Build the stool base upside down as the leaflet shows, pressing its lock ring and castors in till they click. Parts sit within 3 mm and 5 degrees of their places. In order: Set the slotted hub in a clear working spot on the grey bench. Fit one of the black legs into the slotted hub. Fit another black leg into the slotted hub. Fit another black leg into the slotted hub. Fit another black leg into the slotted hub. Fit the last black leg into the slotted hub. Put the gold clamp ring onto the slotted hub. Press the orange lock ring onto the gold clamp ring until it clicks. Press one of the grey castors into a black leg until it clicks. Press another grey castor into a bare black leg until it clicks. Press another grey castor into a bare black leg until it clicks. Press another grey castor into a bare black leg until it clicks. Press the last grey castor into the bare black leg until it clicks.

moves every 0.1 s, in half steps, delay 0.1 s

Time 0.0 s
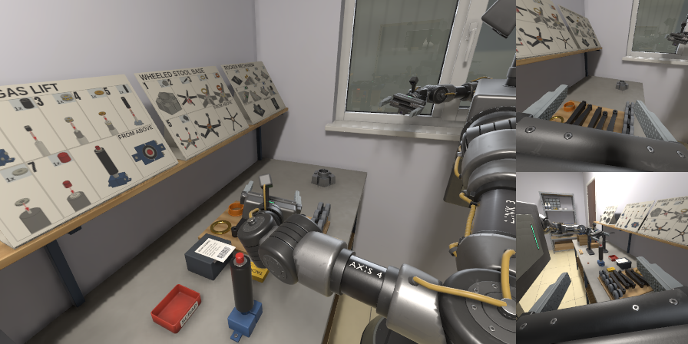C524 R630554499426507433434477572110e748548544 L506580395514507599597521485110e557568291

hold
B499500504
B495500513
B490500527
L502498494 B485499540
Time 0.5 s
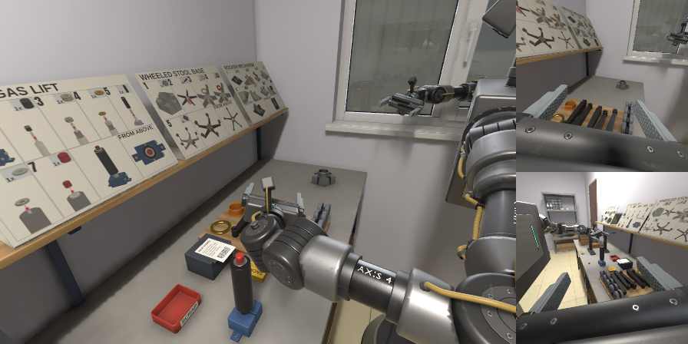C524 R629555498427507432432478570110e747548544 L507580390511507599597520488110e559568289

R502498494 L503498492 B481499551
L502500494 B478499559
B476499566
R500500500 B474498572
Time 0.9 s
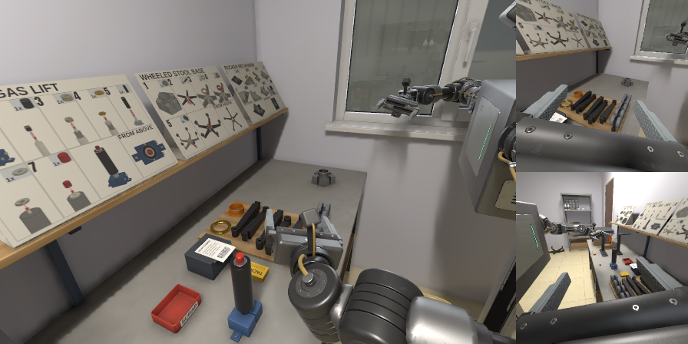C524 R621554485439507421422477558110e732548550 L519580359495507600598520503110e584568270

L503500499 B472498576
B472498575
L503498499 B473498572
B475498568
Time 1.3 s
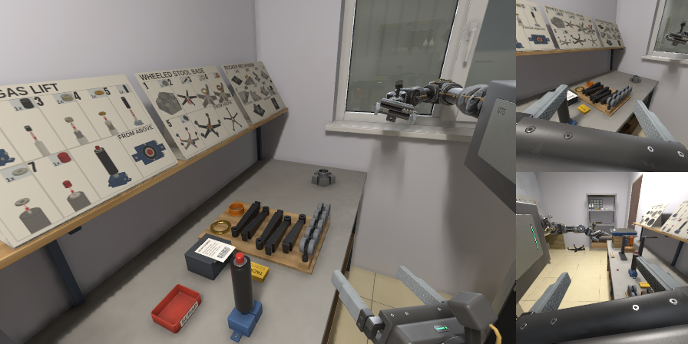C524 R614554465459507409410477538110e707549554 L544580319472507596594520526110e626568248

L499498504 B478499559
B481499551
L497500503 B485499541
R499500502 B489499530
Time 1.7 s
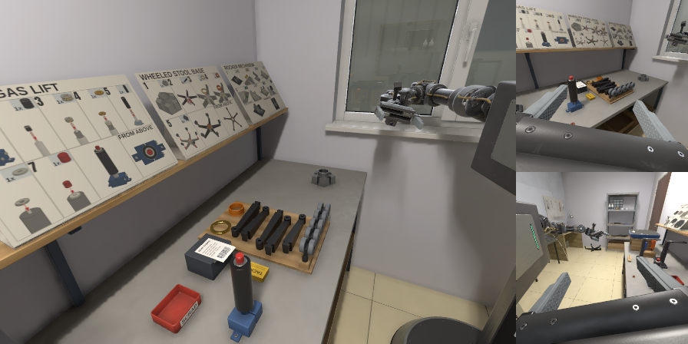C524 R612554450476507403405477522110e686549553 L568580294456507590588521542110e664568237

L497500503 B493500516
R499500504 L496500505 B500500504
B511500496
B524499491
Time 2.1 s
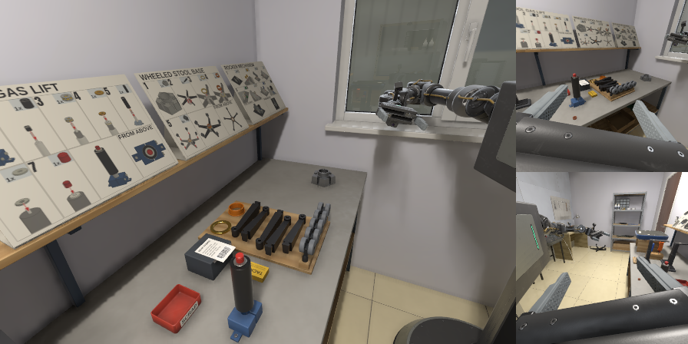C524 R612554446479507402404477519110e680548552 L574580289453507588587521545110e676568235

B536499487
B547499485
B555499483
B560499480
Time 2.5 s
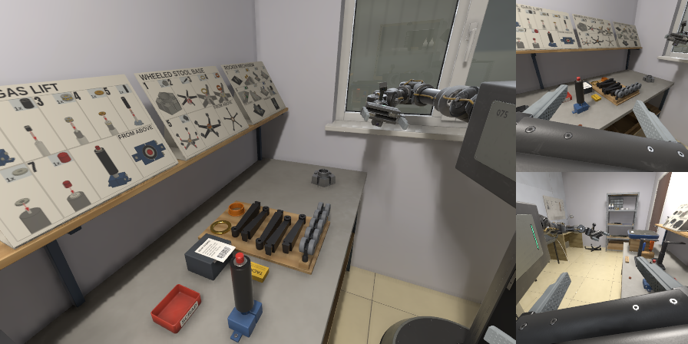C524 R597554451475507403405477523110e672548554 L552580296457507590589521541110e655568237

B562499478
B562499477
L499500502 B558499478
B552499481
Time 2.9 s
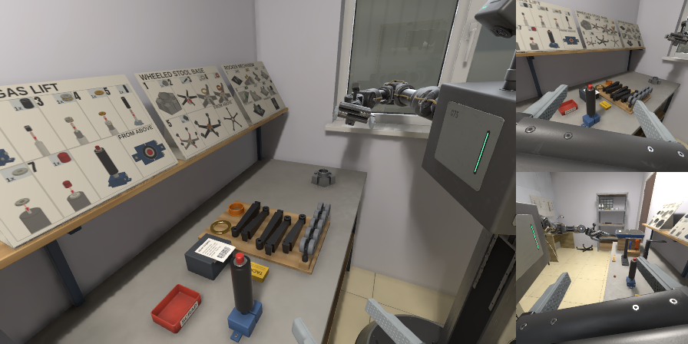C524 R574554460469507405407478529110e656548558 L518580308463507593591520535110e618568243

B544499484
B533499488
B520500493
L508496496
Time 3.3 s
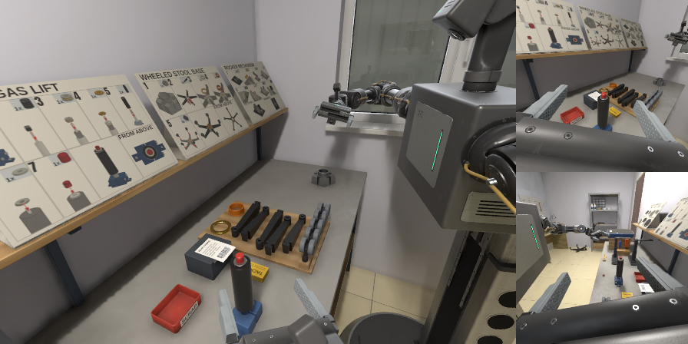C524 R559555468464507407408478533110e645548561 L496581318467507594593520531110e591568248

hold
hold
hold
hold
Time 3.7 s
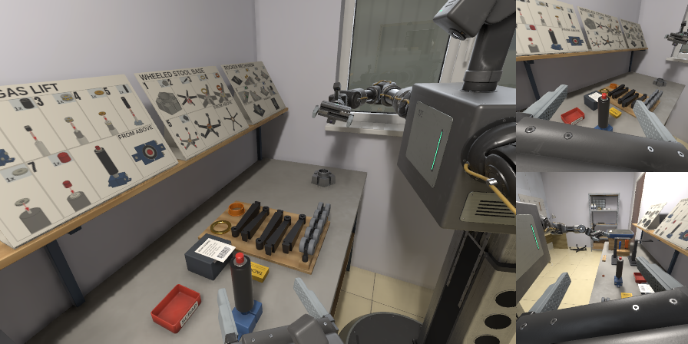C524 R560554467464507407409477533110e644548561 L498580317467507594593521531110e589568249

hold
hold
hold
R503500499
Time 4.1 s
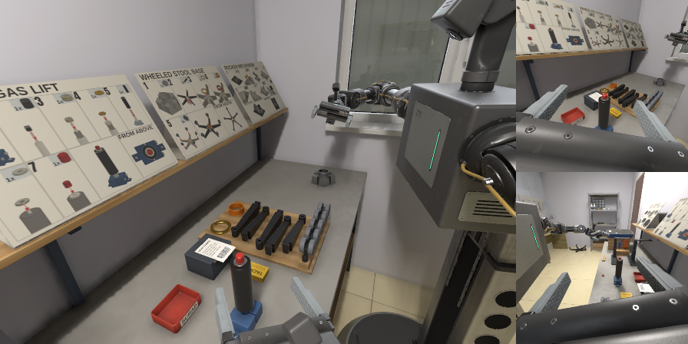C524 R560554467464507407409477534110e644548561 L497580318467507594593521531110e589568249

hold
R497500501
R497502503
R493506508501504498500
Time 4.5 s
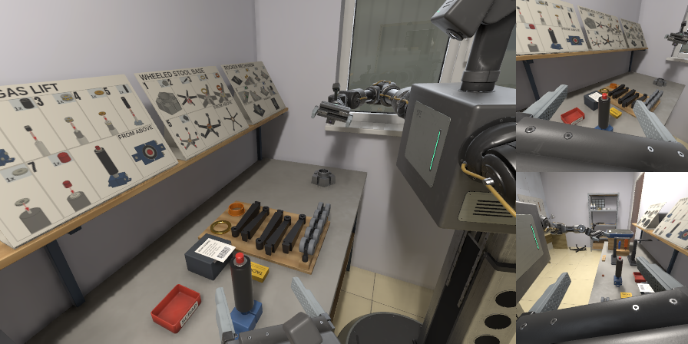C524 R559554468464507407409477534110e644548561 L497580318467507594593520531110e589568249

R486514516500508494500
R476522525502514490500
R470532536502518488500
R466542545503520486500
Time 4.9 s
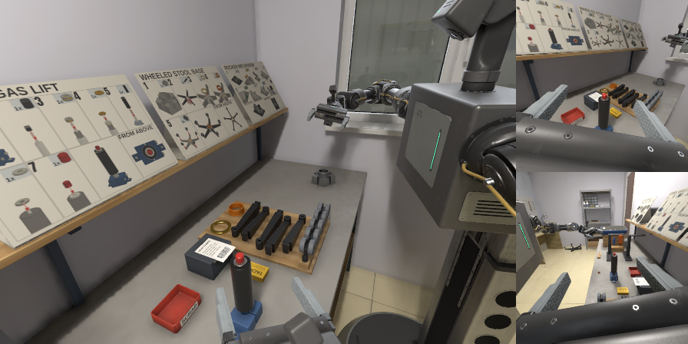C524 R555558472458510410410482540110e645547561 L497580318467507594593521531110e589568249

R462550556504524484500e511488498 Le500498500
R462558569504530482500e516488497
R465564583505534481500e520484497
R472574594506536479500e525482496
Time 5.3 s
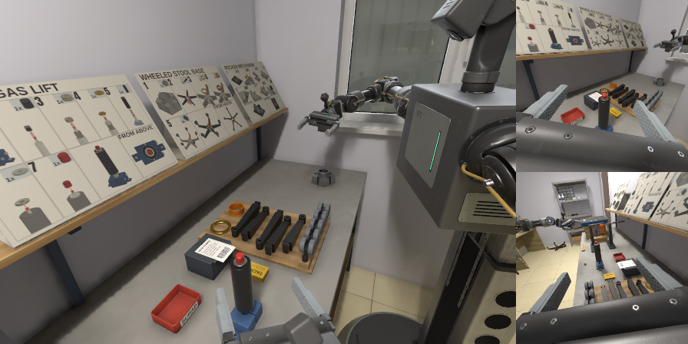C524 R547570485443518420418491557110e647544561 L497580318467507594593520531110e589568249

R480580606508538479500e529484496
R491588616508540477500e528488493
R505590624509542476500e537488492
R519594627509544476500e538492490
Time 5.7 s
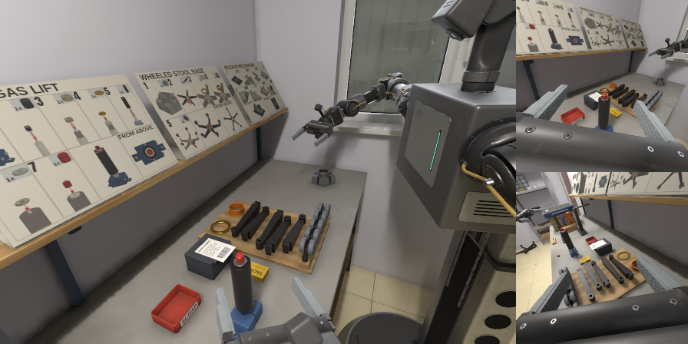C524 R544588509426533441437500578110e653541559 L497580318467507594593521531110e589568249

R535594626508544477500e540494489
R547592622508542477500e534496489
R558588615508540477500e538496489
R569588609508538477500e536502488
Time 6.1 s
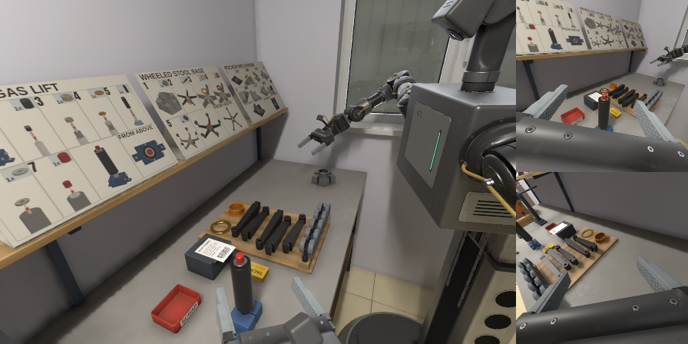C524 R552608536419549468465503594110e661539557 L497580318467507594593521531110e589568249

R573580597506534479500e532506488
R575572585505532481500e535506487
R571564569506528485500e528510489
R565556554505524487500e525508490
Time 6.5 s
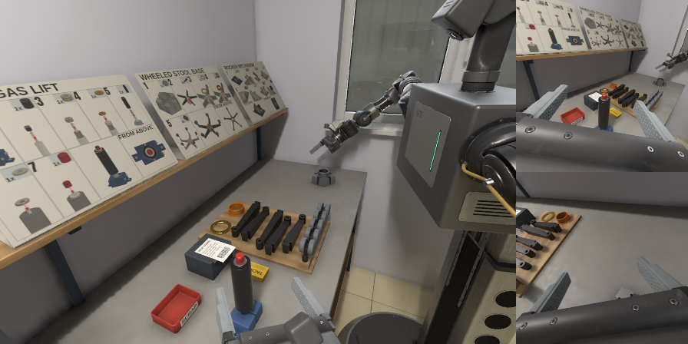C524 R568625556422562491490502599110e669540555 L497580318467507594593521531110e589568249

R557544542502520488500e515506493
R544534531502514490500e513506494
R528522521503510492500e510506495
R515512510
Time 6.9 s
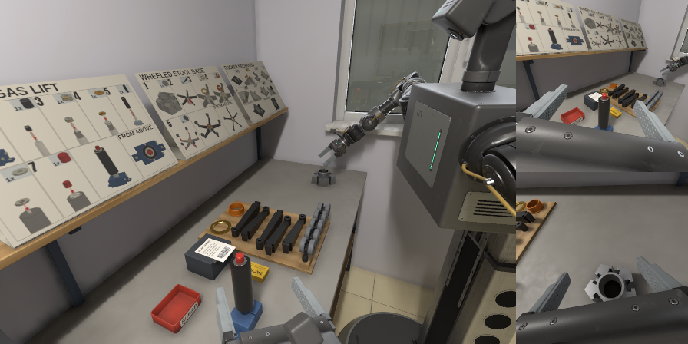C524 R579634565426567502503500600110e673541553 L497580318467507594593521531110e589568249

hold
hold
hold
hold
R501526498498500499466
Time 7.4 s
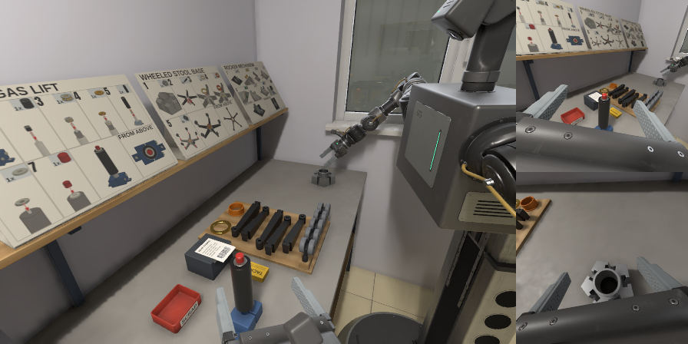C524 R580634566427568504504500600110e674542552 L497580318467507594593521531110e589568249

R501554498
R500560500
R500556500
R501548498
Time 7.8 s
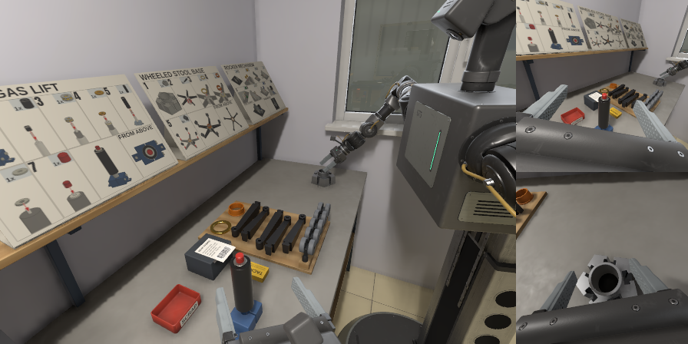C524 R580645565427568503504501600080e668545555 L497580318467507594593521531110e589568249

R501536498e458512516
R500520500
hold
R500500500
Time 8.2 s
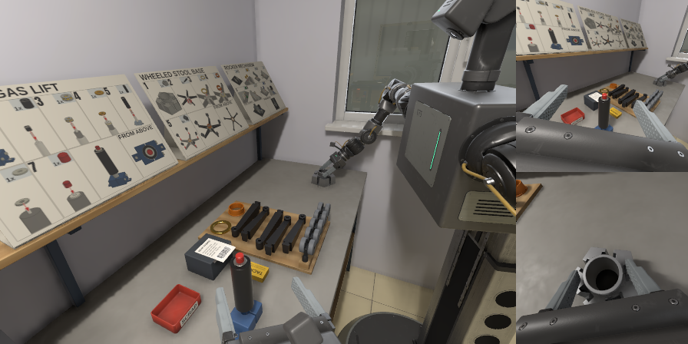C524 R580652565427568503504500600076e659548558 L497580318467507594593521531110e589567249

hold
R500498500500500500460
R500500500500500500460
R500500500500500500460
hold
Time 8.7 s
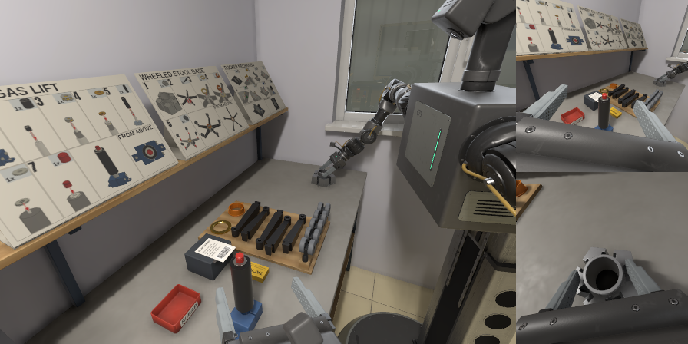C524 R580651565427568503504500600076e659548558 L497580318467507594593521531110e589568249

hold
hold
R500500500500500500460
R500500500500500500490
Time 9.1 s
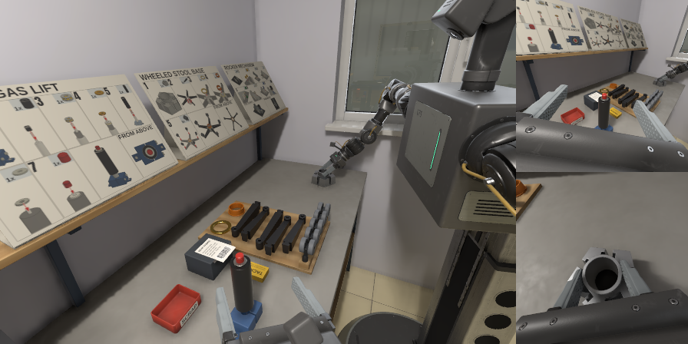C524 R580651565427568503504500600059e659548558 L497580318467507594593521531110e589568249

R500498500500500500490
R498482499500500500490
R493464495
R471456485501506503500
R453462472501514503500
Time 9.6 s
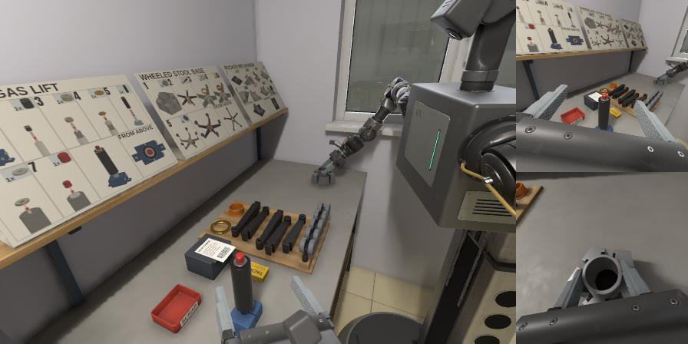C524 R579648565428569504505500600059e662546557 L497580319467507594593521531110e589568249

R433476462499518502500
R422490458499520502500
R419496455499520502500
R421494454499520502500
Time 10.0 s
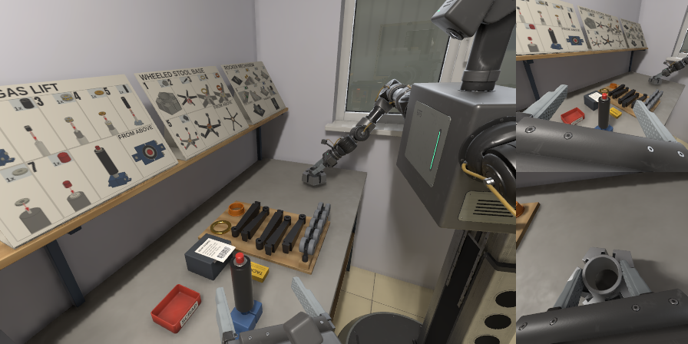C524 R564644557429569514520500598059e656549559 L497580318467507594593521531110e589568249

R421494454499522502500
R426496458499520502500
R435506461500516500500
R453514472500512500500
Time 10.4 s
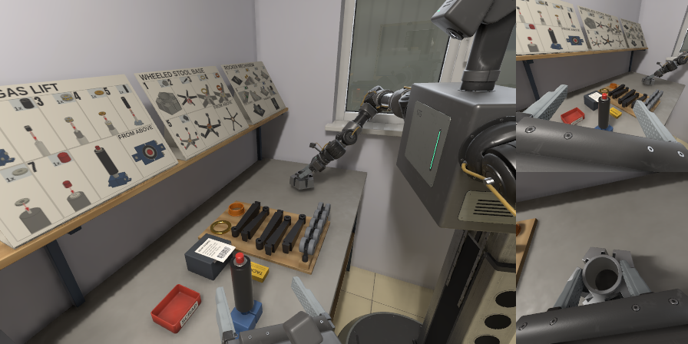C524 R547645548432568525535500594059e639555561 L497580318467507594593521531110e589568249

R476508485499508502500
R494500493
hold
hold
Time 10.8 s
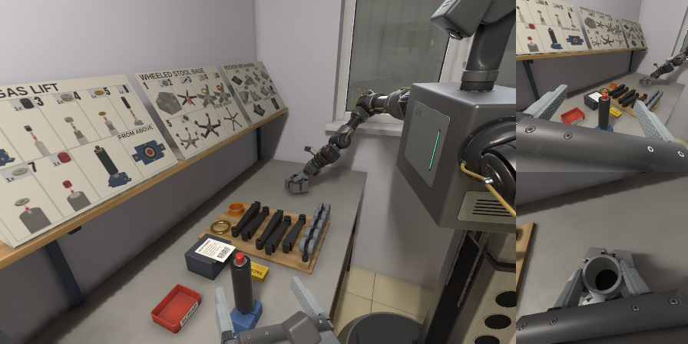C524 R542647545433569528539500592059e630559561 L497580318467507594593520531110e589568249

hold
hold
R502506501
R504516501
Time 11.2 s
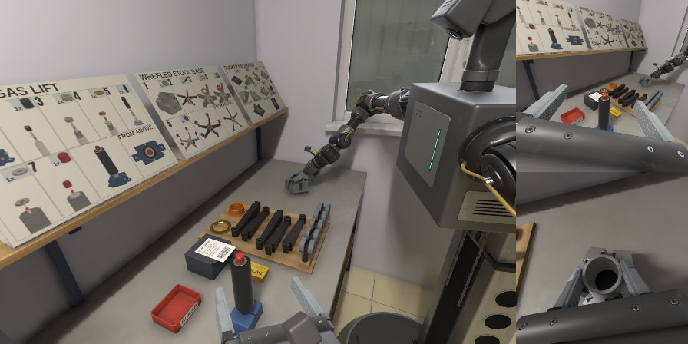C524 R542647545433569528539500592059e630559561 L497580318467507594593520531110e589568249

R503518499
R501514498
hold
hold
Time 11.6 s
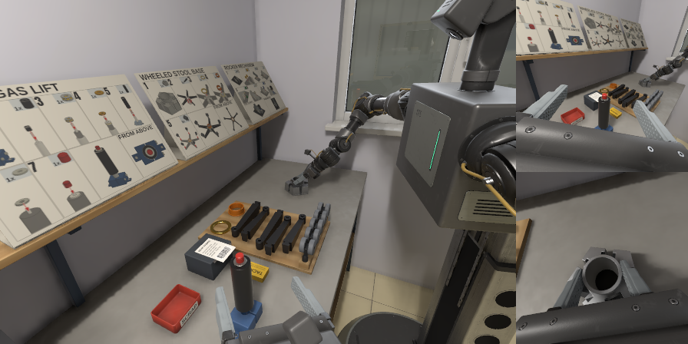C524 R542652545433568528539500592060e628562560 L497580318467507594593521531110e589568249

hold
R500502500500500500512
hold
hold
hold
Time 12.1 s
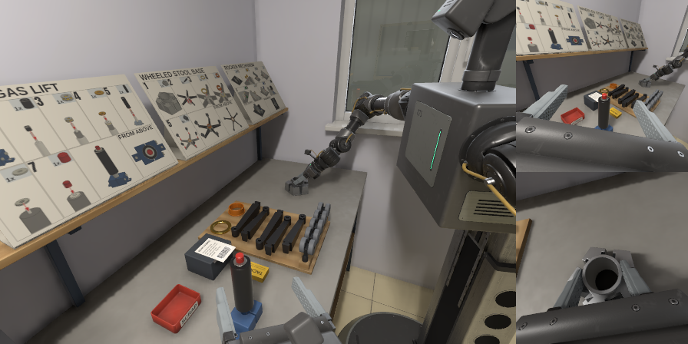C524 R542652545433568528539500592068e628562560 L497580318467507594593521531110e589568249

R502496501
R503472499
R499448491498496499500
R492444465498484499500
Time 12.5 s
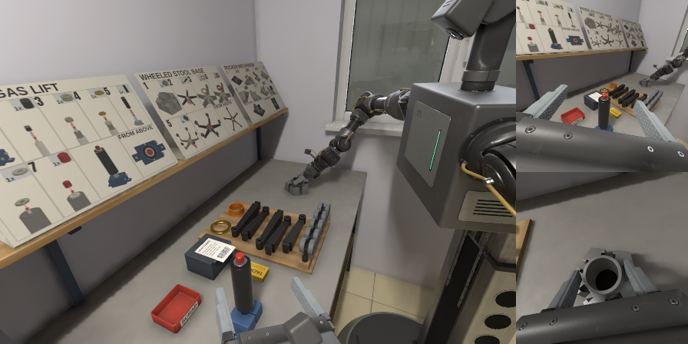C524 R542648545433568528539501592072e630559561 L497580318467507594593521531110e589568249

R487454438499474497500
R482472421497468497500
R482486417495464496500e479498499
R481494414495462496500e470498500
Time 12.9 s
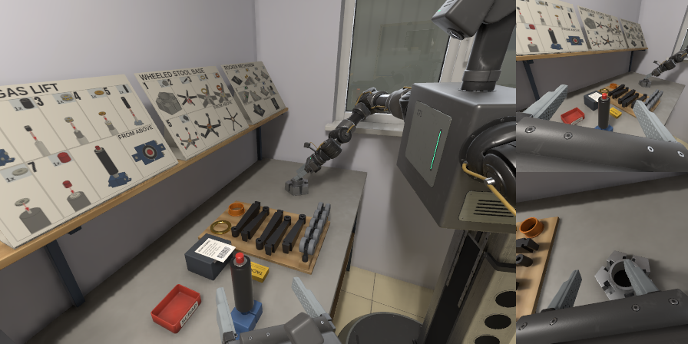C524 R540640533430570516523501597072e631557561 L497580318467507594593521531110e589568249

R483498415497464497500e465504498
R484500415497464497500e461504496
R485502413497464497500
R484500415497464497500
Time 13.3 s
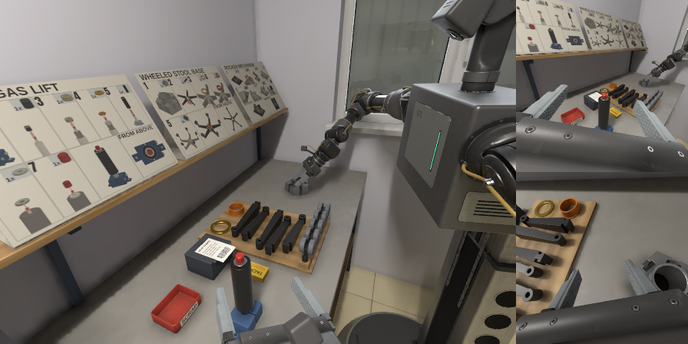C524 R536639514431572494496504600072e623557561 L497580318467507594593520531110e589568249

R486500416497464497500
R484500415497464497500
R485500413498464495500
R487500414500464496500e430498481
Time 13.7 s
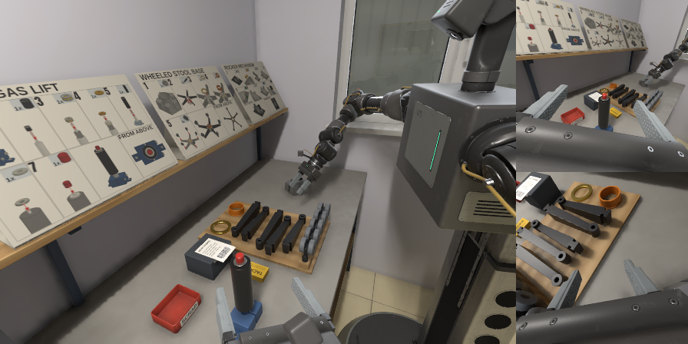C524 R533639496437573475469506595072e613559559 L497580318467507594593521531110e589568249

R488500417500464496500
R488500417500464496500
R486500416500464496500
R486498416500464496500
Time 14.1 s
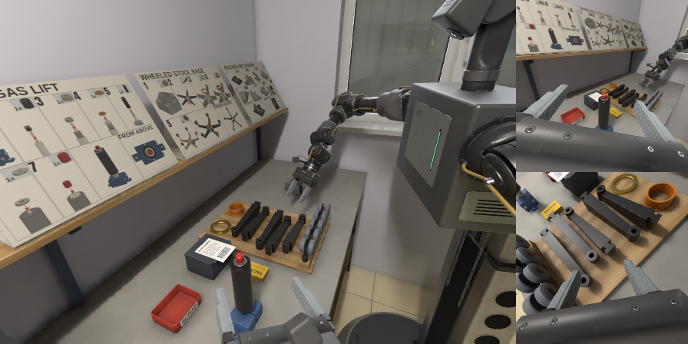C524 R530639477449575459445508583072e598559554 L497580318467507594593521531110e589567249

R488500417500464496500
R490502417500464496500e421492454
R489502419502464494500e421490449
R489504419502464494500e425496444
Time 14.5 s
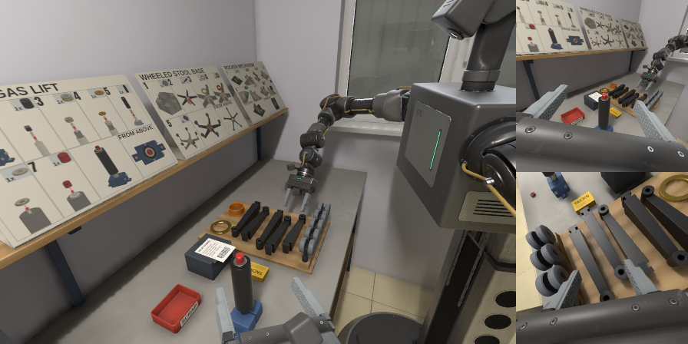C524 R528640459464576446425510565072e581559545 L497580318467507594593521531110e589568249

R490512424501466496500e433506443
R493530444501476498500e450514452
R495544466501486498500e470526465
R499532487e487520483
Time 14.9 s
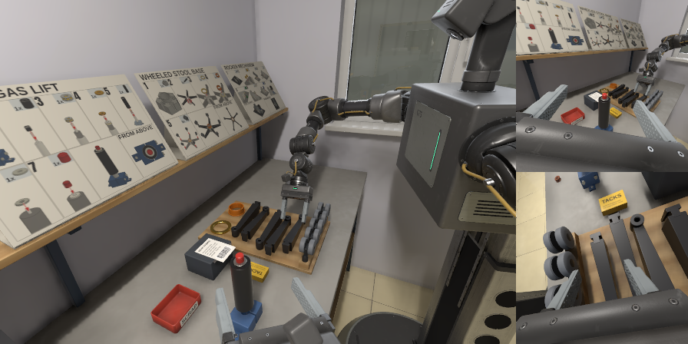C524 R525643443480578441412512545072e567560533 L497580318467507594593520531110e589568249

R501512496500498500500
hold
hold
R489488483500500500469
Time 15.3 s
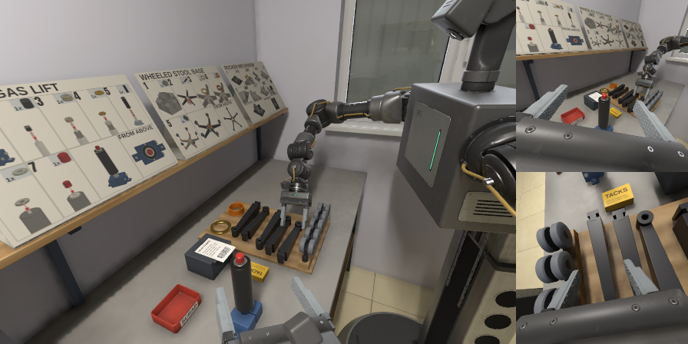C524 R525647441482578440410512543072e565563531 L497580318467507594593521531110e589568249

R479480465
R474488450
R473500447
R483502466
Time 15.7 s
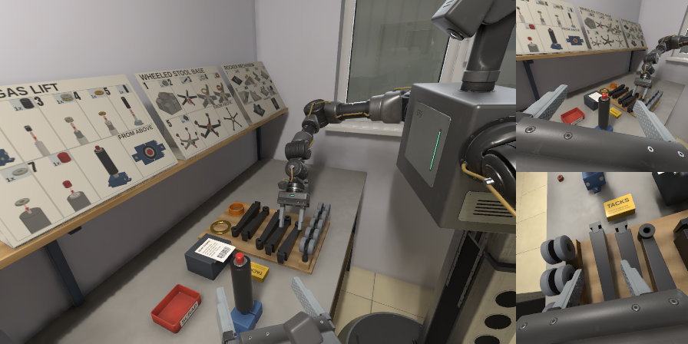C524 R522645435482578440410512543053e560562526 L497580318467507594593521531110e589568249

R495500490
hold
hold
hold
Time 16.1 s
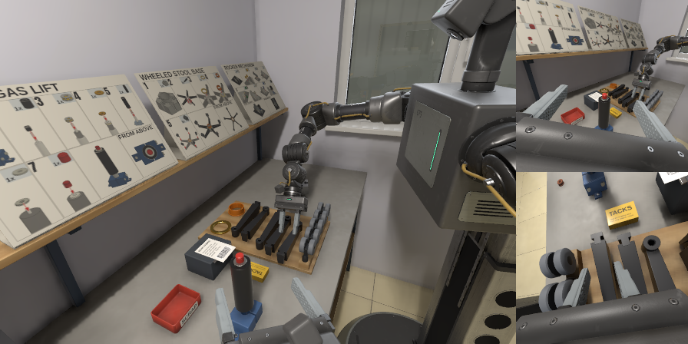C524 R519645430482578440410512543041e557563522 L497580318467507594593521531110e589568249

hold
R501520498
R503538499
R504544500
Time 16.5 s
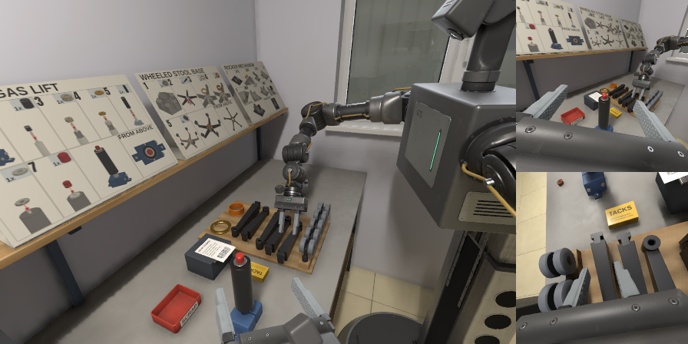C524 R519646430482578440410512543041e557564522 L497580318467507594593520531110e589568249

R505540498
R503536497
R503528497
R502516501
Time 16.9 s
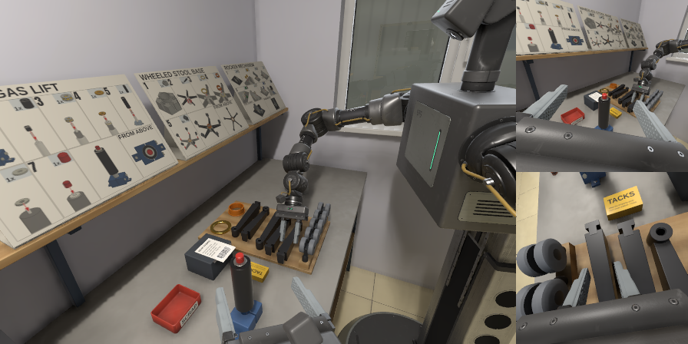C524 R520655429482578440410512543041e558570520 L497580318467507594593521531110e589568249

hold
hold
hold
R500500500500500500460
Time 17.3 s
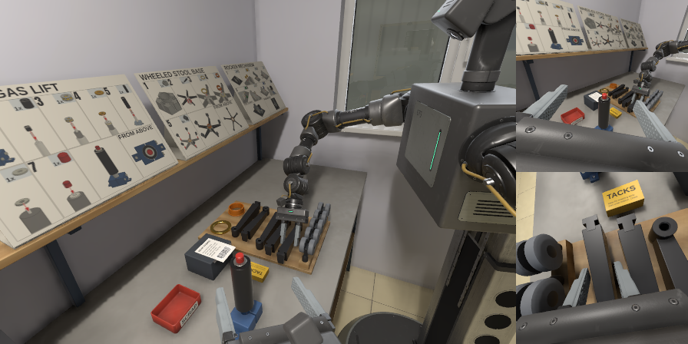C524 R521658430482578440410512543041e558572519 L497580318467507594593521531110e589568249

hold
hold
hold
R503496499
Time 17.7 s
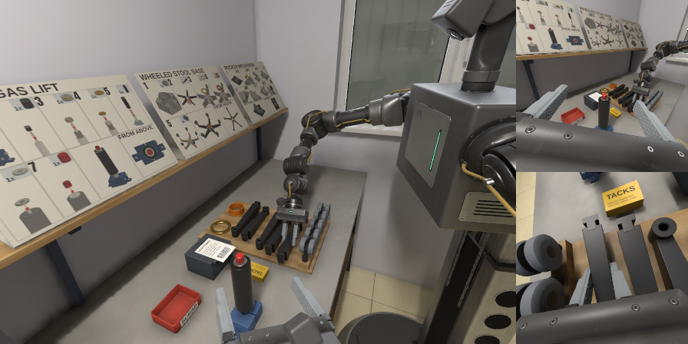C524 R520658430482578440410512543028e558572519 L497580318467507594593521531110e589568249

R502478501
R499456508
R506442525
R513436545499500502500e523448547
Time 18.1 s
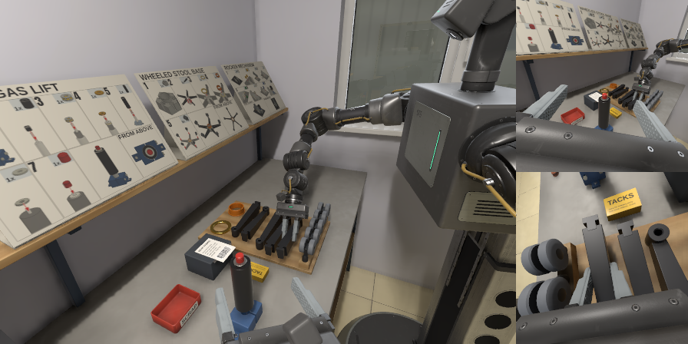C524 R521650432482578440410512543028e559566523 L497580318467507594593520531110e589568249

R519446569501500503500e539448561
R525460588e554462567
R528474598501500503500e564468569
R528484598
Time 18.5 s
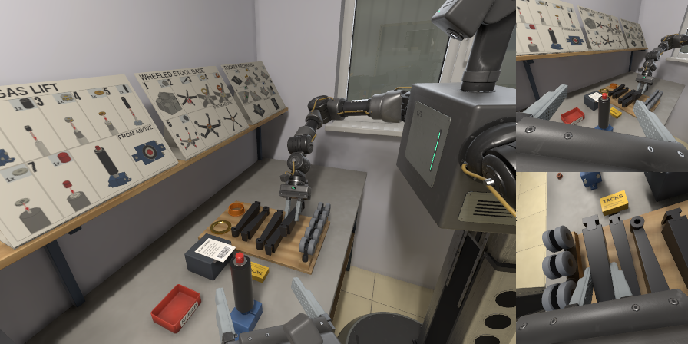C524 R525641447481578441410510543028e566559533 L497580318467507594593521531110e589568249

R528492598
R527496600501500503500
R526498601
R527500600501500503500
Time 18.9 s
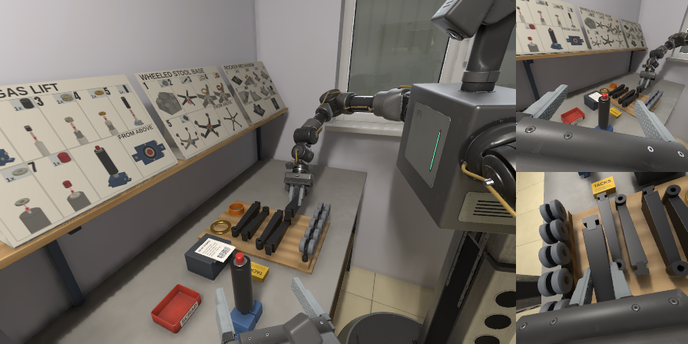C524 R532639471479578441410508543028e587554550 L497580318467507594593520531110e589568249

R527500600
R527500600501502503500e565484531
R528500602503502503500
R529500600
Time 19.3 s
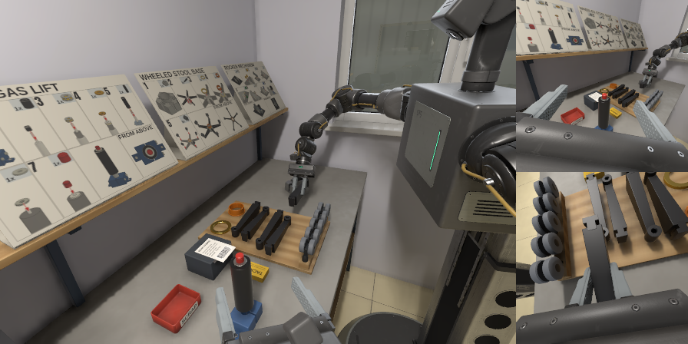C524 R537639491477578442410506544028e599552555 L497580318467507594593520531110e589568249

R529500600502500501500
R527500600501500503500
R527500600501500503500
R527500600501500503500
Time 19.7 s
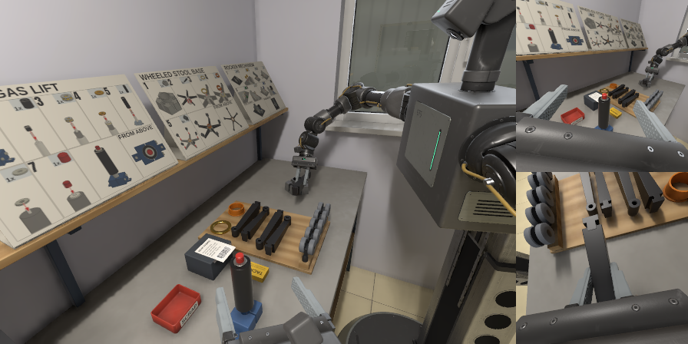C524 R544639516475578443410504544028e615550560 L497580318467507594593521531110e589568249

R528500598
R526500597503500503500
R526498597
R526498597502502501500
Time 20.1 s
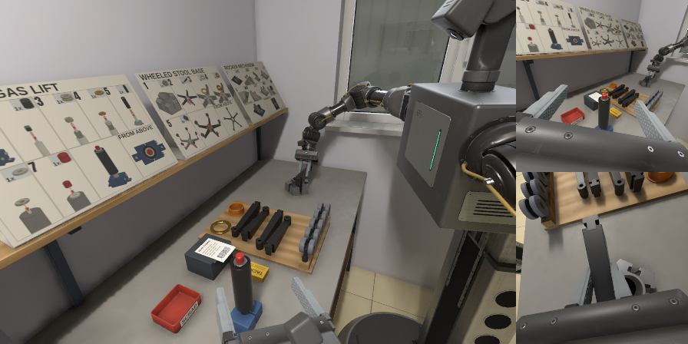C524 R549639534474578444410502544028e620550561 L497580318467507594593521531110e589568249

R524500586502502501500e502494501
R519502571e494494500
R509500540502500501500e494498500
Re498500499
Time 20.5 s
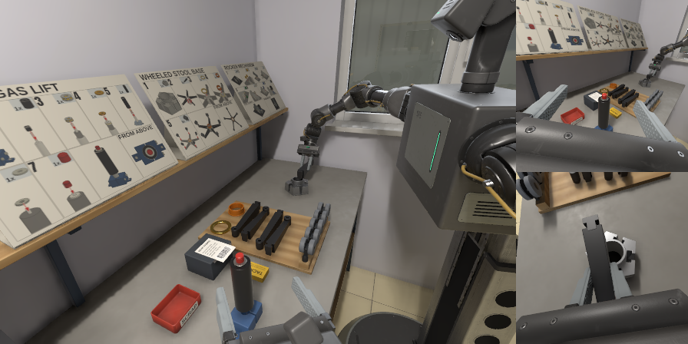C524 R554640552473579445411500545028e621549561 L497580318467507594593520531110e589568249

hold
hold
hold
hold
R506492525
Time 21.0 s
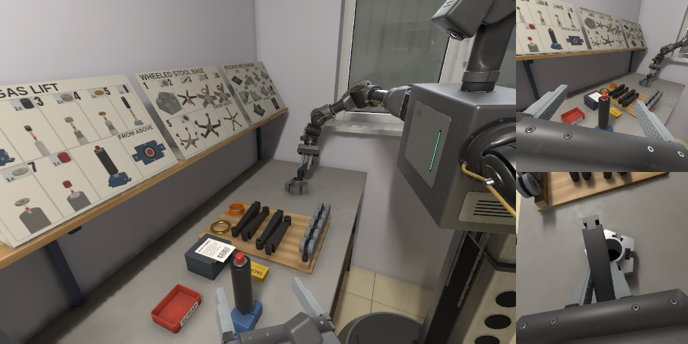C524 R554640552473579445411500545028e621549561 L497580318467507594593521531110e589568249

R511488551499500497500
R515494574
R514504582500500496500
R512530560
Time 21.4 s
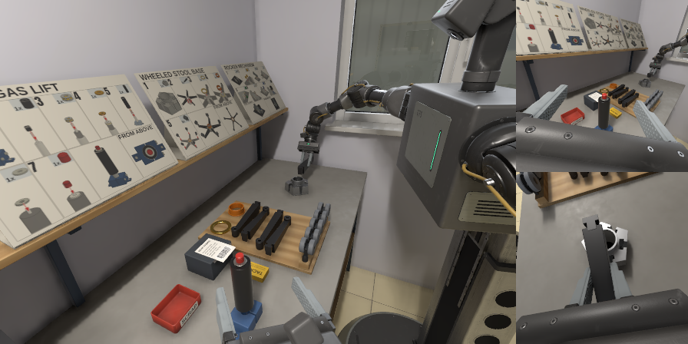C524 R556638562474579444411502545028e617548560 L497580318467507594593521531110e589568249

R504552529
R503554510
R501544503
R502538501
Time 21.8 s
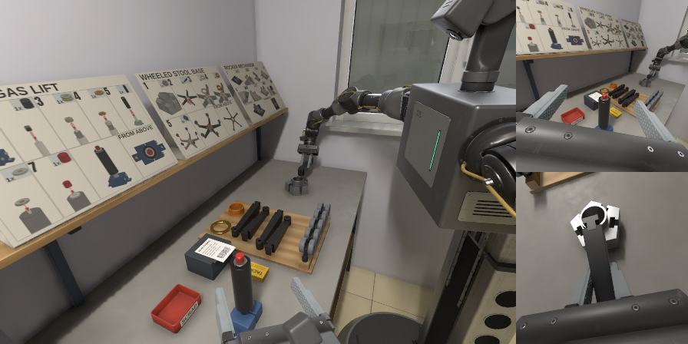C524 R557647571475579444410503544028e608555558 L497580318467507594593520531110e589568249

R501536498
R501534498
R500532500
R502532501
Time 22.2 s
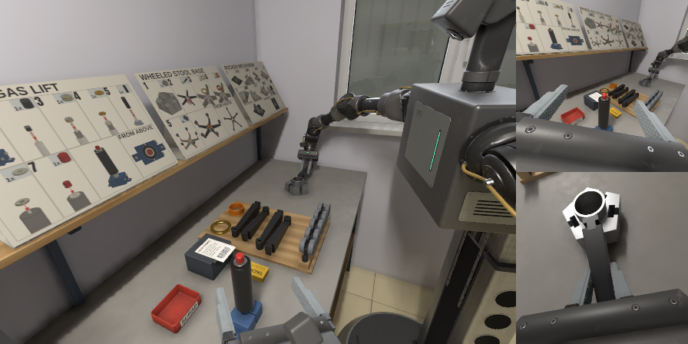C524 R557655570475579444410503544028e606562557 L497580318467507594593521531110e589568249

R500530500
R500518500
hold
hold
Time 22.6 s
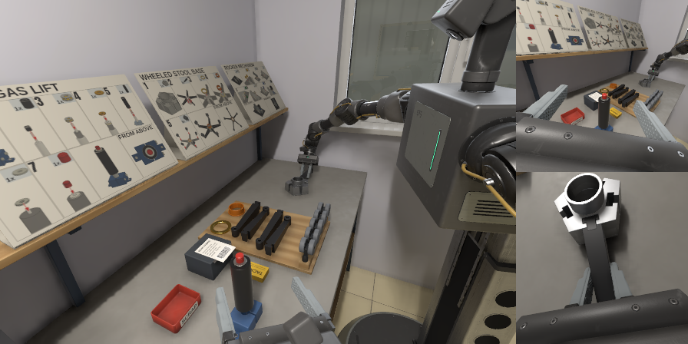C524 R557661570475579444411503545028e604567555 L497580318467507594593521531110e589568249

hold
R500502500501500498510
hold
hold
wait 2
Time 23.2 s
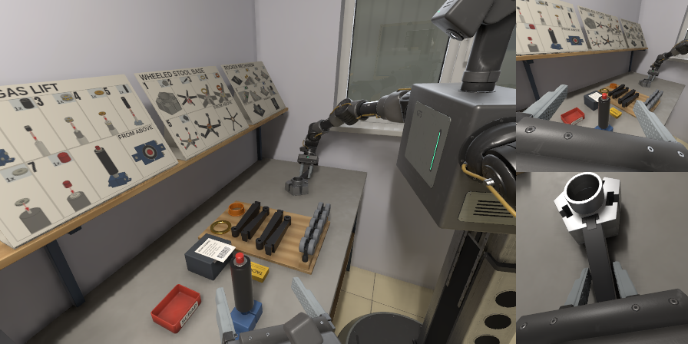C524 R557661570475579444411503545037e604567555 L497580318467507594593521531110e589568249

hold
R500484500
R500456500
R495434492
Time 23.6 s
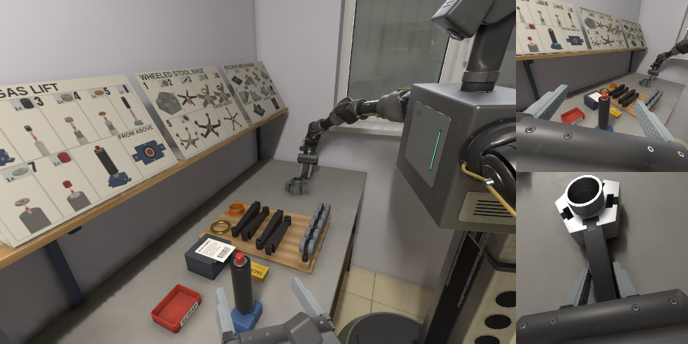C524 R557659570475579444411503545037e604566555 L497580318467507594593521531110e589568249

R486424475499500502500
R471436451
R457464426497498501500
R445484412495498502500
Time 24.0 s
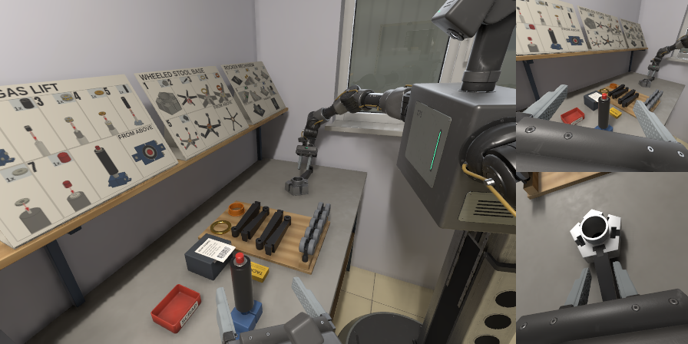C524 R553645563474579444411502545037e610553559 L497580318467507594593521531110e589568249

R440494408494500504500
R441496406495500502500
R442496404495500502500
R441498406494500504500
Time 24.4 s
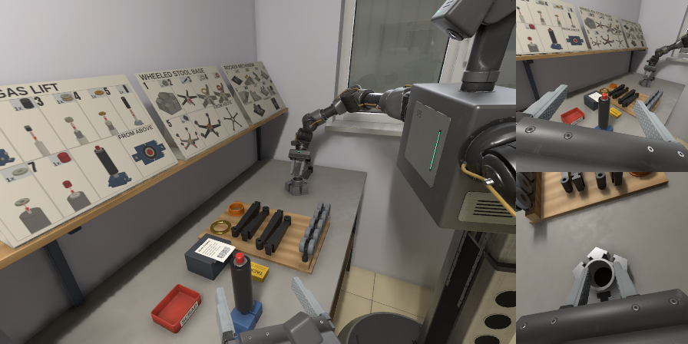C524 R540643542473577442410502544037e610553559 L497580318467507594593521531110e589568249

R443500406
R443500406497500503500
R441498406494500504500
R443498406494500504500
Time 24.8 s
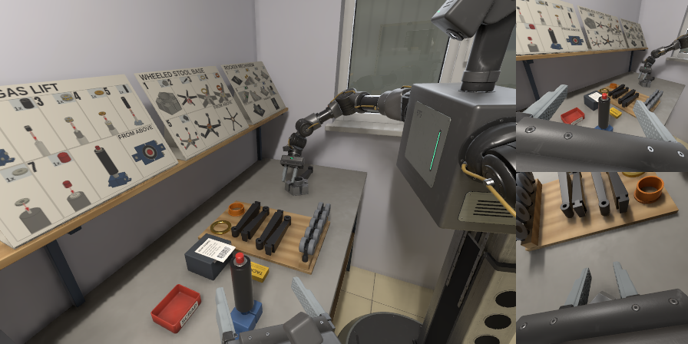C524 R527643522472574439410502544037e604556557 L497580318467507594593521531110e589568249

R443498406495500502500e446510478
R442498408497500503500
R441498406497500503500
R443500406495500502500
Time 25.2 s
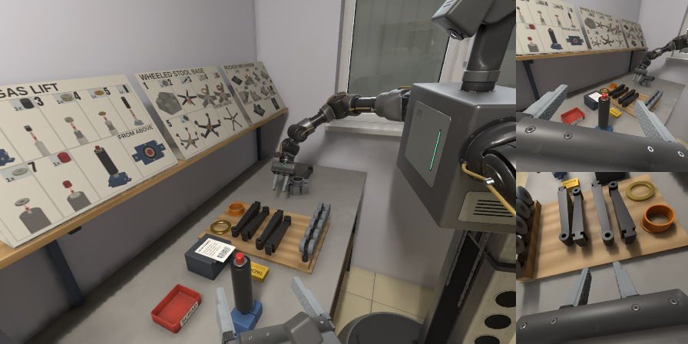C524 R515643501470571437410501544037e592558552 L497580318467507594593521531110e589568249

R443498406494500504500
R442500408496500505500
R440498408497500503500
R443502406497500503500
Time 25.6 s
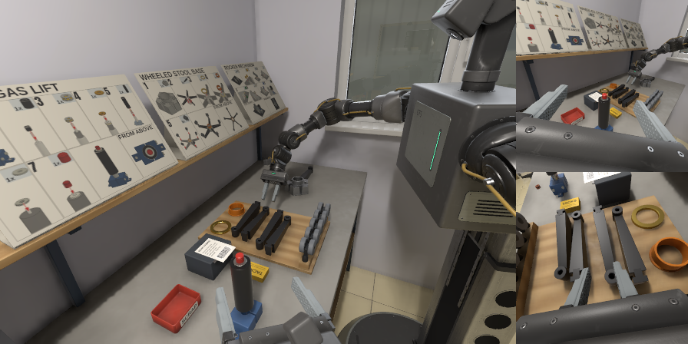C524 R502643481469568434410501543037e580563544 L497580318467507594593521531110e589568249

R443506406497500503500
R450514417497500503500
R458524433497500503500
R474526456
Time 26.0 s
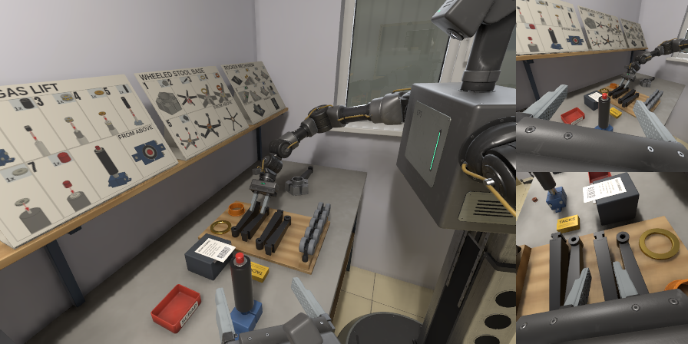C524 R489646460468566432410500543037e565570529 L497580318467507594593520531110e589568249

R490514481
R499502497
hold
hold
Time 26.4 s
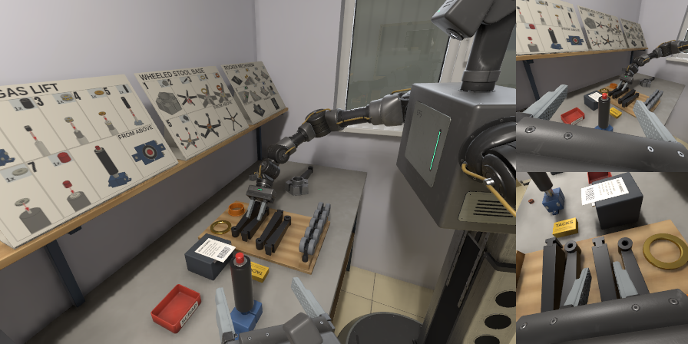C524 R488648458467566432410500543037e563572526 L497580318467507594593521531110e589568249

hold
R499522502
R501542503
R502546501
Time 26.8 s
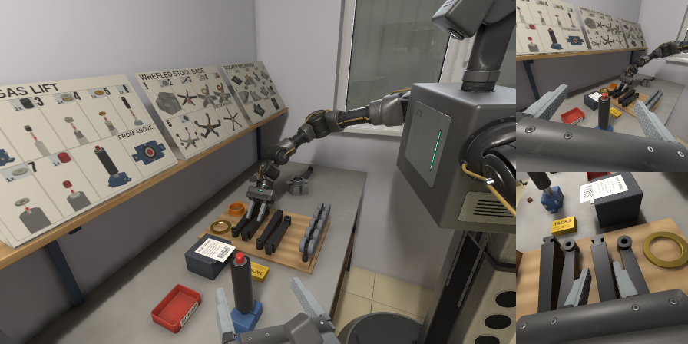C524 R488651458468566432410500543037e563573526 L497580318467507594593521531110e589568249

R499536502
R500520500
hold
R500500500
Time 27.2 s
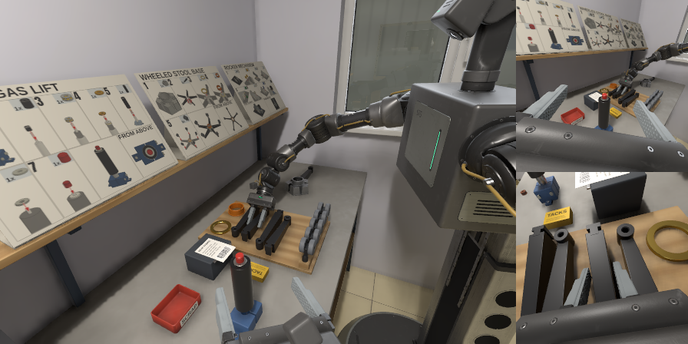C524 R488657458467566432410500543037e563577523 L497580318467507594593520531110e589568249

hold
R500500500498500499462
hold
hold
hold
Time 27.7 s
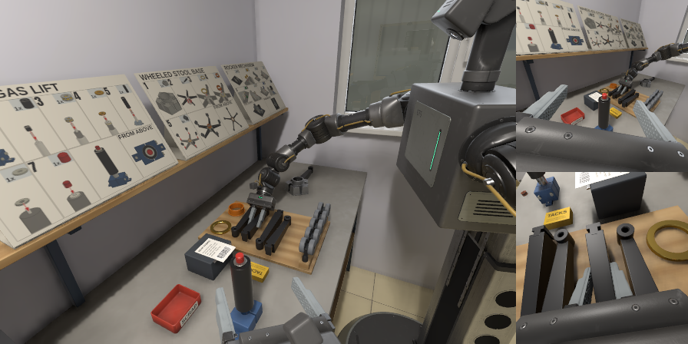C524 R488657458468565432410501543028e563578523 L497580318467507594593521531110e589568249

R500496500
R501478503
R505456510501504503500
R516442527499512502500
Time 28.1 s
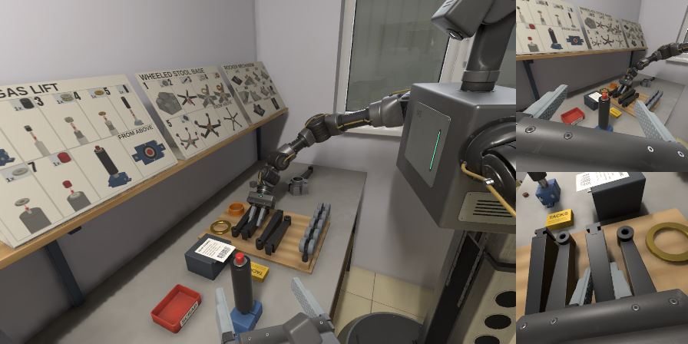C524 R488654458467565432410500544027e563577524 L497580318467507594593520531110e589568249

R529442547500518500500
R542454567500526500500
R549468576498532499500e578480572
R556482578498536499500e586482568
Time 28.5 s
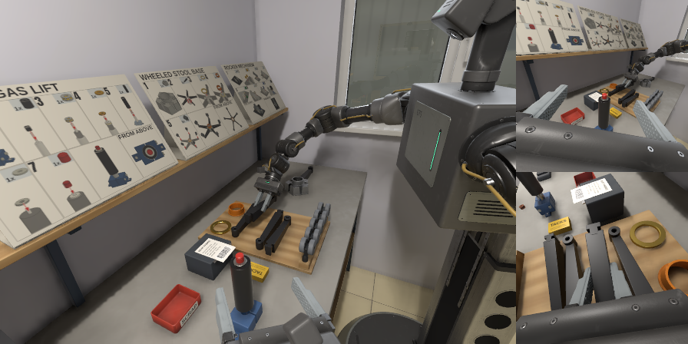C524 R495644470456566439419500558027e574570537 L497580318467507594593521531110e589568249

R559488577500536500500e589490559
R562494574500536500500e590496550
R562498570500534500500
R565502567500534500500
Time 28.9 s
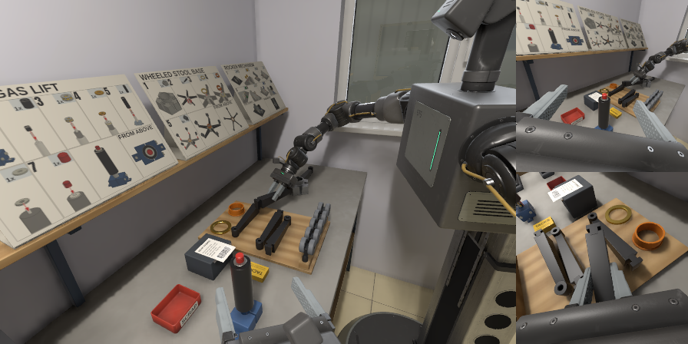C524 R508641487441566453438500578027e593568550 L497580318467507594593521531110e589568249

R567500565500536500500
R572500565500536500500
R571498561500534500500
R575500557500536500500
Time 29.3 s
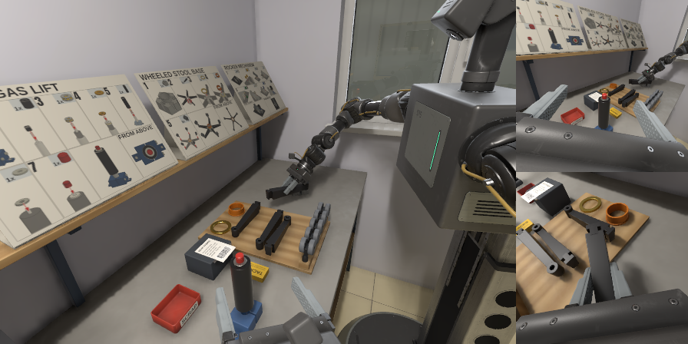C524 R523641501431566471461500592027e612566557 L497580318467507594593521531110e589568249

R578500554500536500500
R581500553500536500500
R582502549500534500500
R583504546500534500500
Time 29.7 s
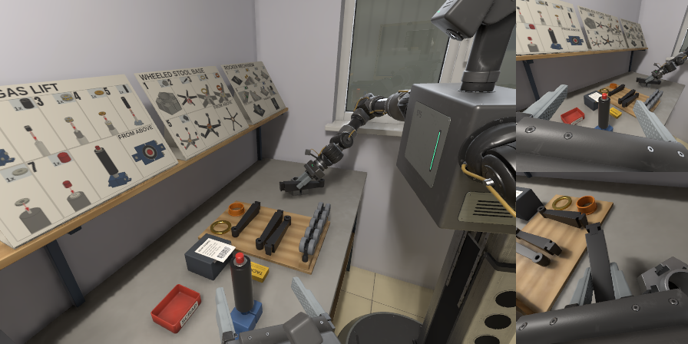C524 R540641513425566491487500599027e629563560 L497580318467507594593521531110e589568249

R582508543499534502500
R574516536499530502500
R559522526500524500500
R533518514500514500500
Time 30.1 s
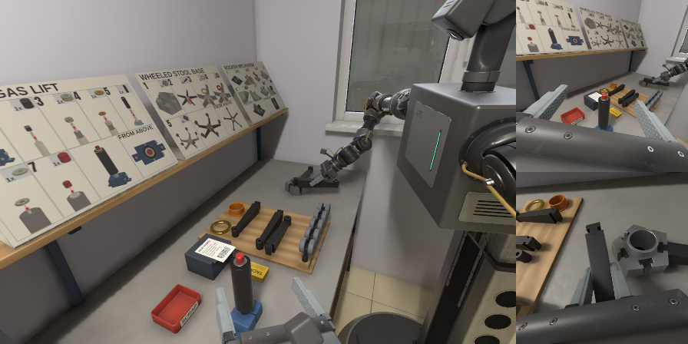C524 R557644522425566508511500599027e641561560 L497580318467507594593521531110e589568249

hold
hold
hold
hold
hold
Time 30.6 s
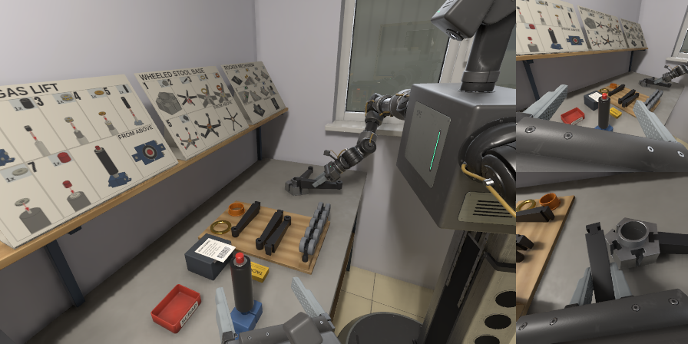C524 R560646523425566511515500599027e641563560 L497580318467507594593521531110e589568249

R501480515
R504462536
R515462559
R528472574
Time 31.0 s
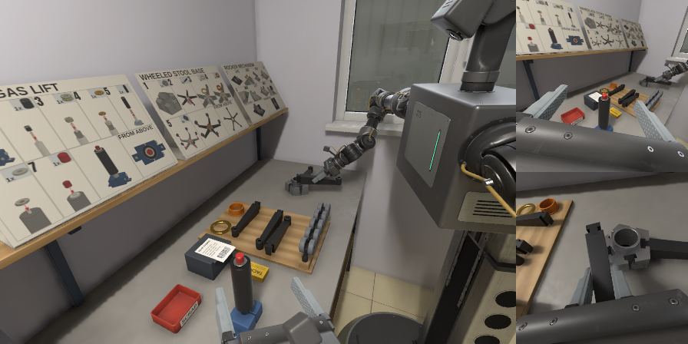C524 R561640530425565511515500599027e648554560 L497580318467507594593520531110e589568249

R553488564
R566504539501500498500
R548530520
R518550504
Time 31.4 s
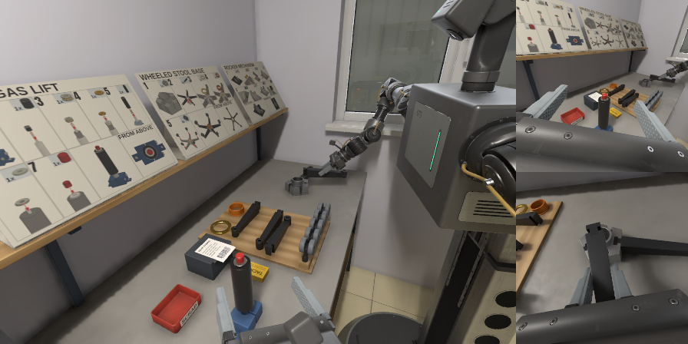C524 R572640540426566511515500599027e655546559 L497580318467507594593521531110e589568249

R500552500
R498542499
R500534500
R503532499
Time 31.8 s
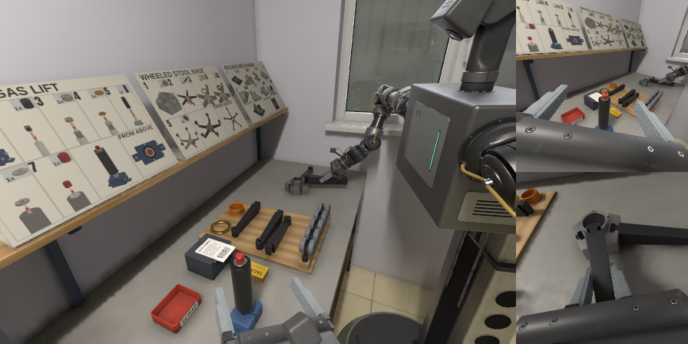C524 R572650540426566511515500599027e651553560 L497580318467507594593520531110e589568249

R501532498
R500532500
R500530500
R501526498e478518501
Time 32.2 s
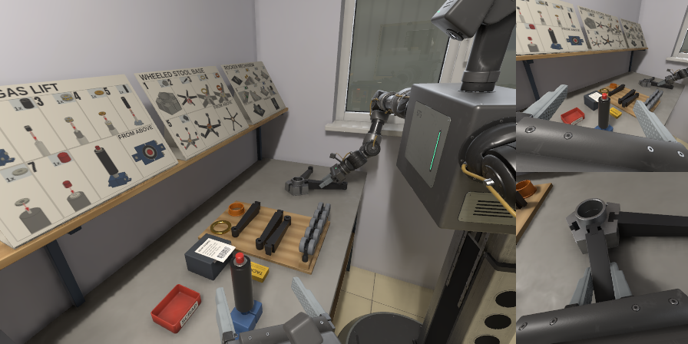C524 R572657540426566511515500599027e647559560 L497580318467507594593521531110e589568249

R500514500e485514499
R500504500e494504500
hold
hold
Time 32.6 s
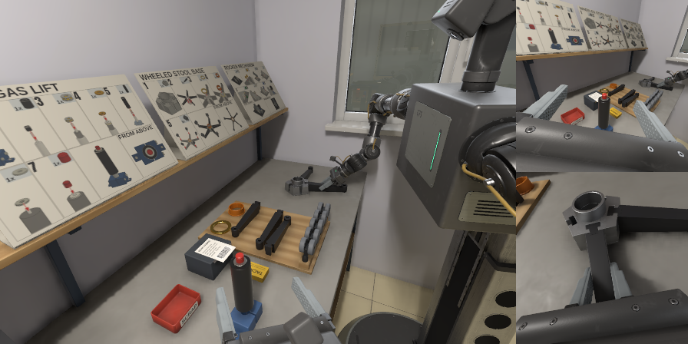C524 R572660540425566511515500599027e644562560 L497580318467507594593521531110e589568249

R500502500498500499510
hold
hold
hold
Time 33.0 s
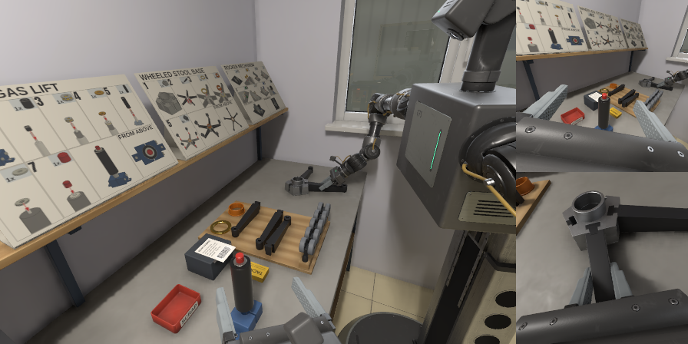C524 R572660540425566511515501599036e644562560 L497580318467507594593521531110e589568249

R500496500
R500470500
R496444494500498500500
R480432473500490500500
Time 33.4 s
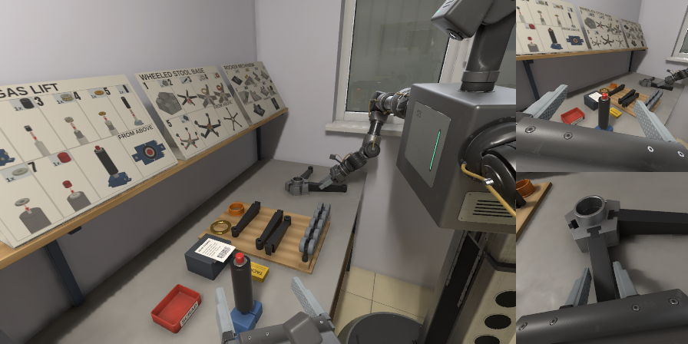C524 R572656540426566511515501599037e645560560 L497580318467507594593521531110e589568249

R459436449500480500500
R443454430500472500500
R432474417500466500500
R428488412500464500500
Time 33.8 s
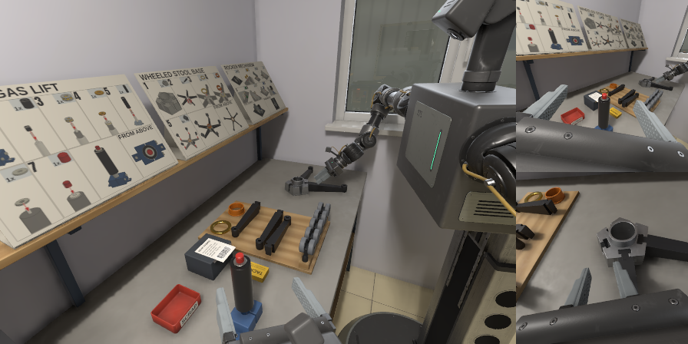C524 R563645528425566499499500600037e649554560 L497580318467507594593521531110e589568249

R430496412500464500500
R431498410500464500500
R431500410501464498500
R431500410499464497500
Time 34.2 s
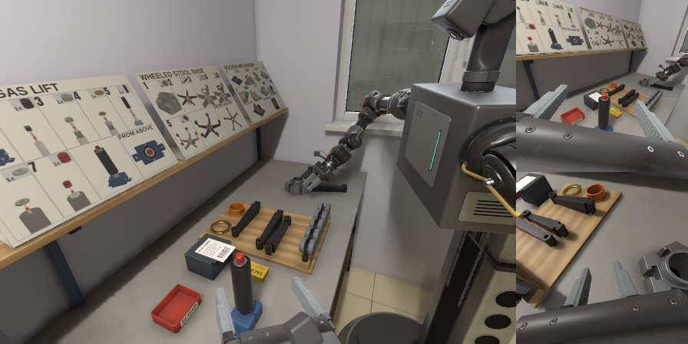C524 R545644506429566476468500595037e632563560 L497580318467507594593521531110e589568249

R432500413498464499500e411528488
R432498413500466500500e404522484
R433498411500464500500e399520478
R435498412500464500500e400518471
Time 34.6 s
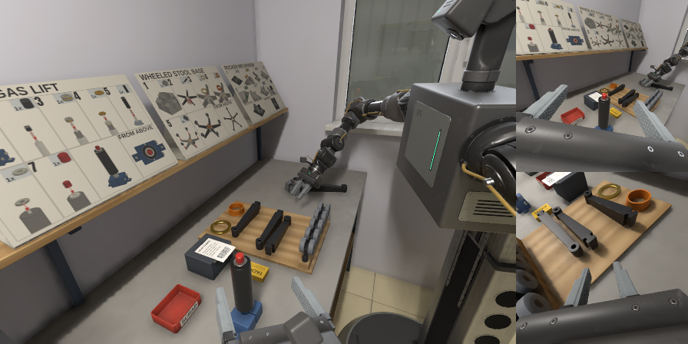C524 R530644486438566458444500583037e612568557 L497580318467507594593521531110e589568249

R434500414500466500500e398514464
R433498411500464500500
R435500412500464500500
R436502414500466500500
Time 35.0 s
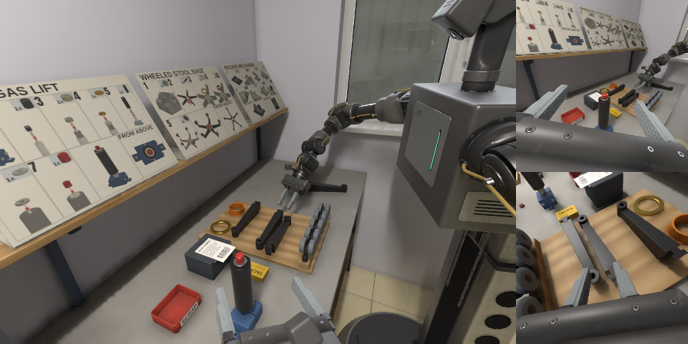C524 R518644469450566444426500567037e595570550 L497580318467507594593521531110e589568249

R439506418500466500500
R447516431502472501500
R458522446502478501500
R479516471500488500500
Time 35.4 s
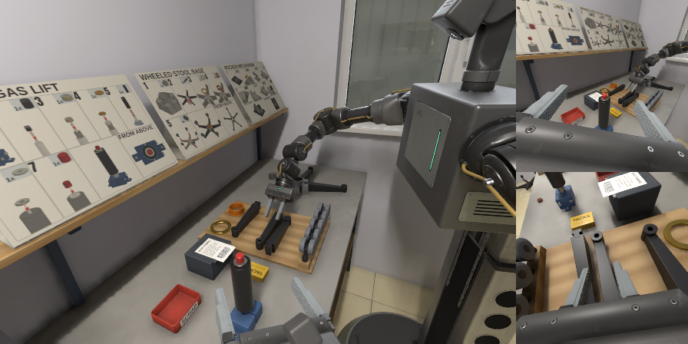C524 R505646453464566435412500548037e575573537 L497580318467507594593520531110e589568249

R495504492
R502500501500500500500
hold
R500500500500500500496
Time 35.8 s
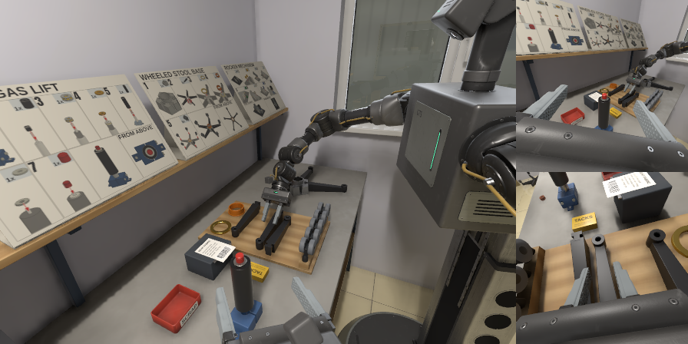C524 R503648450466566433411500545037e571574533 L497580318467507594593521531110e589568249

hold
hold
hold
R502502501
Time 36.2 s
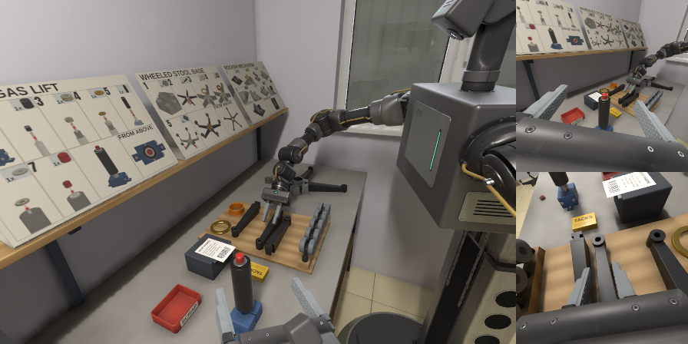C524 R503648450466567433411500545033e570574533 L497580318467507594593520531110e589568249

R502518501
R500536500
R501540498
R500532500
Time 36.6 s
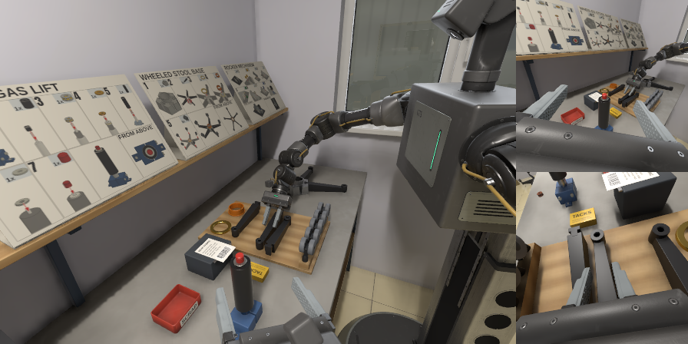C524 R503653450467567433411500545033e570576532 L497580318467507594593521531110e589568249

R501518503
hold
hold
hold
R500498500500500500466
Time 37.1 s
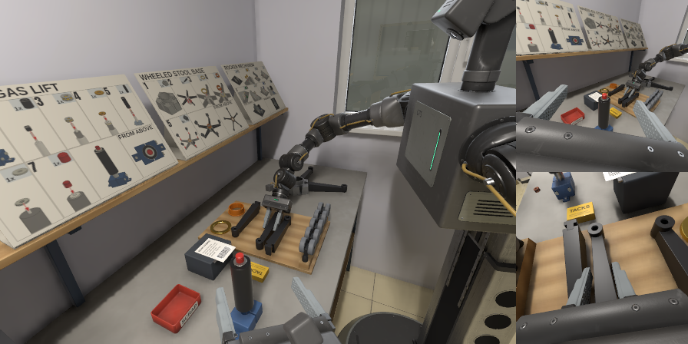C524 R504656450466566433411500545033e571579531 L497580318467507594593521531110e589568249

hold
R500500500
hold
hold
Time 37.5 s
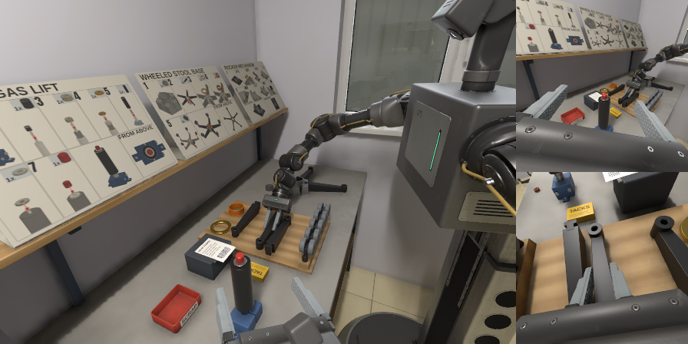C524 R503656450466566433411500545027e571579531 L497580318467507594593521531110e589568249

hold
R500488500
R501468503500502500500
R501450515500510500500
R505446534500520500500e527468538
R509454546500528500500e536474541
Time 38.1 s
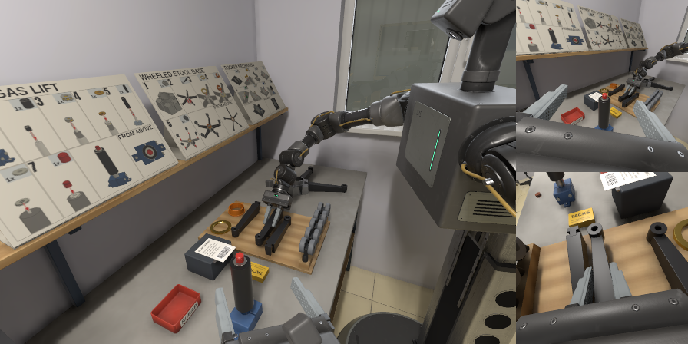C524 R503650452464567435412500548027e572575534 L497580318467507594593520531110e589568249

R508464554500534500500e546484543
R509476557500536500500e546492536
R509484557499536502500e546496532
R509490557499536502500e543496529
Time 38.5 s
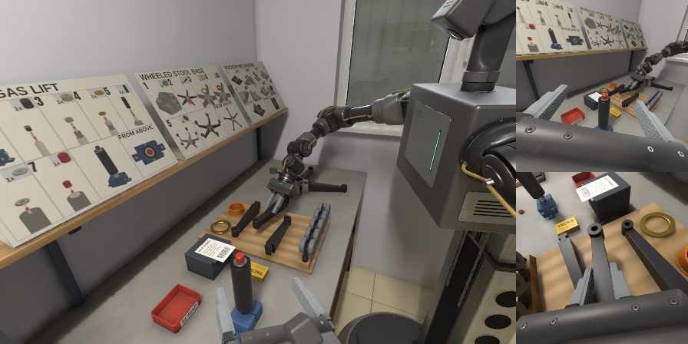C524 R505642463450567445427500568027e581571542 L497580318467507594593520531110e589568249

R510492559500536500500
R511494557500536500500
R511496557500536500500
R513498558500536500500
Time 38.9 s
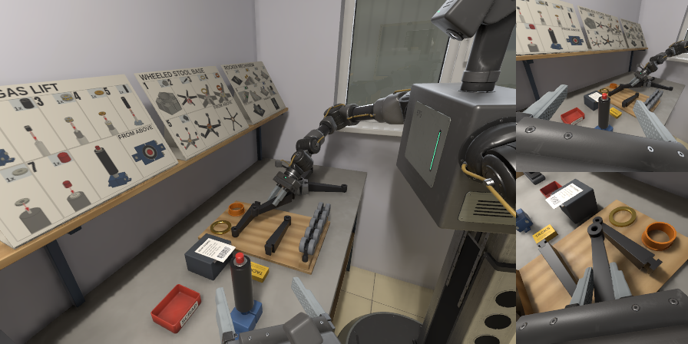C524 R507640476436567461448500585027e590571548 L497580318467507594593521531110e589568249

R512498560500536500500
R512498560500536500500
R513500558500536500500
R512500560500538500500
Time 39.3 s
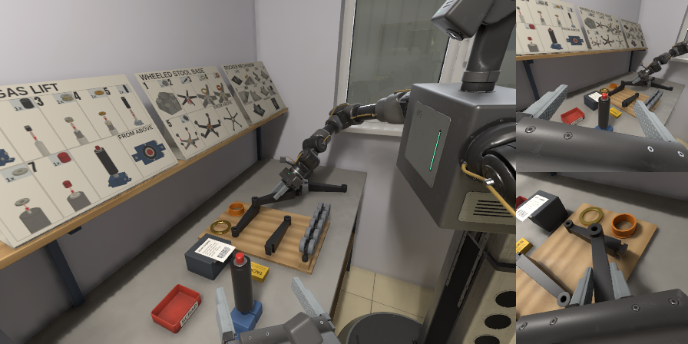C524 R510640488428567480473500596027e597571551 L497580318467507594593521531110e589568249

R513500558500536500500
R515498559500536500500
R515498559500536500500
R515500559500536500500e506494502
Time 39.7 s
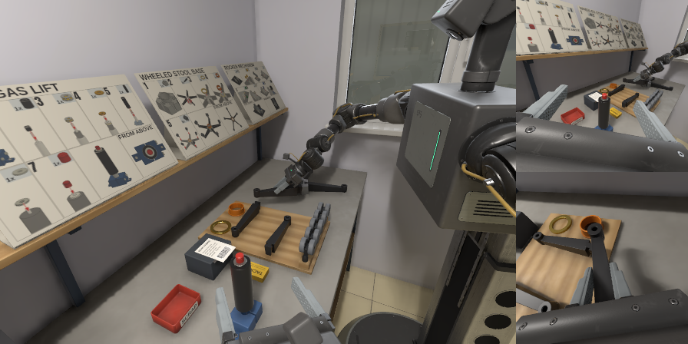C524 R513640502425567500501500600027e602571553 L497580318467507594593521531110e589568249

R515500559502536501500e501492503
R516500561502536501500
R516500559500536500500
R517500558500536500500
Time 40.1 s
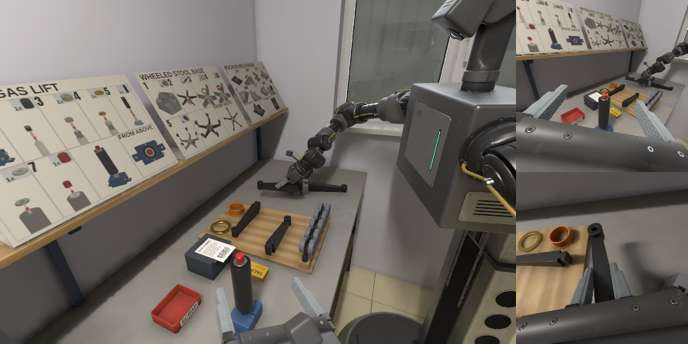C524 R516640515428566521528500596027e603570554 L497580318467507594593521531110e589568249

R517500558500538500500
R517502558501538498500
R517506558501536498500
R517512553500534500500
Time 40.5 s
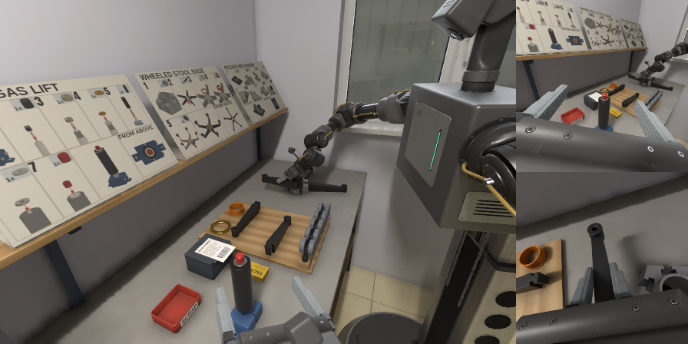C524 R519640527437566539553500585027e601571553 L497580318467507594593521531110e589568249

R517520547500530500500
R512520532501520498500
hold
R501502503500502500500
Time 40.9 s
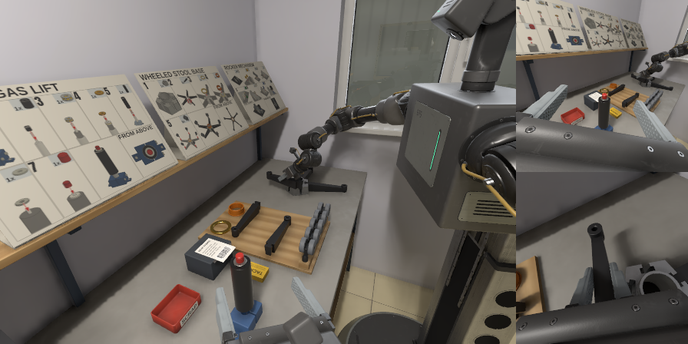C524 R523644537446567552569500572027e598575550 L497580318467507594593521531110e589568249

hold
hold
R498478512e500482506
R495458530
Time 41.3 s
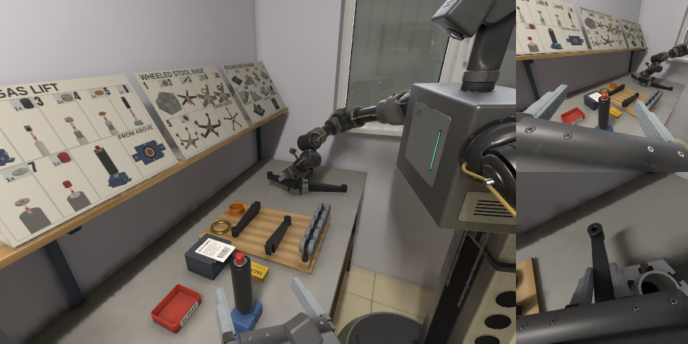C524 R523644537447566552570500571027e598575550 L497580318467507594593521531110e589568249

R490460556
R488474579
R485484593
R485494597
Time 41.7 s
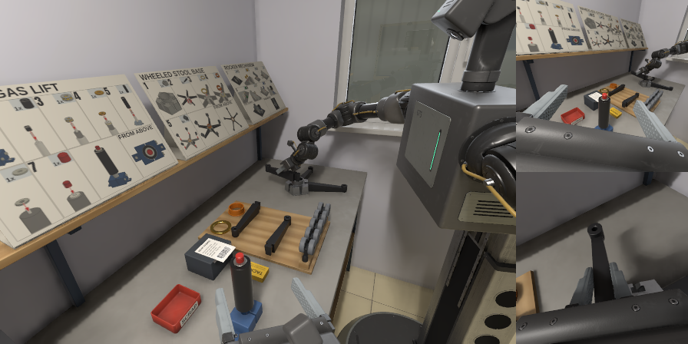C524 R521637549447567553570500571027e603568554 L497580318467507594593520531110e589568249

R484504594501500503500
R485514586
R493534553
R499552519
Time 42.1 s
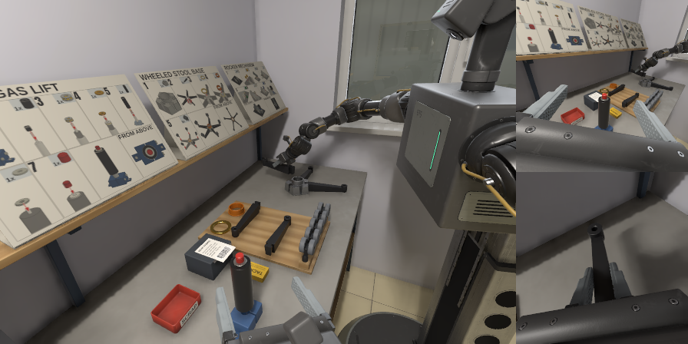C524 R517638569447566553570500571027e610565557 L497580318467507594593521531110e589568249

R500550500
R501542498
R501534498
R503532499e489510494
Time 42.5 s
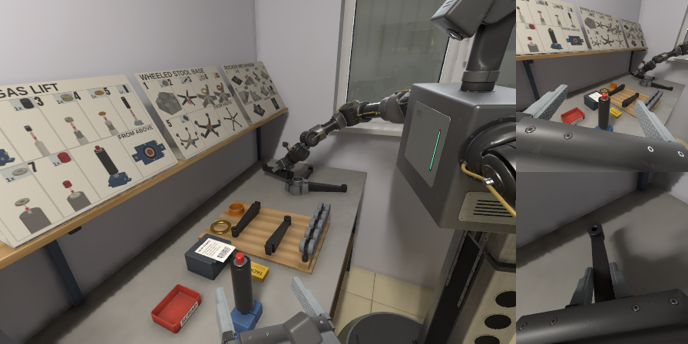C524 R517648571446566553570500571027e609570556 L497580318467507594593521531110e589568249

R502532501
R500532500
R501530498
R501526498
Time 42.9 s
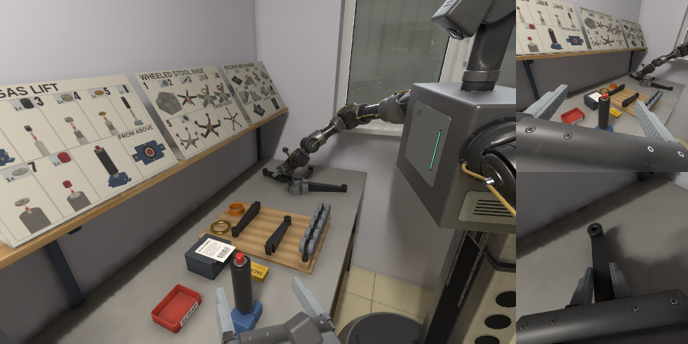C524 R517655571446566553570500571027e607573554 L497580318467507594593521531110e589567249

R500514500
hold
R503502499
hold
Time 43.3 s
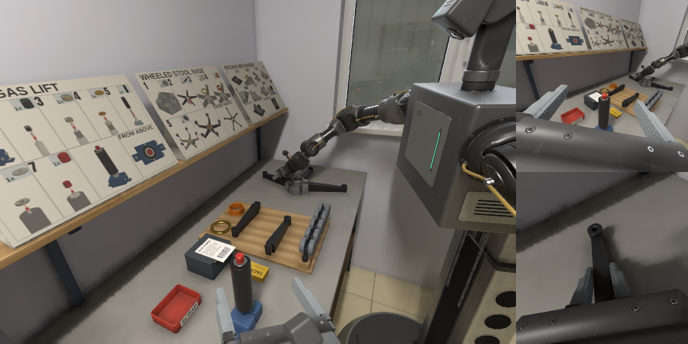C524 R517659571446566553570500571027e606575553 L497580318467507594593521531110e589567249

R502502501500500500511
hold
hold
hold
R498496499
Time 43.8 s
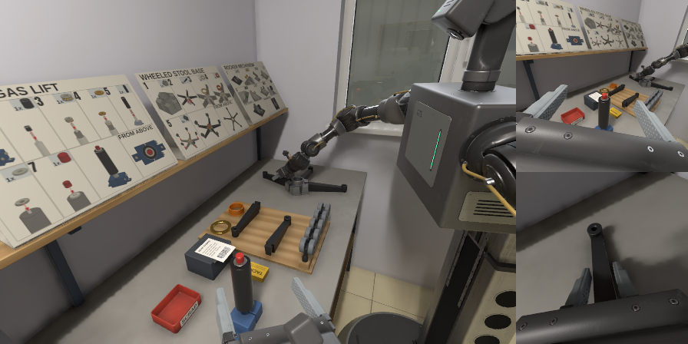C524 R517659571446566553570500571038e606575553 L497580318467507594593521531110e589567249

R498472499
R498446495500496500500
R490438475501486498500
R479442454501474498500
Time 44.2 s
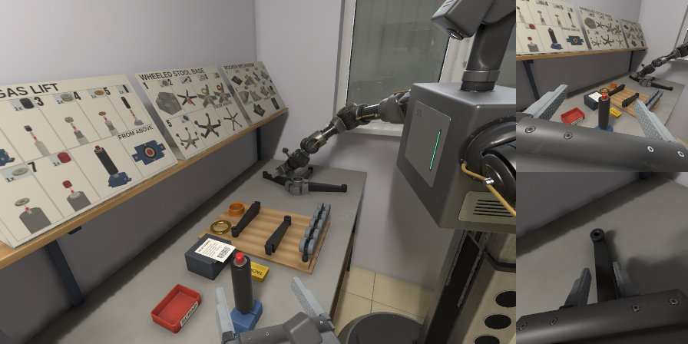C524 R517653571446566552570500572038e607572555 L497580318467507594593520531110e589567249

R472460438498468499500
R469478433499464497500
R469488429499462497500
R471494429498462499500
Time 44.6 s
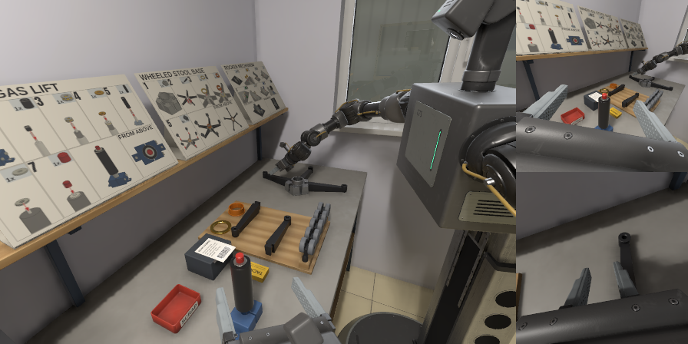C524 R511644558437567539552500585038e609568556 L497580318467507594593521531110e589567249

R471498429498464499500
R473500430499464497500e481498495
R472500432499464497500e477498494
R472500432499462497500e477498494
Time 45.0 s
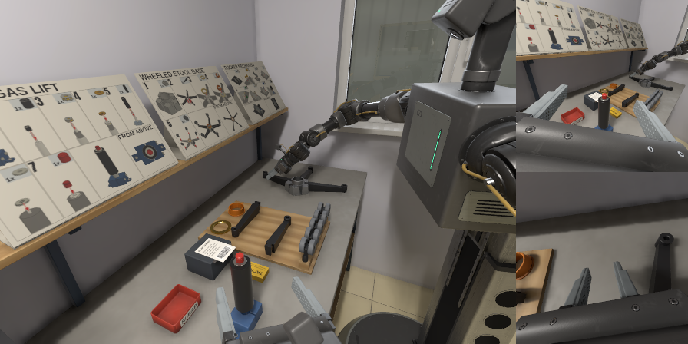C524 R504644541429568517523500597038e605567555 L497580318467507594593521531110e589568249

R473500430499462497500e476502491
R474500431500464500500e474502490
R475502429500464500500
R474500431501464498500
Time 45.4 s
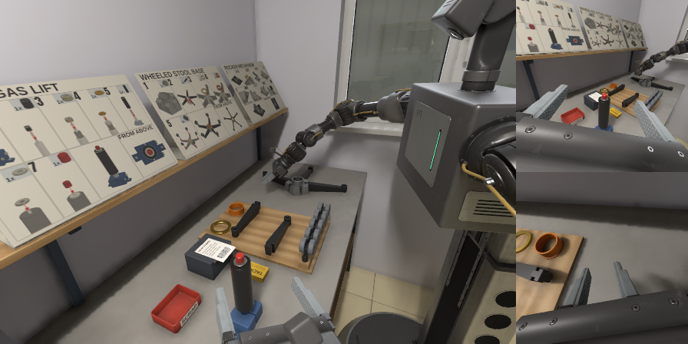C524 R499644528428569499498500600038e601568554 L497580318467507594593521531110e589567249

R474498431499464497500
R474500431499462497500
R476500432501462498500
R476500432501464498500
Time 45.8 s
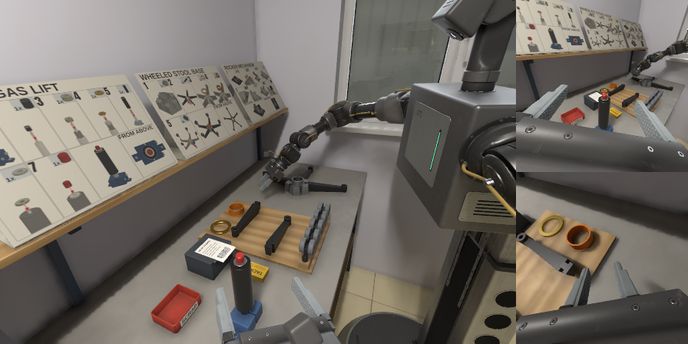C524 R493644511433570477467500595038e591568549 L497580318467507594593521531110e589568249

R479500430501464498500
R477500430501464498500
R476500432501464498500
R478500432501462498500
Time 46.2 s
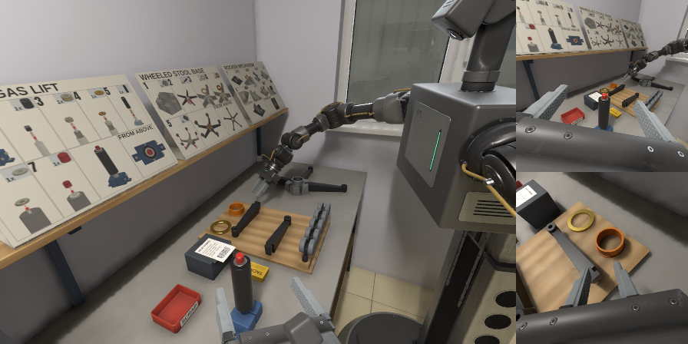C524 R488644497441571462446500584038e583568544 L497580318467507594593521531110e589568249

R479500435503464499500
R478502432503464499500
R479506435501464498500
R481508437501466498500
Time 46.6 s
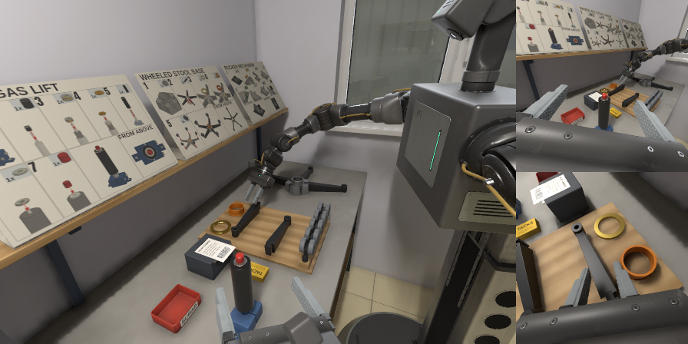C524 R483644481456572447423500563038e567567532 L497580318467507594593521531110e589568249

R482514444503470499500
R487520455503474499500
R492514476
R496506492500496500500
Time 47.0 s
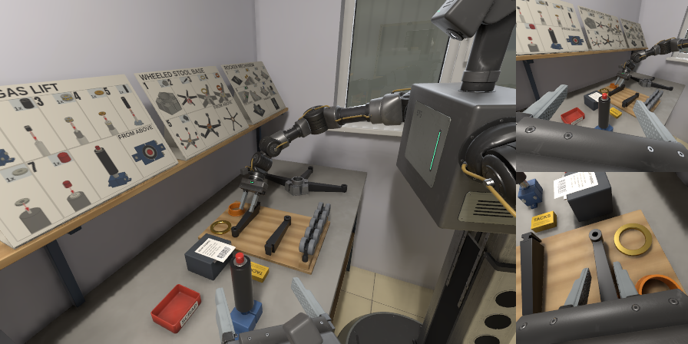C524 R480647470468573440411500546038e559568523 L497580318467507594593520531110e589568249

hold
hold
hold
hold
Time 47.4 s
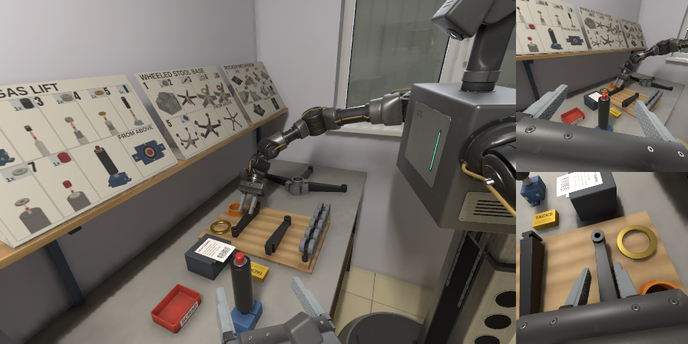C524 R479648469470573439411500545038e558568521 L497580318467507594593521531110e589568249

R502518501
R502536501
R500540500
R500532500
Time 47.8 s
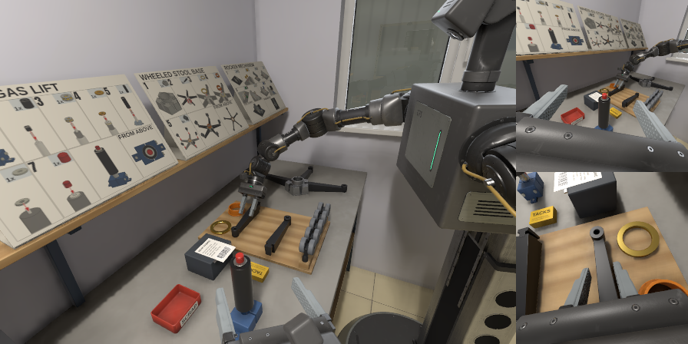C524 R480652469470573439411500545038e558570520 L497580318467507594593521531110e589568249

R500518500
hold
hold
hold
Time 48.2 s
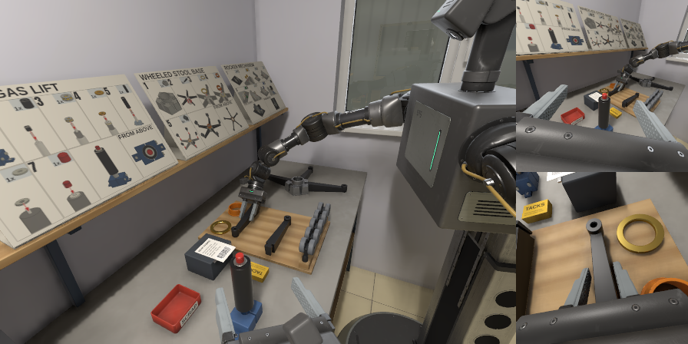C524 R479656469470573439411500545038e557573518 L497580318467507594593521531110e589568249

R500500500500500500462
hold
hold
hold
hold
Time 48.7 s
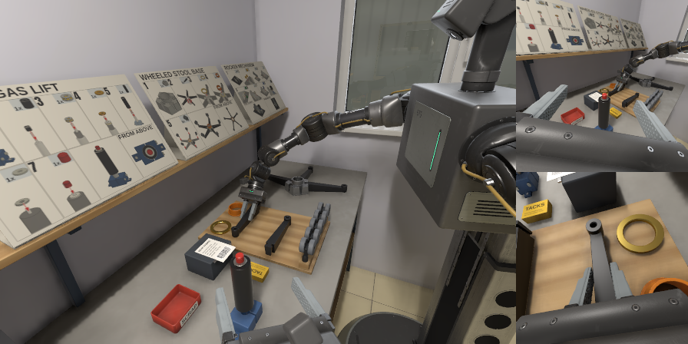C524 R479656469470573439411500545027e557573518 L497580318467507594593521531110e589568249

hold
R502496501
R501478503
R504456506500502500500
R517442517500506500500
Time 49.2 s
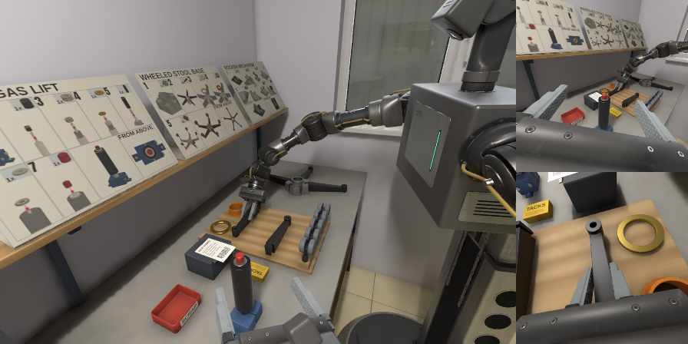C524 R479653470469573439411500545027e558570520 L497580318467507594593520531110e589568249

R532436533500508500500
R549444552499512502500
R562458563497516501500e574470583
R569474568498518499500
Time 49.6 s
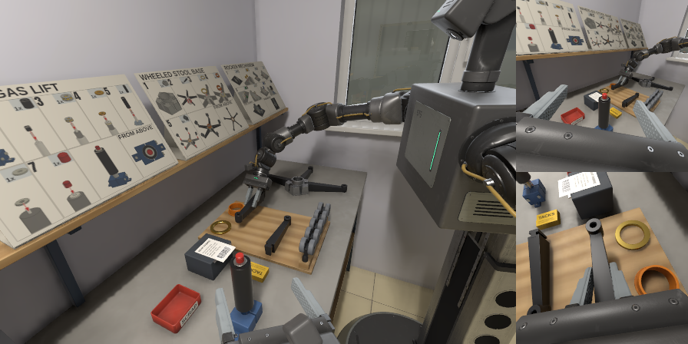C524 R486642476465573442414499551027e567565532 L497580318467507594593520531110e589568249

R570482571500520500500
R571490573500520500500
R572496571498520499500
R571498573500520500500
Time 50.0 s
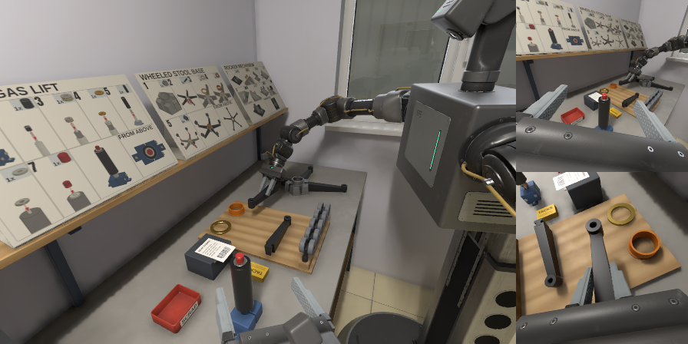C524 R501638492457573447423500563027e585561548 L497580318467507594593521531110e589568249

R571500573500520500500
R571500573501518498500
R571500573500518500500
R571500573500520500500
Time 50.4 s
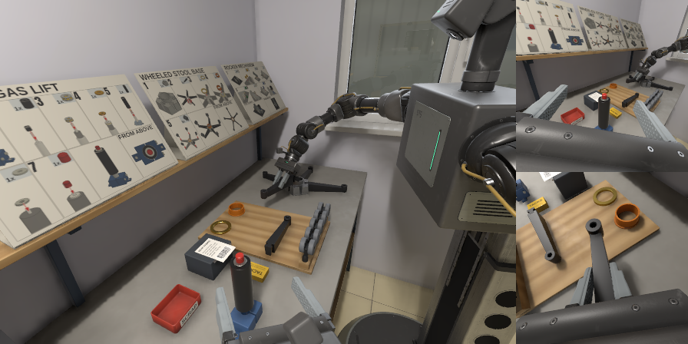C524 R517638508450573454433500574027e605559557 L497580318467507594593521531110e589568249

R572500571500520500500
R571498573500520500500
R570500571500520500500
R563500562500516500500
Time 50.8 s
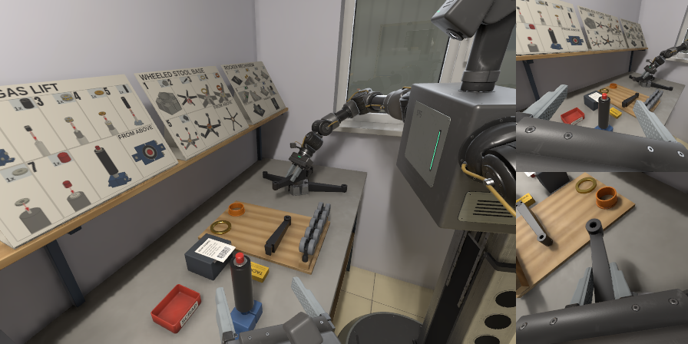C524 R534638526442573464447500585027e630555561 L497580318467507594593521531110e589568249

R552500551500514500500
R529500530
R509500510
hold
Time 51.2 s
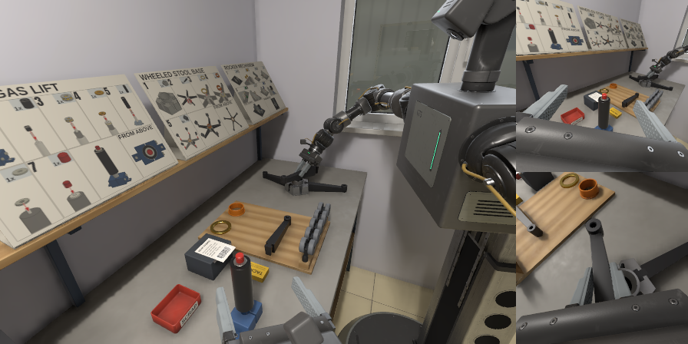C524 R543638535439573469454500589027e638553561 L497580318467507594593521531110e589568249

hold
hold
hold
R477488494
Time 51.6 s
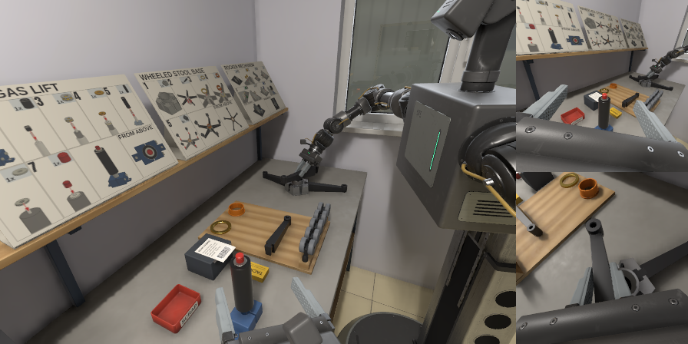C524 R543638535439573469454500589027e638553561 L497580318467507594593520531110e589568249

R447480487
R422486480e430506500
R405494475
R396498474
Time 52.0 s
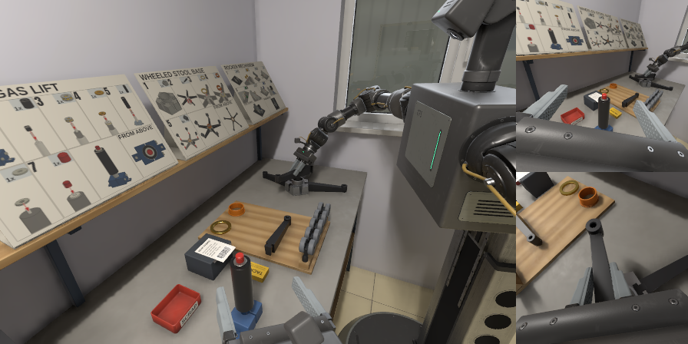C524 R533636532440573468453500589027e630554561 L497580318467507594593521531110e589568249

R402506477498502499500
R426526481
R457550488500500500500
R484556496
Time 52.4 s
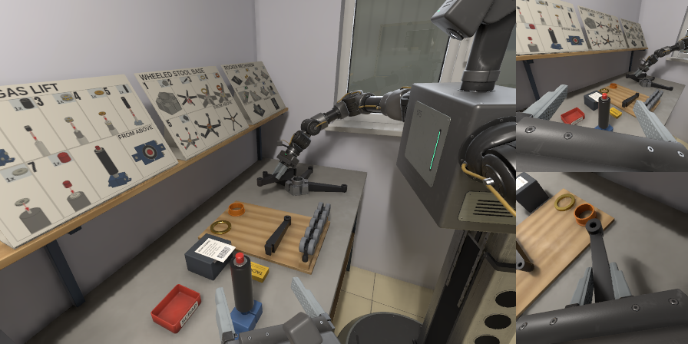C524 R512638527440573468454501589027e610559558 L497580318467507594593520531110e589567249

R498550499
R504542501
R502536501
R502536501
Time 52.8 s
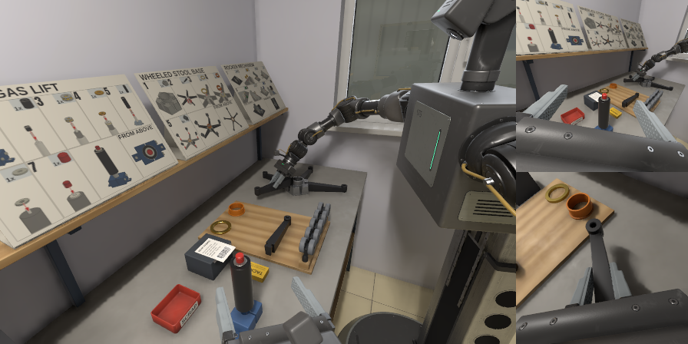C524 R510649527440573468454500589027e605565556 L497580318467507594593521531110e589567249

R500534500
R502532501
R502530501
R501518498
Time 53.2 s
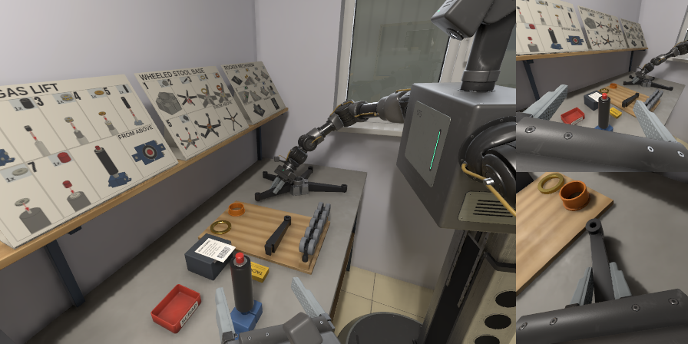C524 R510658527440573468454501589027e603570554 L497580318467507594593521531110e589567249

hold
hold
R502502501500500500511
hold
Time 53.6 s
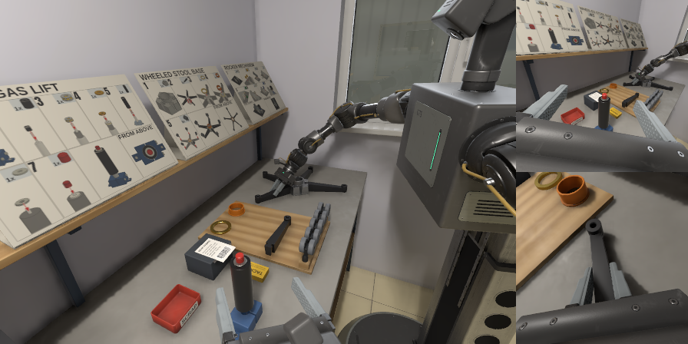C524 R510659526440573468454500589027e603570554 L497580318467507594593521531110e589567249

hold
hold
R500484500
R500456500
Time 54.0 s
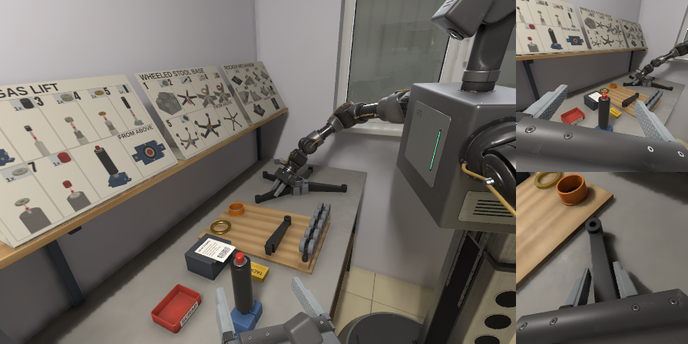C524 R511660526440573468454500589038e603571554 L497580318467507594593521531110e589567249

R500438483501496498500
R499434451501490496500e497462508
R499446423504484495500e478464501
R500468402504480495500
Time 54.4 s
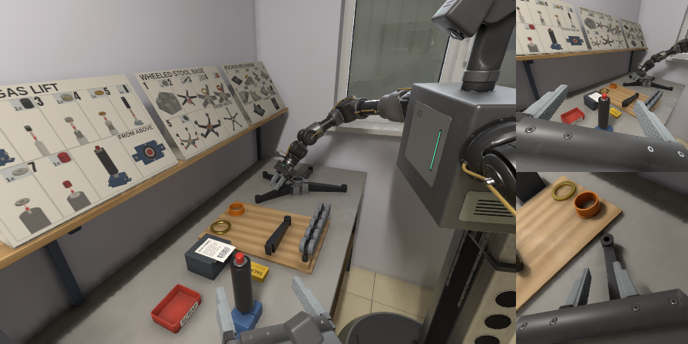C524 R511646517443575465448500585038e603562555 L497580318467507594593521531110e589568249

R500484391502476494500
R498494390502476494500
R500498391504476495500
R502502392505476493500
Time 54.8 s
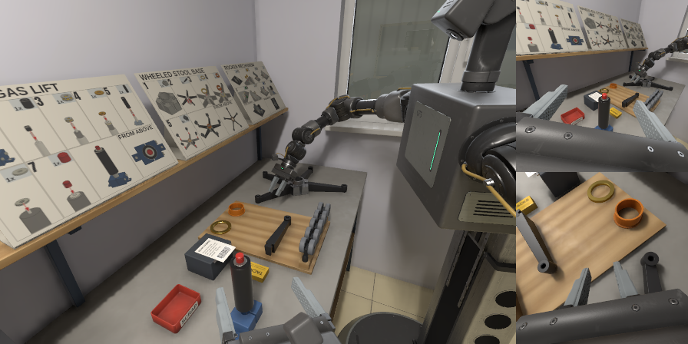C524 R510644497451577459436500577038e595562553 L497580318467507594593521531110e589568249

R500502389507476494500
R499500389506476496500
R500500391506478496500e430498453
R502500392504478495500e428498446
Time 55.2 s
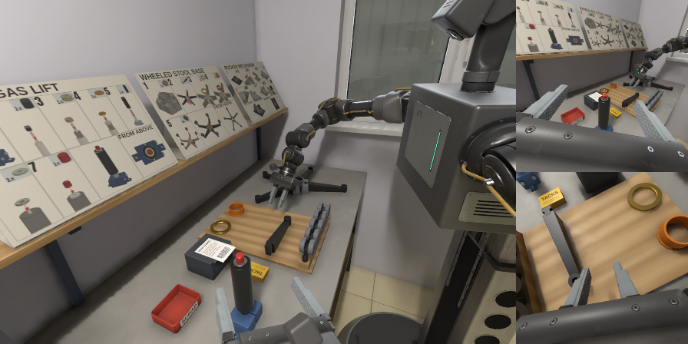C524 R510644473462581455423500564038e581563544 L497580318467507594593520531110e589568249

R501502394504476495500e429498439
R501504394506476496500e431502434
R501510404505480498500e436502431
R499522421505484498500e450510439
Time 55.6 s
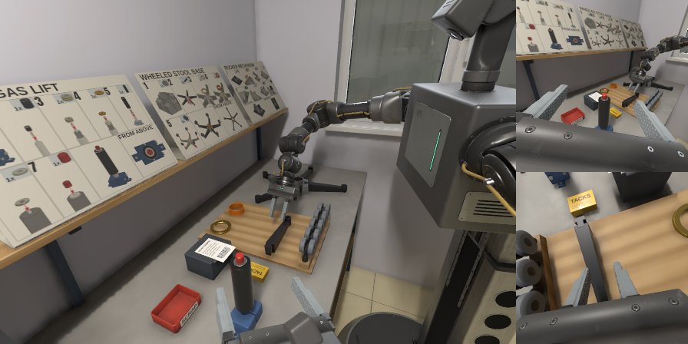C524 R511645449473584452413500549038e565563531 L497580318467507594593521531110e589568249

R500522447503488499500
R502512477
hold
R501498503500500500500
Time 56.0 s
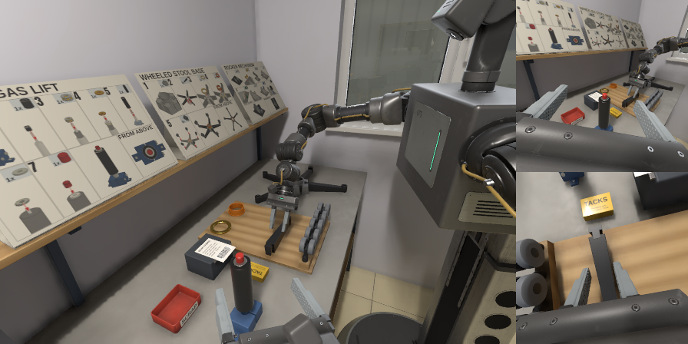C524 R511648440477585452410500543038e558565522 L497580318467507594593520531110e589568249

R499498502
hold
hold
R499522502
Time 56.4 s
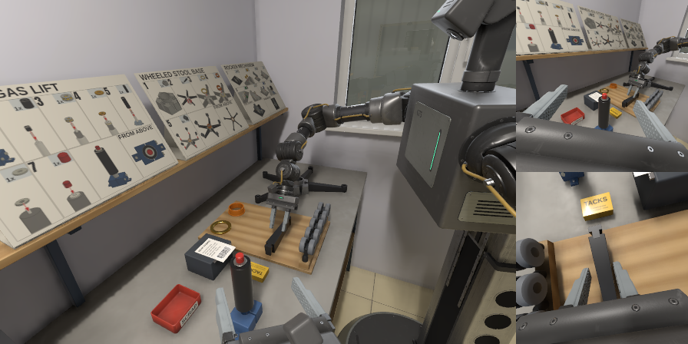C524 R511648440477585452410500543038e558565522 L497580318467507594593520531110e589568249

R499542502
R501546503
R500538500
R500522500
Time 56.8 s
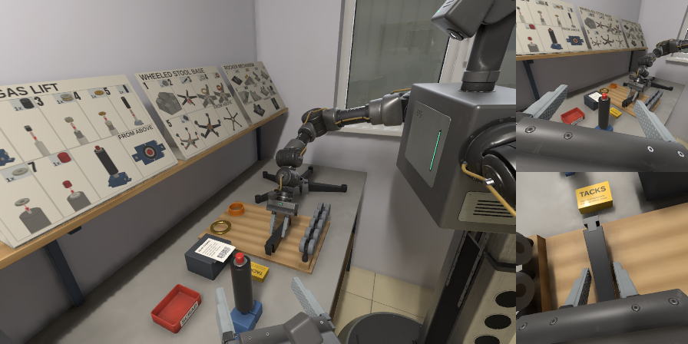C524 R511656440477585452410500543038e558570520 L497580318467507594593521531110e589568249

hold
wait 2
R500500500500500500462
hold
hold
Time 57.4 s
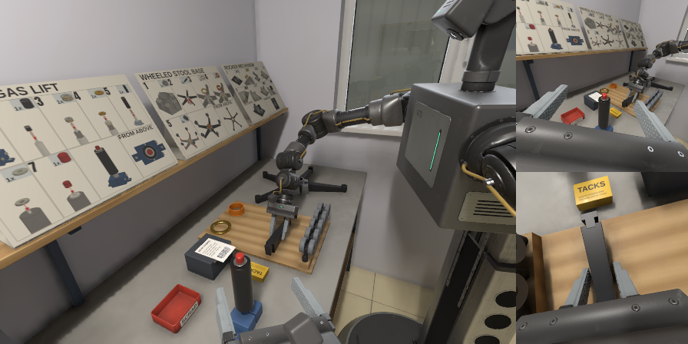C524 R511658440477585452410500543038e558571520 L497580318467507594593521531110e589568249

hold
hold
hold
R501486503
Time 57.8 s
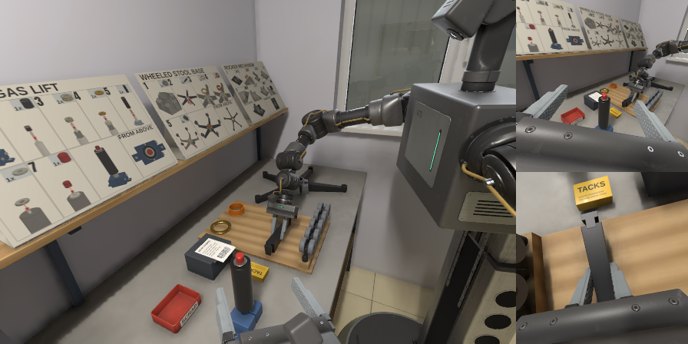C524 R511658440477585452410500543027e558571520 L497580318467507594593521531110e589568249

R499464504500504500500
R493450512500512500500
R489448524500522500500
R484454532500530500500
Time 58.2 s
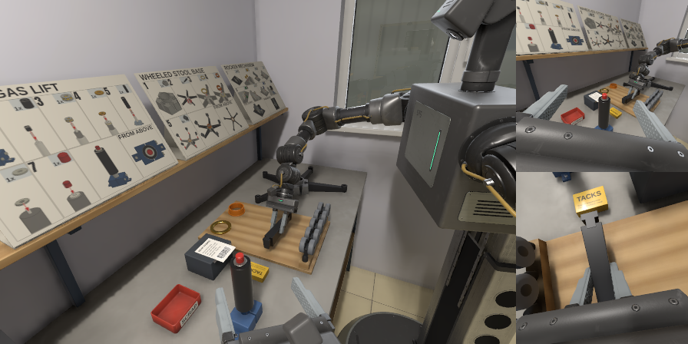C524 R509649443473585454414500551027e559566523 L497580318467507594593520531110e589568249

R484466537500536500500
R484474539500538500500
R485480539500538500500
R488484538500536500500
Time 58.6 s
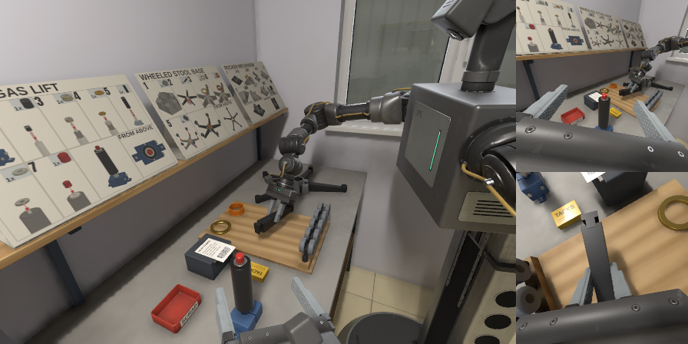C524 R506643450463585462429500571027e561564527 L497580318467507594593521531110e589568249

R490486539500536500500
R494490540500538500500e505490508
R496492541500538500500e504490506
R497492537500536500500e502490505
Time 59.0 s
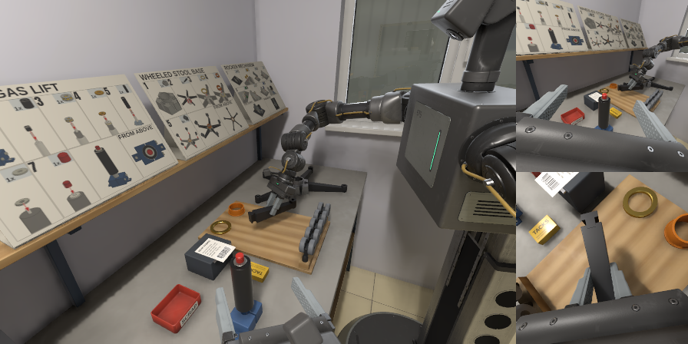C524 R504641459454585474452501588027e563562530 L497580318467507594593521531110e589568249

R499492538502536501500
R501494539502538501500
R503496537500538500500
R505496538500538500500
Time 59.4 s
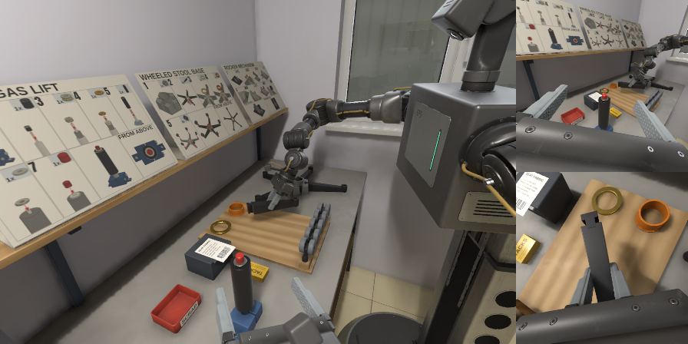C524 R504640467448585489478500598027e564561530 L497580318467507594593521531110e589568249

R507496539500536500500
R509498540500536500500
R511498538500538500500
R514498537500538500500
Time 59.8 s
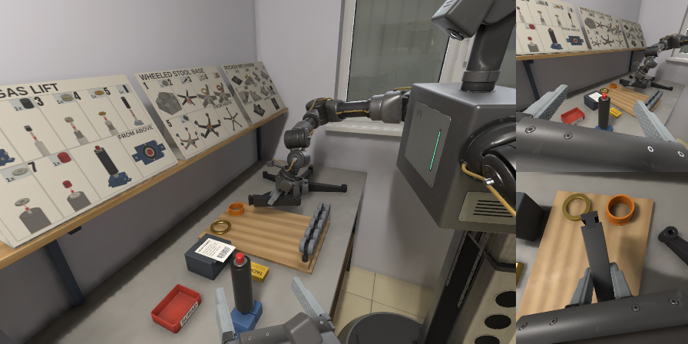C524 R505639476447585503507501600027e563560530 L497580318467507594593521531110e589568249

R516498538502538501500
R518500539502538501500e480480480
R518500537500538500500e475464480
R522498538501538498500e473454475
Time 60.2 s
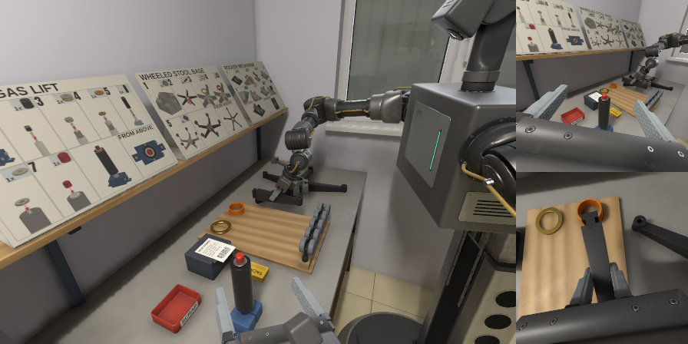C524 R509639484450584518534500594027e560558527 L497580318467507594593521531110e589568249

R525498537501538498500e472452471
R525498535500538500500e475454469
R529500536500538500500e478454468
R532500535500538500500e478454466
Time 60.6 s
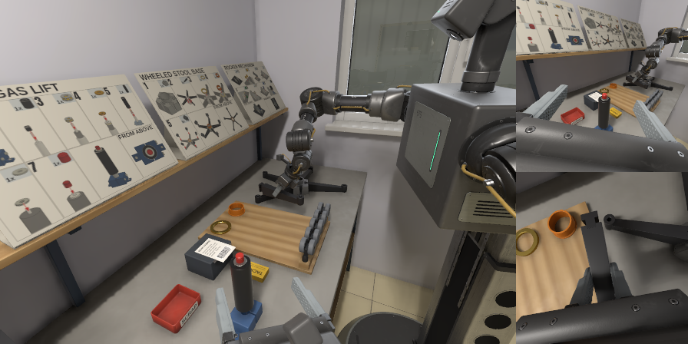C524 R515639493458585533562500578027e554546519 L497580318467507594593521531110e589567249

R534500536501538498500e482458468 Le499506502
R532498533501536498500e487470476
R536500535500538500500e493482485
R536498535500538500500e493480485
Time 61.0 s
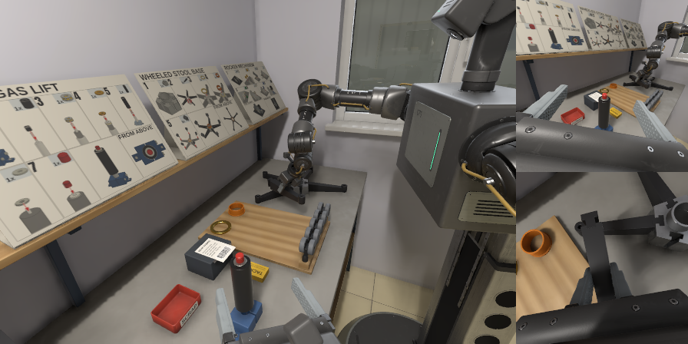C524 R521639500468585542579500561027e551540515 L497580318467507594593521531110e589568249

R541502534500538500500e495484490
R541502532500538500500e500494500
R544506531500538500500e501502503
R542512530500534500500e499496497
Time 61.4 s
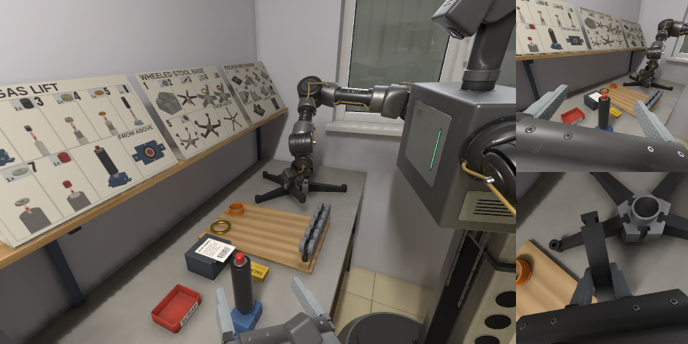C524 R530640508481585550593500536027e551537513 L497580318467507594593521531110e589568249

R539518527500530500500e499502497
R528516517500520500500e501506503
R514508507499510497500
hold
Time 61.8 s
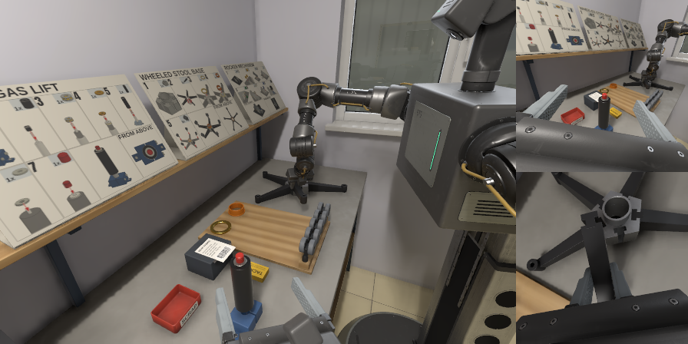C524 R537643512491585552599500517027e551538513 L497580318467507594593521531110e589568249

R498498499500500500500
hold
R515498501
R538496506
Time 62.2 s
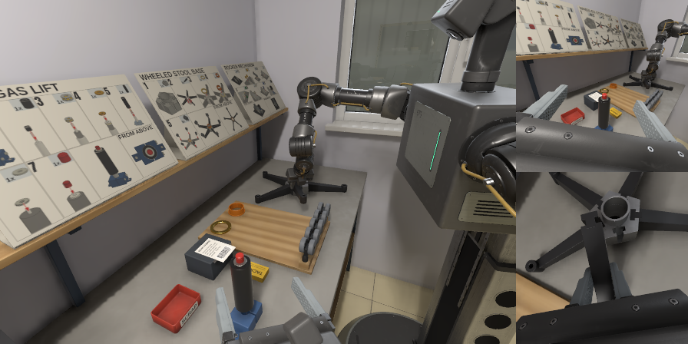C524 R537643512491585552599500517027e551538514 L497580318467507594593521531110e589568249

R552502509
R554520509
R541532509
R519536505
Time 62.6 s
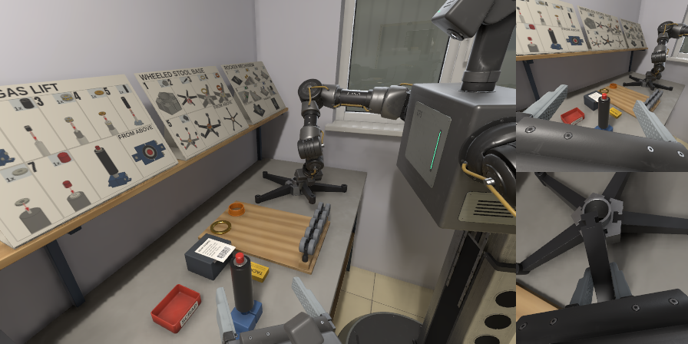C524 R548646514491585552599500517027e552540517 L497580318467507594593521531110e589568249

R504536500
R501534498
R500532500e496524494
R500532500e496524492
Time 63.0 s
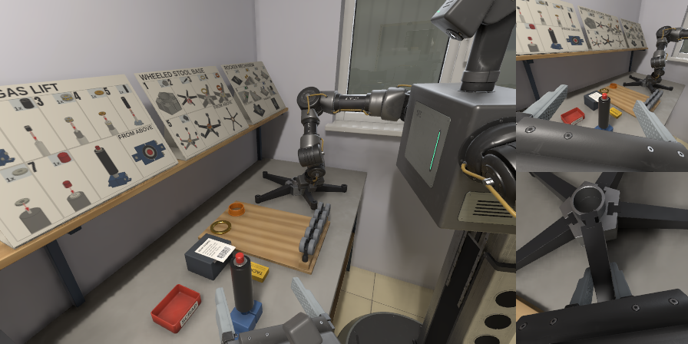C524 R549654515492585552599500517027e552548516 L497580318467507594593520531110e589568249

R500532500e499526497
R501530498e499524497
R501522498
hold
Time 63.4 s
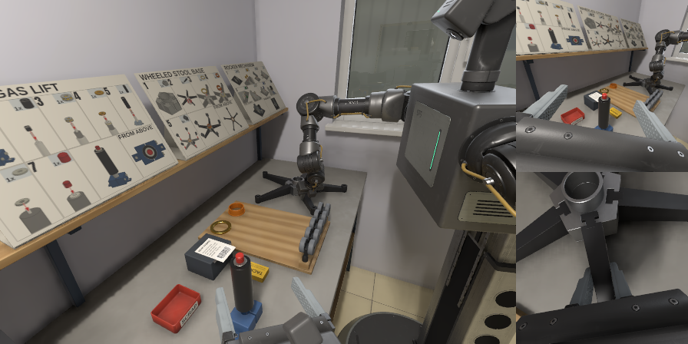C524 R549661515492585552599500517027e552553515 L497580318467507594593521531110e589568249

hold
hold
hold
R500502500498500499540
R500502500498500499540
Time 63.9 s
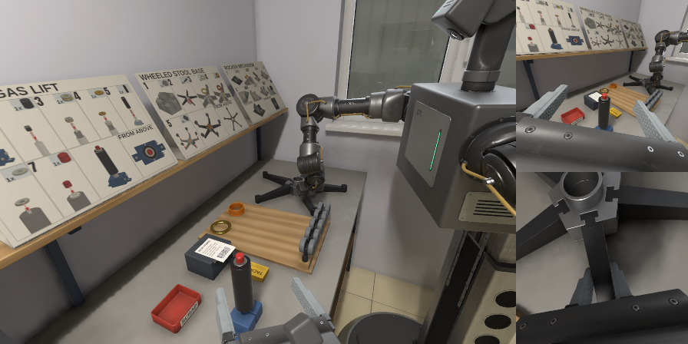C524 R549661515491585553599500517027e551554515 L497580318467507594593521531110e589568249

R500502500499500502540
R499502502500500500540
R500500500500500500540
R500498500500500500535
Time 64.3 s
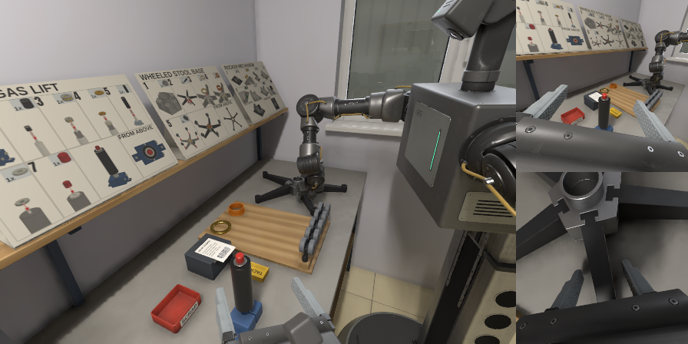C524 R549661515491585552599500517067e551554515 L497580318467507594593521531110e589568249

hold
hold
hold
hold
R500486500
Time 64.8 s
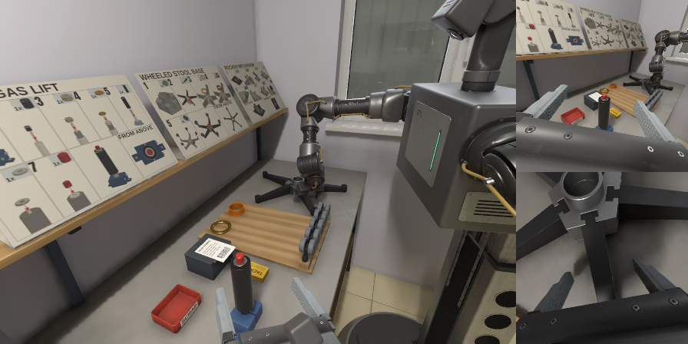C524 R549661515491585552599500517099e552554515 L497580318467507594593521531110e589568249

R498460499
R480446490502492501500
R450448475504482501500
R424464463508474501500
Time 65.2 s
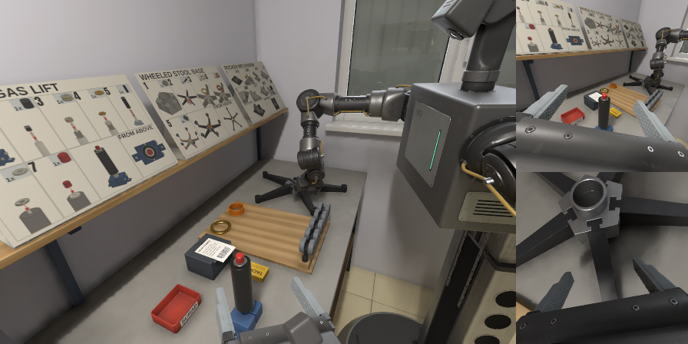C524 R547654514490584553598500519099e551548515 L497580318467507594593521531110e589568249

R408480455510470502500e470482438
R400492452509466503500
R402496453509466505500
R403498451509466505500
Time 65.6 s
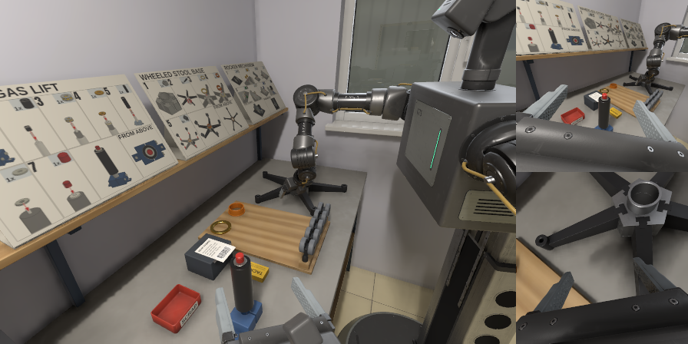C524 R528649505477581554592499540099e545544504 L497580318467507594593520531110e589568249

R401498451508466507500
R401500451508466507500
R401498451508466507500e495528485
R402498449507466509500e503546503
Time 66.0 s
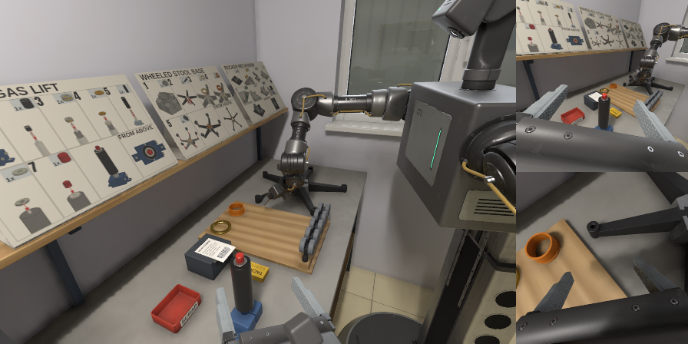C524 R507648494460576551579500562099e542546493 L497580318467507594593521531110e589568249

R403498451505466508500e507548509
R402498453505466508500e507542511
R402498453505466510500e504532500
R403498451505466510500e498516489
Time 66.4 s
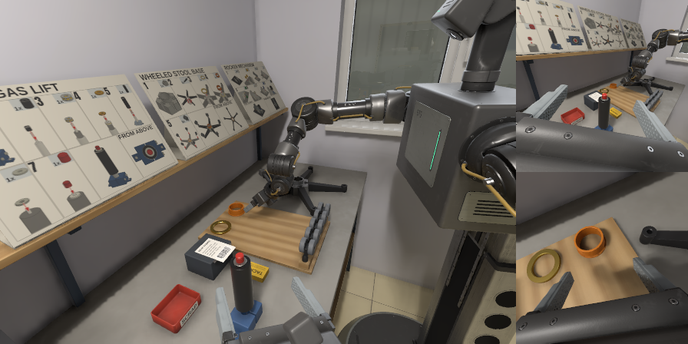C524 R486648483445571543561499579099e542555494 L497580318467507594593521531110e589568249

R404498448505466510500e497514486
R402502447505464510500e499526485
R404506449502466511500e501534481
R422520458501472509500e504546478
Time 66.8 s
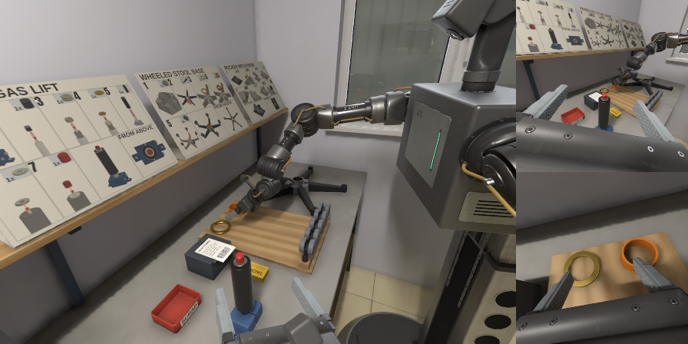C524 R464648471431566530539499592099e542560490 L497580318467507594593521531110e589568249

R448538472502480507500e505552474
R475540487500488504500
R491522495
hold
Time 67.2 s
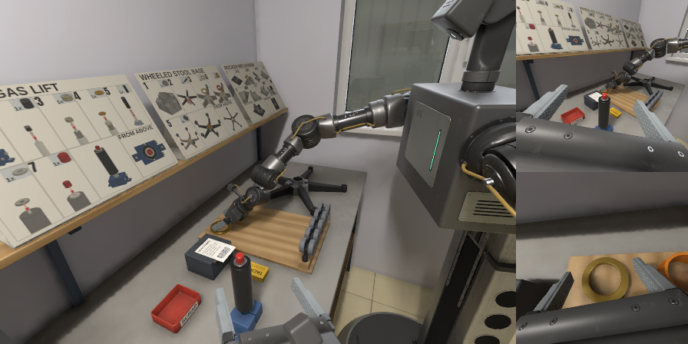C524 R452654465424562520525499597099e542569484 L497580318467507594593520531110e589568249

hold
hold
hold
hold
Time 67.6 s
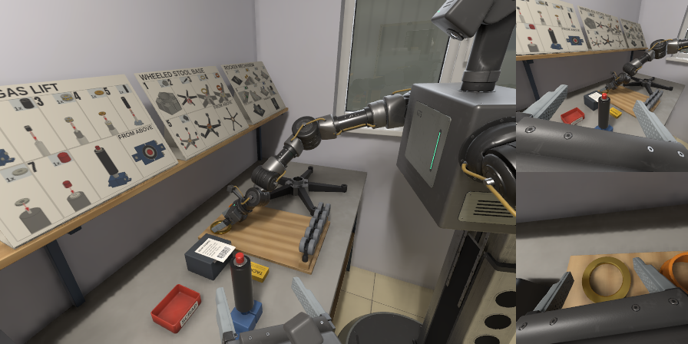C524 R452655464424562519524500597099e543570484 L497580318467507594593521531110e589568249

R501502503
hold
hold
hold
R500510500
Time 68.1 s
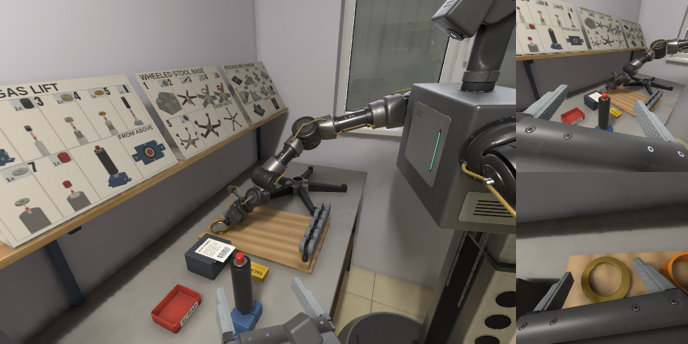C524 R452655465424562519524500597099e543570484 L497580318467507594593521531110e589568249

R502522501
R503524499e507530498
R503518499e508526503
hold
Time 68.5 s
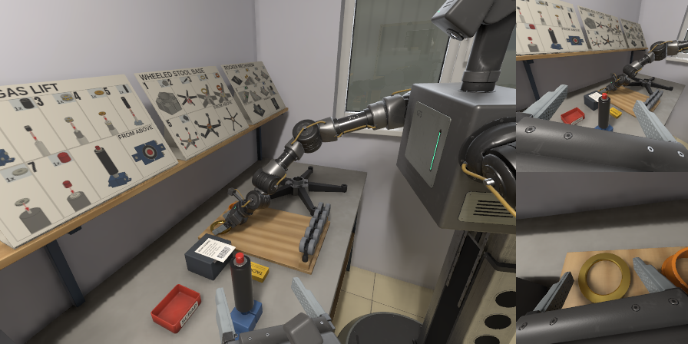C524 R452659465424562519524500597099e544575483 L497580318467507594593521531110e589568249

R500502500499500502500
hold
hold
hold
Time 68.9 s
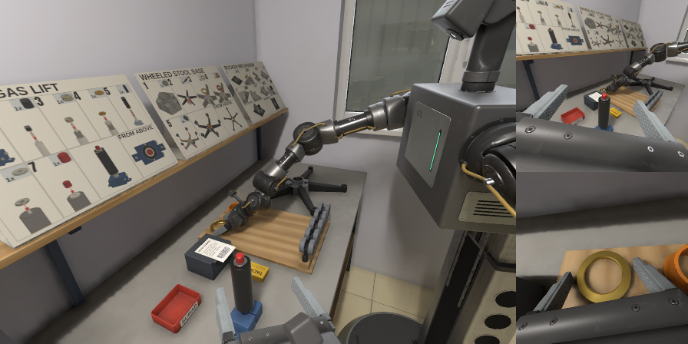C524 R452660465423561519524500597099e544576483 L497580318467507594593521531110e589568249

hold
R499500502500500500460
R500500500500500500460
R502500501500500500460
R502500501500500500460
R500500500500500500490
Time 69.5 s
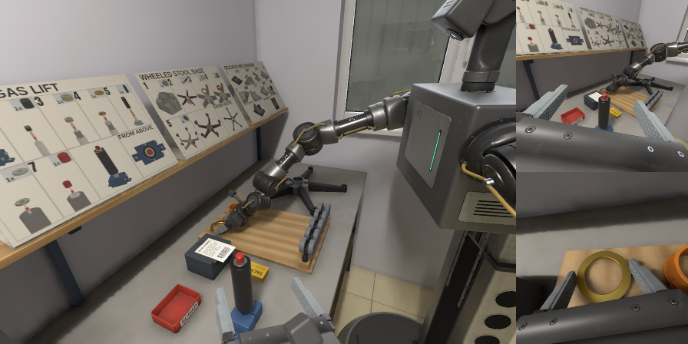C524 R452660465423561519524500597086e544576483 L497580318467507594593521531110e589568249

R500500500500500500490
R501488503500500500490
R503466503
R514446514500502500500
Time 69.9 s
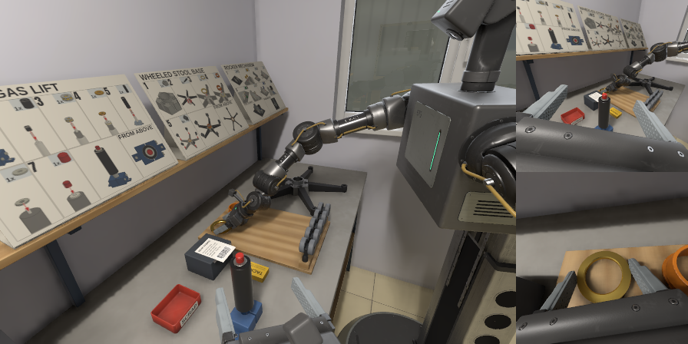C524 R452657465424561519524500597086e544573485 L497580318467507594593520531110e589568249

R533436527
R552442545500504500500
R565454560
R577472569500506500500
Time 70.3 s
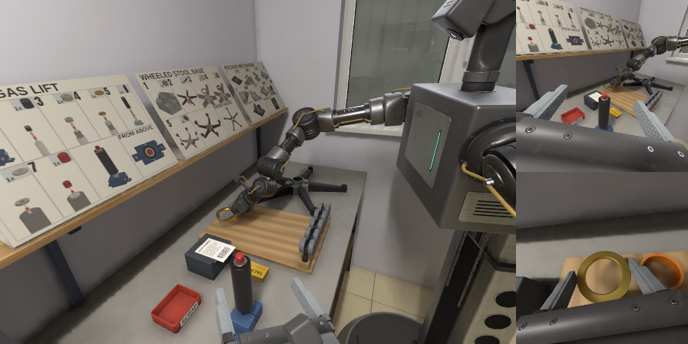C524 R461646472424562521526500596086e545564497 L497580318467507594593520531110e589568249

R580482572500506500500e536472582
R580492572500506500500e539476578
R582496573500506500500e545482574
R584500574500506500500e551488574
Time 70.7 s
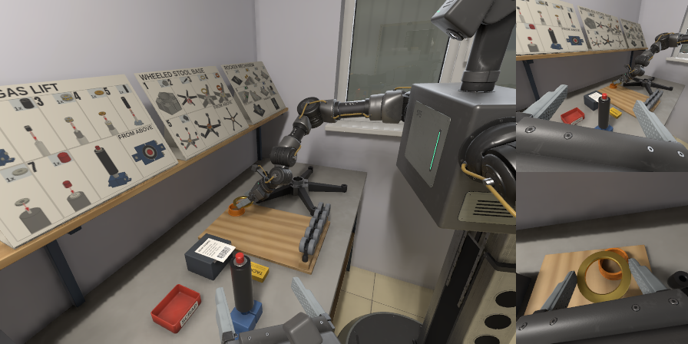C524 R478643487425562524530500595086e552558515 L497580318467507594593520531110e589568249

R582500573500506500500e564502581
R582502573e581514587
R582502573500504500500e587514581
R580498572499506502500e592512574
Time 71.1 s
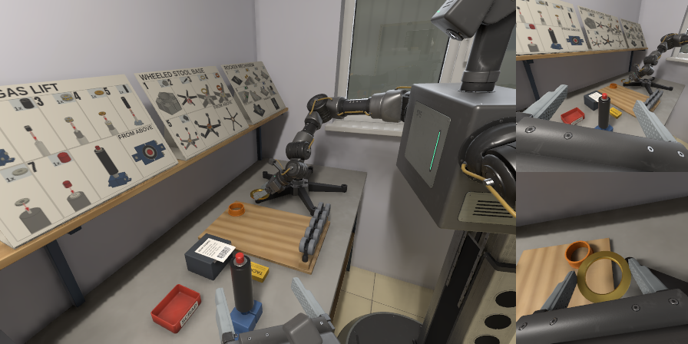C524 R496643503426562527534500594086e566558533 L497580318467507594593520531110e589568249

R581500570499506502500e597512568
R581500570500506500500e610518566
R581500570500506500500e613520557
R580500572e614514549
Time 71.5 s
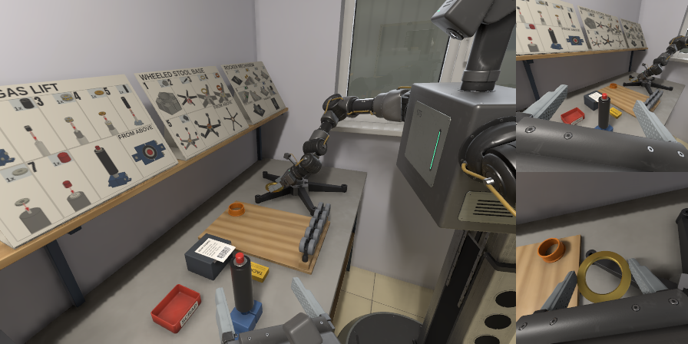C524 R515643521428562530539500592086e594561552 L497580318467507594593521531110e589568249

R582498573502504501500e611508539
R582498571502506501500e612506531
R579498568499506502500
R572500565499504502500
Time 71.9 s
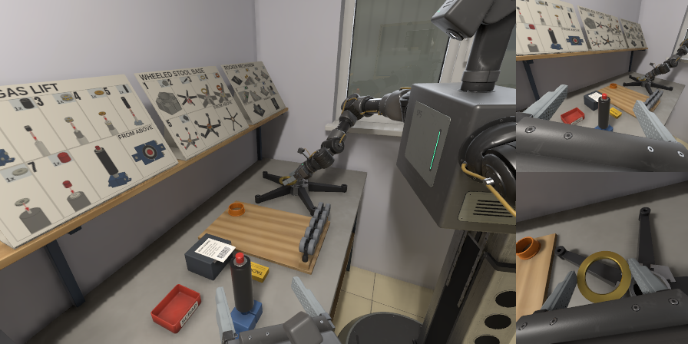C524 R533643536429562533542500591086e618562559 L497580318467507594593521531110e589568249

R564498558502504501500
R547500541
R519500518500502500500
R503500503
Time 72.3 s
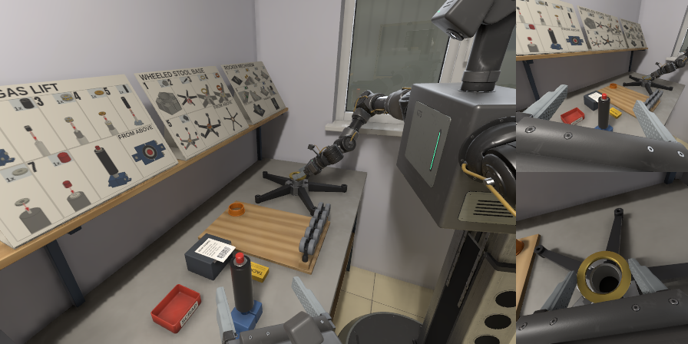C524 R543643545429561535544500590086e629560561 L497580318467507594593521531110e589568249

hold
hold
hold
hold
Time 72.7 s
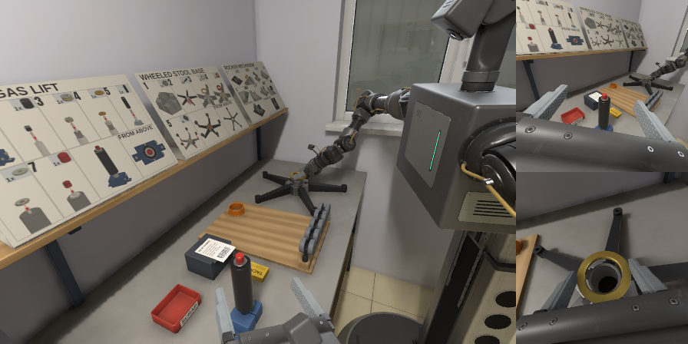C524 R543643545429561535544500590086e629560561 L497580318467507594593520531110e589568249

R501498498
hold
hold
hold
R500508500
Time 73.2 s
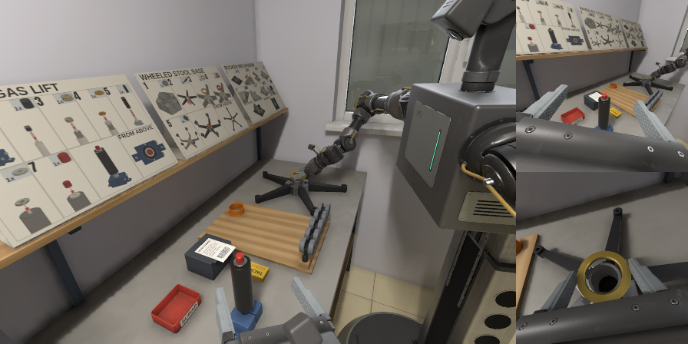C524 R543643545429561535544500590086e629560561 L497580318467507594593521531110e589568249

R501518498
R501522498
R500518500
R500518500
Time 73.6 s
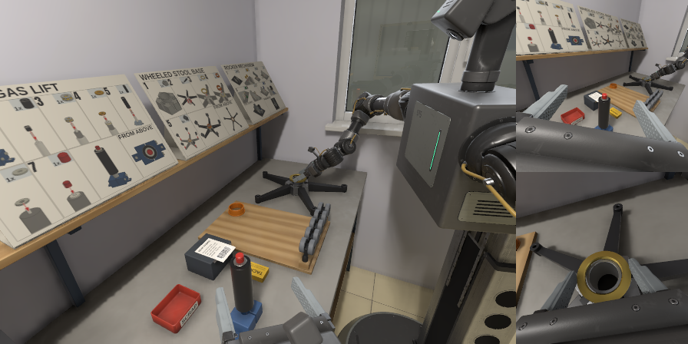C524 R543647545429561535544500590086e627562560 L497580318467507594593521531110e589568249

R501518498e495518496
R501518498
R500518500
R500510500
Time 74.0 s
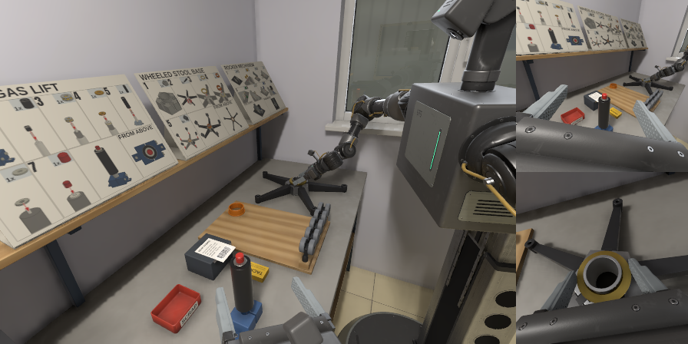C524 R543651545429561535544500590086e626565560 L497580318467507594593521531110e589568249

hold
hold
R500502500500500500513
hold
hold
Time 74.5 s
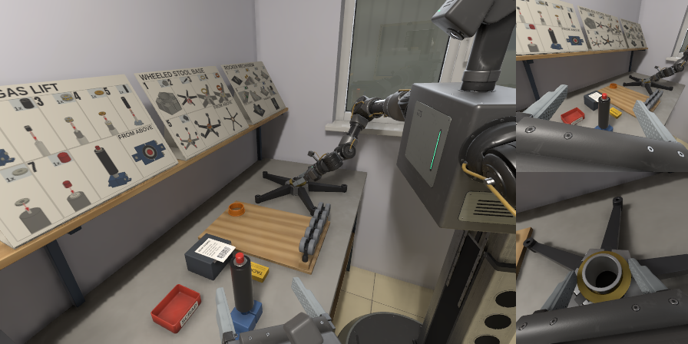C524 R543652545429561535544500590091e625566559 L497580318467507594593521531110e589568249

R500500500
R500494500
R498472499
R493452495
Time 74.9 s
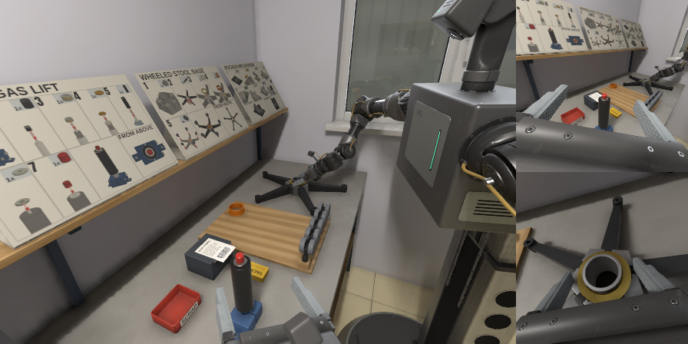C524 R543651545429561535544500590099e625565560 L497580318467507594593521531110e589568249

R469452480500496500500
R440464461500492500500
R421480449500492500500
R414492445500492500500
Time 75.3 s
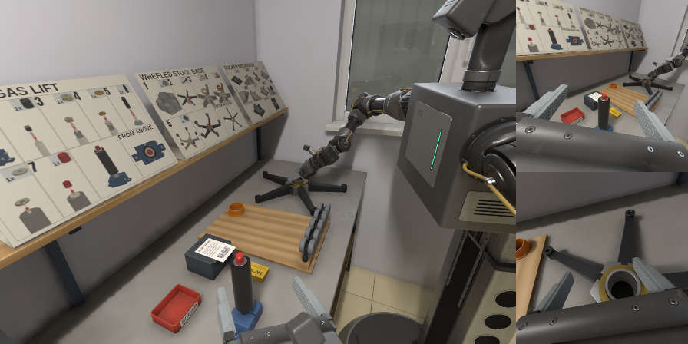C524 R534642539428561532541500591099e624562560 L497580318467507594593521531110e589568249

R413498442499490497500e409506481
R414500445499490497500e410504477
R414498445500490500500e412506472
R415500443500490500500
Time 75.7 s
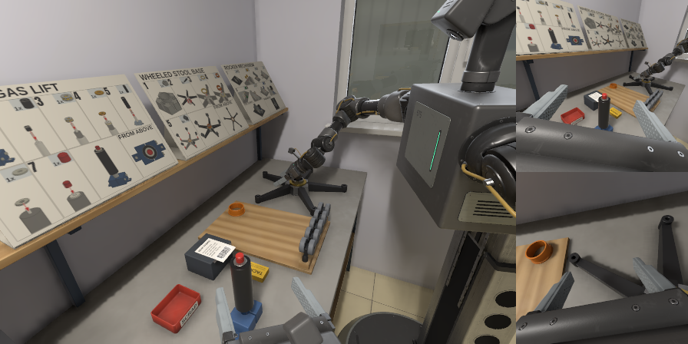C524 R515641527426562527534500594099e606564556 L497580318467507594593521531110e589568249

R415500443501492498500
R416500444499492497500
R415498443498490499500
R416498445500490500500
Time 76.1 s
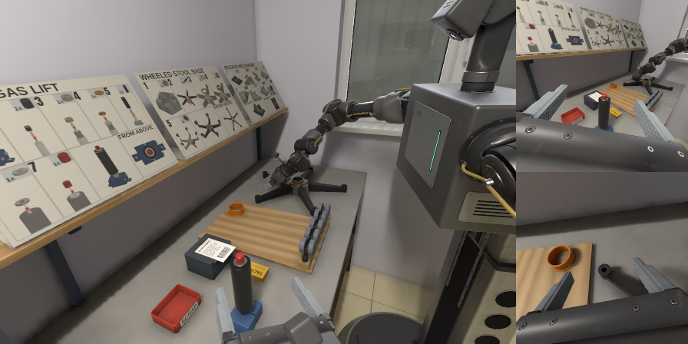C524 R496641514425562522528500596099e587566548 L497580318467507594593520531110e589568249

R416500444500490500500
R415502443500490500500
R416510445500492500500
R423518448500492500500e438510437
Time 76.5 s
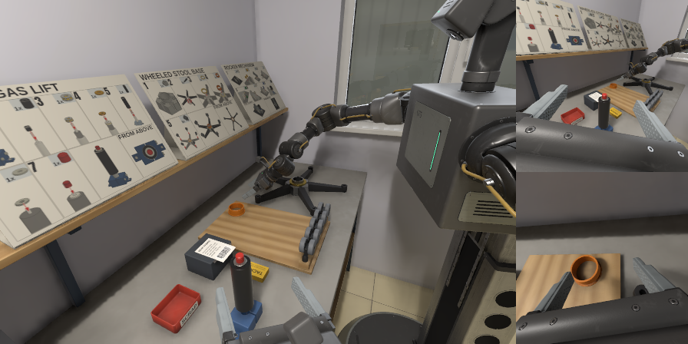C524 R477642502424562516520500598099e573569537 L497580318467507594593521531110e589568249

R444534460501492498500
R464544476
R485534490500498500500
R496512499
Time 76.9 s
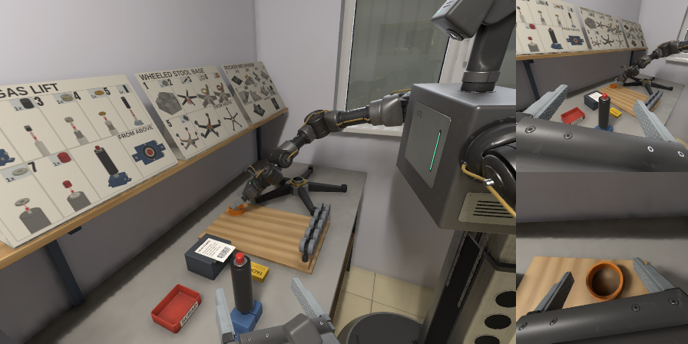C524 R466650494424563513516499599099e562572524 L497580318467507594593520531110e589568249

hold
hold
R500518500500500500487
R498538499
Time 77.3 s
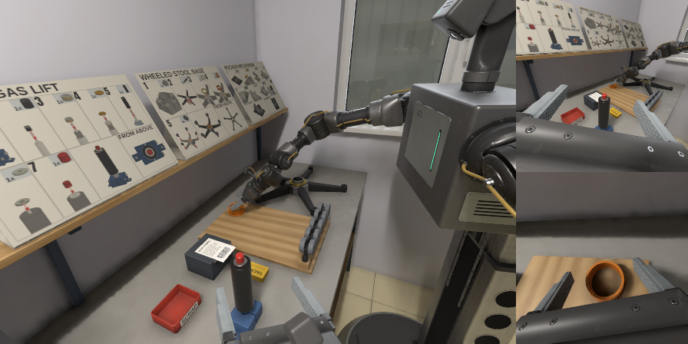C524 R466650494423563513516500599099e562573523 L497580318467507594593521531110e589568249

R498544499
R500536500
R502518501
R502506501
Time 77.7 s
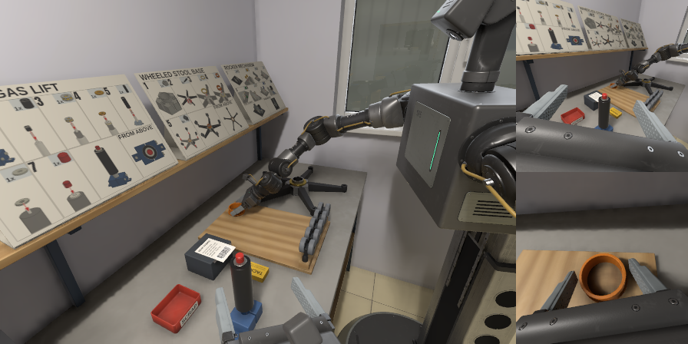C524 R465659494423563513516500599086e561578520 L497580318467507594593520531110e589568249

hold
hold
R500500500500500500460
R500498500500500500460
R500498500500500500460
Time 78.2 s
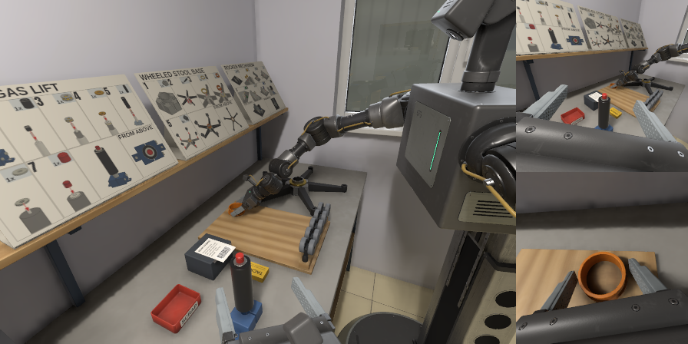C524 R465659494423563513516500599085e561579520 L497580318467507594593521531110e589568249

R500500500500500500460
R502496501500500500490
R504478501500500500490
R507458505500502500490
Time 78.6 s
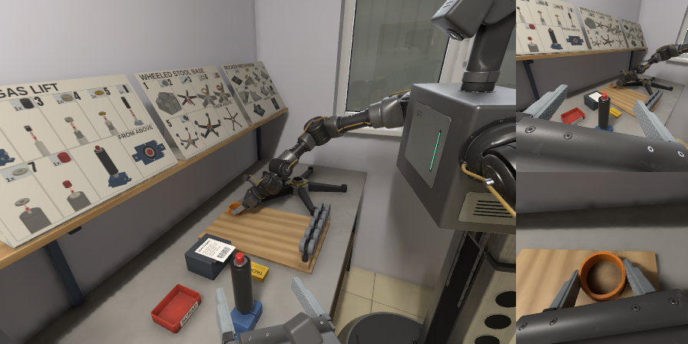C524 R466659494423563512516500599068e561579520 L497580318467507594593521531110e589568249

R525446513
R544440525499502502500
R565450537500504500500
R580464542500504500500
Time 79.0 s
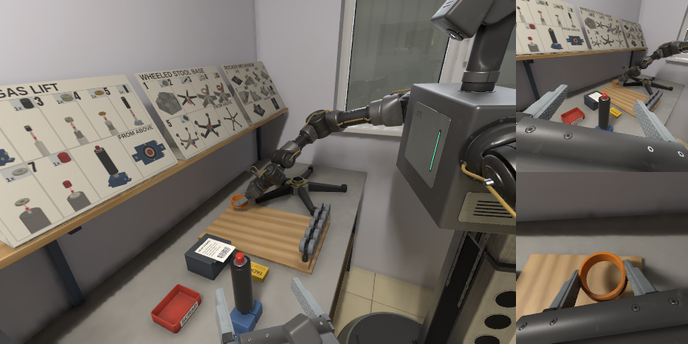C524 R471648497423563514517500598068e566572529 L497580318467507594593520531110e589568249

R591478549500504500500
R593488549500506500500e570480560
R593494549498506499500e572480554
R593498549498506499500
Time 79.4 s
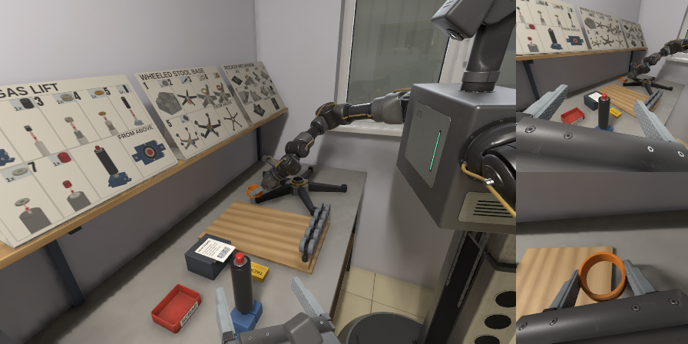C524 R492642508424563517521500598068e583566545 L497580318467507594593521531110e589568249

R593502549500504500500
R595502550500504500500
R593500549500506500500
R591502549500506500500
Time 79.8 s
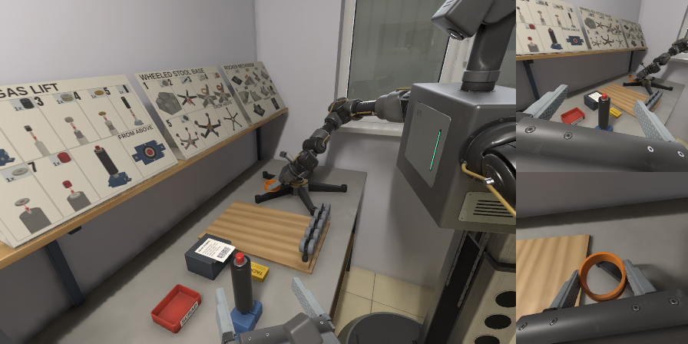C524 R510642518425563519525500597068e598565553 L497580318467507594593521531110e589568249

R589500548500506500500
R587500547
R580500542500504500500
R564500534501504503500
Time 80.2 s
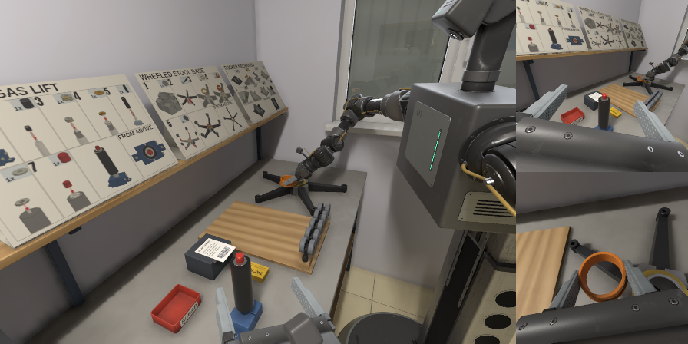C524 R530642528426564522528500596068e618563559 L497580318467507594593521531110e589568249

R535500519
R512502509500502500500
R500502500
hold
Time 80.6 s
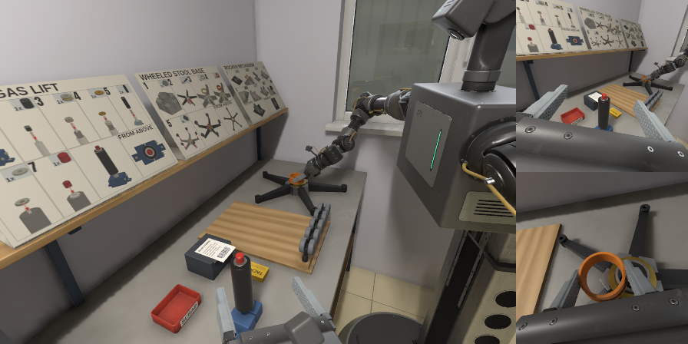C524 R539642533426563524530500595068e627562560 L497580318467507594593521531110e589568249

hold
hold
R509496527
R515494550
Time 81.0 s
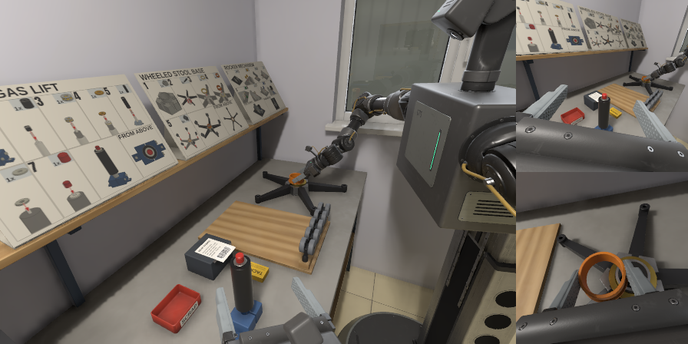C524 R539642533426563524531500595068e628561561 L497580318467507594593521531110e589568249

R518502556
R516512549
R510522529
R503526510
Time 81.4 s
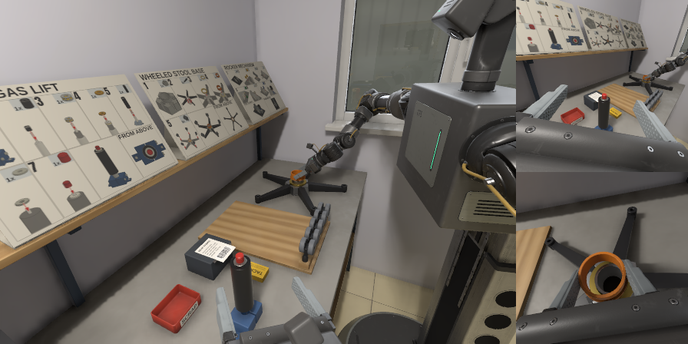C524 R542642544426563524531500595068e634559561 L497580318467507594593521531110e589568249

R499526502
R500524500e479508499
R502524501501500498500
R500522500
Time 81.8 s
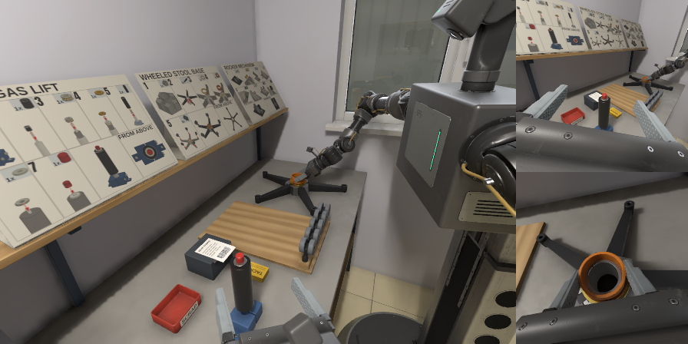C524 R542648545426563523531501595068e631561561 L497580318467507594593520531110e589568249

R502532501499500497500
R502538501498498495500
R502538501
hold
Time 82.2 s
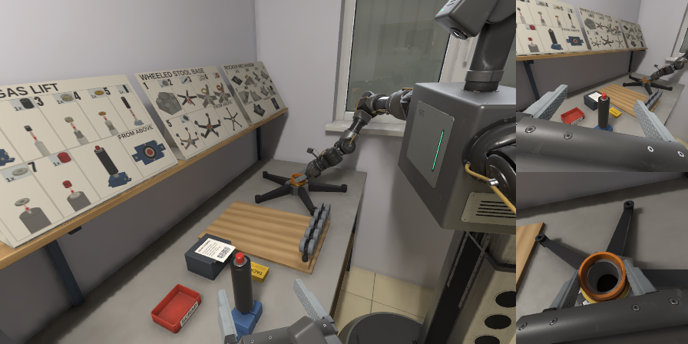C524 R542648545425562525531500595068e629561560 L497580317467506594593521531110e589568249

R502530501
R502520501498498495500
R502510501
R502502501
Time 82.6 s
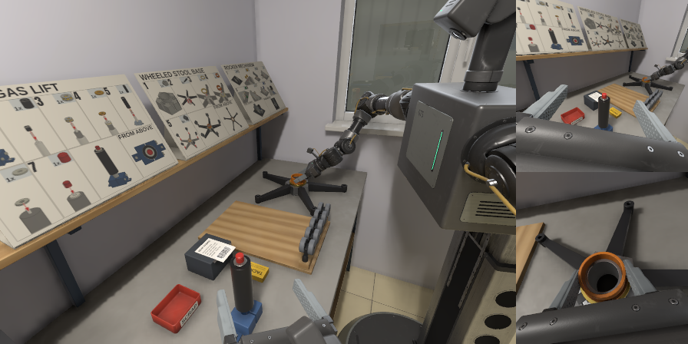C524 R542648545425562525531500595068e630561561 L497580317467507594593521531110e589568249

R502502501499498497500
R500500500499498497500
hold
hold
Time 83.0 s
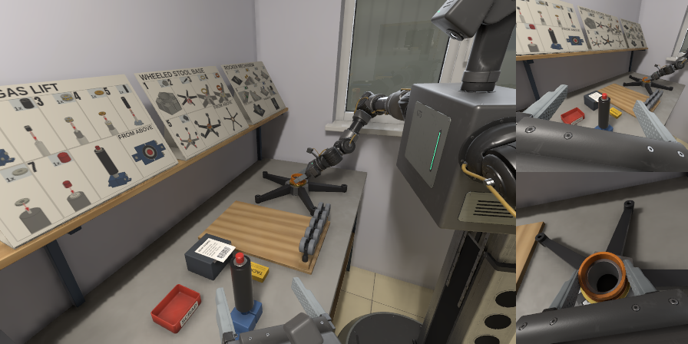C524 R542648545426562524531500595068e630561561 L497580318467507594593521531110e589568249

R500500500499498497514
hold
hold
hold
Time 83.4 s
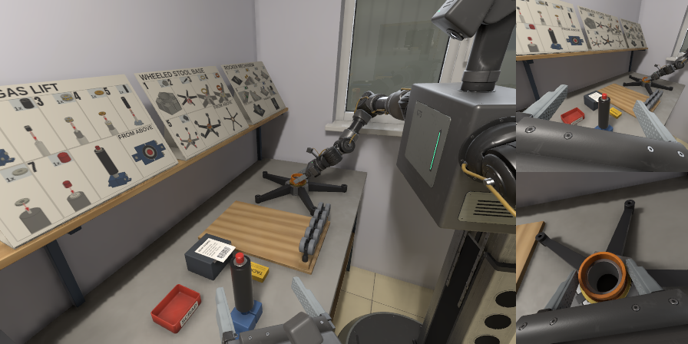C524 R542648545426563523530500595082e631561561 L497580318467507594593521531110e589568249

R503496499
R501472498
R498446493500498500500
R490430471499490497500
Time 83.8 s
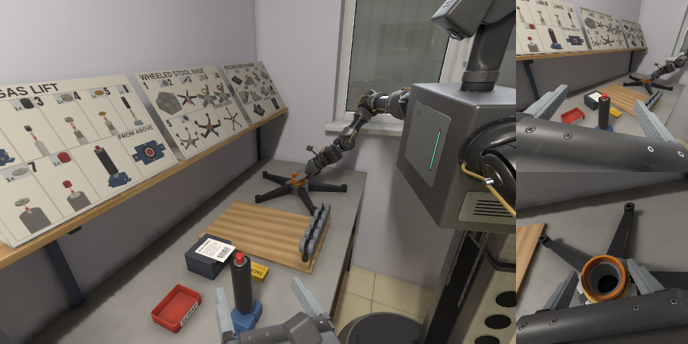C524 R542644545426563523530500595082e632559561 L497580318467507594593521531110e589568249

R482430444498480495500
R476448421498470493500
R472468402499464491500
R472484396500464489500
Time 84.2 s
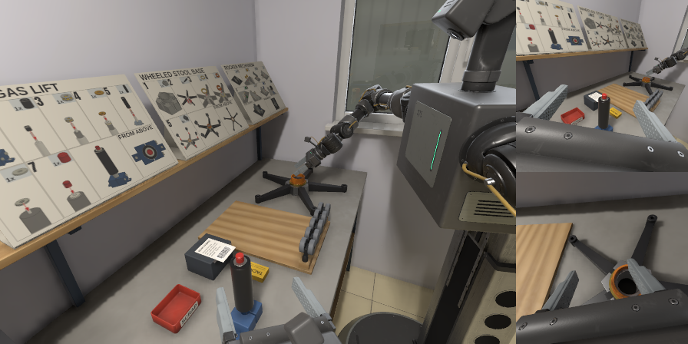C524 R538631531426566510513500599082e635554561 L497580318467507594593521531110e589568249

R475492395500464489500e433500497
R482500393500462489500e427498494
R486502394501462492500e425498489
R488502393501464492500
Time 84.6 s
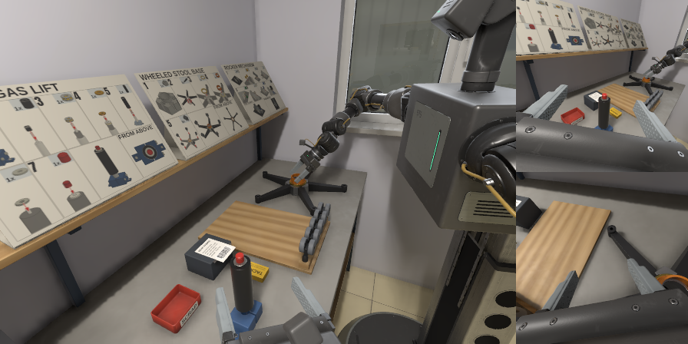C524 R533630508431572490485500599082e622554561 L497580318467507594593520531110e589568249

R491502392502464490500
R495502394503464491500
R496500390503462491500
R500500389503462491500e399490461
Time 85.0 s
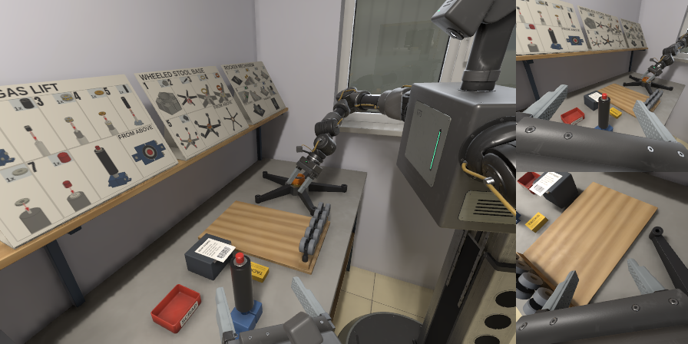C524 R532630485441576474459500591082e604554557 L497580318467507594593521531110e589568249

R504500391505462491500e397486456
R509502390505462491500e399488445
R510502391505464493500e402490436
R513502390507464494500
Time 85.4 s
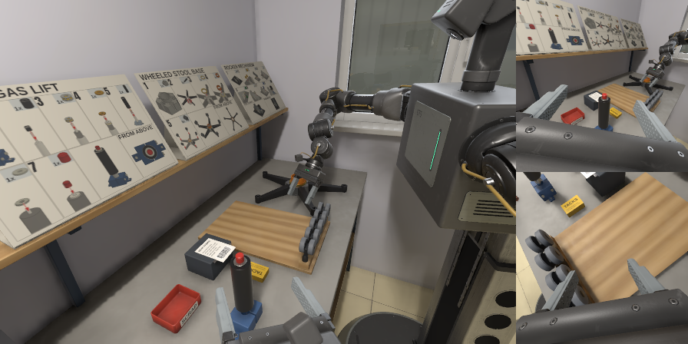C524 R533631460455581462435500576082e582552547 L497580318467507594593520531110e589568249

R515502390507464494500
R518502389507464494500
R520508394507466494500
R519516409506470496500e435498410
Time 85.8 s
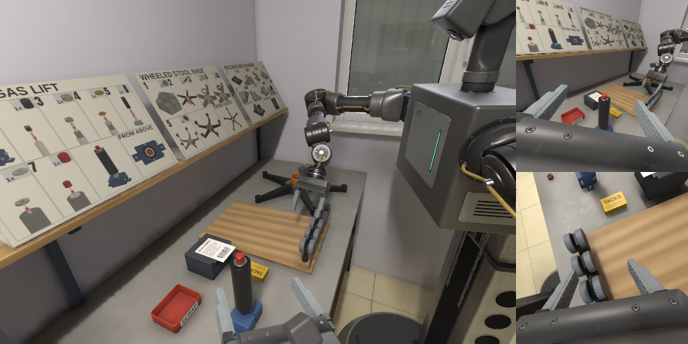C524 R536631436470585456417500555082e561551529 L497580318467507594593520531110e589568249

R515522431505476498500e454506430
R510516461
R506506489501496498500
hold
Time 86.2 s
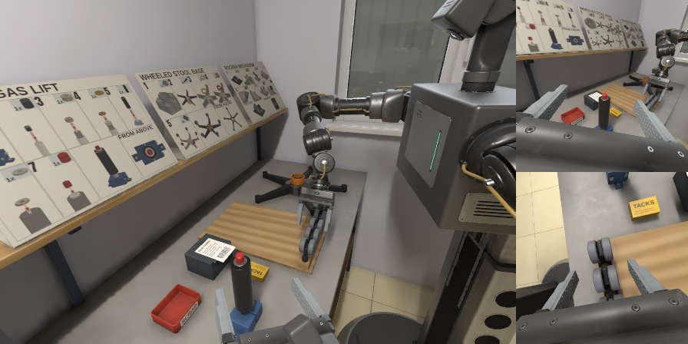C524 R539635424478587455410500543082e550552514 L497580318467507594593520531110e589568249

hold
hold
hold
R498518499500500500476
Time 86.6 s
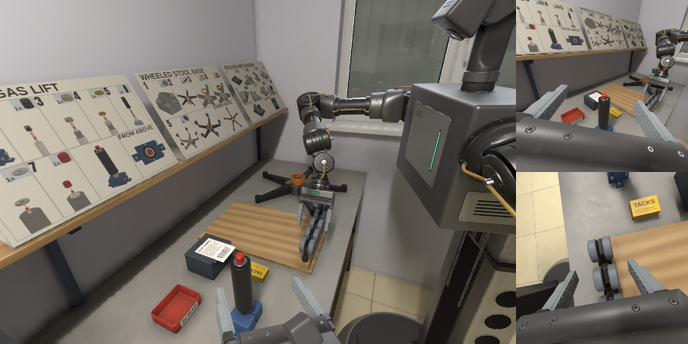C524 R539635424479587455410500543082e551552514 L497580318467507594593521531110e589568249

R498536499
R498542499
R500542500
R500540500
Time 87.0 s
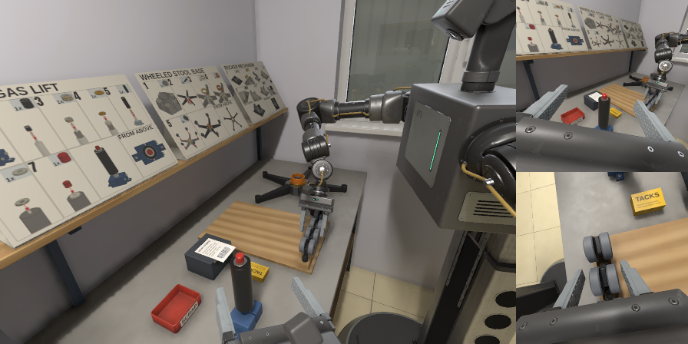C524 R539643424479587455410500543058e551560513 L497580318467507594593521531110e589568249

R500538500
R500536500
R499530502
R502516501
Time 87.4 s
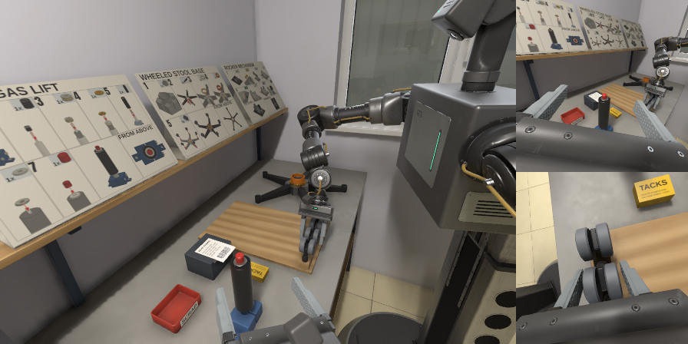C524 R539651424479587455410500543058e553566513 L497580318467507594593521531110e589568249

R502506501
hold
hold
R500500500499500502460
R500500500499500502460
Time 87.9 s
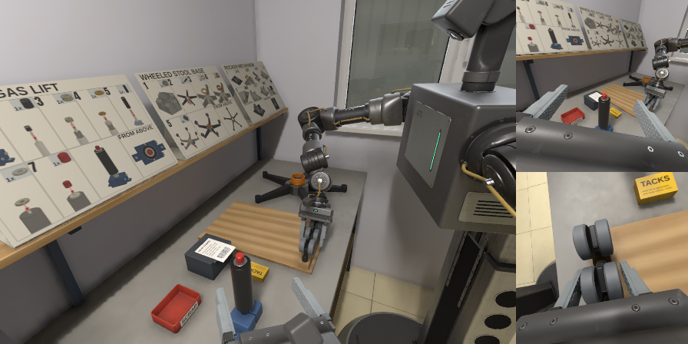C524 R539652424479587455410500543058e553567514 L497580318467507594593521531110e589568249

R500498500500500500460
R500498500500500500490
R500486500500500500490
R500464500500500500490
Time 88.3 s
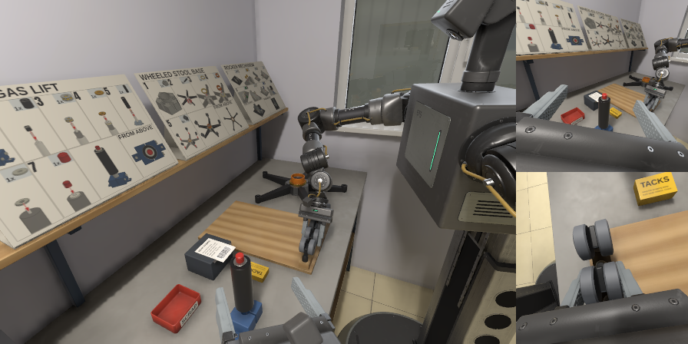C524 R539652424478587455410500543045e553567514 L497580318467507594593521531110e589568249

R499442508500502500500e492444505
R496426522500504500500
R493432548501508498500
R485452582501514498500
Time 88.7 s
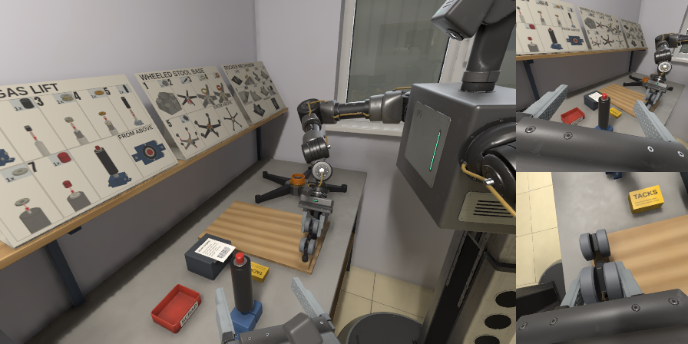C524 R538641426477587455410500544045e552557516 L497580318467507594593520531110e589568249

R483472604500518500500
R484484613500518500500
R487492615501520498500e576480577
R491496612503522499500
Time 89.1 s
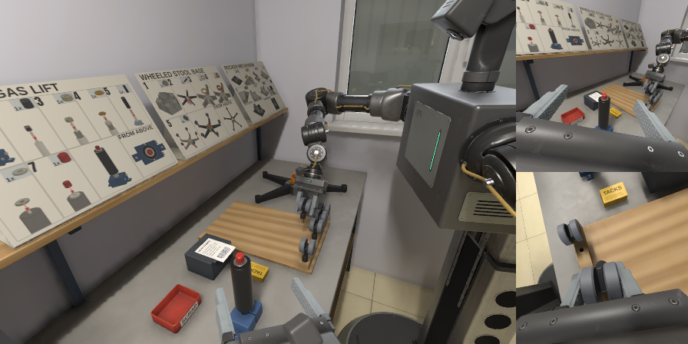C524 R535633447473587458416500555045e565550533 L497580318467507594593521531110e589568249

R495496611502522501500
R501500613502522501500
R507500613501524498500
R513500614501526498500e588490550
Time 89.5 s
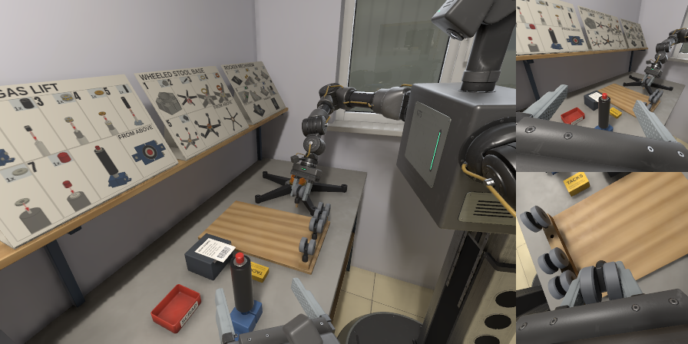C524 R534632471467587464427500568045e583548548 L497580318467507594593520531110e589568249

R520500614501528498500
R528500608503530499500
R540500604503532499500
R552500600501532498500
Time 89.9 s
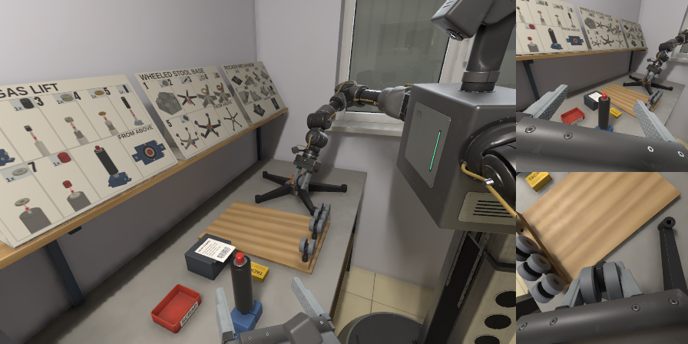C524 R538632496461588472442500582045e604547557 L497580318467507594593520531110e589568249

R563502596501532498500
R575502585501532498500
R586500572501534498500
R595500561501534498500
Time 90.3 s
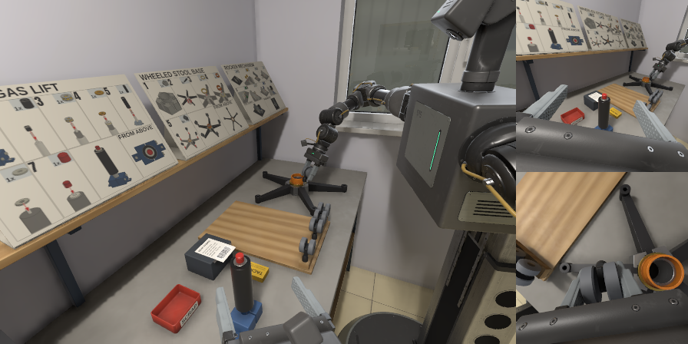C524 R554633518456588484467501594045e636549562 L497580318467507594593521531110e589568249

R602500548501532496500
R604500536501530498500
R605504526501528498500e626514465
R609508517501526498500
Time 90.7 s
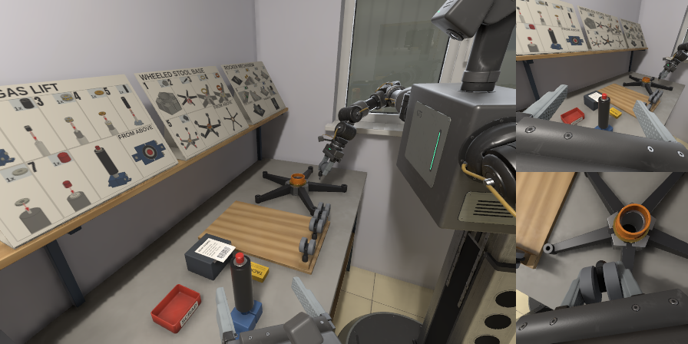C524 R573633528455589494488501599045e656550559 L497580318467507594593521531110e589568249

R608512508501526498500
R610522502501524498500e620510434
R592534498501520498500e603520436
R568548495499514497500
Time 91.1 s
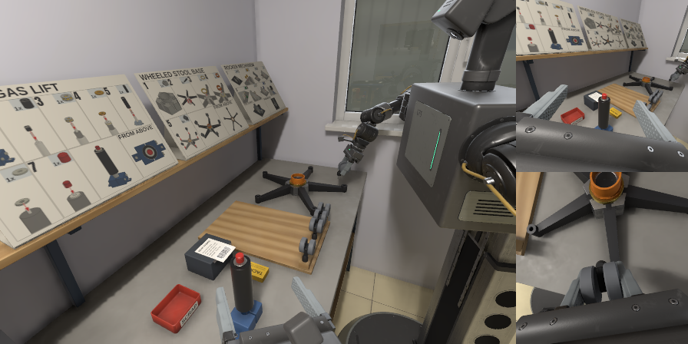C524 R597636530456590503507500600045e684552547 L497580318467507594593521531110e589568249

R542544496499508497500
R517522500
hold
hold
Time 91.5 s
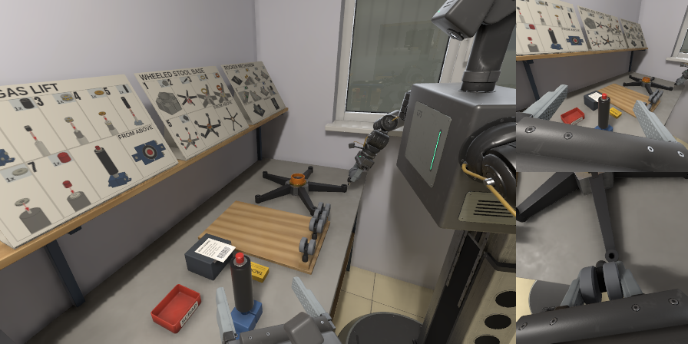C524 R607644529457590506514500599045e694557539 L497580318467507594593521531110e589568249

hold
R498498529
R496496563
R493496587e496492505
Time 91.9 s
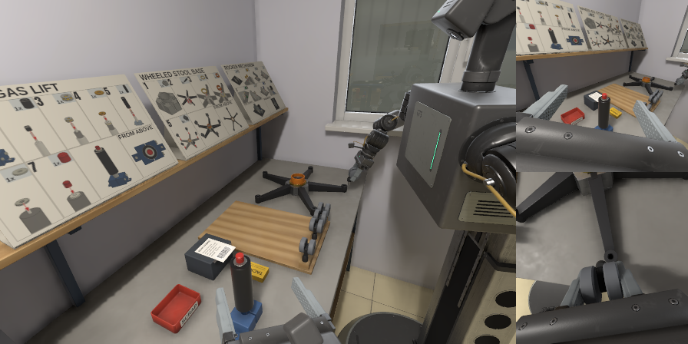C524 R607643532457590506514500599045e694556539 L497580318467507594593521531110e589568249

R491498595500502500500
R488498572
R488500532502502501500
R491500471
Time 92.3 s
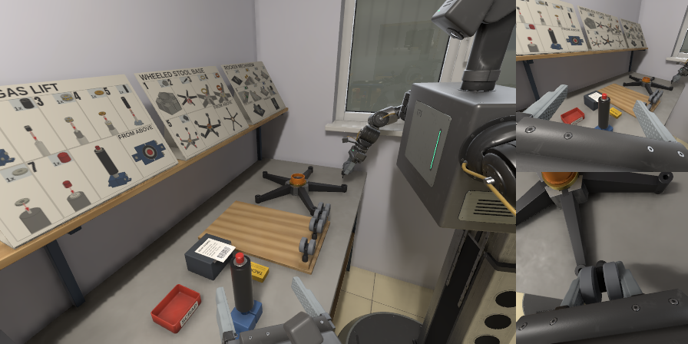C524 R605643550457590506515501599045e691554541 L497580318467507594593521531110e589568249

R497500427e506510496
R501504423
R502510443
R500516470497500501500
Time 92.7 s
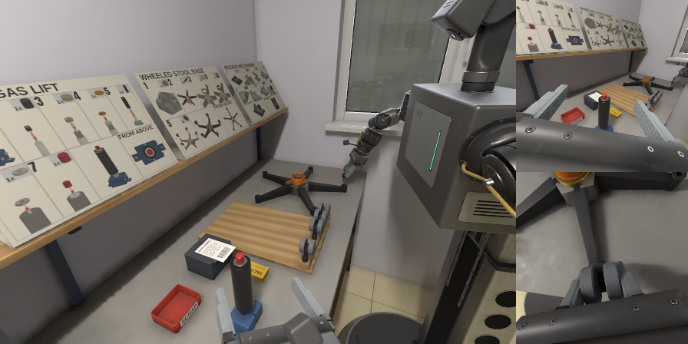C524 R604643539457590507516499599045e691556541 L497580318467507594593520531110e589568249

R499522491
R501524498
R501524498
R500522500
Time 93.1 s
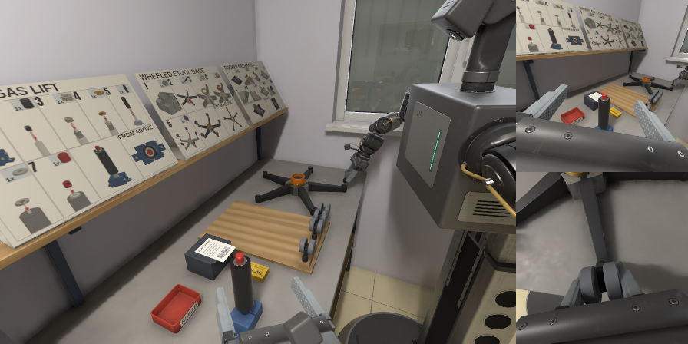C524 R604648535456590506516501599045e690559542 L497580318467507594593521531110e589568249

R500522500
R502520501501500498500e494514500
R502518501e494512500
R502522501500500496500e492512505
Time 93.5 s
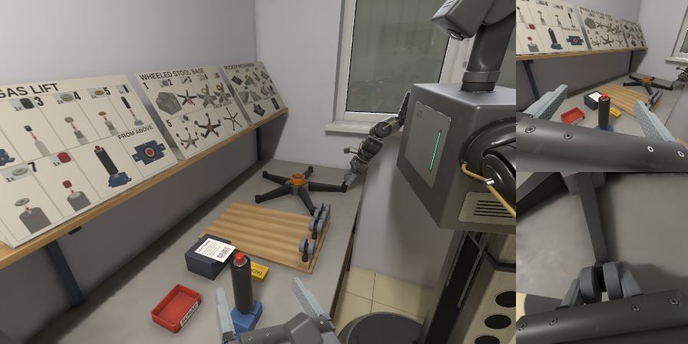C524 R604652535456590506516500599045e690561542 L497580318467507594593521531110e589568249

R504528501e490514505
Re487508506
hold
R504522501
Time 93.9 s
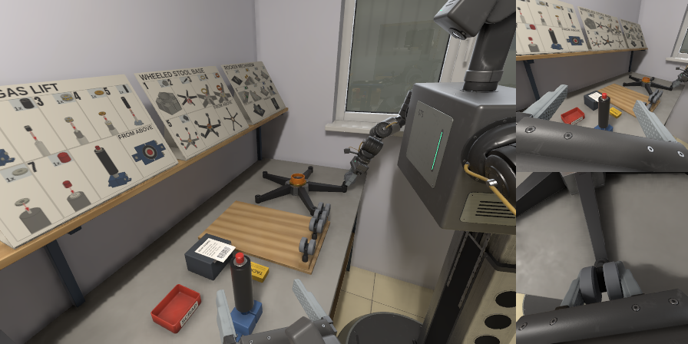C524 R604652535456590507516500599045e689561542 L497580317467507594593521531110e589568249

R504514501497500497500
R503508503499498497500
R501502503
hold
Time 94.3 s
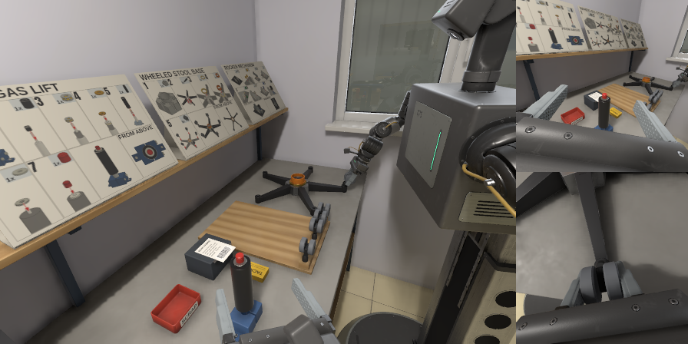C524 R604652535456590506515500599045e690561542 L497580318467507594593520531110e589568249

hold
hold
hold
R502502501499500497513
hold
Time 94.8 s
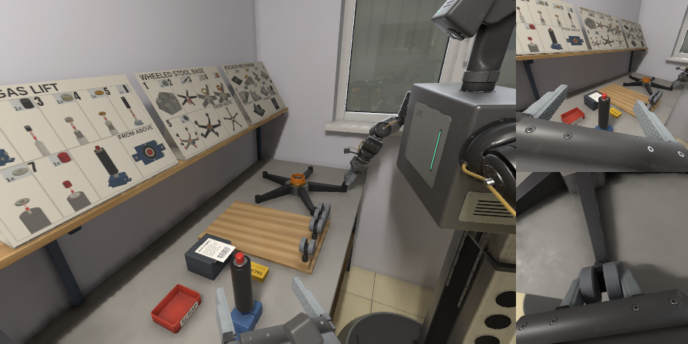C524 R604652535457590506515500599045e690561542 L497580318467507594593521531110e589568249

hold
hold
R500484500
R498458499e504480500
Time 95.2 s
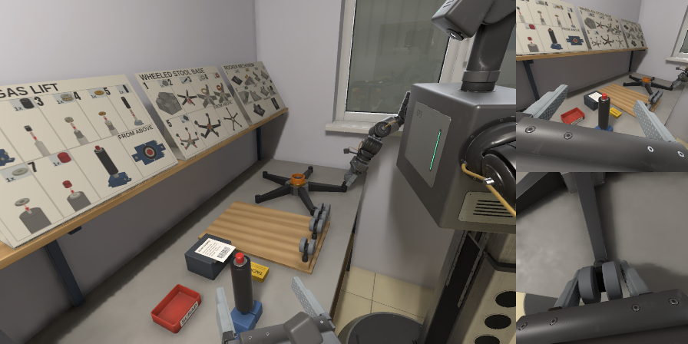C524 R604652535457590506515501599058e689560542 L497580318467507594593521531110e589568249

R483440500500504500500
R457434501500512500500
R428442499500520500500
R407456498500526500500
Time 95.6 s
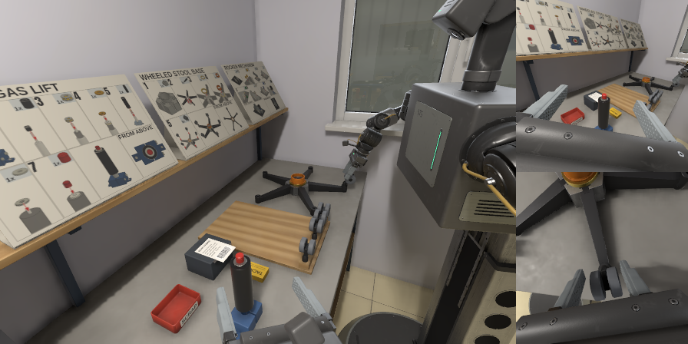C524 R600641535458590508519501598058e685554546 L497580318467507594593521531110e589568249

R400470495500530500500
R399480490502532501500
R401484485502534501500
R401488480499536502500
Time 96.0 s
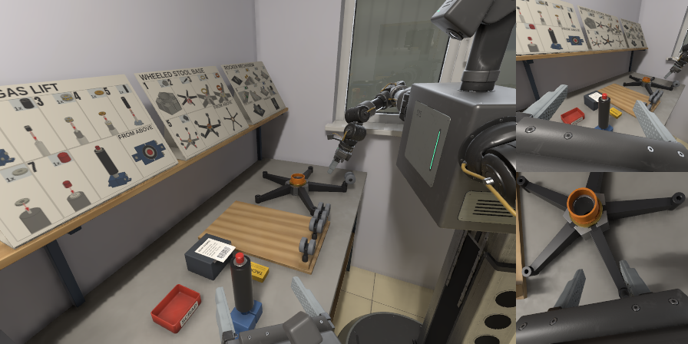C524 R576633534460590518542500591058e642549561 L497580318467507594593521531110e589568249

R405492475499538502500e299478496
R413496470500538500500e298470474
R419496466502538501500e305458449
R428500458502538501500e323452430
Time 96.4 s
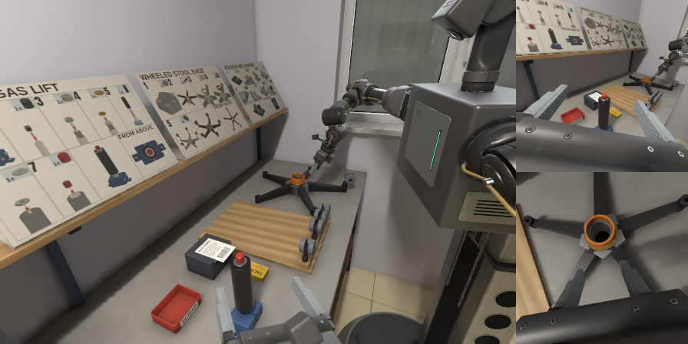C524 R559632529465590527562501578058e610545559 L497580318467507594593521531110e589568249

R436498455500538500500e336444412
R443500451500538500500e359448403
R450498445500538500500e378458397
R460500440500536500500e399466399
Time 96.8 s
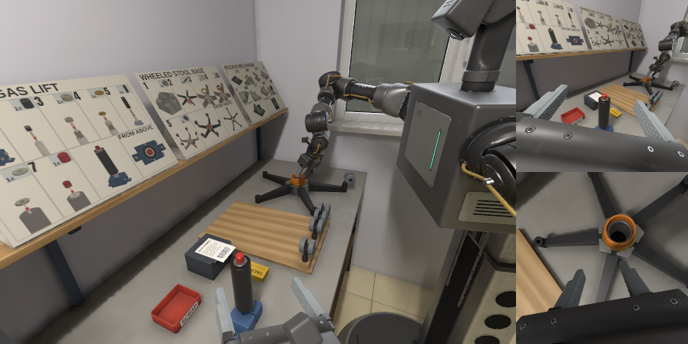C524 R544631520474589536582500558058e575534541 L497580318467507594593521531110e589568249

R466500436500536500500e410470392
R474500433500536500500e423474391
R480498427502536501500e435486399
R489500421502538501500e445496405
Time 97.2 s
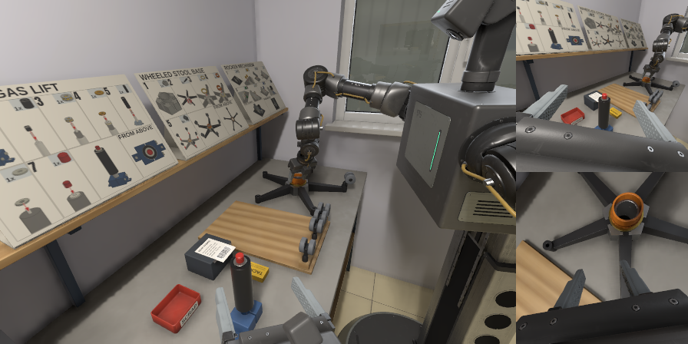C524 R536631506485589542594500534058e556527518 L497580318467507594593521531110e589568249

R494500417500536500500e454490400
R500500413500536500500e463492405
R509500407500536500500e469490399
R516500404500536500500e475492399
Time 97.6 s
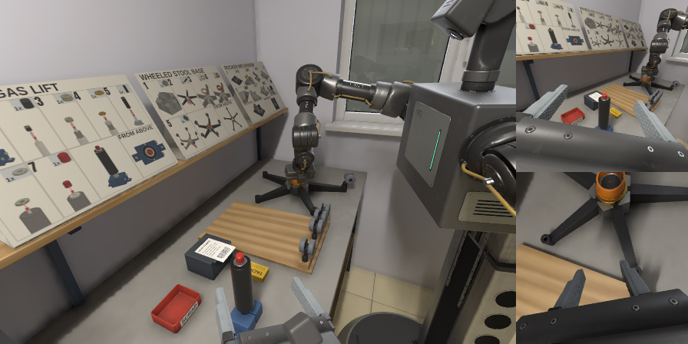C524 R535631488497589546600500506058e545526496 L497580318467507594593521531110e589568249

R522500399500536500500e481500408
R529504398500536500500e487498408
R534506402500534500500e492502412
R535506404500530500500e494514430
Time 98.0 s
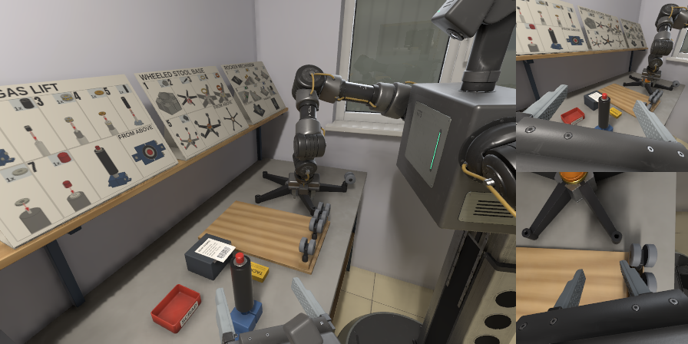C524 R540632466509588546598500479058e541525475 L497580318467507594593521531110e589568249

R536512409498526499500e494526440
R532518424500522500500
R522518451501516498500
R512510479
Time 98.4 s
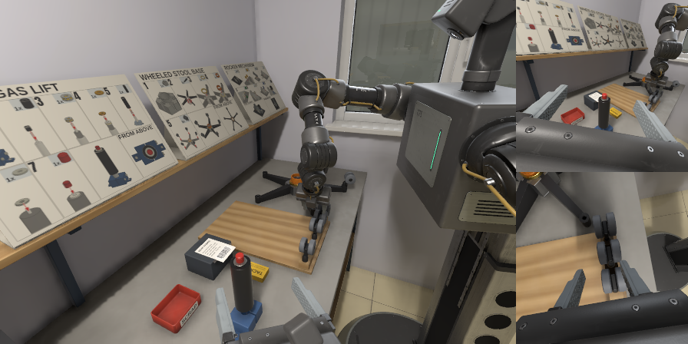C524 R548635445519588543591501458058e540531459 L497580318467507594593521531110e589568249

hold
hold
hold
hold
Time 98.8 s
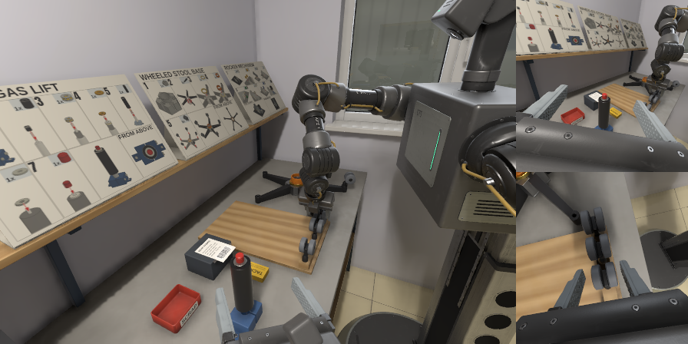C524 R549635444520588543590500457058e540532458 L497580318467507594593521531110e589568249

R498518499
R497536501
R497542501
R498540499
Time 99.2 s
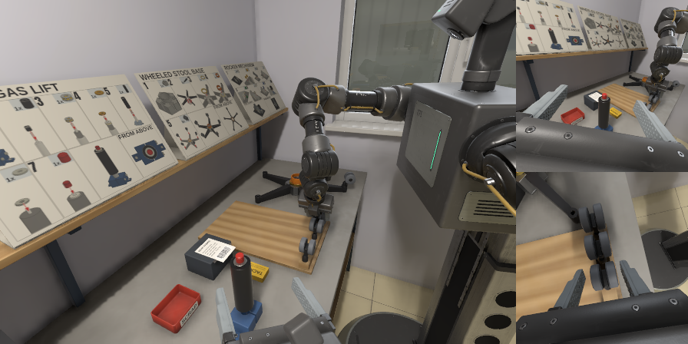C524 R548639444520588543590500457058e539535458 L497580318467507594593521531110e589568249

R500540500
R500540500499500502500
R502536501
R500530500
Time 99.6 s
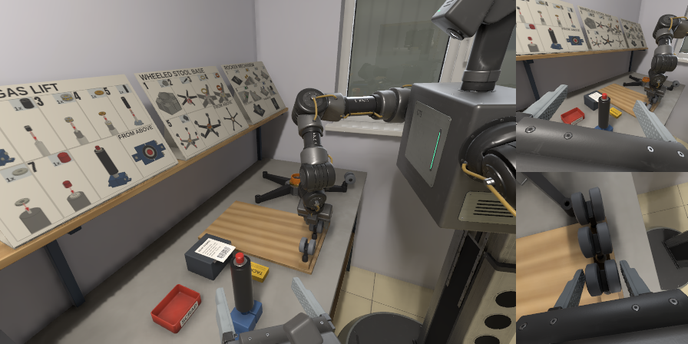C524 R548648444520588543590500457058e539543457 L497580318467507594593521531110e589568249

R500516500
hold
hold
hold
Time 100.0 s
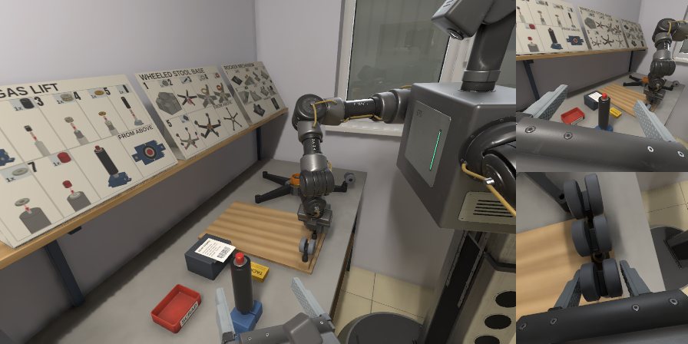C524 R548652444520588543590500457058e539546456 L497580318467507594593521531110e589568249

hold
hold
hold
R499500502
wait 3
R500500500500500500460
R500500500500500500460
R500500500500500500460
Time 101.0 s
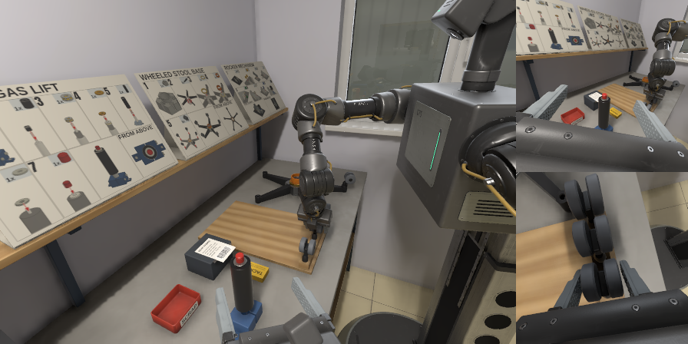C524 R548652444520588543590500457053e539546456 L497580318467507594593521531110e589568249

R500500500500500500490
R500486500500500500490
R500466500500500500490e499464504
R502442501
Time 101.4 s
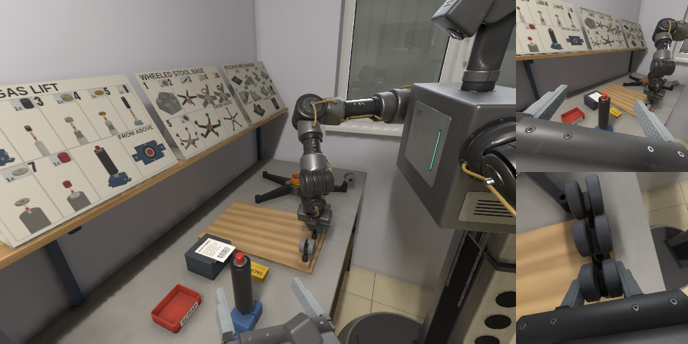C524 R548651444520588543590500457045e539545456 L497580318467507594593520531110e589568249

R502420501
R503412516
R507416543
R512434571501502498500e511438568
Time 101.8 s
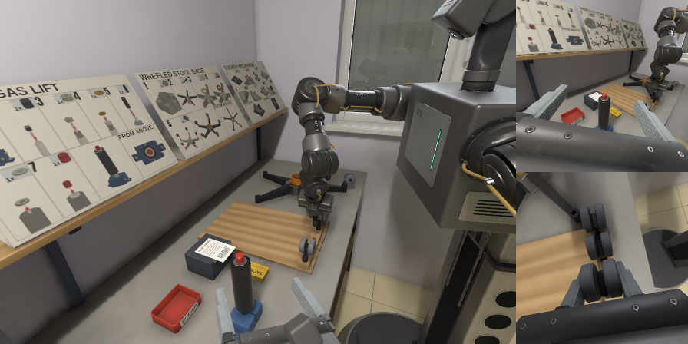C524 R548635445519588542590501457045e539532460 L497580318467507594593521531110e589568249

R515458591e513454580
R518478602e515470587
R518488607503500499500
R518494607
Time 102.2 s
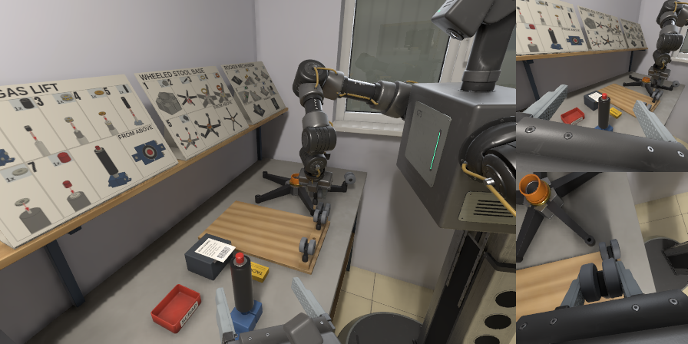C524 R551625464520588542590500456045e542521478 L497580318467507594593521531110e589568249

R517498604
R519500605503500499500
R518500607e533492583
R518498607e541490585
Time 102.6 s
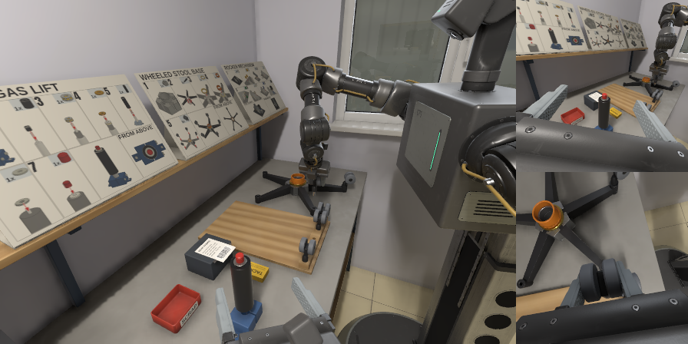C524 R555624487521587544590500456045e547519498 L497580318467507594593520531110e589568249

R519498605e545494585
R518498607503502499500e549496582
R518500607e553498577
R517500604e557500572
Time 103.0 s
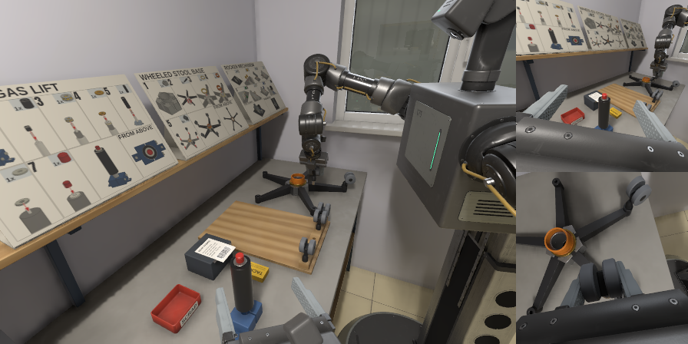C524 R559624510522587544590500456045e557518516 L497580318467507594593521531110e589568249

R517498604502500501500
R519498605e567510572
R518498607503500499500e574520576
R518500607e576526571
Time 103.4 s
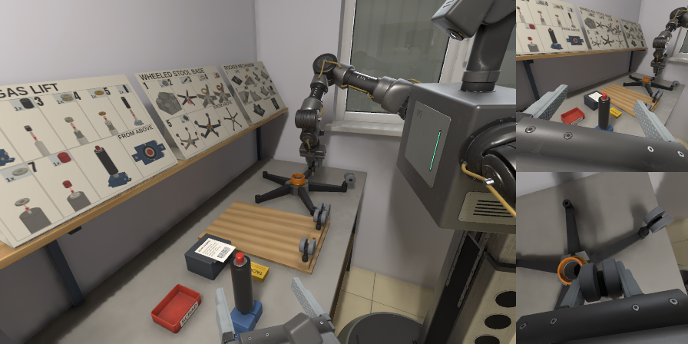C524 R563624533523587544589500455045e571518533 L497580318467507594593520531110e589568249

R518502607e575526562
R518502607504500501500e572526552
R519504605e567528544
R517510604503500499500e559530537
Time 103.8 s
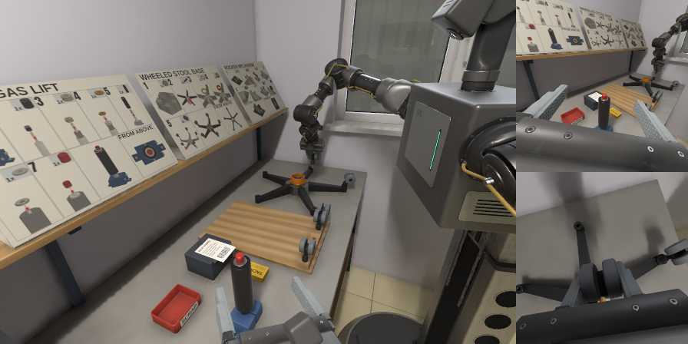C524 R567625557523586545589500455045e588524547 L497580318467507594593521531110e589568249

R515518604e549530529
R513532598e538536523
R512548590504500501500e533552521
R509560569e522566517
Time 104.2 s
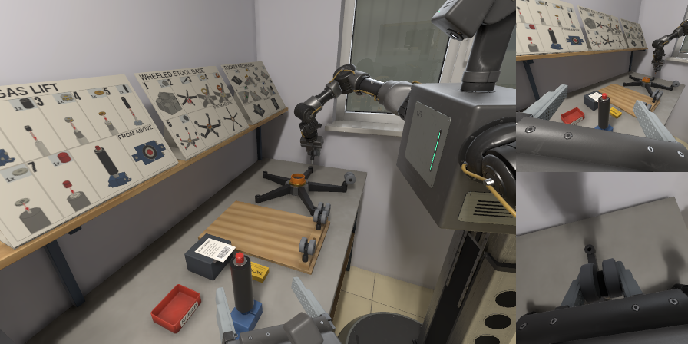C524 R571631581524586546589499455045e600534555 L497580318467507594593521531110e589568249

R505566544e509566510
R501554522e497548503
R498526506e497522501
hold
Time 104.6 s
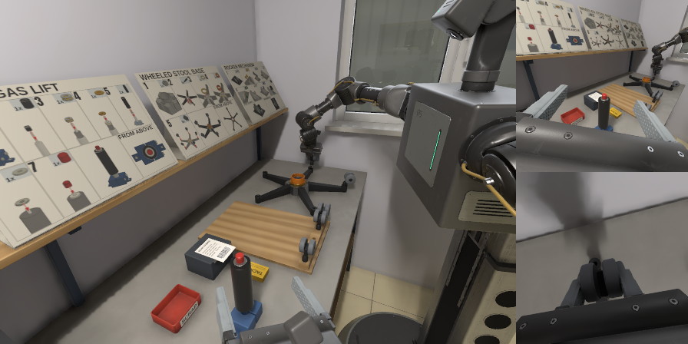C524 R573642590524585547589500455045e601544556 L497580318467507594593521531110e589568249

hold
hold
hold
hold
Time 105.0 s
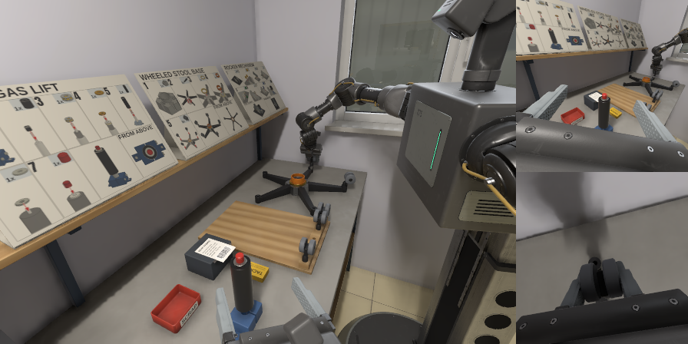C524 R573643590524585547589500455045e601544556 L497580318467507594593521531110e589567249

R498500499
hold
hold
hold
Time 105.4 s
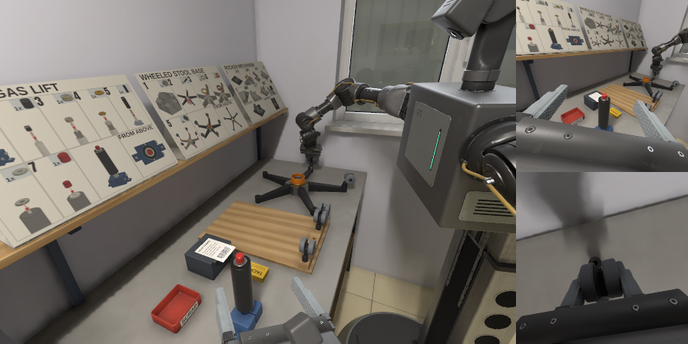C524 R572643590524585547589500455045e601544556 L497580318467507594593521531110e589567249

R503496520e509508505
R507492543e518512509
R512494560e519514507 Le500502500
R512502560e513518505 Le502500501
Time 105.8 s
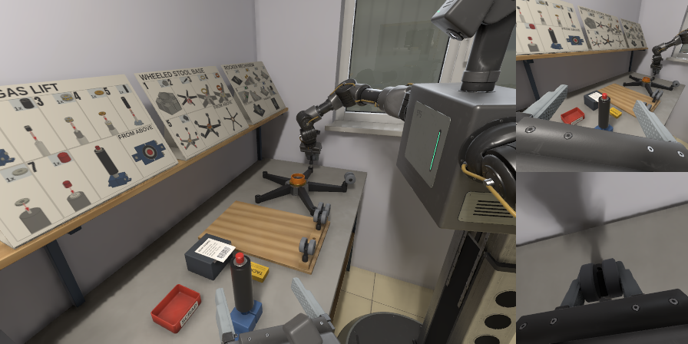C524 R573642596524585547589500455045e603546557 L497580318467507594593520531110e589568249

R509512546502502501500e504518501
R506520525e494516498
R501522509e492516497
R499520502e501518498
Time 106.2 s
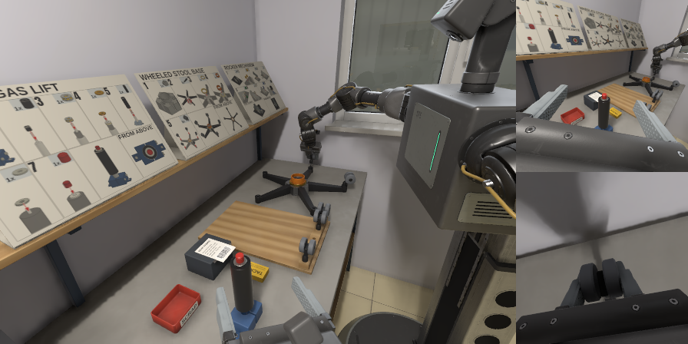C524 R575645605524585547589500454045e604549557 L497580318467507594593521531110e589569249

R500520500e501516498
R502520501e496518499
R500520500
R500518500
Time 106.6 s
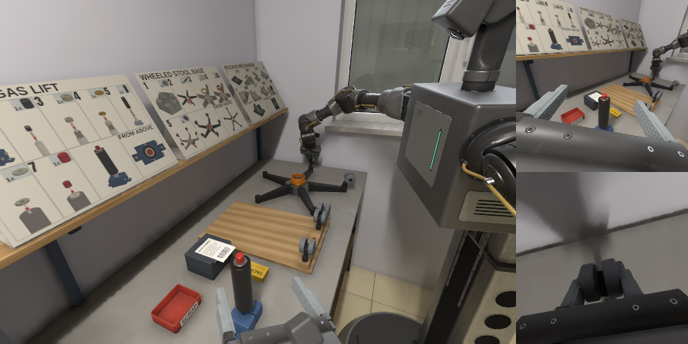C524 R575650605524585547589501454045e603553557 L497580318467507594593521531110e589568249

R500520500
R501526498503500499500
R500534500
R500542500503500497500
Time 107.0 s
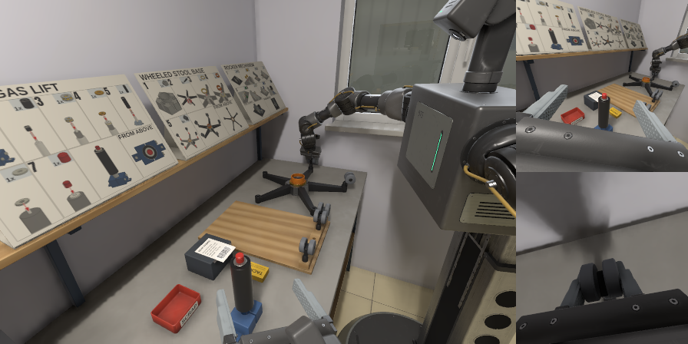C524 R575651605524584548589502454045e602556556 L497580317467506594593521531110e589568249

R500544500
hold
R500532500496500499500
R500522500494500500500
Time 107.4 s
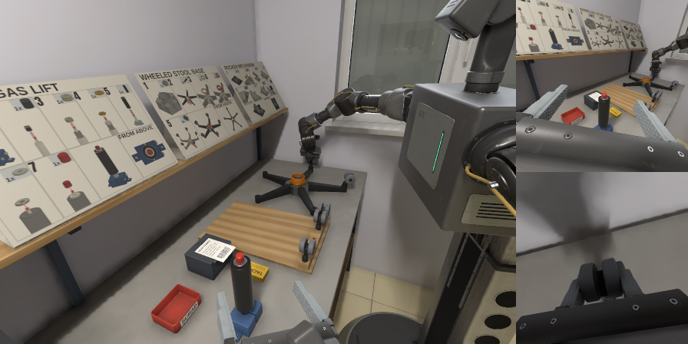C524 R575652605524583550589502454045e601556556 L497581317467506594593521531110e589568249

R498512499
R497502501496498500500
R496500500
R498500499
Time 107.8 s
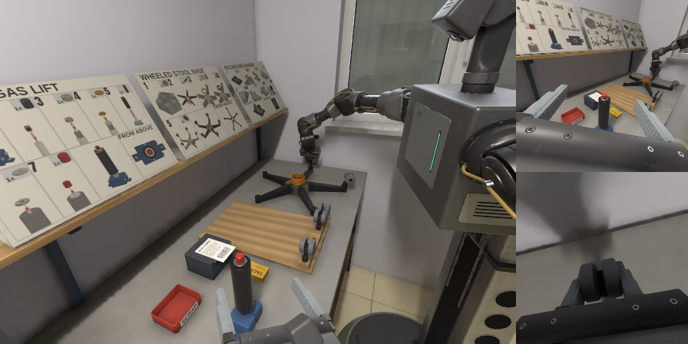C524 R574652605525583550589500455045e602556556 L497580318467507594593521531110e589568249

hold
hold
R499500497495500502500
R499500497495500502513
hold
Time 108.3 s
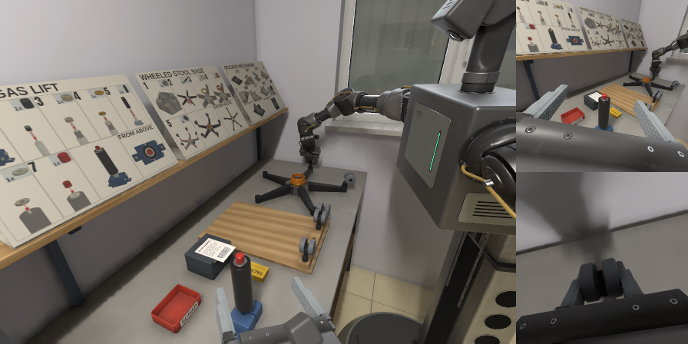C524 R574652605525583550589500455048e602555556 L497580318467507594593521531110e589568249

hold
R502500501
R500496500
R500472500500500500500
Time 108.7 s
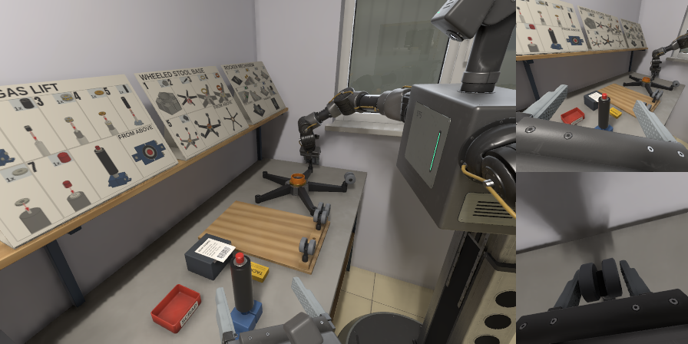C524 R575652605524584548589500455058e602555556 L497580318467507594593521531110e589568249

R500444500
R499422491
R498412476
R494426447e514458503
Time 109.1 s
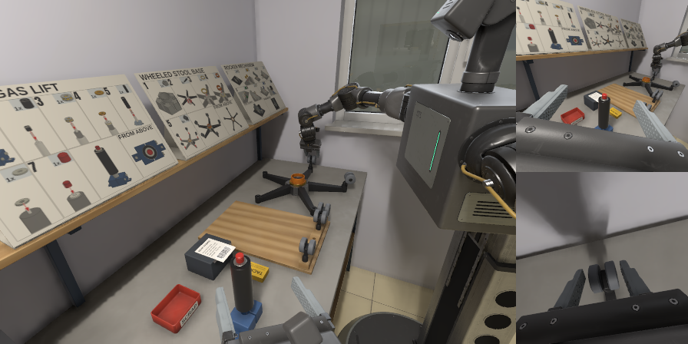C524 R574638603524584548589500455058e606550558 L497580318467507594593521531110e589568249

R487450419503500499500e491452495
R485472401e464446487
R486484394503500497500e448446479
R487492391e434452471
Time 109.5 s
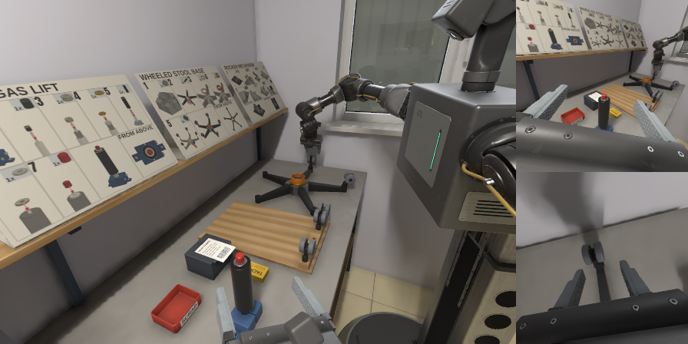C524 R571629586523584549590501455058e606539557 L497580318467507594593521531110e589568249

R489498391e431464468
R489500391501502496500e421472460
R488502393e419478455
R487502391501500498500e417482448
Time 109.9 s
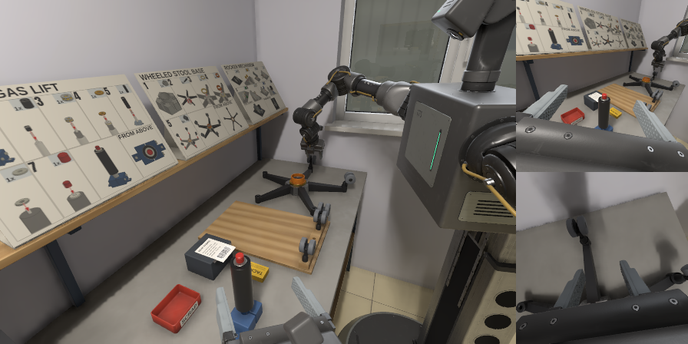C524 R569628562525582551589501455058e591531551 L497580318467507594593521531110e589568249

R487502391501500498500e411478435
R487500391501500496500e408480426
R487500391e412480416
R487502391501500498500e413482406
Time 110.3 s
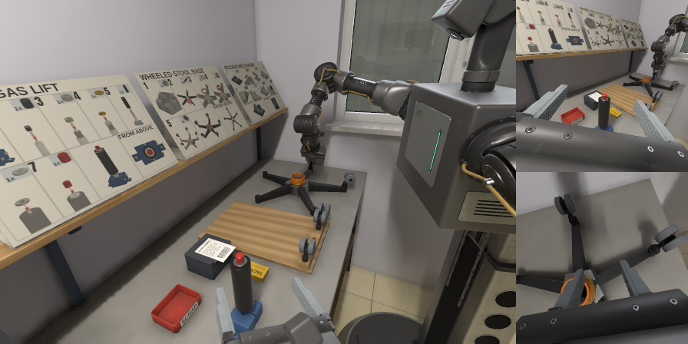C524 R565627536525581553590501456058e568525532 L497580318467507594593521531110e589568249

R487502391e422494405
R487502391501500498500e429494399
R487502391501500498500e435492393
R486500393501500498500e445498394
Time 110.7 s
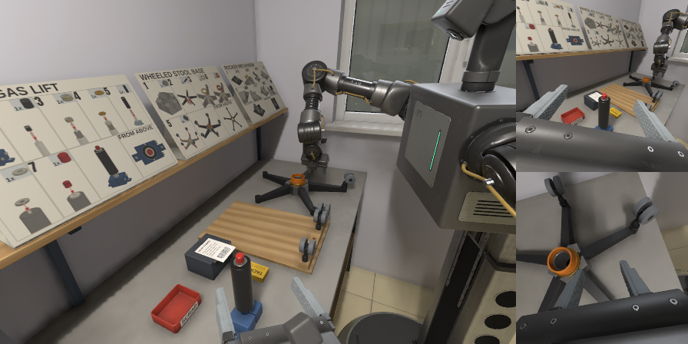C524 R563627516526580554590501456058e555524516 L497580318467507594593521531110e589568249

R486500393501500498500
R486500393501500498500
R486500393501500498500e469500395
R486502394501500498500e476492380
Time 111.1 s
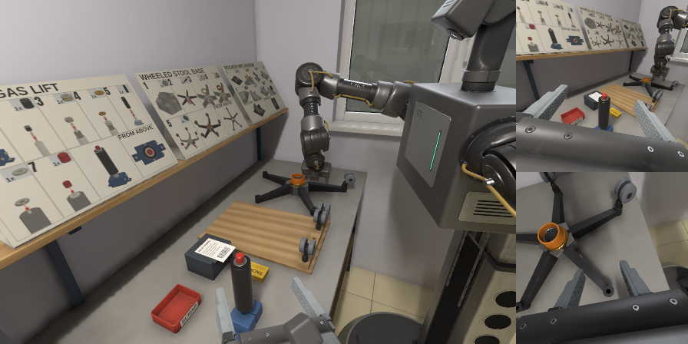C524 R560627492526579555590500456058e545524494 L497580318467507594593521531110e589568249

R486504393503500499500e481500389
R488508395e487518402
R487516402501500498500e491526414
R489532419e494536425
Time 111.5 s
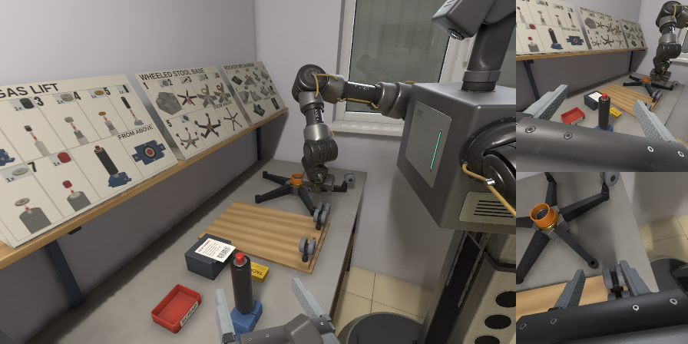C524 R557628469527578556590500456058e541525470 L497580318467507594593521531110e589568249

R492540442
R496526471500500500500
R499510491
hold
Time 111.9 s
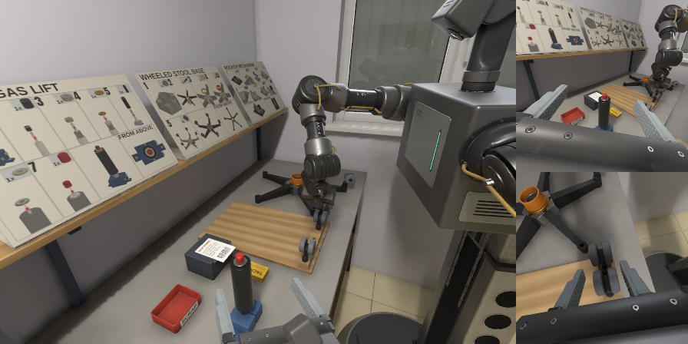C524 R555635458528578557590500456058e540532457 L497580318467507594593520531110e589568249

R501500503
hold
hold
R500516500
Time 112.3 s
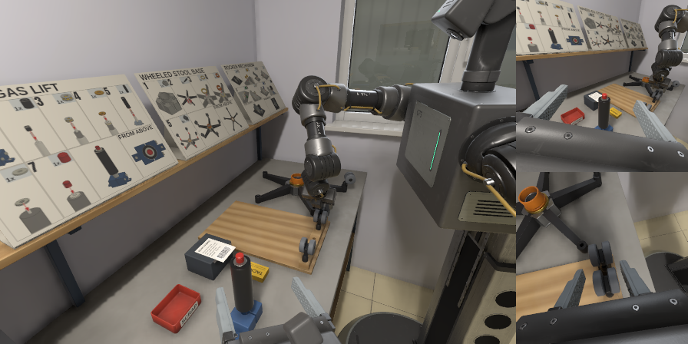C524 R555635459528578557590500456058e540532457 L497580318467507594593521531110e589568249

R499534502
R499540502
R500540500
R502540501
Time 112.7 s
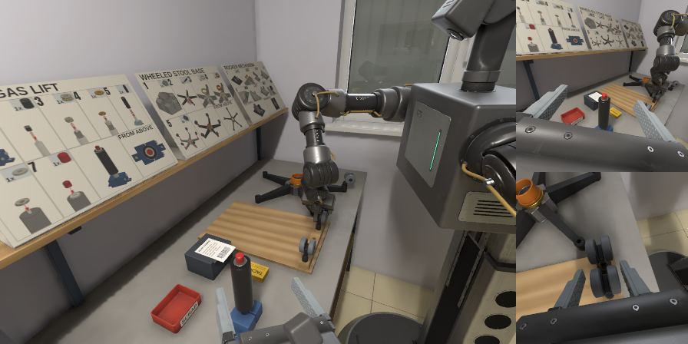C524 R555642459528578557590500456058e539538457 L497580318467507594593521531110e589568249

R500538500
R500536500
R500530500
R500516500
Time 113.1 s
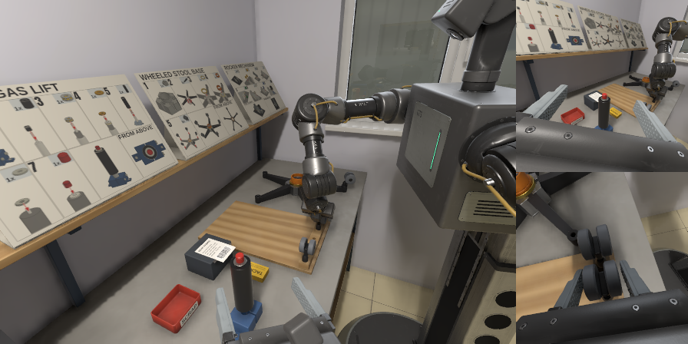C524 R555650459528578557590500456058e539545455 L497580318467507594593521531110e589568249

hold
hold
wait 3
R501498503
hold
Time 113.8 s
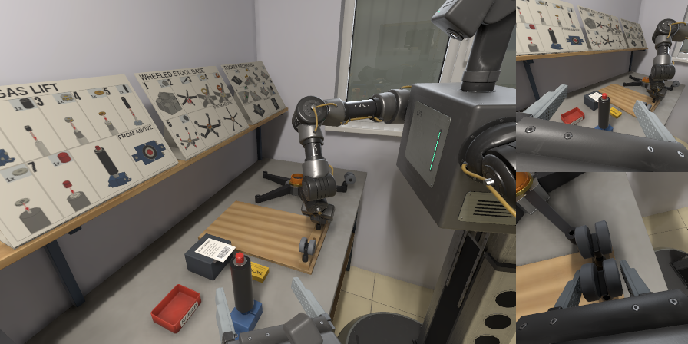C524 R555651459528578556590500456058e539547455 L497580318467507594593521531110e589568249

R502500501
hold
hold
R500500500500500500460
R500500500500500500460
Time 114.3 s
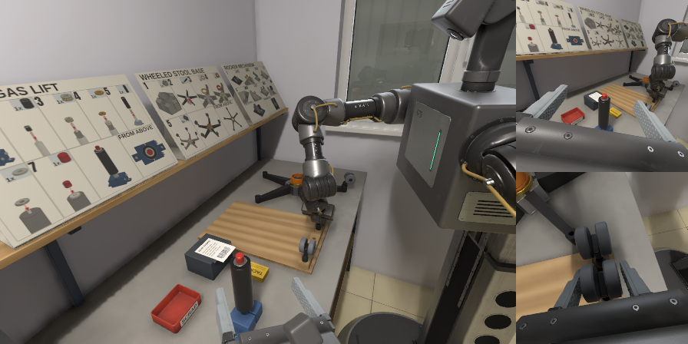C524 R556651459528578556590500456058e539547455 L497580318467507594593521531110e589568249

R500500500500500500460
R500500500500500500490
R500488500500500500490
R500466500500500500490
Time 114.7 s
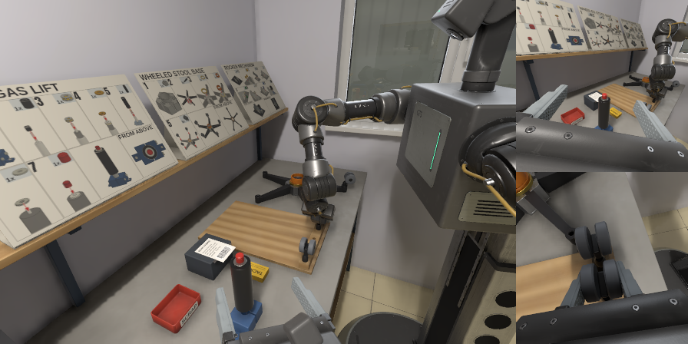C524 R556651459528578557590500456045e539547455 L497580318467507594593521531110e589568249

R496446511500496500500e500446511
R489434530500490500500e502434522
R480440554500484500500e504436536
R468458580503478499500e504448542
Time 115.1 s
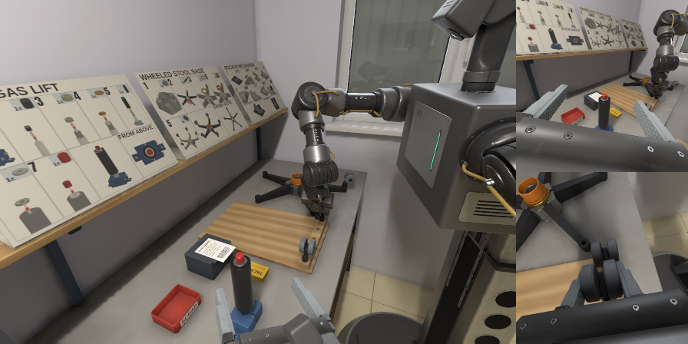C524 R553637465523578558593500463045e539534460 L497580318467507594593520531110e589568249

R460474596503472499500e504462546
R456488601503470499500e504476553
R456494601502470501500e505484555
R457498599502470501500e506488560
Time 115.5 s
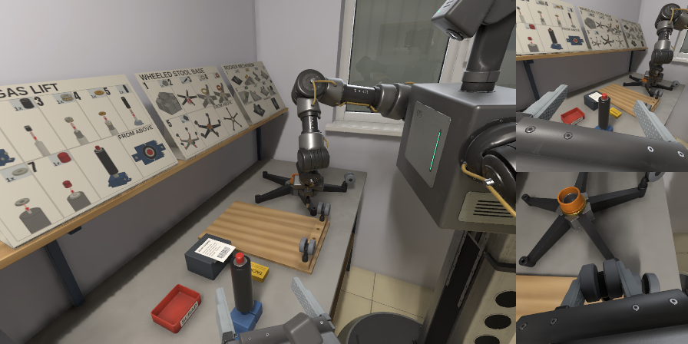C524 R545634484513577563598499481045e540528469 L497580318467507594593521531110e589568249

R457498599502468501500e509496580
R456500601502468501500e513510597
R458500602502468501500e521514606
R457500604502468501500e529510607
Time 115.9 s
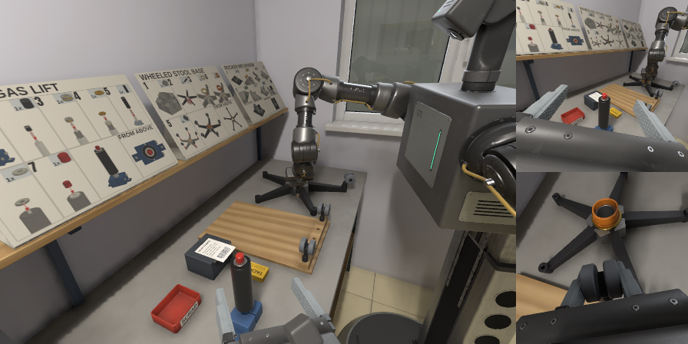C524 R535634505498576565600499504045e542528486 L497580318467507594593521531110e589568249

R456500601501468503500e537510608
R455498599501470503500e546508607
R458500597502470501500e553510605
R458500597502468501500e565520612
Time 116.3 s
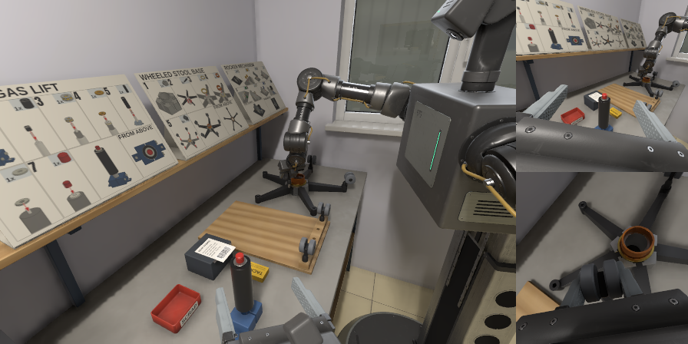C524 R526634527483576563596499527045e550529509 L497580318467507594593520531110e589568249

R456500597501468503500e583528620
R457500599501468503500e597538619
R457498599501468503500e603544608
R457500599501468503500e603542591
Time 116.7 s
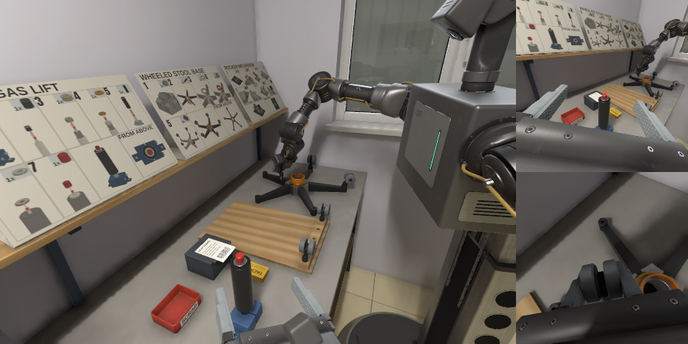C524 R517634548469575558587499549045e566535533 L497580318467507594593521531110e589568249

R457502599500468504500e596546574 Le499506502
R456506595500470504500e582548556
R464518580500474504500e561552536
R475536557501482503500e529548515
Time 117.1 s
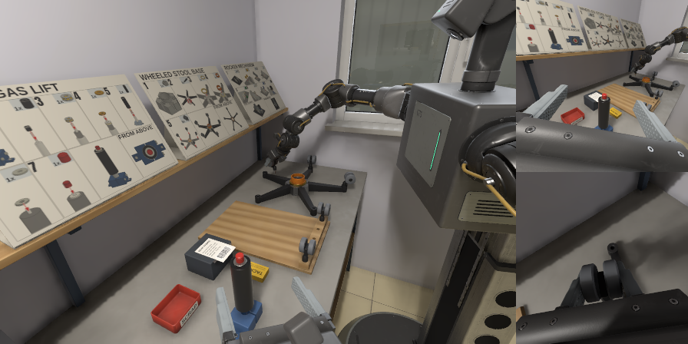C524 R508635569456574550575500567045e585544549 L497580318467507594593521531110e589568249

R487538529501490503500
R493518508
R498504499
hold
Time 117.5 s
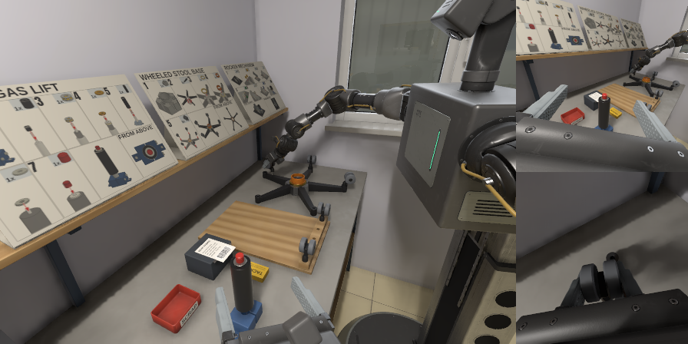C524 R505641575451573548570500572045e589552551 L497580318467507594593520531110e589568249

hold
hold
hold
R499500497
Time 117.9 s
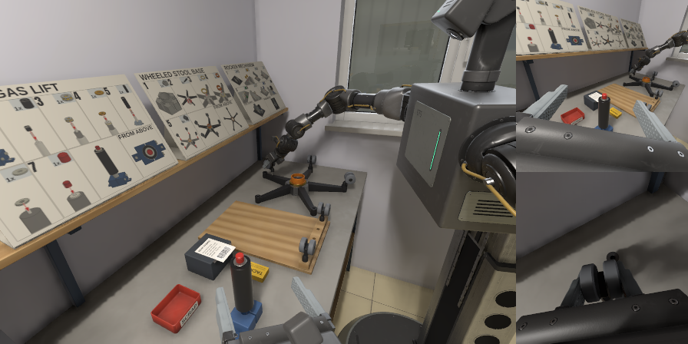C524 R505642574451573547570500571045e589552551 L497580318467507594593521531110e589568249

R499500497
hold
hold
R488494521
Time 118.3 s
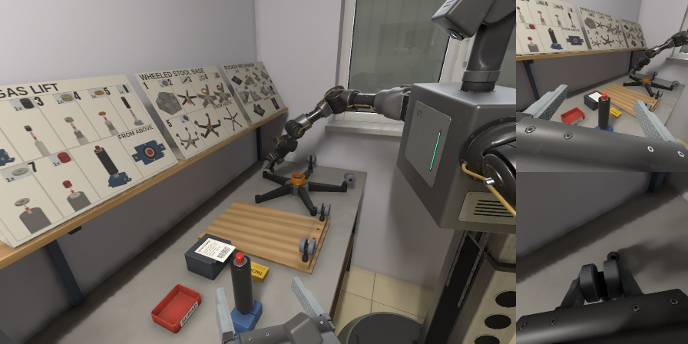C524 R505642574451573547570500571045e589552551 L497580318467507594593521531110e589568249

R474488546
R466490564
R464500570
R469510561
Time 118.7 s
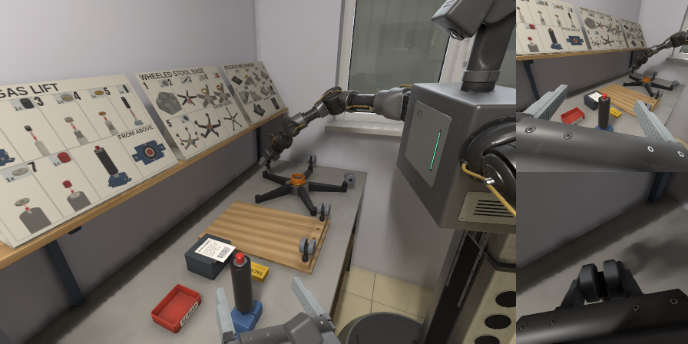C524 R499640585452574547570500571045e586553549 L497580318467507594593521531110e589568249

R478520543502498501500
R490524522
R498524506
R501522503
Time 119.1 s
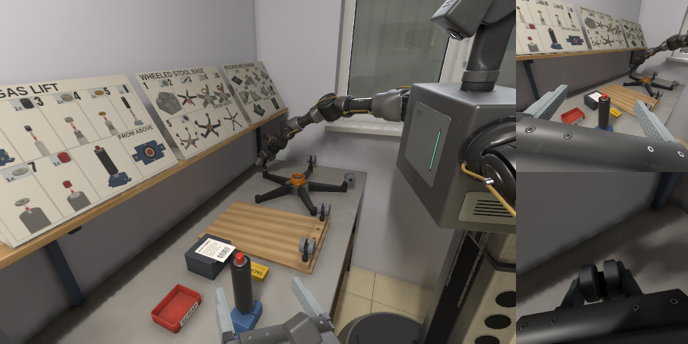C524 R495645592451573547569500572045e579560544 L497580318467507594593520531110e589568249

R500522500
R501522498
R501522498
R500524500
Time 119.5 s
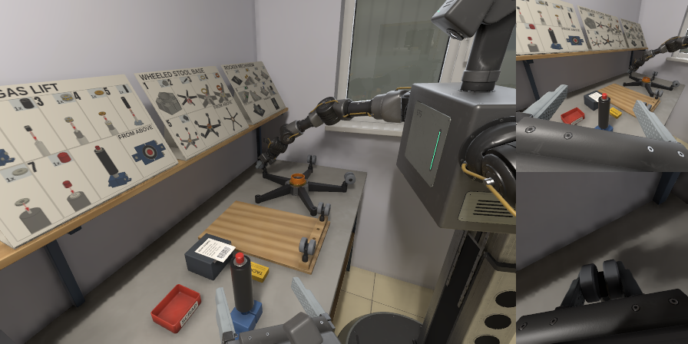C524 R495650592451573547569500572045e578563543 L497580318467507594593520531110e589568249

R500530500502500501500
R500540500503500503500
R500548500
R502550501
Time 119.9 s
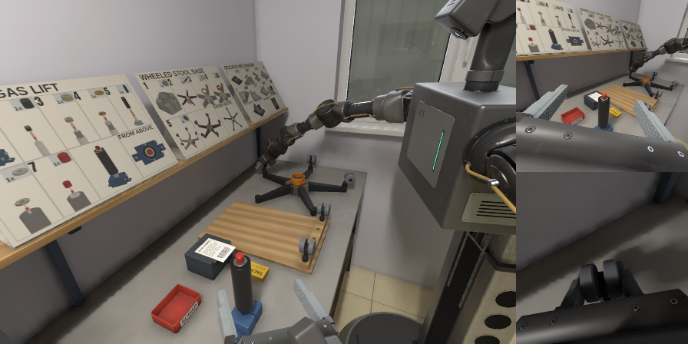C524 R495650593450572549570500572045e577566541 L498580317467506594593521531110e589568249

hold
R503538499
R503526499498500495500
R503514499
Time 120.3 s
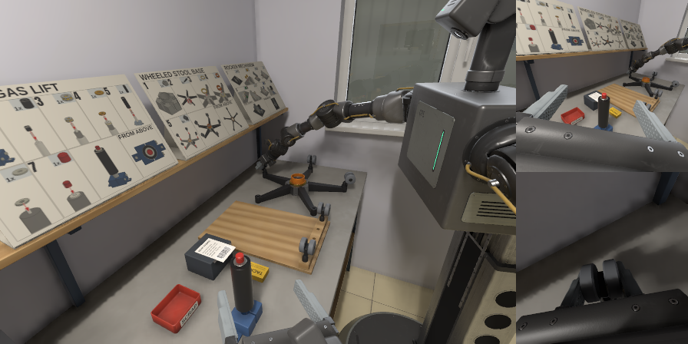C524 R495650593449571549570500572045e578566541 L497580317467506594593521531110e589568249

R503504499
R503500499
hold
hold
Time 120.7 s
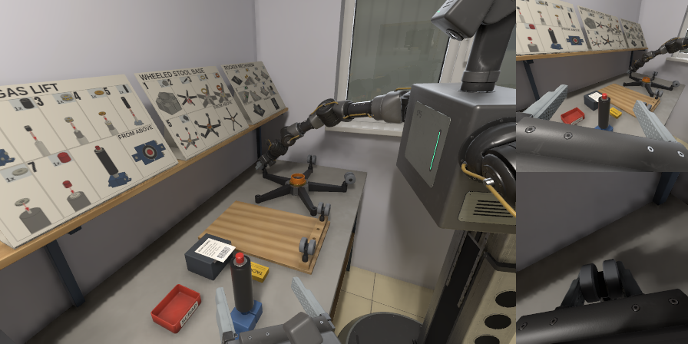C524 R495650593450571550570500572045e579564543 L497580318467507594593521531110e589568249

R503500499496500494500
hold
R502500501496500494508
R502500501497500497500
R502500501
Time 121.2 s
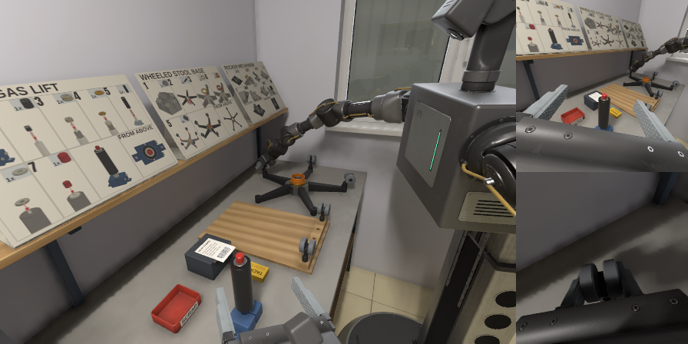C524 R495650593450571549570500571045e578564542 L497580318467507594593521531110e589568249

R502500501499500497500
hold
R500500500500500500500
hold
R500500500502500501500
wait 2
R500500500501500503512
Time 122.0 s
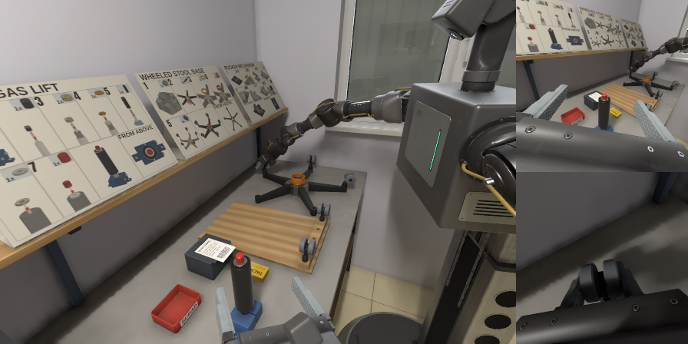C524 R495650593451572549570499571046e578564542 L497580318467507594593521531110e589568249

hold
hold
hold
R500486500
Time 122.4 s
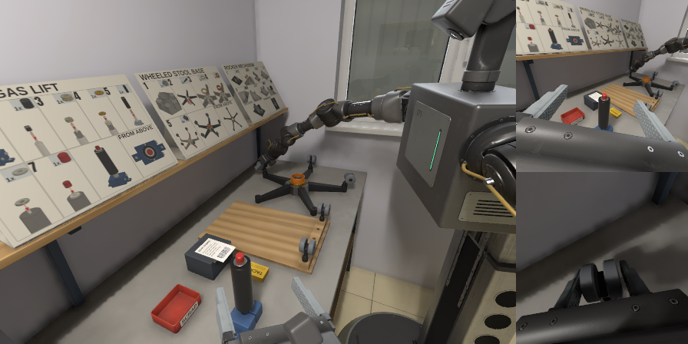C524 R495650593450571550570500571058e579565543 L497580318467507594593521531110e589568249

R500458500e506464513
R504434495500502500500
R510420485500504500500
R522428463498510499500
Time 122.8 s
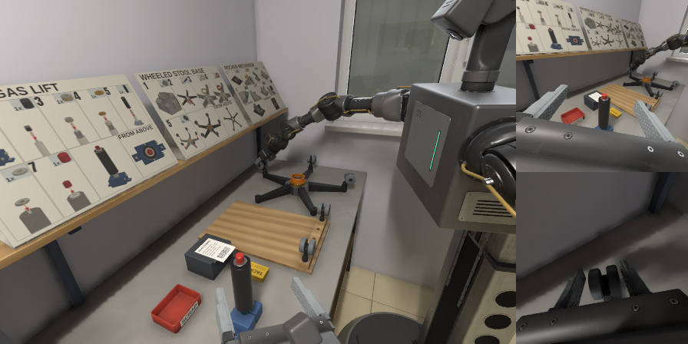C524 R495640592450571550571500571058e581558545 L497580318467507594593520531110e589568249

R536450437497520497500
R546474417497526497500
R549488409497528497500e490482492
R552496406495528496500e475486487
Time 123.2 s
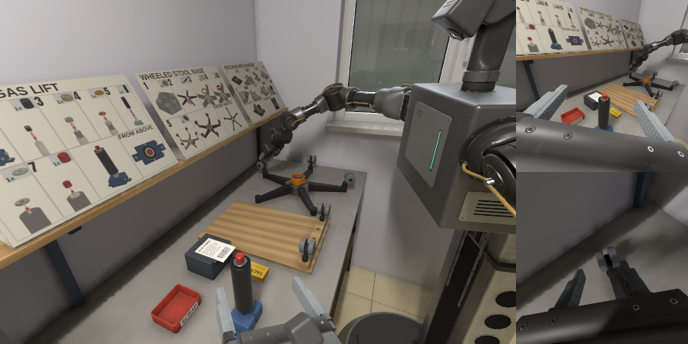C524 R504631578459572556581500559058e586548549 L497580318467507594593521531110e589568249

R552500404495528496500
R552502406497530497500
R552504406497530497500e436490455
R550504405495528496500e425468443
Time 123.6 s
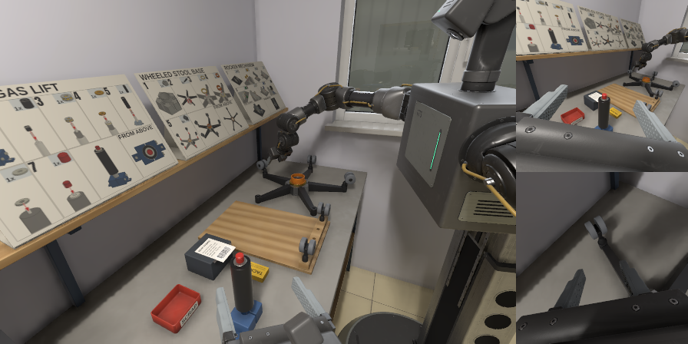C524 R515630557472575560591500542058e579547545 L497580318467507594593521531110e589568249

R552502404494530498500e421454430
R552500404496530499500e421456420
R554502405497530497500e427458415
R554502407495530496500e435460412
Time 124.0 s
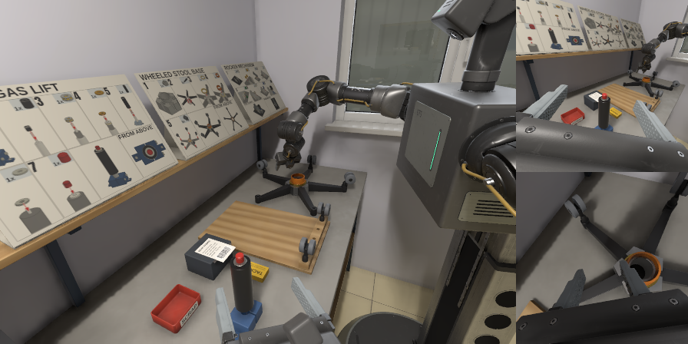C524 R526630537485577562598501522058e564538531 L497580318467507594593521531110e589568249

R554502407494530498500e440466408
R555502403496530499500e444464398
R556502401496530499500e450464394
R555502403494530498500e460474400
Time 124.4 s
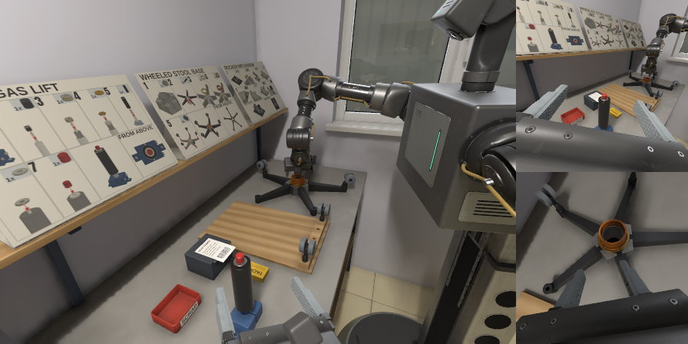C524 R538631517499579562600501501058e551530512 L497580318467507594593521531110e589568249

R553502402494528498500e469480410
R553504402494528498500e476488416
R553504402494530498500e481500431
R553506402496530500500e483510442
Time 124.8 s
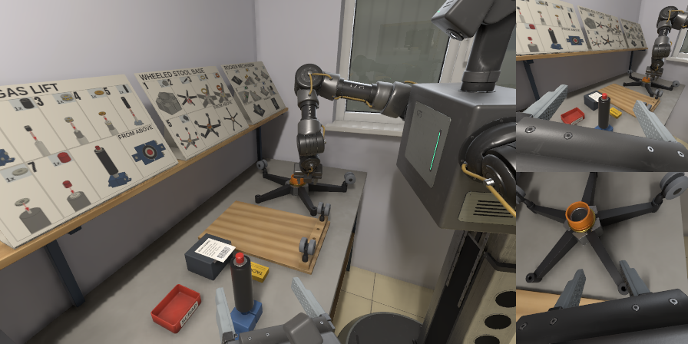C524 R549631496511581558598501480058e544525492 L497580318467507594593521531110e589568249

R554510400496530500500e485516443
R548514411496526500500
R539522425496522500500
R528522448496514499500
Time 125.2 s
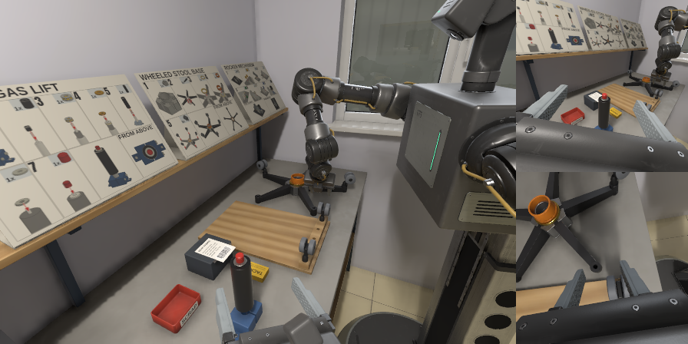C524 R559633476521582553592501461058e541528480 L497580318467507594593520531110e589568249

R513512477
R504504495498502499500
hold
hold
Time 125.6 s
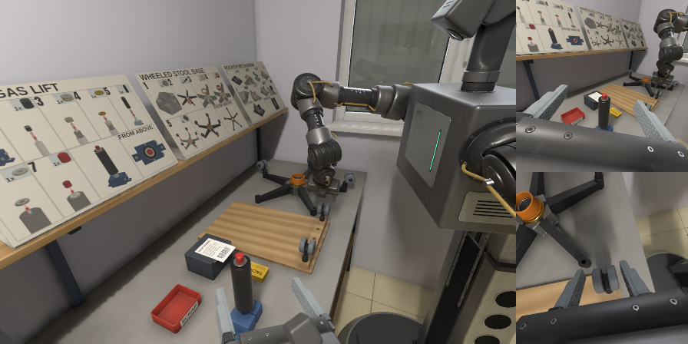C524 R562635472524583551590500457058e540532476 L497580318467507594593520531110e589568249

hold
hold
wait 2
R500516500
R500534500
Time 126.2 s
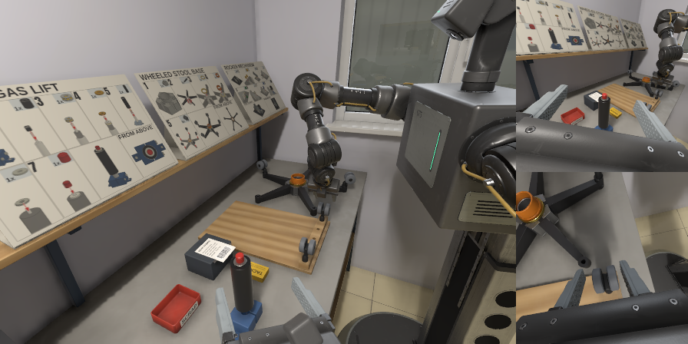C524 R562635472524583550590500457058e540532477 L497580318467507594593521531110e589568249

R500542500
R500540500
R500540500
R500538500
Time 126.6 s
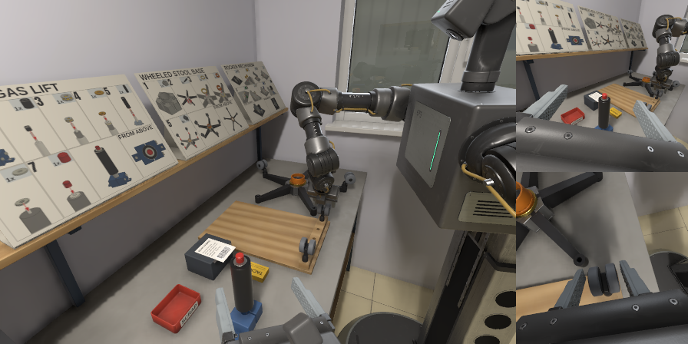C524 R562643472524583550590500457058e539539476 L497580318467507594593520531110e589568249

R500534500
R500530500
R500518500
hold
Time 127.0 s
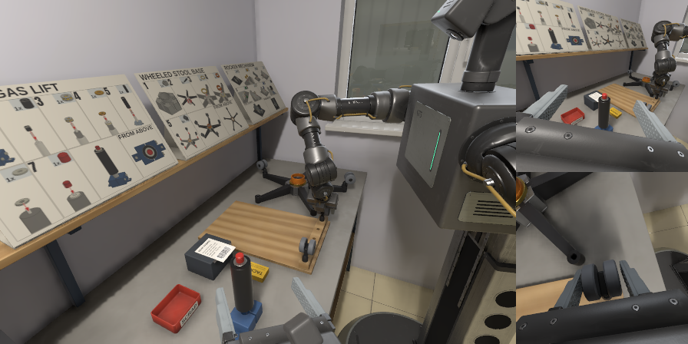C524 R562651472524583551590500457058e538546475 L497580318467507594593521531110e589568249

hold
R500498500500500500460
R499498502500500500460
R499500502500500500460
R500500500500500500460
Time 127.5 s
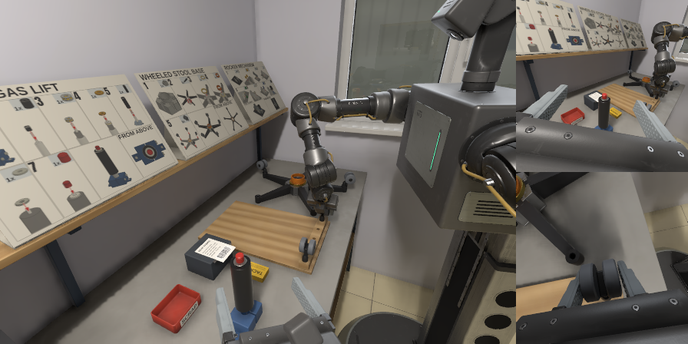C524 R562651472524583551590500457046e538547475 L497580318467507594593521531110e589568249

R500496500500500500490
R502478501500500500490
R499456502500498500490e503458499
R490450509500488500500
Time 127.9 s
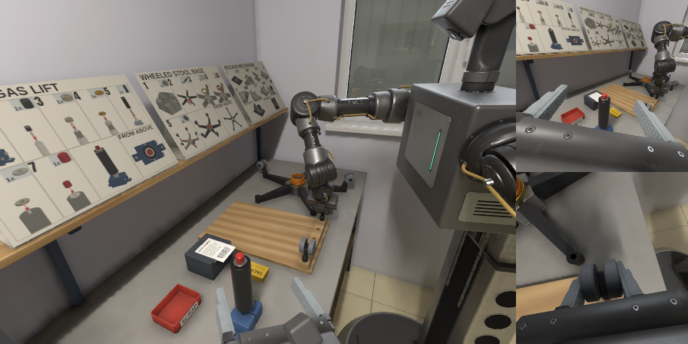C524 R562649472524583550590500457045e538545475 L497580318467507594593520531110e589568249

R479454516500476500500
R471468521502468501500
R468480522503464499500
R466490524503462499500
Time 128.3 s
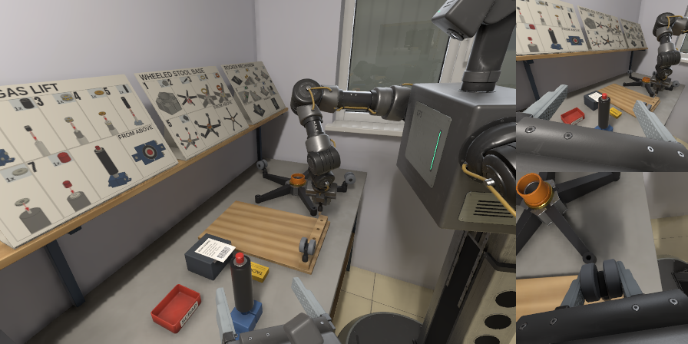C524 R558640475516583554596500472045e539536475 L497580318467507594593521531110e589568249

R466494524502462501500
R466496522500462500500
R466496522500462500500
R468498522502462501500
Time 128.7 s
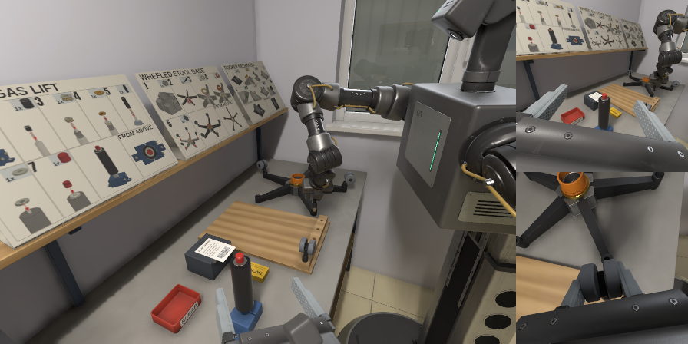C524 R550639480500582557600500500045e539533474 L497580318467507594593521531110e589568249

R466500522501462503500e501492503
R466500522502462501500
R467498520502462501500
R468498518500464500500
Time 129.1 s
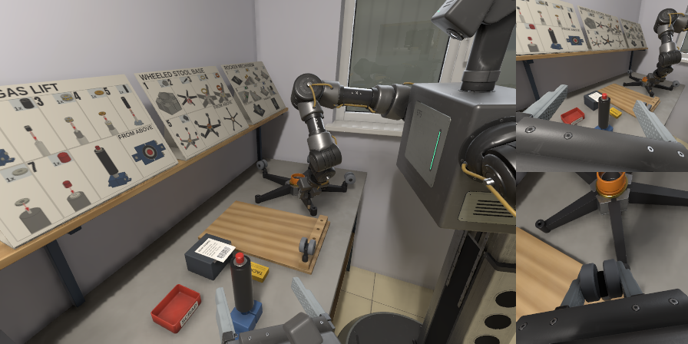C524 R543638484484582556596500529045e540532476 L497580318467507594593521531110e589568249

R467498520500464500500
R467500520499462502500
R467500520501462503500
R468500518501462503500
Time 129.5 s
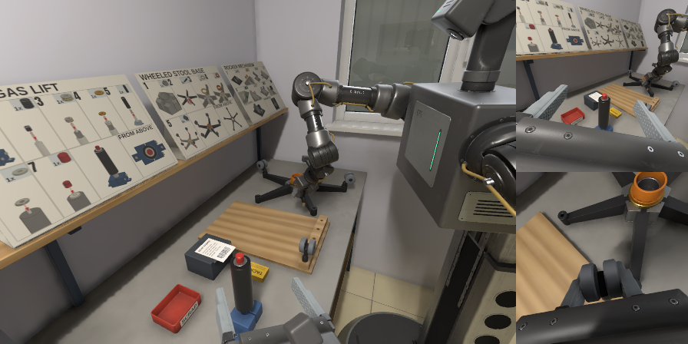C524 R536638488469581549584500554045e541531483 L497580318467507594593521531110e589568249

R468498518502462501500e518508577
R468498518500462500500e529518600
R470502519499462502500e543524620
R470500519499462502500e560532633
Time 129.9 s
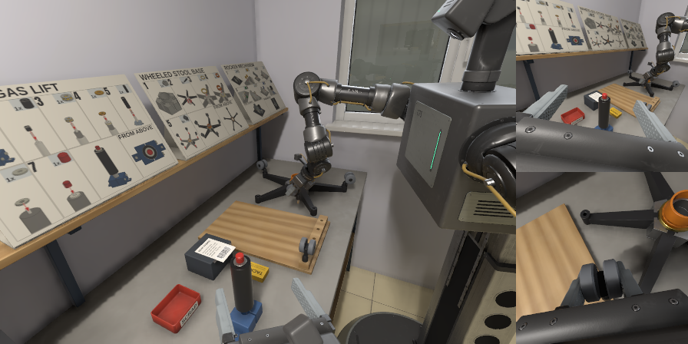C524 R528638492456581539565499576045e545533499 L497580318467507594593520531110e589568249

R470498519499462502500e575540638
R470500517499462502500e589548635
R470500517499462502500e601552625
R470498517499462502500e599540603
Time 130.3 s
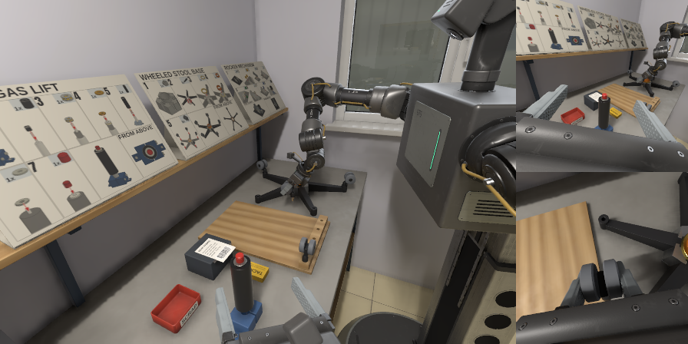C524 R522639496446580525542500591045e559541527 L497580318467507594593521531110e589567249

R468498516499460502500
R469498514499460502500
R470498512499462502500
R470496512497462501500
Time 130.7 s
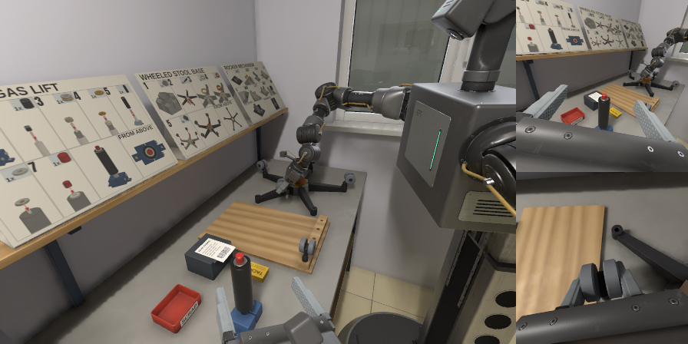C524 R515639500441580509514499599045e578547544 L497580318467507594593521531110e589567249

R472498513497460501500
R472500513499460502500
R474502514499462502500
R474504514497462501500
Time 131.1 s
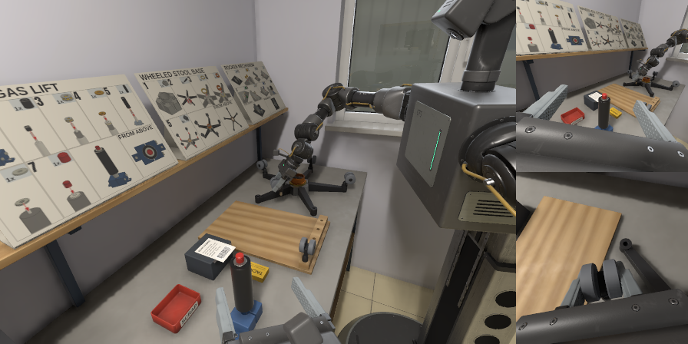C524 R509638503440580492486499599045e586548549 L497580318467507594593521531110e589567249

R474506514497462501500
R478514513499466502500e502514501
R483520511499472502500e493522495
R489514507500484500500e495514496 Le499506502
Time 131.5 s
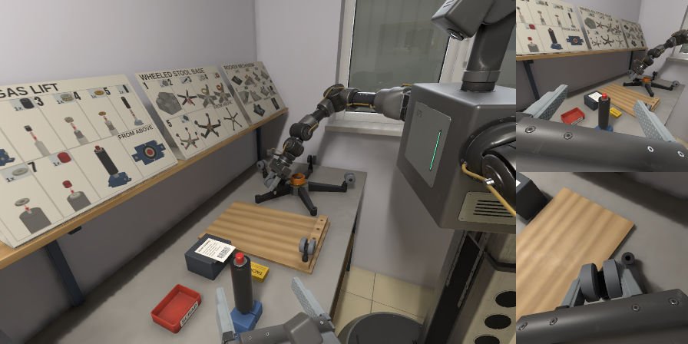C524 R503640506444579475459500591045e588550550 L497580318467507594593521531110e589568249

Re496504499
Le500504500
hold
hold
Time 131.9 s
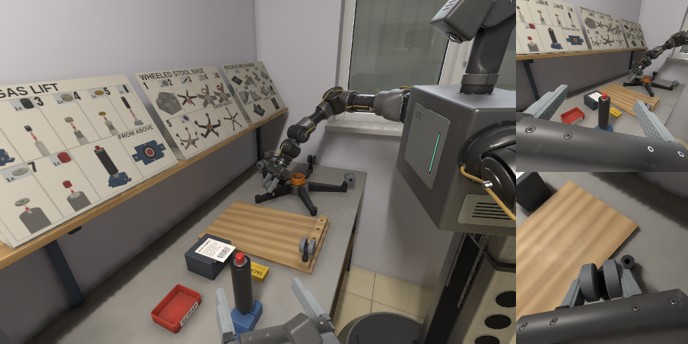C524 R502642507446579471453500588045e587552550 L497580318467507594593520531110e589569249

hold
hold
R476492506
R452488514
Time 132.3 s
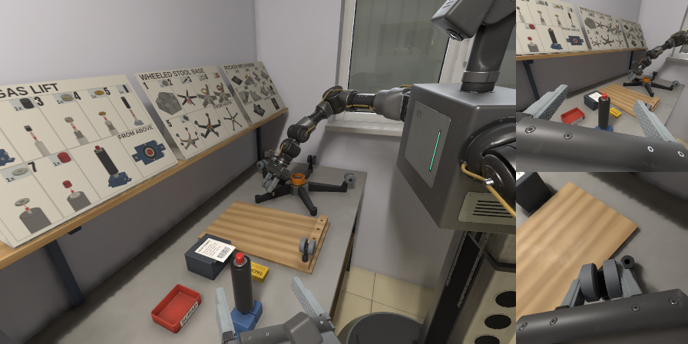C524 R502642507446579471453500588045e587552550 L497580318467507594593521531110e589568249

R434492518
R428502520502500501500
R442512517
R462520511
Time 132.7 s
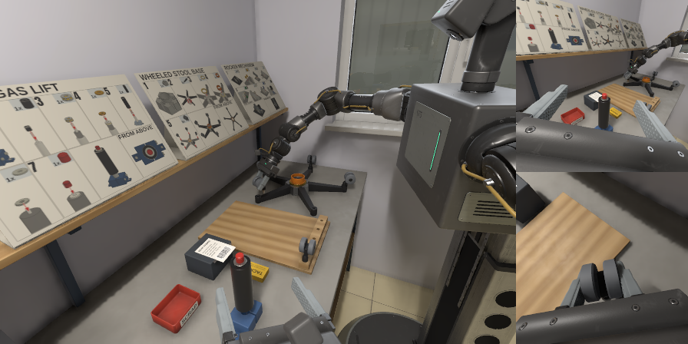C524 R489641511446579471453500588045e578552544 L497580318467507594593520531110e589568249

R483524506
R495522502
R502522501
R500520500
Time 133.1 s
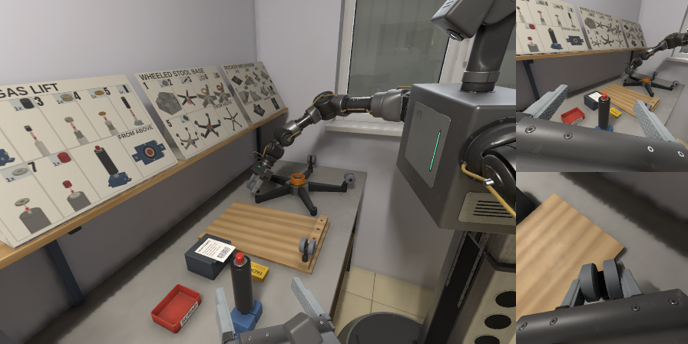C524 R484646512446579471453500588045e574556541 L497580318467507594593521531110e589568249

R500520500
R500520500
R500524500499500502500
R502526501
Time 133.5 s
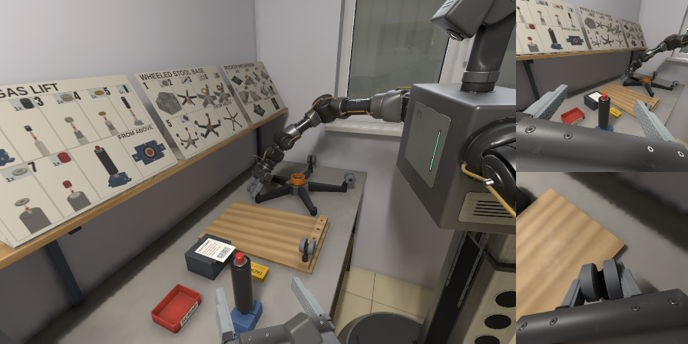C524 R484650512446579471453500588045e573559539 L497580318467507594593520531110e589568249

R502536501499500504500
R502544501497500503500
R501544503
R501542503
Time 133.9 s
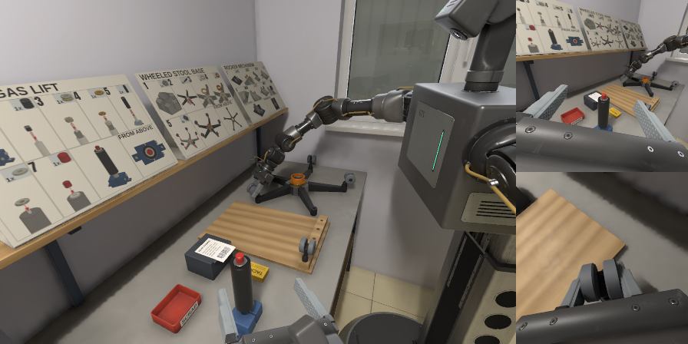C524 R483651512444577471453499588045e573561539 L498580317467507594593521531110e589568249

R503534503501500496500
R503522503
R503512503
R501502503
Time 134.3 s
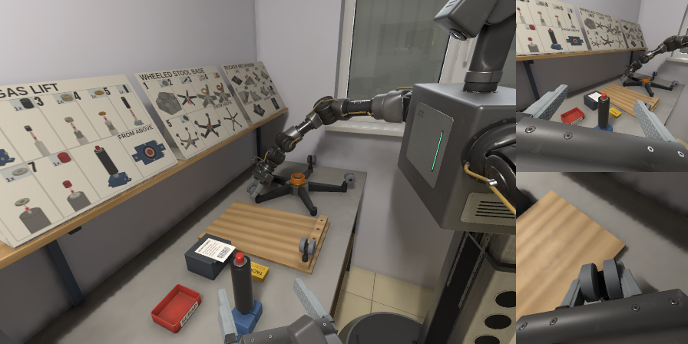C524 R483651512443577470453499588045e574561540 L497580318467507594593521531110e589568249

R501500503
hold
hold
R502500501502500494513
hold
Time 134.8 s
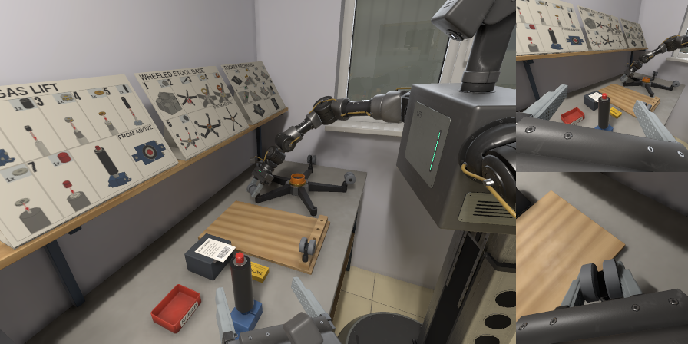C524 R483651512443577470453499588045e574561540 L497580318467507594593521531110e589568249

hold
hold
R500496500
R500474500
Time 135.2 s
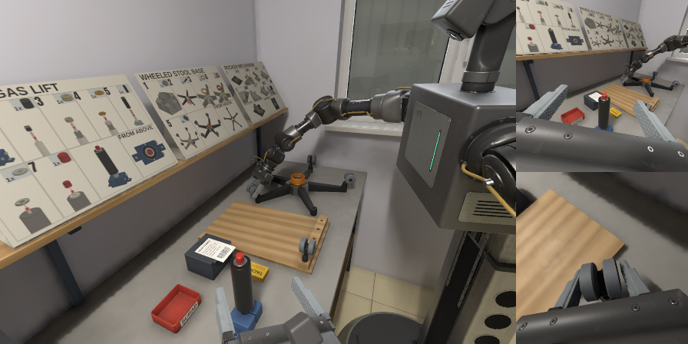C524 R484651513445578471453500588058e574560540 L497580318467507594593521531110e589568249

R500446500
R500420500
R504406495e513434516
R518424464500494500500
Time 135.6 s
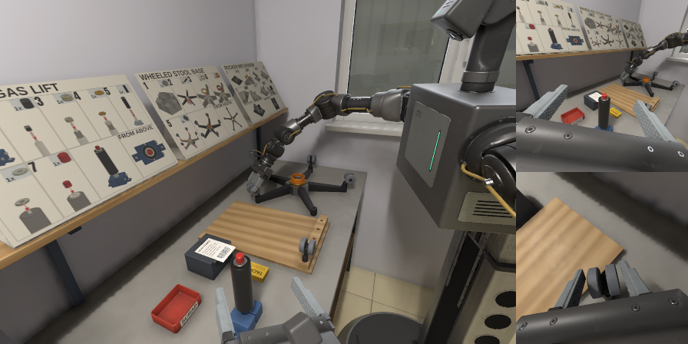C524 R483640513445578471453500588058e575554542 L497580318467507594593521531110e589568249

R533450429500486500500
R543476407501482498500
R545490401501482498500
R546498400501482498500
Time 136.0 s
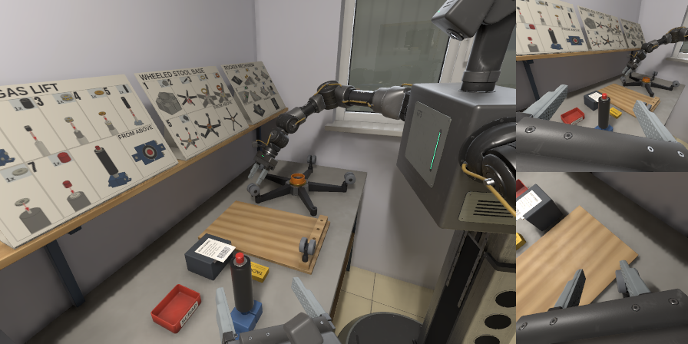C524 R490628500448579467446499584058e578545544 L497580318467507594593521531110e589568249

R546500400501482498500
R546500400500482500500
R548500398500482500500e475494480
R548500400501482498500
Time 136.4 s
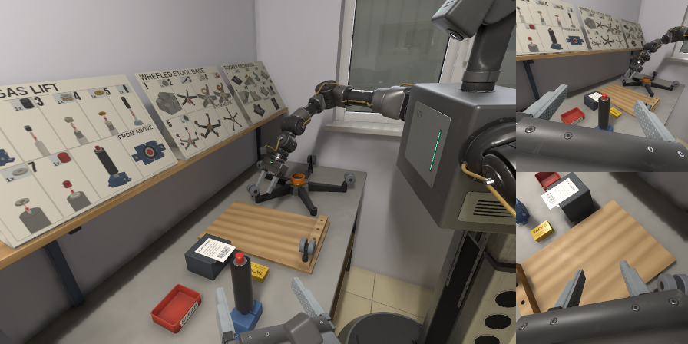C524 R500628478453579461435499576058e574544542 L497580318467507594593521531110e589568249

R546500400501480498500
R548502400501482498500
R548500400501482498500
R548500400501482498500e454498451
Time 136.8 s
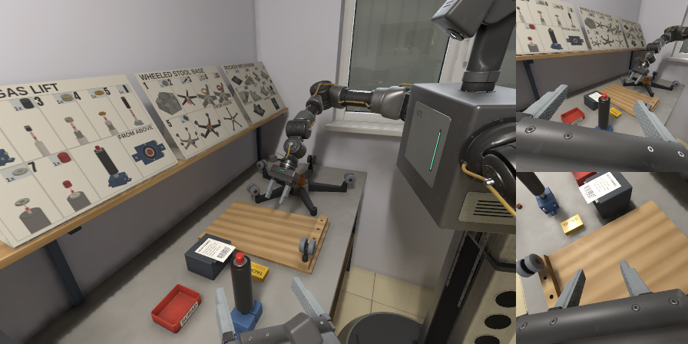C524 R510628456459580456426499567058e567544535 L497580318467507594593521531110e589568249

R548500400501482498500e451498443
R548502400501482498500e454500440
R548502400501482498500e452504433
R548504400500482500500e451506426
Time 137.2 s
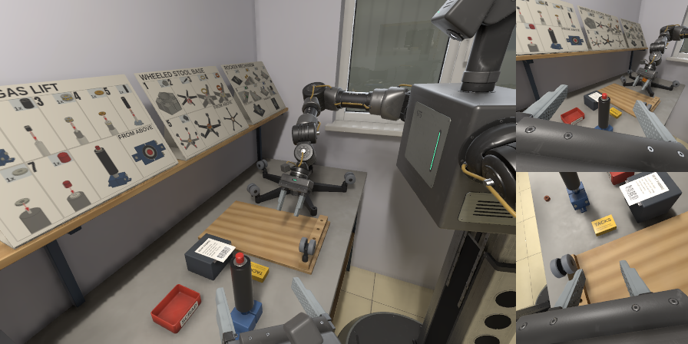C524 R521628434467581451417500556058e556544523 L497580318467507594593520531110e589568249

R546512404500482500500
R537526422501484498500
R528534442501490498500
R516526469500494500500
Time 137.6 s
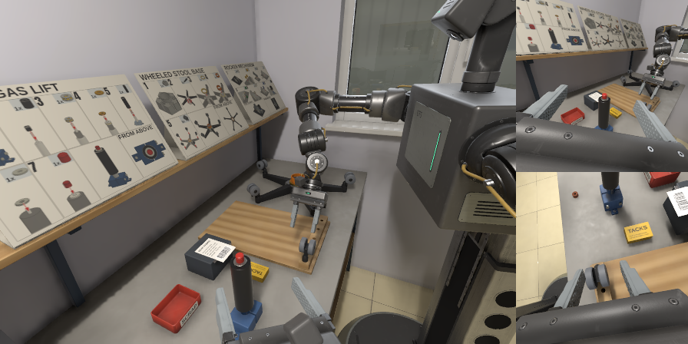C524 R530631414474581448411500545058e547547507 L497580318467507594593521531110e589568249

R505510491
hold
hold
R499518502
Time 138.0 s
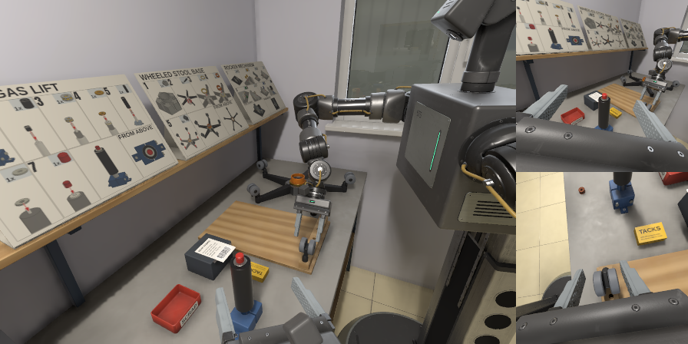C524 R532635410475581447409500542058e545550503 L497580318467507594593521531110e589568249

R499536502498502499500
R499542502
R501540503
R502540501
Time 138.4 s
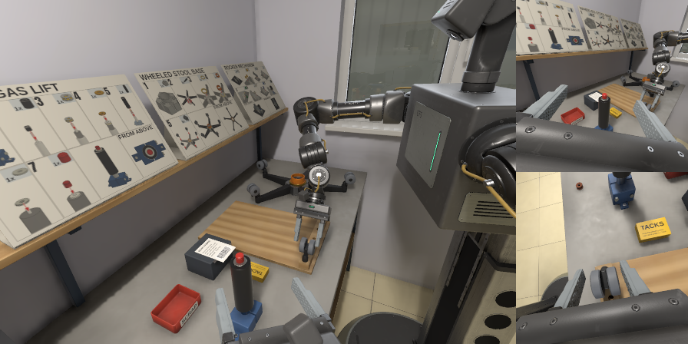C524 R532641410475581447410500543058e546556504 L497580318467507594593520531110e589568249

R500538500e504530495
R500534500e502522494
R500530500
R499518502
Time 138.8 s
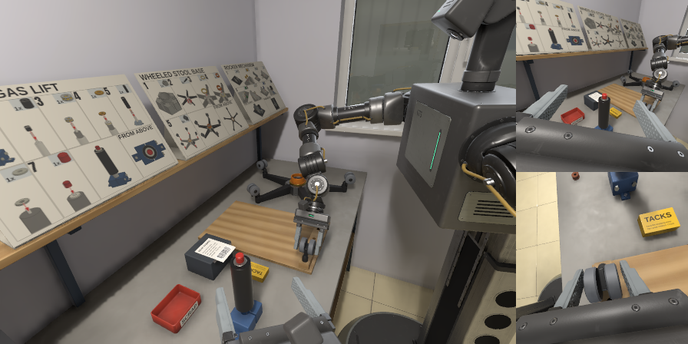C524 R532649410475581447410500543058e547563503 L497580318467507594593521531110e589568249

hold
hold
hold
hold
R500500500500500500460
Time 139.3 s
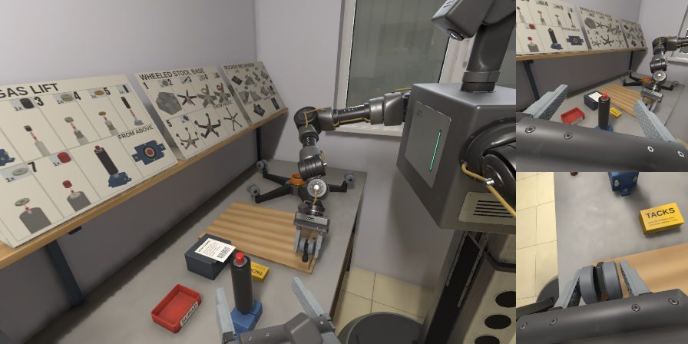C524 R532651410475581447410500543058e547565503 L497580318467507594593521531110e589568249

R502500501500500500460
R502500501500500500460
R500500500500500500490
R502496501500500500490
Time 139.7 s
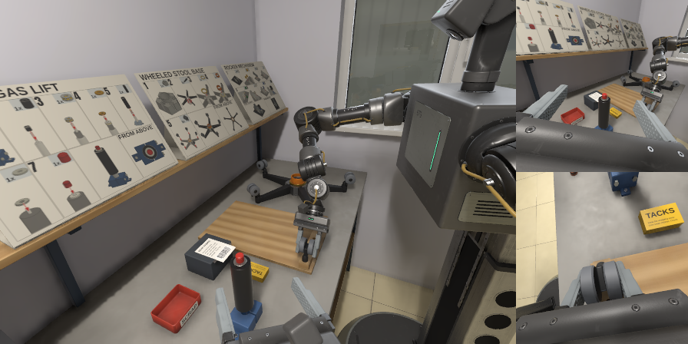C524 R532651410475581447410500543045e547565503 L497580318467507594593520531110e589568249

R502476501500500500490
R499454502500502500500
R497450509500514500500
R493456519502526501500
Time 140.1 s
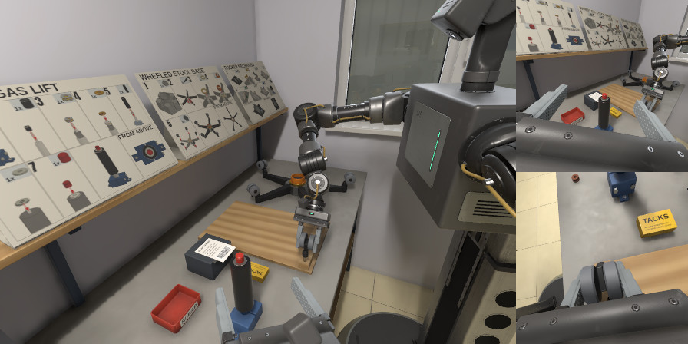C524 R532645410474581447411500545045e547561504 L497580318467507594593520531110e589568249

R491468524500532500500
R491482529501536498500
R493490531501538498500
R493494530502538501500
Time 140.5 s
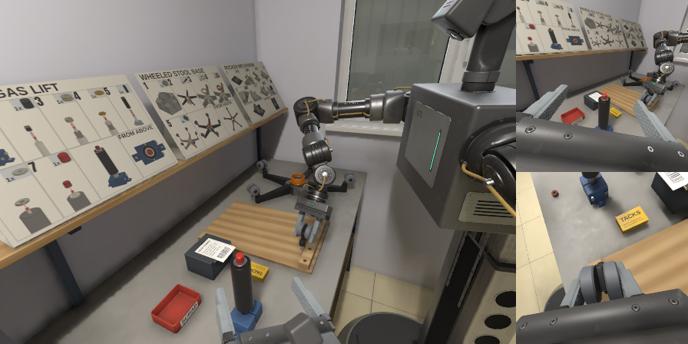C524 R530639416462581456425501566045e546555504 L497580318467507594593521531110e589568249

R495496530502538501500e485476471
R495498532500538500500
R496498533501538498500
R498500533501538498500
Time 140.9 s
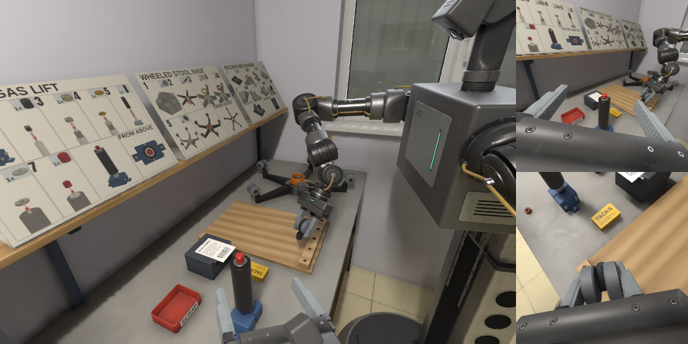C524 R529639423451581469446501584045e544551500 L497580318467507594593521531110e589568249

R500500534503540499500
R502502535503540499500
R502500535503538499500
R504500536501538498500
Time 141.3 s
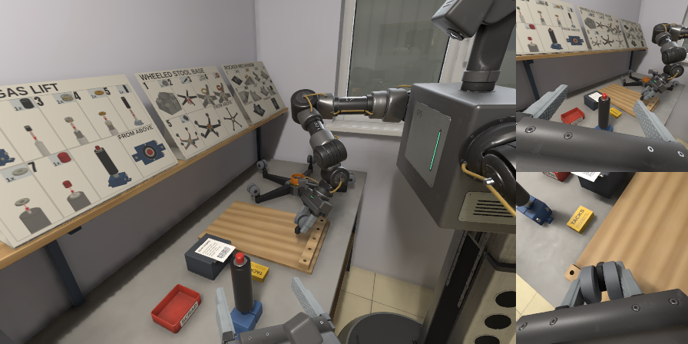C524 R529639430445582484473500596045e541546488 L497580318467507594593521531110e589568249

R506500536501538498500e488474427
R508500537501538498500e490474424
R510500538500540500500e496466418
R511500538501540498500e500470425
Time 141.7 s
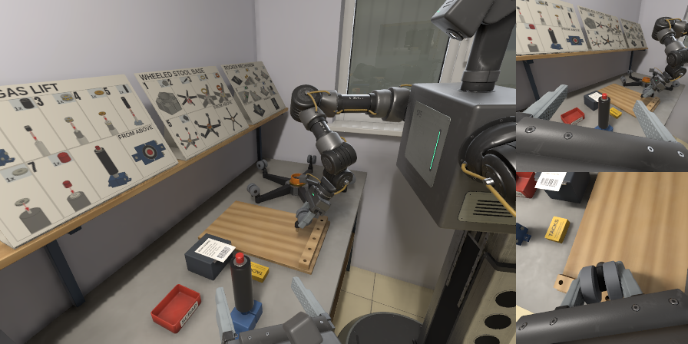C524 R530638438444583500501501600045e538541474 L497580318467507594593521531110e589568249

R511500538501540498500
R513500541501538498500
R515500540501538498500
R515500540501540498500
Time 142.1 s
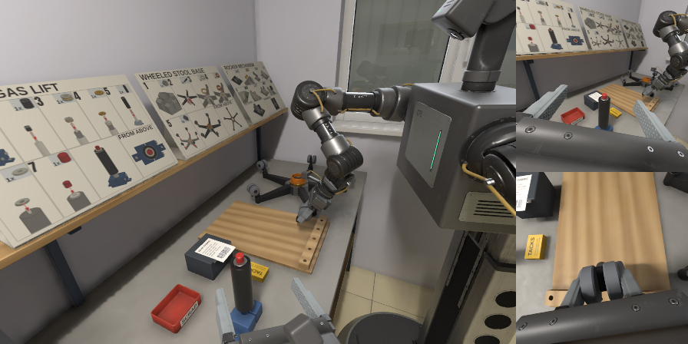C524 R533638448447583518533500594045e539537462 L497580318467507594593521531110e589568249

R516500538501538498500e505482470
R518500539501538498500e506474466
R520500537500538500500
R522500538498538499500
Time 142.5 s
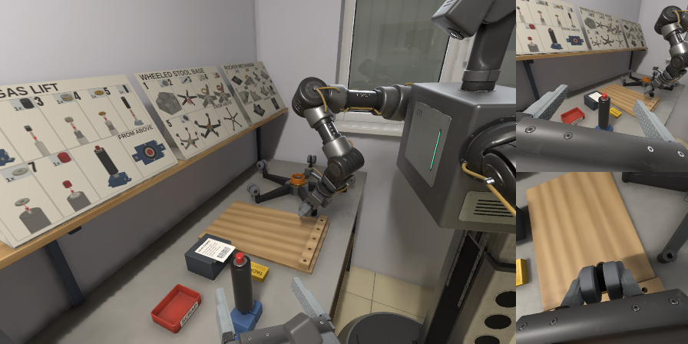C524 R536638455454583531556500583045e539533457 L497580318467507594593521531110e589568249

R523500541499538497500
R523500541499538497500
R523500541500538500500
R524500539500538500500
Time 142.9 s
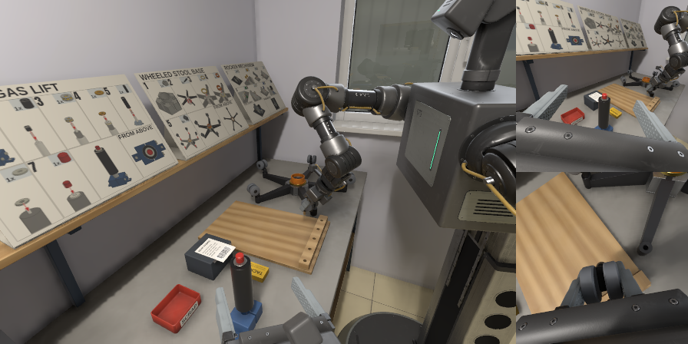C524 R542639465467584543579500561045e539533461 L497580318467507594593521531110e589568249

R527502538500538500500
R528502540498538499500
R530504541498538499500
R530508539499538497500
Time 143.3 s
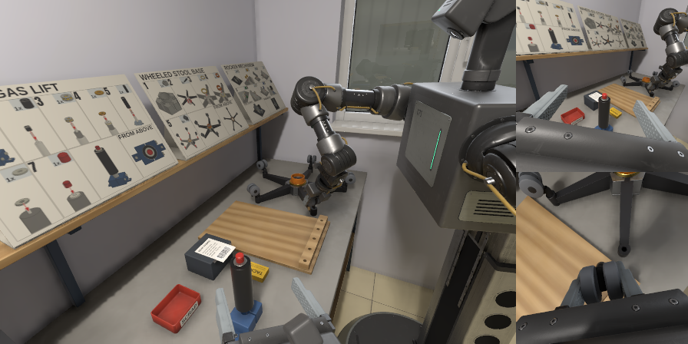C524 R547639472478584549592501539045e539534466 L497580318467507594593520531110e589568249

R528516534501532498500
R522520527500526500500
R513512517500516500500
Re500498504
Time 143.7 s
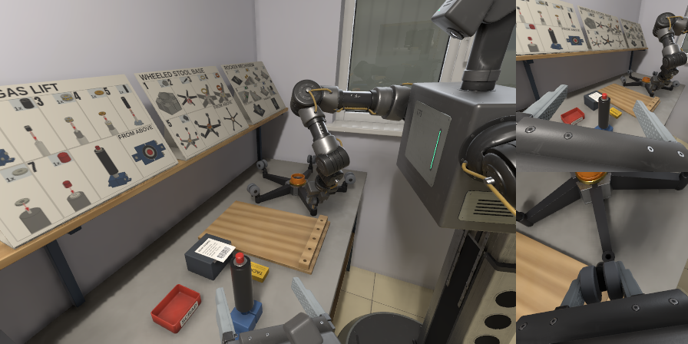C524 R552642479491584553599500517045e539537473 L497580318467507594593521531110e589568249

hold
hold
hold
hold
R502502518
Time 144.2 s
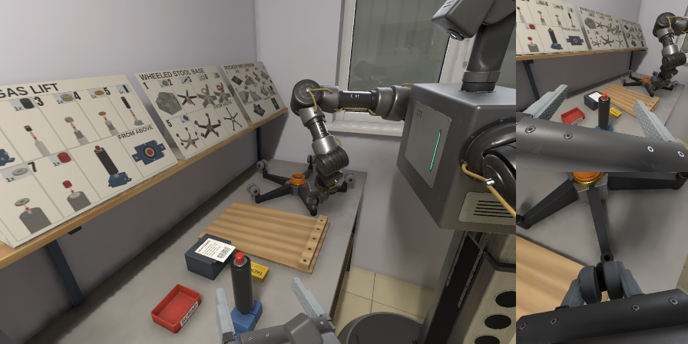C524 R552642479491584553599500516045e539536474 L497580318467507594593520531110e589568249

R505504534
R508510531
R510518519
R508520507
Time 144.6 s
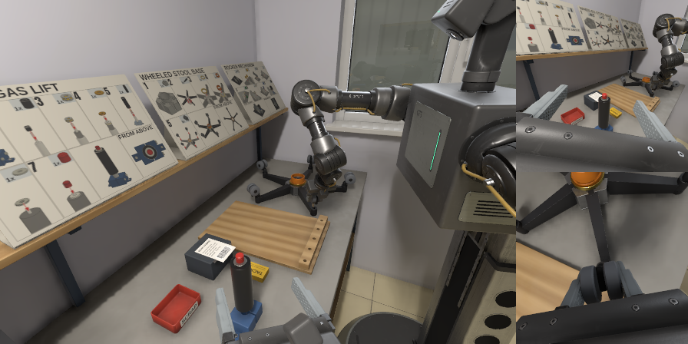C524 R553644484491585553599500517045e539538479 L497580318467507594593521531110e589568249

R502518501
R500518500
R502520501
R500520500
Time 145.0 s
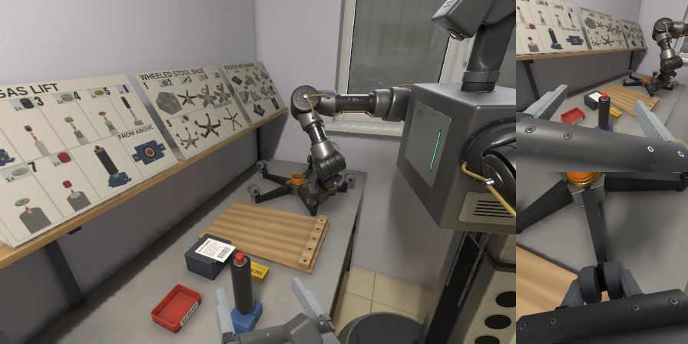C524 R554648485491584553599500517045e539542479 L497580318467507594593520531110e589568249

R500518500
R500518500497500501500
R501518498496500500500
R501526498e499516504
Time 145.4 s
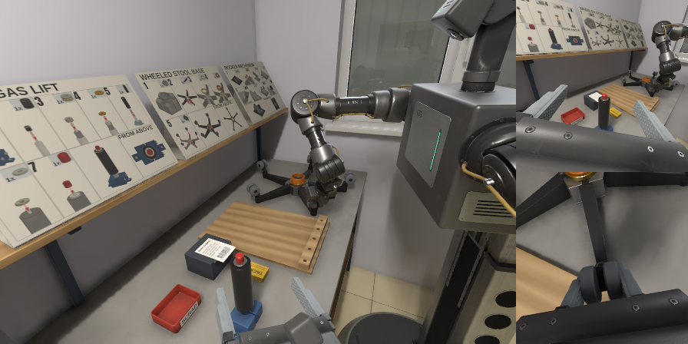C524 R554651485491584553599500517045e539545479 L497580318467507594593521531110e589568249

R501530498494500498500e500516506
hold
hold
R500524500
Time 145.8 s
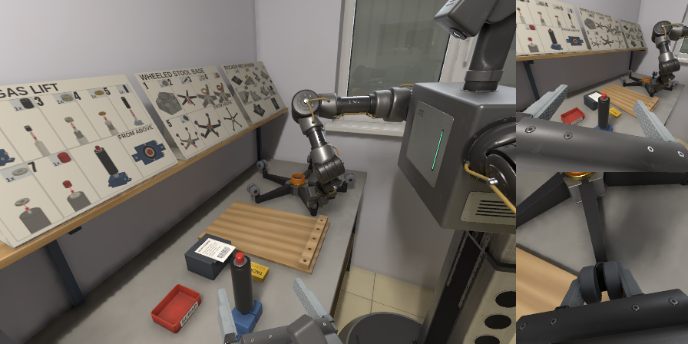C524 R554651485491584553599500517045e539545479 L497580318467507594593521531110e589568249

R500516500496500499500
R500508500
R500504500
R500502500
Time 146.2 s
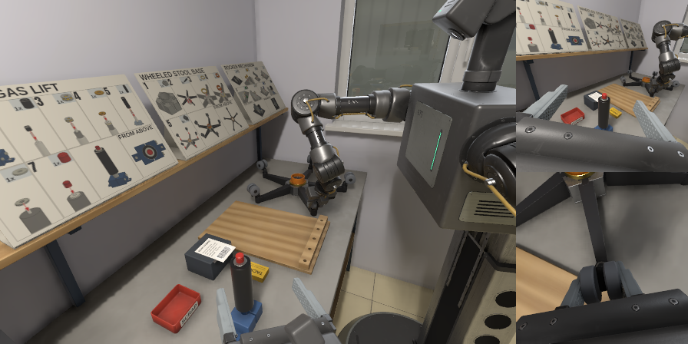C524 R554651485492585552599500517045e539545479 L497580318467507594593521531110e589568249

hold
hold
R500502500497500501513
hold
R500502500498500499500
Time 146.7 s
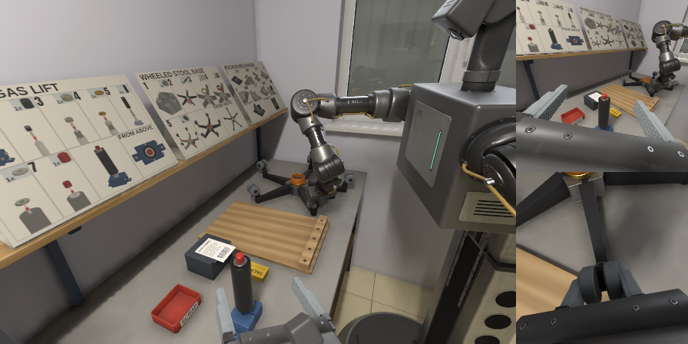C524 R554651485491585552599500517048e539545479 L497580318467507594593521531110e589568249

hold
hold
hold
R500486500
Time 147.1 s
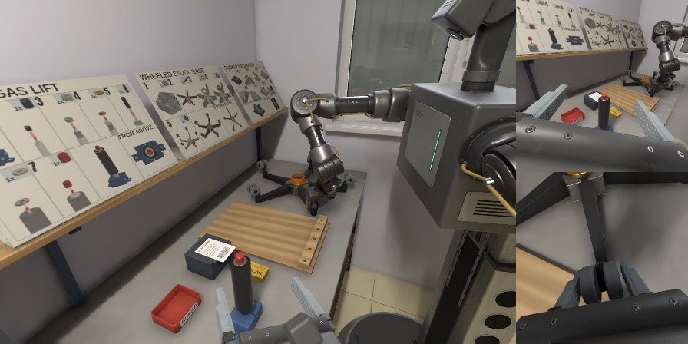C524 R554652485492585552599500517058e539545480 L497580318467507594593521531110e589568249

R500464500
R500442500
R502426501
R494420493e512416496
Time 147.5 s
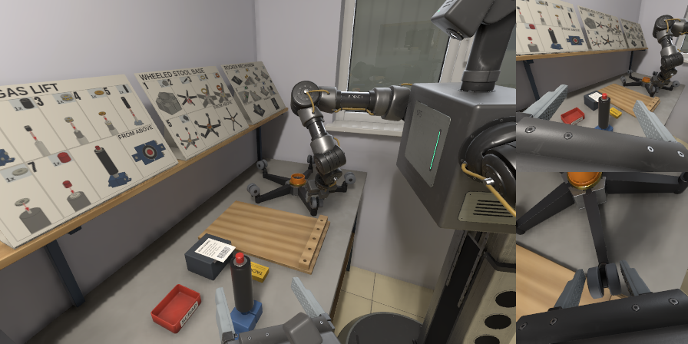C524 R554642485491585551599500517058e539538481 L497580318467507594593520531110e589568249

R481422482
R470436461
R464456442
R489474438
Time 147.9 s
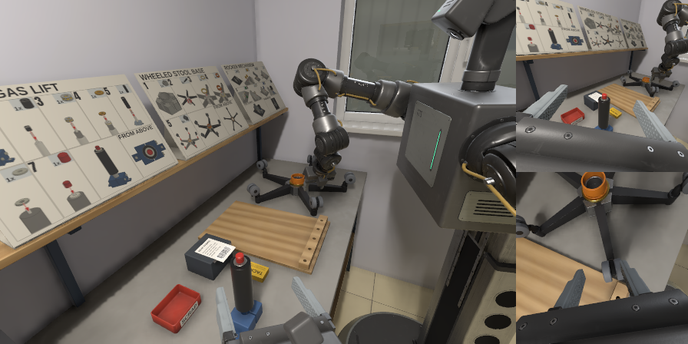C524 R550627479491585551599500517058e542521479 L497580318467507594593521531110e589568249

R532488448
R560498465
R562504482
R544506495
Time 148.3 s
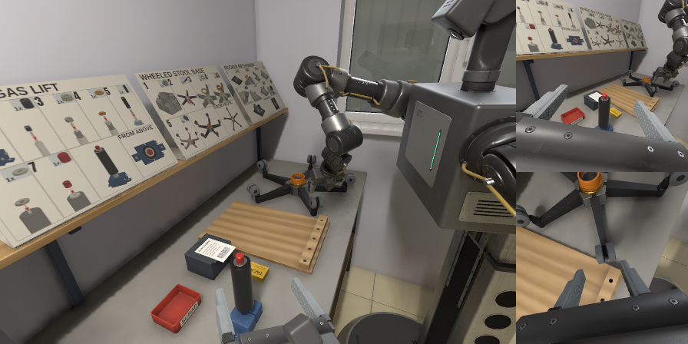C524 R557624469491585552599500517058e542519467 L497580318467507594593520531110e589568249

R519506501
hold
hold
hold
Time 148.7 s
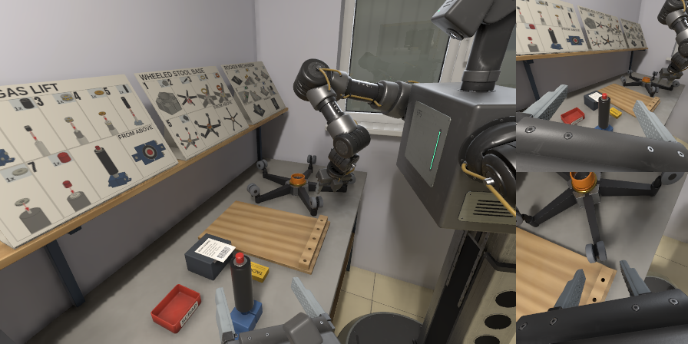C524 R560625469492585551599500517058e542521464 L497580318467507594593520531110e589568249

hold
hold
hold
hold
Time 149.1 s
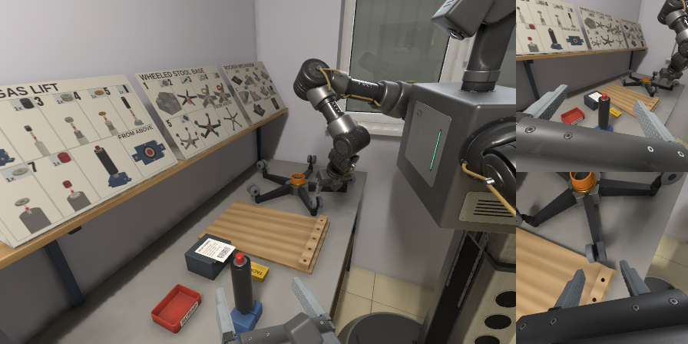C524 R560625469492585551599500516058e542521464 L497580318467507594593521531110e589568249

hold
hold
hold
hold
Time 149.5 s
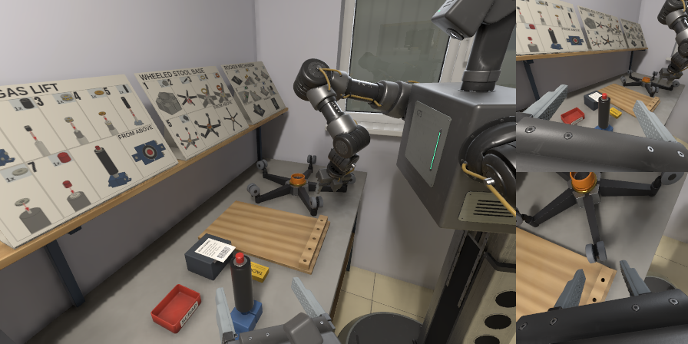C524 R560625469492585551599500516058e542521464 L497580318467507594593521531110e589568249

done
